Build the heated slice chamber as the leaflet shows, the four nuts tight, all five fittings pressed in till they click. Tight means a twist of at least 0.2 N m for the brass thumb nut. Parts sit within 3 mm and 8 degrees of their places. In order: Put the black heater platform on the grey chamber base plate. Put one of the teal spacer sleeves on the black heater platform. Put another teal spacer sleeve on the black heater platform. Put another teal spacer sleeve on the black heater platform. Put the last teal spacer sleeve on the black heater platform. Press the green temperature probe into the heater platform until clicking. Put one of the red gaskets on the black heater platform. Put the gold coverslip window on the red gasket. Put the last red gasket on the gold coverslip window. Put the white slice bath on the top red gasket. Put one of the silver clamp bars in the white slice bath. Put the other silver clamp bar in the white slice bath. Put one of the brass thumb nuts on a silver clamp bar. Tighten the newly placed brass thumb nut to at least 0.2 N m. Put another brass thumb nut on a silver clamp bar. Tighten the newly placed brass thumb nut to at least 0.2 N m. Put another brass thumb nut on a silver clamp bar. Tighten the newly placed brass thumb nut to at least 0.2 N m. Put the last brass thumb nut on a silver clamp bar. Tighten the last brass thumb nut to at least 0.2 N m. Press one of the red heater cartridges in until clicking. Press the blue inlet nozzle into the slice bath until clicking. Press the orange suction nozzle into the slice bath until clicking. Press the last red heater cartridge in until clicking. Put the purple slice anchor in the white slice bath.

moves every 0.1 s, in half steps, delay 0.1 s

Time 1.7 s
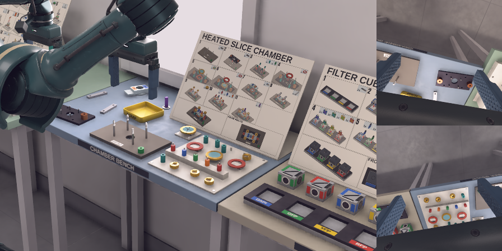C524 R474633592500600499422501562110e487562520 L404648666499600500421499562110e332603682

hold
B504500498
B513500494
B526500489
B539500484
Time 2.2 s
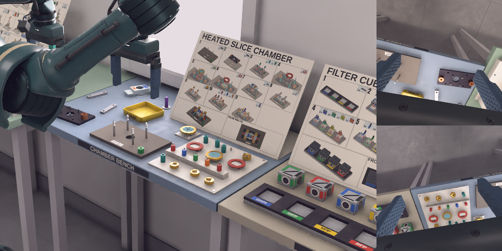C524 R476632593500600499422501563110e488562521 L407647668500600500422500563110e334603684

B550500479
B557499476
B562499473
B564499473
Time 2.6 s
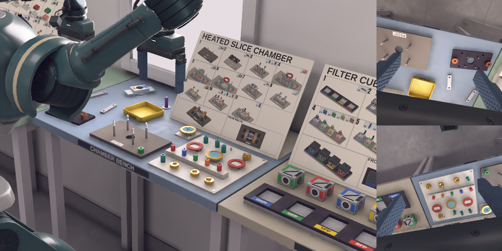C524 R492633604500600499427501568110e498562529 L428648683499600500426500567110e354603701

B564499473
B560499474
B554499476
B546499480
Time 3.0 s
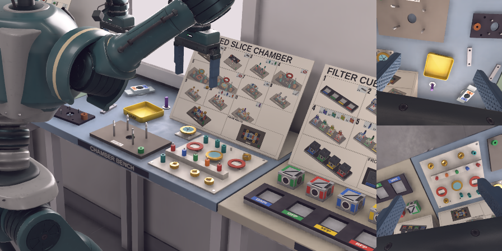C524 R512633615500600499432501574110e512562540 L455648699499600500432499573110e383603723

B535500485
B523500491
B510500496
hold
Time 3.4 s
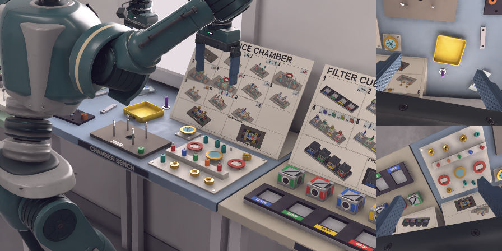C524 R523633620500600499435501576110e521562546 L469648706499600500435499576110e401603735

hold
hold
hold
hold
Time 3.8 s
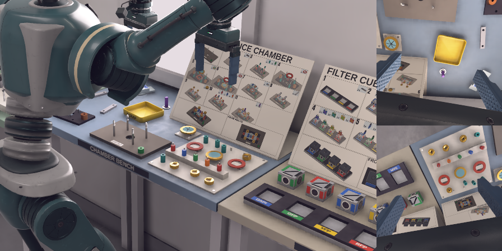C524 R522633619500600499435501576110e521562546 L469648705499600500435499576110e401603735

hold
E501501
E508512
E519528
E526539
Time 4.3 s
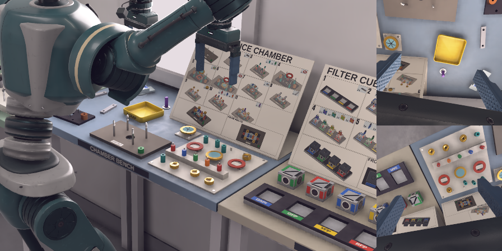C524 R523633620500600499435501576110e521562546 L469648706499600500435499576110e401603735

E522533
hold
hold
hold
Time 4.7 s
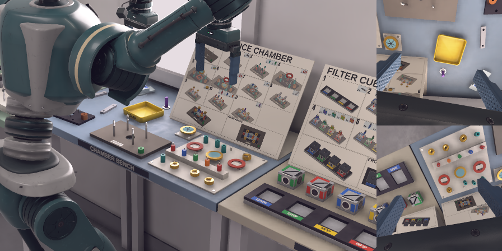C524 R523633620500600499435501576110e521562546 L469648706499600500435499576110e401603735

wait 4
R502500499
R506500495500502500500
R515498487503506500500
R523498480503508500500
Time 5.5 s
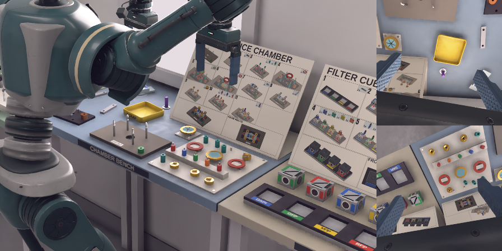C524 R523633619500600499436501576110e521562546 L469648706499600500435499576110e401603735

R530500474503510500500e494514466
R537502466506512500500e492520457
R541504459507514502500e491530447
R541508452507514505500e493538446
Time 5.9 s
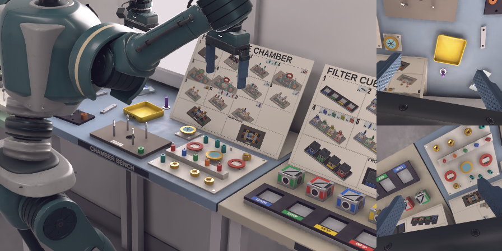C524 R529633614500600502442498581110e520566538 L469648706499600500435500576110e401603735

R541514449508514506500e493548443
R537524448509514508500e493558443
R531534450509514511500e494570444
R523544454509510513500e497580450
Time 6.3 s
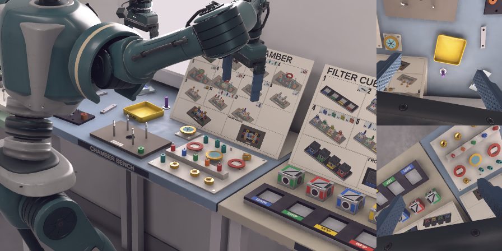C524 R537636603495599509451490586110e519577526 L469648706499600500435500576110e401603735

R516554463509508516500e500586460
R506564474511502519500e502598469
R497572490513498521500e506608479
R484576509511492519500e513608500
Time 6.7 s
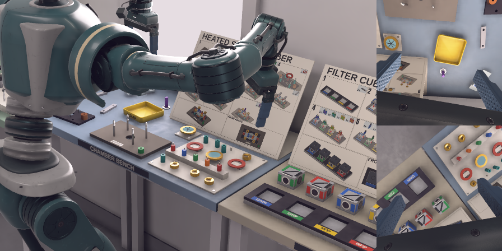C524 R541647595484597518457477587110e519596517 L469648706499600500435500576110e401603735

R472580526510484521500e519608516
R463578543510478521500e522608531
R458570562511470516500e527602550
R456564575510466512500e529594565
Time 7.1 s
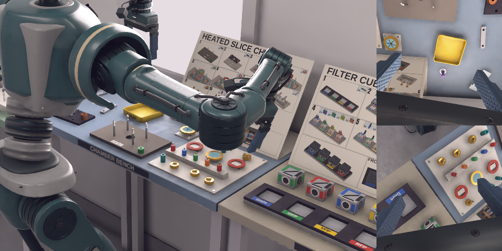C524 R535663600467591523453463580110e522619519 L469648706499600500435499576110e401603735

R459554588511462507500e533580582
R466544595510460499500e535564594
R475534597510458494500e535542599
R481524598510458487500e533524600
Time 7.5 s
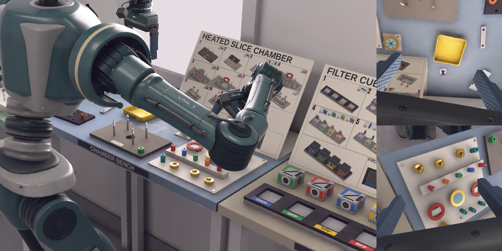C524 R527676618456588519436454561110e529637536 L469648706499600500435499576110e401603735

R487516593508462482500e531508600
R493510587506462479500e527496596
R498504584505462475500e524484595
R500500577503466473500e519474589
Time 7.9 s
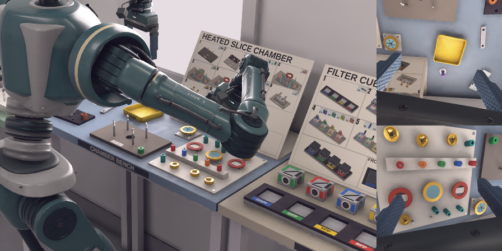C524 R524680638461592511416460536110e536640558 L469648706499600500435499576110e401603735

R502498570501468473500e515468585
R505494561501470473500e510466576
R509492553499472474500e506466566
R509490545498476476500e503466558
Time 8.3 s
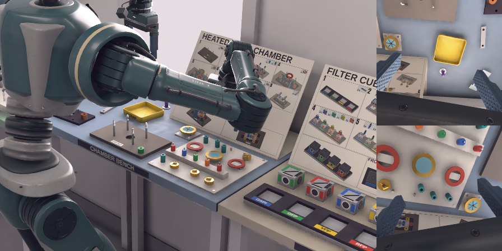C524 R525679653478598504403478513110e540633576 L469648706499600500435499576110e401603735

R508488538499480477500e500468550
R509488532499484480500e500470540
R508492525500486484500e499476530
R507494518498490489500e498484523
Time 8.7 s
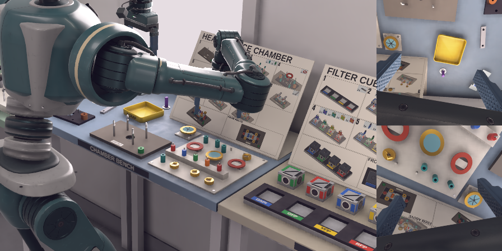C524 R527677662494600500400494497110e540627587 L469648706499600500435499576110e401603735

R505496509499494493500e499490511
hold
hold
hold
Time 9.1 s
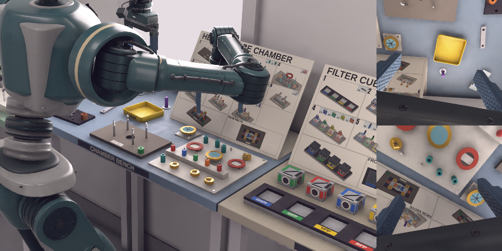C524 R528676664500600499400500492110e540624590 L469648706499600500435499576110e401603735

hold
R498512501500500500460 L486512502501486502480
R498526501500500500460 L467526505503472503500
R500534500500500500460 L447542509505454506500
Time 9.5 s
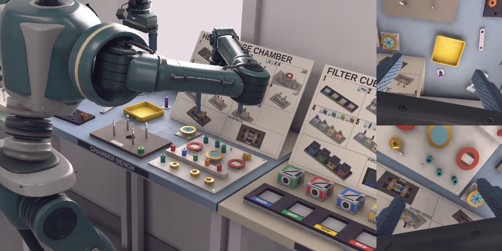C524 R528678664500600499400500492105e540624590 L467649706499600501430498571100e400603736

R500532500500502500460 L434554512507442508500
R500532500500502500460 L425560514508434506500
R500532500500500500460 L422562514510432505500
R500532500500500500460 L422562514510432505500
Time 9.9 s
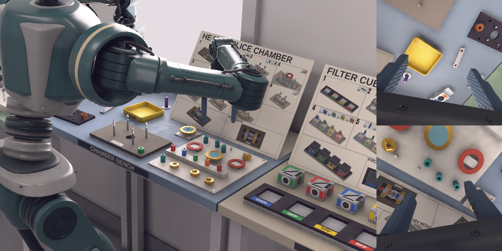C524 R528685664500600499400500493069e539628590 L453661709493600505407492535090e389607736

R500534500500500500461 L424560513512432505500
R500534500 L424560513512432505500
R500532500 L423562511514432504500
R497528500 L424562513515434503500
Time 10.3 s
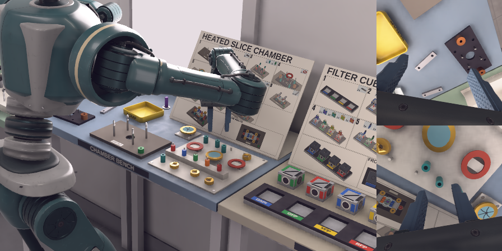C524 R528692664500600499400500493033e538631590 L436674711487599508402488485090e376612735

R498524501 L422562514517434501500
R500514500 L422560514517434501500
L427556513517436501500
L437548509516446500500
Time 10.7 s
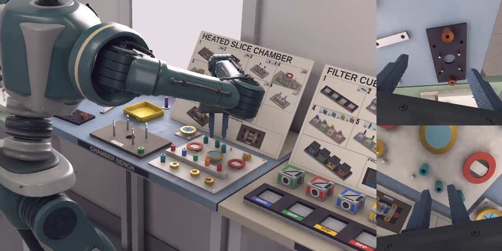C524 R528696664500600499400500493025e537633590 L420687714480597512421492439090e362616731

R500500500 L450540506513456500500
L466530506510470499500
L480522504506484500500
L491512502503494500500
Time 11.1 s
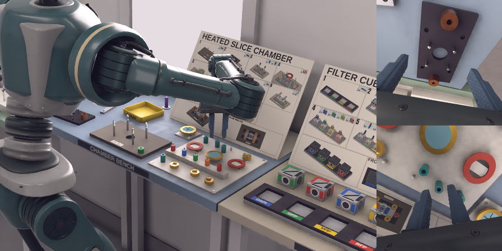C524 R528696664500600499400500493025e537633590 L410695716477596515441498419090e355617727

hold
hold
hold
L501514502
L503530503
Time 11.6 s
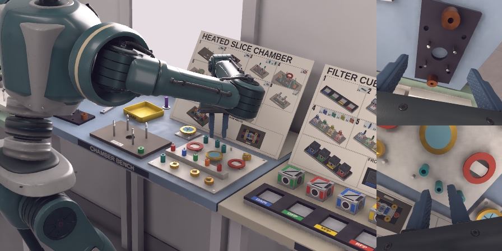C524 R528696664500600499400500493025e537633590 L410696716477596515443499418090e355617727

L501536502e519508507
L503534500e516502510
L501522502e511506504
L500512500e506506500
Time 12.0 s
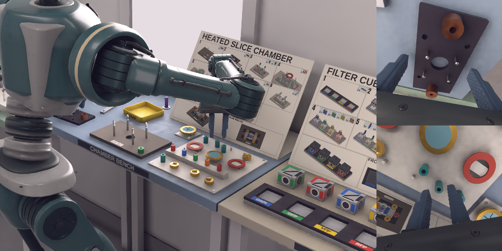C524 R528696664500600499400500493025e537634590 L410703716476596515443499418090e358618728

L499506498
L500506500
hold
hold
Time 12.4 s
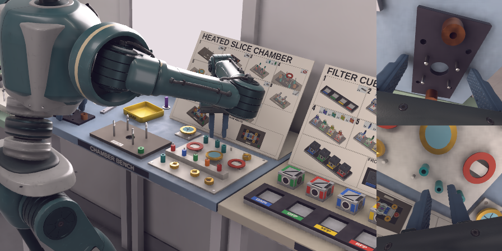C524 R528696664500600499400500493025e537633590 L410705716477596515442499418090e358619729

L500500500500498500478
hold
L500500500500500500500
hold
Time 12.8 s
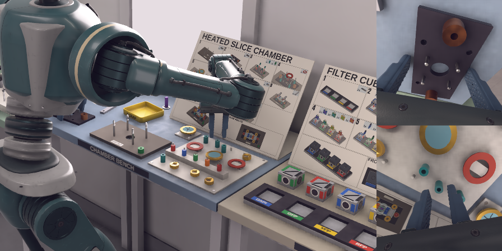C524 R528696664500600499400500493025e537633590 L410705716476596515443499418079e359619729

hold
hold
hold
L500500500500500500490
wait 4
L503478497
L512458492
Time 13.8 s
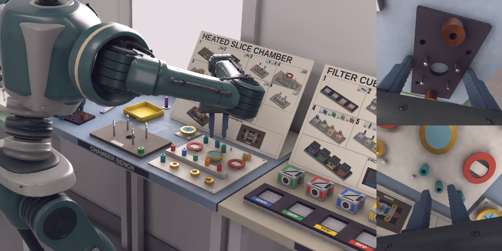C524 R528696664500600499400500493025e537633590 L410705716476596515443499418076e359619729

L541446478500502500500
L571444460500504500500
L589446450500506500500
L596450446e621506531
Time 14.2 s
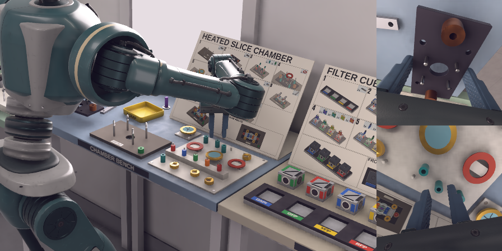C524 R528696664500600499400500493025e537633590 L420693710477596516441499419076e365619731

L597458444500504500500
L599466444500506500500
L602478441500506500500
L602490441500504500500
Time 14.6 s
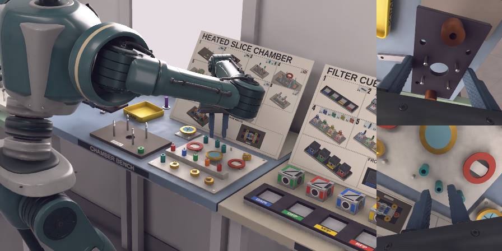C524 R528696664500600499400500493025e537633590 L441685698477596517438499421076e392621736

L598498442500504500500
L595498445502506499500
L580500455
L564502464
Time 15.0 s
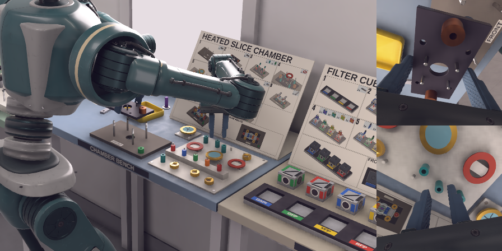C524 R528696664500600499400500493025e537633590 L462685686477596518436500423076e419624730

L539510477499502498500
L519516489
L506512498
hold
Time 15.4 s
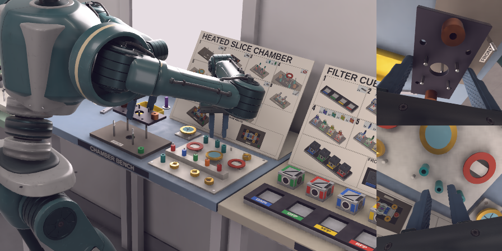C524 R528696664500600499400500493025e537633590 L469687682478596518435500424076e428626725

hold
hold
L491500489
L482500476e506496498
L475500468e512488495
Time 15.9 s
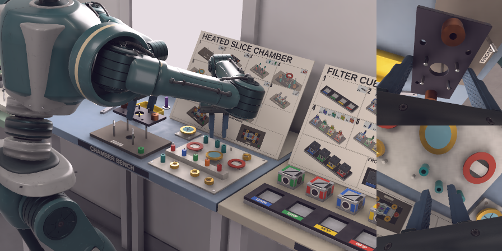C524 R528696664500600499400500493025e537633590 L468687681478596518435500424076e428626725

L477500470500500503500e516482494
L481500474e511484498
L486500483
L492504491
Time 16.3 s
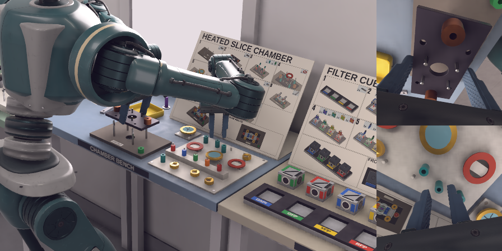C524 R528696664500600499400500493025e537634590 L464688675477596518435499424076e431624724

L497506497
L502508499
L502508499
L500504500
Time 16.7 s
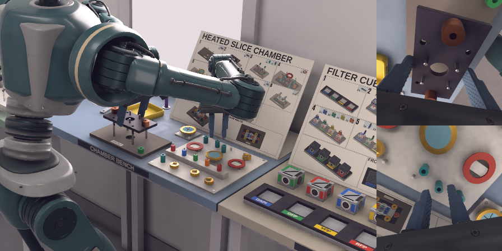C524 R528696664500600499400500493025e537634590 L463689674477596518435499424076e431624724

hold
hold
hold
L500512500
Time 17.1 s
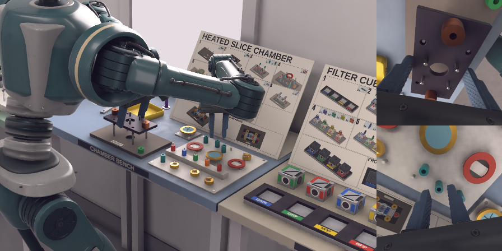C524 R528696664500600499400500493025e537634590 L463690674477596518435499424076e431625724

L500528500
L500536500
L500534500
L500534500
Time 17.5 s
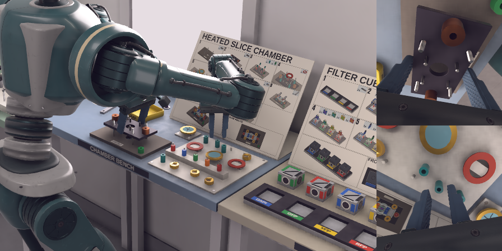C524 R528696664500600499400500493025e537634590 L463696674477596518435499424076e431627723

L500530500
L502522499
L500512500
L500504500
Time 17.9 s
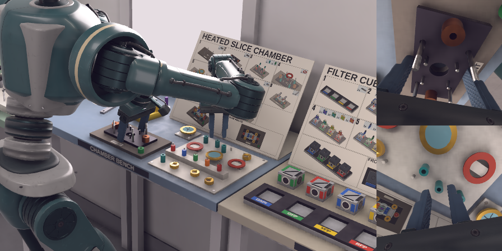C524 R528696664500600499400500493025e537634590 L463702674477596518435499424076e431631722

hold
hold
L500502500500500500510
L500502500500500500506
hold
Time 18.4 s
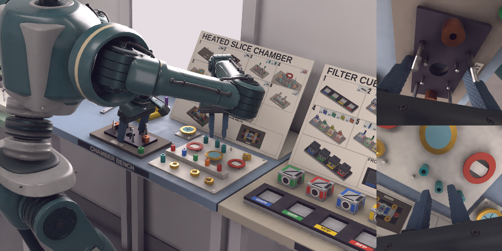C524 R528696664500600499400500493025e537634590 L463702674478596518435499424080e431631722

hold
R500508500 L500490500
R500524500 L500468500
R500530500 L500444503
R498522501 L498426504500498500500
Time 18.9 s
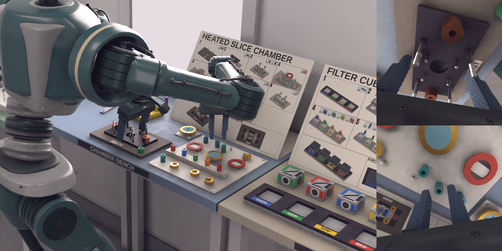C524 R528698664500600499400500493025e537635590 L463699674478596518435500424082e431629723

R500514500 L498430520503484497500
R500508500499500498500 L499458548506460492500
R501506502499500498485 L500484571507442486490
R501502502 L498496581508436485500
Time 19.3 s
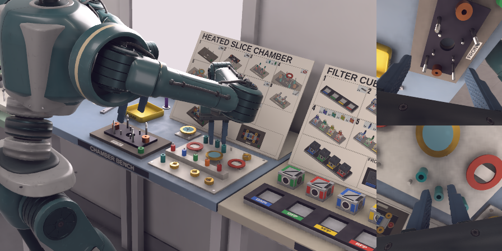C524 R528702664500600499400500493025e536636591 L463686679478596517446503416082e427623727

L498500584510432484500
L499500585510432484500
L501502584508432485500
R500500500500500500496 L501504584507432486500
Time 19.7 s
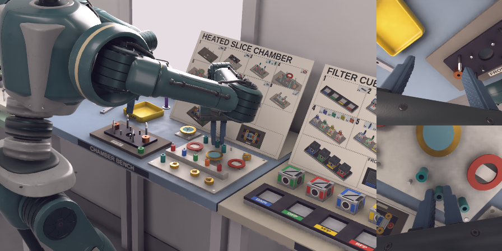C524 R528702664500600499400500493013e536636591 L463686696482597514493513401072e412621733

L499508582507434486500
L498512584505432488500
L497514582504432486500
L499514585505430488500e461496504
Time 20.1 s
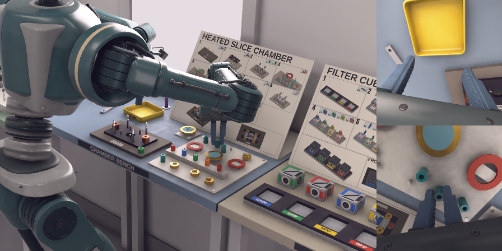C524 R528702664500600499400500493013e536636591 L463687714486599510543515411072e401622735

L499514582504432489500
R500500500 L499512582502434490500
L499514582502432490500
L499514582502432490500
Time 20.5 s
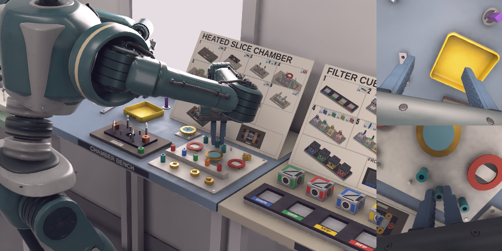C524 R528702664500600499400500493013e536636591 L463690732490599506582511444072e394622735

L499514582501432489500
L499512582501432492500
L499512582499432493500
L501512581499434493500
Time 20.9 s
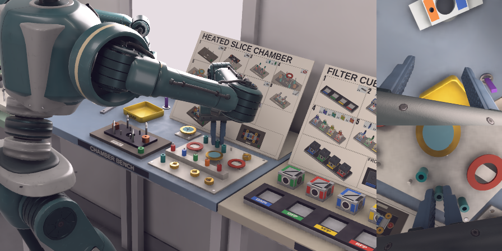C524 R528702664501600499400500493013e536636591 L462693750495600503600506492072e393624735

L499512572499440493500
L498510559499450496500
L501510541497464497500
L501512526499480498500
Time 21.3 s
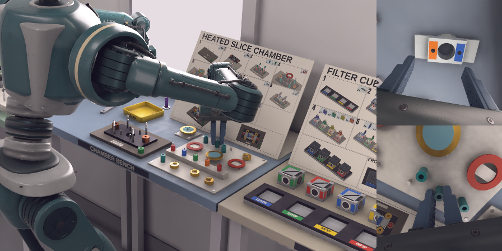C524 R528702664501600499400500493013e536636591 L462696765498600500593502536072e396626735

L500512513502490499500
hold
hold
hold
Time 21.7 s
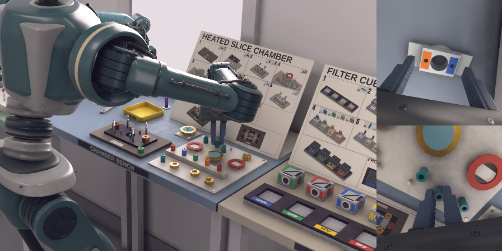C524 R528702664500600499400500493013e536636591 L463698769499600499589501545072e398627734

R499478498
R493454501500498500500e508476501
R467444505500490500500e508470509
R437448507500482500500
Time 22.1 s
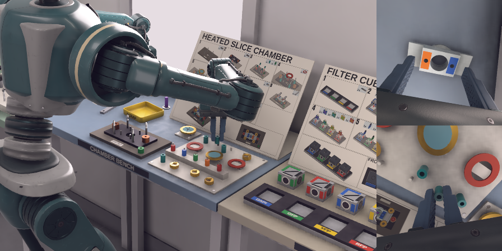C524 R527697664501600499400501492013e537634591 L463698768499600500589501545072e398627734

R410460511500474500500
R394470515498468501500
R385478514498466501500
R385478514500466500500
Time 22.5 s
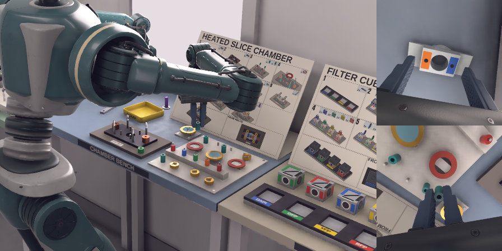C524 R510688667501600499403501475013e536631597 L463698768499600500589501545072e398627734

R387480515500468500500
R385482514498466501500
R387490513498466501500
R385496514500466500500
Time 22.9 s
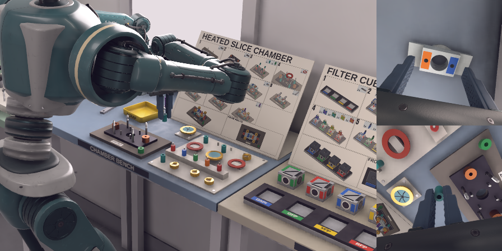C524 R486684670501600499412500452013e530631610 L463698769499600500589501545072e398627734

R388498514501468502500
R394500515501470502500
R411502510500474500500e448496553
R428502509500478500500
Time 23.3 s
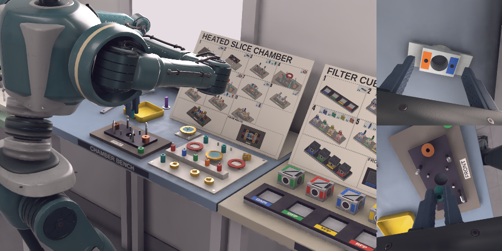C524 R462683673501600499427500432013e518633624 L463698769499600500589501545072e398627734

R456508507500486500500
R479518503
R493514501501498502500
hold
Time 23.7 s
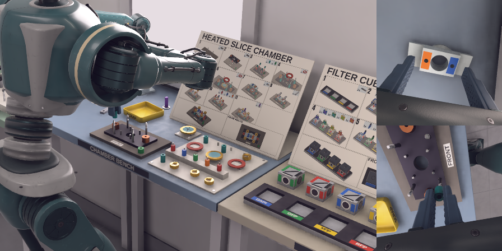C524 R452685675502600499434500425013e511633631 L463698768499600500589501545072e398627734

R500500500
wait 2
R498500501
R498504501
R498510501
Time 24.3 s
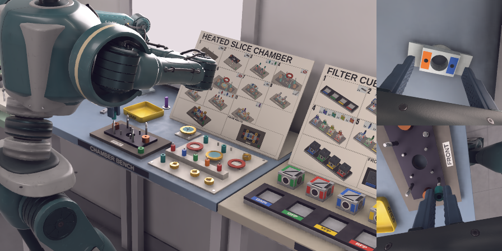C524 R451686675501600500435500424013e511633631 L463698768499600500589501545072e398627734

R500516500
R500528500
R500538500
R500542500
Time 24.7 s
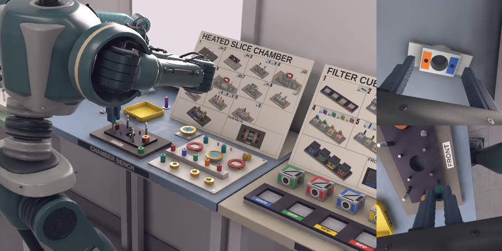C524 R451691675501600499435500424013e511635630 L463698768499600500589501545072e398627734

R500538500
R500528500
R500518500
R500510500
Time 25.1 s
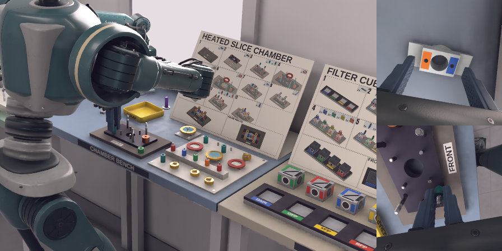C524 R451698675501600499435500424013e510638629 L463698769499600500589501545072e398627734

hold
hold
R500500500498500501510
R500500500498500501507
hold
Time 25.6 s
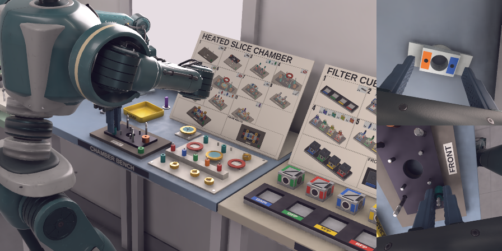C524 R451698675501600499435500424016e510639629 L463698768499600500589501545072e398627734

R500500500
R500488500
R500464500
R509444492
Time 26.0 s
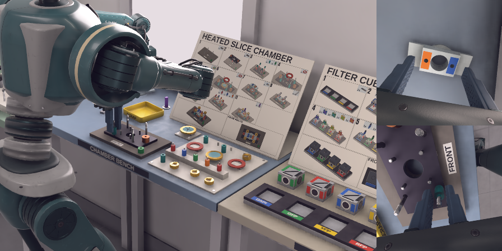C524 R451697675501600499435499424020e510639629 L463698768499600500589501545072e398627734

R524440479
R547452457500500500505
R573476432
R590498418
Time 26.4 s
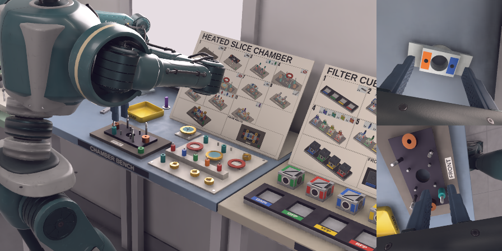C524 R458686668501600499435500424025e516634626 L463698769500600500589501545072e398627734

R596504412e582488396
R593510415
R590516418
R579524427
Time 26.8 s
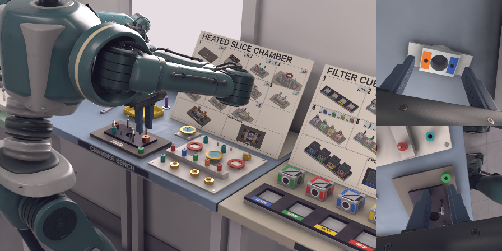C524 R478687650500600499435500424025e533632604 L463698769499600500589501545072e398627734

R560532444
R538536465
R517536483
R505524496
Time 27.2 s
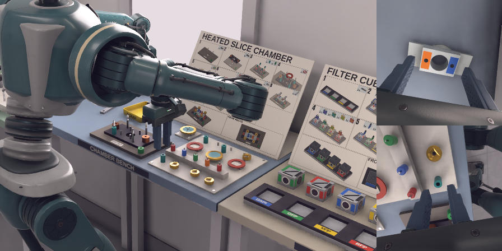C524 R489694639500600499435499424025e539632585 L463698768499600500589501545072e398627734

hold
R500502500
hold
hold
R501516502
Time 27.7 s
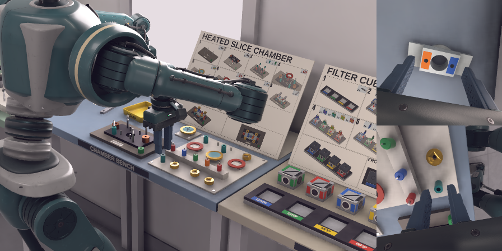C524 R489696639500600499435499424025e539634584 L463698768499600500589501545072e398627734

R501530502
R501528502
R500518500502500499500
R500512500
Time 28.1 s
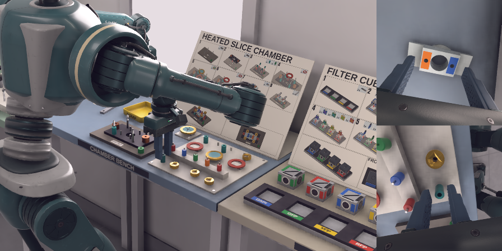C524 R489701639500600499435499424025e538636584 L463698768499600500589501545072e398627734

hold
R500502500
R500500500500500500485
hold
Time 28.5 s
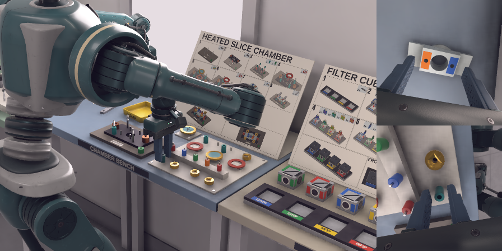C524 R489702639501600499435500424025e538637584 L463698769499600500589501545072e398627734

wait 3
R500500500500500500497
R500500500500500500497
R500500500500500500497
R500500500500500500497
R500500500500500500497
R500500500500500500497
R500500500500500500497
R500500500500500500497
R500500500500500500497
R500496500500500500497
R500476500500500500497
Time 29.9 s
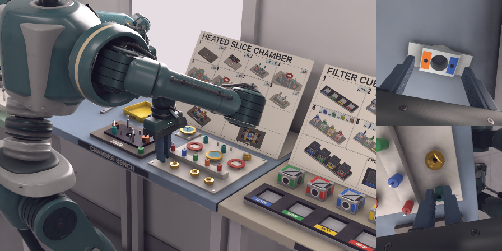C524 R489702639501600499435500424013e538637584 L463698768499600500589501545072e398627734

R498452501500500500497
R492432512500500500506
R482426528e501464544
R461442559e485472584
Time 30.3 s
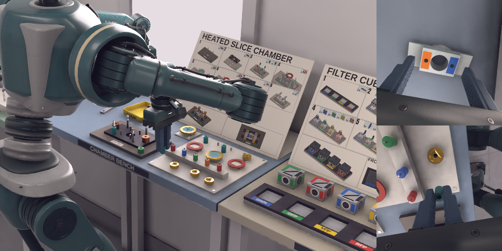C524 R488693640501600500435500424013e539633585 L463698768499600500589501545072e398627734

R442464589
R432482605
R431488610
R429494608
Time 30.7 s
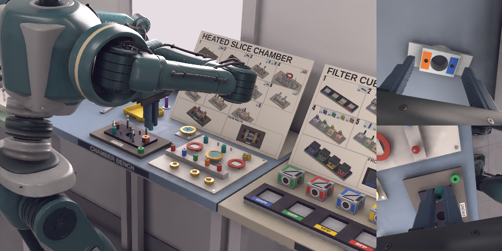C524 R478684657501600499435500424013e533629606 L463698769499600500589501545072e398627734

R433498603
R442502592
R455504573
R471512546
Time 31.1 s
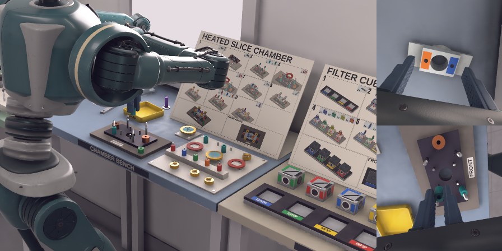C524 R464683679501600498435499424013e517629627 L463698769499600500589501545072e398627734

R487518525
R498516510
hold
hold
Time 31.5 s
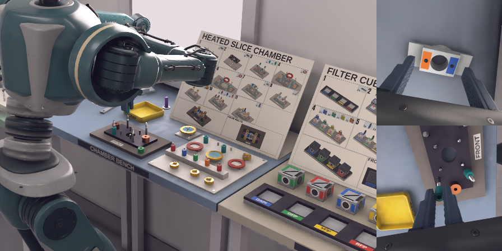C524 R460686686501600499435500424013e511630631 L463698768499600500589501545072e398627734

hold
R500504500
R500512500
R500520500
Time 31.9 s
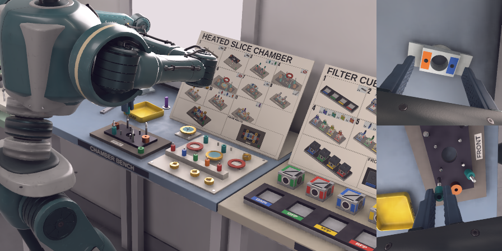C524 R460686686501600499435500424013e511631631 L463698768499600500589501545072e398627734

R500524500
R500530500
R500536500
R500536500
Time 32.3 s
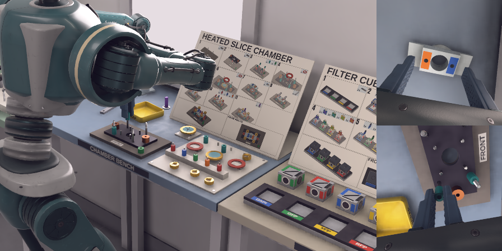C524 R460692686501600499435500424013e511633631 L463698768499600500589501545072e398627734

R500530500
R500522500
R500514500
R500506500
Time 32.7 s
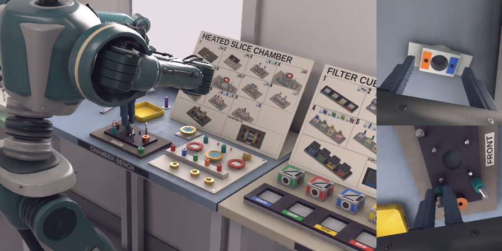C524 R460698686501600499435500424013e510636630 L463698768499600500589501545072e398627734

R500502500
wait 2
R500502500500500500510
R500502500500500500507
hold
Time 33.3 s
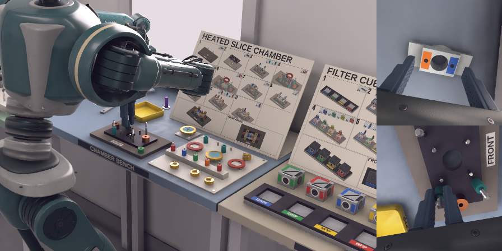C524 R460699685501600499435500424018e510637630 L463698768499600500589501545072e398627734

hold
R500486500
R500466500e507478505
R509448498500504500500e516470500
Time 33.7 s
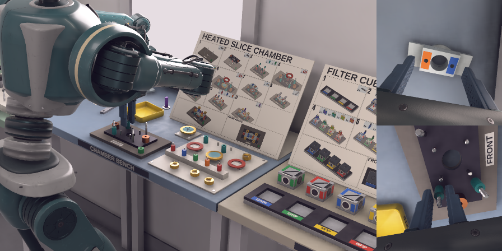C524 R460697686501600499435500424020e510637630 L463698768499600500589501545072e398627734

R525440495500506500500e525468492
R552450487500514500505
R587474478500522500500
R608496473498526501500
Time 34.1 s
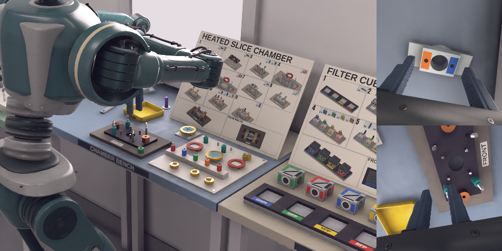C524 R468686684501600500429501429025e515630628 L463698769499600500589501545072e398627734

R616506472498528501500
R610514474500528500500
R610520474500528500500
R610526474499528498500
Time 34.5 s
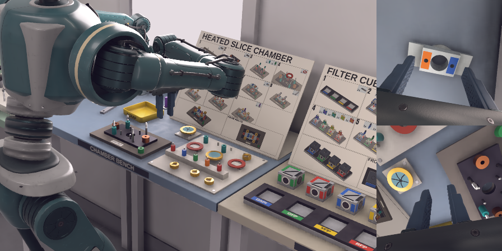C524 R492688678500600499416500445025e528630614 L463698768499600500589501545072e398627734

R605526475499526498500e531498444
R597524478500524500500
R581518481500520500500
R556518486500514500500
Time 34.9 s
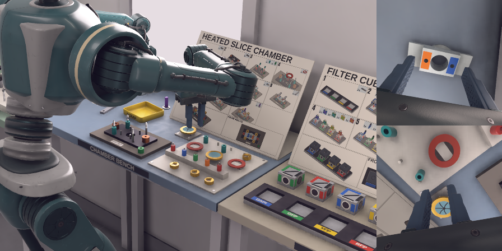C524 R513693672500600499408499462025e534631602 L463698768499600500589501545072e398627734

R533516493500508500500
R516512497499504498500
hold
R500502500
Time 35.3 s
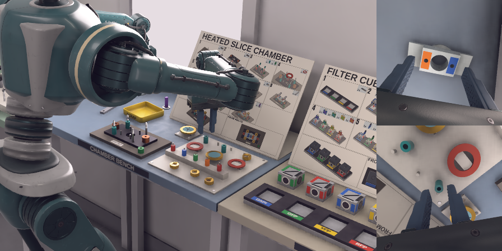C524 R520696671500600498406500467025e535632598 L463698769499600500589501545072e398627734

hold
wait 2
R500516500
R500530500
R499530498
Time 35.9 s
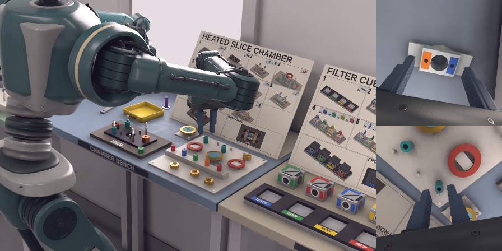C524 R520697671500600498406500467025e535632599 L463698768499600500589501545072e398627734

R502518499
R502510499
R500506500
hold
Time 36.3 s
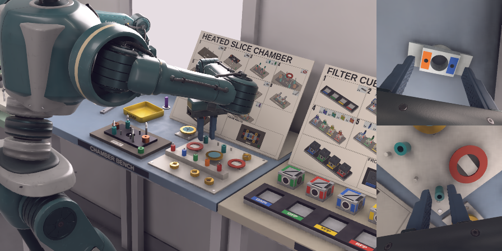C524 R520702670500600498406500467025e534635599 L463698768499600500589501545072e398627734

hold
R500500500503500500485
hold
R500500500500502500500
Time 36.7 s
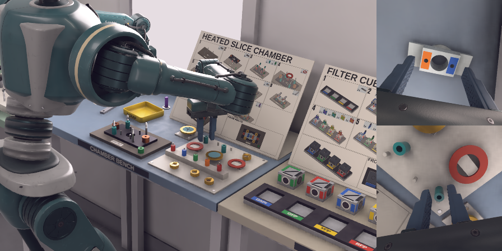C524 R519702671500600499406500467023e534635598 L463698769499600500589501545072e398627734

R500500500
hold
R500500500500500500497
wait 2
R497478500500498500500
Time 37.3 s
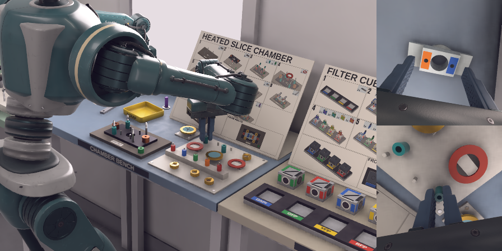C524 R519702670500600499405500467013e534635598 L463698768499600500589501545072e398627734

R490456498500496500500
R461446494500488500500
R429450487500480500500
R403456483500474500500e499482517
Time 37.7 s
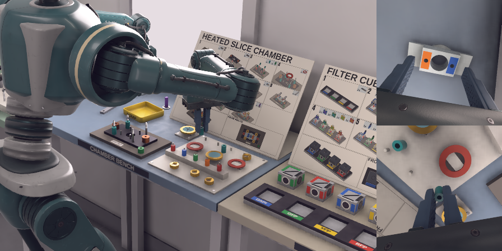C524 R514693670500600499408500462013e535632598 L463698768499600500589501545072e398627734

R394464480500470500500
R389468482498468501500
R388472483498468501500
R392480482500470500500
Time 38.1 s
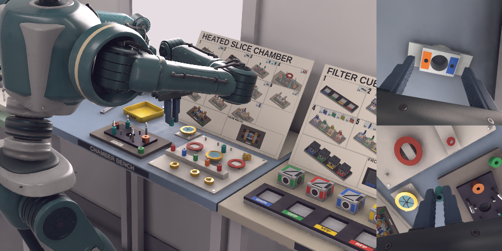C524 R491685666501600499418500442013e534630603 L463698768499600500589501545072e398627734

R397490481500470500500
R409496483498474501500
R429502487498480501500
R454512492500488500500
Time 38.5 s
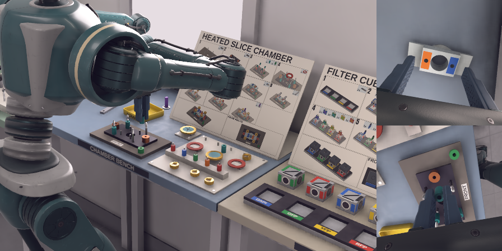C524 R471683663501600499432500427013e528631613 L463698768499600500589501545072e398627734

R479518497500494500500
R492512499
hold
R500500500
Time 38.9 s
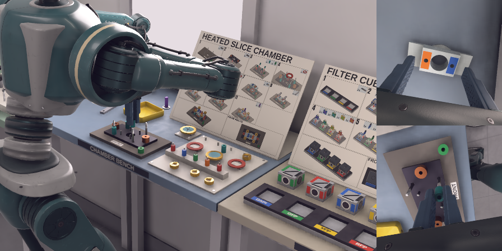C524 R466686662501600499435500424013e525633616 L463698768499600500589501545072e398627734

hold
R500502500
R500508500
R500514500
R500526500
R500538500
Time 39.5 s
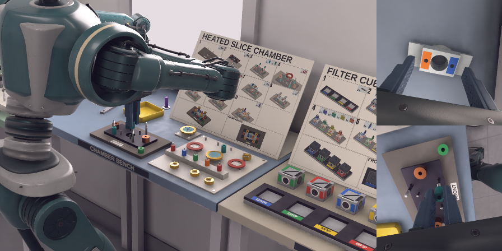C524 R466687662501600499435500424013e525633616 L463698768499600500589501545072e398627734

R500542500
R502542499
R500532500
R500520500
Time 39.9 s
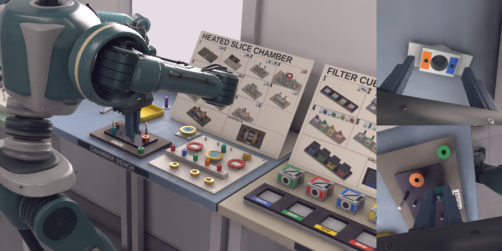C524 R466696662501600499435500424013e524638615 L463698769499600500589501545072e398627734

R500508500
R500504500
Re503494500
hold
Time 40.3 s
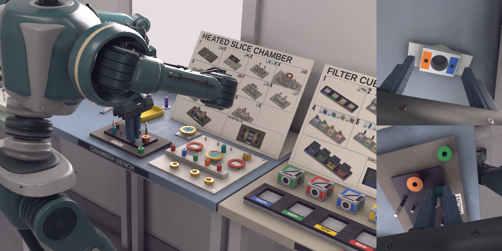C524 R466698662501600500435500424013e524639614 L463698768499600500589501545072e398627734

hold
R500502500500500500507
hold
hold
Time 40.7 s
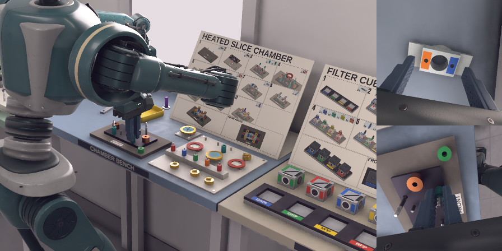C524 R466698662501600500435500424014e524638615 L463698768499600500589501545072e398627734

hold
R500496500
R500476500
R503454500500502500500
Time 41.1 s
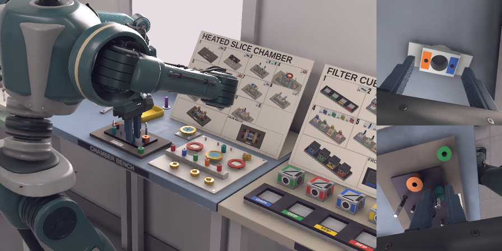C524 R466698662501600499435500424020e524638615 L463698768499600500589501545072e398627734

R517442498500510500500
R539444496500522500505
R567466495500538500500
R590494494498550501500
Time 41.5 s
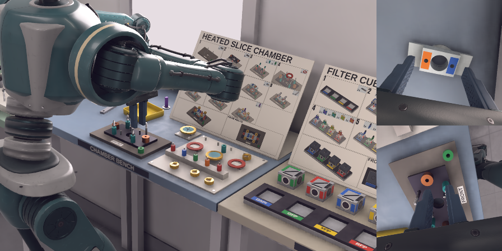C524 R472686661501600500426500432024e527633613 L463698769499600500589501545072e398627734

R600510494498556501500
R601516492500558500500
R601516492500558500500
R601516492499558498500
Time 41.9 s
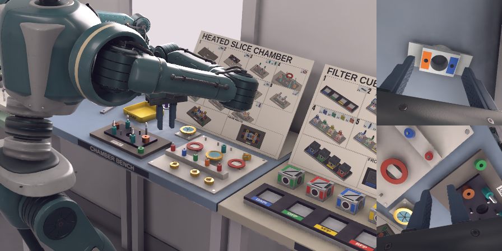C524 R493688660500600499405500467025e535633600 L463698768499600500589501545072e398627734

R603514494499558498500
R603516494502558499500e515494453
R598516492502556499500
R594514493500554500500
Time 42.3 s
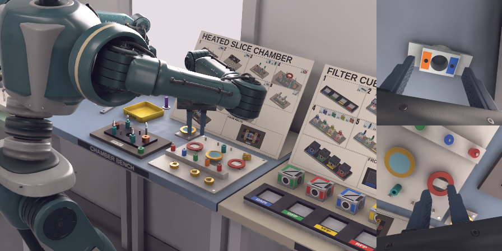C524 R514692658500600499400500510025e538633588 L463698768499600500589501545072e398627734

R581512493500546500500
R564512495499536498500
R541512496499522498500
R523512499500512500500
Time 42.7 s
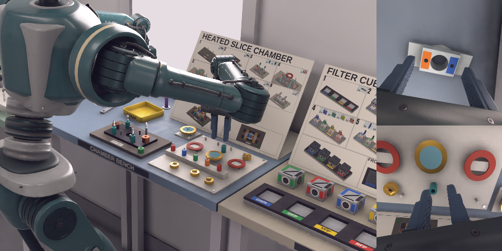C524 R530694656500600498408500540025e539633583 L463698768499600500589501545072e398627734

R510510499502506499500
hold
hold
hold
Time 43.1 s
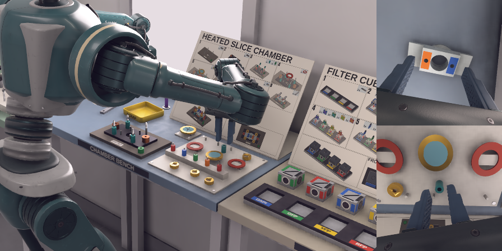C524 R532696656500600499410501544025e539633582 L463698769499600500589501545072e398627734

R500516500
R500530500
R499530498
R500516500
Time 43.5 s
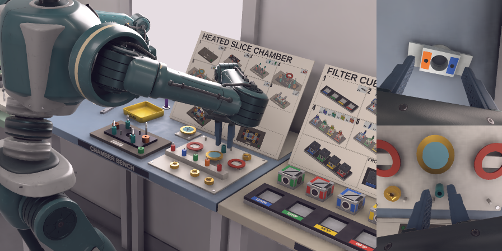C524 R532700656500600499410501544025e539635582 L463698769499600500589501545072e398627734

R500510500
R498506501
hold
hold
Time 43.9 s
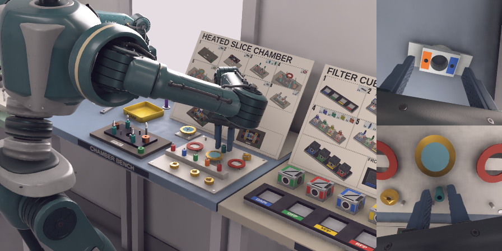C524 R532702656500600499410501543025e538636582 L463698768499600500589501545072e398627734

R500500500500500500486
hold
hold
hold
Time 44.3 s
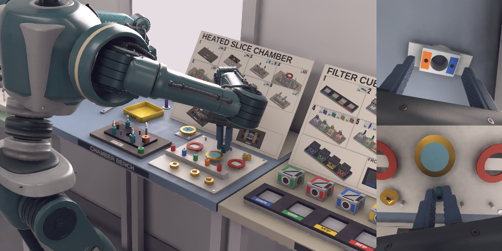C524 R532702656500600499410501543013e538636582 L463698768499600500589501545072e398627734

hold
R500500500500500500497
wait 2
R497476500500498500500
R490454503500492500500
R462448511500476500500
R433460518500456500500e501480528
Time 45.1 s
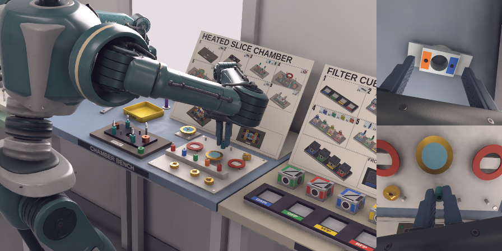C524 R531697656500600499409501541013e539634582 L463698768499600500589501545072e398627734

R415470523500444500500
R409474526500438500500
R404478527498438501500
R404478527498438501500
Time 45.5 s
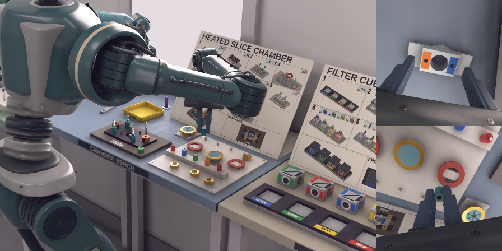C524 R515690661501600499400501505013e538631590 L463698768499600500589501545072e398627734

R403480525500436500500
R404480527500438500500
R406482525500438500500
R410484524500442500500
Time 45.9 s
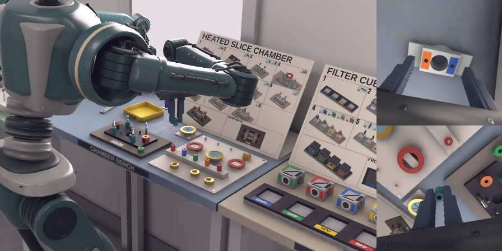C524 R494685667501600499409500459013e534630603 L463698768499600500589501545072e398627734

R423492521500450500500e469490556
R436500518500460500500
R459510511498474501500
R481516506500486503500
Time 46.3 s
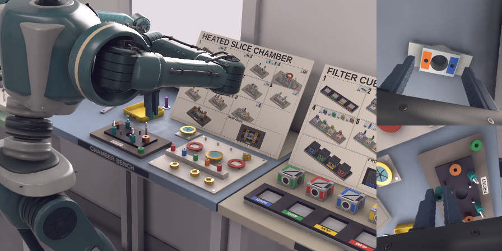C524 R478684672501600499430500428013e527629616 L463698769499600500589501545072e398627734

R493514501
hold
hold
hold
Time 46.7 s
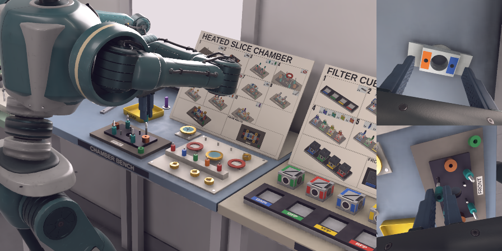C524 R475686672500600499435499424013e525630617 L463698768499600500589501545072e398627734

R501506502
R501514502502500499500
R500528500
R500538500
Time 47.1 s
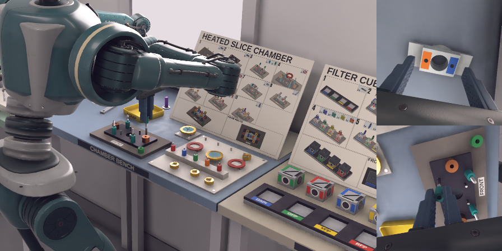C524 R475688673501600500435500424013e525631617 L463698768499600500589501545072e398627734

R500544500
R500542500
R500532500
R500520500
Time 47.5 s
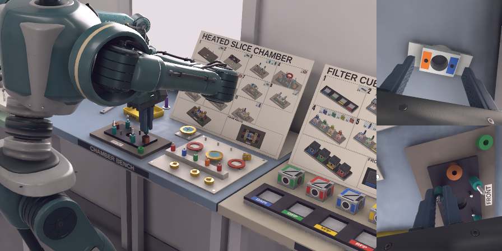C524 R475697672501600500435500424013e524635616 L463698768499600500589501545072e398627734

hold
R500502500
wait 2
R500502500500500500507
hold
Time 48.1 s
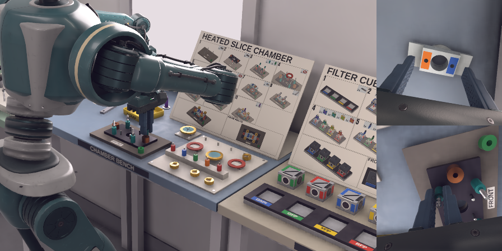C524 R475698672501600500435500424013e524636616 L463698768499600500589501545072e398627734

R500500500
hold
R500486500
R500464500
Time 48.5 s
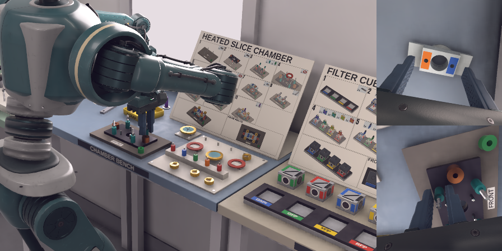C524 R475699672501600500435500424020e524636616 L463698768499600500589501545072e398627734

R508446493500504500500
R521440479500510500500
R543454458500518500504
R566480433498526501500e551482425
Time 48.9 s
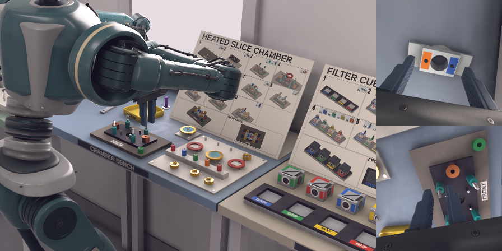C524 R477689671501600500432501426020e527632614 L463698769499600500589501545072e398627734

R580502418498532501500
R583510416500534500500
R582512417499534498500
R581512420497534500500
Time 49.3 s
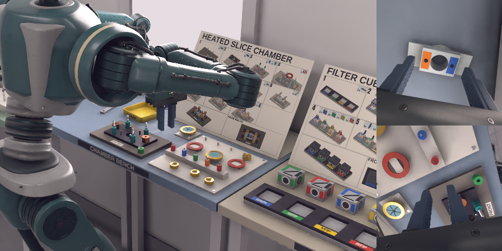C524 R492687655500600500418500442024e537630594 L463698768499600500589501545072e398627734

R574510426498530501500
R561508439500524500500
R545510454499518498500
R528512474499512498500
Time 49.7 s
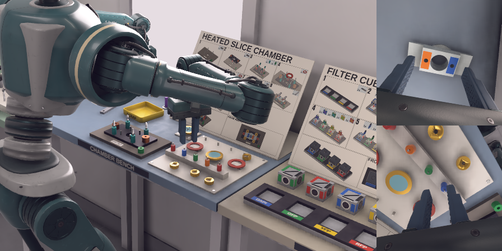C524 R508689639500600500408500462024e541629572 L463698768499600500589501545072e398627734

R512510487
hold
R500502500
hold
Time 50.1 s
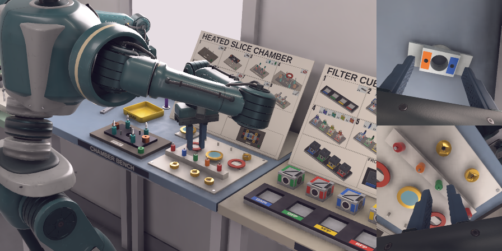C524 R511691635501600499406500467024e541629567 L463698768499600500589501545072e398627734

hold
R500520500
R500538500
R500540500
R501528502
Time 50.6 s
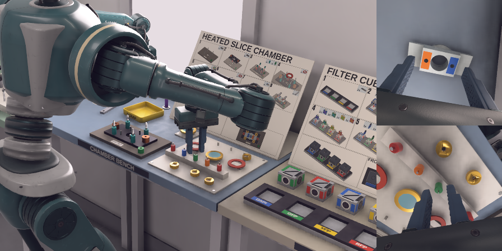C524 R511695635501600499406500467024e540631567 L463698768499600500589501545072e398627734

R500516500
R500508500
hold
hold
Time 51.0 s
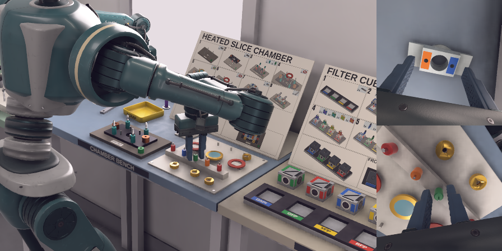C524 R511699635501600499406500467024e540633567 L463698768499600500589501545072e398627734

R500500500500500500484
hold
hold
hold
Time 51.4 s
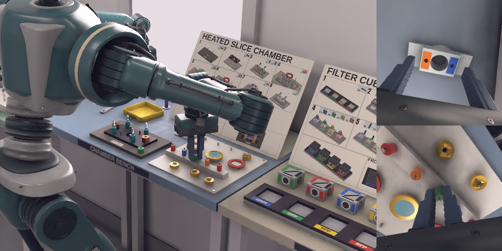C524 R511699635501600499406500467013e540633567 L463698768499600500589501545072e398627734

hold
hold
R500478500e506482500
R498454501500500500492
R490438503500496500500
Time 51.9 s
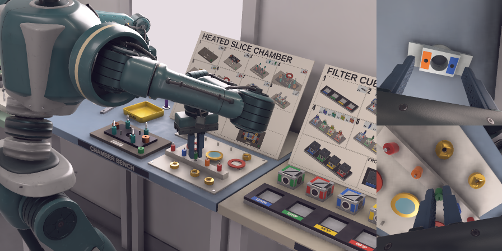C524 R511696635501600499406500467012e540631567 L463698768499600500589501545072e398627734

R472436508498490501500
R442456521498478501500
R412482533500466500500
R399498536500460500500
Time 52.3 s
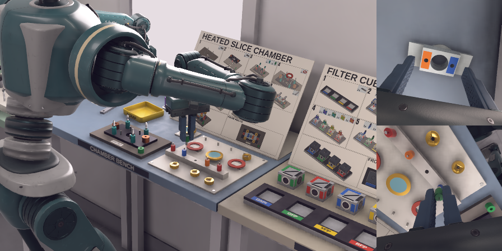C524 R503686639500600499410500456012e541627572 L463698768499600500589501545072e398627734

R399502536500460500500
R401504535500462500500
R408508534500466500500
R430522526501474502500
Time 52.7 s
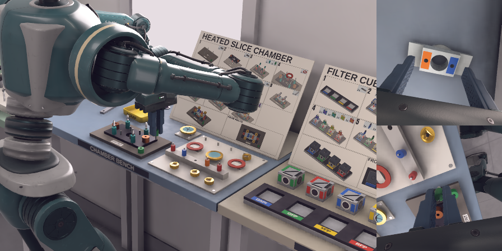C524 R482686646501600499426500432012e537631594 L463698769499600500589501545072e398627734

R452536518501482502500
R477536507501490502500
R491528502
R500516500500500500500
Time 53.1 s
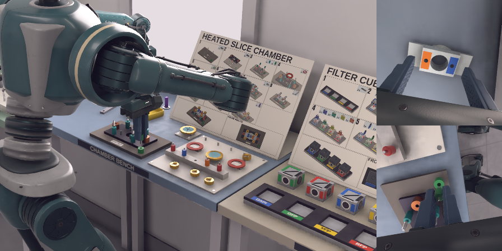C524 R473692650501600499435500424012e532636604 L463698769499600500589501545072e398627734

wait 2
R500500500
hold
R500506500
R501510502
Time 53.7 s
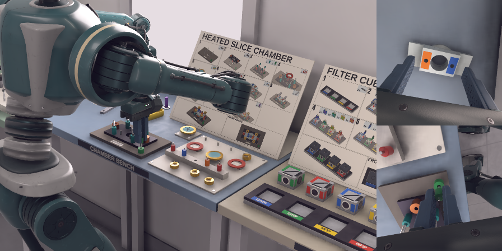C524 R473694650501600499435500424012e531637603 L463698768499600500589501545072e398627734

R501514502
R500516500e498500501
R500516500
R501512502
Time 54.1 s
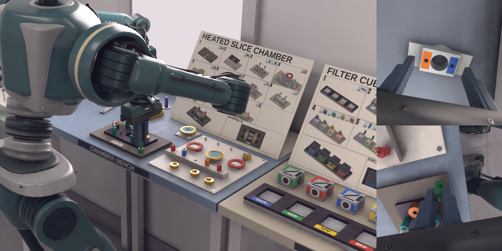C524 R473697650501600499435500424012e531638603 L463698768499600500589501545072e398627734

hold
R500502500
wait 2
R500508500
R500512500
R500518500
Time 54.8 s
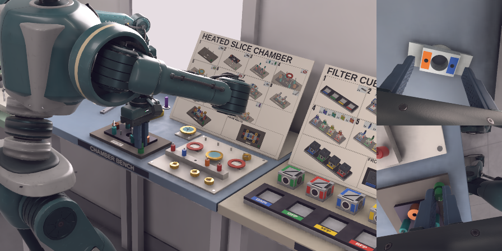C524 R473698650501600499435500424012e531638603 L463698768499600500589501545072e398627734

R500522500
hold
hold
hold
hold
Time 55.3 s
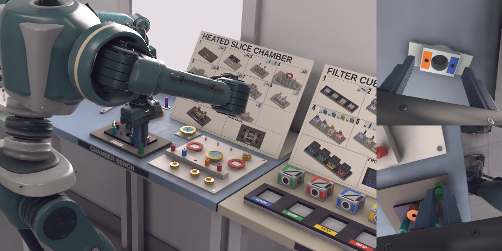C524 R473699650501600500435500424012e531638603 L463698768499600500589501545072e398627734

R500512500
R500504500
R500498500
R500494500
R500492500
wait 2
R500492500500500500510
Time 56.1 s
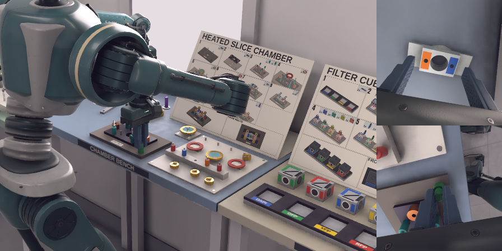C524 R473699650501600499435500424012e531638603 L463698769499600500589501545072e398627734

R500492500499500498507
R502496499
hold
R502490499
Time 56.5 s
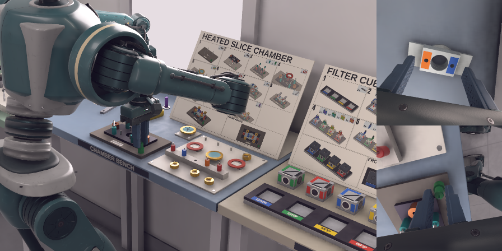C524 R473697650501600499435500424019e531638604 L463698769499600500589501545072e398627734

R500470500
R508454503500504500500
R524446506500510500500
R552458511500520500540
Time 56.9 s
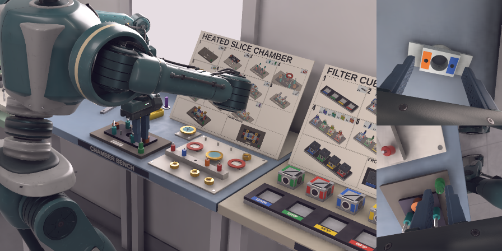C524 R474692650501600499434500425019e532635604 L463698769499600500589501545072e398627734

R579484519500530500540
R597506525501536502537
R602514526501540502500
R599514526500540500500
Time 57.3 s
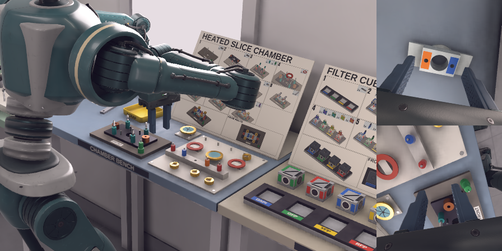C524 R489687654501600499420500440042e536631596 L463698768499600500589501545072e398627734

R593514526500536500500
R578524520500530500500
R553540513500520500500e501506492
R525544508500510497500
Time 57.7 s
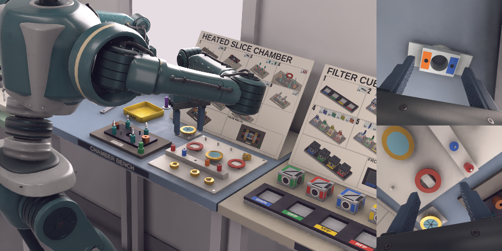C524 R508691659500600499407499463061e538631590 L463698768499600500589501545072e398627734

R508536503
R500522500
R499510498501500502500
hold
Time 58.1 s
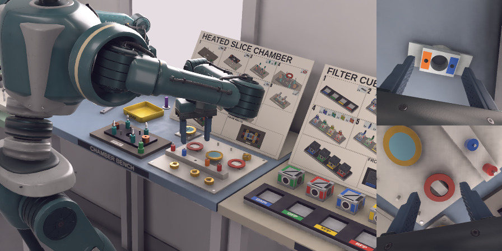C524 R511698659501600499406500467061e537634590 L463698768499600500589501545072e398627734

R500500500500500500500
hold
R500506500
R500518500
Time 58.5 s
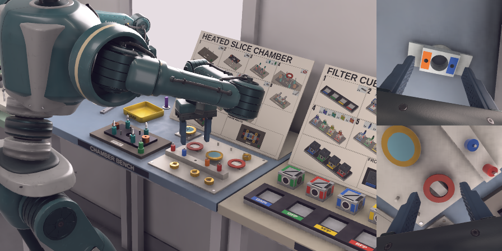C524 R511699659500600499406500467061e537634590 L463698769499600500589501545072e398627734

R500522500
R500514500
R500508500
R500506500
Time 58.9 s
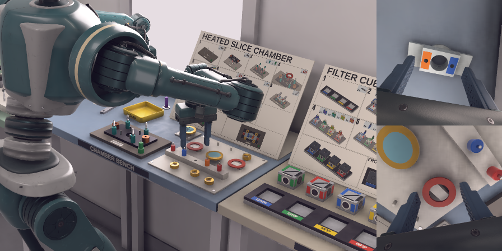C524 R511702659500600499406500467061e537635590 L463698769499600500589501545072e398627734

R500504500
R500502500
R500500500500500500497
R500500500500500500496
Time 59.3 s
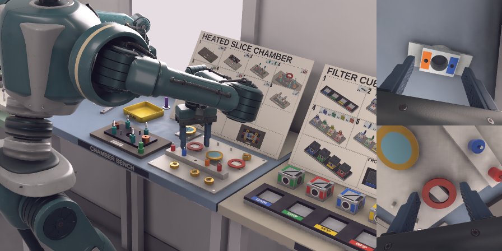C524 R511703659500600499406500467061e537636590 L463698768499600500589501545072e398627734

hold
R500500500500500500497
hold
R500500500500500500497
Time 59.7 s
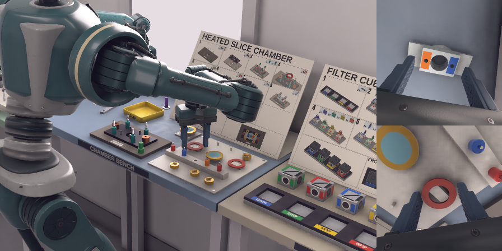C524 R511703659500600499406500467054e537636590 L463698768499600500589501545072e398627734

hold
R500500500500500500497
hold
R500500500500500500497
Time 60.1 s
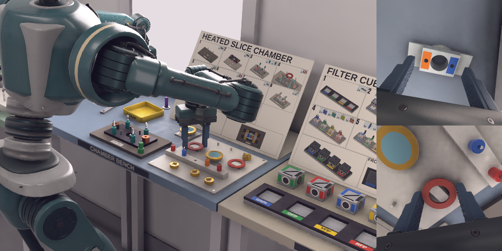C524 R511703659500600499406500467049e537636590 L463698768499600500589501545072e398627734

hold
hold
R500500500500500500497
hold
hold
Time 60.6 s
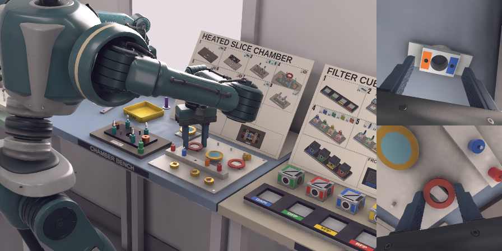C524 R511703659500600499406500467045e537636590 L463698768499600500589501545072e398627734

hold
R500500500500500500497
R500500500500500500496
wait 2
R500476500
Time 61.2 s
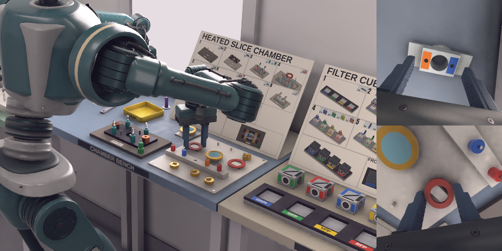C524 R511703659500600499406500467042e537636590 L463698768499600500589501545072e398627734

R494450502500498500500
R468438509500490500500
R439440518500482500500
R411452526500472500500
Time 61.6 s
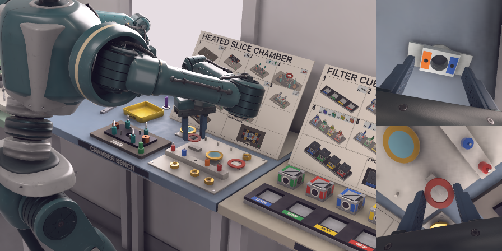C524 R509694660500600499407500464042e537633591 L463698768499600500589501545072e398627734

R394468530500466500500
R383480532500464500500
R380488535498464501500e450494593
R384496534498464501500e444496588
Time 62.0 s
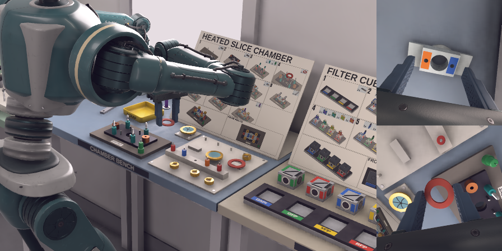C524 R487686667501600500417500444042e532631606 L463698768499600500589501545072e398627734

R393504531500466500500
R420526521500476500500
R455548512500486500500
R481550506
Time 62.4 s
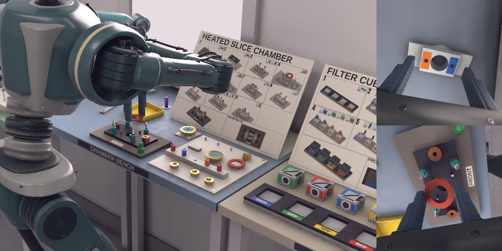C524 R466688673501600499433500426042e520632622 L463698769499600500589501545072e398627734

R494536502501498502500
R500518500
hold
R500502500
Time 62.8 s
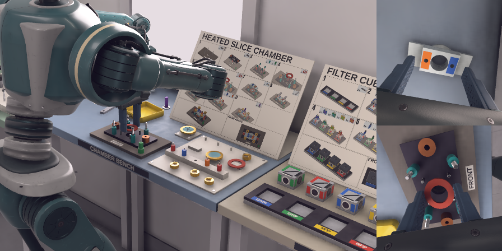C524 R463696674501600499435500424042e518636623 L463698768499600500589501545072e398627734

hold
R500500500
hold
R500502500
R500508500
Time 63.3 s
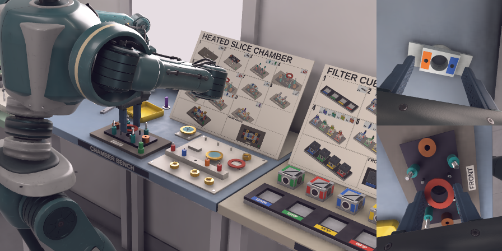C524 R463696674501600499435500424042e518636623 L463698768499600500589501545072e398627734

R500514500499500498500
R500518500
R500518500
R500514500
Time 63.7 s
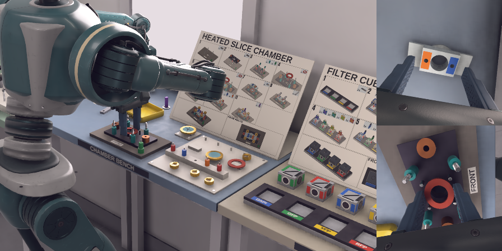C524 R463699674501600498435499424042e517637623 L463698769499600500589501545072e398627734

R501510502
hold
hold
hold
R500500500500500500514
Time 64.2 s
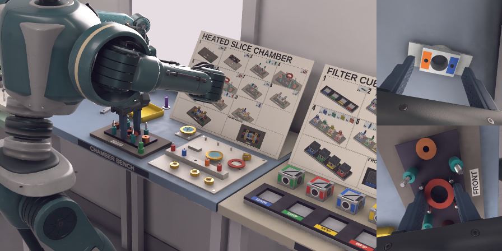C524 R463701674501600498435500424042e517638623 L463698768499600500589501545072e398627734

hold
hold
hold
R500488500
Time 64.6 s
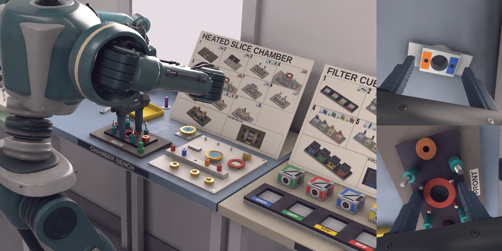C524 R463701674501600498435500424056e517638623 L463698768499600500589501545072e398627734

R500466500
R503444497
R513430494502504499500
R540438482500510500505
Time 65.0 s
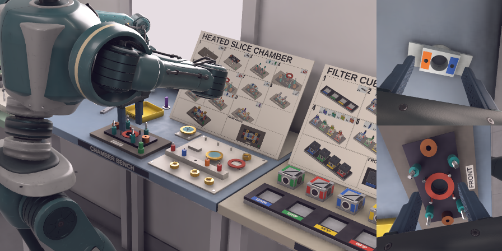C524 R464692673501600499435500424056e518636623 L463698769499600500589501545072e398627734

R574466466500518500500
R600490457500524500500
R607500453500526500500e564486411
R606504451498526501500
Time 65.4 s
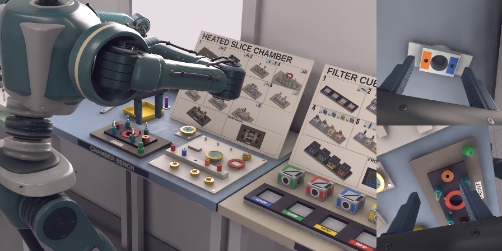C524 R480686666501600499425500434061e528631613 L463698768499600500589501545072e398627734

R606506451498526501500
R607510453500526500500
R609510452500526500500
R606512451500526500500
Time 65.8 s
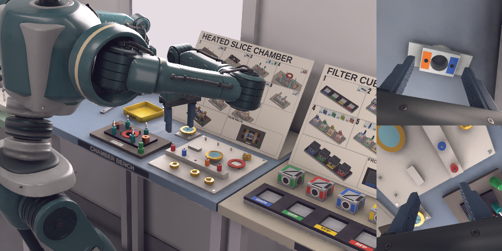C524 R503687656500600499413500450061e538629593 L463698769499600500589501545072e398627734

R601510455500524500500
R587520463499520498500
R559536473499514498500
R530544485500508500500
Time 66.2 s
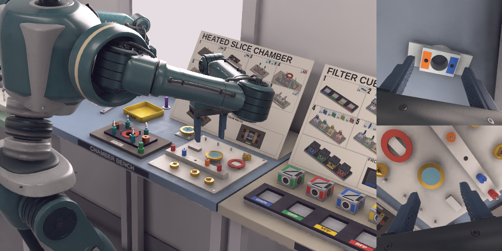C524 R523691646500600499406500465061e541629576 L463698768499600500589501545072e398627734

R512538495
R503524500
hold
R500502500
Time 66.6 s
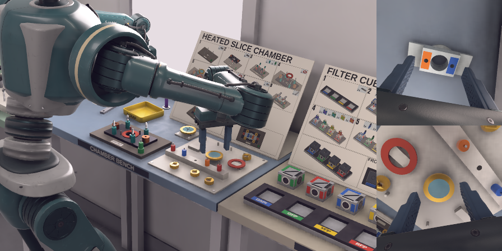C524 R525698645500600499406499467061e540631573 L463698769499600500589501545072e398627734

hold
hold
R500510500e500498503
R500520500e500502503
R500518500
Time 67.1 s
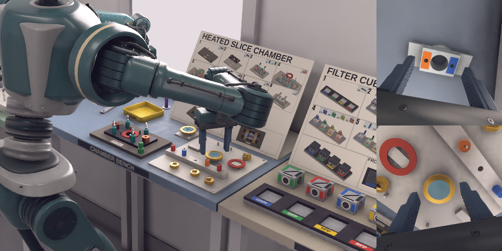C524 R525699645500600499406499467061e540631573 L463698769499600500589501545072e398627734

R498510501
R500506500
R500506500
hold
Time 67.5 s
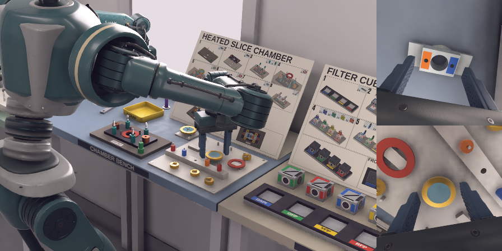C524 R525702645500600499406499467061e540632574 L463698768499600500589501545072e398627734

hold
R500500500500500500486
hold
hold
hold
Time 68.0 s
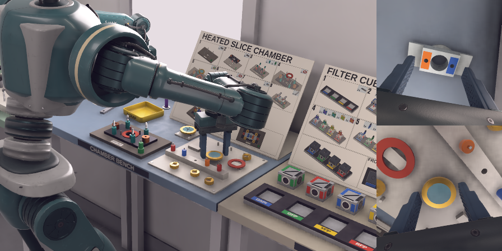C524 R525702645500600499406499467052e540632574 L463698769499600500589501545072e398627734

hold
hold
R500478500500500500497
R496456501500498500500
R478442511502494499500
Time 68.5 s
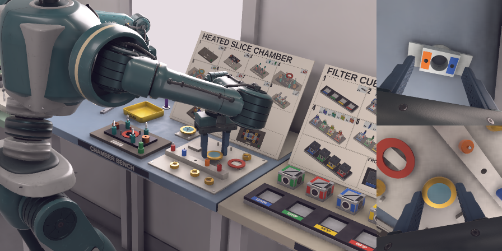C524 R525701645500600499406499467049e540632573 L463698769499600500589501545072e398627734

R454446521500488500500
R425460533500482500500
R405478542500478500500
R396488547500476500500e484504585
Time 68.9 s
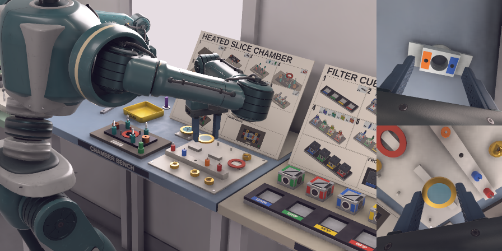C524 R516690649500600499409500460049e541629579 L463698768499600500589501545072e398627734

R397492546498474501500
R396492547500474500500
R394494546500474500500
R394492546500476500500
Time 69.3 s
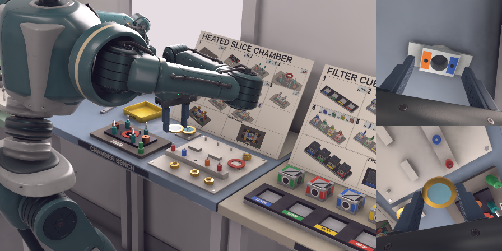C524 R494688660501600499418500443049e536630598 L463698768499600500589501545072e398627734

R397492546500476500500
R400494546500476500500
R409502541501478502500
R437524528501484502500
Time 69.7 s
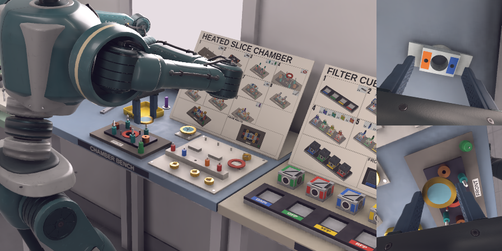C524 R472686670501600499429500429049e525632617 L463698768499600500589501545072e398627734

R468546515500492500500
R490544506e488514505
R497532500
R500514500
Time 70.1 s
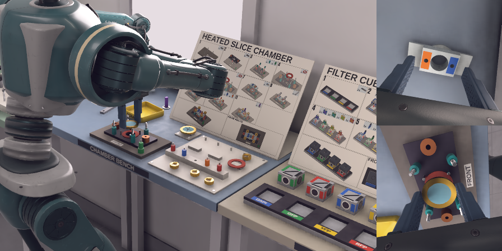C524 R463693674501600499435500424049e518635624 L463698769499600500589501545072e398627734

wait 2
R500500500
hold
R500506500
R501510502
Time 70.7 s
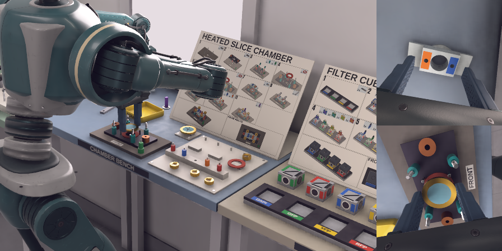C524 R463695674501600499435500424049e518636623 L463698768499600500589501545072e398627734

R501516502
R500518500
R499516498
R500510500
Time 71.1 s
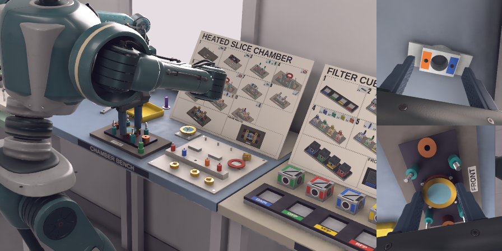C524 R463698674501600499435500424049e517637623 L463698768499600500589501545072e398627734

R500506500
R500502500
hold
hold
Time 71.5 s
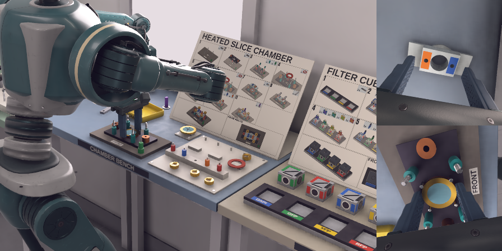C524 R463700674501600499435500424049e517638623 L463698768499600500589501545072e398627734

hold
R500500500500500500507
hold
hold
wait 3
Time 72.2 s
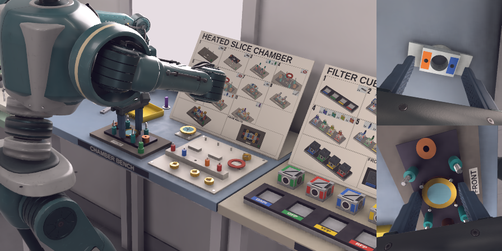C524 R463700674501600499435500424056e517638623 L463698768499600500589501545072e398627734

R500488500
R500464500
R507444496500502500500
R522432489500506500500
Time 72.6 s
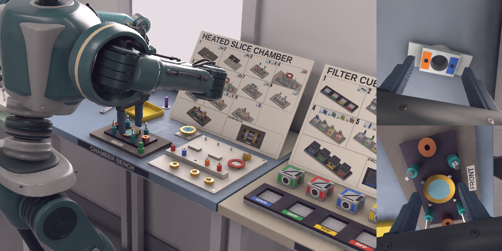C524 R463695674501600499435500424056e518637623 L463698769499600500589501545072e398627734

R550444475500514500505
R581472459498522501500
R603494448498530501500
R609504446500532500500e561490405
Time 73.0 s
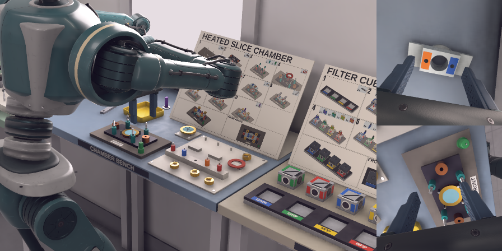C524 R476686667500600499426500433061e526632616 L463698769499600500589501545072e398627734

R608506447500532500500
R608506447500532500500
R608508447500532500500
R605510447499530498500
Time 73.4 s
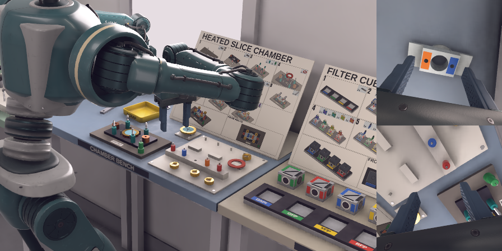C524 R499687656500600500412500453061e537630594 L463698769499600500589501545072e398627734

R608510447499530498500
R609508446500530500500
R605510447500530500500e506484421
R603512448499530498500e502482432
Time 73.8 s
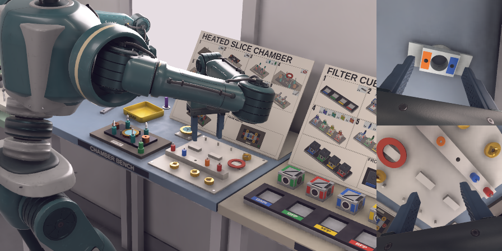C524 R522689644500600499403499474061e541629574 L463698769499600500589501545072e398627734

R590520457499526498500
R569534467500520500500
R540540479500512500500
R518534490
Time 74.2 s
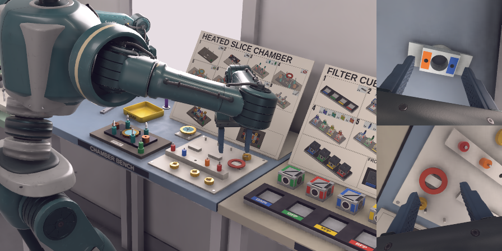C524 R539694635499600499400499491061e541627562 L463698768499600500589501545072e398627734

R504524499
hold
hold
hold
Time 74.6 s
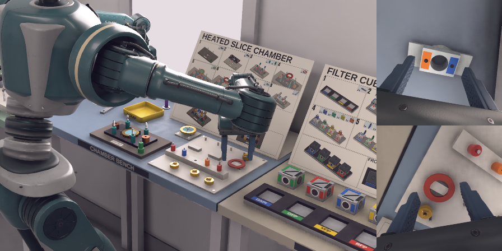C524 R540699635500600499400500492061e540629562 L463698768499600500589501545072e398627734

R500500500500502500500
R500502500
R500512500
R500522500
R499520498
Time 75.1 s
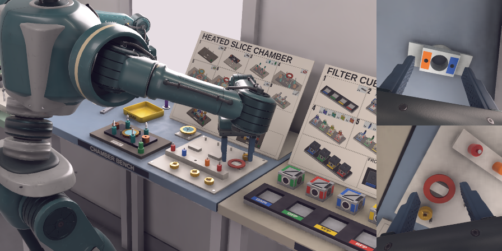C524 R540700635500600499400500493061e540629562 L463698768499600500589501545072e398627734

R500512500
R500506500
R500504500
hold
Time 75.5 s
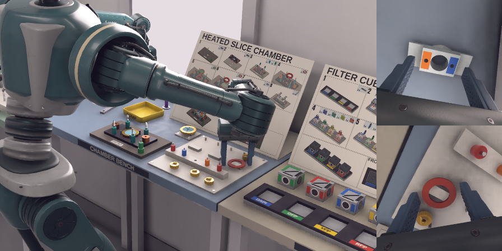C524 R540703635500600499400500493061e540631562 L463698768499600500589501545072e398627734

hold
R500500500500500500497
R500500500500500500496
R500500500500500500497
hold
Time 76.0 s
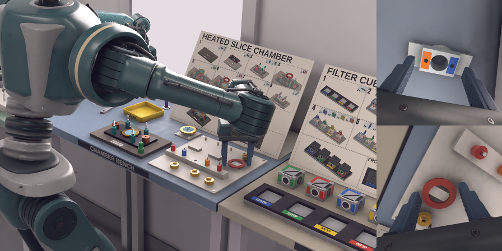C524 R540703635500600499400500493057e540631562 L463698768499600500589501545072e398627734

R500500500500500500497
hold
R500500500500500500497
hold
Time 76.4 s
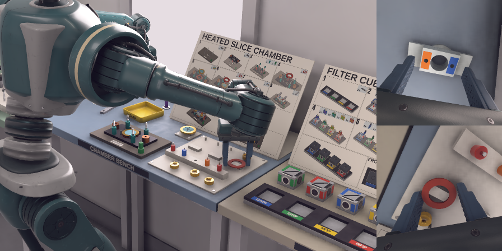C524 R540703635500600499400500493052e540631562 L463698768499600500589501545072e398627734

R500500500500500500497
hold
R500500500500500500497
hold
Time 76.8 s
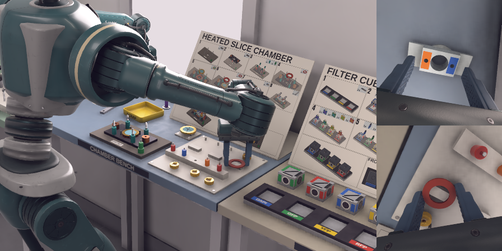C524 R540703635500600499400500493047e540631562 L463698768499600500589501545072e398627734

hold
R500500500500500500497
hold
hold
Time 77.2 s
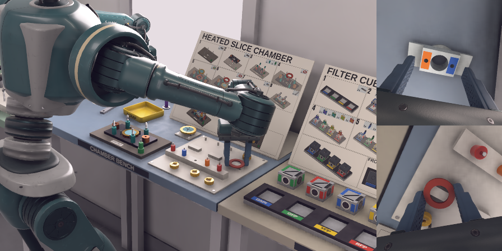C524 R540703635500600499400500493043e540631562 L463698768499600500589501545072e398627734

hold
R500500500500500500497
R500500500500500500496
R500500500500500500508
R500500500500500500508
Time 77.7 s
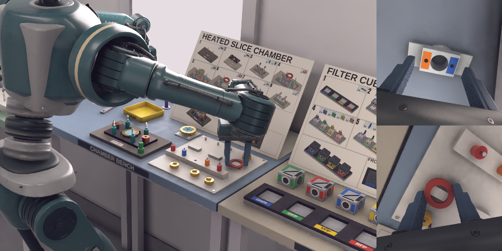C524 R540703635500600499400500493041e540631562 L463698768499600500589501545072e398627734

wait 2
R500476500
R495454504500498500500
R473442515502492499500
R446450526500484500500
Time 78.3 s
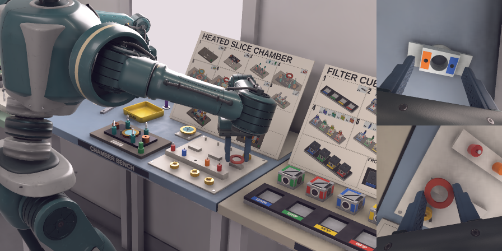C524 R540698635500600499400500492041e540629562 L463698768499600500589501545072e398627734

R419466541500476500500
R400484549498472501500e502504567
R392492553500470500500e498506581
R392492553500468500500
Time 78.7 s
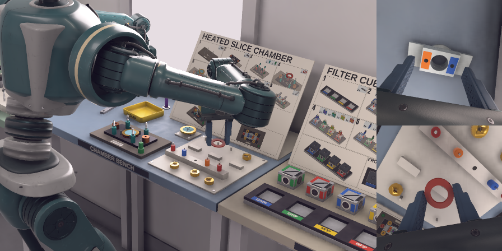C524 R524690643500600499403500476040e541628570 L463698768499600500589501545072e398627734

R392494553500468500500
R392492553500468500500
R392492553500468500500
R395492553500470500500
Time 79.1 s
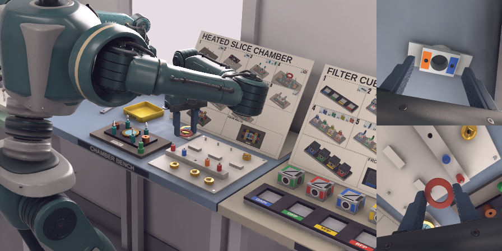C524 R501689654501600499411500454041e538631590 L463698768499600500589501545072e398627734

R394492554501470502500
R395492553501470502500e449500594
R395492550501468502500e442496592
R403498546500472500500
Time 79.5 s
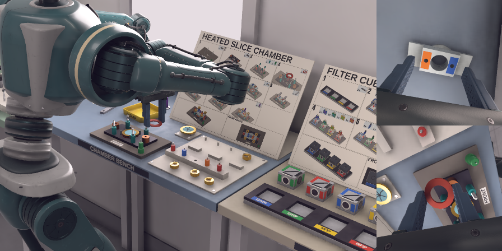C524 R479687666501600499424500436041e529632611 L463698768499600500589501545072e398627734

R431524533500480500500
R463548518501488502500
R488548508501496502500
R497534503
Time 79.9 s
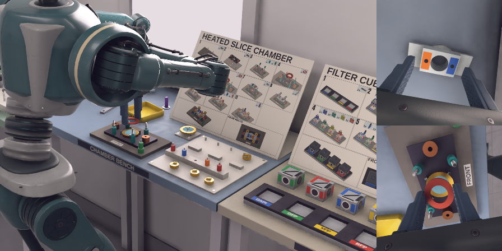C524 R464692674501600499435500424040e519634623 L463698769499600500589501545072e398627734

R500518500
hold
hold
hold
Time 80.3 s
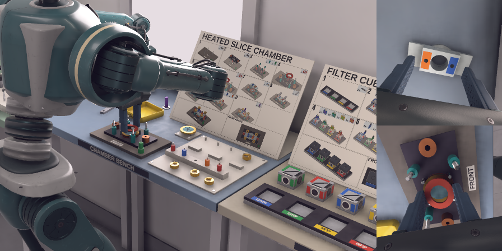C524 R463696674501600500435500424041e518637623 L463698768499600500589501545072e398627734

R500506500
R500512500
R500514500
R500510500
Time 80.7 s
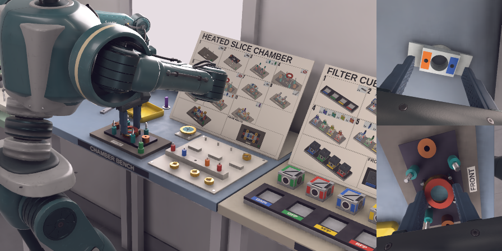C524 R463698674501600500435500424040e518637623 L463698769499600500589501545072e398627734

R500506500
hold
hold
hold
R500500500498500501516
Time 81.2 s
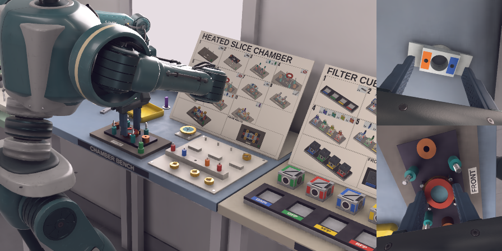C524 R463699674501600500435500424041e518638623 L463698768499600500589501545072e398627734

hold
hold
hold
hold
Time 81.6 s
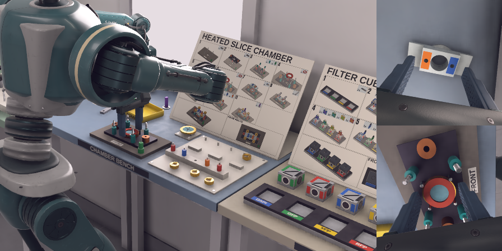C524 R463699674500600499435499424057e518638623 L463698769499600500589501545072e398627734

hold
R500486500 L500508500
R500464500 L500520503
R506446495502492499500 L500524503
R515436484500480500500 L498518501
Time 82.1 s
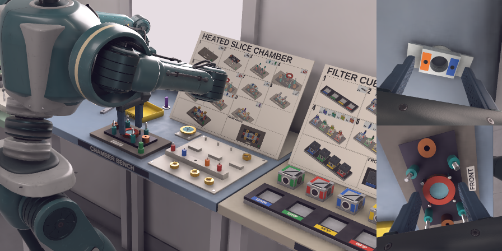C524 R463696674500600499435499424057e518637623 L463700769499600500589501545072e399628734

R531450466500462500480 L500510500
R545476448500444500500 L500506500
R556496439500432500500 L500504500500500500481
R560500435500426500500e555474429
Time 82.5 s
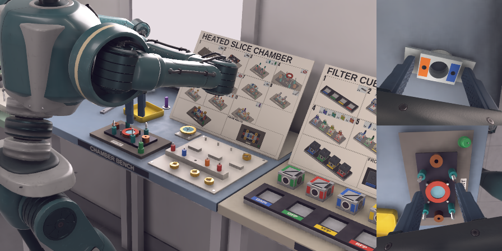C524 R469686667500600500457500410043e525631617 L463702769499600500589501545072e399629734

R560502435500426500500
R559504436500426500500
R559506436497426500500
R559506436499426498500 L502500499500500500494
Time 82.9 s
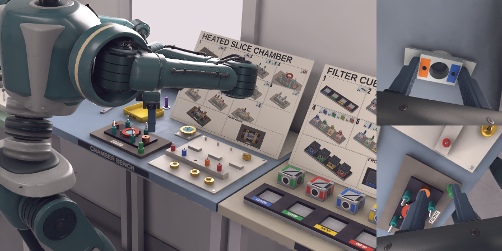C524 R482686653500600500510500400037e536626601 L462703769499600499589501545058e399629734

R559506436500428500500
R559508436500426500500
R559508436500426500500 L500500500
R559506436500426500500
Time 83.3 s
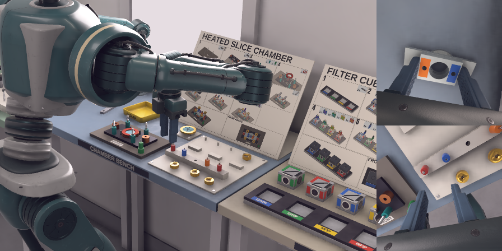C524 R494688639500600499559500420037e542622582 L463703769499600499589501545057e399629734

R559506436499428498500e503474411
R556508439499430498500
R548518448500440500500
R534536463500456500500
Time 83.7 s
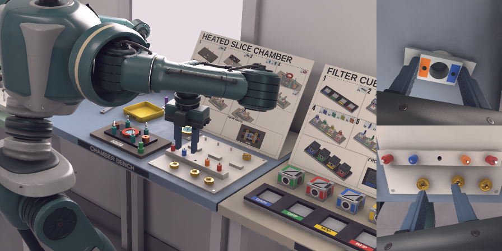C524 R506689626500600499592499461037e542617562 L463703769499600499589501545057e399629734

R520544480499474498500
R508538493
R502524499500498500500
R500512500
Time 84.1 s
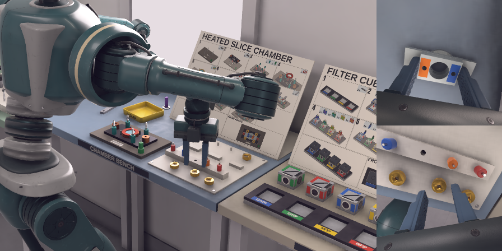C524 R511697621500600499598499482037e541619556 L463703769499600499589501545057e399629734

hold
hold
hold
L500480494500508500500
L500462484500520500500
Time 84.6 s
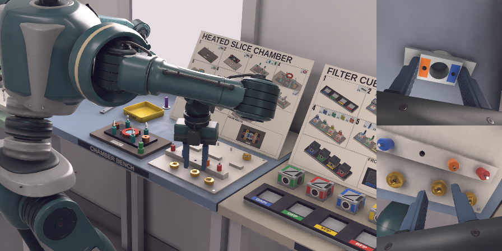C524 R511698620500600499598500482037e541620556 L463703769499600499589501545057e399629734

L500458466500544500500
L501468449500568500500
L500476439500582500500e473478505
L499478435498584501500e480482504
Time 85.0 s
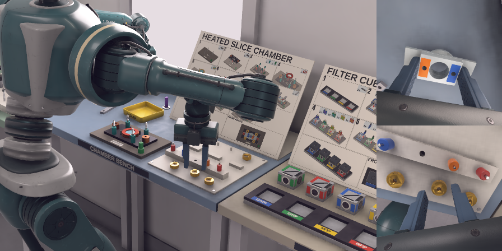C524 R511698620500600499598500482037e541620556 L463695762500600500599500516057e394626735

L501480433498584501500
L501484433500586500500
L501486436499586498500
L501488433497586500500
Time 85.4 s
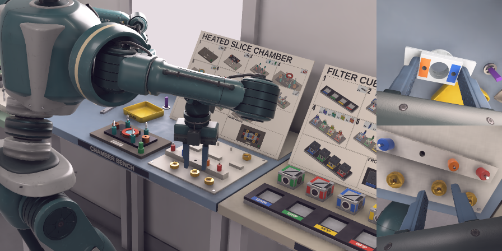C524 R511698621500600499598500482037e541620556 L463691748499600500589501454057e390623735

L501488433498588501500
L501488433500588500500
L501486433500586500500
L501488433500586500500e504490502
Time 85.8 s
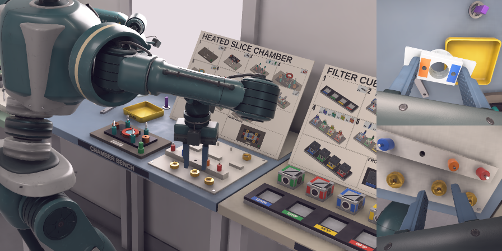C524 R511698620500600499598500482037e541620556 L463688734499600500543500410057e389622735

L502488435498586501500e510488502
L501486433498588501500
L501488433498586501500
L501488433500586500500
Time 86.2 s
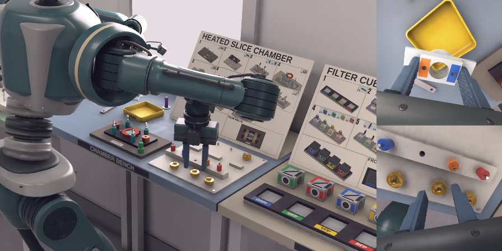C524 R511698621500600499598500482037e541620556 L463686720499600500480500402057e390620736

L502486435500586500500
L501486433500588500500
L501492433498586501500
L501496433498588501500e531496500
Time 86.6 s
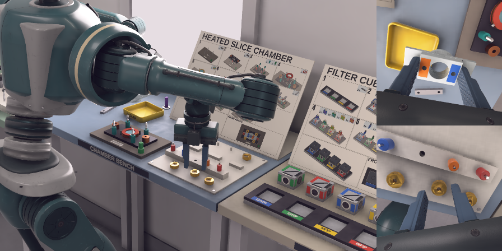C524 R511698620500600499598500482037e541620556 L463683706499600501425500433057e395620736

L501498433498588501500e536494498
L501498433500586500500e537498497
L501500433500586500500e543498495
L501500433498586501500
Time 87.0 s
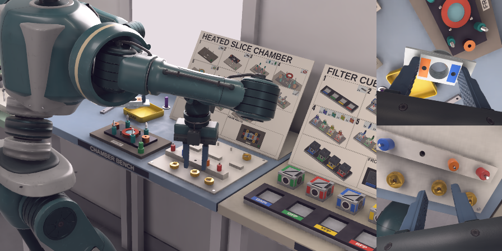C524 R511698621500600499598500482037e541620556 L463682691499600501400499492057e403619735

L501500433498586501500
L502504441499578498500
L501526455499560498500
L501546473498536501500
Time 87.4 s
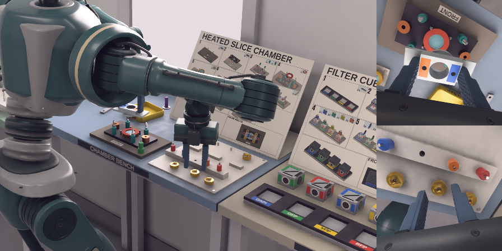C524 R511698620500600499598500481037e541620556 L463683678499600501414499551057e413619733

L499548490498516501500
L500536497500504500500
L500518500
hold
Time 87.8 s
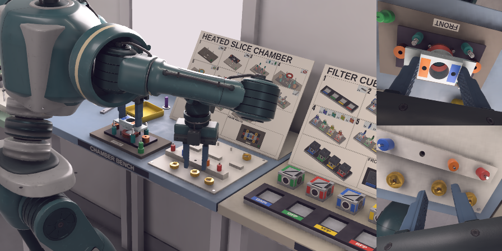C524 R511698621500600499598500482037e541620556 L463692674499600500424499565057e415624731

hold
hold
L499502498
L499504498502500499500
L499508498
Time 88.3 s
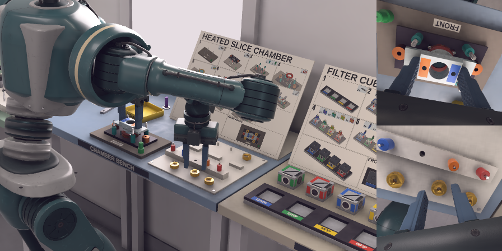C524 R511698620500600499598500482037e541620556 L463693674499600500424499565057e416625731

L499510498
L500510500
L500508500
hold
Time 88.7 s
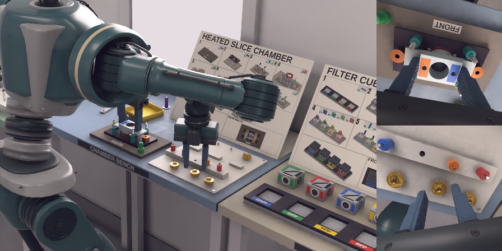C524 R511698620500600499598500482037e541620556 L462695674500600501424499565057e416626731

L500502500
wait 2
L500502500500500500510
L500502500500500500507
hold
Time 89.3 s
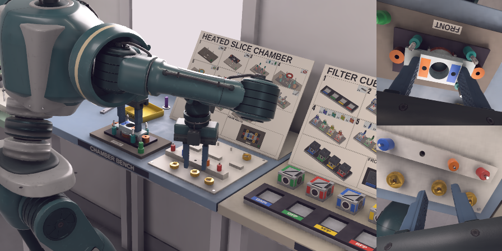C524 R511698620500600499598500482037e541620556 L462695674500600501424499565062e416626731

hold
L500486500
L500462500
L495452515500486500500
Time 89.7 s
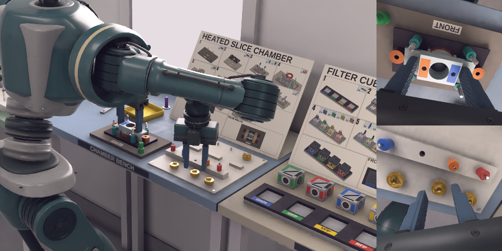C524 R511698620500600499598500482037e541620556 L462694674500600501424499565064e416626731

L483460541500462500500
L472476563499442498526
L467490575499432498500
L466498580500426500500e413486512
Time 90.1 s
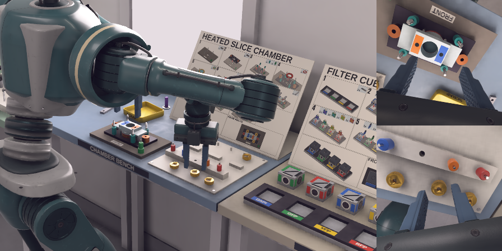C524 R511698620500600499598500482037e541620556 L459686682500600501410500545067e406621734

L467500581498424501500
L465504582498424501500
L466510580500426500500
L466516580501426502500
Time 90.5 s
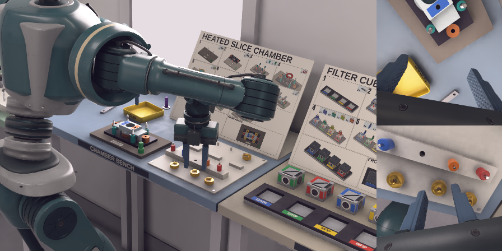C524 R511698621500600499598500482037e541620556 L452686699500600500400500491090e388619736

L466524580501428502500
L467530578500428500500
L469530577500430500500
L470526570500436500500
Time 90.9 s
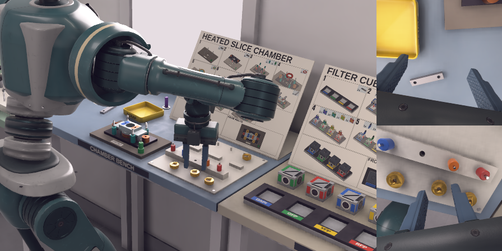C524 R511698620500600499598500482037e541620556 L445691716499600500420499440090e374619734

L474524559500446500500
L481524540500462500500
L490526522501480502500
L495522510501492502500
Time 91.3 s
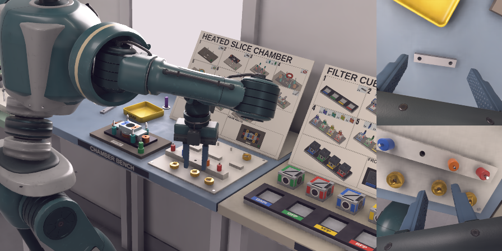C524 R511698620500600499598500482037e541620556 L440696728499600499450499414090e368620732

L500510503
hold
hold
hold
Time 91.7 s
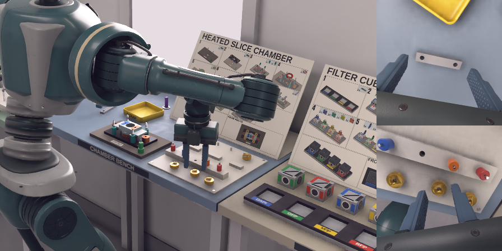C524 R511698620500600499598500481037e541620556 L439699730499600499453499412090e369621732

L502516499
L503530500
L501532502e510506502
L500524500e507502502
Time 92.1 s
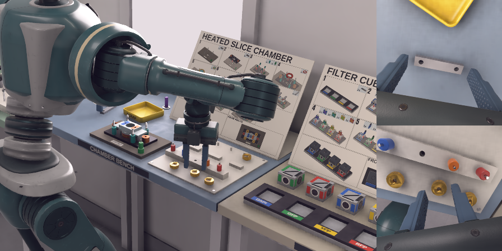C524 R511698620500600499598500482037e541620556 L440703729499600499453499412090e370622732

L500514500e504500502
L500508500
L500504500
L500504500
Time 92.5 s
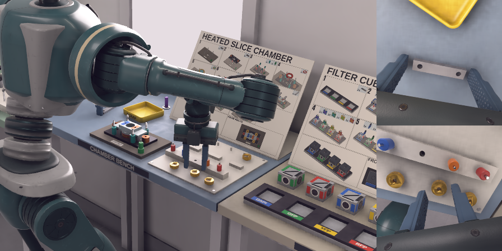C524 R511698620500600499598500482037e541620556 L440706730499600499453499412090e371622733

L500504500500500500476
hold
hold
hold
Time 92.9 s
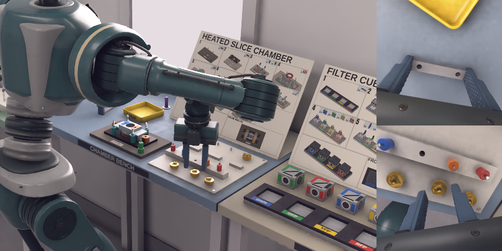C524 R511698620500600499598500482037e541620556 L440706730499600500453500412076e371622733

hold
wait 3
L499480498
L502456493
L515438471500502500500
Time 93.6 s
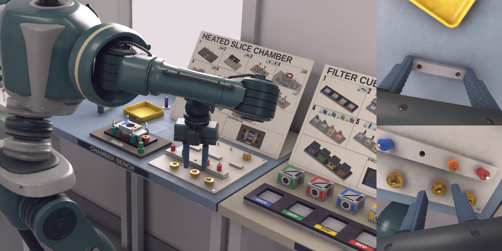C524 R511698621500600499598500482037e541620556 L440703729499600500453499412076e370622733

L528438444500506500500
L543446418500508500500
L550460402500510500500
L554466393500512500500
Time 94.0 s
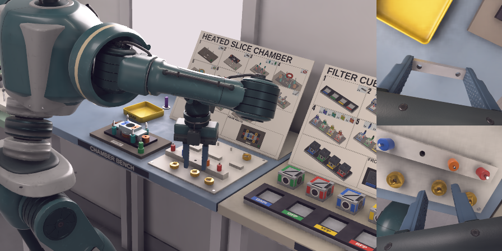C524 R511698620500600499598500482037e541620556 L446691716499600500449500414076e374620734

L554470391500512500500e596502510
L554480391498510501500
L555492389498510501500
L555498389499510498500
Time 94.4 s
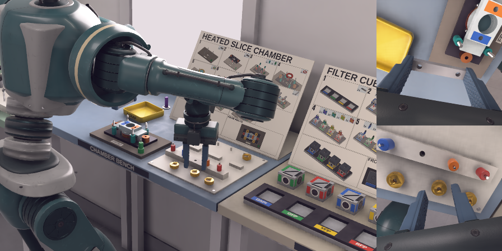C524 R511698621500600499598500482037e541620556 L458686693499600500442499419076e394621736

L552500395499510498500
L544502410500510500500
L538504428500508500500
L523510456
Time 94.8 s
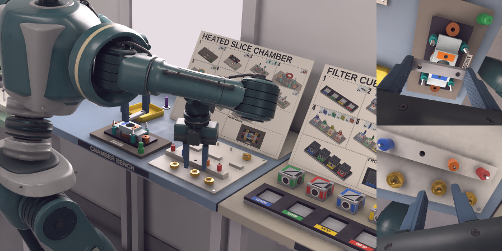C524 R511698620500600499598500482037e541620556 L468686672499600501436500423076e418626730

L510516478499502498500
L503512492
hold
hold
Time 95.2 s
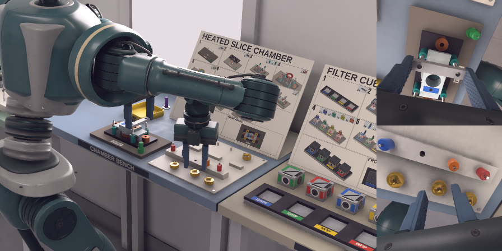C524 R511698621500600499598500482037e541620556 L470688667499600500435500424076e424628727

hold
L500502500
L502504499
L503506500
L503508500500502500500
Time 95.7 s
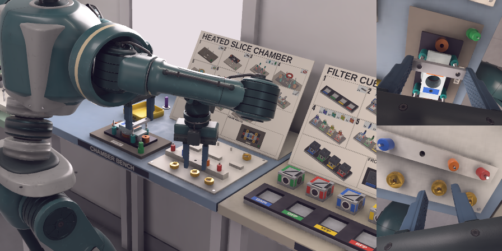C524 R511698620500600499598500482037e541620556 L470689667499600500435500424076e424629726

L500510500
L499510498
hold
hold
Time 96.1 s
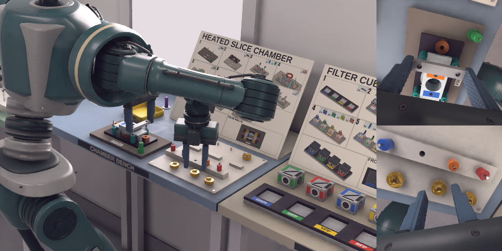C524 R511698620500600499598500482037e541620556 L470691667499600500434500425076e424629726

hold
L500512500
L500526500
L500526500
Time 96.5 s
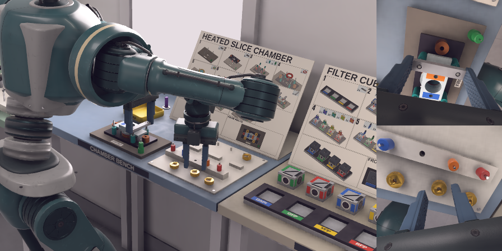C524 R511698620500600499598500482037e541620556 L470692667499600500434500424076e424630726

L501516502
hold
L500502500
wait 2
L500502500500500500510
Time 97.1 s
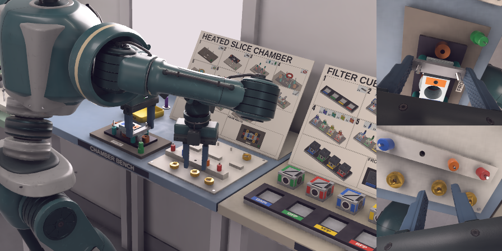C524 R511698620500600499598500482037e541620556 L470695667499600500434500424076e424632726

L500502500500500500507
hold
hold
L500488500
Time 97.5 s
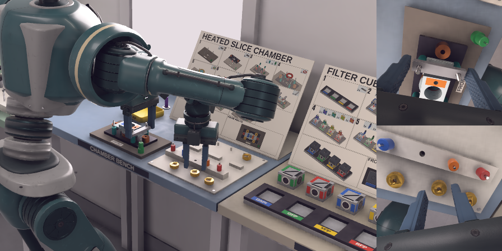C524 R511698620500600499598500482037e541620556 L470695667499600500434500424083e424632726

L500464500
L490452519
L473458555501502502500
L456474587503504503508
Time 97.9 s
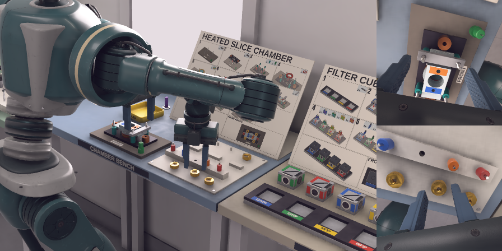C524 R511698620500600499598500482037e541620556 L469688670499600500434500425083e423629727

L448488605504506505500e398466538
L443496615504506505500e390468528
L441500616504506505500e384472521
L441506616504506505500
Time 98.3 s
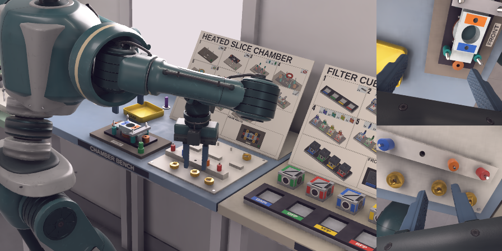C524 R511698620500600499598500481037e541620556 L458686693497600503431500427091e403622735

L443514615504506505500
L443522615504506505500
L441526616504506505500
L444526613505506503500
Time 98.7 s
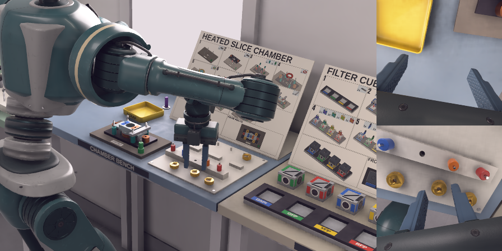C524 R511698620500600499598500482037e541620556 L446689717494600505428499430091e381619735

L444528613505506503500
L443528612504506505500
L446528609503504503500
L453524598504504502500e479490494
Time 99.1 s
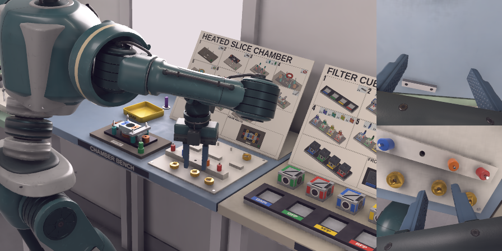C524 R511698620500600499598500481037e541620556 L434695741492599508425499434091e368618733

L458520583504504502500e489494496
L468516561503504503500
L480516538
L491512521
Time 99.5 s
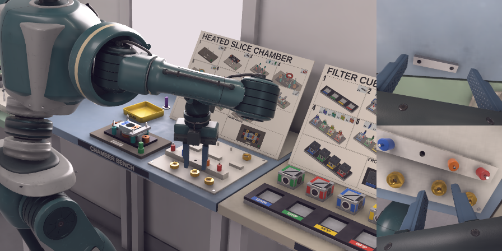C524 R511698621500600499598500482037e541620556 L426700757490599509424499435091e365617731

L498506507503500500500
hold
hold
hold
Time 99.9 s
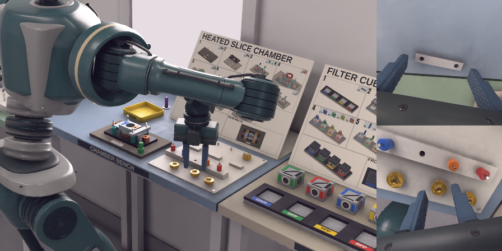C524 R511698620500600499598500482037e541620556 L426701759490599510423499436091e365618732

L502514499
L502528499
L500526500
L501514502
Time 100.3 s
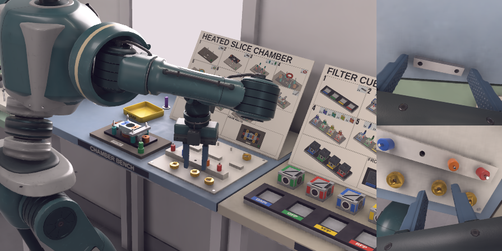C524 R511698620500600499598500482037e541620556 L426704759490599510423499436091e366618732

L500506500
L500506500
hold
L500504500500500500476
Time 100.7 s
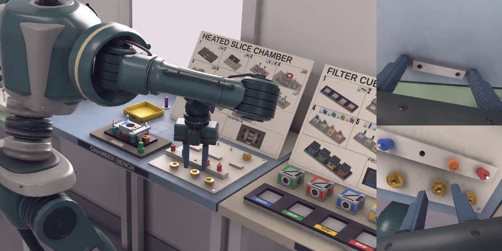C524 R511698620500600499598500482037e541620556 L426705759490599511424499436090e367619732

hold
hold
hold
hold
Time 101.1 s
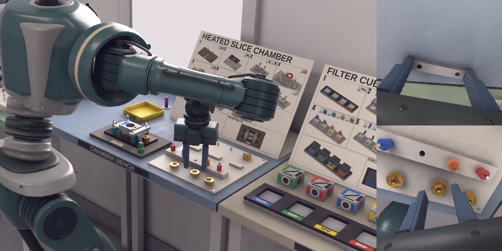C524 R511698620500600499598500482037e541620556 L426705759490599511424499436076e367619732

hold
L502484493
L507466481
L521458448500496500500
L532466415498494501500
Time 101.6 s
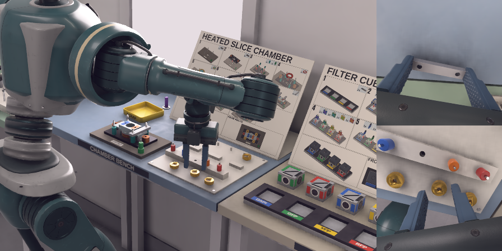C524 R511698621500600499598500482037e541620556 L427701756490599511424500435076e366618732

L539470398500494500500
L542472393500494500500
L543472390498494501500e537498513
L543472390498494501500e547498515
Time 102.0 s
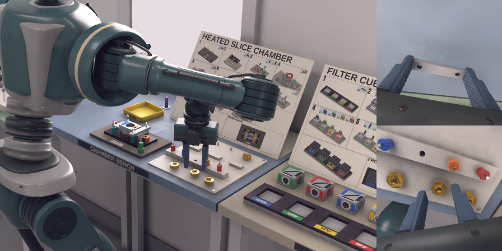C524 R511698620500600499598500482037e541620556 L435695734490599510427500432076e368618732

L541474391500494500500e559506513
L543474390499494498500e566508512
L541474391497492500500e582506509
L543474390498492501500e595510506
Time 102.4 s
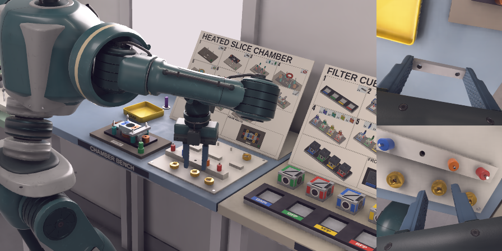C524 R511698621500600499598500482037e541620556 L444689711490599510430500429076e380619735

L541482391500494500500e604514498
L539492398500494500500e603518491
L532498415
L525502431498496501500
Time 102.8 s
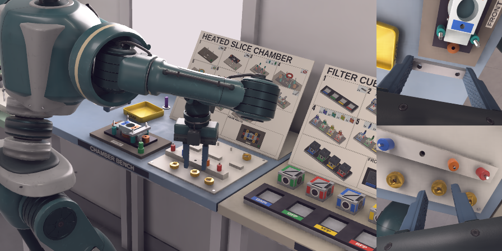C524 R511698620500600499598500482037e541620556 L452685689489599510433500425076e402621735

L518510456
L509516479
L502514493
hold
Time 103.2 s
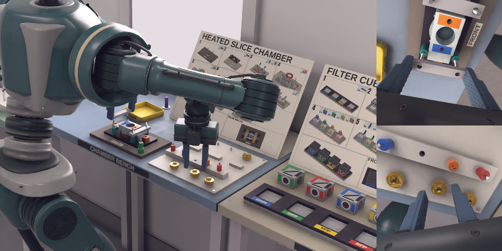C524 R511698621500600499598500482037e541620556 L455688680488599509434499425076e412625732

hold
hold
L501504502
L501508502
L500512500
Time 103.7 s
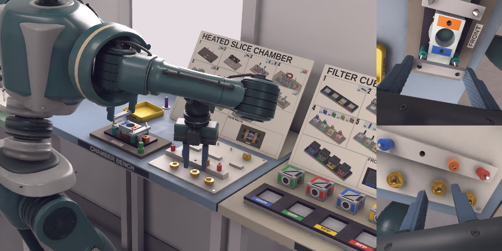C524 R511698620500600499598500482037e541620556 L455689680488599509434499425076e413626732

L499512498
hold
hold
hold
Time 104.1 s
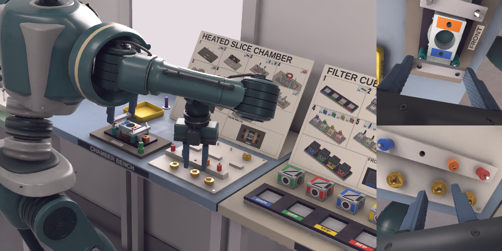C524 R511698620500600499598500482037e541620556 L455690680488599509434499425076e412627732

L501514502
L501526502
L500524500
L500514500
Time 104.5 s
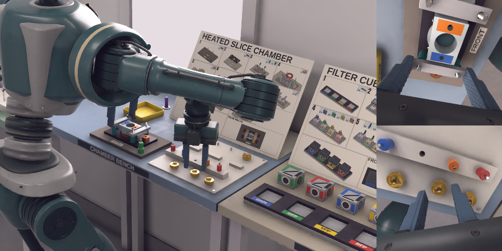C524 R511698621500600499598500482037e541620556 L455694680488599509434499425076e412628731

L500508500
hold
hold
L500504500500498500510
L500504500500498500506
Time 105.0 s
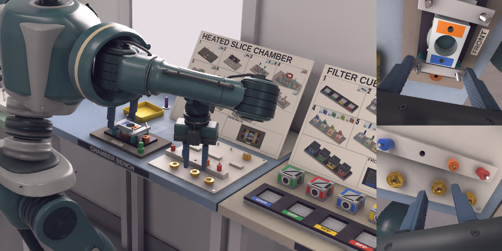C524 R511698620500600499598500482037e541620556 L455695680489599509434500425076e412629731

hold
hold
R500506500 L500486500
R500520500 L500466500
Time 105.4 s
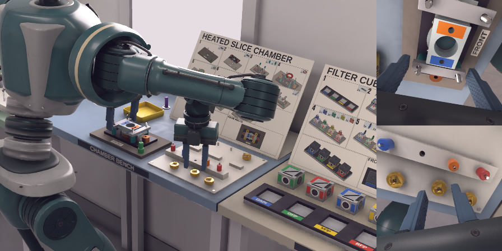C524 R511698620500600499598500482037e541620556 L455695680488599509435500424085e412629731

R500526500 L505456515499492498500
R500520500 L515458539500478494500
R500510500 L525470563502464493460
R500506500 L532486580501452492460
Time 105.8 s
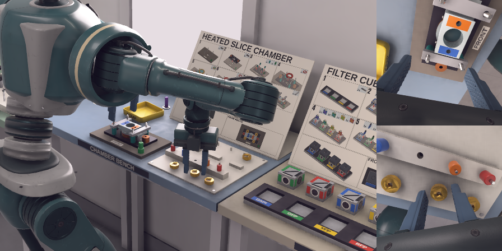C524 R511702620500600499598500482037e541622557 L457687684490599508441501420082e410625733

R500504500500500500481 L536498588499448493460
L533504590499446493460
L536506591501446492464
L537510592501446492500
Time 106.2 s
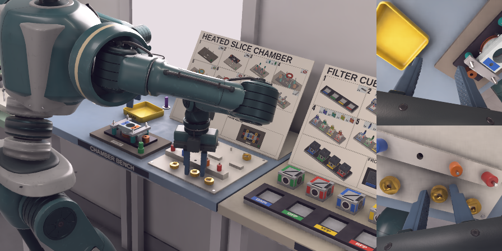C524 R511703620500600499598500482027e541622557 L464686702492600505474503404046e402623734

L537512592498446491500
L534512589498446491500
R500500500500500500493 L537512587498448494500e510496499
R500500500500500500504 L543512581499454496500e526500496
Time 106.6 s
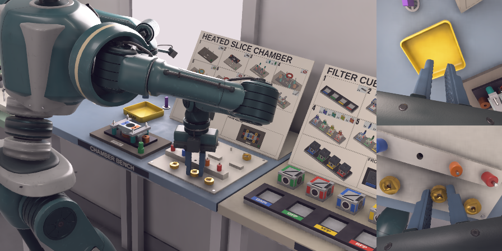C524 R511703620500600499598500482023e541622557 L472688721497600501514502401019e400624735

L552510566499466496500e539504493
L558512543500482497500
L552512524
L535512510
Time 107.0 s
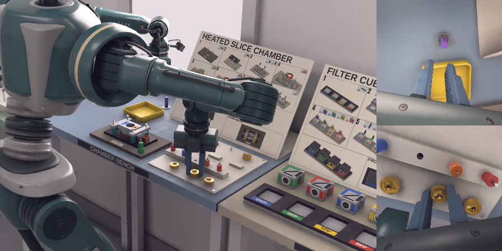C524 R511703620500600499598500482023e541622557 L482691735499600499539500408019e409625733

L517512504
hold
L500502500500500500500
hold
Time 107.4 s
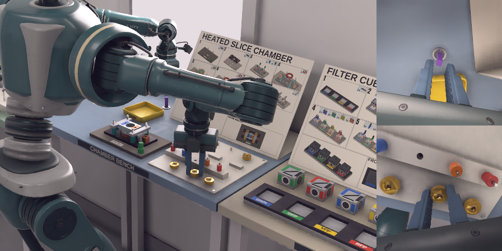C524 R511703620500600499598500482023e541622557 L487693737499600500539500408019e414626731

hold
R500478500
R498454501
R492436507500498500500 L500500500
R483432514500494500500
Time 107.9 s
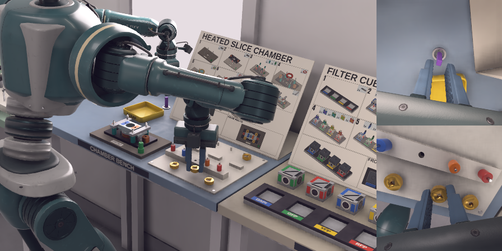C524 R511699621500600499598500482023e541620556 L487693737499600500539500408019e414626731

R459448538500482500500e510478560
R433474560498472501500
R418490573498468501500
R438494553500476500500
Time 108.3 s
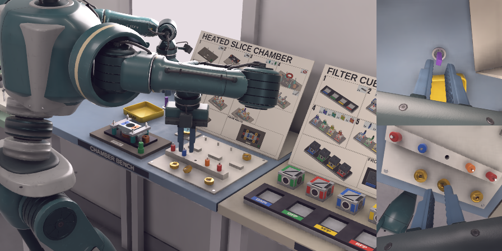C524 R503688628500600499600500493017e543616567 L487693737499600500539500408019e414626731

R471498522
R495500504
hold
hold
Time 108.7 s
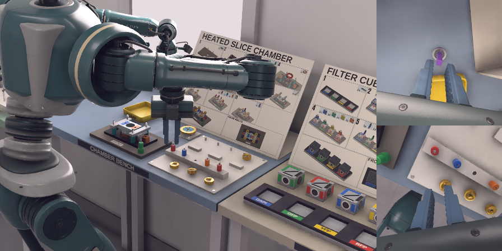C524 R495687635500600499600500504017e543617580 L487693737499600500539500408019e414626731

hold
R503516492500498500519
R507532486
R508540482500496500500
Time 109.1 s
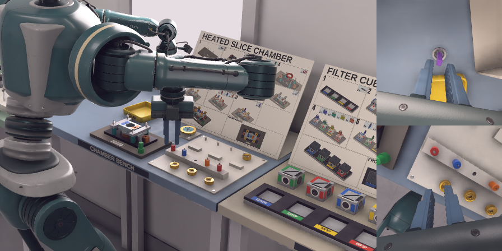C524 R495689635500600499600500504020e543618579 L487693737499600500539500408019e414626731

R510542481500496500500
R508534485500496500500
R507524489
hold
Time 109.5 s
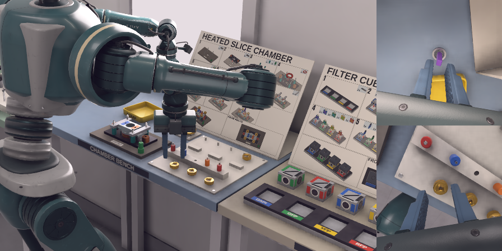C524 R497697631500600499600500507036e542622575 L487693737499600500539500408019e414626731

hold
R500500500
hold
R500502500
R498514501
R498524501
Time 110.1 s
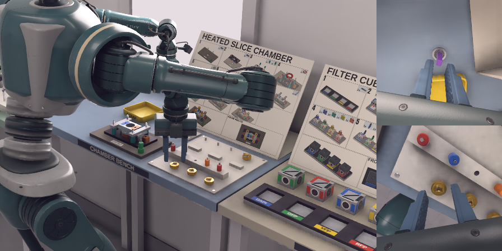C524 R497698631500600499600500507036e542623574 L487693737499600500539500408019e414626731

R500522500
R500514500
R500510500
R500506500
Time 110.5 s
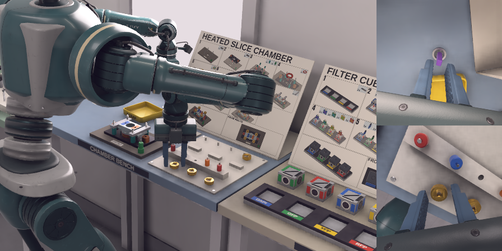C524 R497702631500600499600500507036e542625575 L487693737499600500539500408019e414626731

hold
hold
R500500500500500500482
hold
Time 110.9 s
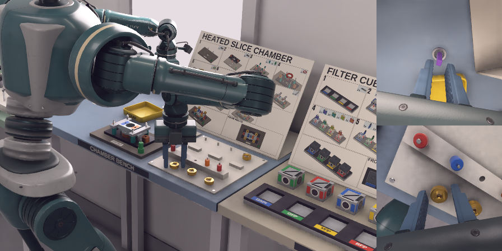C524 R497703631500600499600500507036e542625575 L487693737499600500539500408019e414626731

hold
hold
hold
hold
R500476500500500500490
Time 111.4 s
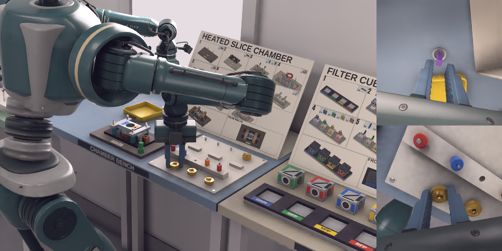C524 R497703631500600499600500507024e542625575 L487693737499600500539500408019e414626731

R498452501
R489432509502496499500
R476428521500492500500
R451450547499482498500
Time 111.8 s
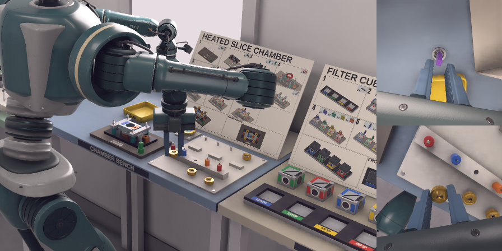C524 R496692632501600500600499509024e543621575 L487693737499600500539500408019e414626731

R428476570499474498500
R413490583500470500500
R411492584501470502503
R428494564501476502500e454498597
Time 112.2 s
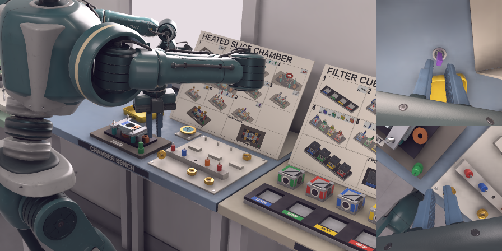C524 R481687647501600499596499528014e539619597 L487693737499600500539500408019e414626731

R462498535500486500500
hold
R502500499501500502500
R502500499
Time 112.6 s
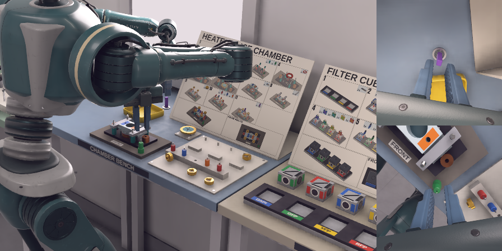C524 R474687654501600499593499536017e533619610 L487693737499600500539500408019e414626731

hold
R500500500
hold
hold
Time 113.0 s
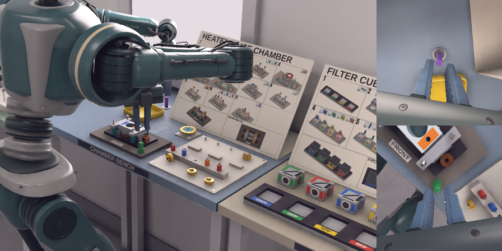C524 R474686653501600499593500536017e533619610 L487693737499600500539500408019e414626731

R514494488500506500519
R528488474500514500500
R547484457500524500500
R558486445500530500500
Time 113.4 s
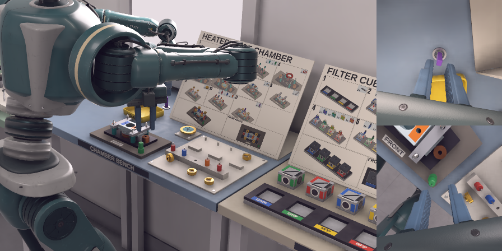C524 R477685650501600499596499529032e535618606 L487693737499600500539500408019e414626731

R558488445500528500500
R549490456500522500500
R533494471499516498500
R518502482499510498500
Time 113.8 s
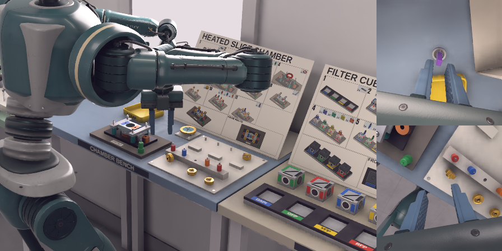C524 R489682639500600500599500511036e541616589 L487693737499600500539500408019e414626731

hold
R503502497498502501500
hold
R500500500500500500500
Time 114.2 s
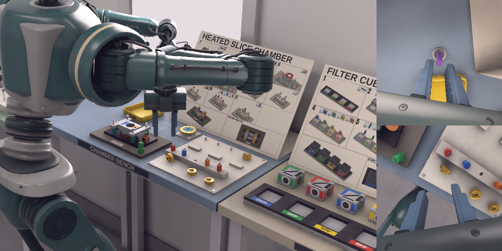C524 R490683637500600499600500507036e542616585 L487693737499600500539500408019e414626731

R500500500500502500500
R501494502500514500500
R504488505500532500497
R508490506500558500500
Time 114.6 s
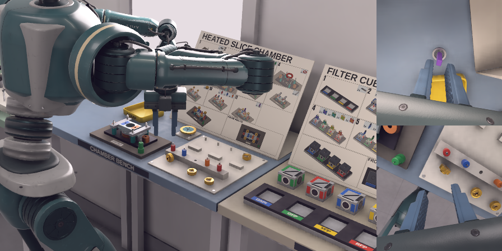C524 R490682638500600499600500500036e542616585 L487693737499600500539500408019e414626731

R512496508500580500500
R513500510500588500500
R512504508500586500500e499506498
R508520506500566500500
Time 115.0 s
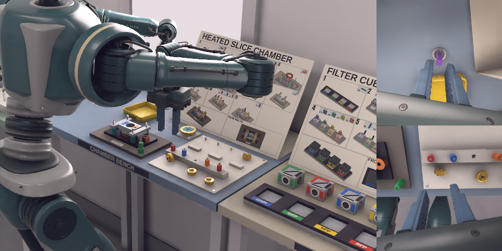C524 R493681639500600499584499446033e542617584 L487693737499600500539500408019e414626731

R507538505500546500500
R503552503500526500500
R501558502
R500548500
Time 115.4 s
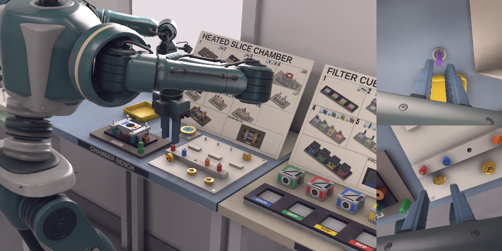C524 R494690640500600499564499423033e542622584 L487693737499600500539500408019e414626731

R500534500
R500518500
hold
hold
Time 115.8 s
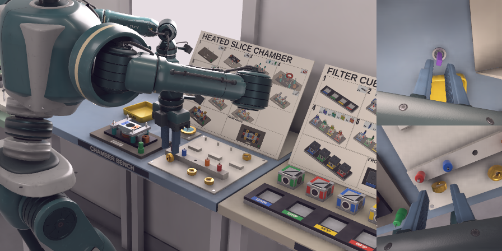C524 R494696640500600499564499424033e541626584 L487693737499600500539500408019e414626731

hold
R500510500
R500520500
R500526500
R500522500
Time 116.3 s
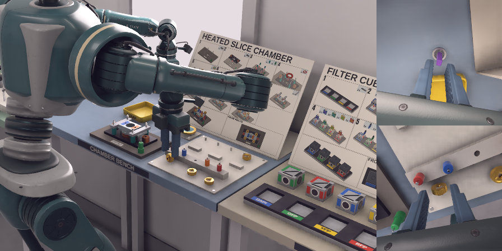C524 R494699640500600499564499424033e541627584 L487693737499600500539500408019e414626731

R500518500
R500516500
R500512500
R500508500
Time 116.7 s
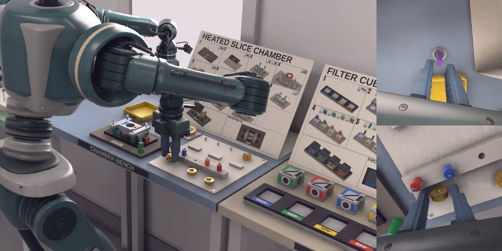C524 R494703640500600499564499424033e540629584 L487693737499600500539500408019e414626731

hold
hold
R500500500500500500484
hold
hold
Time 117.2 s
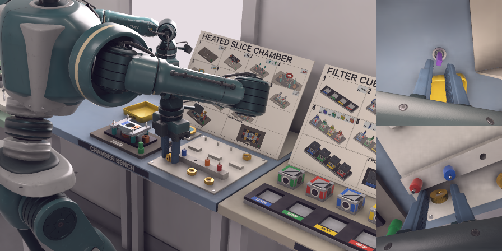C524 R494703640500600499564499424033e540630584 L487693737499600500539500408019e414626731

hold
hold
hold
R500480500500500500492
R500460500
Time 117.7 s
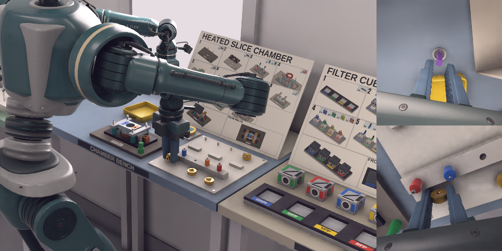C524 R494703640500600499564499424023e540630584 L487693737499600500539500408019e414626731

R500446500
R500440500
R500436500
R502438496
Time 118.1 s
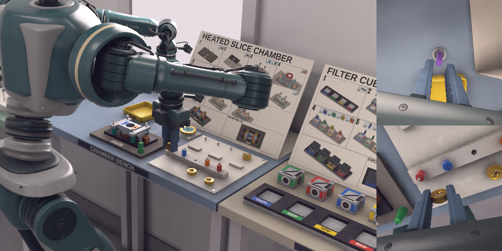C524 R494693640500600499564499424023e541625583 L487693737499600500539500408019e414626731

R513448481499500498500e509466477
R527464467e509468455
R530496461
R527530467
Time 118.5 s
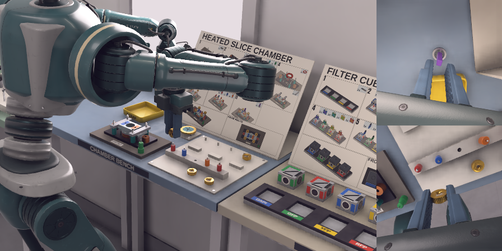C524 R497682637501600499564499424023e543618579 L487693737499600500539500408019e414626731

R516552481
R505560493
R500560500
R500556500
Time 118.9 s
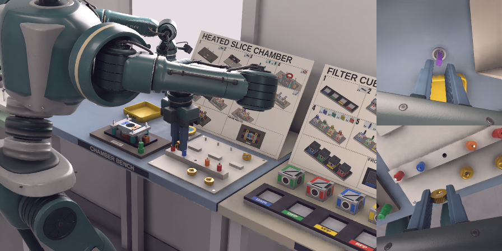C524 R500691632501600499564498424023e543622572 L487693737499600500539500408019e414626731

R500544500
R500532500
R500516500
hold
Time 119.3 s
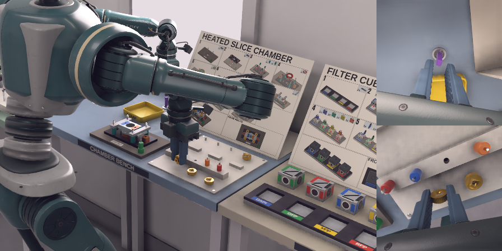C524 R500701632501600499565498424023e542627573 L487693737499600500539500408019e414626731

hold
hold
R501504502
R501508502
R500510500
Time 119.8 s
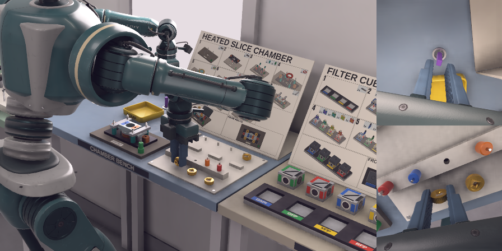C524 R500702632501600499564499424023e541627573 L487693737499600500539500408019e414626731

R500508500
hold
hold
R498502501500500500512
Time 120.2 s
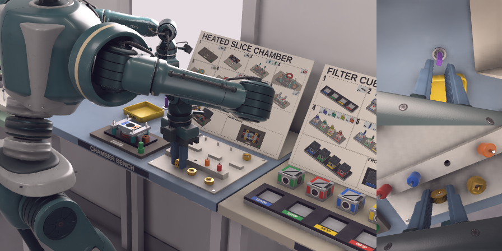C524 R500703632501600499565499424023e541628573 L487693737499600500539500408019e414626731

hold
hold
hold
R499496498
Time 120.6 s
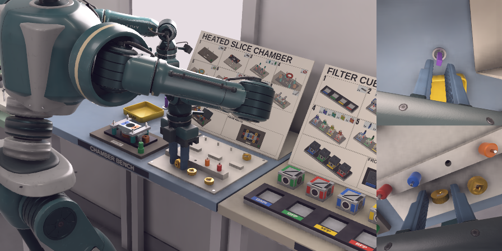C524 R500704632501600499564499424035e541628573 L487693737499600500539500408019e414626731

R499480498
R502460499
R503446500
R500442500
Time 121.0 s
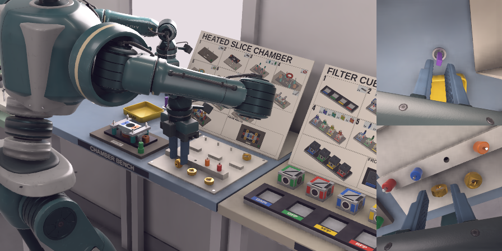C524 R500698632501600499564499424035e542626573 L487693737499600500539500408019e414626731

R500438500
R500440500497500505500
R500448500486500517500
R500460500474500531500e502480514
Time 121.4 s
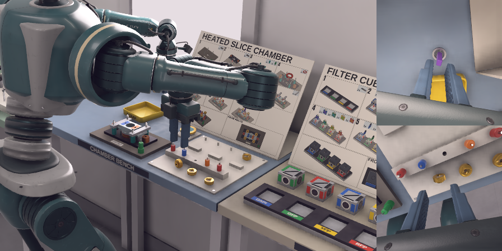C524 R500685632498600497565499424035e543620572 L487693737499600500539500408019e414626731

R498478501464500541500e501492526
R500496503461500547500
R500522500467500539500
R500542500480500525500
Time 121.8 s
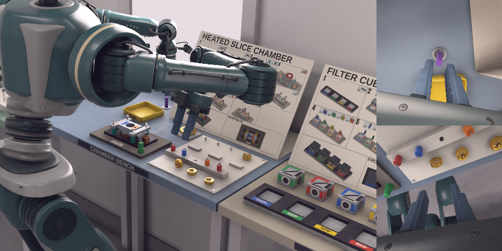C524 R500682632469591473565499424035e543619576 L487693737499600500539500408019e414626731

R499554498491500511500
R500556500
R500546500
R500530500
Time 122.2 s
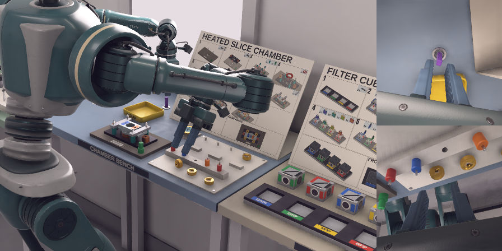C524 R500693632462586467565499424035e541626580 L487693737499600500539500408019e414626731

R500516500
hold
hold
hold
R503510500
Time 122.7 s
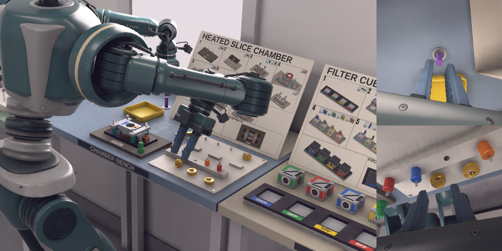C524 R500696632462586467565499424035e541628580 L487693737499600500539500408019e414626731

R503520500
R503526500
R501524502
R500520500
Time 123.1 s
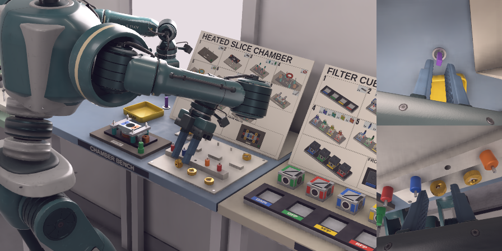C524 R501700632462586467565499424035e540629581 L487693737499600500539500408019e414626731

R500514500
R500512500
R500508500e500496506
R500504500
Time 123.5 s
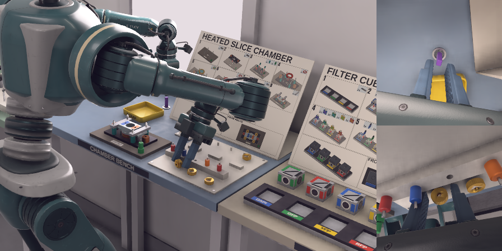C524 R501703632462587467565499424035e540631581 L487693737499600500539500408019e414626731

hold
hold
R500500500500500500482
hold
hold
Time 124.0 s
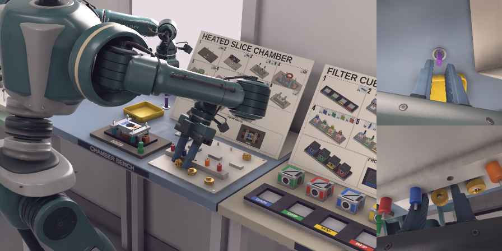C524 R501703632462587467565499424035e540630582 L487693737499600500539500408019e414626731

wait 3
R500500500500500500492
hold
hold
R500478500
R499456498
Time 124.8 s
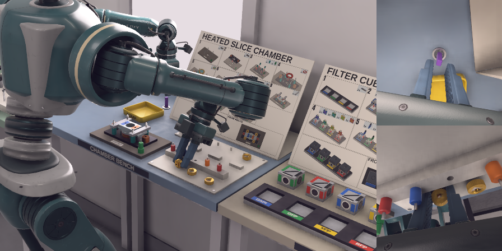C524 R501703632462587467565499424023e540630582 L487693737499600500539500408019e414626731

R500440500
R500434500
R501432502499502498500
R501434502496508498500
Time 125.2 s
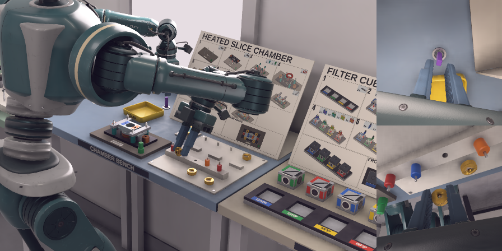C524 R501692632463587467565499424023e541626580 L487693737499600500539500408019e414626731

R505448506493528495500e507468489
R510466512491550489500
R516484515485570486500
R518494518481582487500
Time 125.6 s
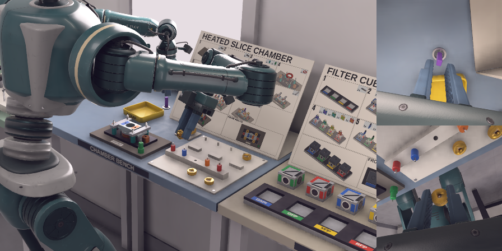C524 R502681633461587471548493413023e543620578 L487693737499600500539500408019e414626731

R520500520479588491500
R518500521478588493500e502492477
R521500521475588495500e502488480
R521498521475588498500e500494479
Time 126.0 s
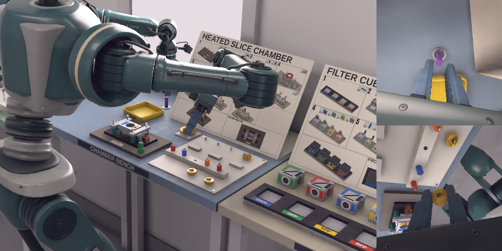C524 R506680638454587485487477404023e543618572 L487693737499600500539500408019e414626731

R520500520474588504500e500496479
R520500520472588508500
R521498521469586510500
R520496523469586513500
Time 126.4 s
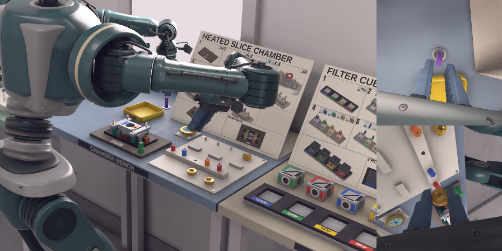C524 R510680642448585500434460437023e543617568 L487693737499600500539500408019e414626731

R520498520467584517500
R520498520467584520500e500494487
R520498520466582524500e499496490
R520496520465580527500e499498490
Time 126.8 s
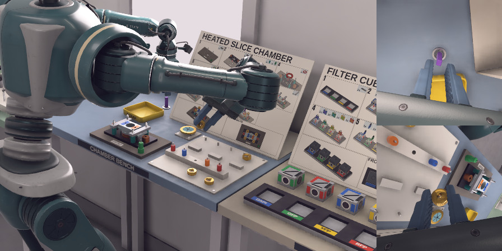C524 R514680646443581515418443498023e543617565 L487693737499600500539500408019e414626731

R520498520464578531500e499502493
R521498521463576534500e499502493
R521496521462574538500e499504496
R521496519461572541500e499502493
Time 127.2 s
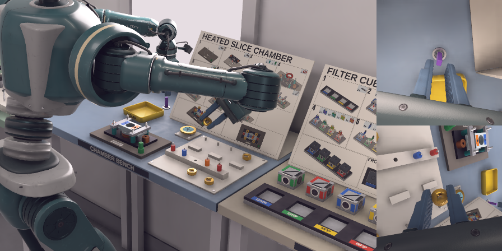C524 R518679651439574529448435555023e543617563 L487693737499600500539500408019e414626731

R520496520460570545500e500502500
R520496520458568546500
R520496520458566549500
R521498519459562551500e497518497
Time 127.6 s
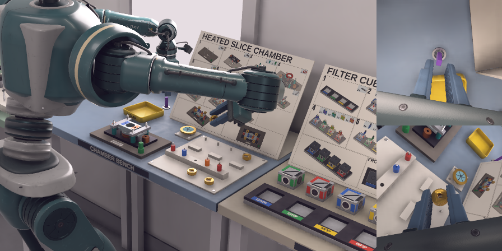C524 R523678655435564541505450586023e543618563 L487693737499600500539500408019e414626731

R520498517461556552500e496532498
R519502516462548548500e493544498
R513520512472536538500e490548498
R509540508482524526500e490546503
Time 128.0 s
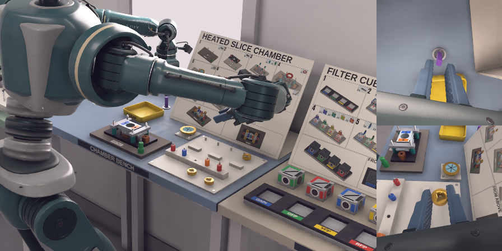C524 R527678659433553552554487583023e542624563 L487693737499600500539500408019e414626731

R504556505490512513500
R501566502
R501568502e486546515
R502566499
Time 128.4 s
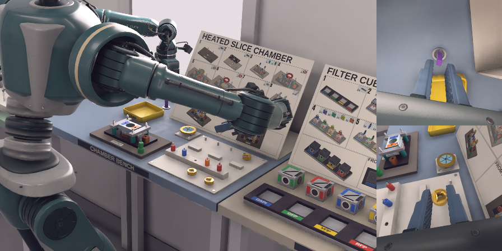C524 R528689660432550555564501577023e540633565 L487693737499600500539500408019e414626731

R500550500
R500534500
R500518500
hold
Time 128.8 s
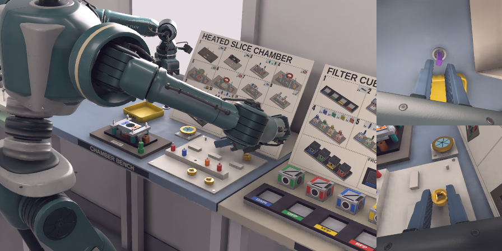C524 R528700660433550555563501577023e537640568 L487693737499600500539500408019e414626731

hold
hold
R500504500
R500508500500502500500
R500510500
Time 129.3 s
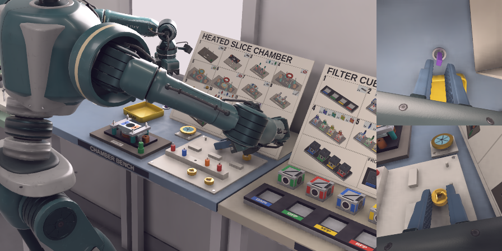C524 R528701660433550555564501577023e537640568 L487693737499600500539500408019e414626731

R501508502
R501504502
hold
hold
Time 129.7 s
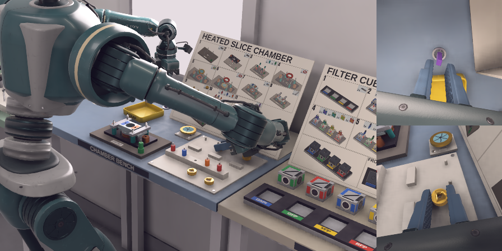C524 R528702660433550555564501577023e537641569 L487693737499600500539500408019e414626731

R500504500500500500512
hold
hold
hold
R505494496
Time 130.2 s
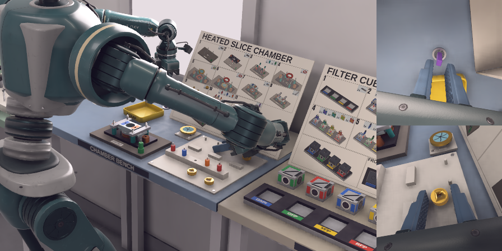C524 R528702660433549555564501577035e537642569 L487693737499600500539500408019e414626731

R509486492
R514478488
R515472487
R515474487
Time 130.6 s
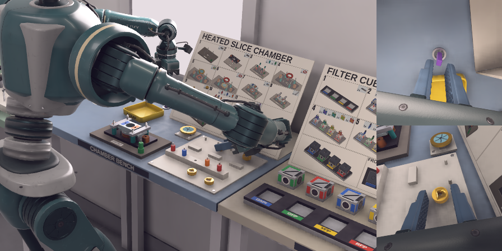C524 R530700659433550555564501577035e537640567 L487693737499600500539500408019e414626731

R512480490
R508488493
hold
hold
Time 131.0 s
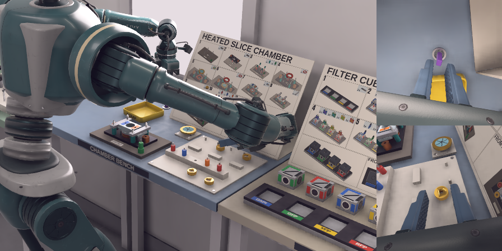C524 R532696656433550555564501577035e538638565 L487693737499600500539500408019e414626731

hold
R497490497505492490500
R493480492515484477500
R488480486529470460500
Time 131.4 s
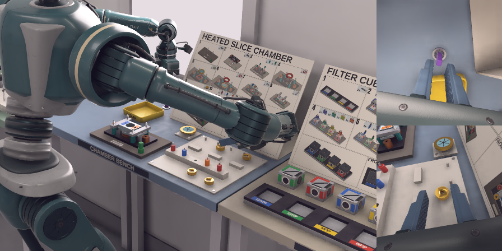C524 R532694656433551554561496579035e538637564 L487693737499600500539500408019e414626731

R485490479540456445500e502480469
R483494477543448437500e502478469
R482494476543442434500e501480470
R481492474542438438500e499484474
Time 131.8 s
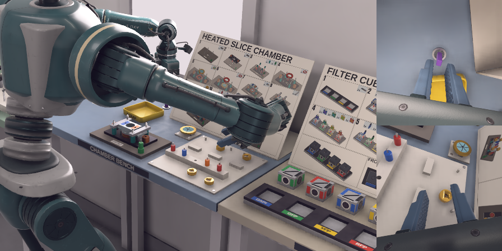C524 R529692652440563550522454586035e539633558 L487693737499600500539500408019e414626731

R482492476539436441500
R482494476537432439500
R484494475536430440500
R482492473534428444500
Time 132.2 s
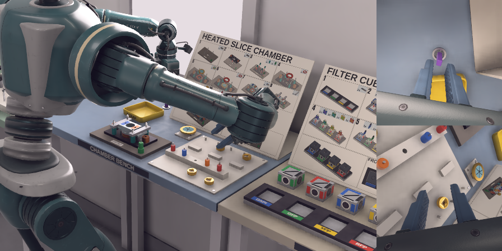C524 R525690647449575542458436564035e538630553 L487693737499600500539500408019e414626731

R482492473531426447500
R482494476527422448500e502484490
R482496476525420449500e503482495
R481500474522418452500
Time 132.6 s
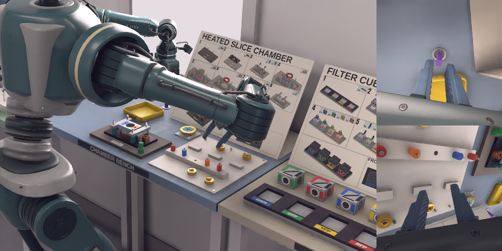C524 R521689641459585534413453513035e538627549 L487693737499600500539500408019e414626731

R482502473521416453500
R484502475518414456500
R484504475515412459500
R484504475511412461500
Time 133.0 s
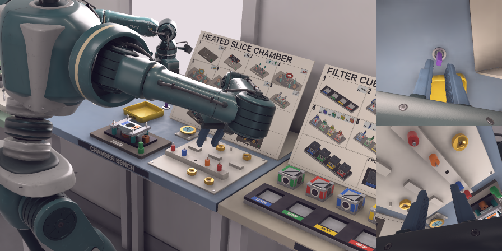C524 R518689636471592524414486451035e538626548 L487693737499600500539500408019e414626731

R482502473508410464500e504490507
R482502473505408466500e505490512
R484502475502406469500e506490513
R482502473499406472500
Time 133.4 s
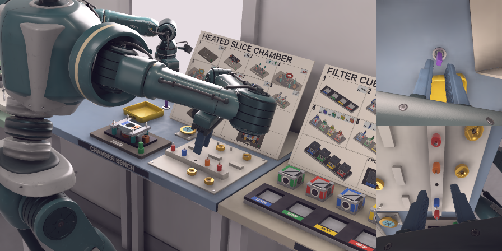C524 R514690630482597514463506408035e539624549 L487693737499600500539500408019e414626731

R484500475498408473500
R484502475495408475500
R485504476493414480500
R489522484493434485500
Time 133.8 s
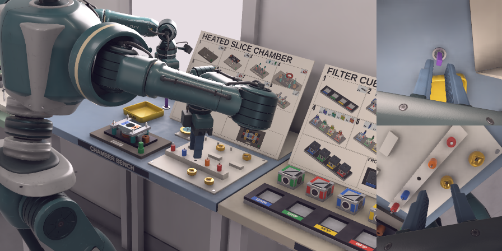C524 R511690625495600504531505405035e540623553 L487693737499600500539500408019e414626731

R492540488493456492500
R498542494496478495500
R499532498499494498500
R499518498
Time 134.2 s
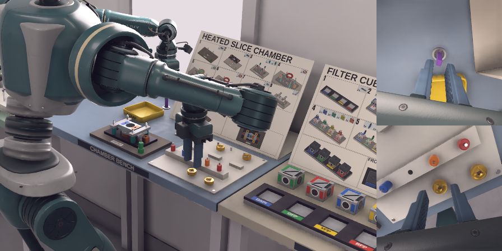C524 R509697623501600499557499418035e540625556 L487693737499600500539500408019e414626731

R500506500
hold
hold
R502512499e501498502
R502524499
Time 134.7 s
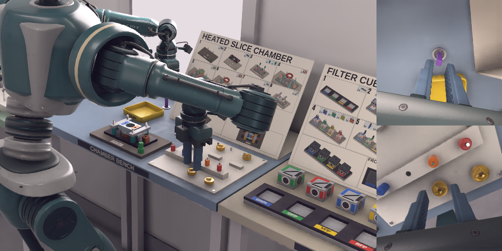C524 R509698622500600499556499417035e540627556 L487693737499600500539500408019e414626731

R502524499
R499514498
R499508498
R500506500
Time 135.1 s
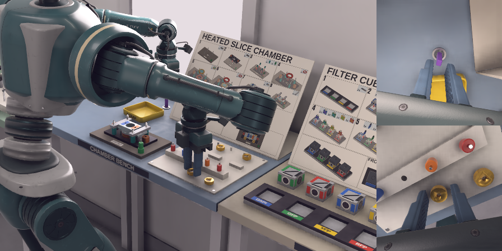C524 R509703622500600499556499417035e540627557 L487693737499600500539500408019e414626731

hold
hold
R500500500500500500483
hold
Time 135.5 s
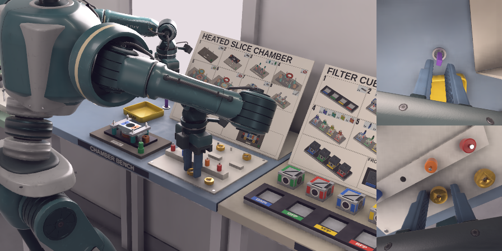C524 R509703622500600499556499417035e540628557 L487693737499600500539500408019e414626731

hold
hold
hold
hold
R500478500500500500490
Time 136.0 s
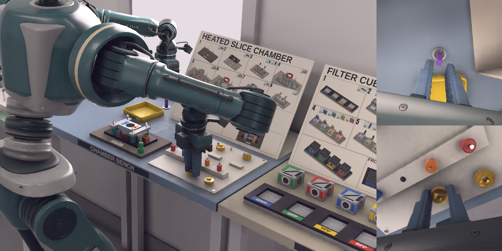C524 R509703622500600499556499417024e540628557 L487693737499600500539500408019e414626731

R498454501
R494434505500494500500
R485432513500486500500
R462448533500470500500
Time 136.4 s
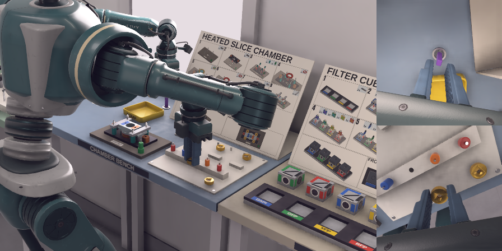C524 R509693623500600499558499419024e540625557 L487693737499600500539500408019e414626731

R441474551500454500500
R431490561500444500500
R430494563498442501500
R429496561500442500500e490500608
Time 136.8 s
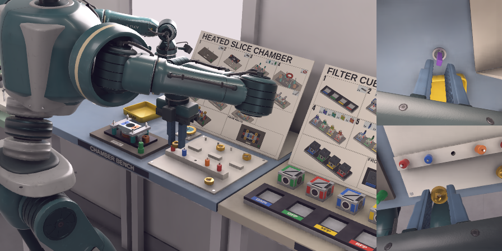C524 R497688634501600499582499443024e542624572 L487693737499600500539500408019e414626731

R428496564501442502500
R430496563501442502500
R430494563500442500500
R427494562500440500500
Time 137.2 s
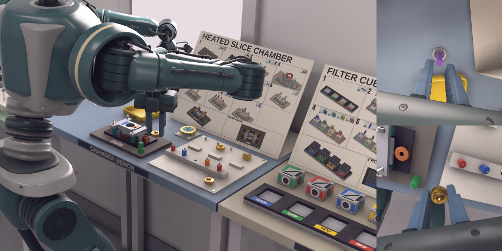C524 R482687647501600499599499483024e538624595 L487693737499600500539500408019e414626731

R427496562501442502500
R430496563501442502500
R430496563501442502500
R431494561500444500500
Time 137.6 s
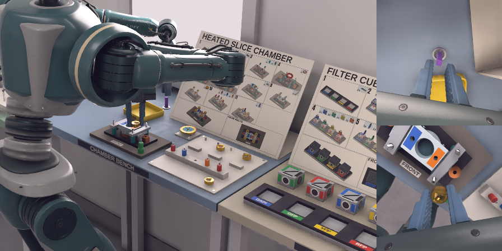C524 R467686661501600499596500527024e529624615 L487693737499600500539500408019e414626731

R436494557502448499500
R445496547503454500500
R456500538501464502500
R474510525501478502500
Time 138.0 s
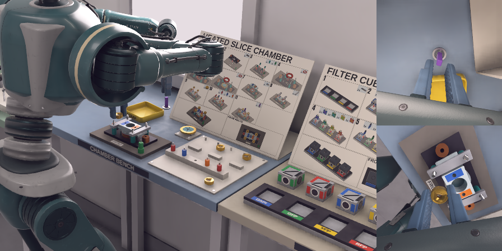C524 R454685672501600499580500560024e516623629 L487693737499600500539500408019e414626731

R486516512500488500500
R495512504
R500504500
hold
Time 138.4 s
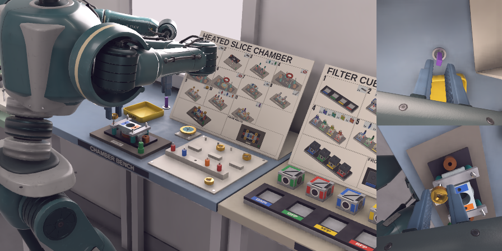C524 R451687675501600499575500566024e512624633 L487693737499600500539500408019e414626731

hold
R498502501
R497504503501500502500
R498506501
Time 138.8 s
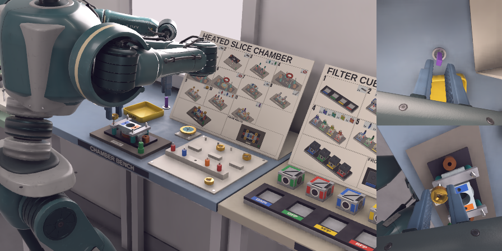C524 R451688675501600499575500566024e512624633 L487693737499600500539500408019e414626731

R500510500
R500514500
R500516500
R501514502
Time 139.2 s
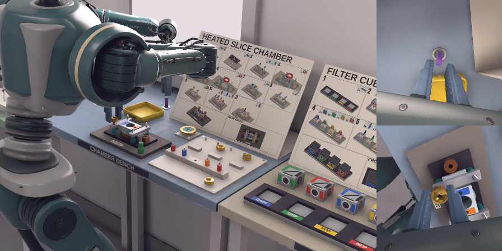C524 R451690675500600500575500566024e512625632 L487693737499600500539500408019e414626731

R501510502
hold
hold
R500502500500546500500
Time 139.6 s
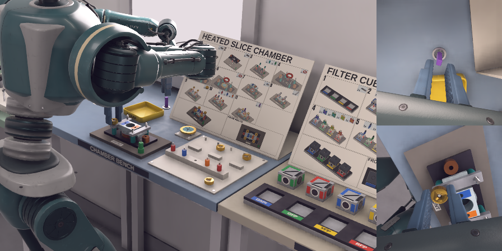C524 R451692675500600500575500566024e512626632 L487693737499600500539500408019e414626731

R500502500500592500500
R500502500500612500500
R500502500500614500500
R500502500500614500500
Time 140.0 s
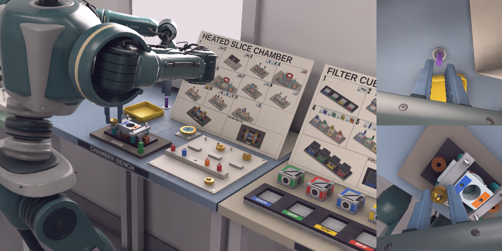C524 R451692675500600500600500508024e512629632 L487693737499600500539500408019e414626731

R500502500500612500500e496520495
R500502500500614500500
R500502500500614500500
R500502500500614500500
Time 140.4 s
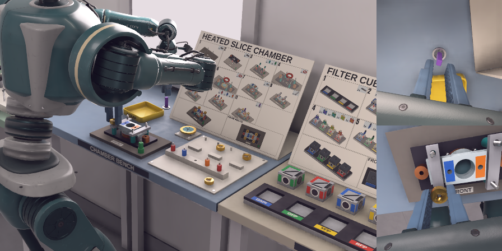C524 R451692675501600500574499433024e511634630 L487693737499600500539500408019e414626731

R500502500500614500500
R500502500500614500500
R498502501501614502500
R498502501501614502500
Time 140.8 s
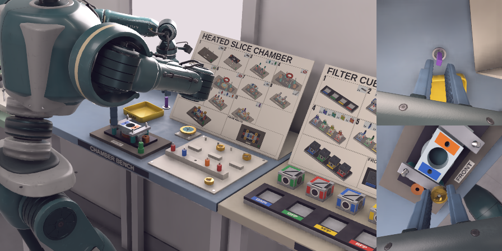C524 R451692675501600500501500400024e510640629 L487693737499600500539500408019e414626731

R498502501501614502500
R498502501500614500500e488528492
R498502501500614500500
R498502501501616502500e496510495
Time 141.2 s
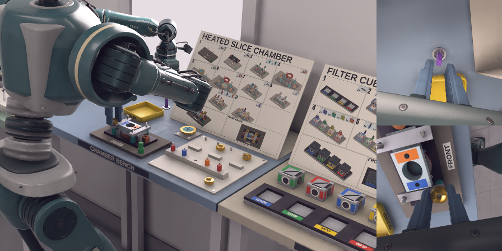C524 R451692675501600500427501432024e507646627 L487693737499600500539500408019e414626731

R500502503501614502500e500504497
R500502503501612502500e500500500
R500500503500616500500e501496502
R501500502500614500500e500498500
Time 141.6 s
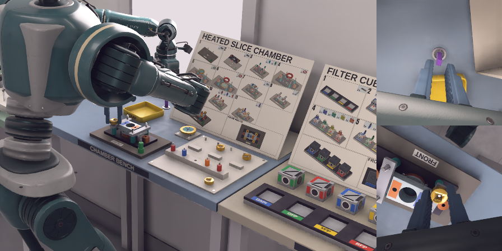C524 R451692675501600500400501508024e507648626 L487693737499600500539500408019e414626731

R501500502500614500500e500500500
R501500502500612500500e500502500
R501500502500606500500e504494502
R501500502502568499500e505490503
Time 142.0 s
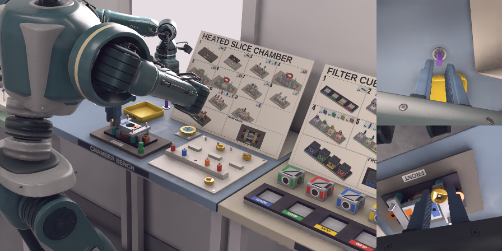C524 R451692675501600499438501578024e507648626 L487693737499600500539500408019e414626731

R501500502502528499500
hold
hold
R501500502500500500510
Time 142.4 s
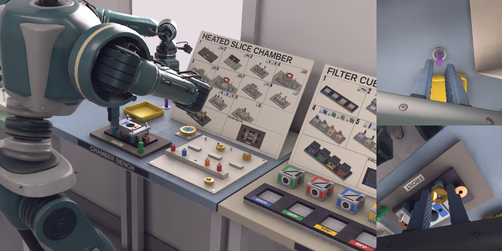C524 R451692675501600499456501590024e507647627 L487693737499600500539500408019e414626731

R501500502500500500508
hold
hold
R499500498500492500500
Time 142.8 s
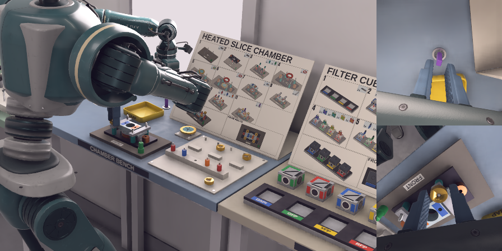C524 R451692675501600499456501590032e507647627 L487693737499600500539500408019e414626731

R499500498500452500500
R500500500500410500500
R500500500500392500500
R500500500500386500500e513464510
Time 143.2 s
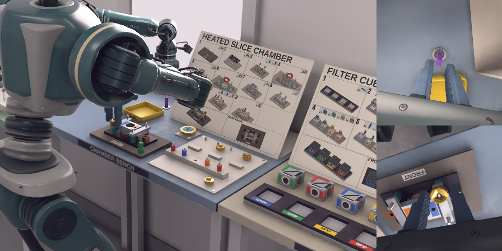C524 R451692675501600499422501563032e508644627 L487693737499600500539500408019e414626731

R500500500500386500500
R500500500500386500500
R500500500500386500500
R500500500500386500500
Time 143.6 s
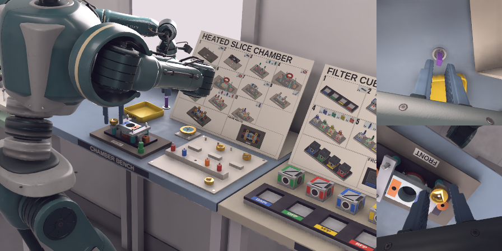C524 R451692675501600500401501484032e510637629 L487693737499600500539500408019e414626731

R500500500500386500500
R498498501500386500500e507468508
R500500500500386500500
R501500502500386500500
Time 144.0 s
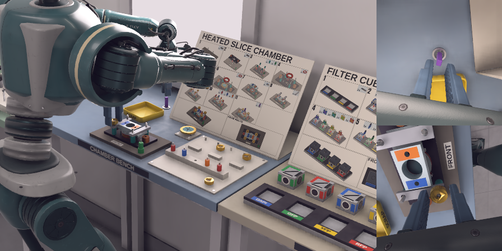C524 R451692675501600500446501416032e511632631 L487693737499600500539500408019e414626731

R500500500500384500500
R500500500500386500500
R500500500500386500500
R501500502500386500500
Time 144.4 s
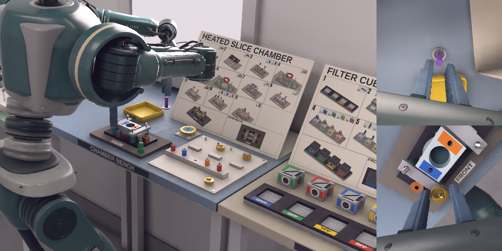C524 R451692675501600500526500403032e512627632 L487693737499600500539500408019e414626731

R500500500500386500500e500478506
R500500500502386499500
R500500500502384499500
R500498500500384500500
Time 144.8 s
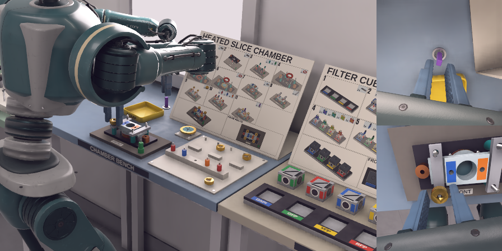C524 R451692675501600500589499455032e512623633 L487693737499600500539500408019e414626731

R500500500500384500500
R500500500500392500500
R500500500500424500500e500484503
R500500500500454500486
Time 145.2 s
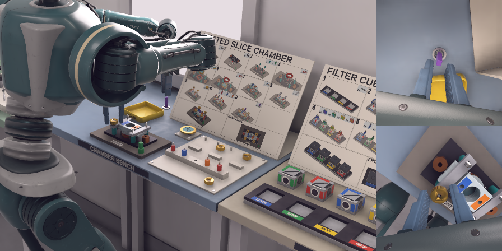C524 R451692675501600500595499532032e511621634 L487693737499600500539500408019e414626731

R500500500500480500500
hold
hold
R500500500500508500500
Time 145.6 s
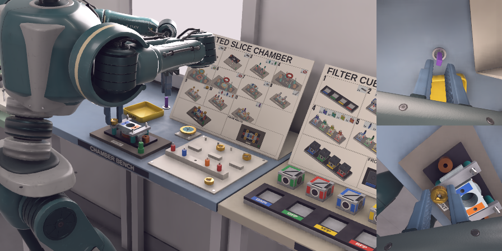C524 R451692675501600500589499545024e511619634 L487693737499600500539500408019e414626731

R500500500500546500491
R500500500500588500500
R500500500500610500500
R500500500500612500500
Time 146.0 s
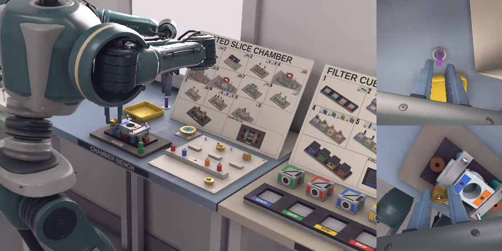C524 R451692675501600500600499504024e511620634 L487693737499600500539500408019e414626731

R500500500500614500500
R500500500500612500500e500512497
R500500500500612500500
R499500498501612502500
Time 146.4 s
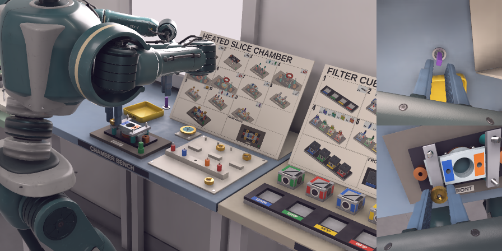C524 R451692675501600500570499429024e512624633 L487693737499600500539500408019e414626731

R499500498501614502500
R498500501498614501500e497518497
R498500501498614501500
R498500501500614500500
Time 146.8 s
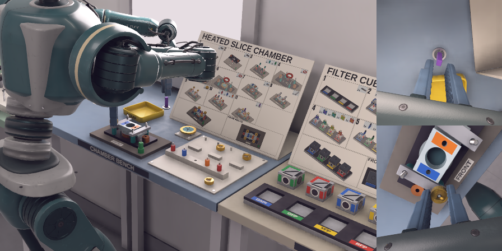C524 R451692675501600499495500400024e512628632 L487693737499600500539500408019e414626731

R498500501501612502500
R498500501501612502500
R498500501500614500500e498520494
R498500501500612500500
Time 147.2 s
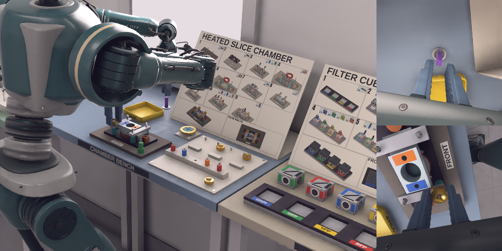C524 R451692675501600500423500436024e511633631 L487693737499600500539500408019e414626731

R498500501500612500500
R498500501500612500500
R498500501500614500500
R498500501500614500500e493526492
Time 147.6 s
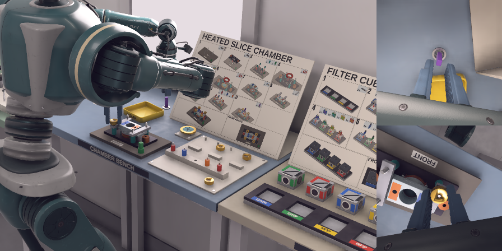C524 R451692675501600499401501513024e510638629 L487693737499600500539500408019e414626731

R498500501500614500500
R498500501500612500500
R500500500502612499500
R500500500502604499500
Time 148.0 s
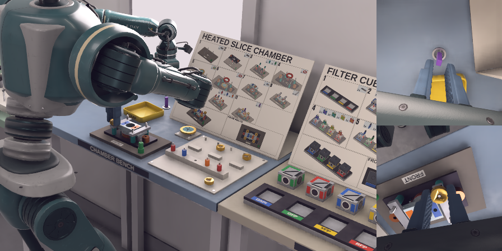C524 R451692675501600499443501582024e508644627 L487693737499600500539500408019e414626731

R500500500500566500500
R500500500501526502500
hold
hold
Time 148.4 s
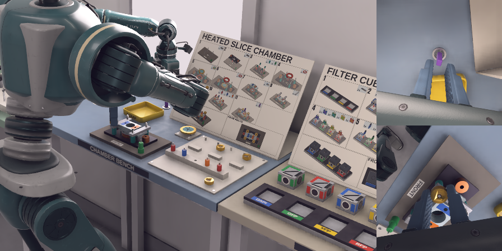C524 R451692675501600500480500598024e506649626 L487693737499600500539500408019e414626731

R500500500500500500510
R500500500500500500507
hold
hold
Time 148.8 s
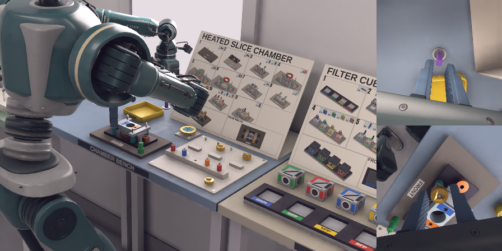C524 R451692675501600500480501598031e506649626 L487693737499600500539500408019e414626731

R500500500500492500500
R500500500500452500500e509478508
R500500500500412500500
R500500500500390500500
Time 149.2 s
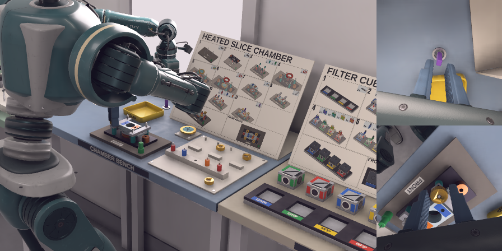C524 R451692675501600500458501591031e507647626 L487693737499600500539500408019e414626731

R500500500500386500500
R500500500500386500500
R500500500500386500500e509466511
R500498500500386500500
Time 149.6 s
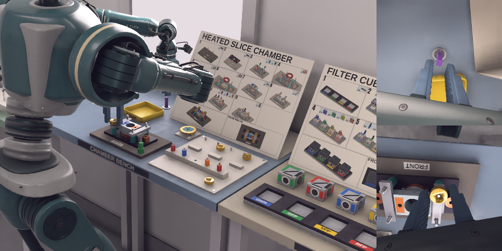C524 R451692675501600500405501530031e509641628 L487693737499600500539500408019e414626731

R500500500500386500500
R500500500500384500500
R500500500500386500500
R500498500500386500500
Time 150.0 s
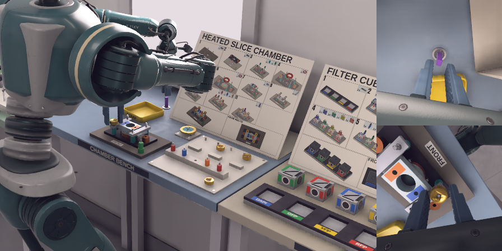C524 R451692675501600500414500449031e511635630 L487693737499600500539500408019e414626731

R500500500500386500500e504472507
R501500502502384499500
R500500500502386499500
R500500500500386500500
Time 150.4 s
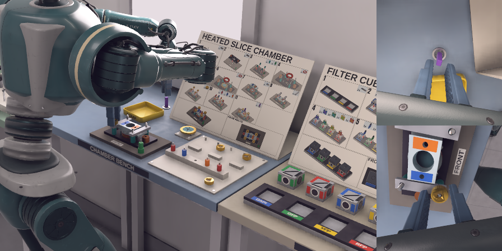C524 R451692675501600500480500402031e512629632 L487693737499600500539500408019e414626731

R500500500500386500500
R500500500500386500500
R500500500500384500500e500478506
R500500500500386500500
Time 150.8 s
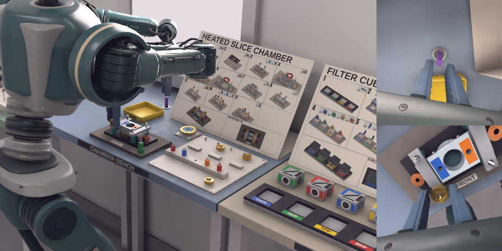C524 R451692675500600500560500420031e512626633 L487693737499600500539500408019e414626731

R500500500500388500500
R500500500500386500500
R500500500500392500500
R500500500500422500500
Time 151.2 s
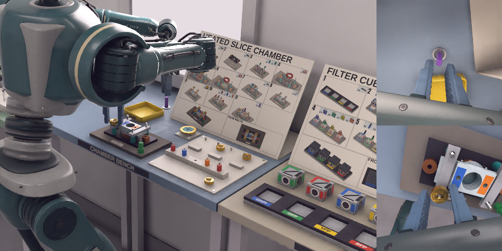C524 R451692675500600499600500491031e512622633 L487693737499600500539500408019e414626731

R500498500500456500487e501486502
R500498500500480500500
R500500500
hold
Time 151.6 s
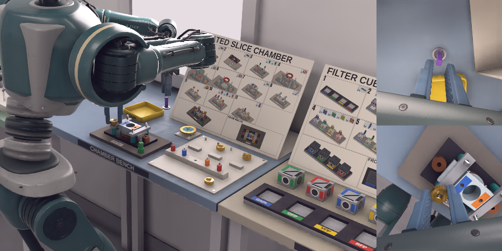C524 R451692675501600499598500521024e511620634 L487693737499600500539500408019e414626731

R500502500500508500500
R500502500500546500491
R500502500500588500500
R500502500500610500500
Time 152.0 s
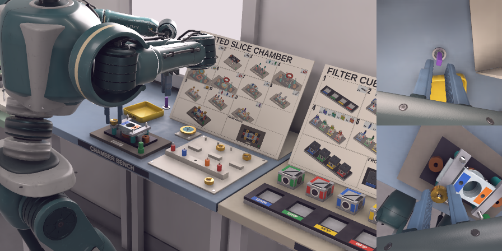C524 R451692675501600499600499499024e511620634 L487693737499600500539500408019e414626731

R500502500500616500500
R500502500500614500500
R500502500500612500500
R500502500500616500500e500512497
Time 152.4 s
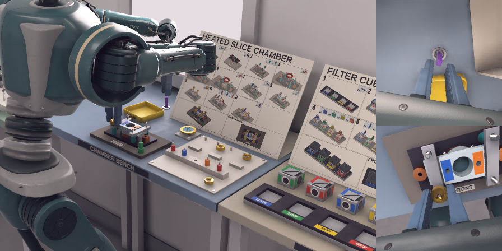C524 R451692675501600500567499426024e512624633 L487693737499600500539500408019e414626731

R500502500500614500500
R500502500500614500500
R500502500500614500500
R498502501500612500500
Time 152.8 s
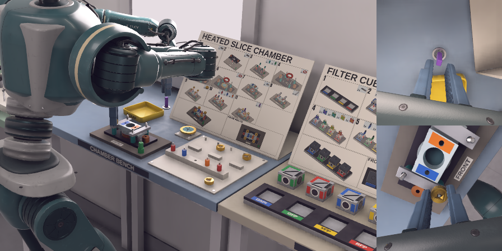C524 R451692675501600500491500400024e512627632 L487693737499600500539500408019e414626731

R498502501500614500500
R498502501501612502500
R498502501501612502500e499522493
R498502501500612500500
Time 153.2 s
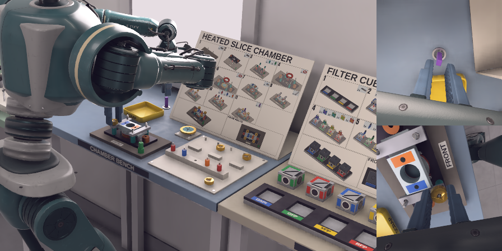C524 R451692675501600500420501440024e511632631 L487693737499600500539500408019e414626731

R498502501500614500500
R498502501501614502500
R498502501501614502500
R500502500500612500500
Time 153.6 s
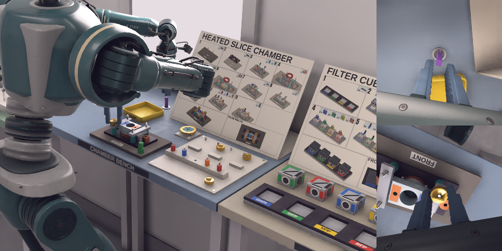C524 R451692675501600500402501518024e510638629 L487693737499600500539500408019e414626731

R500502500500614500500e492528491
R500502500501612502500
R500502500501614502500
R500502500500614500500
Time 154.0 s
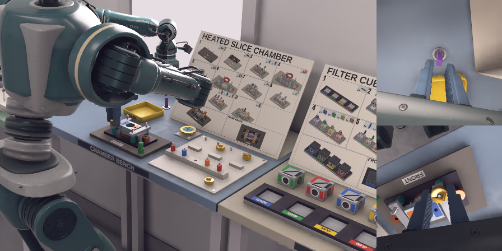C524 R451692675501600500446501584024e508644628 L487693737499600500539500408019e414626731

R500502500500606500500e485530489
R500502500500568500500
hold
hold
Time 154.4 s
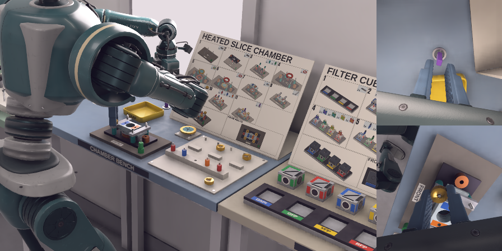C524 R451692675501600500505500600024e505650626 L487693737499600500539500408019e414626731

hold
R499502498500500500510
R499502498500500500508
hold
hold
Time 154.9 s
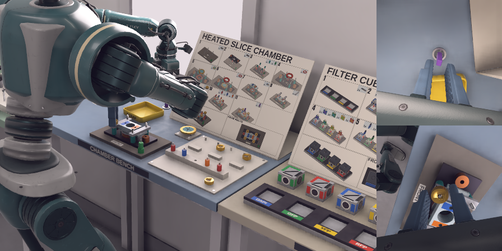C524 R451692675501600500505500600032e505650625 L487693737499600500539500408019e414626731

R500500500500474500500
R501500502500430500500
R501498502500398500500
R501498502500386500500e518462511
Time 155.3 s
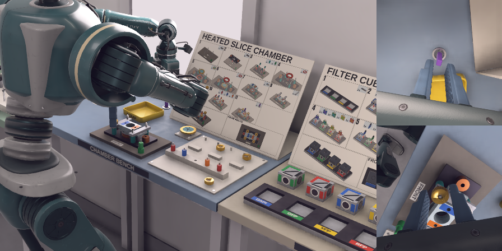C524 R451692675501600500482501598032e506648626 L487693737499600500539500408019e414626731

R500500500500386500500
R500500500500386500500
R500500500500388500500
R500500500500386500500
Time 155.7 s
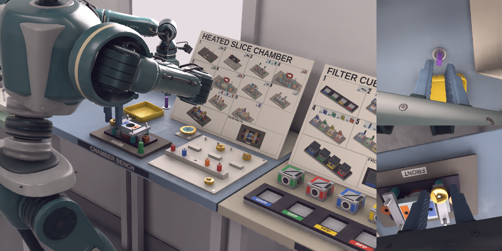C524 R451692675501600500415501553032e509641628 L487693737499600500539500408019e414626731

R500500500500386500500e509464511
R500498500500384500500
R500500500499386498500
R500500500499388498500
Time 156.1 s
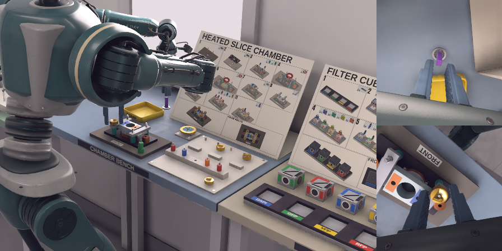C524 R451692675501600500404501472032e511634630 L487693737499600500539500408019e414626731

R500500500500388500500
R501500502500386500500
R500500500500386500500
R500498500500386500500
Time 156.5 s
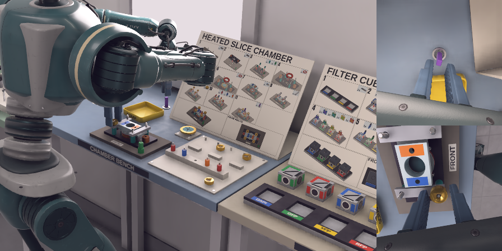C524 R451692675501600500456500410032e511630632 L487693737499600500539500408019e414626731

R500500500500386500500e504474505
R500500500500386500500
R500500500500386500500
R500500500500386500500
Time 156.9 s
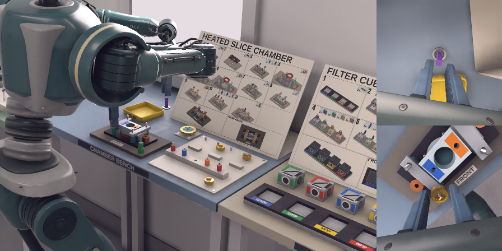C524 R451692675501600500538500407032e512625633 L487693737499600500539500408019e414626731

R500500500500386500500
R500500500500386500500
R500500500500404500500e498484504
R500500500500440500500
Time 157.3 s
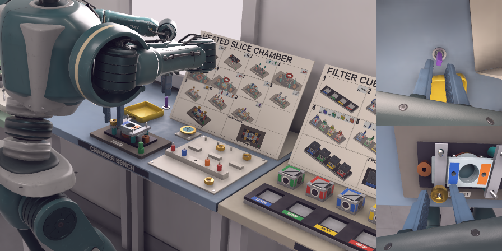C524 R451692675501600500594499466032e512622633 L487693737499600500539500408019e414626731

R500500500500470500486
R500500500
hold
hold
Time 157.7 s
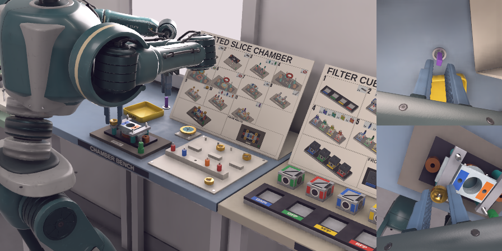C524 R451692675501600499600499495024e511621634 L487693737499600500539500408019e414626731

R500500500500524500500
R500500500500568500492
R500500500500602500500
R500500500500612500500
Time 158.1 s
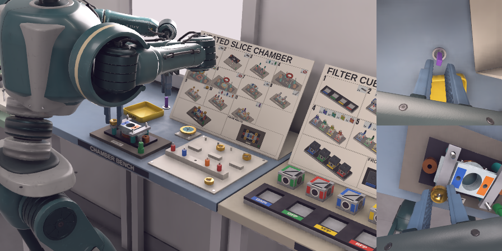C524 R451692675501600499596499474024e511622634 L487693737499600500539500408019e414626731

R500500500500614500500e500512497
R500500500500614500500
R500500500500612500500
R500500500500612500500
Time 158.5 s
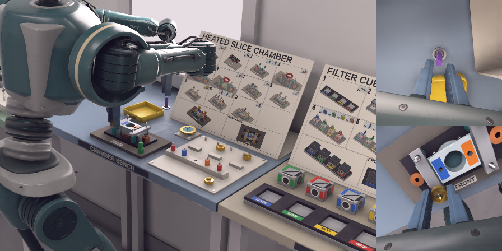C524 R451692675501600500546499411024e512625633 L487693737499600500539500408019e414626731

R500500500500612500500
R500500500500612500500
R500500500500614500500e499516496
R500500500500614500500
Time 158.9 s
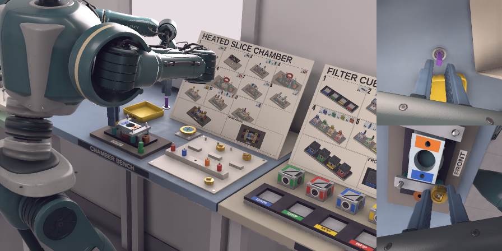C524 R451692675501600500466500406024e511630632 L487693737499600500539500408019e414626731

R500500500500614500500
R500500500500614500500
R500500500500614500500
R500500500500612500500
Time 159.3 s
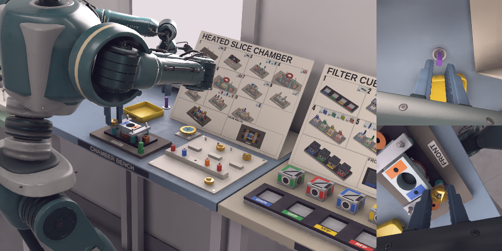C524 R451692675501600500407501462024e511634630 L487693737499600500539500408019e414626731

R500500500500612500500e495522494
R499500498500614500500
R499500498500614500500
R499500498500612500500
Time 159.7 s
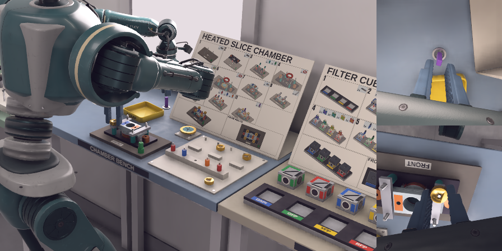C524 R451692675501600500410501543024e510640629 L487693737499600500539500408019e414626731

R499500498500612500500
R499500498500614500500e489528491
R499500498500614500500
R500500500500614500490
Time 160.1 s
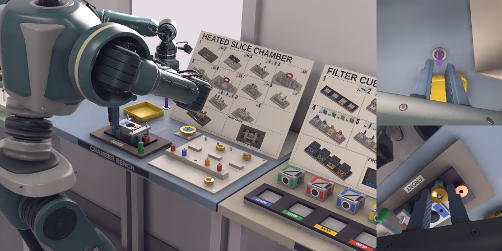C524 R451692675501600500469501595025e507646627 L487693737499600500539500408019e414626731

R500500500500590500490
R500500500500546500500
hold
hold
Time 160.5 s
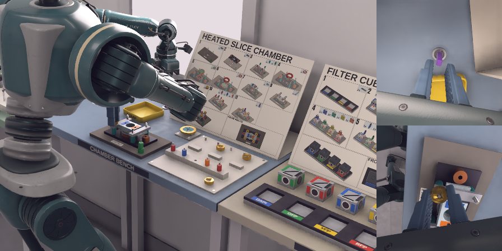C524 R451692675501600500529500596023e504652625 L487693737499600500539500408019e414626731

R502500499500502500504
hold
hold
R500500500500500500510
R500500500500500500508
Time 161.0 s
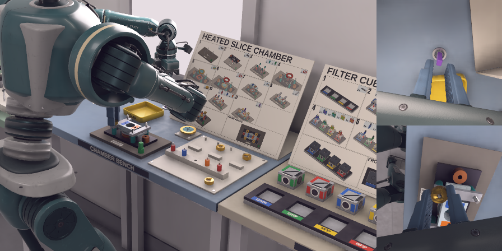C524 R451692675501600500530500596027e504652625 L487693737499600500539500408019e414626731

hold
hold
R502488499500498500500
R503466497500494500500
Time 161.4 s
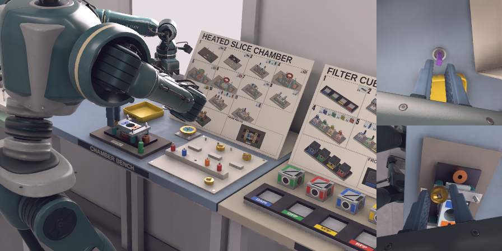C524 R451692675501600500529500596031e504652625 L487693737499600500539500408019e414626731

R517460496500474500505
R537476494500442500500e548448498
R553492491500420500500e563438488
R559498489500412500500e558452479
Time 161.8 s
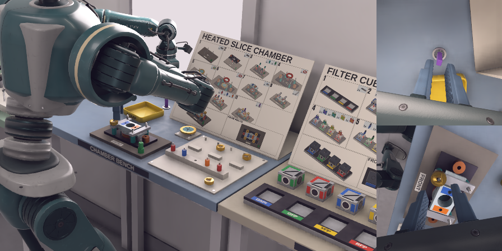C524 R456686674501600500501500600036e509646625 L487693737499600500539500408019e414626731

R558498487500410500500
R559500489500408500500
R559500489500408500500
R559500489499408498500
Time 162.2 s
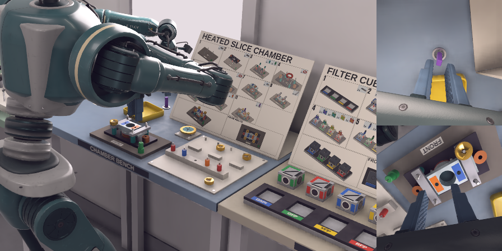C524 R469686671500600500439500579036e521638619 L487693737499600500539500408019e414626731

R559500489499408498500
R556500489500408500500e534468469
R557500490500408500500
R559502489500408500500
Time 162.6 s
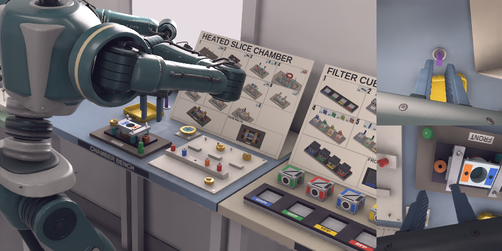C524 R481686669501600500403501523036e528632612 L487693737499600500539500408019e414626731

R559506489500408500500e523490465
R557510490500410500500e520496465
R557514490499408498500
R556516489500410497500
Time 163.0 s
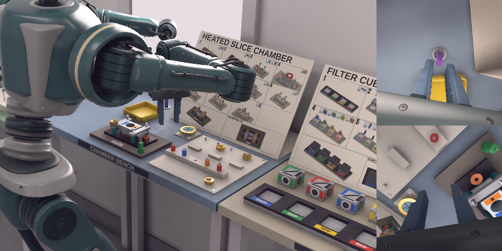C524 R493687666500600499409500458036e534629604 L487693737499600500539500408019e414626731

R559514489502410499500
R559514489500410500500
R559514489500408500500
R557514490500408500500e514484470
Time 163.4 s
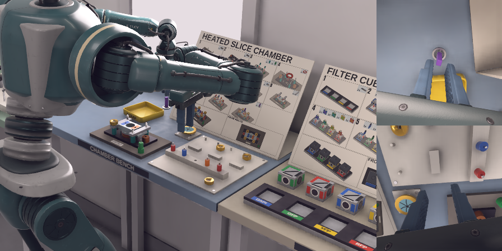C524 R506691664500600499455500411036e537627597 L487693737499600500539500408019e414626731

R557514490500410500500e510484478
R559514489500408500500e509488477
R559514489502408499500e507494478
R556514489502410499500e507492478
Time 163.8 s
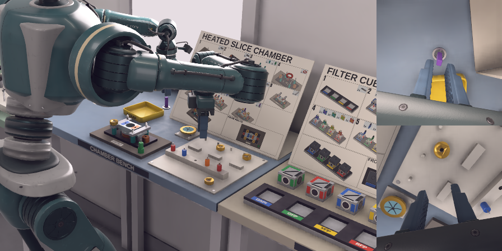C524 R518694661500600499519499402036e539624592 L487693737499600500539500408019e414626731

R549514490502420499500
R543510492500432500500
R532512494500448500500
R520514496500468500500
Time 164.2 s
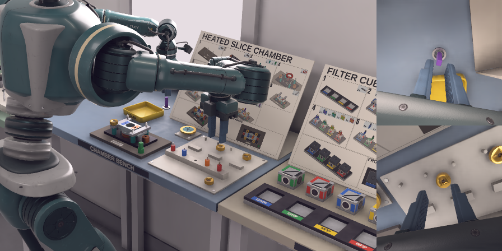C524 R528696659500600499568500427036e541623588 L487693737499600500539500408019e414626731

R510512497499484498500
R503506500
hold
hold
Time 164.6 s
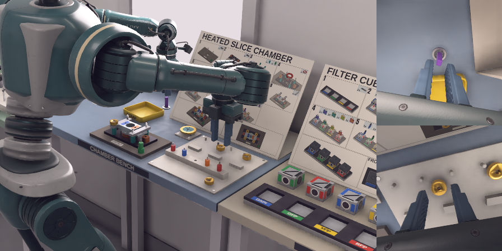C524 R530698659500600499576499435036e541624587 L487693737499600500539500408019e414626731

hold
R501512502
R501524502
R501524502
R500516500
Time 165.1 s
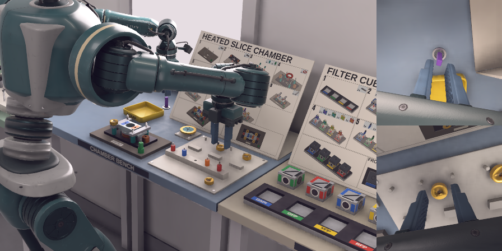C524 R530701659500600499575499434036e540625588 L487693737499600500539500408019e414626731

R500510500
hold
R500502500
R500500500502500499482
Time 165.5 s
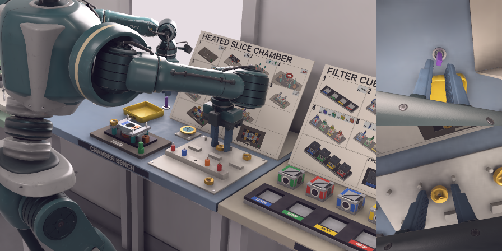C524 R530703659500600499575499434036e540627588 L487693737499600500539500408019e414626731

hold
R502500499
hold
hold
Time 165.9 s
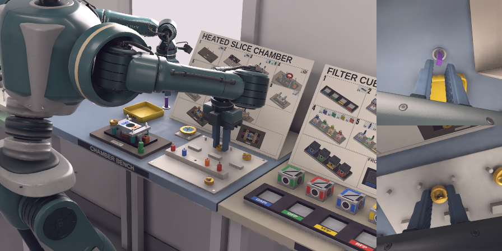C524 R530703659501600499575499434023e540627588 L487693737499600500539500408019e414626731

hold
R500500500500500500493
R500500500500500500504
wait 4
R496478501500498500500
R488456505500494500500
R461450515500482500500
R430458526498468501500e494480536
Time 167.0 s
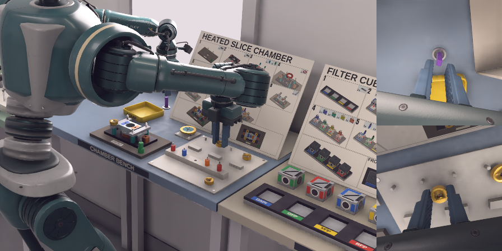C524 R529699660501600500577499436023e540625588 L487693737499600500539500408019e414626731

R410466533498458501500e489480552
R401470535500454500500
R398474535500454500500
R402474536500454500500
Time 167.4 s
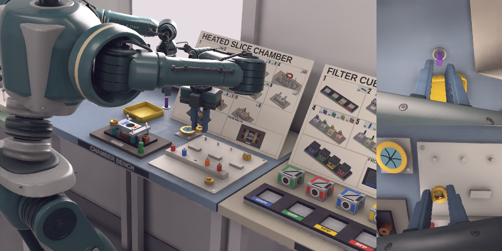C524 R512691666501600499592499460023e538621598 L487693737499600500539500408019e414626731

R401476538500454503500
R399478536500454503500
R399484536500454500500
R399490536502454499500
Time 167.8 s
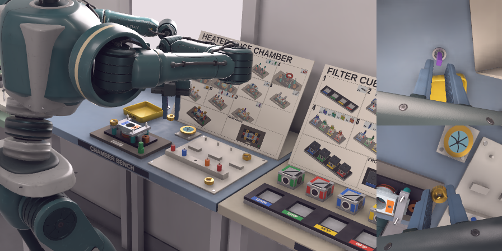C524 R491686674500600499600500493023e531620612 L487693737499600500539500408019e414626731

R402496536501454502500e444494569
R408498534501456502500e441496564
R420500529500462500500
R437504522500470500500
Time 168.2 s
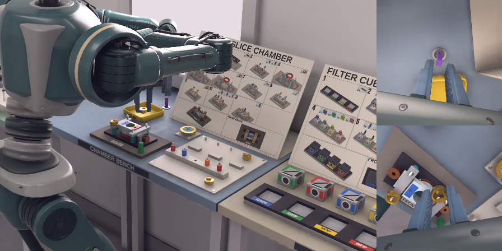C524 R470684682500600499596500527023e520619627 L487693737499600500539500408019e414626731

R461512513501482502500
R480516507501492502500
R493512504
R498506501
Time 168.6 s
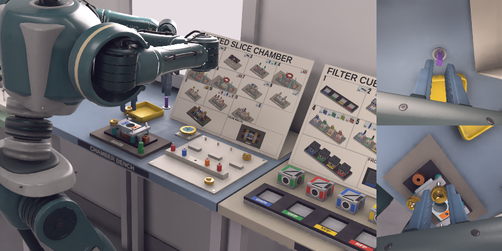C524 R460687685500600500591500541023e513621633 L487693737499600500539500408019e414626731

hold
hold
R500504500
R500510500
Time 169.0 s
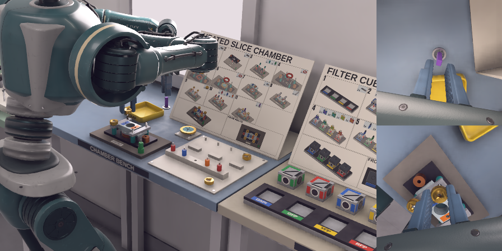C524 R460687686500600500591500541023e513621633 L487693737499600500539500408019e414626731

R500516500
R500516500
R500516500
R500512500
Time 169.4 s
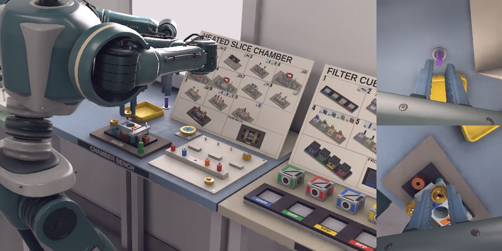C524 R460690686500600500591500541023e512623633 L487693737499600500539500408019e414626731

hold
hold
R502502499499544498500
R502502499499590498500
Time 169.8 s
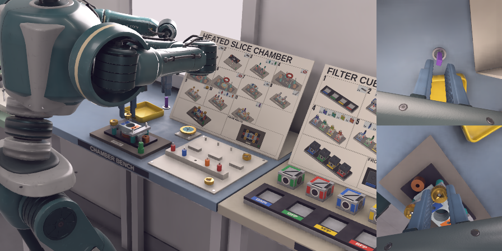C524 R460691686500600500591500541023e512624633 L487693737499600500539500408019e414626731

R502502499500612500500
R502502499500614500500e499510498
R502502499500616500500
R502502499500614500500
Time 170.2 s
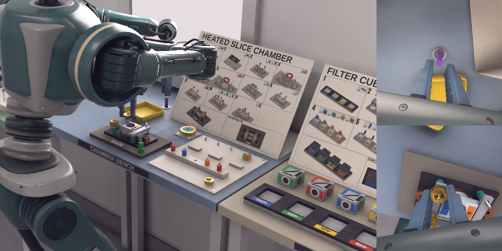C524 R460691686500600500595500470023e512626632 L487693737499600500539500408019e414626731

R500502500498612501500
R500502500498612501500
R500502500500614500500e497510500
R500500500500616500500
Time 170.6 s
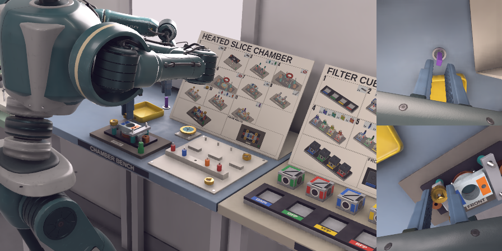C524 R460691686501600500543500410023e512630631 L487693737499600500539500408019e414626731

R500500500498614501500
R501500502500614500500
R501500502500614500500
R501502502500614500500
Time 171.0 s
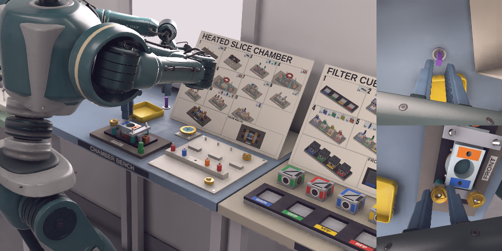C524 R460691686501600500462500408023e511633631 L487693737499600500539500408019e414626731

R501502502500612500500
R501502502500612500500
R501502502500612500500e495520494
R501502502500614500500
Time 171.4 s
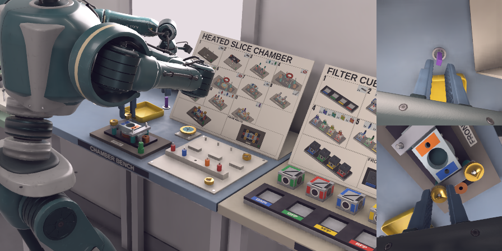C524 R460692685501600499406501465023e510638630 L487693737499600500539500408019e414626731

R503502500501612502500
R503502500501614502500
R503502500500612500500
R503502500500612500500e488524495
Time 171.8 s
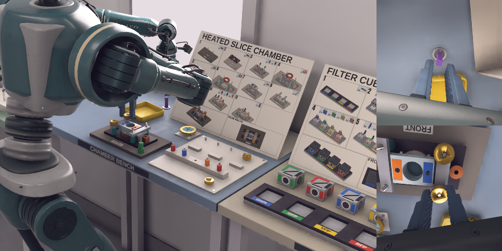C524 R460692685501600500411501546023e508643628 L487693737499600500539500408019e414626731

R503502500500612500500
R503502500500606500500e490518495
R503502500500566500500
R503502500500526500500
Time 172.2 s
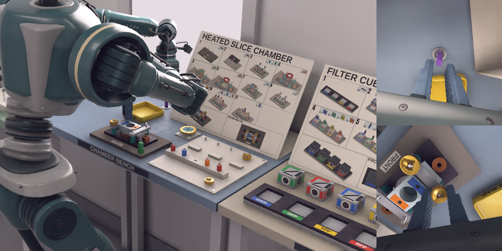C524 R460692686501600500472500596023e505648627 L487693737499600500539500408019e414626731

hold
hold
R503502500500498500510
R503502500500498500508
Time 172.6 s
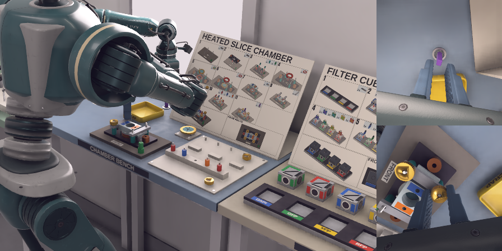C524 R460692686501600500483500599023e505649627 L487693737499600500539500408019e414626731

hold
R500500500500500500500
R500500500500492500500
R499500498500454500500
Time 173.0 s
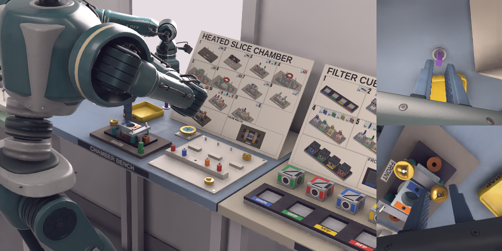C524 R460692686501600500483500599031e505649627 L487693737499600500539500408019e414626731

R499498498500412500500e515472508
R498498501500390500500
R500500500500386500500
R500500500500384500500
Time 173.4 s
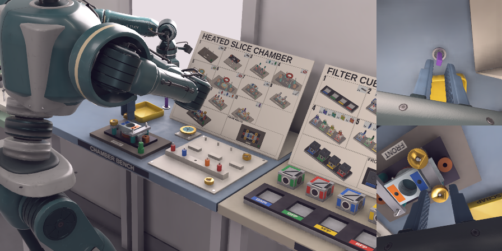C524 R460692686501600500435501576031e507644628 L487693737499600500539500408019e414626731

R500500500500386500500
R500500500500384500500e511466509
R500500500500384500500
R500498500500386500500
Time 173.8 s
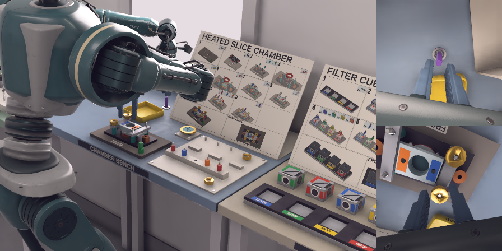C524 R460692685501600500400501502031e510639629 L487693737499600500539500408019e414626731

R500500500500386500500
R500500500500386500500
R500500500500388500500
R500500500500384500500
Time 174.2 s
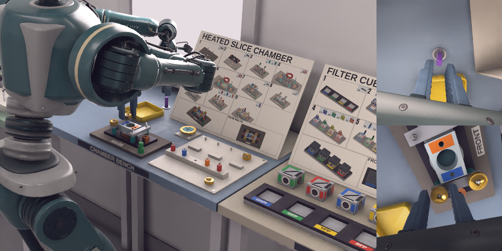C524 R460692685501600500431500427031e511634630 L487693737499600500539500408019e414626731

R498500501500386500500e504478505
R500500500500386500500
R500500500500388500500
R500500500500384500500
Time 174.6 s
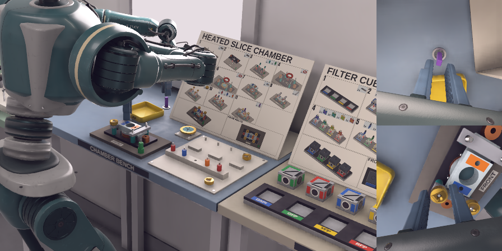C524 R460692686501600499508499400031e512630631 L487693737499600500539500408019e414626731

R500500500502384499500
R501498502500386500500e504480502
R502498499500386500500
R500500500500386500500
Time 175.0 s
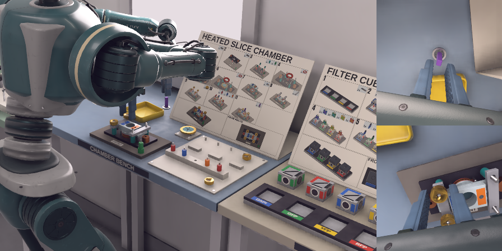C524 R460692686501600499580499440031e512626632 L487693737499600500539500408019e414626731

R500500500500392500500
R500500500500422500500
R500500500500454500487
R500500500500482500500e500490503
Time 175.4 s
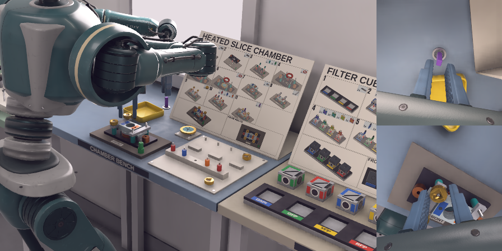C524 R460692685501600499600499509031e512624633 L487693737499600500539500408019e414626731

hold
R501500502500500500500
R501500502500508500500
R501500502500546500493
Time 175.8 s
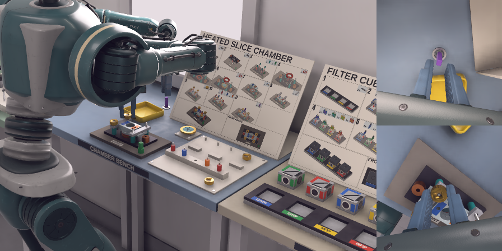C524 R460692685501600499598499517023e512623633 L487693737499600500539500408019e414626731

R501500502500588500504
R501500502500608500500
R501500502500614500500
R501500502500614500500
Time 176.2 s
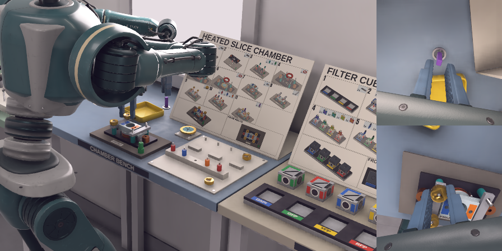C524 R460692685501600499594499466023e512625633 L487693737499600500539500408019e414626731

R503500500500614500500e500510497
R503500500500614500500
R503500500500612500500
R503500500500614500500
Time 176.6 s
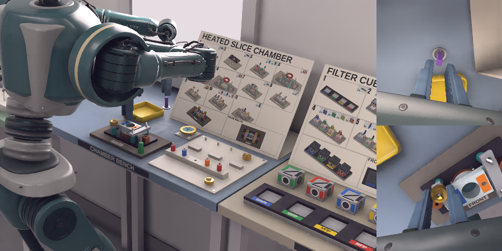C524 R460692686501600500538499408023e512628632 L487693737499600500539500408019e414626731

R503502500500614500500
R503502500500614500500
R502502499500614500500e496514498
R502502499500614500500
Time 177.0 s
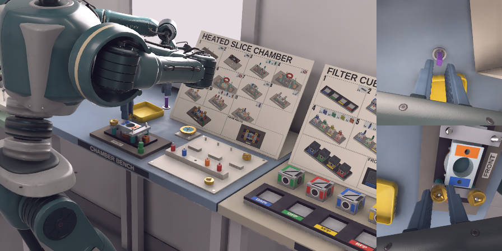C524 R460692686501600500458500409023e511633631 L487693737499600500539500408019e414626731

R502502499500614500500
R502502499500612500500
R502502499500612500500
R502502499498612501500
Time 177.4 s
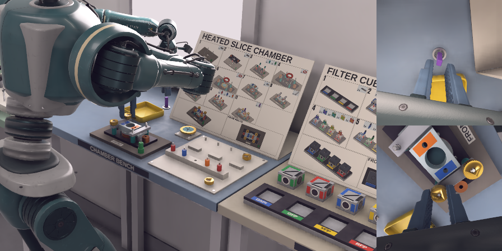C524 R460692686501600500404501470023e510636630 L487693737499600500539500408019e414626731

R502502499498612501500
R500502497500614500500e492522494
R500502497500612500500
R500502497500614500500
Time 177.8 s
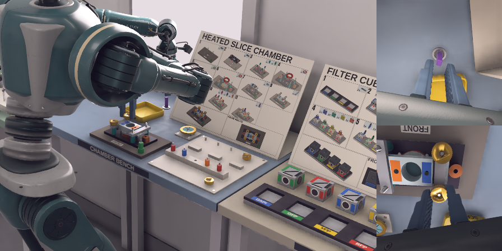C524 R460692686501600500413501550023e508642629 L487693737499600500539500408019e414626731

R500502497498612501500
R499502498498614501500
R499502498500604500500e486526493
R499502498500566500500
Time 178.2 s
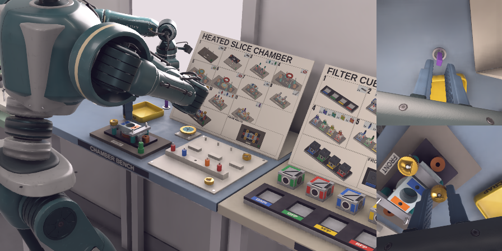C524 R460692686501600499478501598023e505648627 L487693737499600500539500408019e414626731

R499502498500526500500
hold
hold
R500502500500498500510
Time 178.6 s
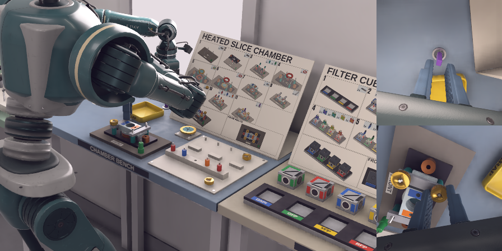C524 R460692686501600500509500600023e504650627 L487693737499600500539500408019e414626731

R500502500500498500508
hold
hold
R499500498500492500500
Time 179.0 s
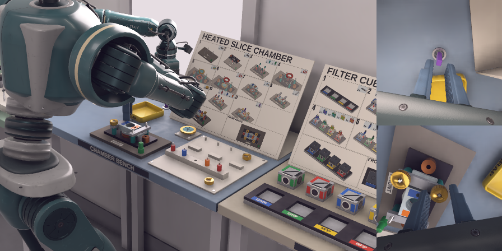C524 R460692686501600499508501600031e504650626 L487693737499600500539500408019e414626731

R500500500500454500500
R500498500500412500500
R500498500500390500500
R500500500500386500500e518466508
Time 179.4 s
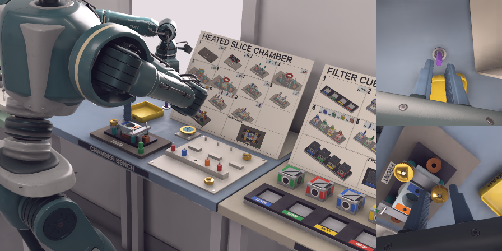C524 R460692685501600499476501597031e505648627 L487693737499600500539500408019e414626731

R501500502500384500500
R501500502500384500500
R500500500500384500500
R500500500500386500500
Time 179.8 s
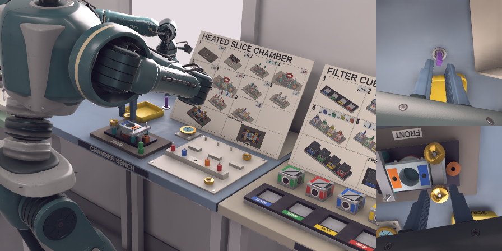C524 R460692686501600500411501546031e509641629 L487693737499600500539500408019e414626731

R500498500500388500500e509470508
R500500500500388500500
R500500500500386500500
R500500500499386498500
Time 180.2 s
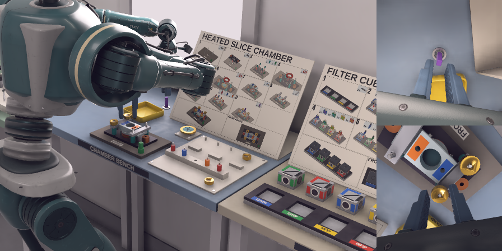C524 R460692686501600500406501465031e511636630 L487693737499600500539500408019e414626731

R500498500500386500500
R500500500500386500500
R500500500500386500500e502476506
R500500500500386500500
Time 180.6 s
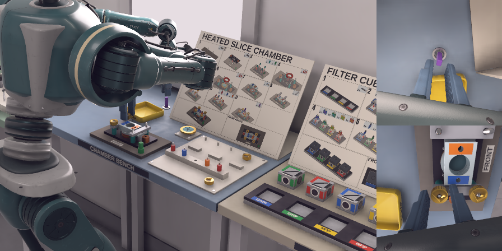C524 R460692686501600500463500407031e511632631 L487693737499600500539500408019e414626731

R498500501500386500500
R500500500500386500500
R500500500500386500500
R500500500500388500500
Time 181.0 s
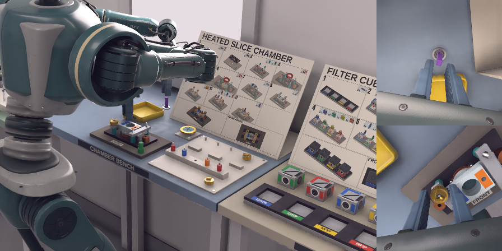C524 R460692686501600499545499411031e512628632 L487693737499600500539500408019e414626731

R500500500500386500500e501482504
R500500500500392500500
R500500500500420500500
R500500500500454500487
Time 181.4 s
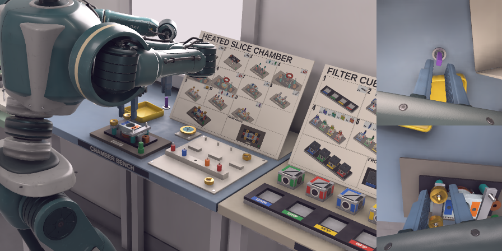C524 R460692686501600499596499471031e512625633 L487693737499600500539500408019e414626731

R500500500501480502500
hold
hold
R500500500500508500500
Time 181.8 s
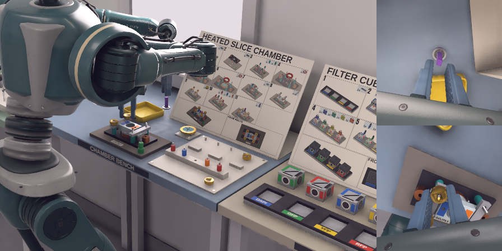C524 R460692686500600500600500493023e512625633 L487693737499600500539500408019e414626731

R500500500500546500493
R500500500500588500504e500502500
R500500500500610500500
R500500500500614500500
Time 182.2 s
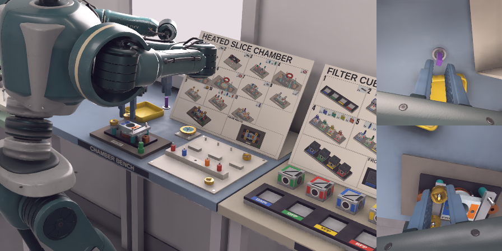C524 R460692686500600500592499461023e512625633 L487693737499600500539500408019e414626731

R500500500500612500500
R500500500500614500500
R500500500500612500500
R500500500500612500500
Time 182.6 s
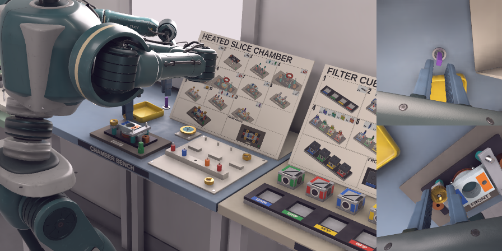C524 R460692686501600500533500406023e512628632 L487693737499600500539500408019e414626731

R500500500500612500500e499514496
R500500500500612500500
R500500500500614500500
R500500500500614500500
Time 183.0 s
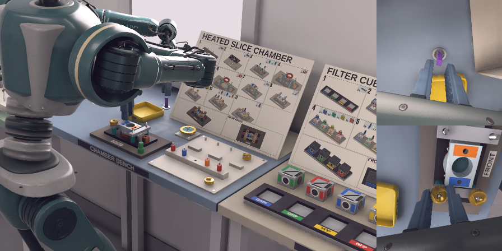C524 R460692686501600500454500411023e511632631 L487693737499600500539500408019e414626731

R500500500501614502500
R500500500501612502500e498518494
R502500499500614500500
R502500499500614500500
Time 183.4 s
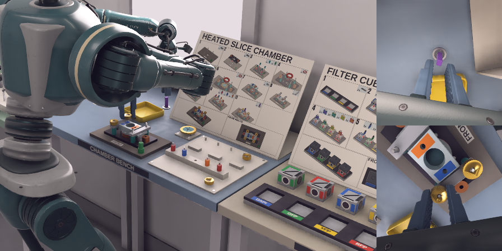C524 R460692686501600500403501474023e510637630 L487693737499600500539500408019e414626731

R502500499500614500500
R502500499500612500500
R502500499500614500500e491524492
R502500499500614500500
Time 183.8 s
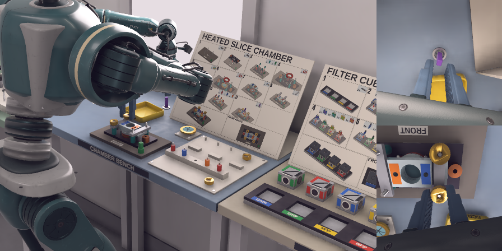C524 R460692686501600500416501554023e508642629 L487693737499600500539500408019e414626731

R502500499501612502500
R502500499501612502500
R502500499500612500500e486526493
R502500499500606500500
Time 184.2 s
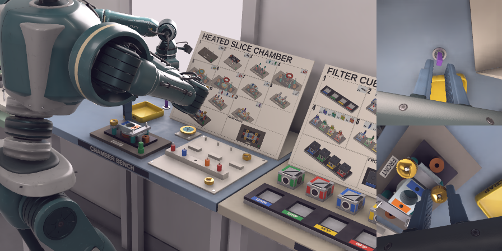C524 R460692686501600500482500598023e505648627 L487693737499600500539500408019e414626731

R502500499500566500500
R502500499500526500500
hold
hold
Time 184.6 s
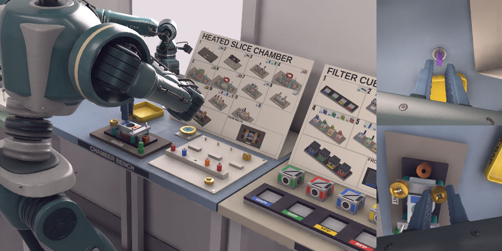C524 R460692686501600500533500594023e503652626 L487693737499600500539500408019e414626731

R502500499500500500510
R502500499500500500508
hold
hold
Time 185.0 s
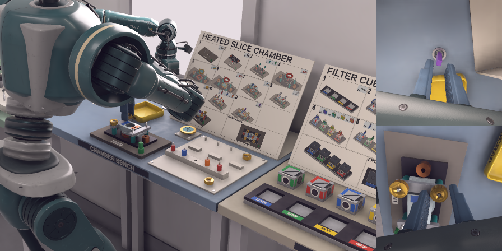C524 R460692685501600500534500594031e503652626 L487693737499600500539500408019e414626731

R500500500500474500500
R500500500500430500500
R500500500500398500500
R498500501500388500500e519464510
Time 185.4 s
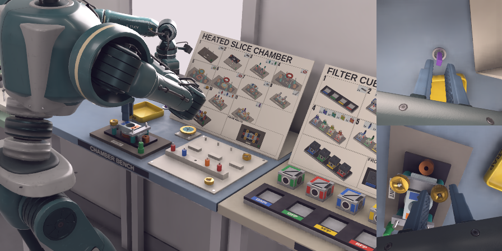C524 R460692685501600500511500599031e504650626 L487693737499600500539500408019e414626731

R500500500500386500500
R500500500500384500500
R500500500500386500500
R500500500499386498500
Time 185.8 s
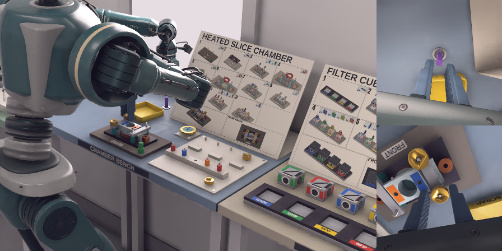C524 R460692685501600500434500575031e508644628 L487693737499600500539500408019e414626731

R500500500500386500500
R500500500500386500500e509470508
R500498500500386500500
R500498500500386500500
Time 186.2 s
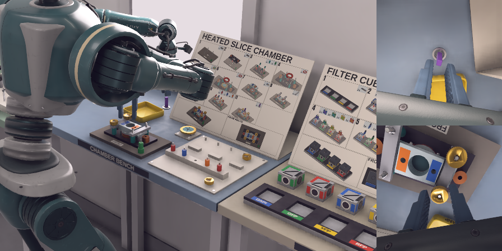C524 R460692685501600500400501500031e510638629 L487693737499600500539500408019e414626731

R500500500500386500500
R500500500500386500500
R500500500500386500500
R498500501500386500500e504474507
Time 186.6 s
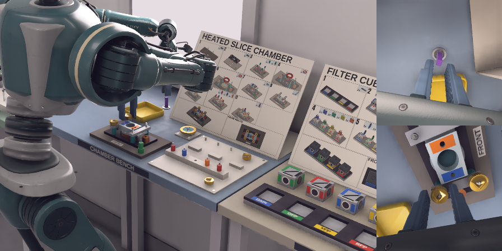C524 R460692685501600500433500426031e511633630 L487693737499600500539500408019e414626731

R501500502500386500500
R500500500500386500500
R500500500500386500500
R500500500502386499500
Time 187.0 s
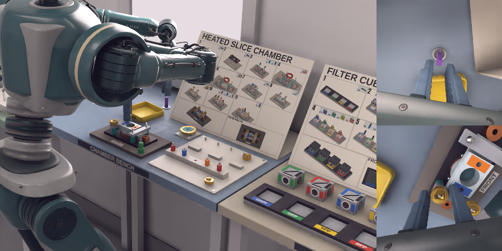C524 R460692686500600499510499400031e512629632 L487693737499600500539500408019e414626731

R500498500502386499500
R502500499500386500500e503480503
R500500500500404500500
R501500502500438500500
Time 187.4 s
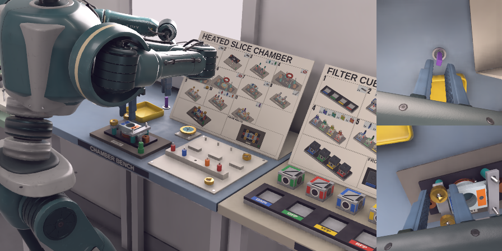C524 R460692685501600500581499441031e512626632 L487693737499600500539500408019e414626731

R500500500500470500487
hold
R500500500500498500500
hold
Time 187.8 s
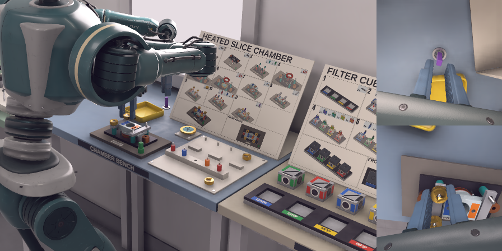C524 R460692686501600500595499467023e512625633 L487693737499600500539500408019e414626731

R502500499500526500500
R502500499500570500493
R502500499500600500504
R502500499498610501500
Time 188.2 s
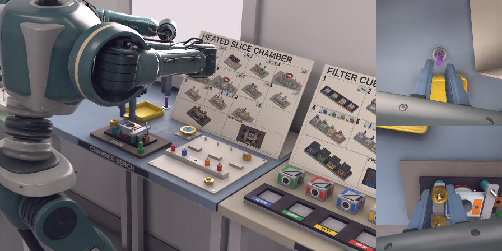C524 R460692686501600500585499447023e512626632 L487693737499600500539500408019e414626731

R502500499498614501500e500510497
R500500500500614500500
R500500500500614500500
R500500500500614500500
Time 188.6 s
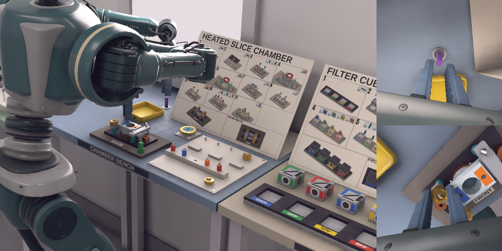C524 R460692686501600500519500402023e512628632 L487693737499600500539500408019e414626731

R500500500500614500500
R500500500500612500500
R500500500500614500500e497514497
R500500500500612500500
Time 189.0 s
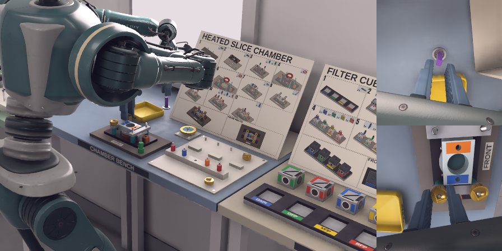C524 R460692686501600500440500420023e511633631 L487693737499600500539500408019e414626731

R500500500500614500500
R500500500500614500500
R500500500500614500500
R500502500501612502500
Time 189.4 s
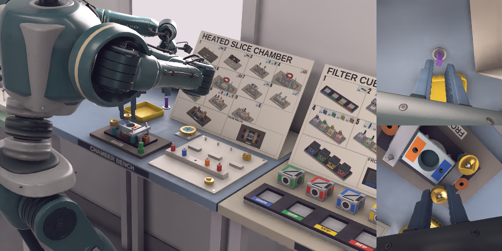C524 R460692685501600500401501490023e510637630 L487693737499600500539500408019e414626731

R500502500501610502500e495520494
R500502500500612500500
R500502500500614500500
R500502500500612500500
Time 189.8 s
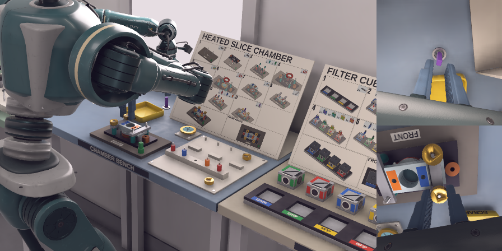C524 R460692686501600500425501566023e508642629 L487693737499600500539500408019e414626731

R502502499500612500500
R502502499501614502500e487528490
R502502499501614502500
R502502499500614500500
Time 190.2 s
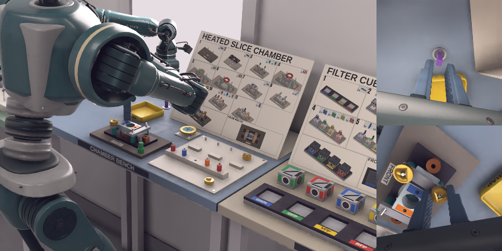C524 R460692686501600500497500600023e505648627 L487693737499600500539500408019e414626731

R499502498500590500490
R497500500500548500490
R498500501500514500490
hold
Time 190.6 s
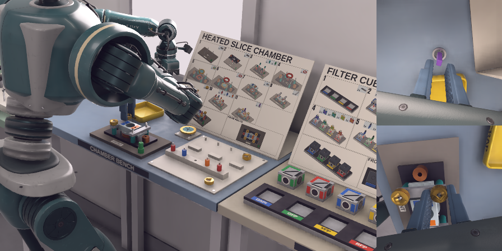C524 R460692685501600500555500583024e502654625 L487693737499600500539500408019e414626731

hold
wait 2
R500500500500498500510
R500500500500498500508
hold
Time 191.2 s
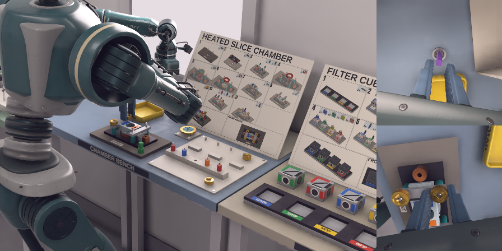C524 R460692686501600500556500583030e501654625 L487693737499600500539500408019e414626731

hold
R500488497500498500500
R502466496500494500500
R513460484500474500505e526478499
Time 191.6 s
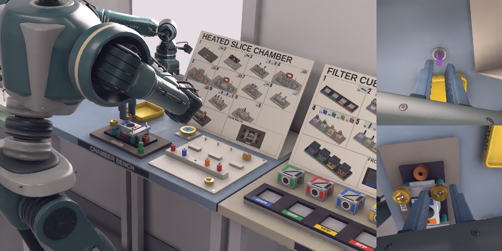C524 R460690685501600500555500584031e502653625 L487693737499600500539500408019e414626731

R528474468500444500500e554468486
R539490453500424500500e576456472
R542498448498416501500e579446466
R542500448498412501500e570454461
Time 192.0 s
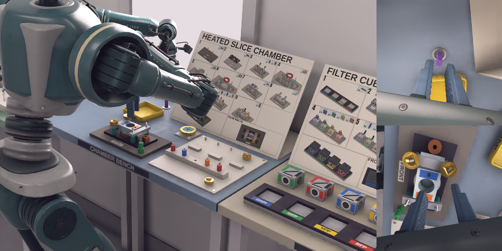C524 R466686678501600500515500599036e512647623 L487693737499600500539500408019e414626731

R542502448500412500500e557470456
R544502447500412500500
R544500449497414500500
R544500449497414500500
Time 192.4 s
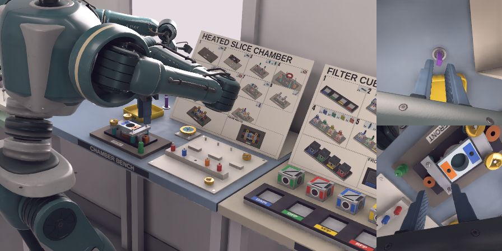C524 R475686666501600500452500588036e525639613 L487693737499600500539500408019e414626731

R542502448500414500500
R544504447500412500500
R544504449500414500500e534472442
R542504448499412498500
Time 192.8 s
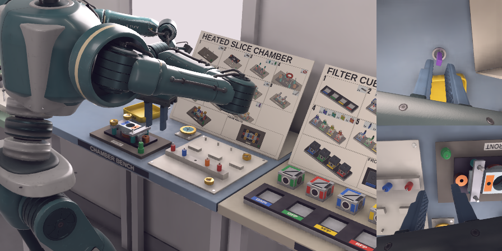C524 R484686655500600500409500542036e533635601 L487693737499600500539500408019e414626731

R544504447499412498500
R542504448500412500500
R545504448500412500500e517486430
R544504449499412498500
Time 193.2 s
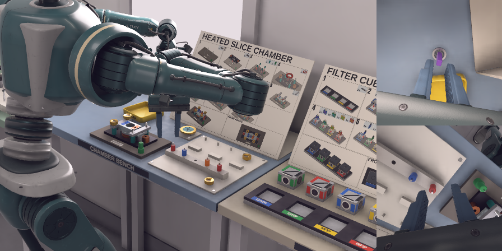C524 R493687644500600500402500479036e539630587 L487693737499600500539500408019e414626731

R542504448499412498500
R542504448500412500500
R544504447500412500500
R545504448500412500500
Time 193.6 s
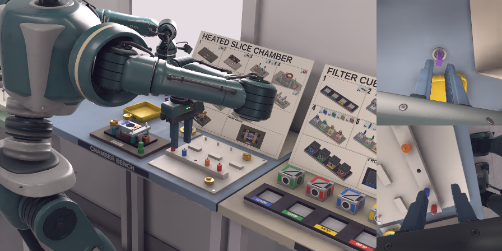C524 R502688633500600500434500425036e542626571 L487693737499600500539500408019e414626731

R545504448499412498500
R542504448499412498500
R542504448500410500500
R544504449500412500500
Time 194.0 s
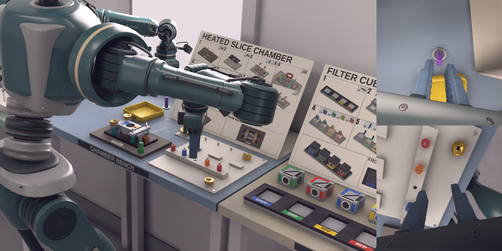C524 R512689622500600499493499400036e541622555 L487693737499600500539500408019e414626731

R542504451500414500500e482478436
R536514456499426498500e484482451
R525532468499448498500
R514542483500470500500
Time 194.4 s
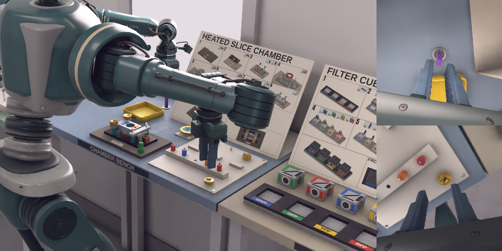C524 R520691612500600499548499412036e537618542 L487693737499600500539500408019e414626731

R508540493
R502526499
hold
R500502500
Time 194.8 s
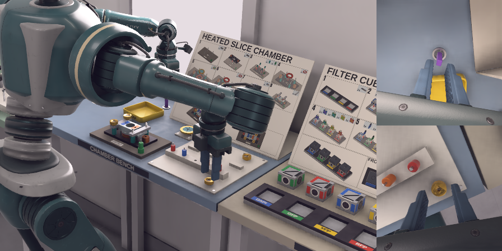C524 R521698610500600499555500417036e536619541 L487693737499600500539500408019e414626731

hold
hold
R500514500
R499526498500498500500
R499522498
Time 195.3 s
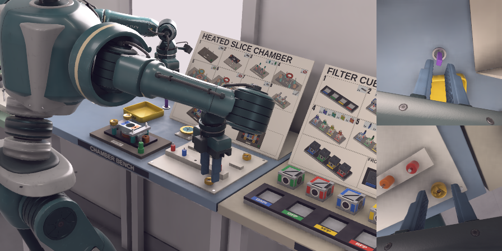C524 R521700610500600499555499417036e536620541 L487693737499600500539500408019e414626731

R500514500
R500508500
R500506500
hold
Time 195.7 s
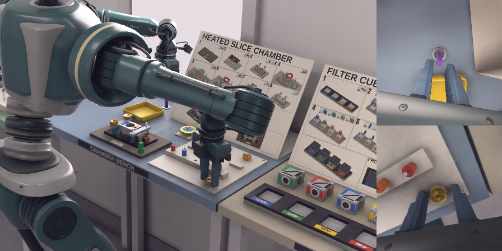C524 R521703610500600499556499417036e536621542 L487693737499600500539500408019e414626731

hold
R501500502500500500481
hold
hold
hold
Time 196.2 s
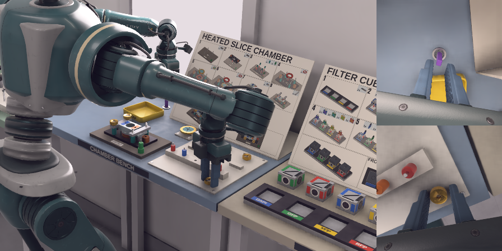C524 R521704610500600499556499417027e536622542 L487693737499600500539500408019e414626731

hold
hold
R500500500500500500492
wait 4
R499476498
R497450500
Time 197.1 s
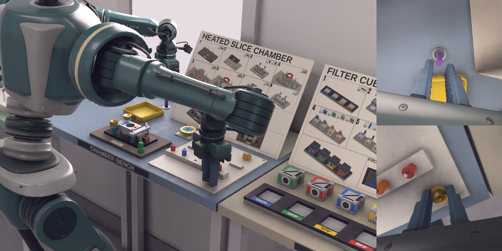C524 R521703610500600499556499417023e536622542 L487693737499600500539500408019e414626731

R491434508500494500500
R480432520500484500500
R457450539499466498500
R436476557499450498500e530498585
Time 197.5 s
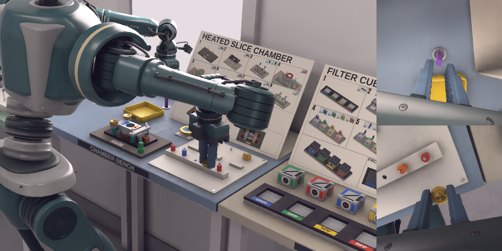C524 R518690613500600500563500422023e537618541 L487693737499600500539500408019e414626731

R428492567500444500500
R426496571501442502500
R425496569498442501500
R425496569500442500500
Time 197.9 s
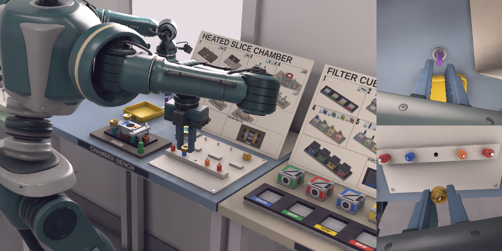C524 R503688628501600499589499455023e542619562 L487693737499600500539500408019e414626731

R425494569501442502500
R425494569501442502500
R425494569500442500500
R425494569500442500500
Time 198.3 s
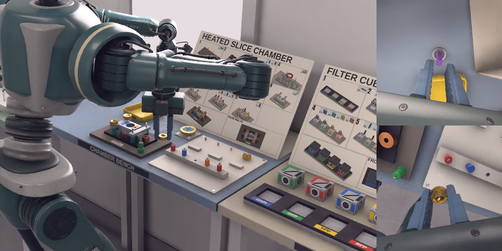C524 R487687642501600499600499496023e541621588 L487693737499600500539500408019e414626731

R427494568501444502500
R431494564501446502500
R442496555501454502500
R454498545503462500500
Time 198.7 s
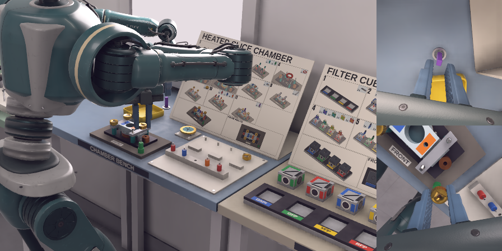C524 R472685657501600499593500536023e532621610 L487693737499600500539500408019e414626731

R471508528502476499500
R485516513500488500500
R494514505
hold
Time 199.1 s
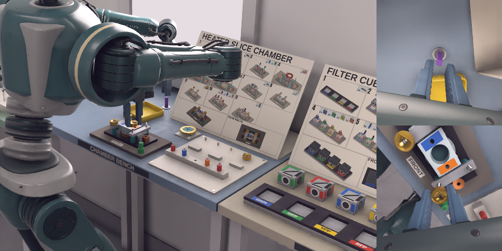C524 R467687662501600499587500550023e527622618 L487693737499600500539500408019e414626731

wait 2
R500502500
R498504501
R498506501
R498510501
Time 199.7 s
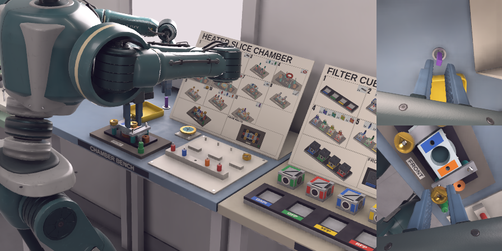C524 R466688662501600499587500550023e526623619 L487693737499600500539500408019e414626731

R500514500
R500516500
R502514499500500500504
R500510500
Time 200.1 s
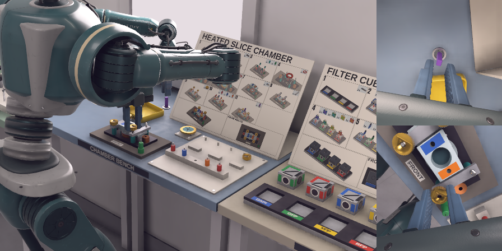C524 R466691662500600499587500550023e526624619 L487693737499600500539500408019e414626731

hold
hold
hold
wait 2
R501502502500546500500e502500499
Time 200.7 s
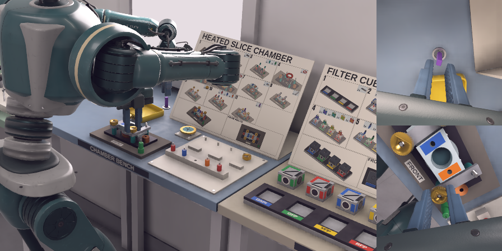C524 R466692662500600499587500550023e526625619 L487693737499600500539500408019e414626731

R501502502500592500500
R501502502500610500500
R501502502500614500500
R501502502500616500500
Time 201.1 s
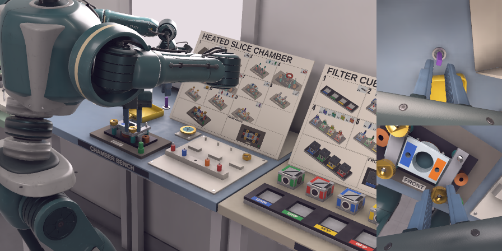C524 R466692662500600500600500490023e526627618 L487693737499600500539500408019e414626731

R501502502500616500500
R501502502500616500500
R501502502500614500500
R501502502500614500500
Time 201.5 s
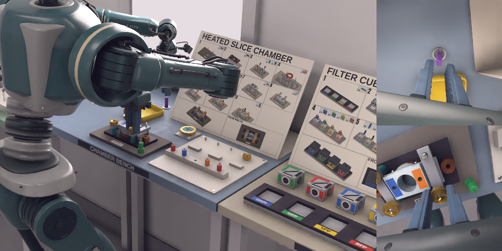C524 R466692662501600500560500420023e526632616 L487693737499600500539500408019e414626731

R501502502500614500500
R500502503500616500500
R500502503500616500500
R500502503500614500500
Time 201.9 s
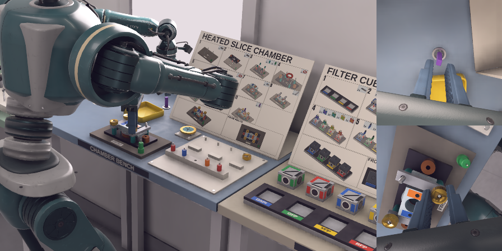C524 R466692662501600500481500402023e524638615 L487693737499600500539500408019e414626731

R500502503501614502500
R500502503501616502500
R500502503501616502500e488528492
R500502503500614500500e495512497
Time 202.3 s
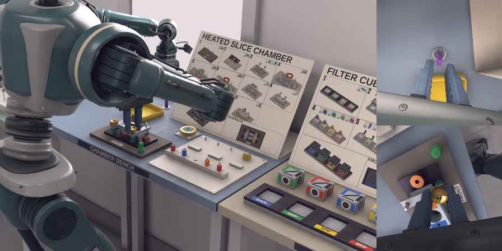C524 R466692662501600500415501447023e522646612 L487693737499600500539500408019e414626731

R500502503501614502500e497506497
R501502504501616502500e502500499
R501502504500614500500e499504498
R503502503500616500500e500502500
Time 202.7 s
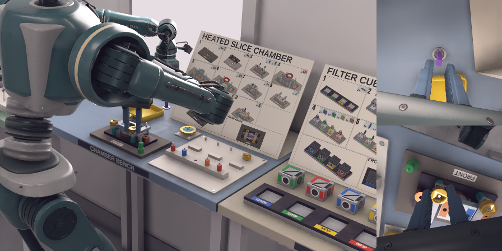C524 R466692662501600499404501526023e521647612 L487693737499600500539500408019e414626731

R503502503500616500500e503496500
R503502503500616500500e502498499
R503502503500608500500e500504497
R503502503502570499500
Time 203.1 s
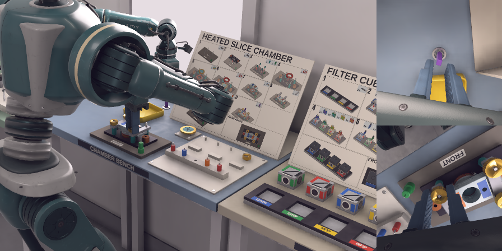C524 R466692662500600499454501589023e521647612 L487693737499600500539500408019e414626731

hold
hold
hold
R504502502500502500510
R504502502500502500508
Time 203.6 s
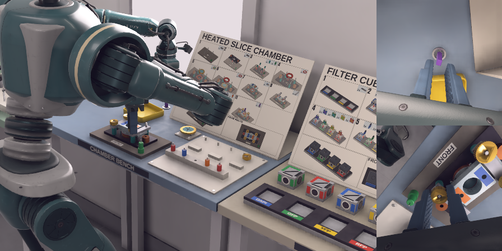C524 R466692662500600499473501596023e520648612 L487693737499600500539500408019e414626731

hold
hold
R499498498502474499500
R499498498502430499500e512472508
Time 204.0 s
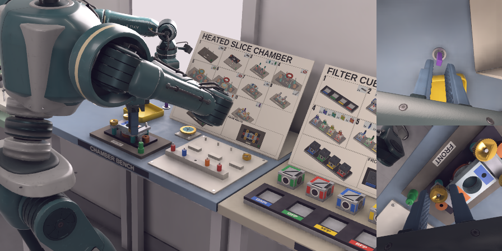C524 R466692662500600499473501596031e521648612 L487693737499600500539500408019e414626731

R500500500500400500500
R500500500500388500500
R500500500500386500500
R500500500500384500500
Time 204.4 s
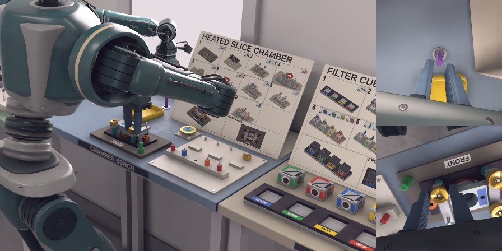C524 R466692662501600500422501562031e523642613 L487693737499600500539500408019e414626731

R500500500500386500500e509464511
R498500501500386500500
R498498501500384500500
R500500500500388500500
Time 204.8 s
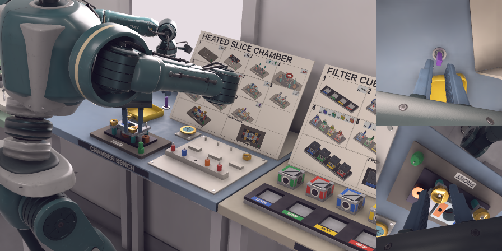C524 R466692662501600500402501482031e525635615 L487693737499600500539500408019e414626731

R500500500500386500500
R500500500500386500500
R500500500500386500500e501470510
R500500500500386500500
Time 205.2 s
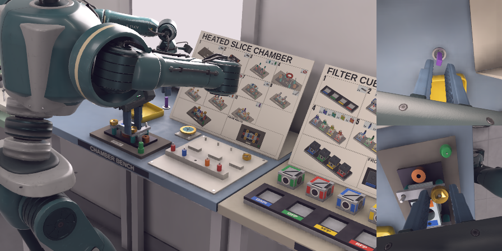C524 R466692662500600500448500415031e526630617 L487693737499600500539500408019e414626731

R500500500500386500500
R500500500502386499500
R500498500502388499500
R500498500500388500500
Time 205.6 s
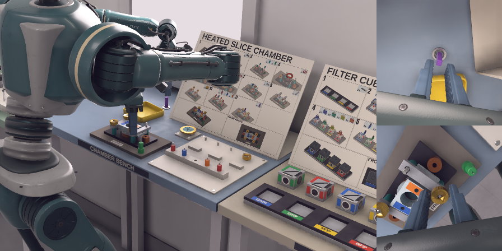C524 R466692662501600500529500404031e526624619 L487693737499600500539500408019e414626731

R500500500500388500500
R500502500500386500500e498476507
R500500500500386500500
R501500502500384500500
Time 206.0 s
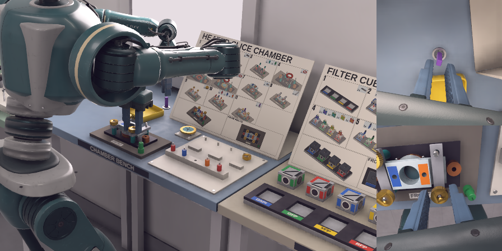C524 R466692662501600500590499456031e526620620 L487693737499600500539500408019e414626731

R501500502500404500500
R500500500500440500500
R499500498500472500487
R500500500500490500500
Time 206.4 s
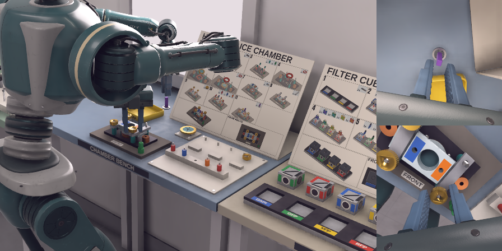C524 R466692662501600499598500522031e526617621 L487693737499600500539500408019e414625731

hold
hold
R501500502500524500500
R501500502500568500493
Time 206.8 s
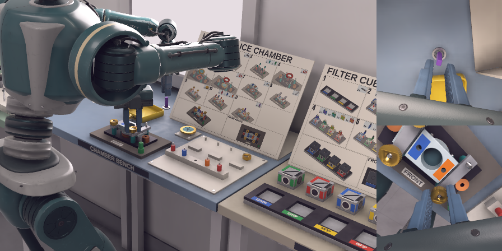C524 R466692662501600499596500527023e525617621 L487693737499600500539500408019e414625731

R500500500500602500504e502514496
R500500500500612500500
R500500500500612500500
R500500500500612500500
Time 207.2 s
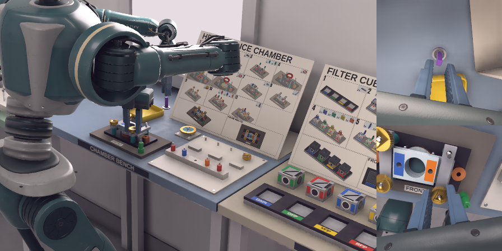C524 R466692662500600499593499464023e526620620 L487693737499600500539500408019e414626731

R500500500500612500500
R500500500500614500500e500514497
R500500500500612500500
R500500500500612500500
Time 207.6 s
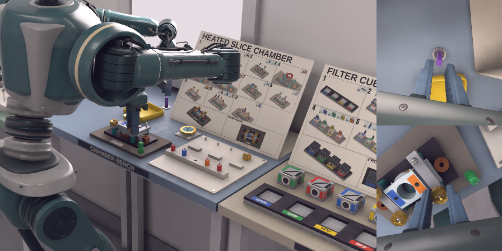C524 R466692662501600500537499407023e526624619 L487693737499600500539500408019e414626731

R500500500500612500500
R500500500500614500500
R500500500500614500500
R500500500500612500500
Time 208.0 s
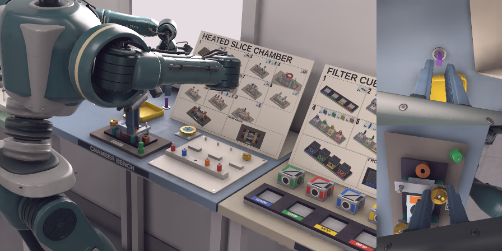C524 R466692662501600500456500410023e526629617 L487693737499600500539500408019e414626731

R500500500500614500500
R500500500500612500500
R500500500500612500500e496520493
R501500502500612500500
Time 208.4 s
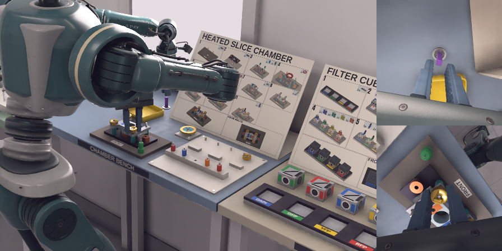C524 R466692662501600500404501471023e525635616 L487693737499600500539500408019e414626731

R501500502500614500500
R501500502500614500500
R500500500500612500500
R500500500500612500500
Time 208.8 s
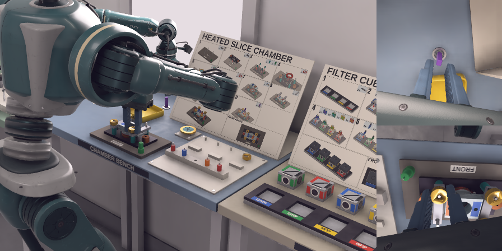C524 R466692662501600499414501551023e523641614 L487693737499600500539500408019e414626731

R500500500500612500500
R500500500500612500500e488532489
R502500499500588500500
R502500499500544500500
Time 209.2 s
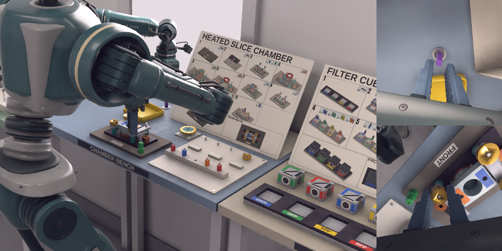C524 R466692662501600499479501598023e520648612 L487693737499600500539500408019e414626731

hold
hold
R502500499500500500510
R502500499500500500508
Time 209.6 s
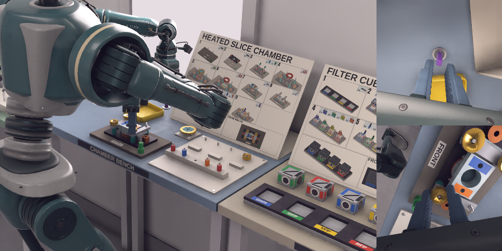C524 R466692662501600499499501600023e520650611 L487693737499600500539500408019e414626731

hold
hold
R498500501500490500500
R500500500500452500500
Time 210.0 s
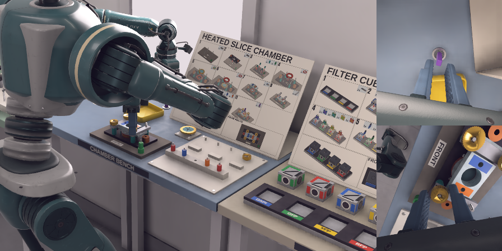C524 R466692662501600499499501600031e520650611 L487693737499600500539500408019e414626731

R500500500500412500500
R500500500500390500500
R500500500500386500500e516460510
R500500500500386500500
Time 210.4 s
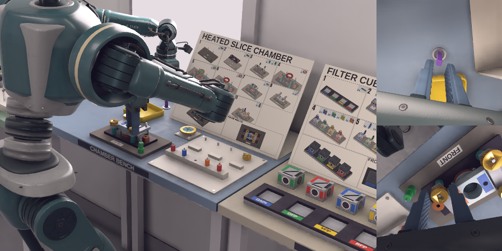C524 R466692662501600499447501585031e522645613 L487693737499600500539500408019e414626731

R500500500500388500500
R500500500500386500500
R500500500500386500500
R500500500500386500500
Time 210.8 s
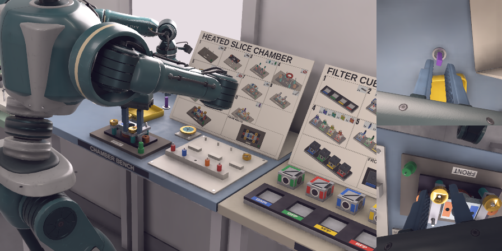C524 R466692662501600500402501518031e524638615 L487693737499600500539500408019e414626731

R500498500500386500500e506466510
R498498501500386500500
R498500501500386500500
R500500500500384500500
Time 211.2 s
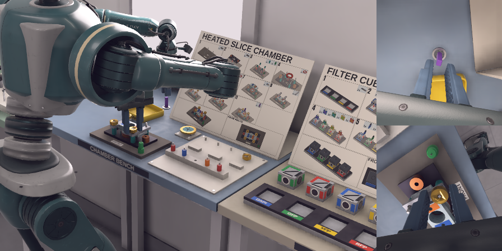C524 R466692662501600500421501439031e526631616 L487693737499600500539500408019e414626731

R500500500500386500500
R500500500500386500500
R500500500500386500500e501470510
R500500500500386500500
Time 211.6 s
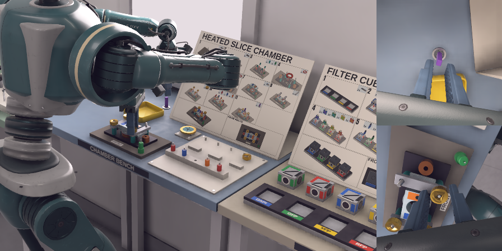C524 R466692662500600500493500400031e526627618 L487693737499600500539500408019e414626731

R500500500500388500500
R501500502502386499500
R501500502502386499500
R500498500500386500500
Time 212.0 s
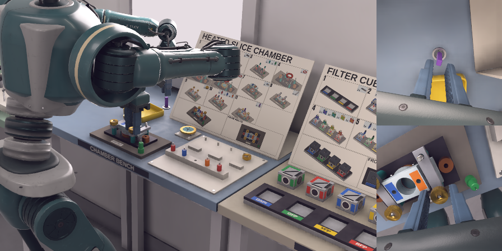C524 R466693662501600500569499428031e526621620 L487693737499600500539500408019e414626731

R499500498500392500500
R500500500500420500500
R500500500500456500487
R500500500500480500500e501488502
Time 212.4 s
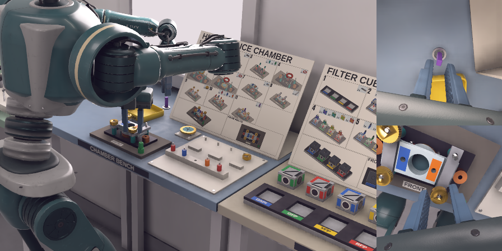C524 R466692662501600500600499493031e526618621 L487693737499600500539500408019e414626731

hold
hold
R500500500500508500500
R500500500500548500493
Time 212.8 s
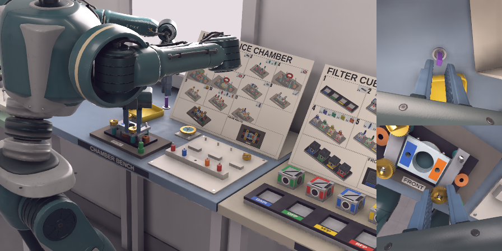C524 R466692662500600500600500502023e526617621 L487693737499600500539500408019e414626731

R500500500500588500504
R500500500500610500500
R500500500500612500500
R500500500498612501500
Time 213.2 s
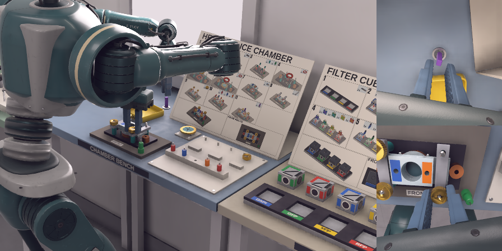C524 R466692662501600500587499451023e526620620 L487693737499600500539500408019e414626731

R500500500498612501500
R500500500500614500500
R500500500500612500500
R500500500500612500500e499520493
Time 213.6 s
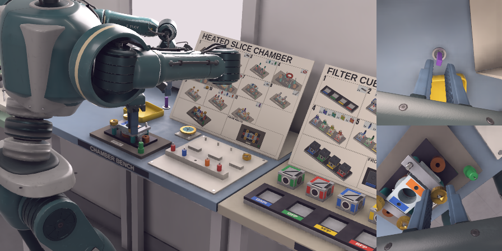C524 R466692662501600500522499403023e526625619 L487693737499600500539500408019e414626731

R500500500500614500500
R498500501500614500500
R498500501500612500500
R498500501500612500500e498522494
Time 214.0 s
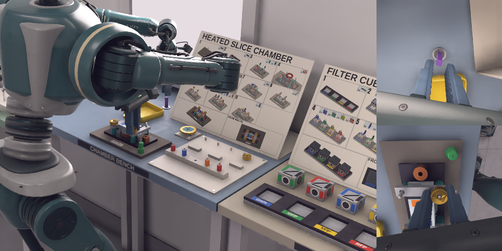C524 R466692662501600500444500417023e526630617 L487693737499600500539500408019e414626731

R500500500501614502500
R500500500501614502500
R501500502500614500500
R501500502500612500500
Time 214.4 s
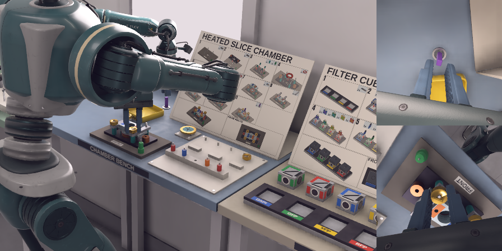C524 R466693662501600500401501486023e525635615 L487693737499600500539500408019e414626731

R501500502500612500500e493526492
R501500502500612500500
R500500500500614500500
R501500502500612500500
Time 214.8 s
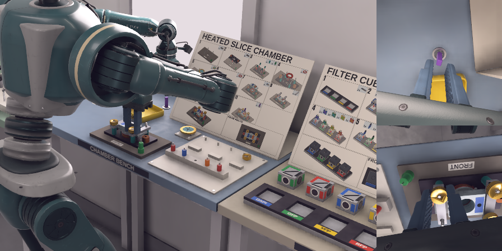C524 R466693662501600499422501563023e523642614 L487693737499600500539500408019e414626731

R503500500500612500500
R503500500500614500500e487532488
R502500499500604500500
R502500499500568500500
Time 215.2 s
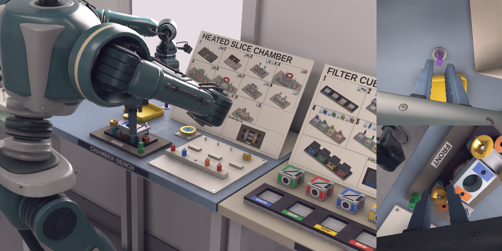C524 R466693662501600499494501600023e520649611 L487693737499600500539500408019e414626731

hold
R502500499500504500500
hold
R502500499500500500510
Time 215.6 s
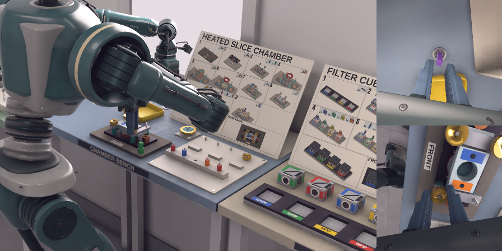C524 R466693662500600499524500597023e518652610 L487693737499600500539500408019e414626731

R502500499500498500508
hold
hold
R500500500500492500500
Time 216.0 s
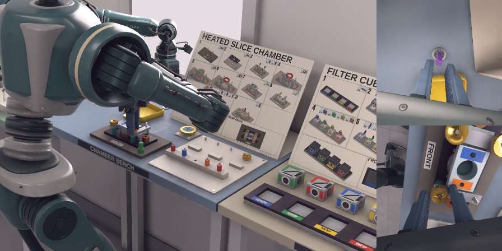C524 R466693662500600499524500597031e519652610 L487693737499600500539500408019e414626731

R500500500500454500500
R500500500500412500500
R500500500500390500500e519460513
R500500500500386500500
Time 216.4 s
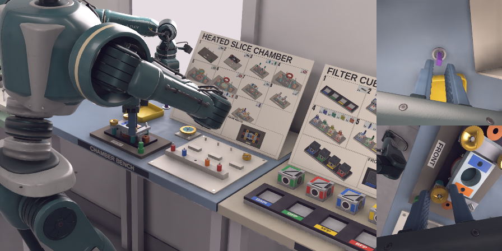C524 R466693662501600499491501600031e520649611 L487693737499600500539500408019e414626731

R500500500500386500500
R498500501500386500500
R500500500500384500500
R500500500500386500500e511464509
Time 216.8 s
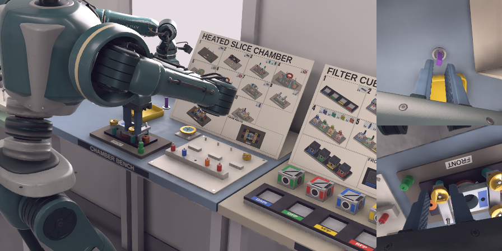C524 R466693662501600500420501560031e523642614 L487693737499600500539500408019e414626731

R500498500500388500500
R498498501500386500500
R500500500500386500500
R501500502500386500500
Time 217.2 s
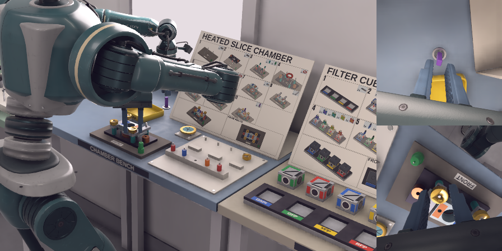C524 R466693662501600500402501480031e525635616 L487693737499600500539500408019e414626731

R500500500500386500500e503468510
R500500500500386500500
R500500500500386500500
R500500500500386500500
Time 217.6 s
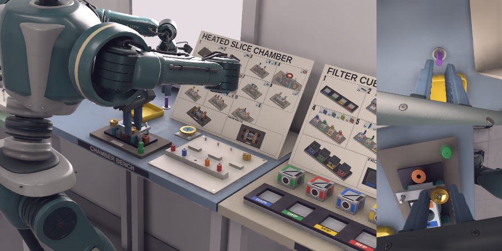C524 R466693662501600500449500414031e526628617 L487693737499600500539500408019e414626731

R500500500500386500500
R500500500500386500500
R500500500500386500500
R500500500502386499500e499472508
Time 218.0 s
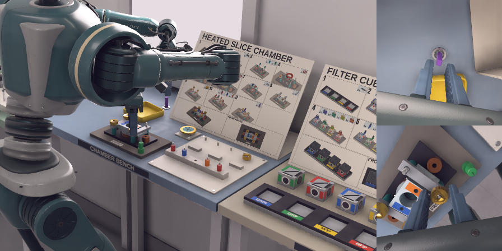C524 R466693662500600499530499405031e526624619 L487693737499600500539500408019e414626731

R500500500502386499500
R500498500500392500500
R498498501498422501500
R501500502500456500487
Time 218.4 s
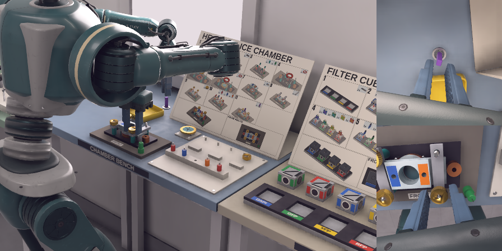C524 R466693662501600500590499457031e526619620 L487693737499600500539500408019e414626731

R500500500500480500500
hold
R500500500
R500500500500508500500
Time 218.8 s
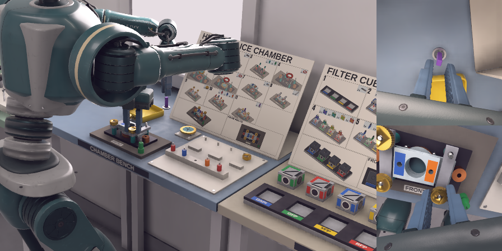C524 R466693662501600500597499477023e526618621 L487693737499600500539500408019e414626731

R500500500500546500493
R500500500500588500504
R500500500500610500500
R500500500500614500500e500518494
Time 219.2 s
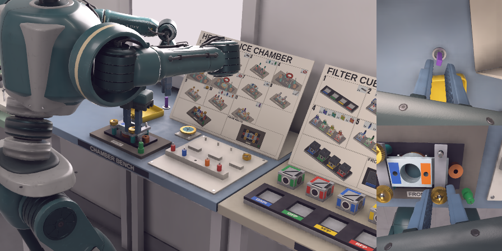C524 R466693662501600500585499447023e526620620 L487693737499600500539500408019e414626731

R500500500500614500500
R500500500500614500500
R498500501500612500500
R498500501500612500500e500520494
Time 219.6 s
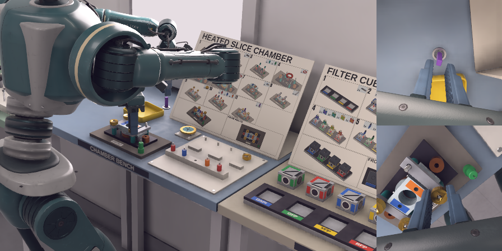C524 R466693662501600500518499402023e526625619 L487693737499600500539500408019e414626731

R498500501500612500500
R498500501500612500500
R498500501501612502500
R498500501501612502500
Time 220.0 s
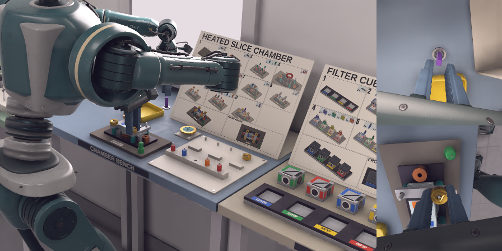C524 R466693662501600499440500420023e526630617 L487693737499600500539500408019e414626731

R498500501500612500500e498520494
R498500501500614500500
R500500503500614500500
R500500503500614500500
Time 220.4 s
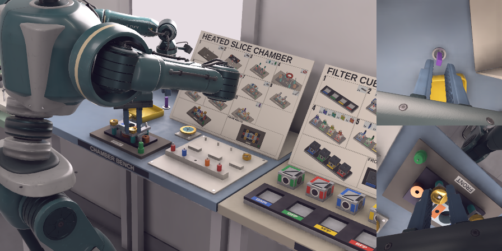C524 R466693662501600499401501490023e525635616 L487693737499600500539500408019e414626731

R501500502501614502500
R501500502501614502500
R501500502500612500500
R501500502500612500500e489530491
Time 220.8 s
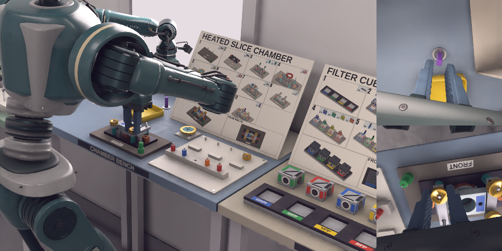C524 R466693662500600499426501567023e523642613 L487693737499600500539500408019e414626731

R501500502500614500500
R503500500500612500500
R502500499500614500500
R502500499500608500500e482532489
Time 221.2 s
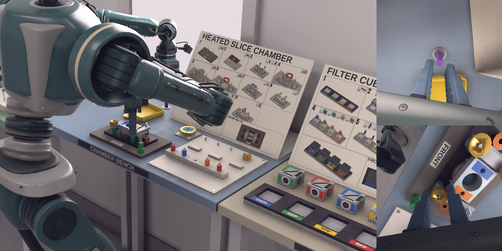C524 R466693662500600499498501600024e520649611 L487693737499600500539500408019e414626731

R499500498500568500490
R500502500500526500490
R500502500500504500490
hold
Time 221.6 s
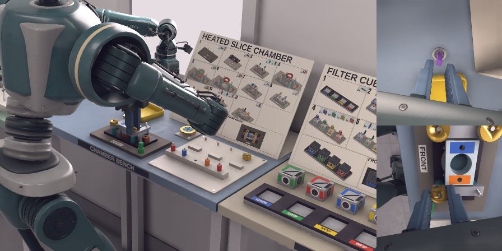C524 R466693662500600500547500588024e518654610 L487693737499600500539500408019e414626731

hold
hold
R500502500500500500510
R500502500500500500508
hold
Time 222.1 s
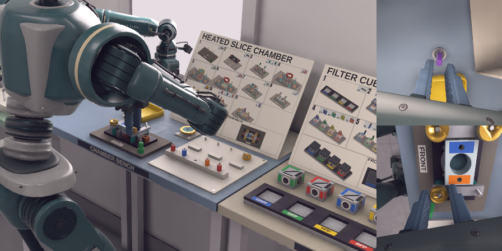C524 R466693662500600500548500588032e518654610 L487693737499600500539500408019e414626731

hold
R500488500500498500500
R503466497500494500500
R520458496500478500500
R548472491500454500500e540462482
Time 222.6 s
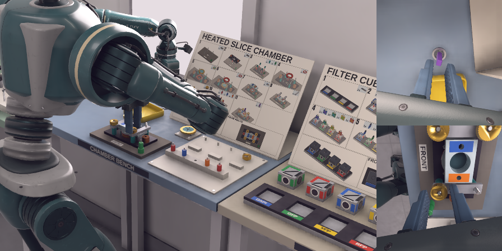C524 R466690662500600500546500589031e518653610 L487693737499600500539500408019e414626731

R571488487500438500505e557450465
R579498485500428500500e557452453
R579504485500426500500
R579508485500426500500
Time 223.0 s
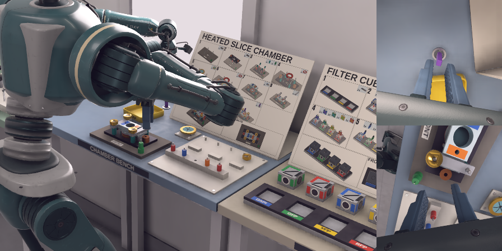C524 R479686659500600500506500600036e528644604 L487693737499600500539500408019e414626731

R580510486500426500500
R580510486499426498500
R579510485499426498500
R579512485500424500500
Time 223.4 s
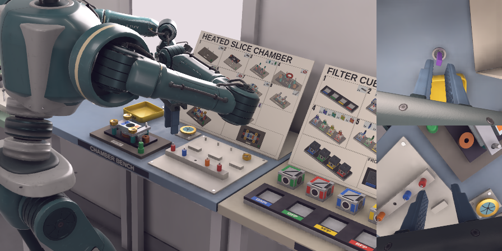C524 R496688656500600499454501589036e535638592 L487693737499600500539500408019e414626731

R579512485500426500500e519472455
R582512485502426499500
R580512486500424500500
R578514486500426500500
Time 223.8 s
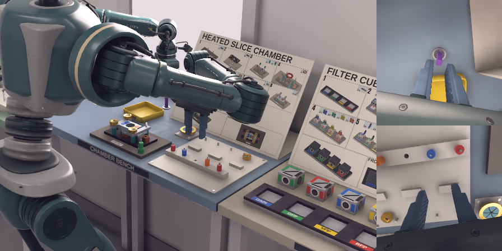C524 R513691652500600499414500552036e539633582 L487693737499600500539500408019e414626731

R579514485502426499500
R581514484500426497500
R579514485499426498500
R576514487500428500500
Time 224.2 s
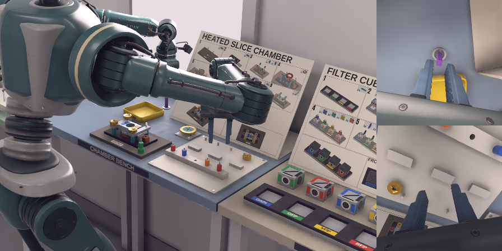C524 R530694649500600499400500500036e541630575 L487693737499600500539500408019e414626731

R571512487500434500500e504486489
R557510490502446499500
R542510493500460497500
R525512495499476498500
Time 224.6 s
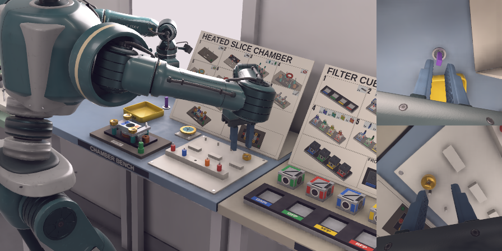C524 R545696646500600499411499455036e541628573 L487693737499600500539500408019e414626731

R511512498500488500500
hold
hold
hold
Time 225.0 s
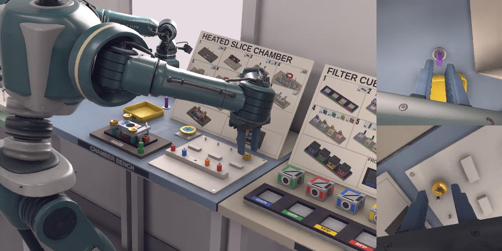C524 R548698646500600499417499444036e541628573 L487693737499600500539500408019e414626731

R502514499
R502526499
R500524497
R500512500
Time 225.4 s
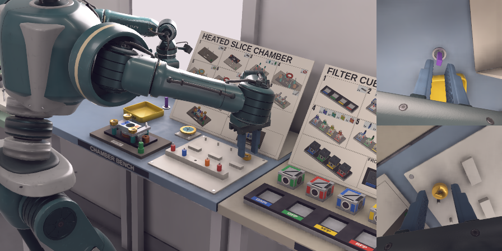C524 R548701645500600499417499444036e541629573 L487693737499600500539500408019e414626731

R500508500
R500506500
R500504500
hold
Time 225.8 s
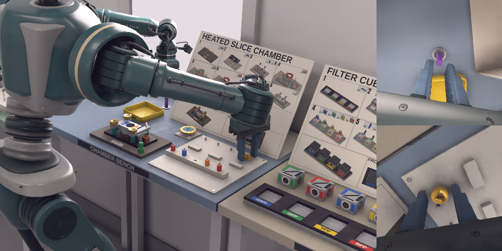C524 R548703645500600499417500444036e541630573 L487693737499600500539500408019e414626731

R500500500500500500481
hold
hold
hold
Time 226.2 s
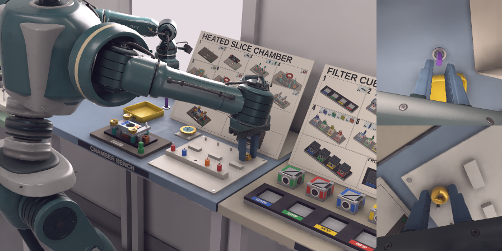C524 R548703645500600499417500444024e541630573 L487693737499600500539500408019e414626731

hold
hold
R500500500500500500493
R500500500500500500504
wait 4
R496476501500496500500
R490454503500488500500
R471454512500464500500
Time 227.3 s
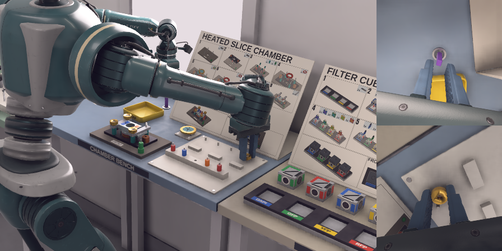C524 R548702645500600499418499443023e541630573 L487693737499600500539500408019e414626731

R448466519500440500500
R431478525500424500500e502486524
R430484526500420500500
R428488527500418500500
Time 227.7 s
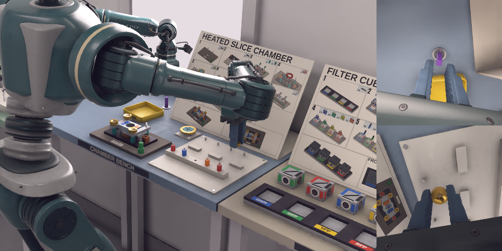C524 R539694649500600499445500417023e542626575 L487693737499600500539500408019e414626731

R429488524500418500500
R427488526500416500500
R430488526500418500500
R430488526500420500500e494488545
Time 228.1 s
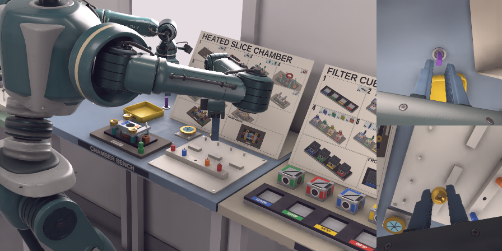C524 R523691655501600499503499400023e541626583 L487693737499600500539500408019e414626731

R430488526500420500500
R427488526500418500500
R429488524500418500500
R430488526500418500500
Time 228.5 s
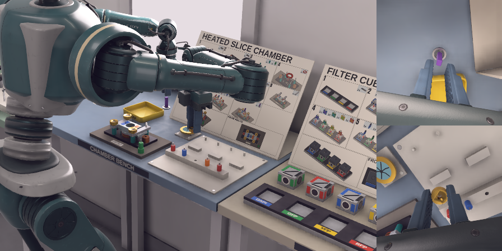C524 R508689660501600499560499420023e539624593 L487693737499600500539500408019e414626731

R428488527500418500500
R428488527500418500500
R429486524501418502500
R431490525501420502500
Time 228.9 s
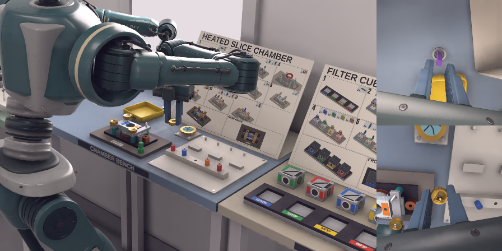C524 R493686666501600500595499468023e535623605 L487693737499600500539500408019e414626731

R433494523500422500500e469488556
R442498521500432500500
R453500516500446500500
R471508512500466500500
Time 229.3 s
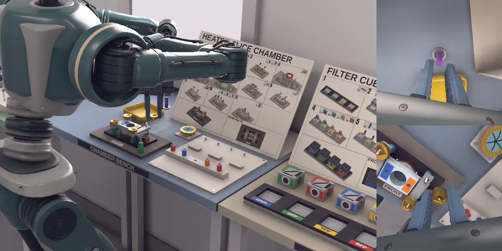C524 R480685671501600500597499523023e529621616 L487693737499600500539500408019e414626731

R484518506500482500500
hold
R500506500
hold
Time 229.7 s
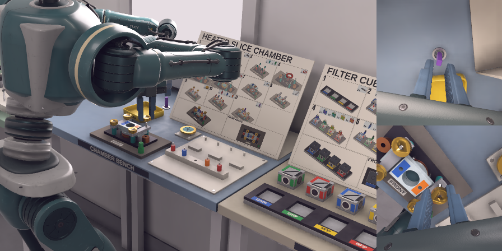C524 R475687673501600499592500539023e526622619 L487693737499600500539500408019e414626731

hold
R498500501
R498502504
R500508503
R500512500
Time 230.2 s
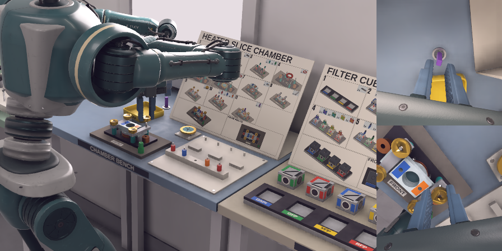C524 R475688673501600500592500539023e526622619 L487693737499600500539500408019e414626731

R500514500
R500514500
R500512500
R500510500
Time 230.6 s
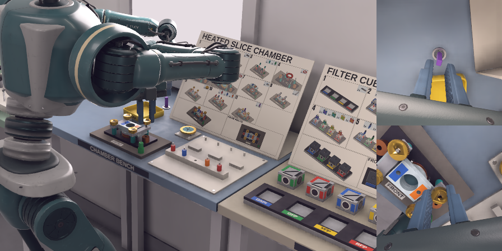C524 R475691673501600500592500539023e526624619 L487693737499600500539500408019e414626731

R500506500
hold
hold
R500502500500546500500
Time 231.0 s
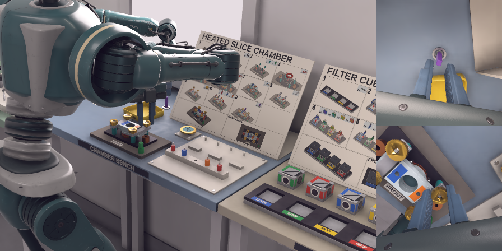C524 R475692673501600500592500539023e526625619 L487693737499600500539500408019e414626731

R500502500500592500500
R500502500500610500500
R500502500500614500500
R500502500500614500500e497514497
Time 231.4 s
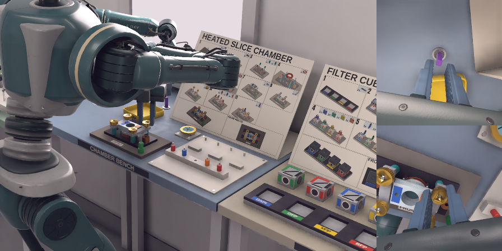C524 R475692673501600500598499478023e526627618 L487693737499600500539500408019e414626731

R497502500500614500500
R497502500500612500500
R496502501500614500500
R496502501501614502500
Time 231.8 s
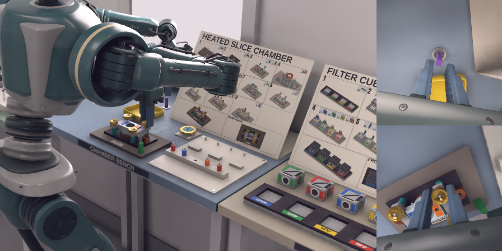C524 R476692673501600499550499413023e525631617 L487693737499600500539500408019e414626731

R497502503501614502500
R495500504501612502500
R495500504501614502500
R495500504501616502500
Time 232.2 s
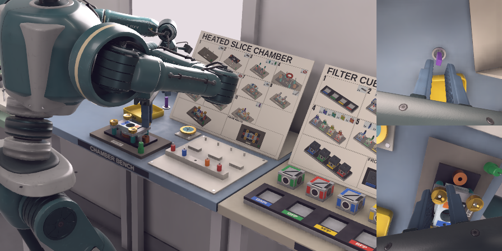C524 R476692672501600499470499405023e524636616 L487693737499600500539500408019e414626731

R495500507503612500500e492522497
R495500507503612500500e490522498
R497502508503614500500e489526496
R498502507503616500500
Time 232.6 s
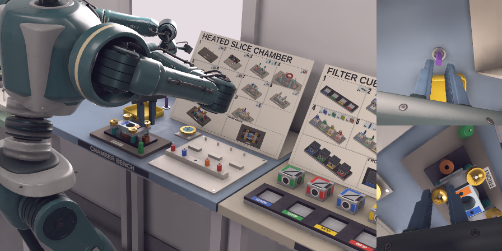C524 R475692672501600498410500457023e522641615 L487693737499600500539500408019e414626731

R499502508503616500500
R499502508503612500500
R499502508503616500500e490518495
R502502509503616500500e496506498
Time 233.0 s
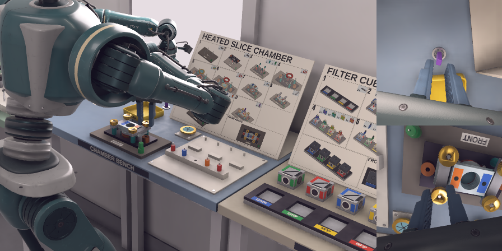C524 R475692672501600498407501538023e519648614 L487693737499600500539500408019e414626731

R502500509504614499500e503496500
R504500507503614497500e500502500
R504500507502606499500e503496500
R504500505502568499500e506492500
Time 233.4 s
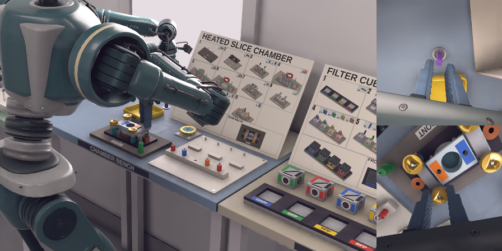C524 R475692672500600499465501594023e519648614 L487693737499600500539500408019e414626731

R504500505502528499500
hold
hold
R504500505502500499510
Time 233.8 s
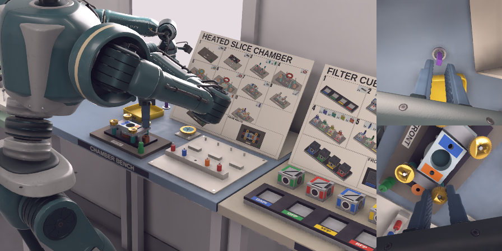C524 R475692672500600499485501599023e519648614 L487693737499600500539500408019e414626731

R504500505502500499508
hold
hold
R500500500500492500500
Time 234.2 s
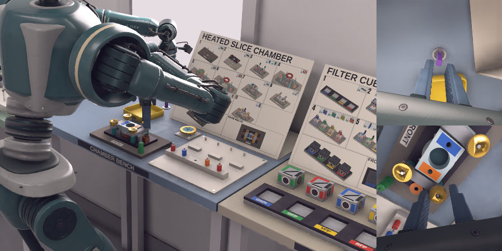C524 R475692673500600499485501599031e519648614 L487693737499600500539500408019e414626731

R499500498500454500500
R499500498500412500500
R499500498500390500500e515468505
R499500498500386500500
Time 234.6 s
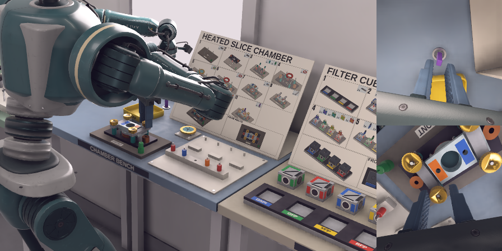C524 R475692673501600499445501583031e520645614 L487693737499600500539500408019e414626731

R500500500500386500500
R500500500500386500500
R500500500500386500500e511470507
R500500500500386500500
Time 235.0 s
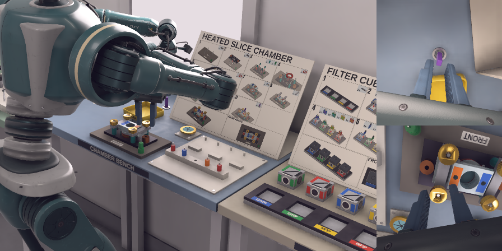C524 R475692673501600500401501515031e523639616 L487693737499600500539500408019e414626731

R500500500500386500500
R500500500500386500500
R500498500500386500500
R500500500500386500500e504472507
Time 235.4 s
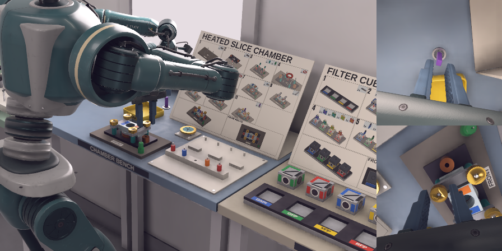C524 R475692673501600500423500436031e525634617 L487693737499600500539500408019e414626731

R498500501500386500500
R500500500500386500500
R500500500500386500500
R501500502500386500500
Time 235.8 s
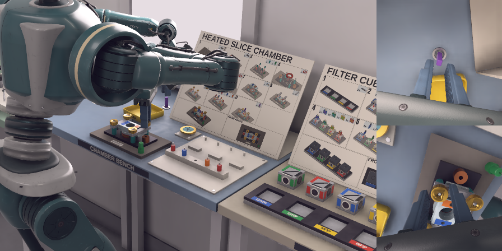C524 R475692673501600500496500400031e525629618 L487693737499600500539500408019e414626731

R501500502500386500500
R500500500500384500500
R500500500500386500500e501476507
R500500500502386499500
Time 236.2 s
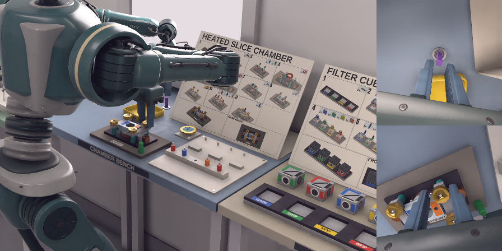C524 R475692673500600499572499430031e526625619 L487693737499600500539500408019e414626731

R501500502502386499500
R500498500500392500500
R500500500500422500500
R500500500500456500487
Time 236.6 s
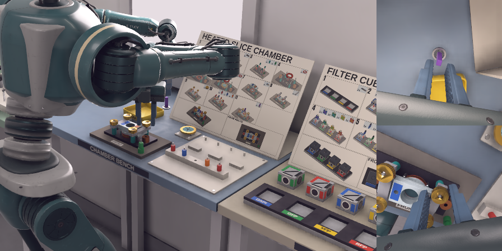C524 R475692673501600500600499502031e526621620 L487693737499600500539500408019e414626731

R500500500500480500500
hold
hold
R500500500500508500500
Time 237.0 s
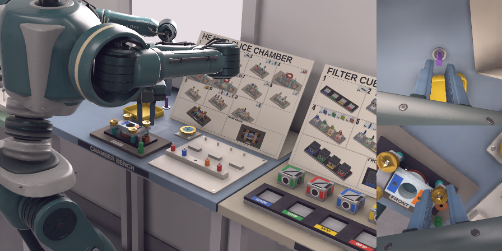C524 R475692673501600500599499515023e526621620 L487693737499600500539500408019e414626731

R500500500500546500493
R500500500500588500504
R497500500500610500500e500510497
R497500500500612500500
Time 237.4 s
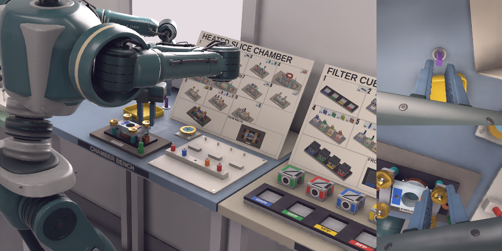C524 R475692673501600500596499472023e526622620 L487693737499600500539500408019e414626731

R497500500500612500500
R497500500501614502500
R496500501501614502500
R496500501501612502500e499516496
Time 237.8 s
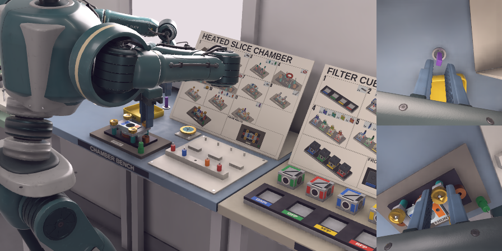C524 R476692673501600499545499410023e526626619 L487693737499600500539500408019e414626731

R496500501501612502500
R494500502501612502500
R494500502501612502500
R494500502501612502500e496516498
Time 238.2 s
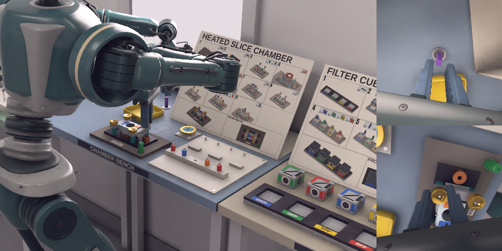C524 R476692672501600499464499407023e525629618 L487693737499600500539500408019e414626731

R494500502501612502500
R495500504501612502500
R495500504503614500500
R495500504503614500500
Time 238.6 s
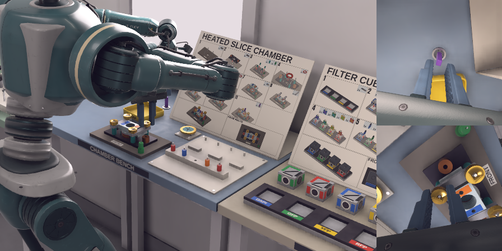C524 R475692672501600498407500463023e525633617 L487693737499600500539500408019e414626731

R497500505503612500500
R498500504501612502500
R498500504503614500500e492524494
R498500504503614500500
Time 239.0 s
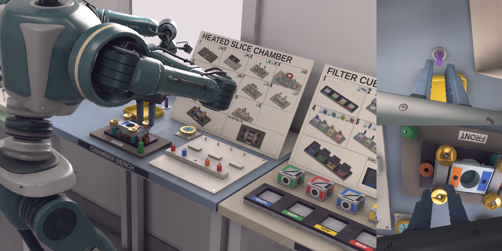C524 R475692672501600499410501543023e523640615 L487693737499600500539500408019e414626731

R500500503503614500500
R500500503501612502500
R500500503500612500500e486528493
R501500502500604500500
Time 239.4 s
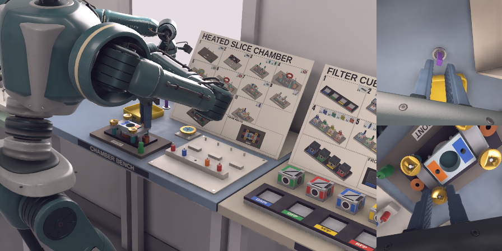C524 R475692672500600499470501595023e520646614 L487693737499600500539500408019e414626731

R500500500500568500500
R500500500500526500500
hold
hold
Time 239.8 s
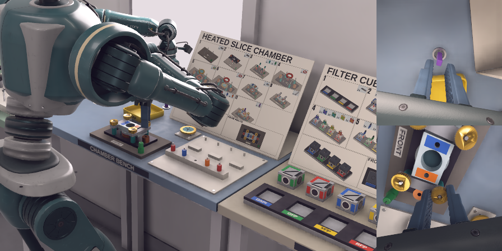C524 R475692673500600499510501599023e518649613 L487693737499600500539500408019e414626731

R502500499500500500510
R502500499500500500508
hold
hold
R498500501500474500500
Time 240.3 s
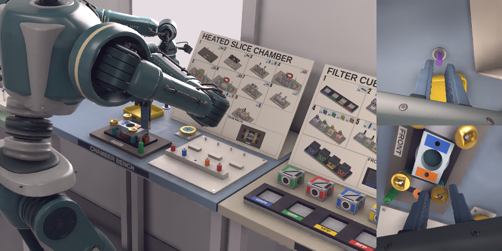C524 R475692672500600499510501599031e518649613 L487693737499600500539500408019e414626731

R498500501500430500500
R500500500500400500500
R500500500500386500500e519464507
R500500500500386500500
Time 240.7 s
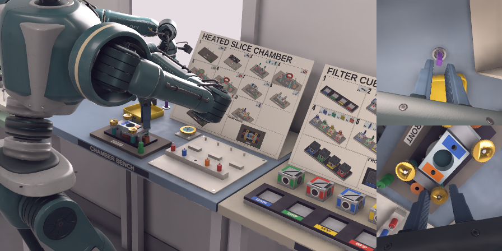C524 R475692673501600499468501595031e520646614 L487693737499600500539500408019e414626731

R501500502500386500500
R500500500500386500500
R500500500500386500500
R500500500500386500500e509468508
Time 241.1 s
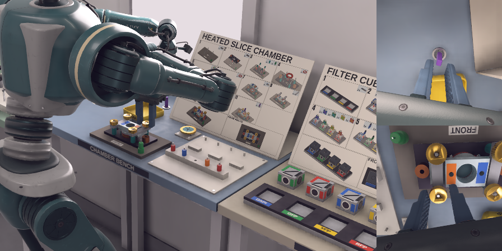C524 R475692673501600499408501540031e523640615 L487693737499600500539500408019e414626731

R500500500500384500500
R501498502500384500500
R500498500500384500500
R500500500500386500500
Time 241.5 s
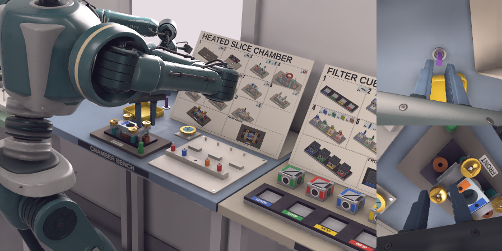C524 R475692673501600500409501458031e525634617 L487693737499600500539500408019e414626731

R498500501500388500500
R500500500500386500500
R500500500500386500500e502472509
R501500502500386500500
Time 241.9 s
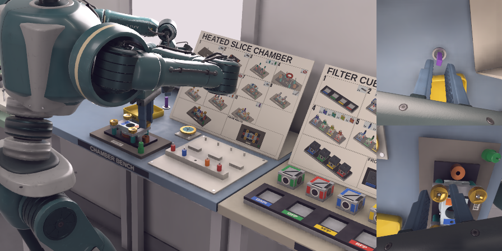C524 R475692673500600500471500404031e525630618 L487693737499600500539500408019e414626731

R500500503500384500500
R500500500500386500500
R500498500500386500500
R500500500500386500500
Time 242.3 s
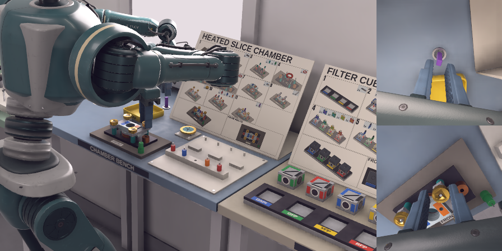C524 R475692673501600499552499414031e526625619 L487693737499600500539500408019e414626731

R501500502502384499500e501480504
R501500502500404500500
R500500500500440500500
R500500500500470500487
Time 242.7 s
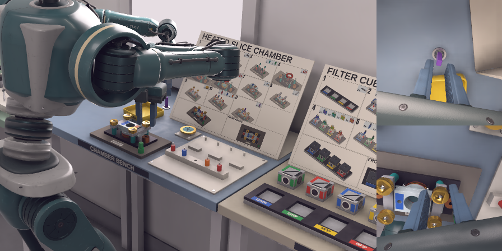C524 R475692673501600499597499476031e526622620 L487693737499600500539500408019e414626731

hold
R500500500500498500500
hold
R497500500501524502500
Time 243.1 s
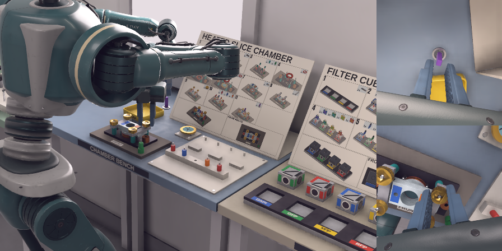C524 R475692673501600499599499490023e526621620 L487693737499600500539500408019e414626731

R497500500501568502493
R497500500500600500504
R497500500500612500500e499510498
R497500500501616502500
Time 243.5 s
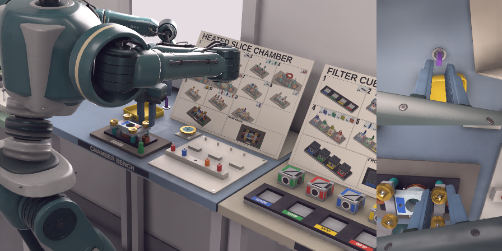C524 R476692673501600499587499450023e526623619 L487693737499600500539500408019e414626731

R496500501501614502500
R496500501501614502500
R496500501501614502500
R496500501501614502500
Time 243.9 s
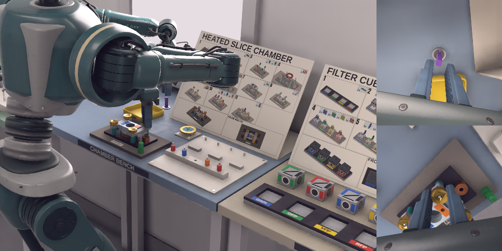C524 R476692673501600499522499402023e526626619 L487693737499600500539500408019e414626731

R494500502501612502500e497518497
R494500502501612502500
R494500502501616502500
R495500504501614502500
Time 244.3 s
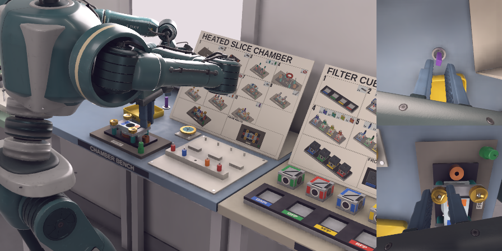C524 R476692672501600499443500418023e525631617 L487693737499600500539500408019e414626731

R495500504501614502500
R495500504503614500500e493522495
R497500505503614500500
R497500505503614500500
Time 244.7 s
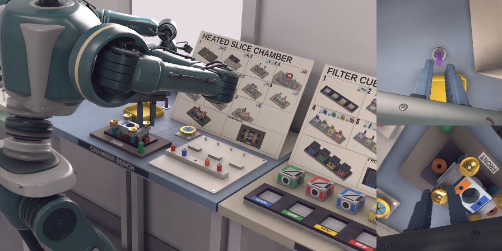C524 R475692672501600499401501486023e524636616 L487693737499600500539500408019e414626731

R498500504501616502500
R498500504503614500500e492526494
R498500504502614499500
R500500503500614500500
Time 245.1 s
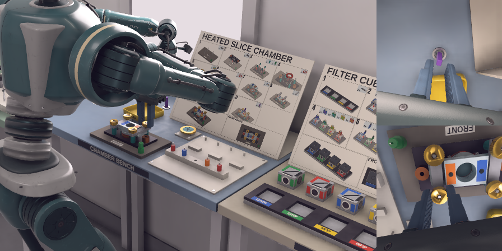C524 R475692672501600499423501564023e522641615 L487693737499600500539500408019e414626731

R500500503501614502500
R501500502503614500500e487528490
R500500500502614499500
R500500500500588500500
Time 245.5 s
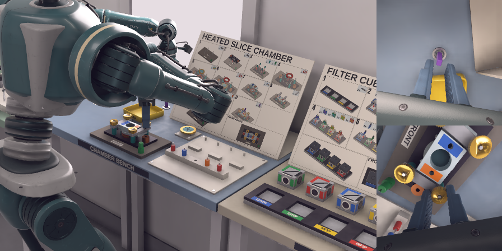C524 R475692673500600499496501600023e519648613 L487693737499600500539500408019e414626731

R502500499500544500500
hold
hold
R500500497500500500510
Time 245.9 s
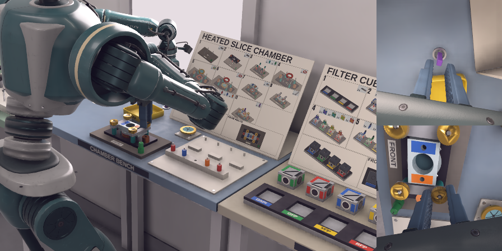C524 R475692673501600500535500594023e517651613 L487693737499600500539500408019e414626731

R500500497500500500508
hold
hold
R500500500500490500500
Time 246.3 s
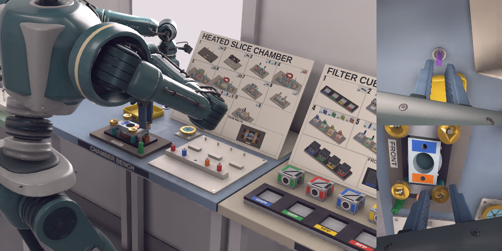C524 R475692672501600500536500593031e517651612 L487693737499600500539500408019e414626731

R501500502500452500500
R500500503500412500500e518470508
R500500500500390500500
R500500500500386500500
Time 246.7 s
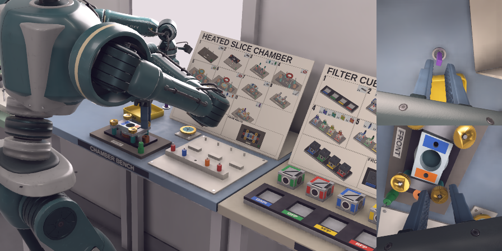C524 R475692673501600500503500600031e519648613 L487693737499600500539500408019e414626731

R500500500500386500500
R501500502500386500500
R500500500500386500500e512466508
R500500500500386500500
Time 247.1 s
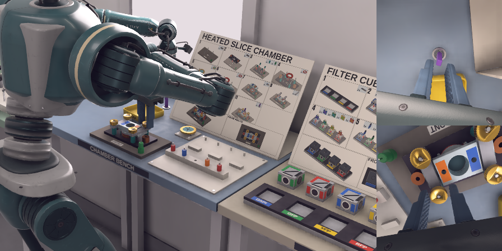C524 R475692673501600500428501569031e522642615 L487693737499600500539500408019e414626731

R500498500500384500500
R500500500500386500500
R500500503500384500500
R500500500500384500500
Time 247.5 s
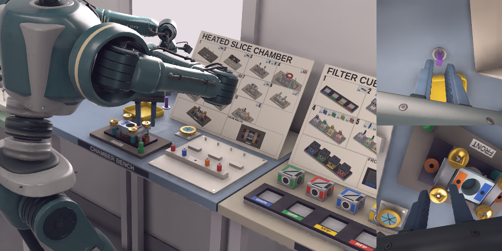C524 R475692673501600500400501493031e524636616 L487693737499600500539500408019e414626731

R500500500500386500500e505470509
R500500500499386498500
R500498503500386500500
R500500500500386500500
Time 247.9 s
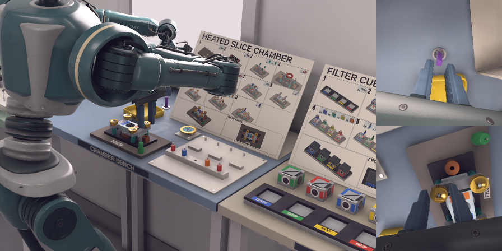C524 R475692673501600499439500421031e525630618 L487693737499600500539500408019e414626731

R502500499500386500500
R500500500500386500500
R501500502500386500500
R500500500500386500500e501476507
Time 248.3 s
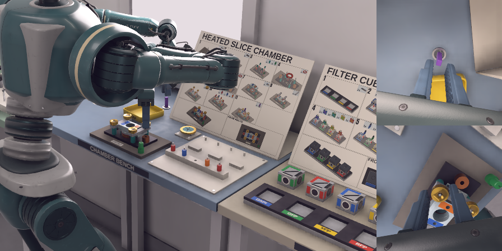C524 R475692673501600499518499402031e525627619 L487693737499600500539500408019e414626731

R500498500500386500500
R500500500500392500500
R498500501501420502500
R500500500500454500487
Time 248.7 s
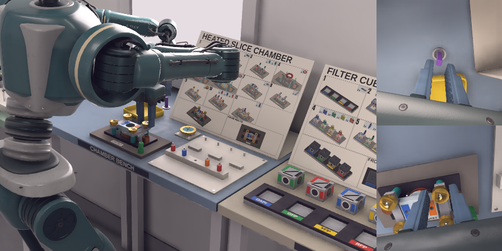C524 R475692673501600499584499446031e526623620 L487693737499600500539500408019e414626731

R500500500500482500500
hold
hold
R498500501500508500500
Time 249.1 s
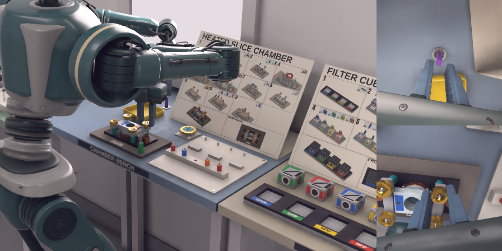C524 R475692673501600499594499465023e526622620 L487693737499600500539500408019e414626731

R498500501500546500493
R498500501501588502504
R498500501501610502500e499510498
R496500501500614500500
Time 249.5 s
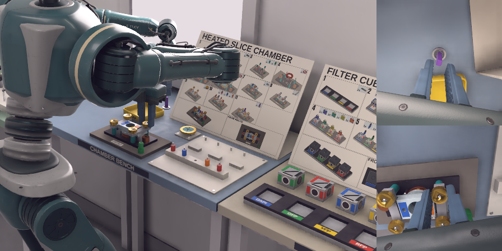C524 R475692673501600499578499438023e526624619 L487693737499600500539500408019e414626731

R496500501500616500500
R496500501501614502500
R496500501501616502500
R496500501501616502500
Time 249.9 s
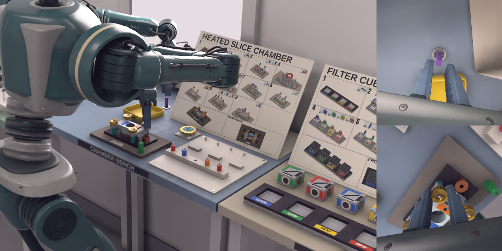C524 R476692673501600499508499400023e526627619 L487693737499600500539500408019e414626731

R497500503501614502500
R495500504501616502500
R495500504501616502500e495518497
R495502504503616500500
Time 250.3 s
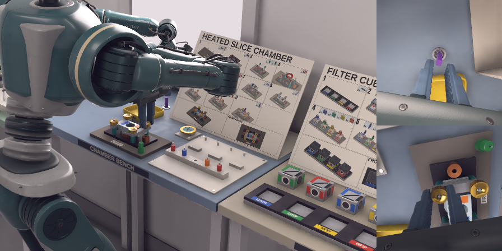C524 R475692672501600499431500427023e525632617 L487693737499600500539500408019e414626731

R497502503502614499500
R497502503501614502500
R497500503501614502500
R497500503501616502500
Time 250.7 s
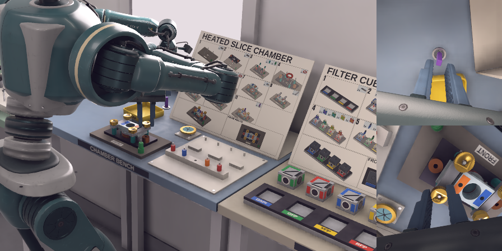C524 R475692672501600499400501501023e524636616 L487693737499600500539500408019e414626731

R497500503501616502500e493524495
R498500504501614502500
R498500501500614500500
R498500501502616499500
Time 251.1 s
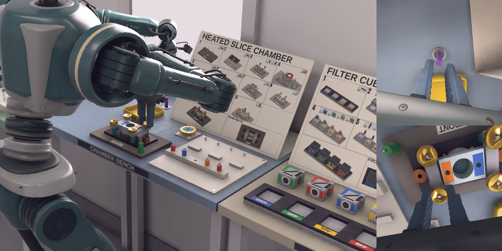C524 R475692672501600499433501574023e522642615 L487693737499600500539500408019e414626731

R498500501502616499500
R498500501501614502500
R500500500501614502500e484530490
R500502500500606500500
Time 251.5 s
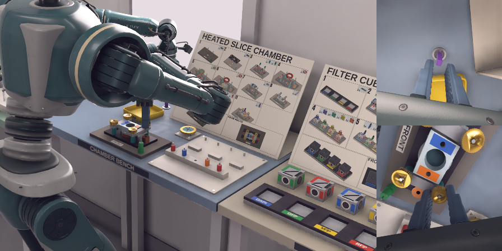C524 R475692673501600499510501599023e519649613 L487693737499600500539500408019e414626731

R502502499500568500490
R499502498500526500490
R500502497500506500490
hold
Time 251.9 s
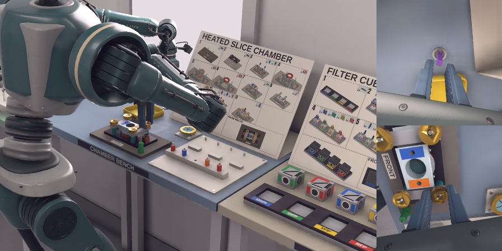C524 R475692673500600500557500582024e516653612 L487693737499600500539500408019e414626731

hold
hold
hold
R499502498499500498510
R499502498499500498507
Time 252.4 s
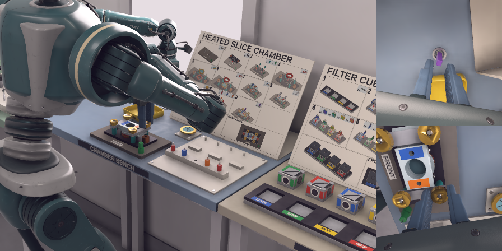C524 R475692673500600500558500582024e516653612 L487693737499600500539500408019e414626731

R500500500
hold
R502488499500498500500
R502468499500494500500
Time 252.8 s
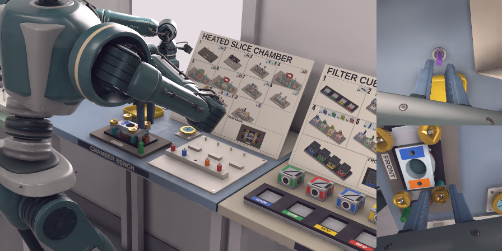C524 R475692672501600499558500582031e516653612 L487693737499600500539500408019e414626731

R506462492500476500500
R514472483500446500500e530470492
R523486475500424500493e543458482
R526496472500414500500e551442477
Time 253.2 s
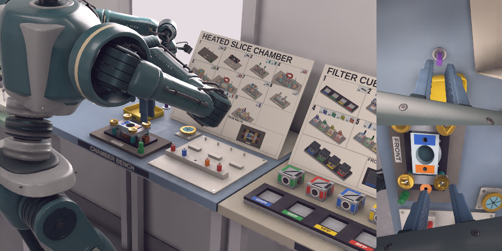C524 R477686670501600500534500594031e519649612 L487693737499600500539500408019e414626731

R526500472498414501500e547446475
R528500471498412501500e536462472
R526500472500410500500e529474470
R525500471500410500500
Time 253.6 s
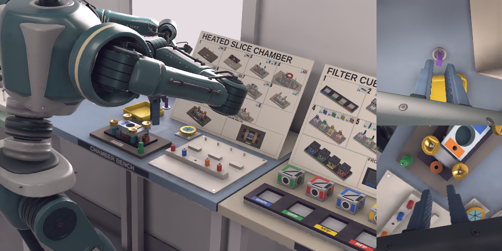C524 R483686664500600500470500595024e529639607 L487693737499600500539500408019e414626731

R525504471500410500500
R528506471500412500500
R528508471499412498500
R526510472499410498500
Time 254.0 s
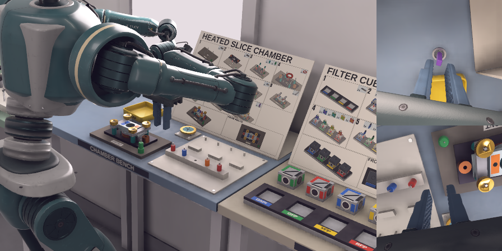C524 R488687658500600500418500558024e534635600 L487693737499600500539500408019e414626731

R526510472500412500500
R526508472500414500500
R522508473499424498500
R517508480500436500500
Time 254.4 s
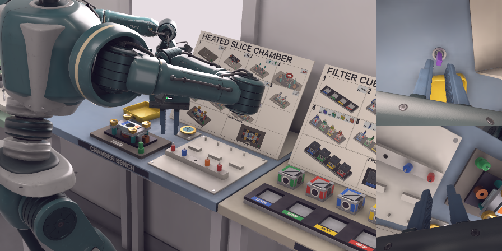C524 R493689652501600500400500498024e538632592 L487693737499600500539500408019e414626731

R514508485500454500500
R509510492500472500500
R505510496500486500500
hold
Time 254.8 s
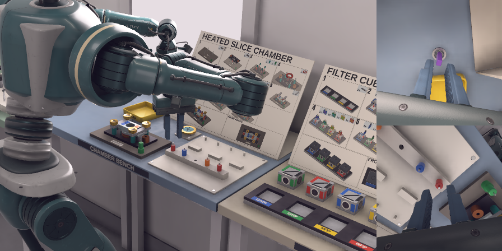C524 R496690649500600500405500469024e539630588 L487693737499600500539500408019e414626731

hold
hold
R499518498499500498500
R499536498
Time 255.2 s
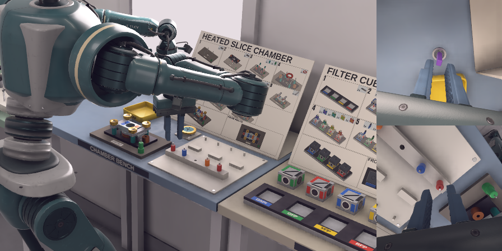C524 R496691649500600500405500468024e539631587 L487693737499600500539500408019e414626731

R500536500
R500524500
R500514500
R500510500
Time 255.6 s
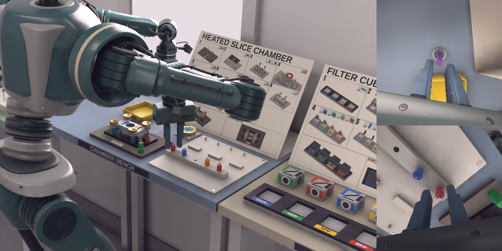C524 R496698648501600499405501468024e538634587 L487693737499600500539500408019e414626731

hold
hold
R500498500500500500484
hold
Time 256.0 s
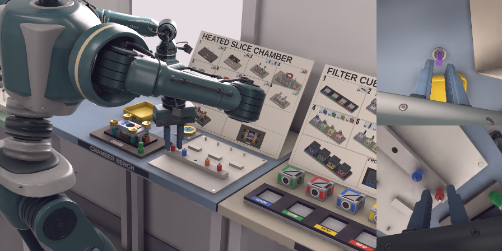C524 R496699648501600499405500468024e538634587 L487693737499600500539500408019e414626731

hold
hold
hold
hold
R500478500500500500492
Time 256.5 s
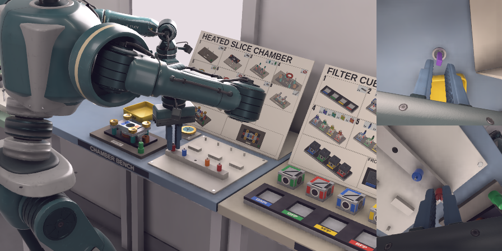C524 R496698648501600499405500468012e538634587 L487693737499600500539500408019e414626731

R498452501500498500500
R487432509500496500500
R471430522498490501500
R444446543498482501500
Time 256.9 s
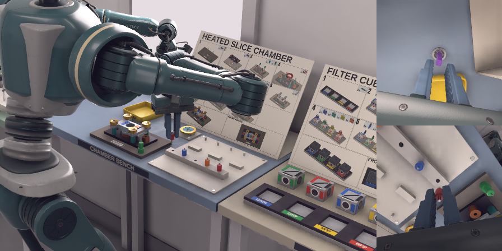C524 R494688650501600499406500466012e539631589 L487693737499600500539500408019e414626731

R420468561500474500500
R408482571500470500500
R406488575500468500500
R406494575500468500500
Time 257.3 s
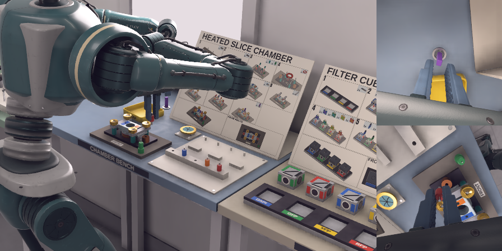C524 R478681663501600498414500448012e532628608 L487693737499600500539500408019e414626731

R405498574501468502500e426492592
R406502572501468502500
R415506567503472500500
R438526548503480500500
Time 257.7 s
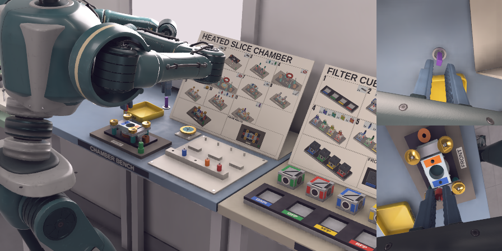C524 R458681679501600498429499430012e516627628 L487693737499600500539500408019e414626731

R465546527503488500500
R486548512
R497536503
R501518502
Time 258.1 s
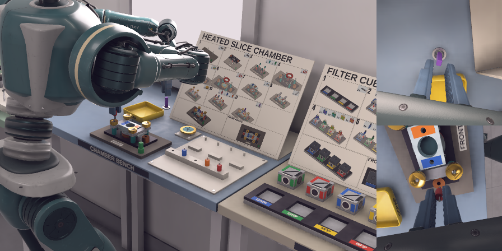C524 R451689684501600499434500424012e507630635 L487693737499600500539500408019e414626731

hold
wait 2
R502502499
R503504497
R503508497
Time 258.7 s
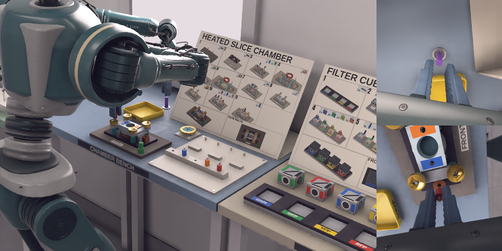C524 R451690684501600500434500425012e507632634 L487693737499600500539500408019e414626731

R502510499
R500514500
R500516500
R500514500
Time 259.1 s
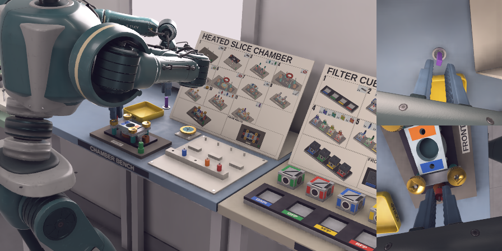C524 R452692684501600500434500425012e507633634 L487693737499600500539500408019e414626731

R500510500
R500506500
hold
hold
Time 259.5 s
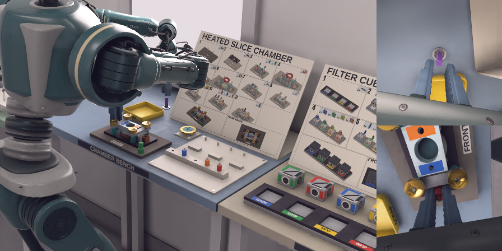C524 R452695684501600500434500425012e507634634 L487693737499600500539500408019e414626731

R500506500
R500512500
R500516500
R500520500
R500522500498500501500
hold
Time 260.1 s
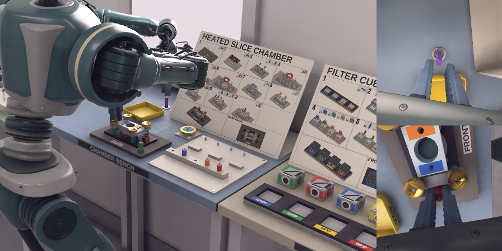C524 R451695684501600500434501425012e506634634 L487693737499600500539500408019e414626731

hold
R502516499
R502510499
R502504499
R502498499
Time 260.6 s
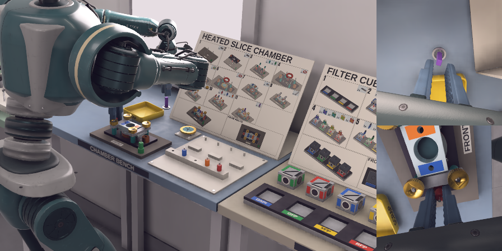C524 R451695684500600500434500425012e507634633 L487693737499600500539500408019e414626731

R502492499
hold
hold
R502490499499500498510
R502490499499500498507
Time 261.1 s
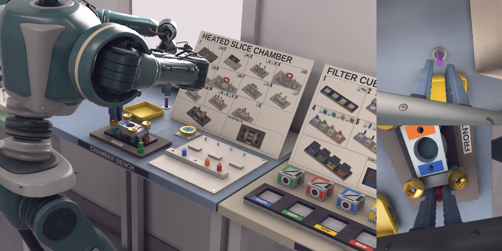C524 R451695684500600500434500425012e507634633 L487693737499600500539500408019e414626731

hold
hold
R501488502
R500464500
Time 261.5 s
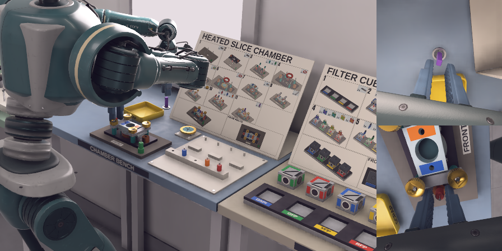C524 R452694684501600499434500425019e507633634 L487693737499600500539500408019e414626731

R517456486500490500500
R547466462500472500500e555472469
R572482443500458500505
R586492434500452500500
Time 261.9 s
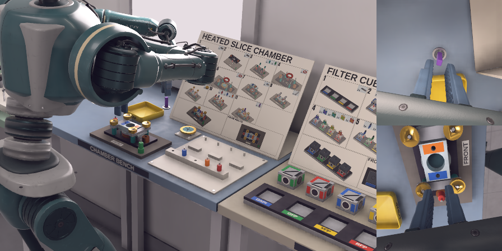C524 R458686679501600500445500417019e512629631 L487693737499600500539500408019e414626731

R588500430498450501500
R589502429498450501500
R588504430500450500500
R588506430499450498500
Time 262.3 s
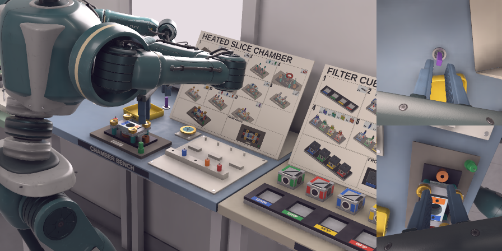C524 R476686664500600500478500402024e529626614 L487693737499600500539500408019e414626731

R589510432499450498500e550480402
R586514434500450500500e539480404
R577514439500454500500
R566512448499462498500
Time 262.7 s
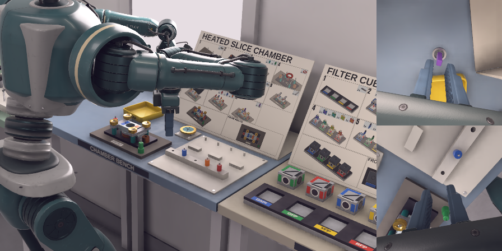C524 R495688649500600500515499401024e539623593 L487693737499600500539500408019e414626731

R547512462499474498500
R530514477500484500500
R514512488498490501500
hold
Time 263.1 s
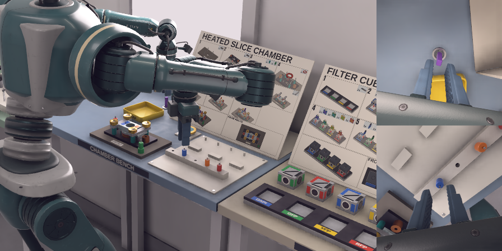C524 R504691642500600500532499405024e542621580 L487693737499600500539500408019e414626731

hold
R500500500
hold
R500510500
R501530502
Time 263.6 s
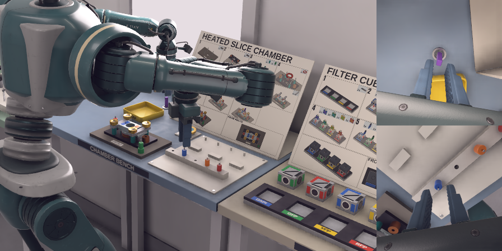C524 R504691642500600499533499406024e542622579 L487693737499600500539500408019e414626731

R501540502
R500534500
R500520500502500499500
R498512501
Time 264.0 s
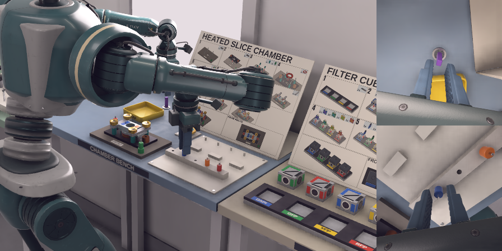C524 R504698642500600499533499406024e542625580 L487693737499600500539500408019e414626731

hold
hold
hold
R500500500500500500484
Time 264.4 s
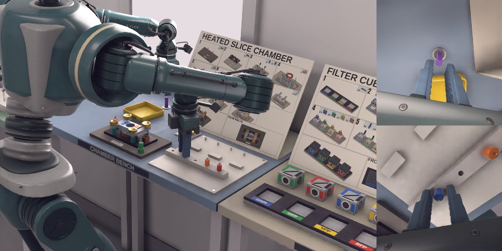C524 R504699642501600499533499406024e541626580 L487693737499600500539500408019e414626731

hold
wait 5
R500500500500500500492
hold
hold
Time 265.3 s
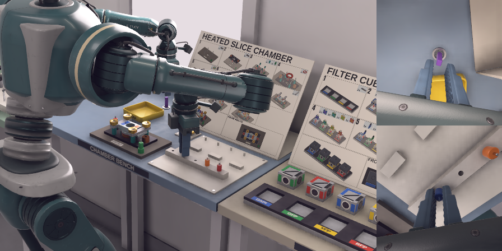C524 R504699642501600499533499406012e541626580 L487693737499600500539500408019e414626731

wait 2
R500476500
R492452507500498500500
R465442527500488500500
R435448550500478500500e488478581
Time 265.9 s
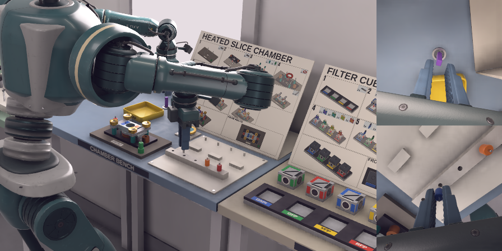C524 R503693643501600499534499406012e542624580 L487693737499600500539500408019e414626731

R417454566500472500500e478480603
R408458571500470500500
R404468572500468500500
R405480574500468500500
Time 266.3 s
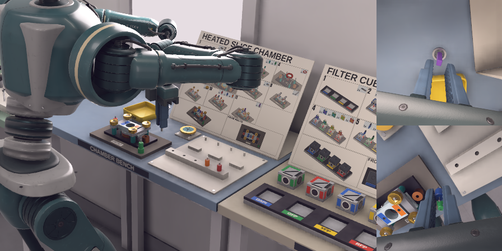C524 R485683657501600499553499415012e537620600 L487693737499600500539500408019e414626731

R406490575501468502500
R408498571501470502500
R423510558500474500500
R443520544500480500500
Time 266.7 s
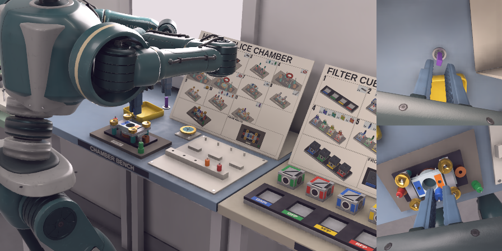C524 R465682673501600499571499429012e524620622 L487693737499600500539500408019e414626731

R470528526
R489528509503496500500
R498518501
hold
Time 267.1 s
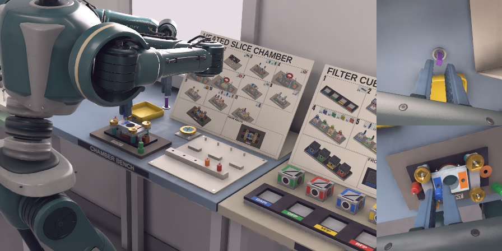C524 R459687677501600500576499435012e516623629 L487693737499600500539500408019e414626731

hold
hold
R500504500
R500510500
R500516500
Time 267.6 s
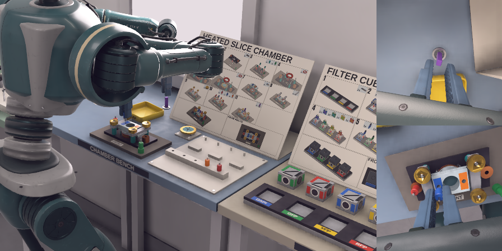C524 R460687677501600500576499435012e516624629 L487693737499600500539500408019e414626731

R500518500
R500516500
R500512500
hold
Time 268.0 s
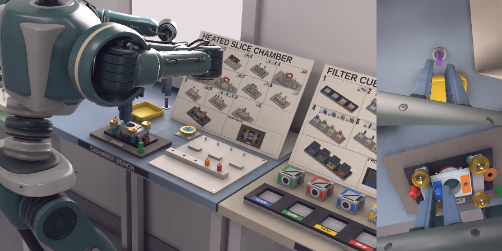C524 R459691677501600500576499435012e516625629 L487693737499600500539500408019e414626731

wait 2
R500506500
R500512500e498500501
R500518500e498502501
R500522500498500501500
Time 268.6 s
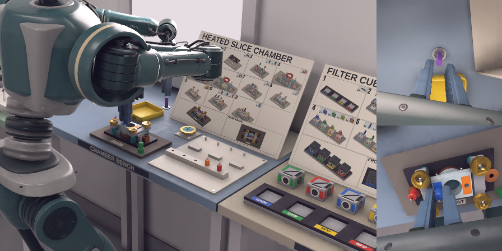C524 R459692677501600500576499435012e516625629 L487693737499600500539500408019e414626731

hold
hold
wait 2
R502512499
R502506499
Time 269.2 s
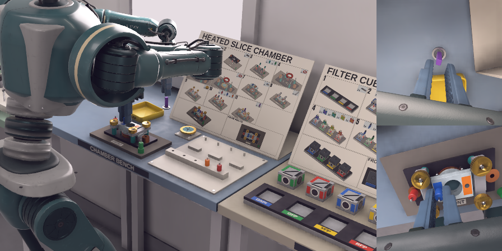C524 R459692677501600500576499435012e516625629 L487693737499600500539500408019e414626731

R502500499
R502494499
hold
R500494500
hold
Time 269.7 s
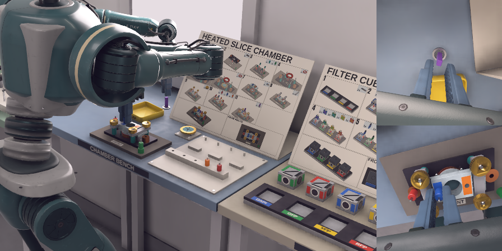C524 R460692677501600500576499435012e516625629 L487693737499600500539500408019e414626731

hold
R500494500500500500510
R500494500500500500507
hold
hold
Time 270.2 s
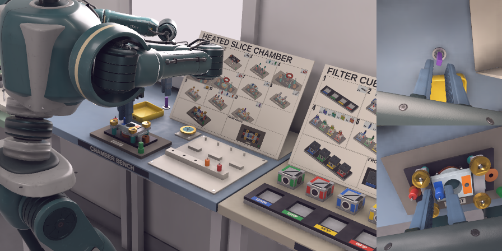C524 R459691677501600500576500435019e516625629 L487693737499600500539500408019e414626731

R500490500
R500468500
R514458488500504500500
R541462468500510500500
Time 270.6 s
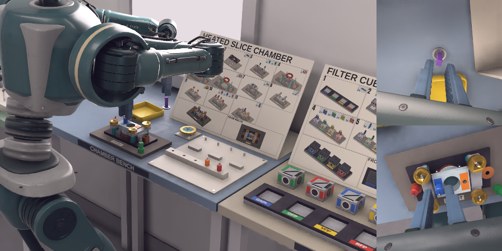C524 R460687677501600500576499435019e516623629 L487693737499600500539500408019e414626731

R565478447500516500505
R580494437500520500500
R588508430497522500500
R591514428497522500500e561496403
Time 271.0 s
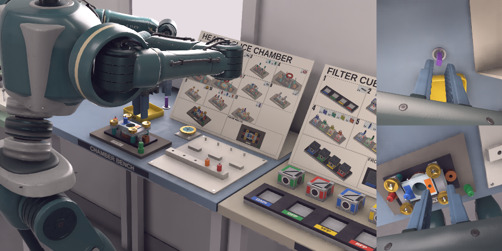C524 R474683666501600500567500426024e527620618 L487693737499600500539500408019e414626731

R591514428500522500500e556492394
R591512428500522500500
R589514429498522501500
R589514429499522498500
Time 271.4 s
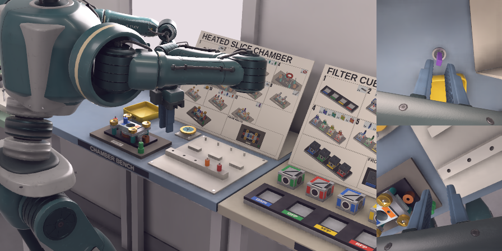C524 R493686650500600500554500416024e539620595 L487693737499600500539500408019e414626731

R589514429499522498500
R585512433500522500500
R574510442500518500500
R562510449499514498500
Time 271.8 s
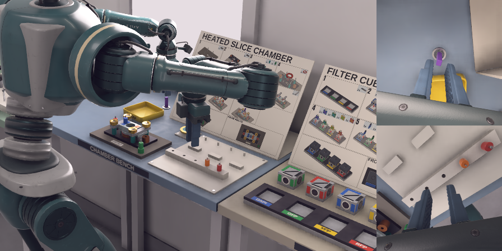C524 R511688635500600500539500408024e543619571 L487693737499600500539500408019e414626731

R545510464499512498500
R529512478
R513510491500504500500
R505506496
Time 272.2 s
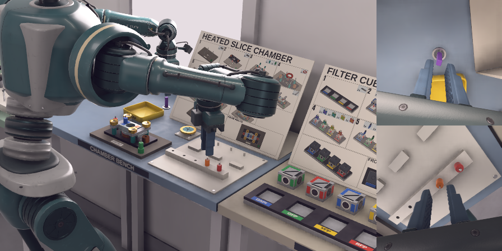C524 R520691628500600499533499406024e542619559 L487693737499600500539500408019e414626731

hold
hold
hold
R500520503e501502510
R501538502
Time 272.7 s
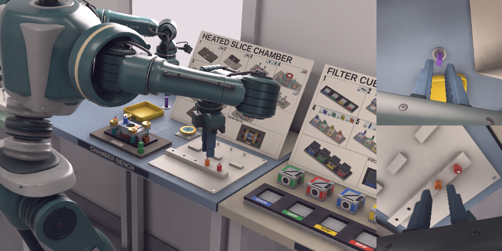C524 R520691628500600499532499405024e542619558 L487693737499600500539500408019e414626731

R500538500
R500528500
R500516500
R500508500
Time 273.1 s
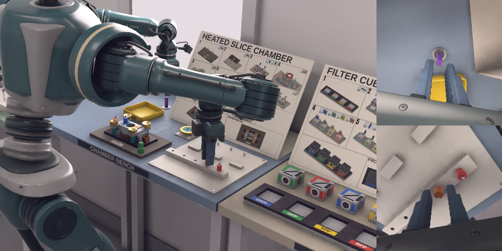C524 R520698628500600499532499405024e542621560 L487693737499600500539500408019e414626731

R500504500
hold
hold
R500500500500500500484
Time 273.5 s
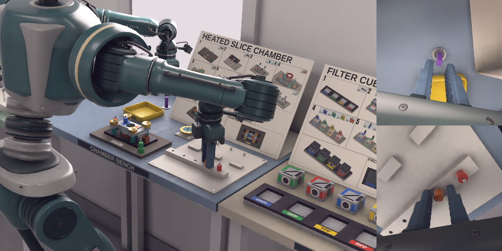C524 R520699628500600499532499405024e542622560 L487693737499600500539500408019e414626731

hold
hold
hold
hold
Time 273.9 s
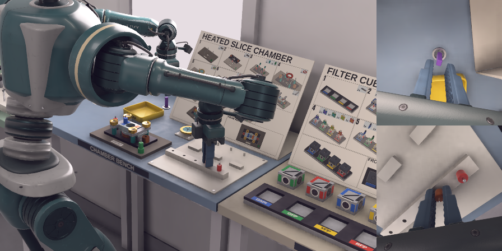C524 R520699628500600499532499405012e542622560 L487693737499600500539500408019e414626731

hold
R500476500
R498454501500498500492
R490436506500496500500
R476432518498494501500
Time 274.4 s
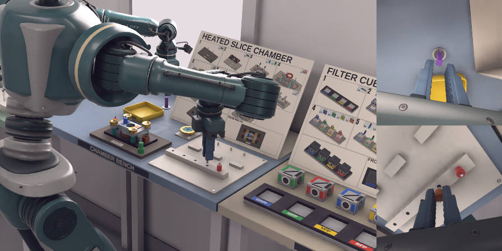C524 R519693628500600499533499406012e542620559 L487693737499600500539500408019e414626731

R449448541497486500500
R423470561499478498500e507490597
R409486572500474500500
R409488572501474502500
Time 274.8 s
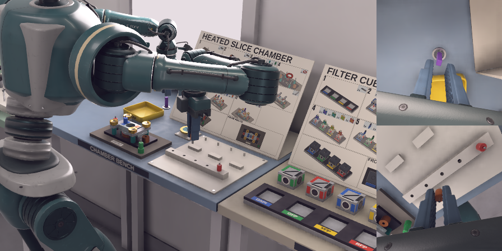C524 R507683638501600499544498410012e543616571 L487693737499600500539500408019e414626731

R406488572501474502500
R408486574500474500500
R409488572500474500500
R411488571501474502500
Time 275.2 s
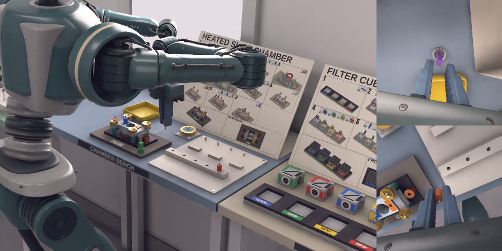C524 R488681654501600498561498421012e539617596 L487693737499600500539500408019e414626731

R411488568501476502500e446492599
R418494565501476502500e442492589
R443516547502482499500e453508562
R467538526
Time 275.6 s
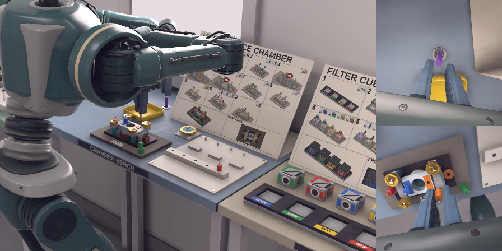C524 R470679669501600499574499433012e528617618 L487693737499600500539500408019e414626731

R488544510501498502500
R498532504501498502500
R500518500
hold
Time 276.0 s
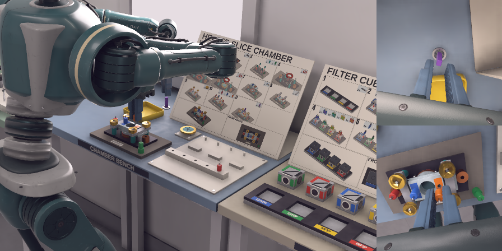C524 R468687671501600499576499435012e524621622 L487693737499600500539500408019e414626731

hold
hold
R502504499
R502510499
R502516499
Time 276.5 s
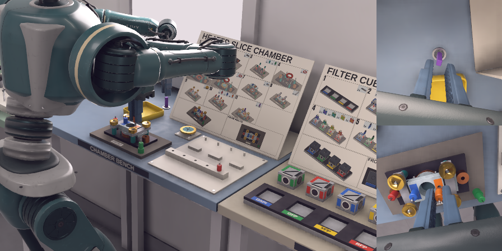C524 R468688671501600500576499435012e524622622 L487693737499600500539500408019e414626731

R500518500
R500516500
R500512500
hold
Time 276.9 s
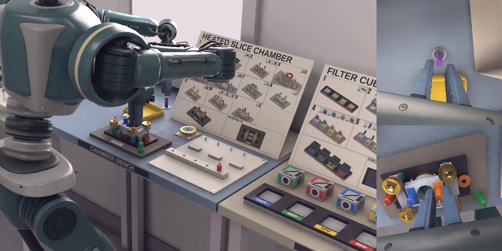C524 R468691670501600499576499435012e523624622 L487693737499600500539500408019e414626731

hold
R500506500
R500512500
R500516500
R500520500
R500522500
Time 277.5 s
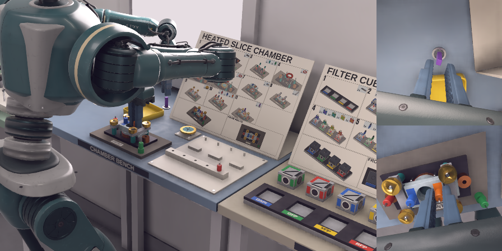C524 R468692670501600500576499435012e523624622 L487693737499600500539500408019e414626731

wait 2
R500518500
R500512500
R500506500
R500498500
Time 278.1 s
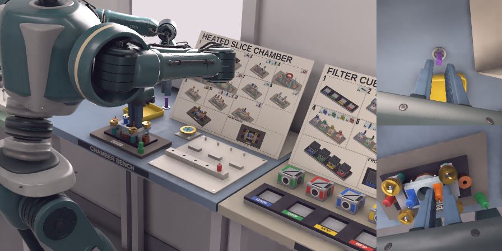C524 R468692671501600500576499435012e523624622 L487693737499600500539500408019e414626731

R500494500
R500492500
hold
hold
R500494500500500500510
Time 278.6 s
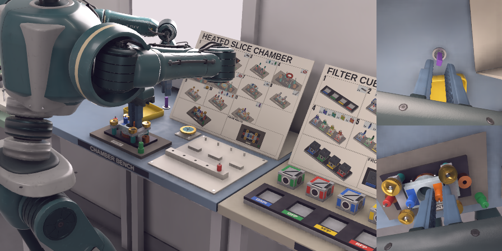C524 R468692670501600500576499435012e523624622 L487693737499600500539500408019e414626731

R500494500500500500507
hold
hold
R500488500
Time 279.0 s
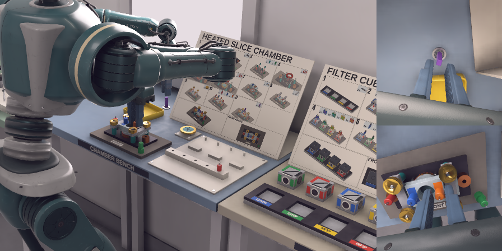C524 R468691671501600500576499435019e523624622 L487693737499600500539500408019e414626731

R502468499
R512458490500512500500
R530462474498530501500
R550476460498550501505
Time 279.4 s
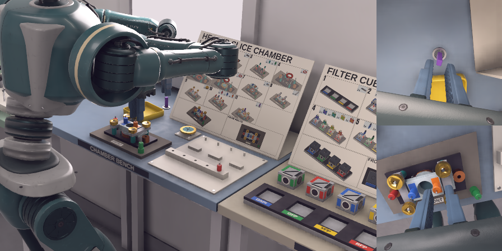C524 R469685669501600500572499430019e525621621 L487693737499600500539500408019e414626731

R561494451500560500500
R565504447500566500500
R569508446497568500500e541498422
R569510446497568500500
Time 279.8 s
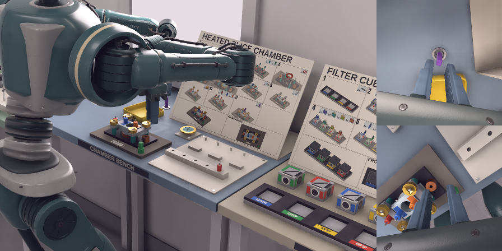C524 R482683659500600500534500406024e534620608 L487693737499600500539500408019e414626731

R567510446500568500500
R567512446500566500500
R569510446499566498500
R568510447499566498500
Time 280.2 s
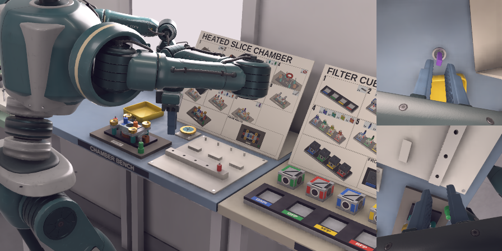C524 R497685647500600499485499401024e541621589 L487693737499600500539500408019e414626731

R567510446500568500500
R567510446500568500500
R567510446498566501500
R566510448498564501500e496488422
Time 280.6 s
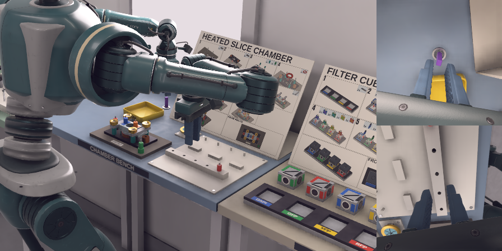C524 R511687635500600499439499421024e543621570 L487693737499600500539500408019e414626731

R565508450499562498500e493488430
R559508455499558498500
R548506461500548500500
R535508473500534500500
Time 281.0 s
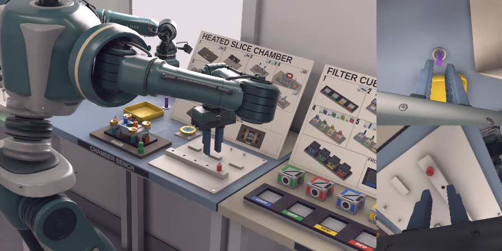C524 R524689625499600499411499454024e541620554 L487693737499600500539500408019e414626731

R521512482499520498500
R511512491499510498500
hold
hold
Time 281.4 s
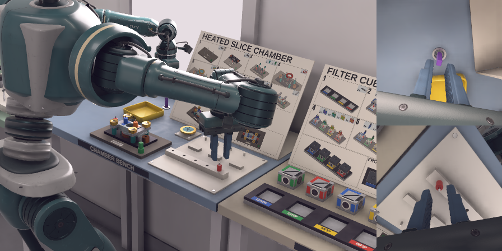C524 R528691621500600499406500467024e539620549 L487693737499600500539500408019e414626731

hold
R500518500
R500534500
R500534500
R501524502
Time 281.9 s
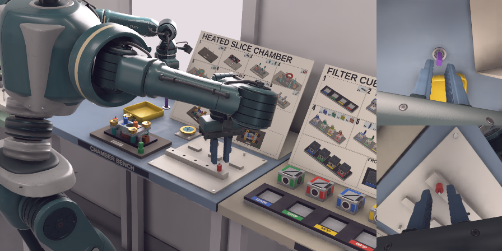C524 R528695621500600499406500467024e539622550 L487693737499600500539500408019e414626731

R501514502
R500508500
hold
hold
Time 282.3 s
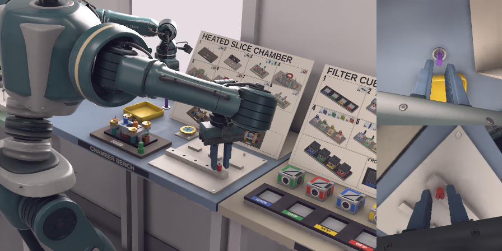C524 R528698621500600499406500467024e539623550 L487693737499600500539500408019e414626731

R498500501500500500484
hold
R500500500
hold
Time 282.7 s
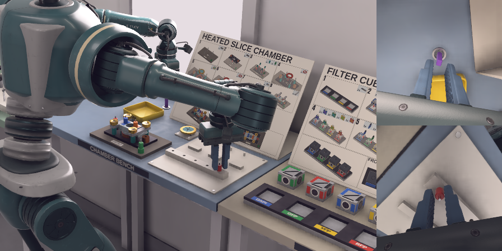C524 R528698621500600499406500467013e539623551 L487693737499600500539500408019e414626731

hold
hold
R498480501
R494458505500500500492
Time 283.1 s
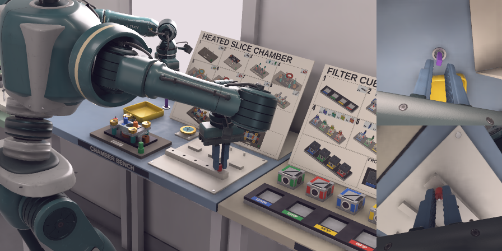C524 R528698621500600499406499467012e539623550 L487693737499600500539500408019e414626731

R470452523500492500500
R443460544500484500500e514490554
R423468561500478500500
R414472569500476500500
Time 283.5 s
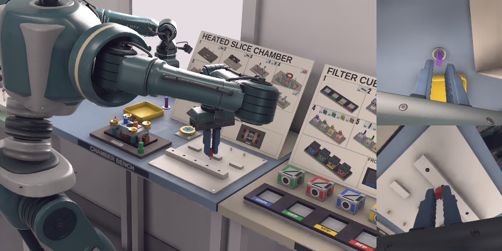C524 R520689628501600499408500460012e541621555 L487693737499600500539500408019e414626731

R411476571500474500500
R412476570500474500500
R412478570501474502500
R410478570501474502500e478496616
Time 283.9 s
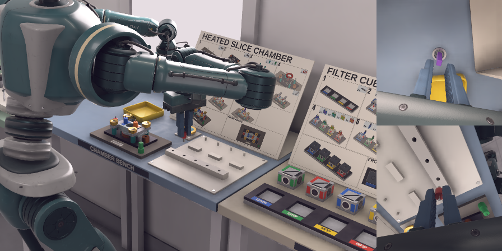C524 R501684643501600499418500443012e542622578 L487693737499600500539500408019e414626731

R411476568500476500500
R414478569500476500500
R421492562501478502500
R434510552501480502500
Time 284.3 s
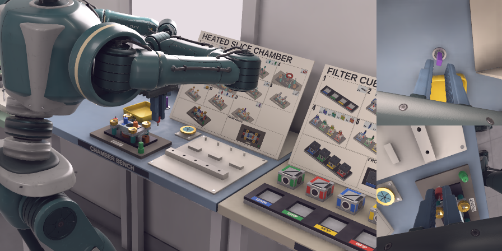C524 R483679658501600499430500429012e536621602 L487693737499600500539500408019e414626731

R462536530
R488554510500496500500
R498550501
R500534500
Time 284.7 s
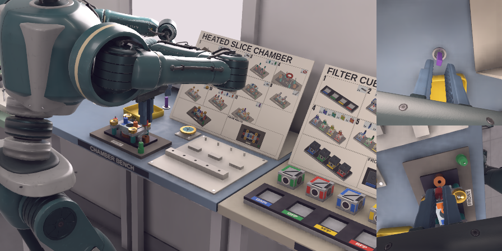C524 R476687663501600499435499424012e530625612 L487693737499600500539500408019e414626731

R500518500
hold
hold
hold
R500504500
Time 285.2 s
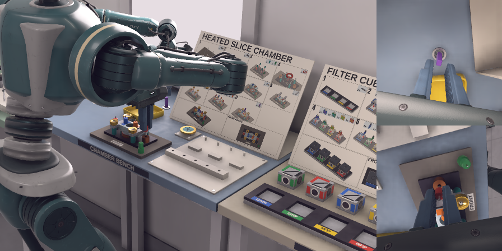C524 R476690663501600499435500424012e530628612 L487693737499600500539500408019e414626731

R500510500
R500514500
R500516500
R500516500
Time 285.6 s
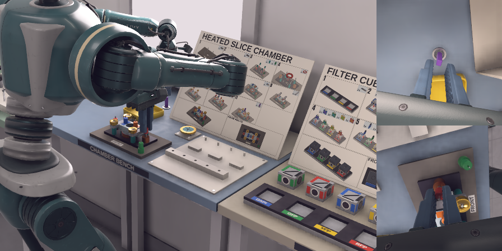C524 R476693663501600499435500424012e529629612 L487693737499600500539500408019e414626731

R502512499
R500506500
hold
hold
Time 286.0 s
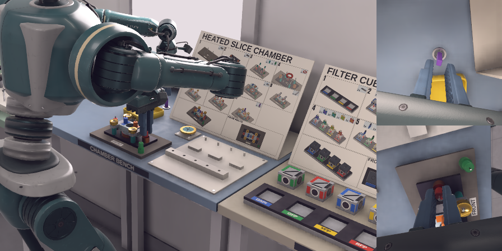C524 R476695663501600499435500424012e529630612 L487693737499600500539500408019e414626731

R500506500
R500512500
R500516500
R502520499
R502522499
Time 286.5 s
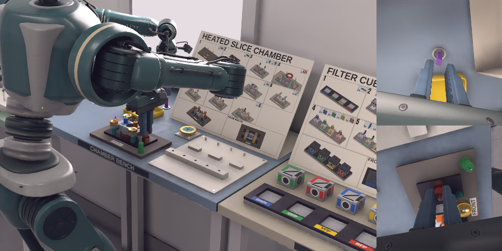C524 R476695663501600499435500424012e529630612 L487693737499600500539500408019e414626731

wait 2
R502516499
R502510499
R502504499
R502498499e503492500
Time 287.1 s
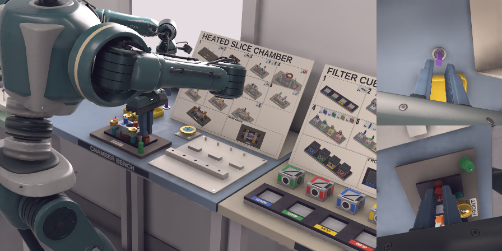C524 R475695663501600499435500424012e529631612 L487693737499600500539500408019e414626731

R502492499e504490499
Re501492502
hold
hold
R502490499500500500510
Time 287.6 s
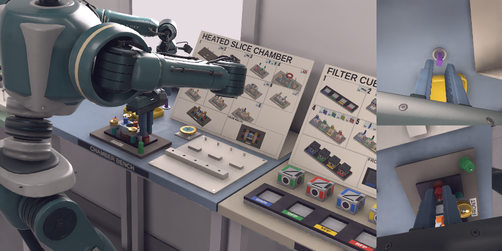C524 R475695663500600499435500424012e529630612 L487693737499600500539500408019e414626731

R502490499500500500507
hold
hold
R500490500 L501508502500504500500
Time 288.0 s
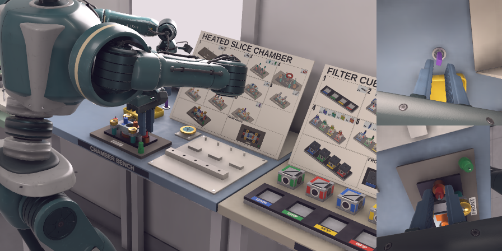C524 R476694663500600500435500424019e530629612 L487693737499600500539500408019e414626731

R500468500 L501522502500508500500
R512448495 L501528502500510500500
R533440490 L501522502
R564450477 L500514500
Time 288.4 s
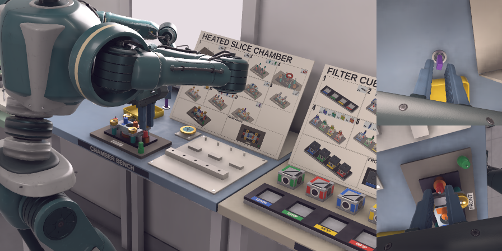C524 R477688663500600499435500424019e531626611 L487697737499600500535500406019e414627731

R593470467 L500510500
R608486463500500500500 L500506500502500499488
R609490462
R598492464e526480414 L499500498500500500500
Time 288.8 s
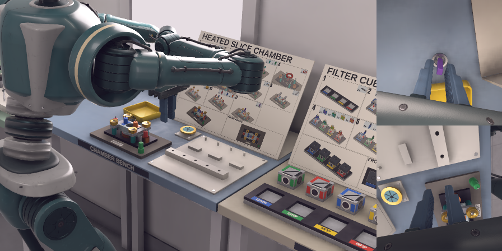C524 R494680657500600500435500424019e539621596 L487699737499600500534500406019e414628730

R583494471500500500500
R561498479
R539502487
R519504494
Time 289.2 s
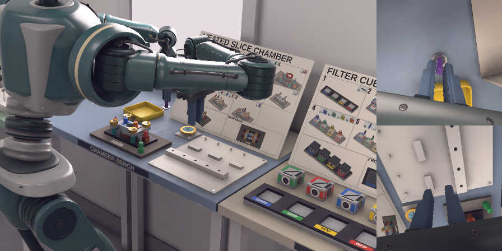C524 R512679650500600500435500424019e542618581 L487699737500600500534500406008e414628731

R506504498
R502502499 L500500500500500500497
hold
hold
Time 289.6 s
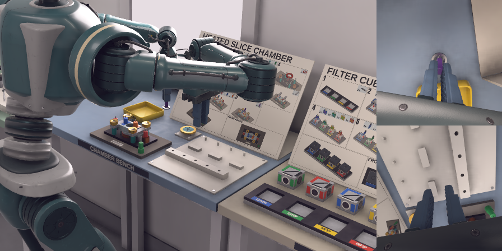C524 R515680649500600500435500424019e543618580 L487699737500600500534500406007e414628731

L500476500
L495452497
L470440481500502500500
L446444459500506500500
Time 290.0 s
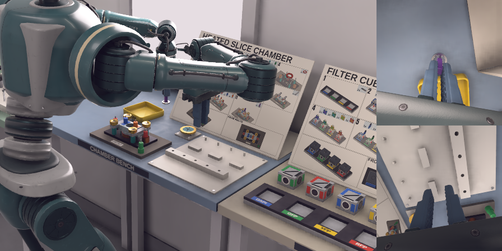C524 R515680649500600500435500424019e543618580 L486692736500600500534500406007e413626731

L447456432500524500500
L459468409498542501500
L467476397500550503500
L470476394498554501500
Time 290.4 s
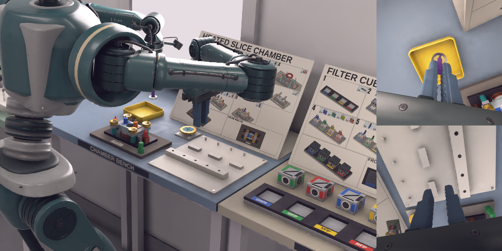C524 R515680649500600500435500424019e543618580 L476684721500600500514500401007e403622735

L471476396498556501500
L474476396498554501500
L474476396498554501500
L473476394498554501500e531488497
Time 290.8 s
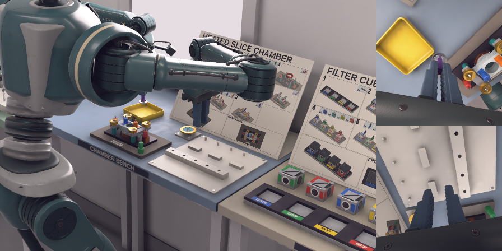C524 R515680649500600499435500424019e543618580 L470678699499600500474500403007e403621735

L472482397498554501500
L475494403498550501500
L480520428498538501500
L488542455500524500500
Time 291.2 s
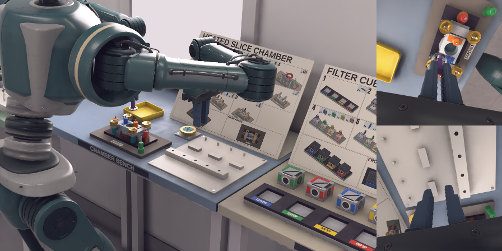C524 R515680649500600500435500424019e543618580 L464676678499600500440500420007e412620733

L496546480
L498534494
L500518500
hold
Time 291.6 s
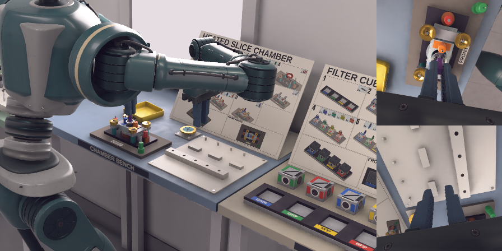C524 R515680649500600499435500424019e543618580 L463684674499600501435500424007e415625731

hold
hold
L501504502499500498500
L503510500
L500516500
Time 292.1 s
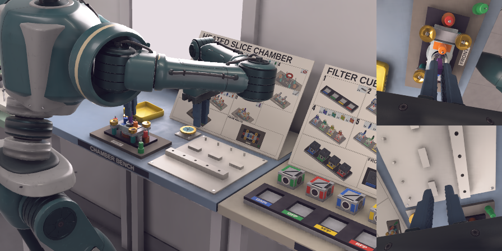C524 R515680649500600500435500424019e543618580 L463685674500600500435500424007e414625731

L499522498
L500526500
L500536500
L498536501498500501505
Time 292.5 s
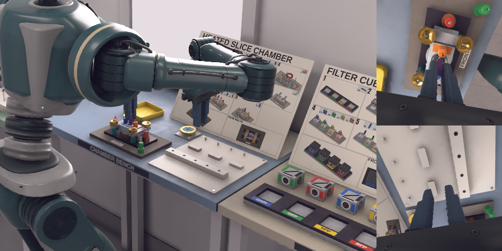C524 R514679649500600500435500424019e543618580 L463688674500600500435500424007e414627731

L500514500
hold
hold
L500500500
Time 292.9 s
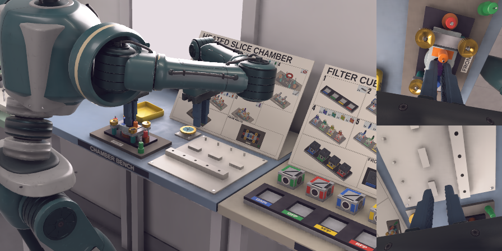C524 R515679649500600500435500424019e543618580 L463692674500600500435500424007e414629730

hold
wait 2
L500500500500500500510
L500500500500500500507
hold
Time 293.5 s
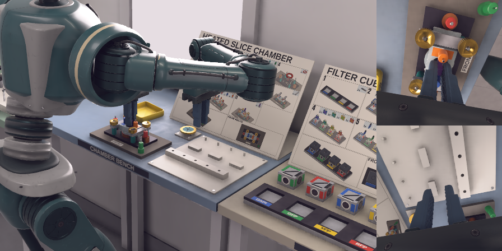C524 R515680649500600500435500424019e543618580 L463692674500600500435500424012e414629730

hold
L500488500
L500468500
L495450504
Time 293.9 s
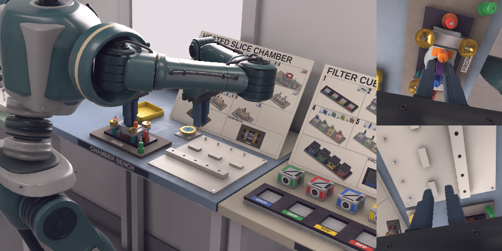C524 R515680649500600500435500424019e543618580 L463691674500600500435500424014e414629731

L488442510
L468446527
L441456551
L430470560
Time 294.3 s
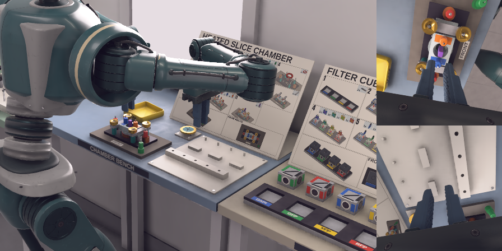C524 R515680649500600500435500424019e543618580 L460680677500600500435500424014e410623733

L435476556
L450480543
L467486529e445482500
L480494517e472486498
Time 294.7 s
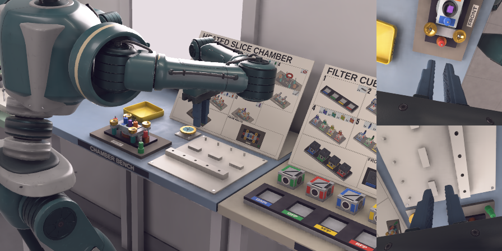C524 R514680649500600500435500424019e543618580 L447674688500600499435500424014e388618736

hold
L498500501
hold
hold
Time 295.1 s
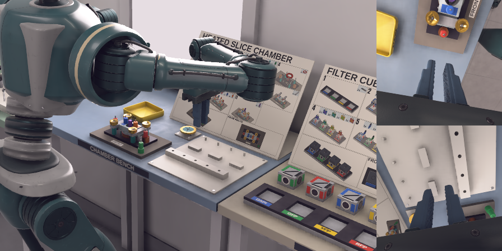C524 R515680649500600500435500424019e543618580 L444673690500600500435500424014e384616736

hold
hold
hold
hold
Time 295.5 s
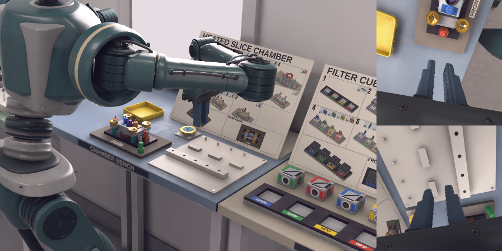C524 R515680649500600500435500424019e543618580 L444673691500600500435500424014e384616736

hold
hold
hold
hold
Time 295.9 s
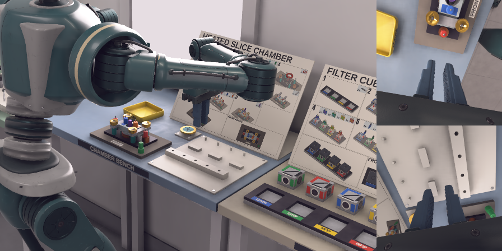C524 R515680649500600500435500424019e543618580 L444673691500600500435500424014e384616736

done
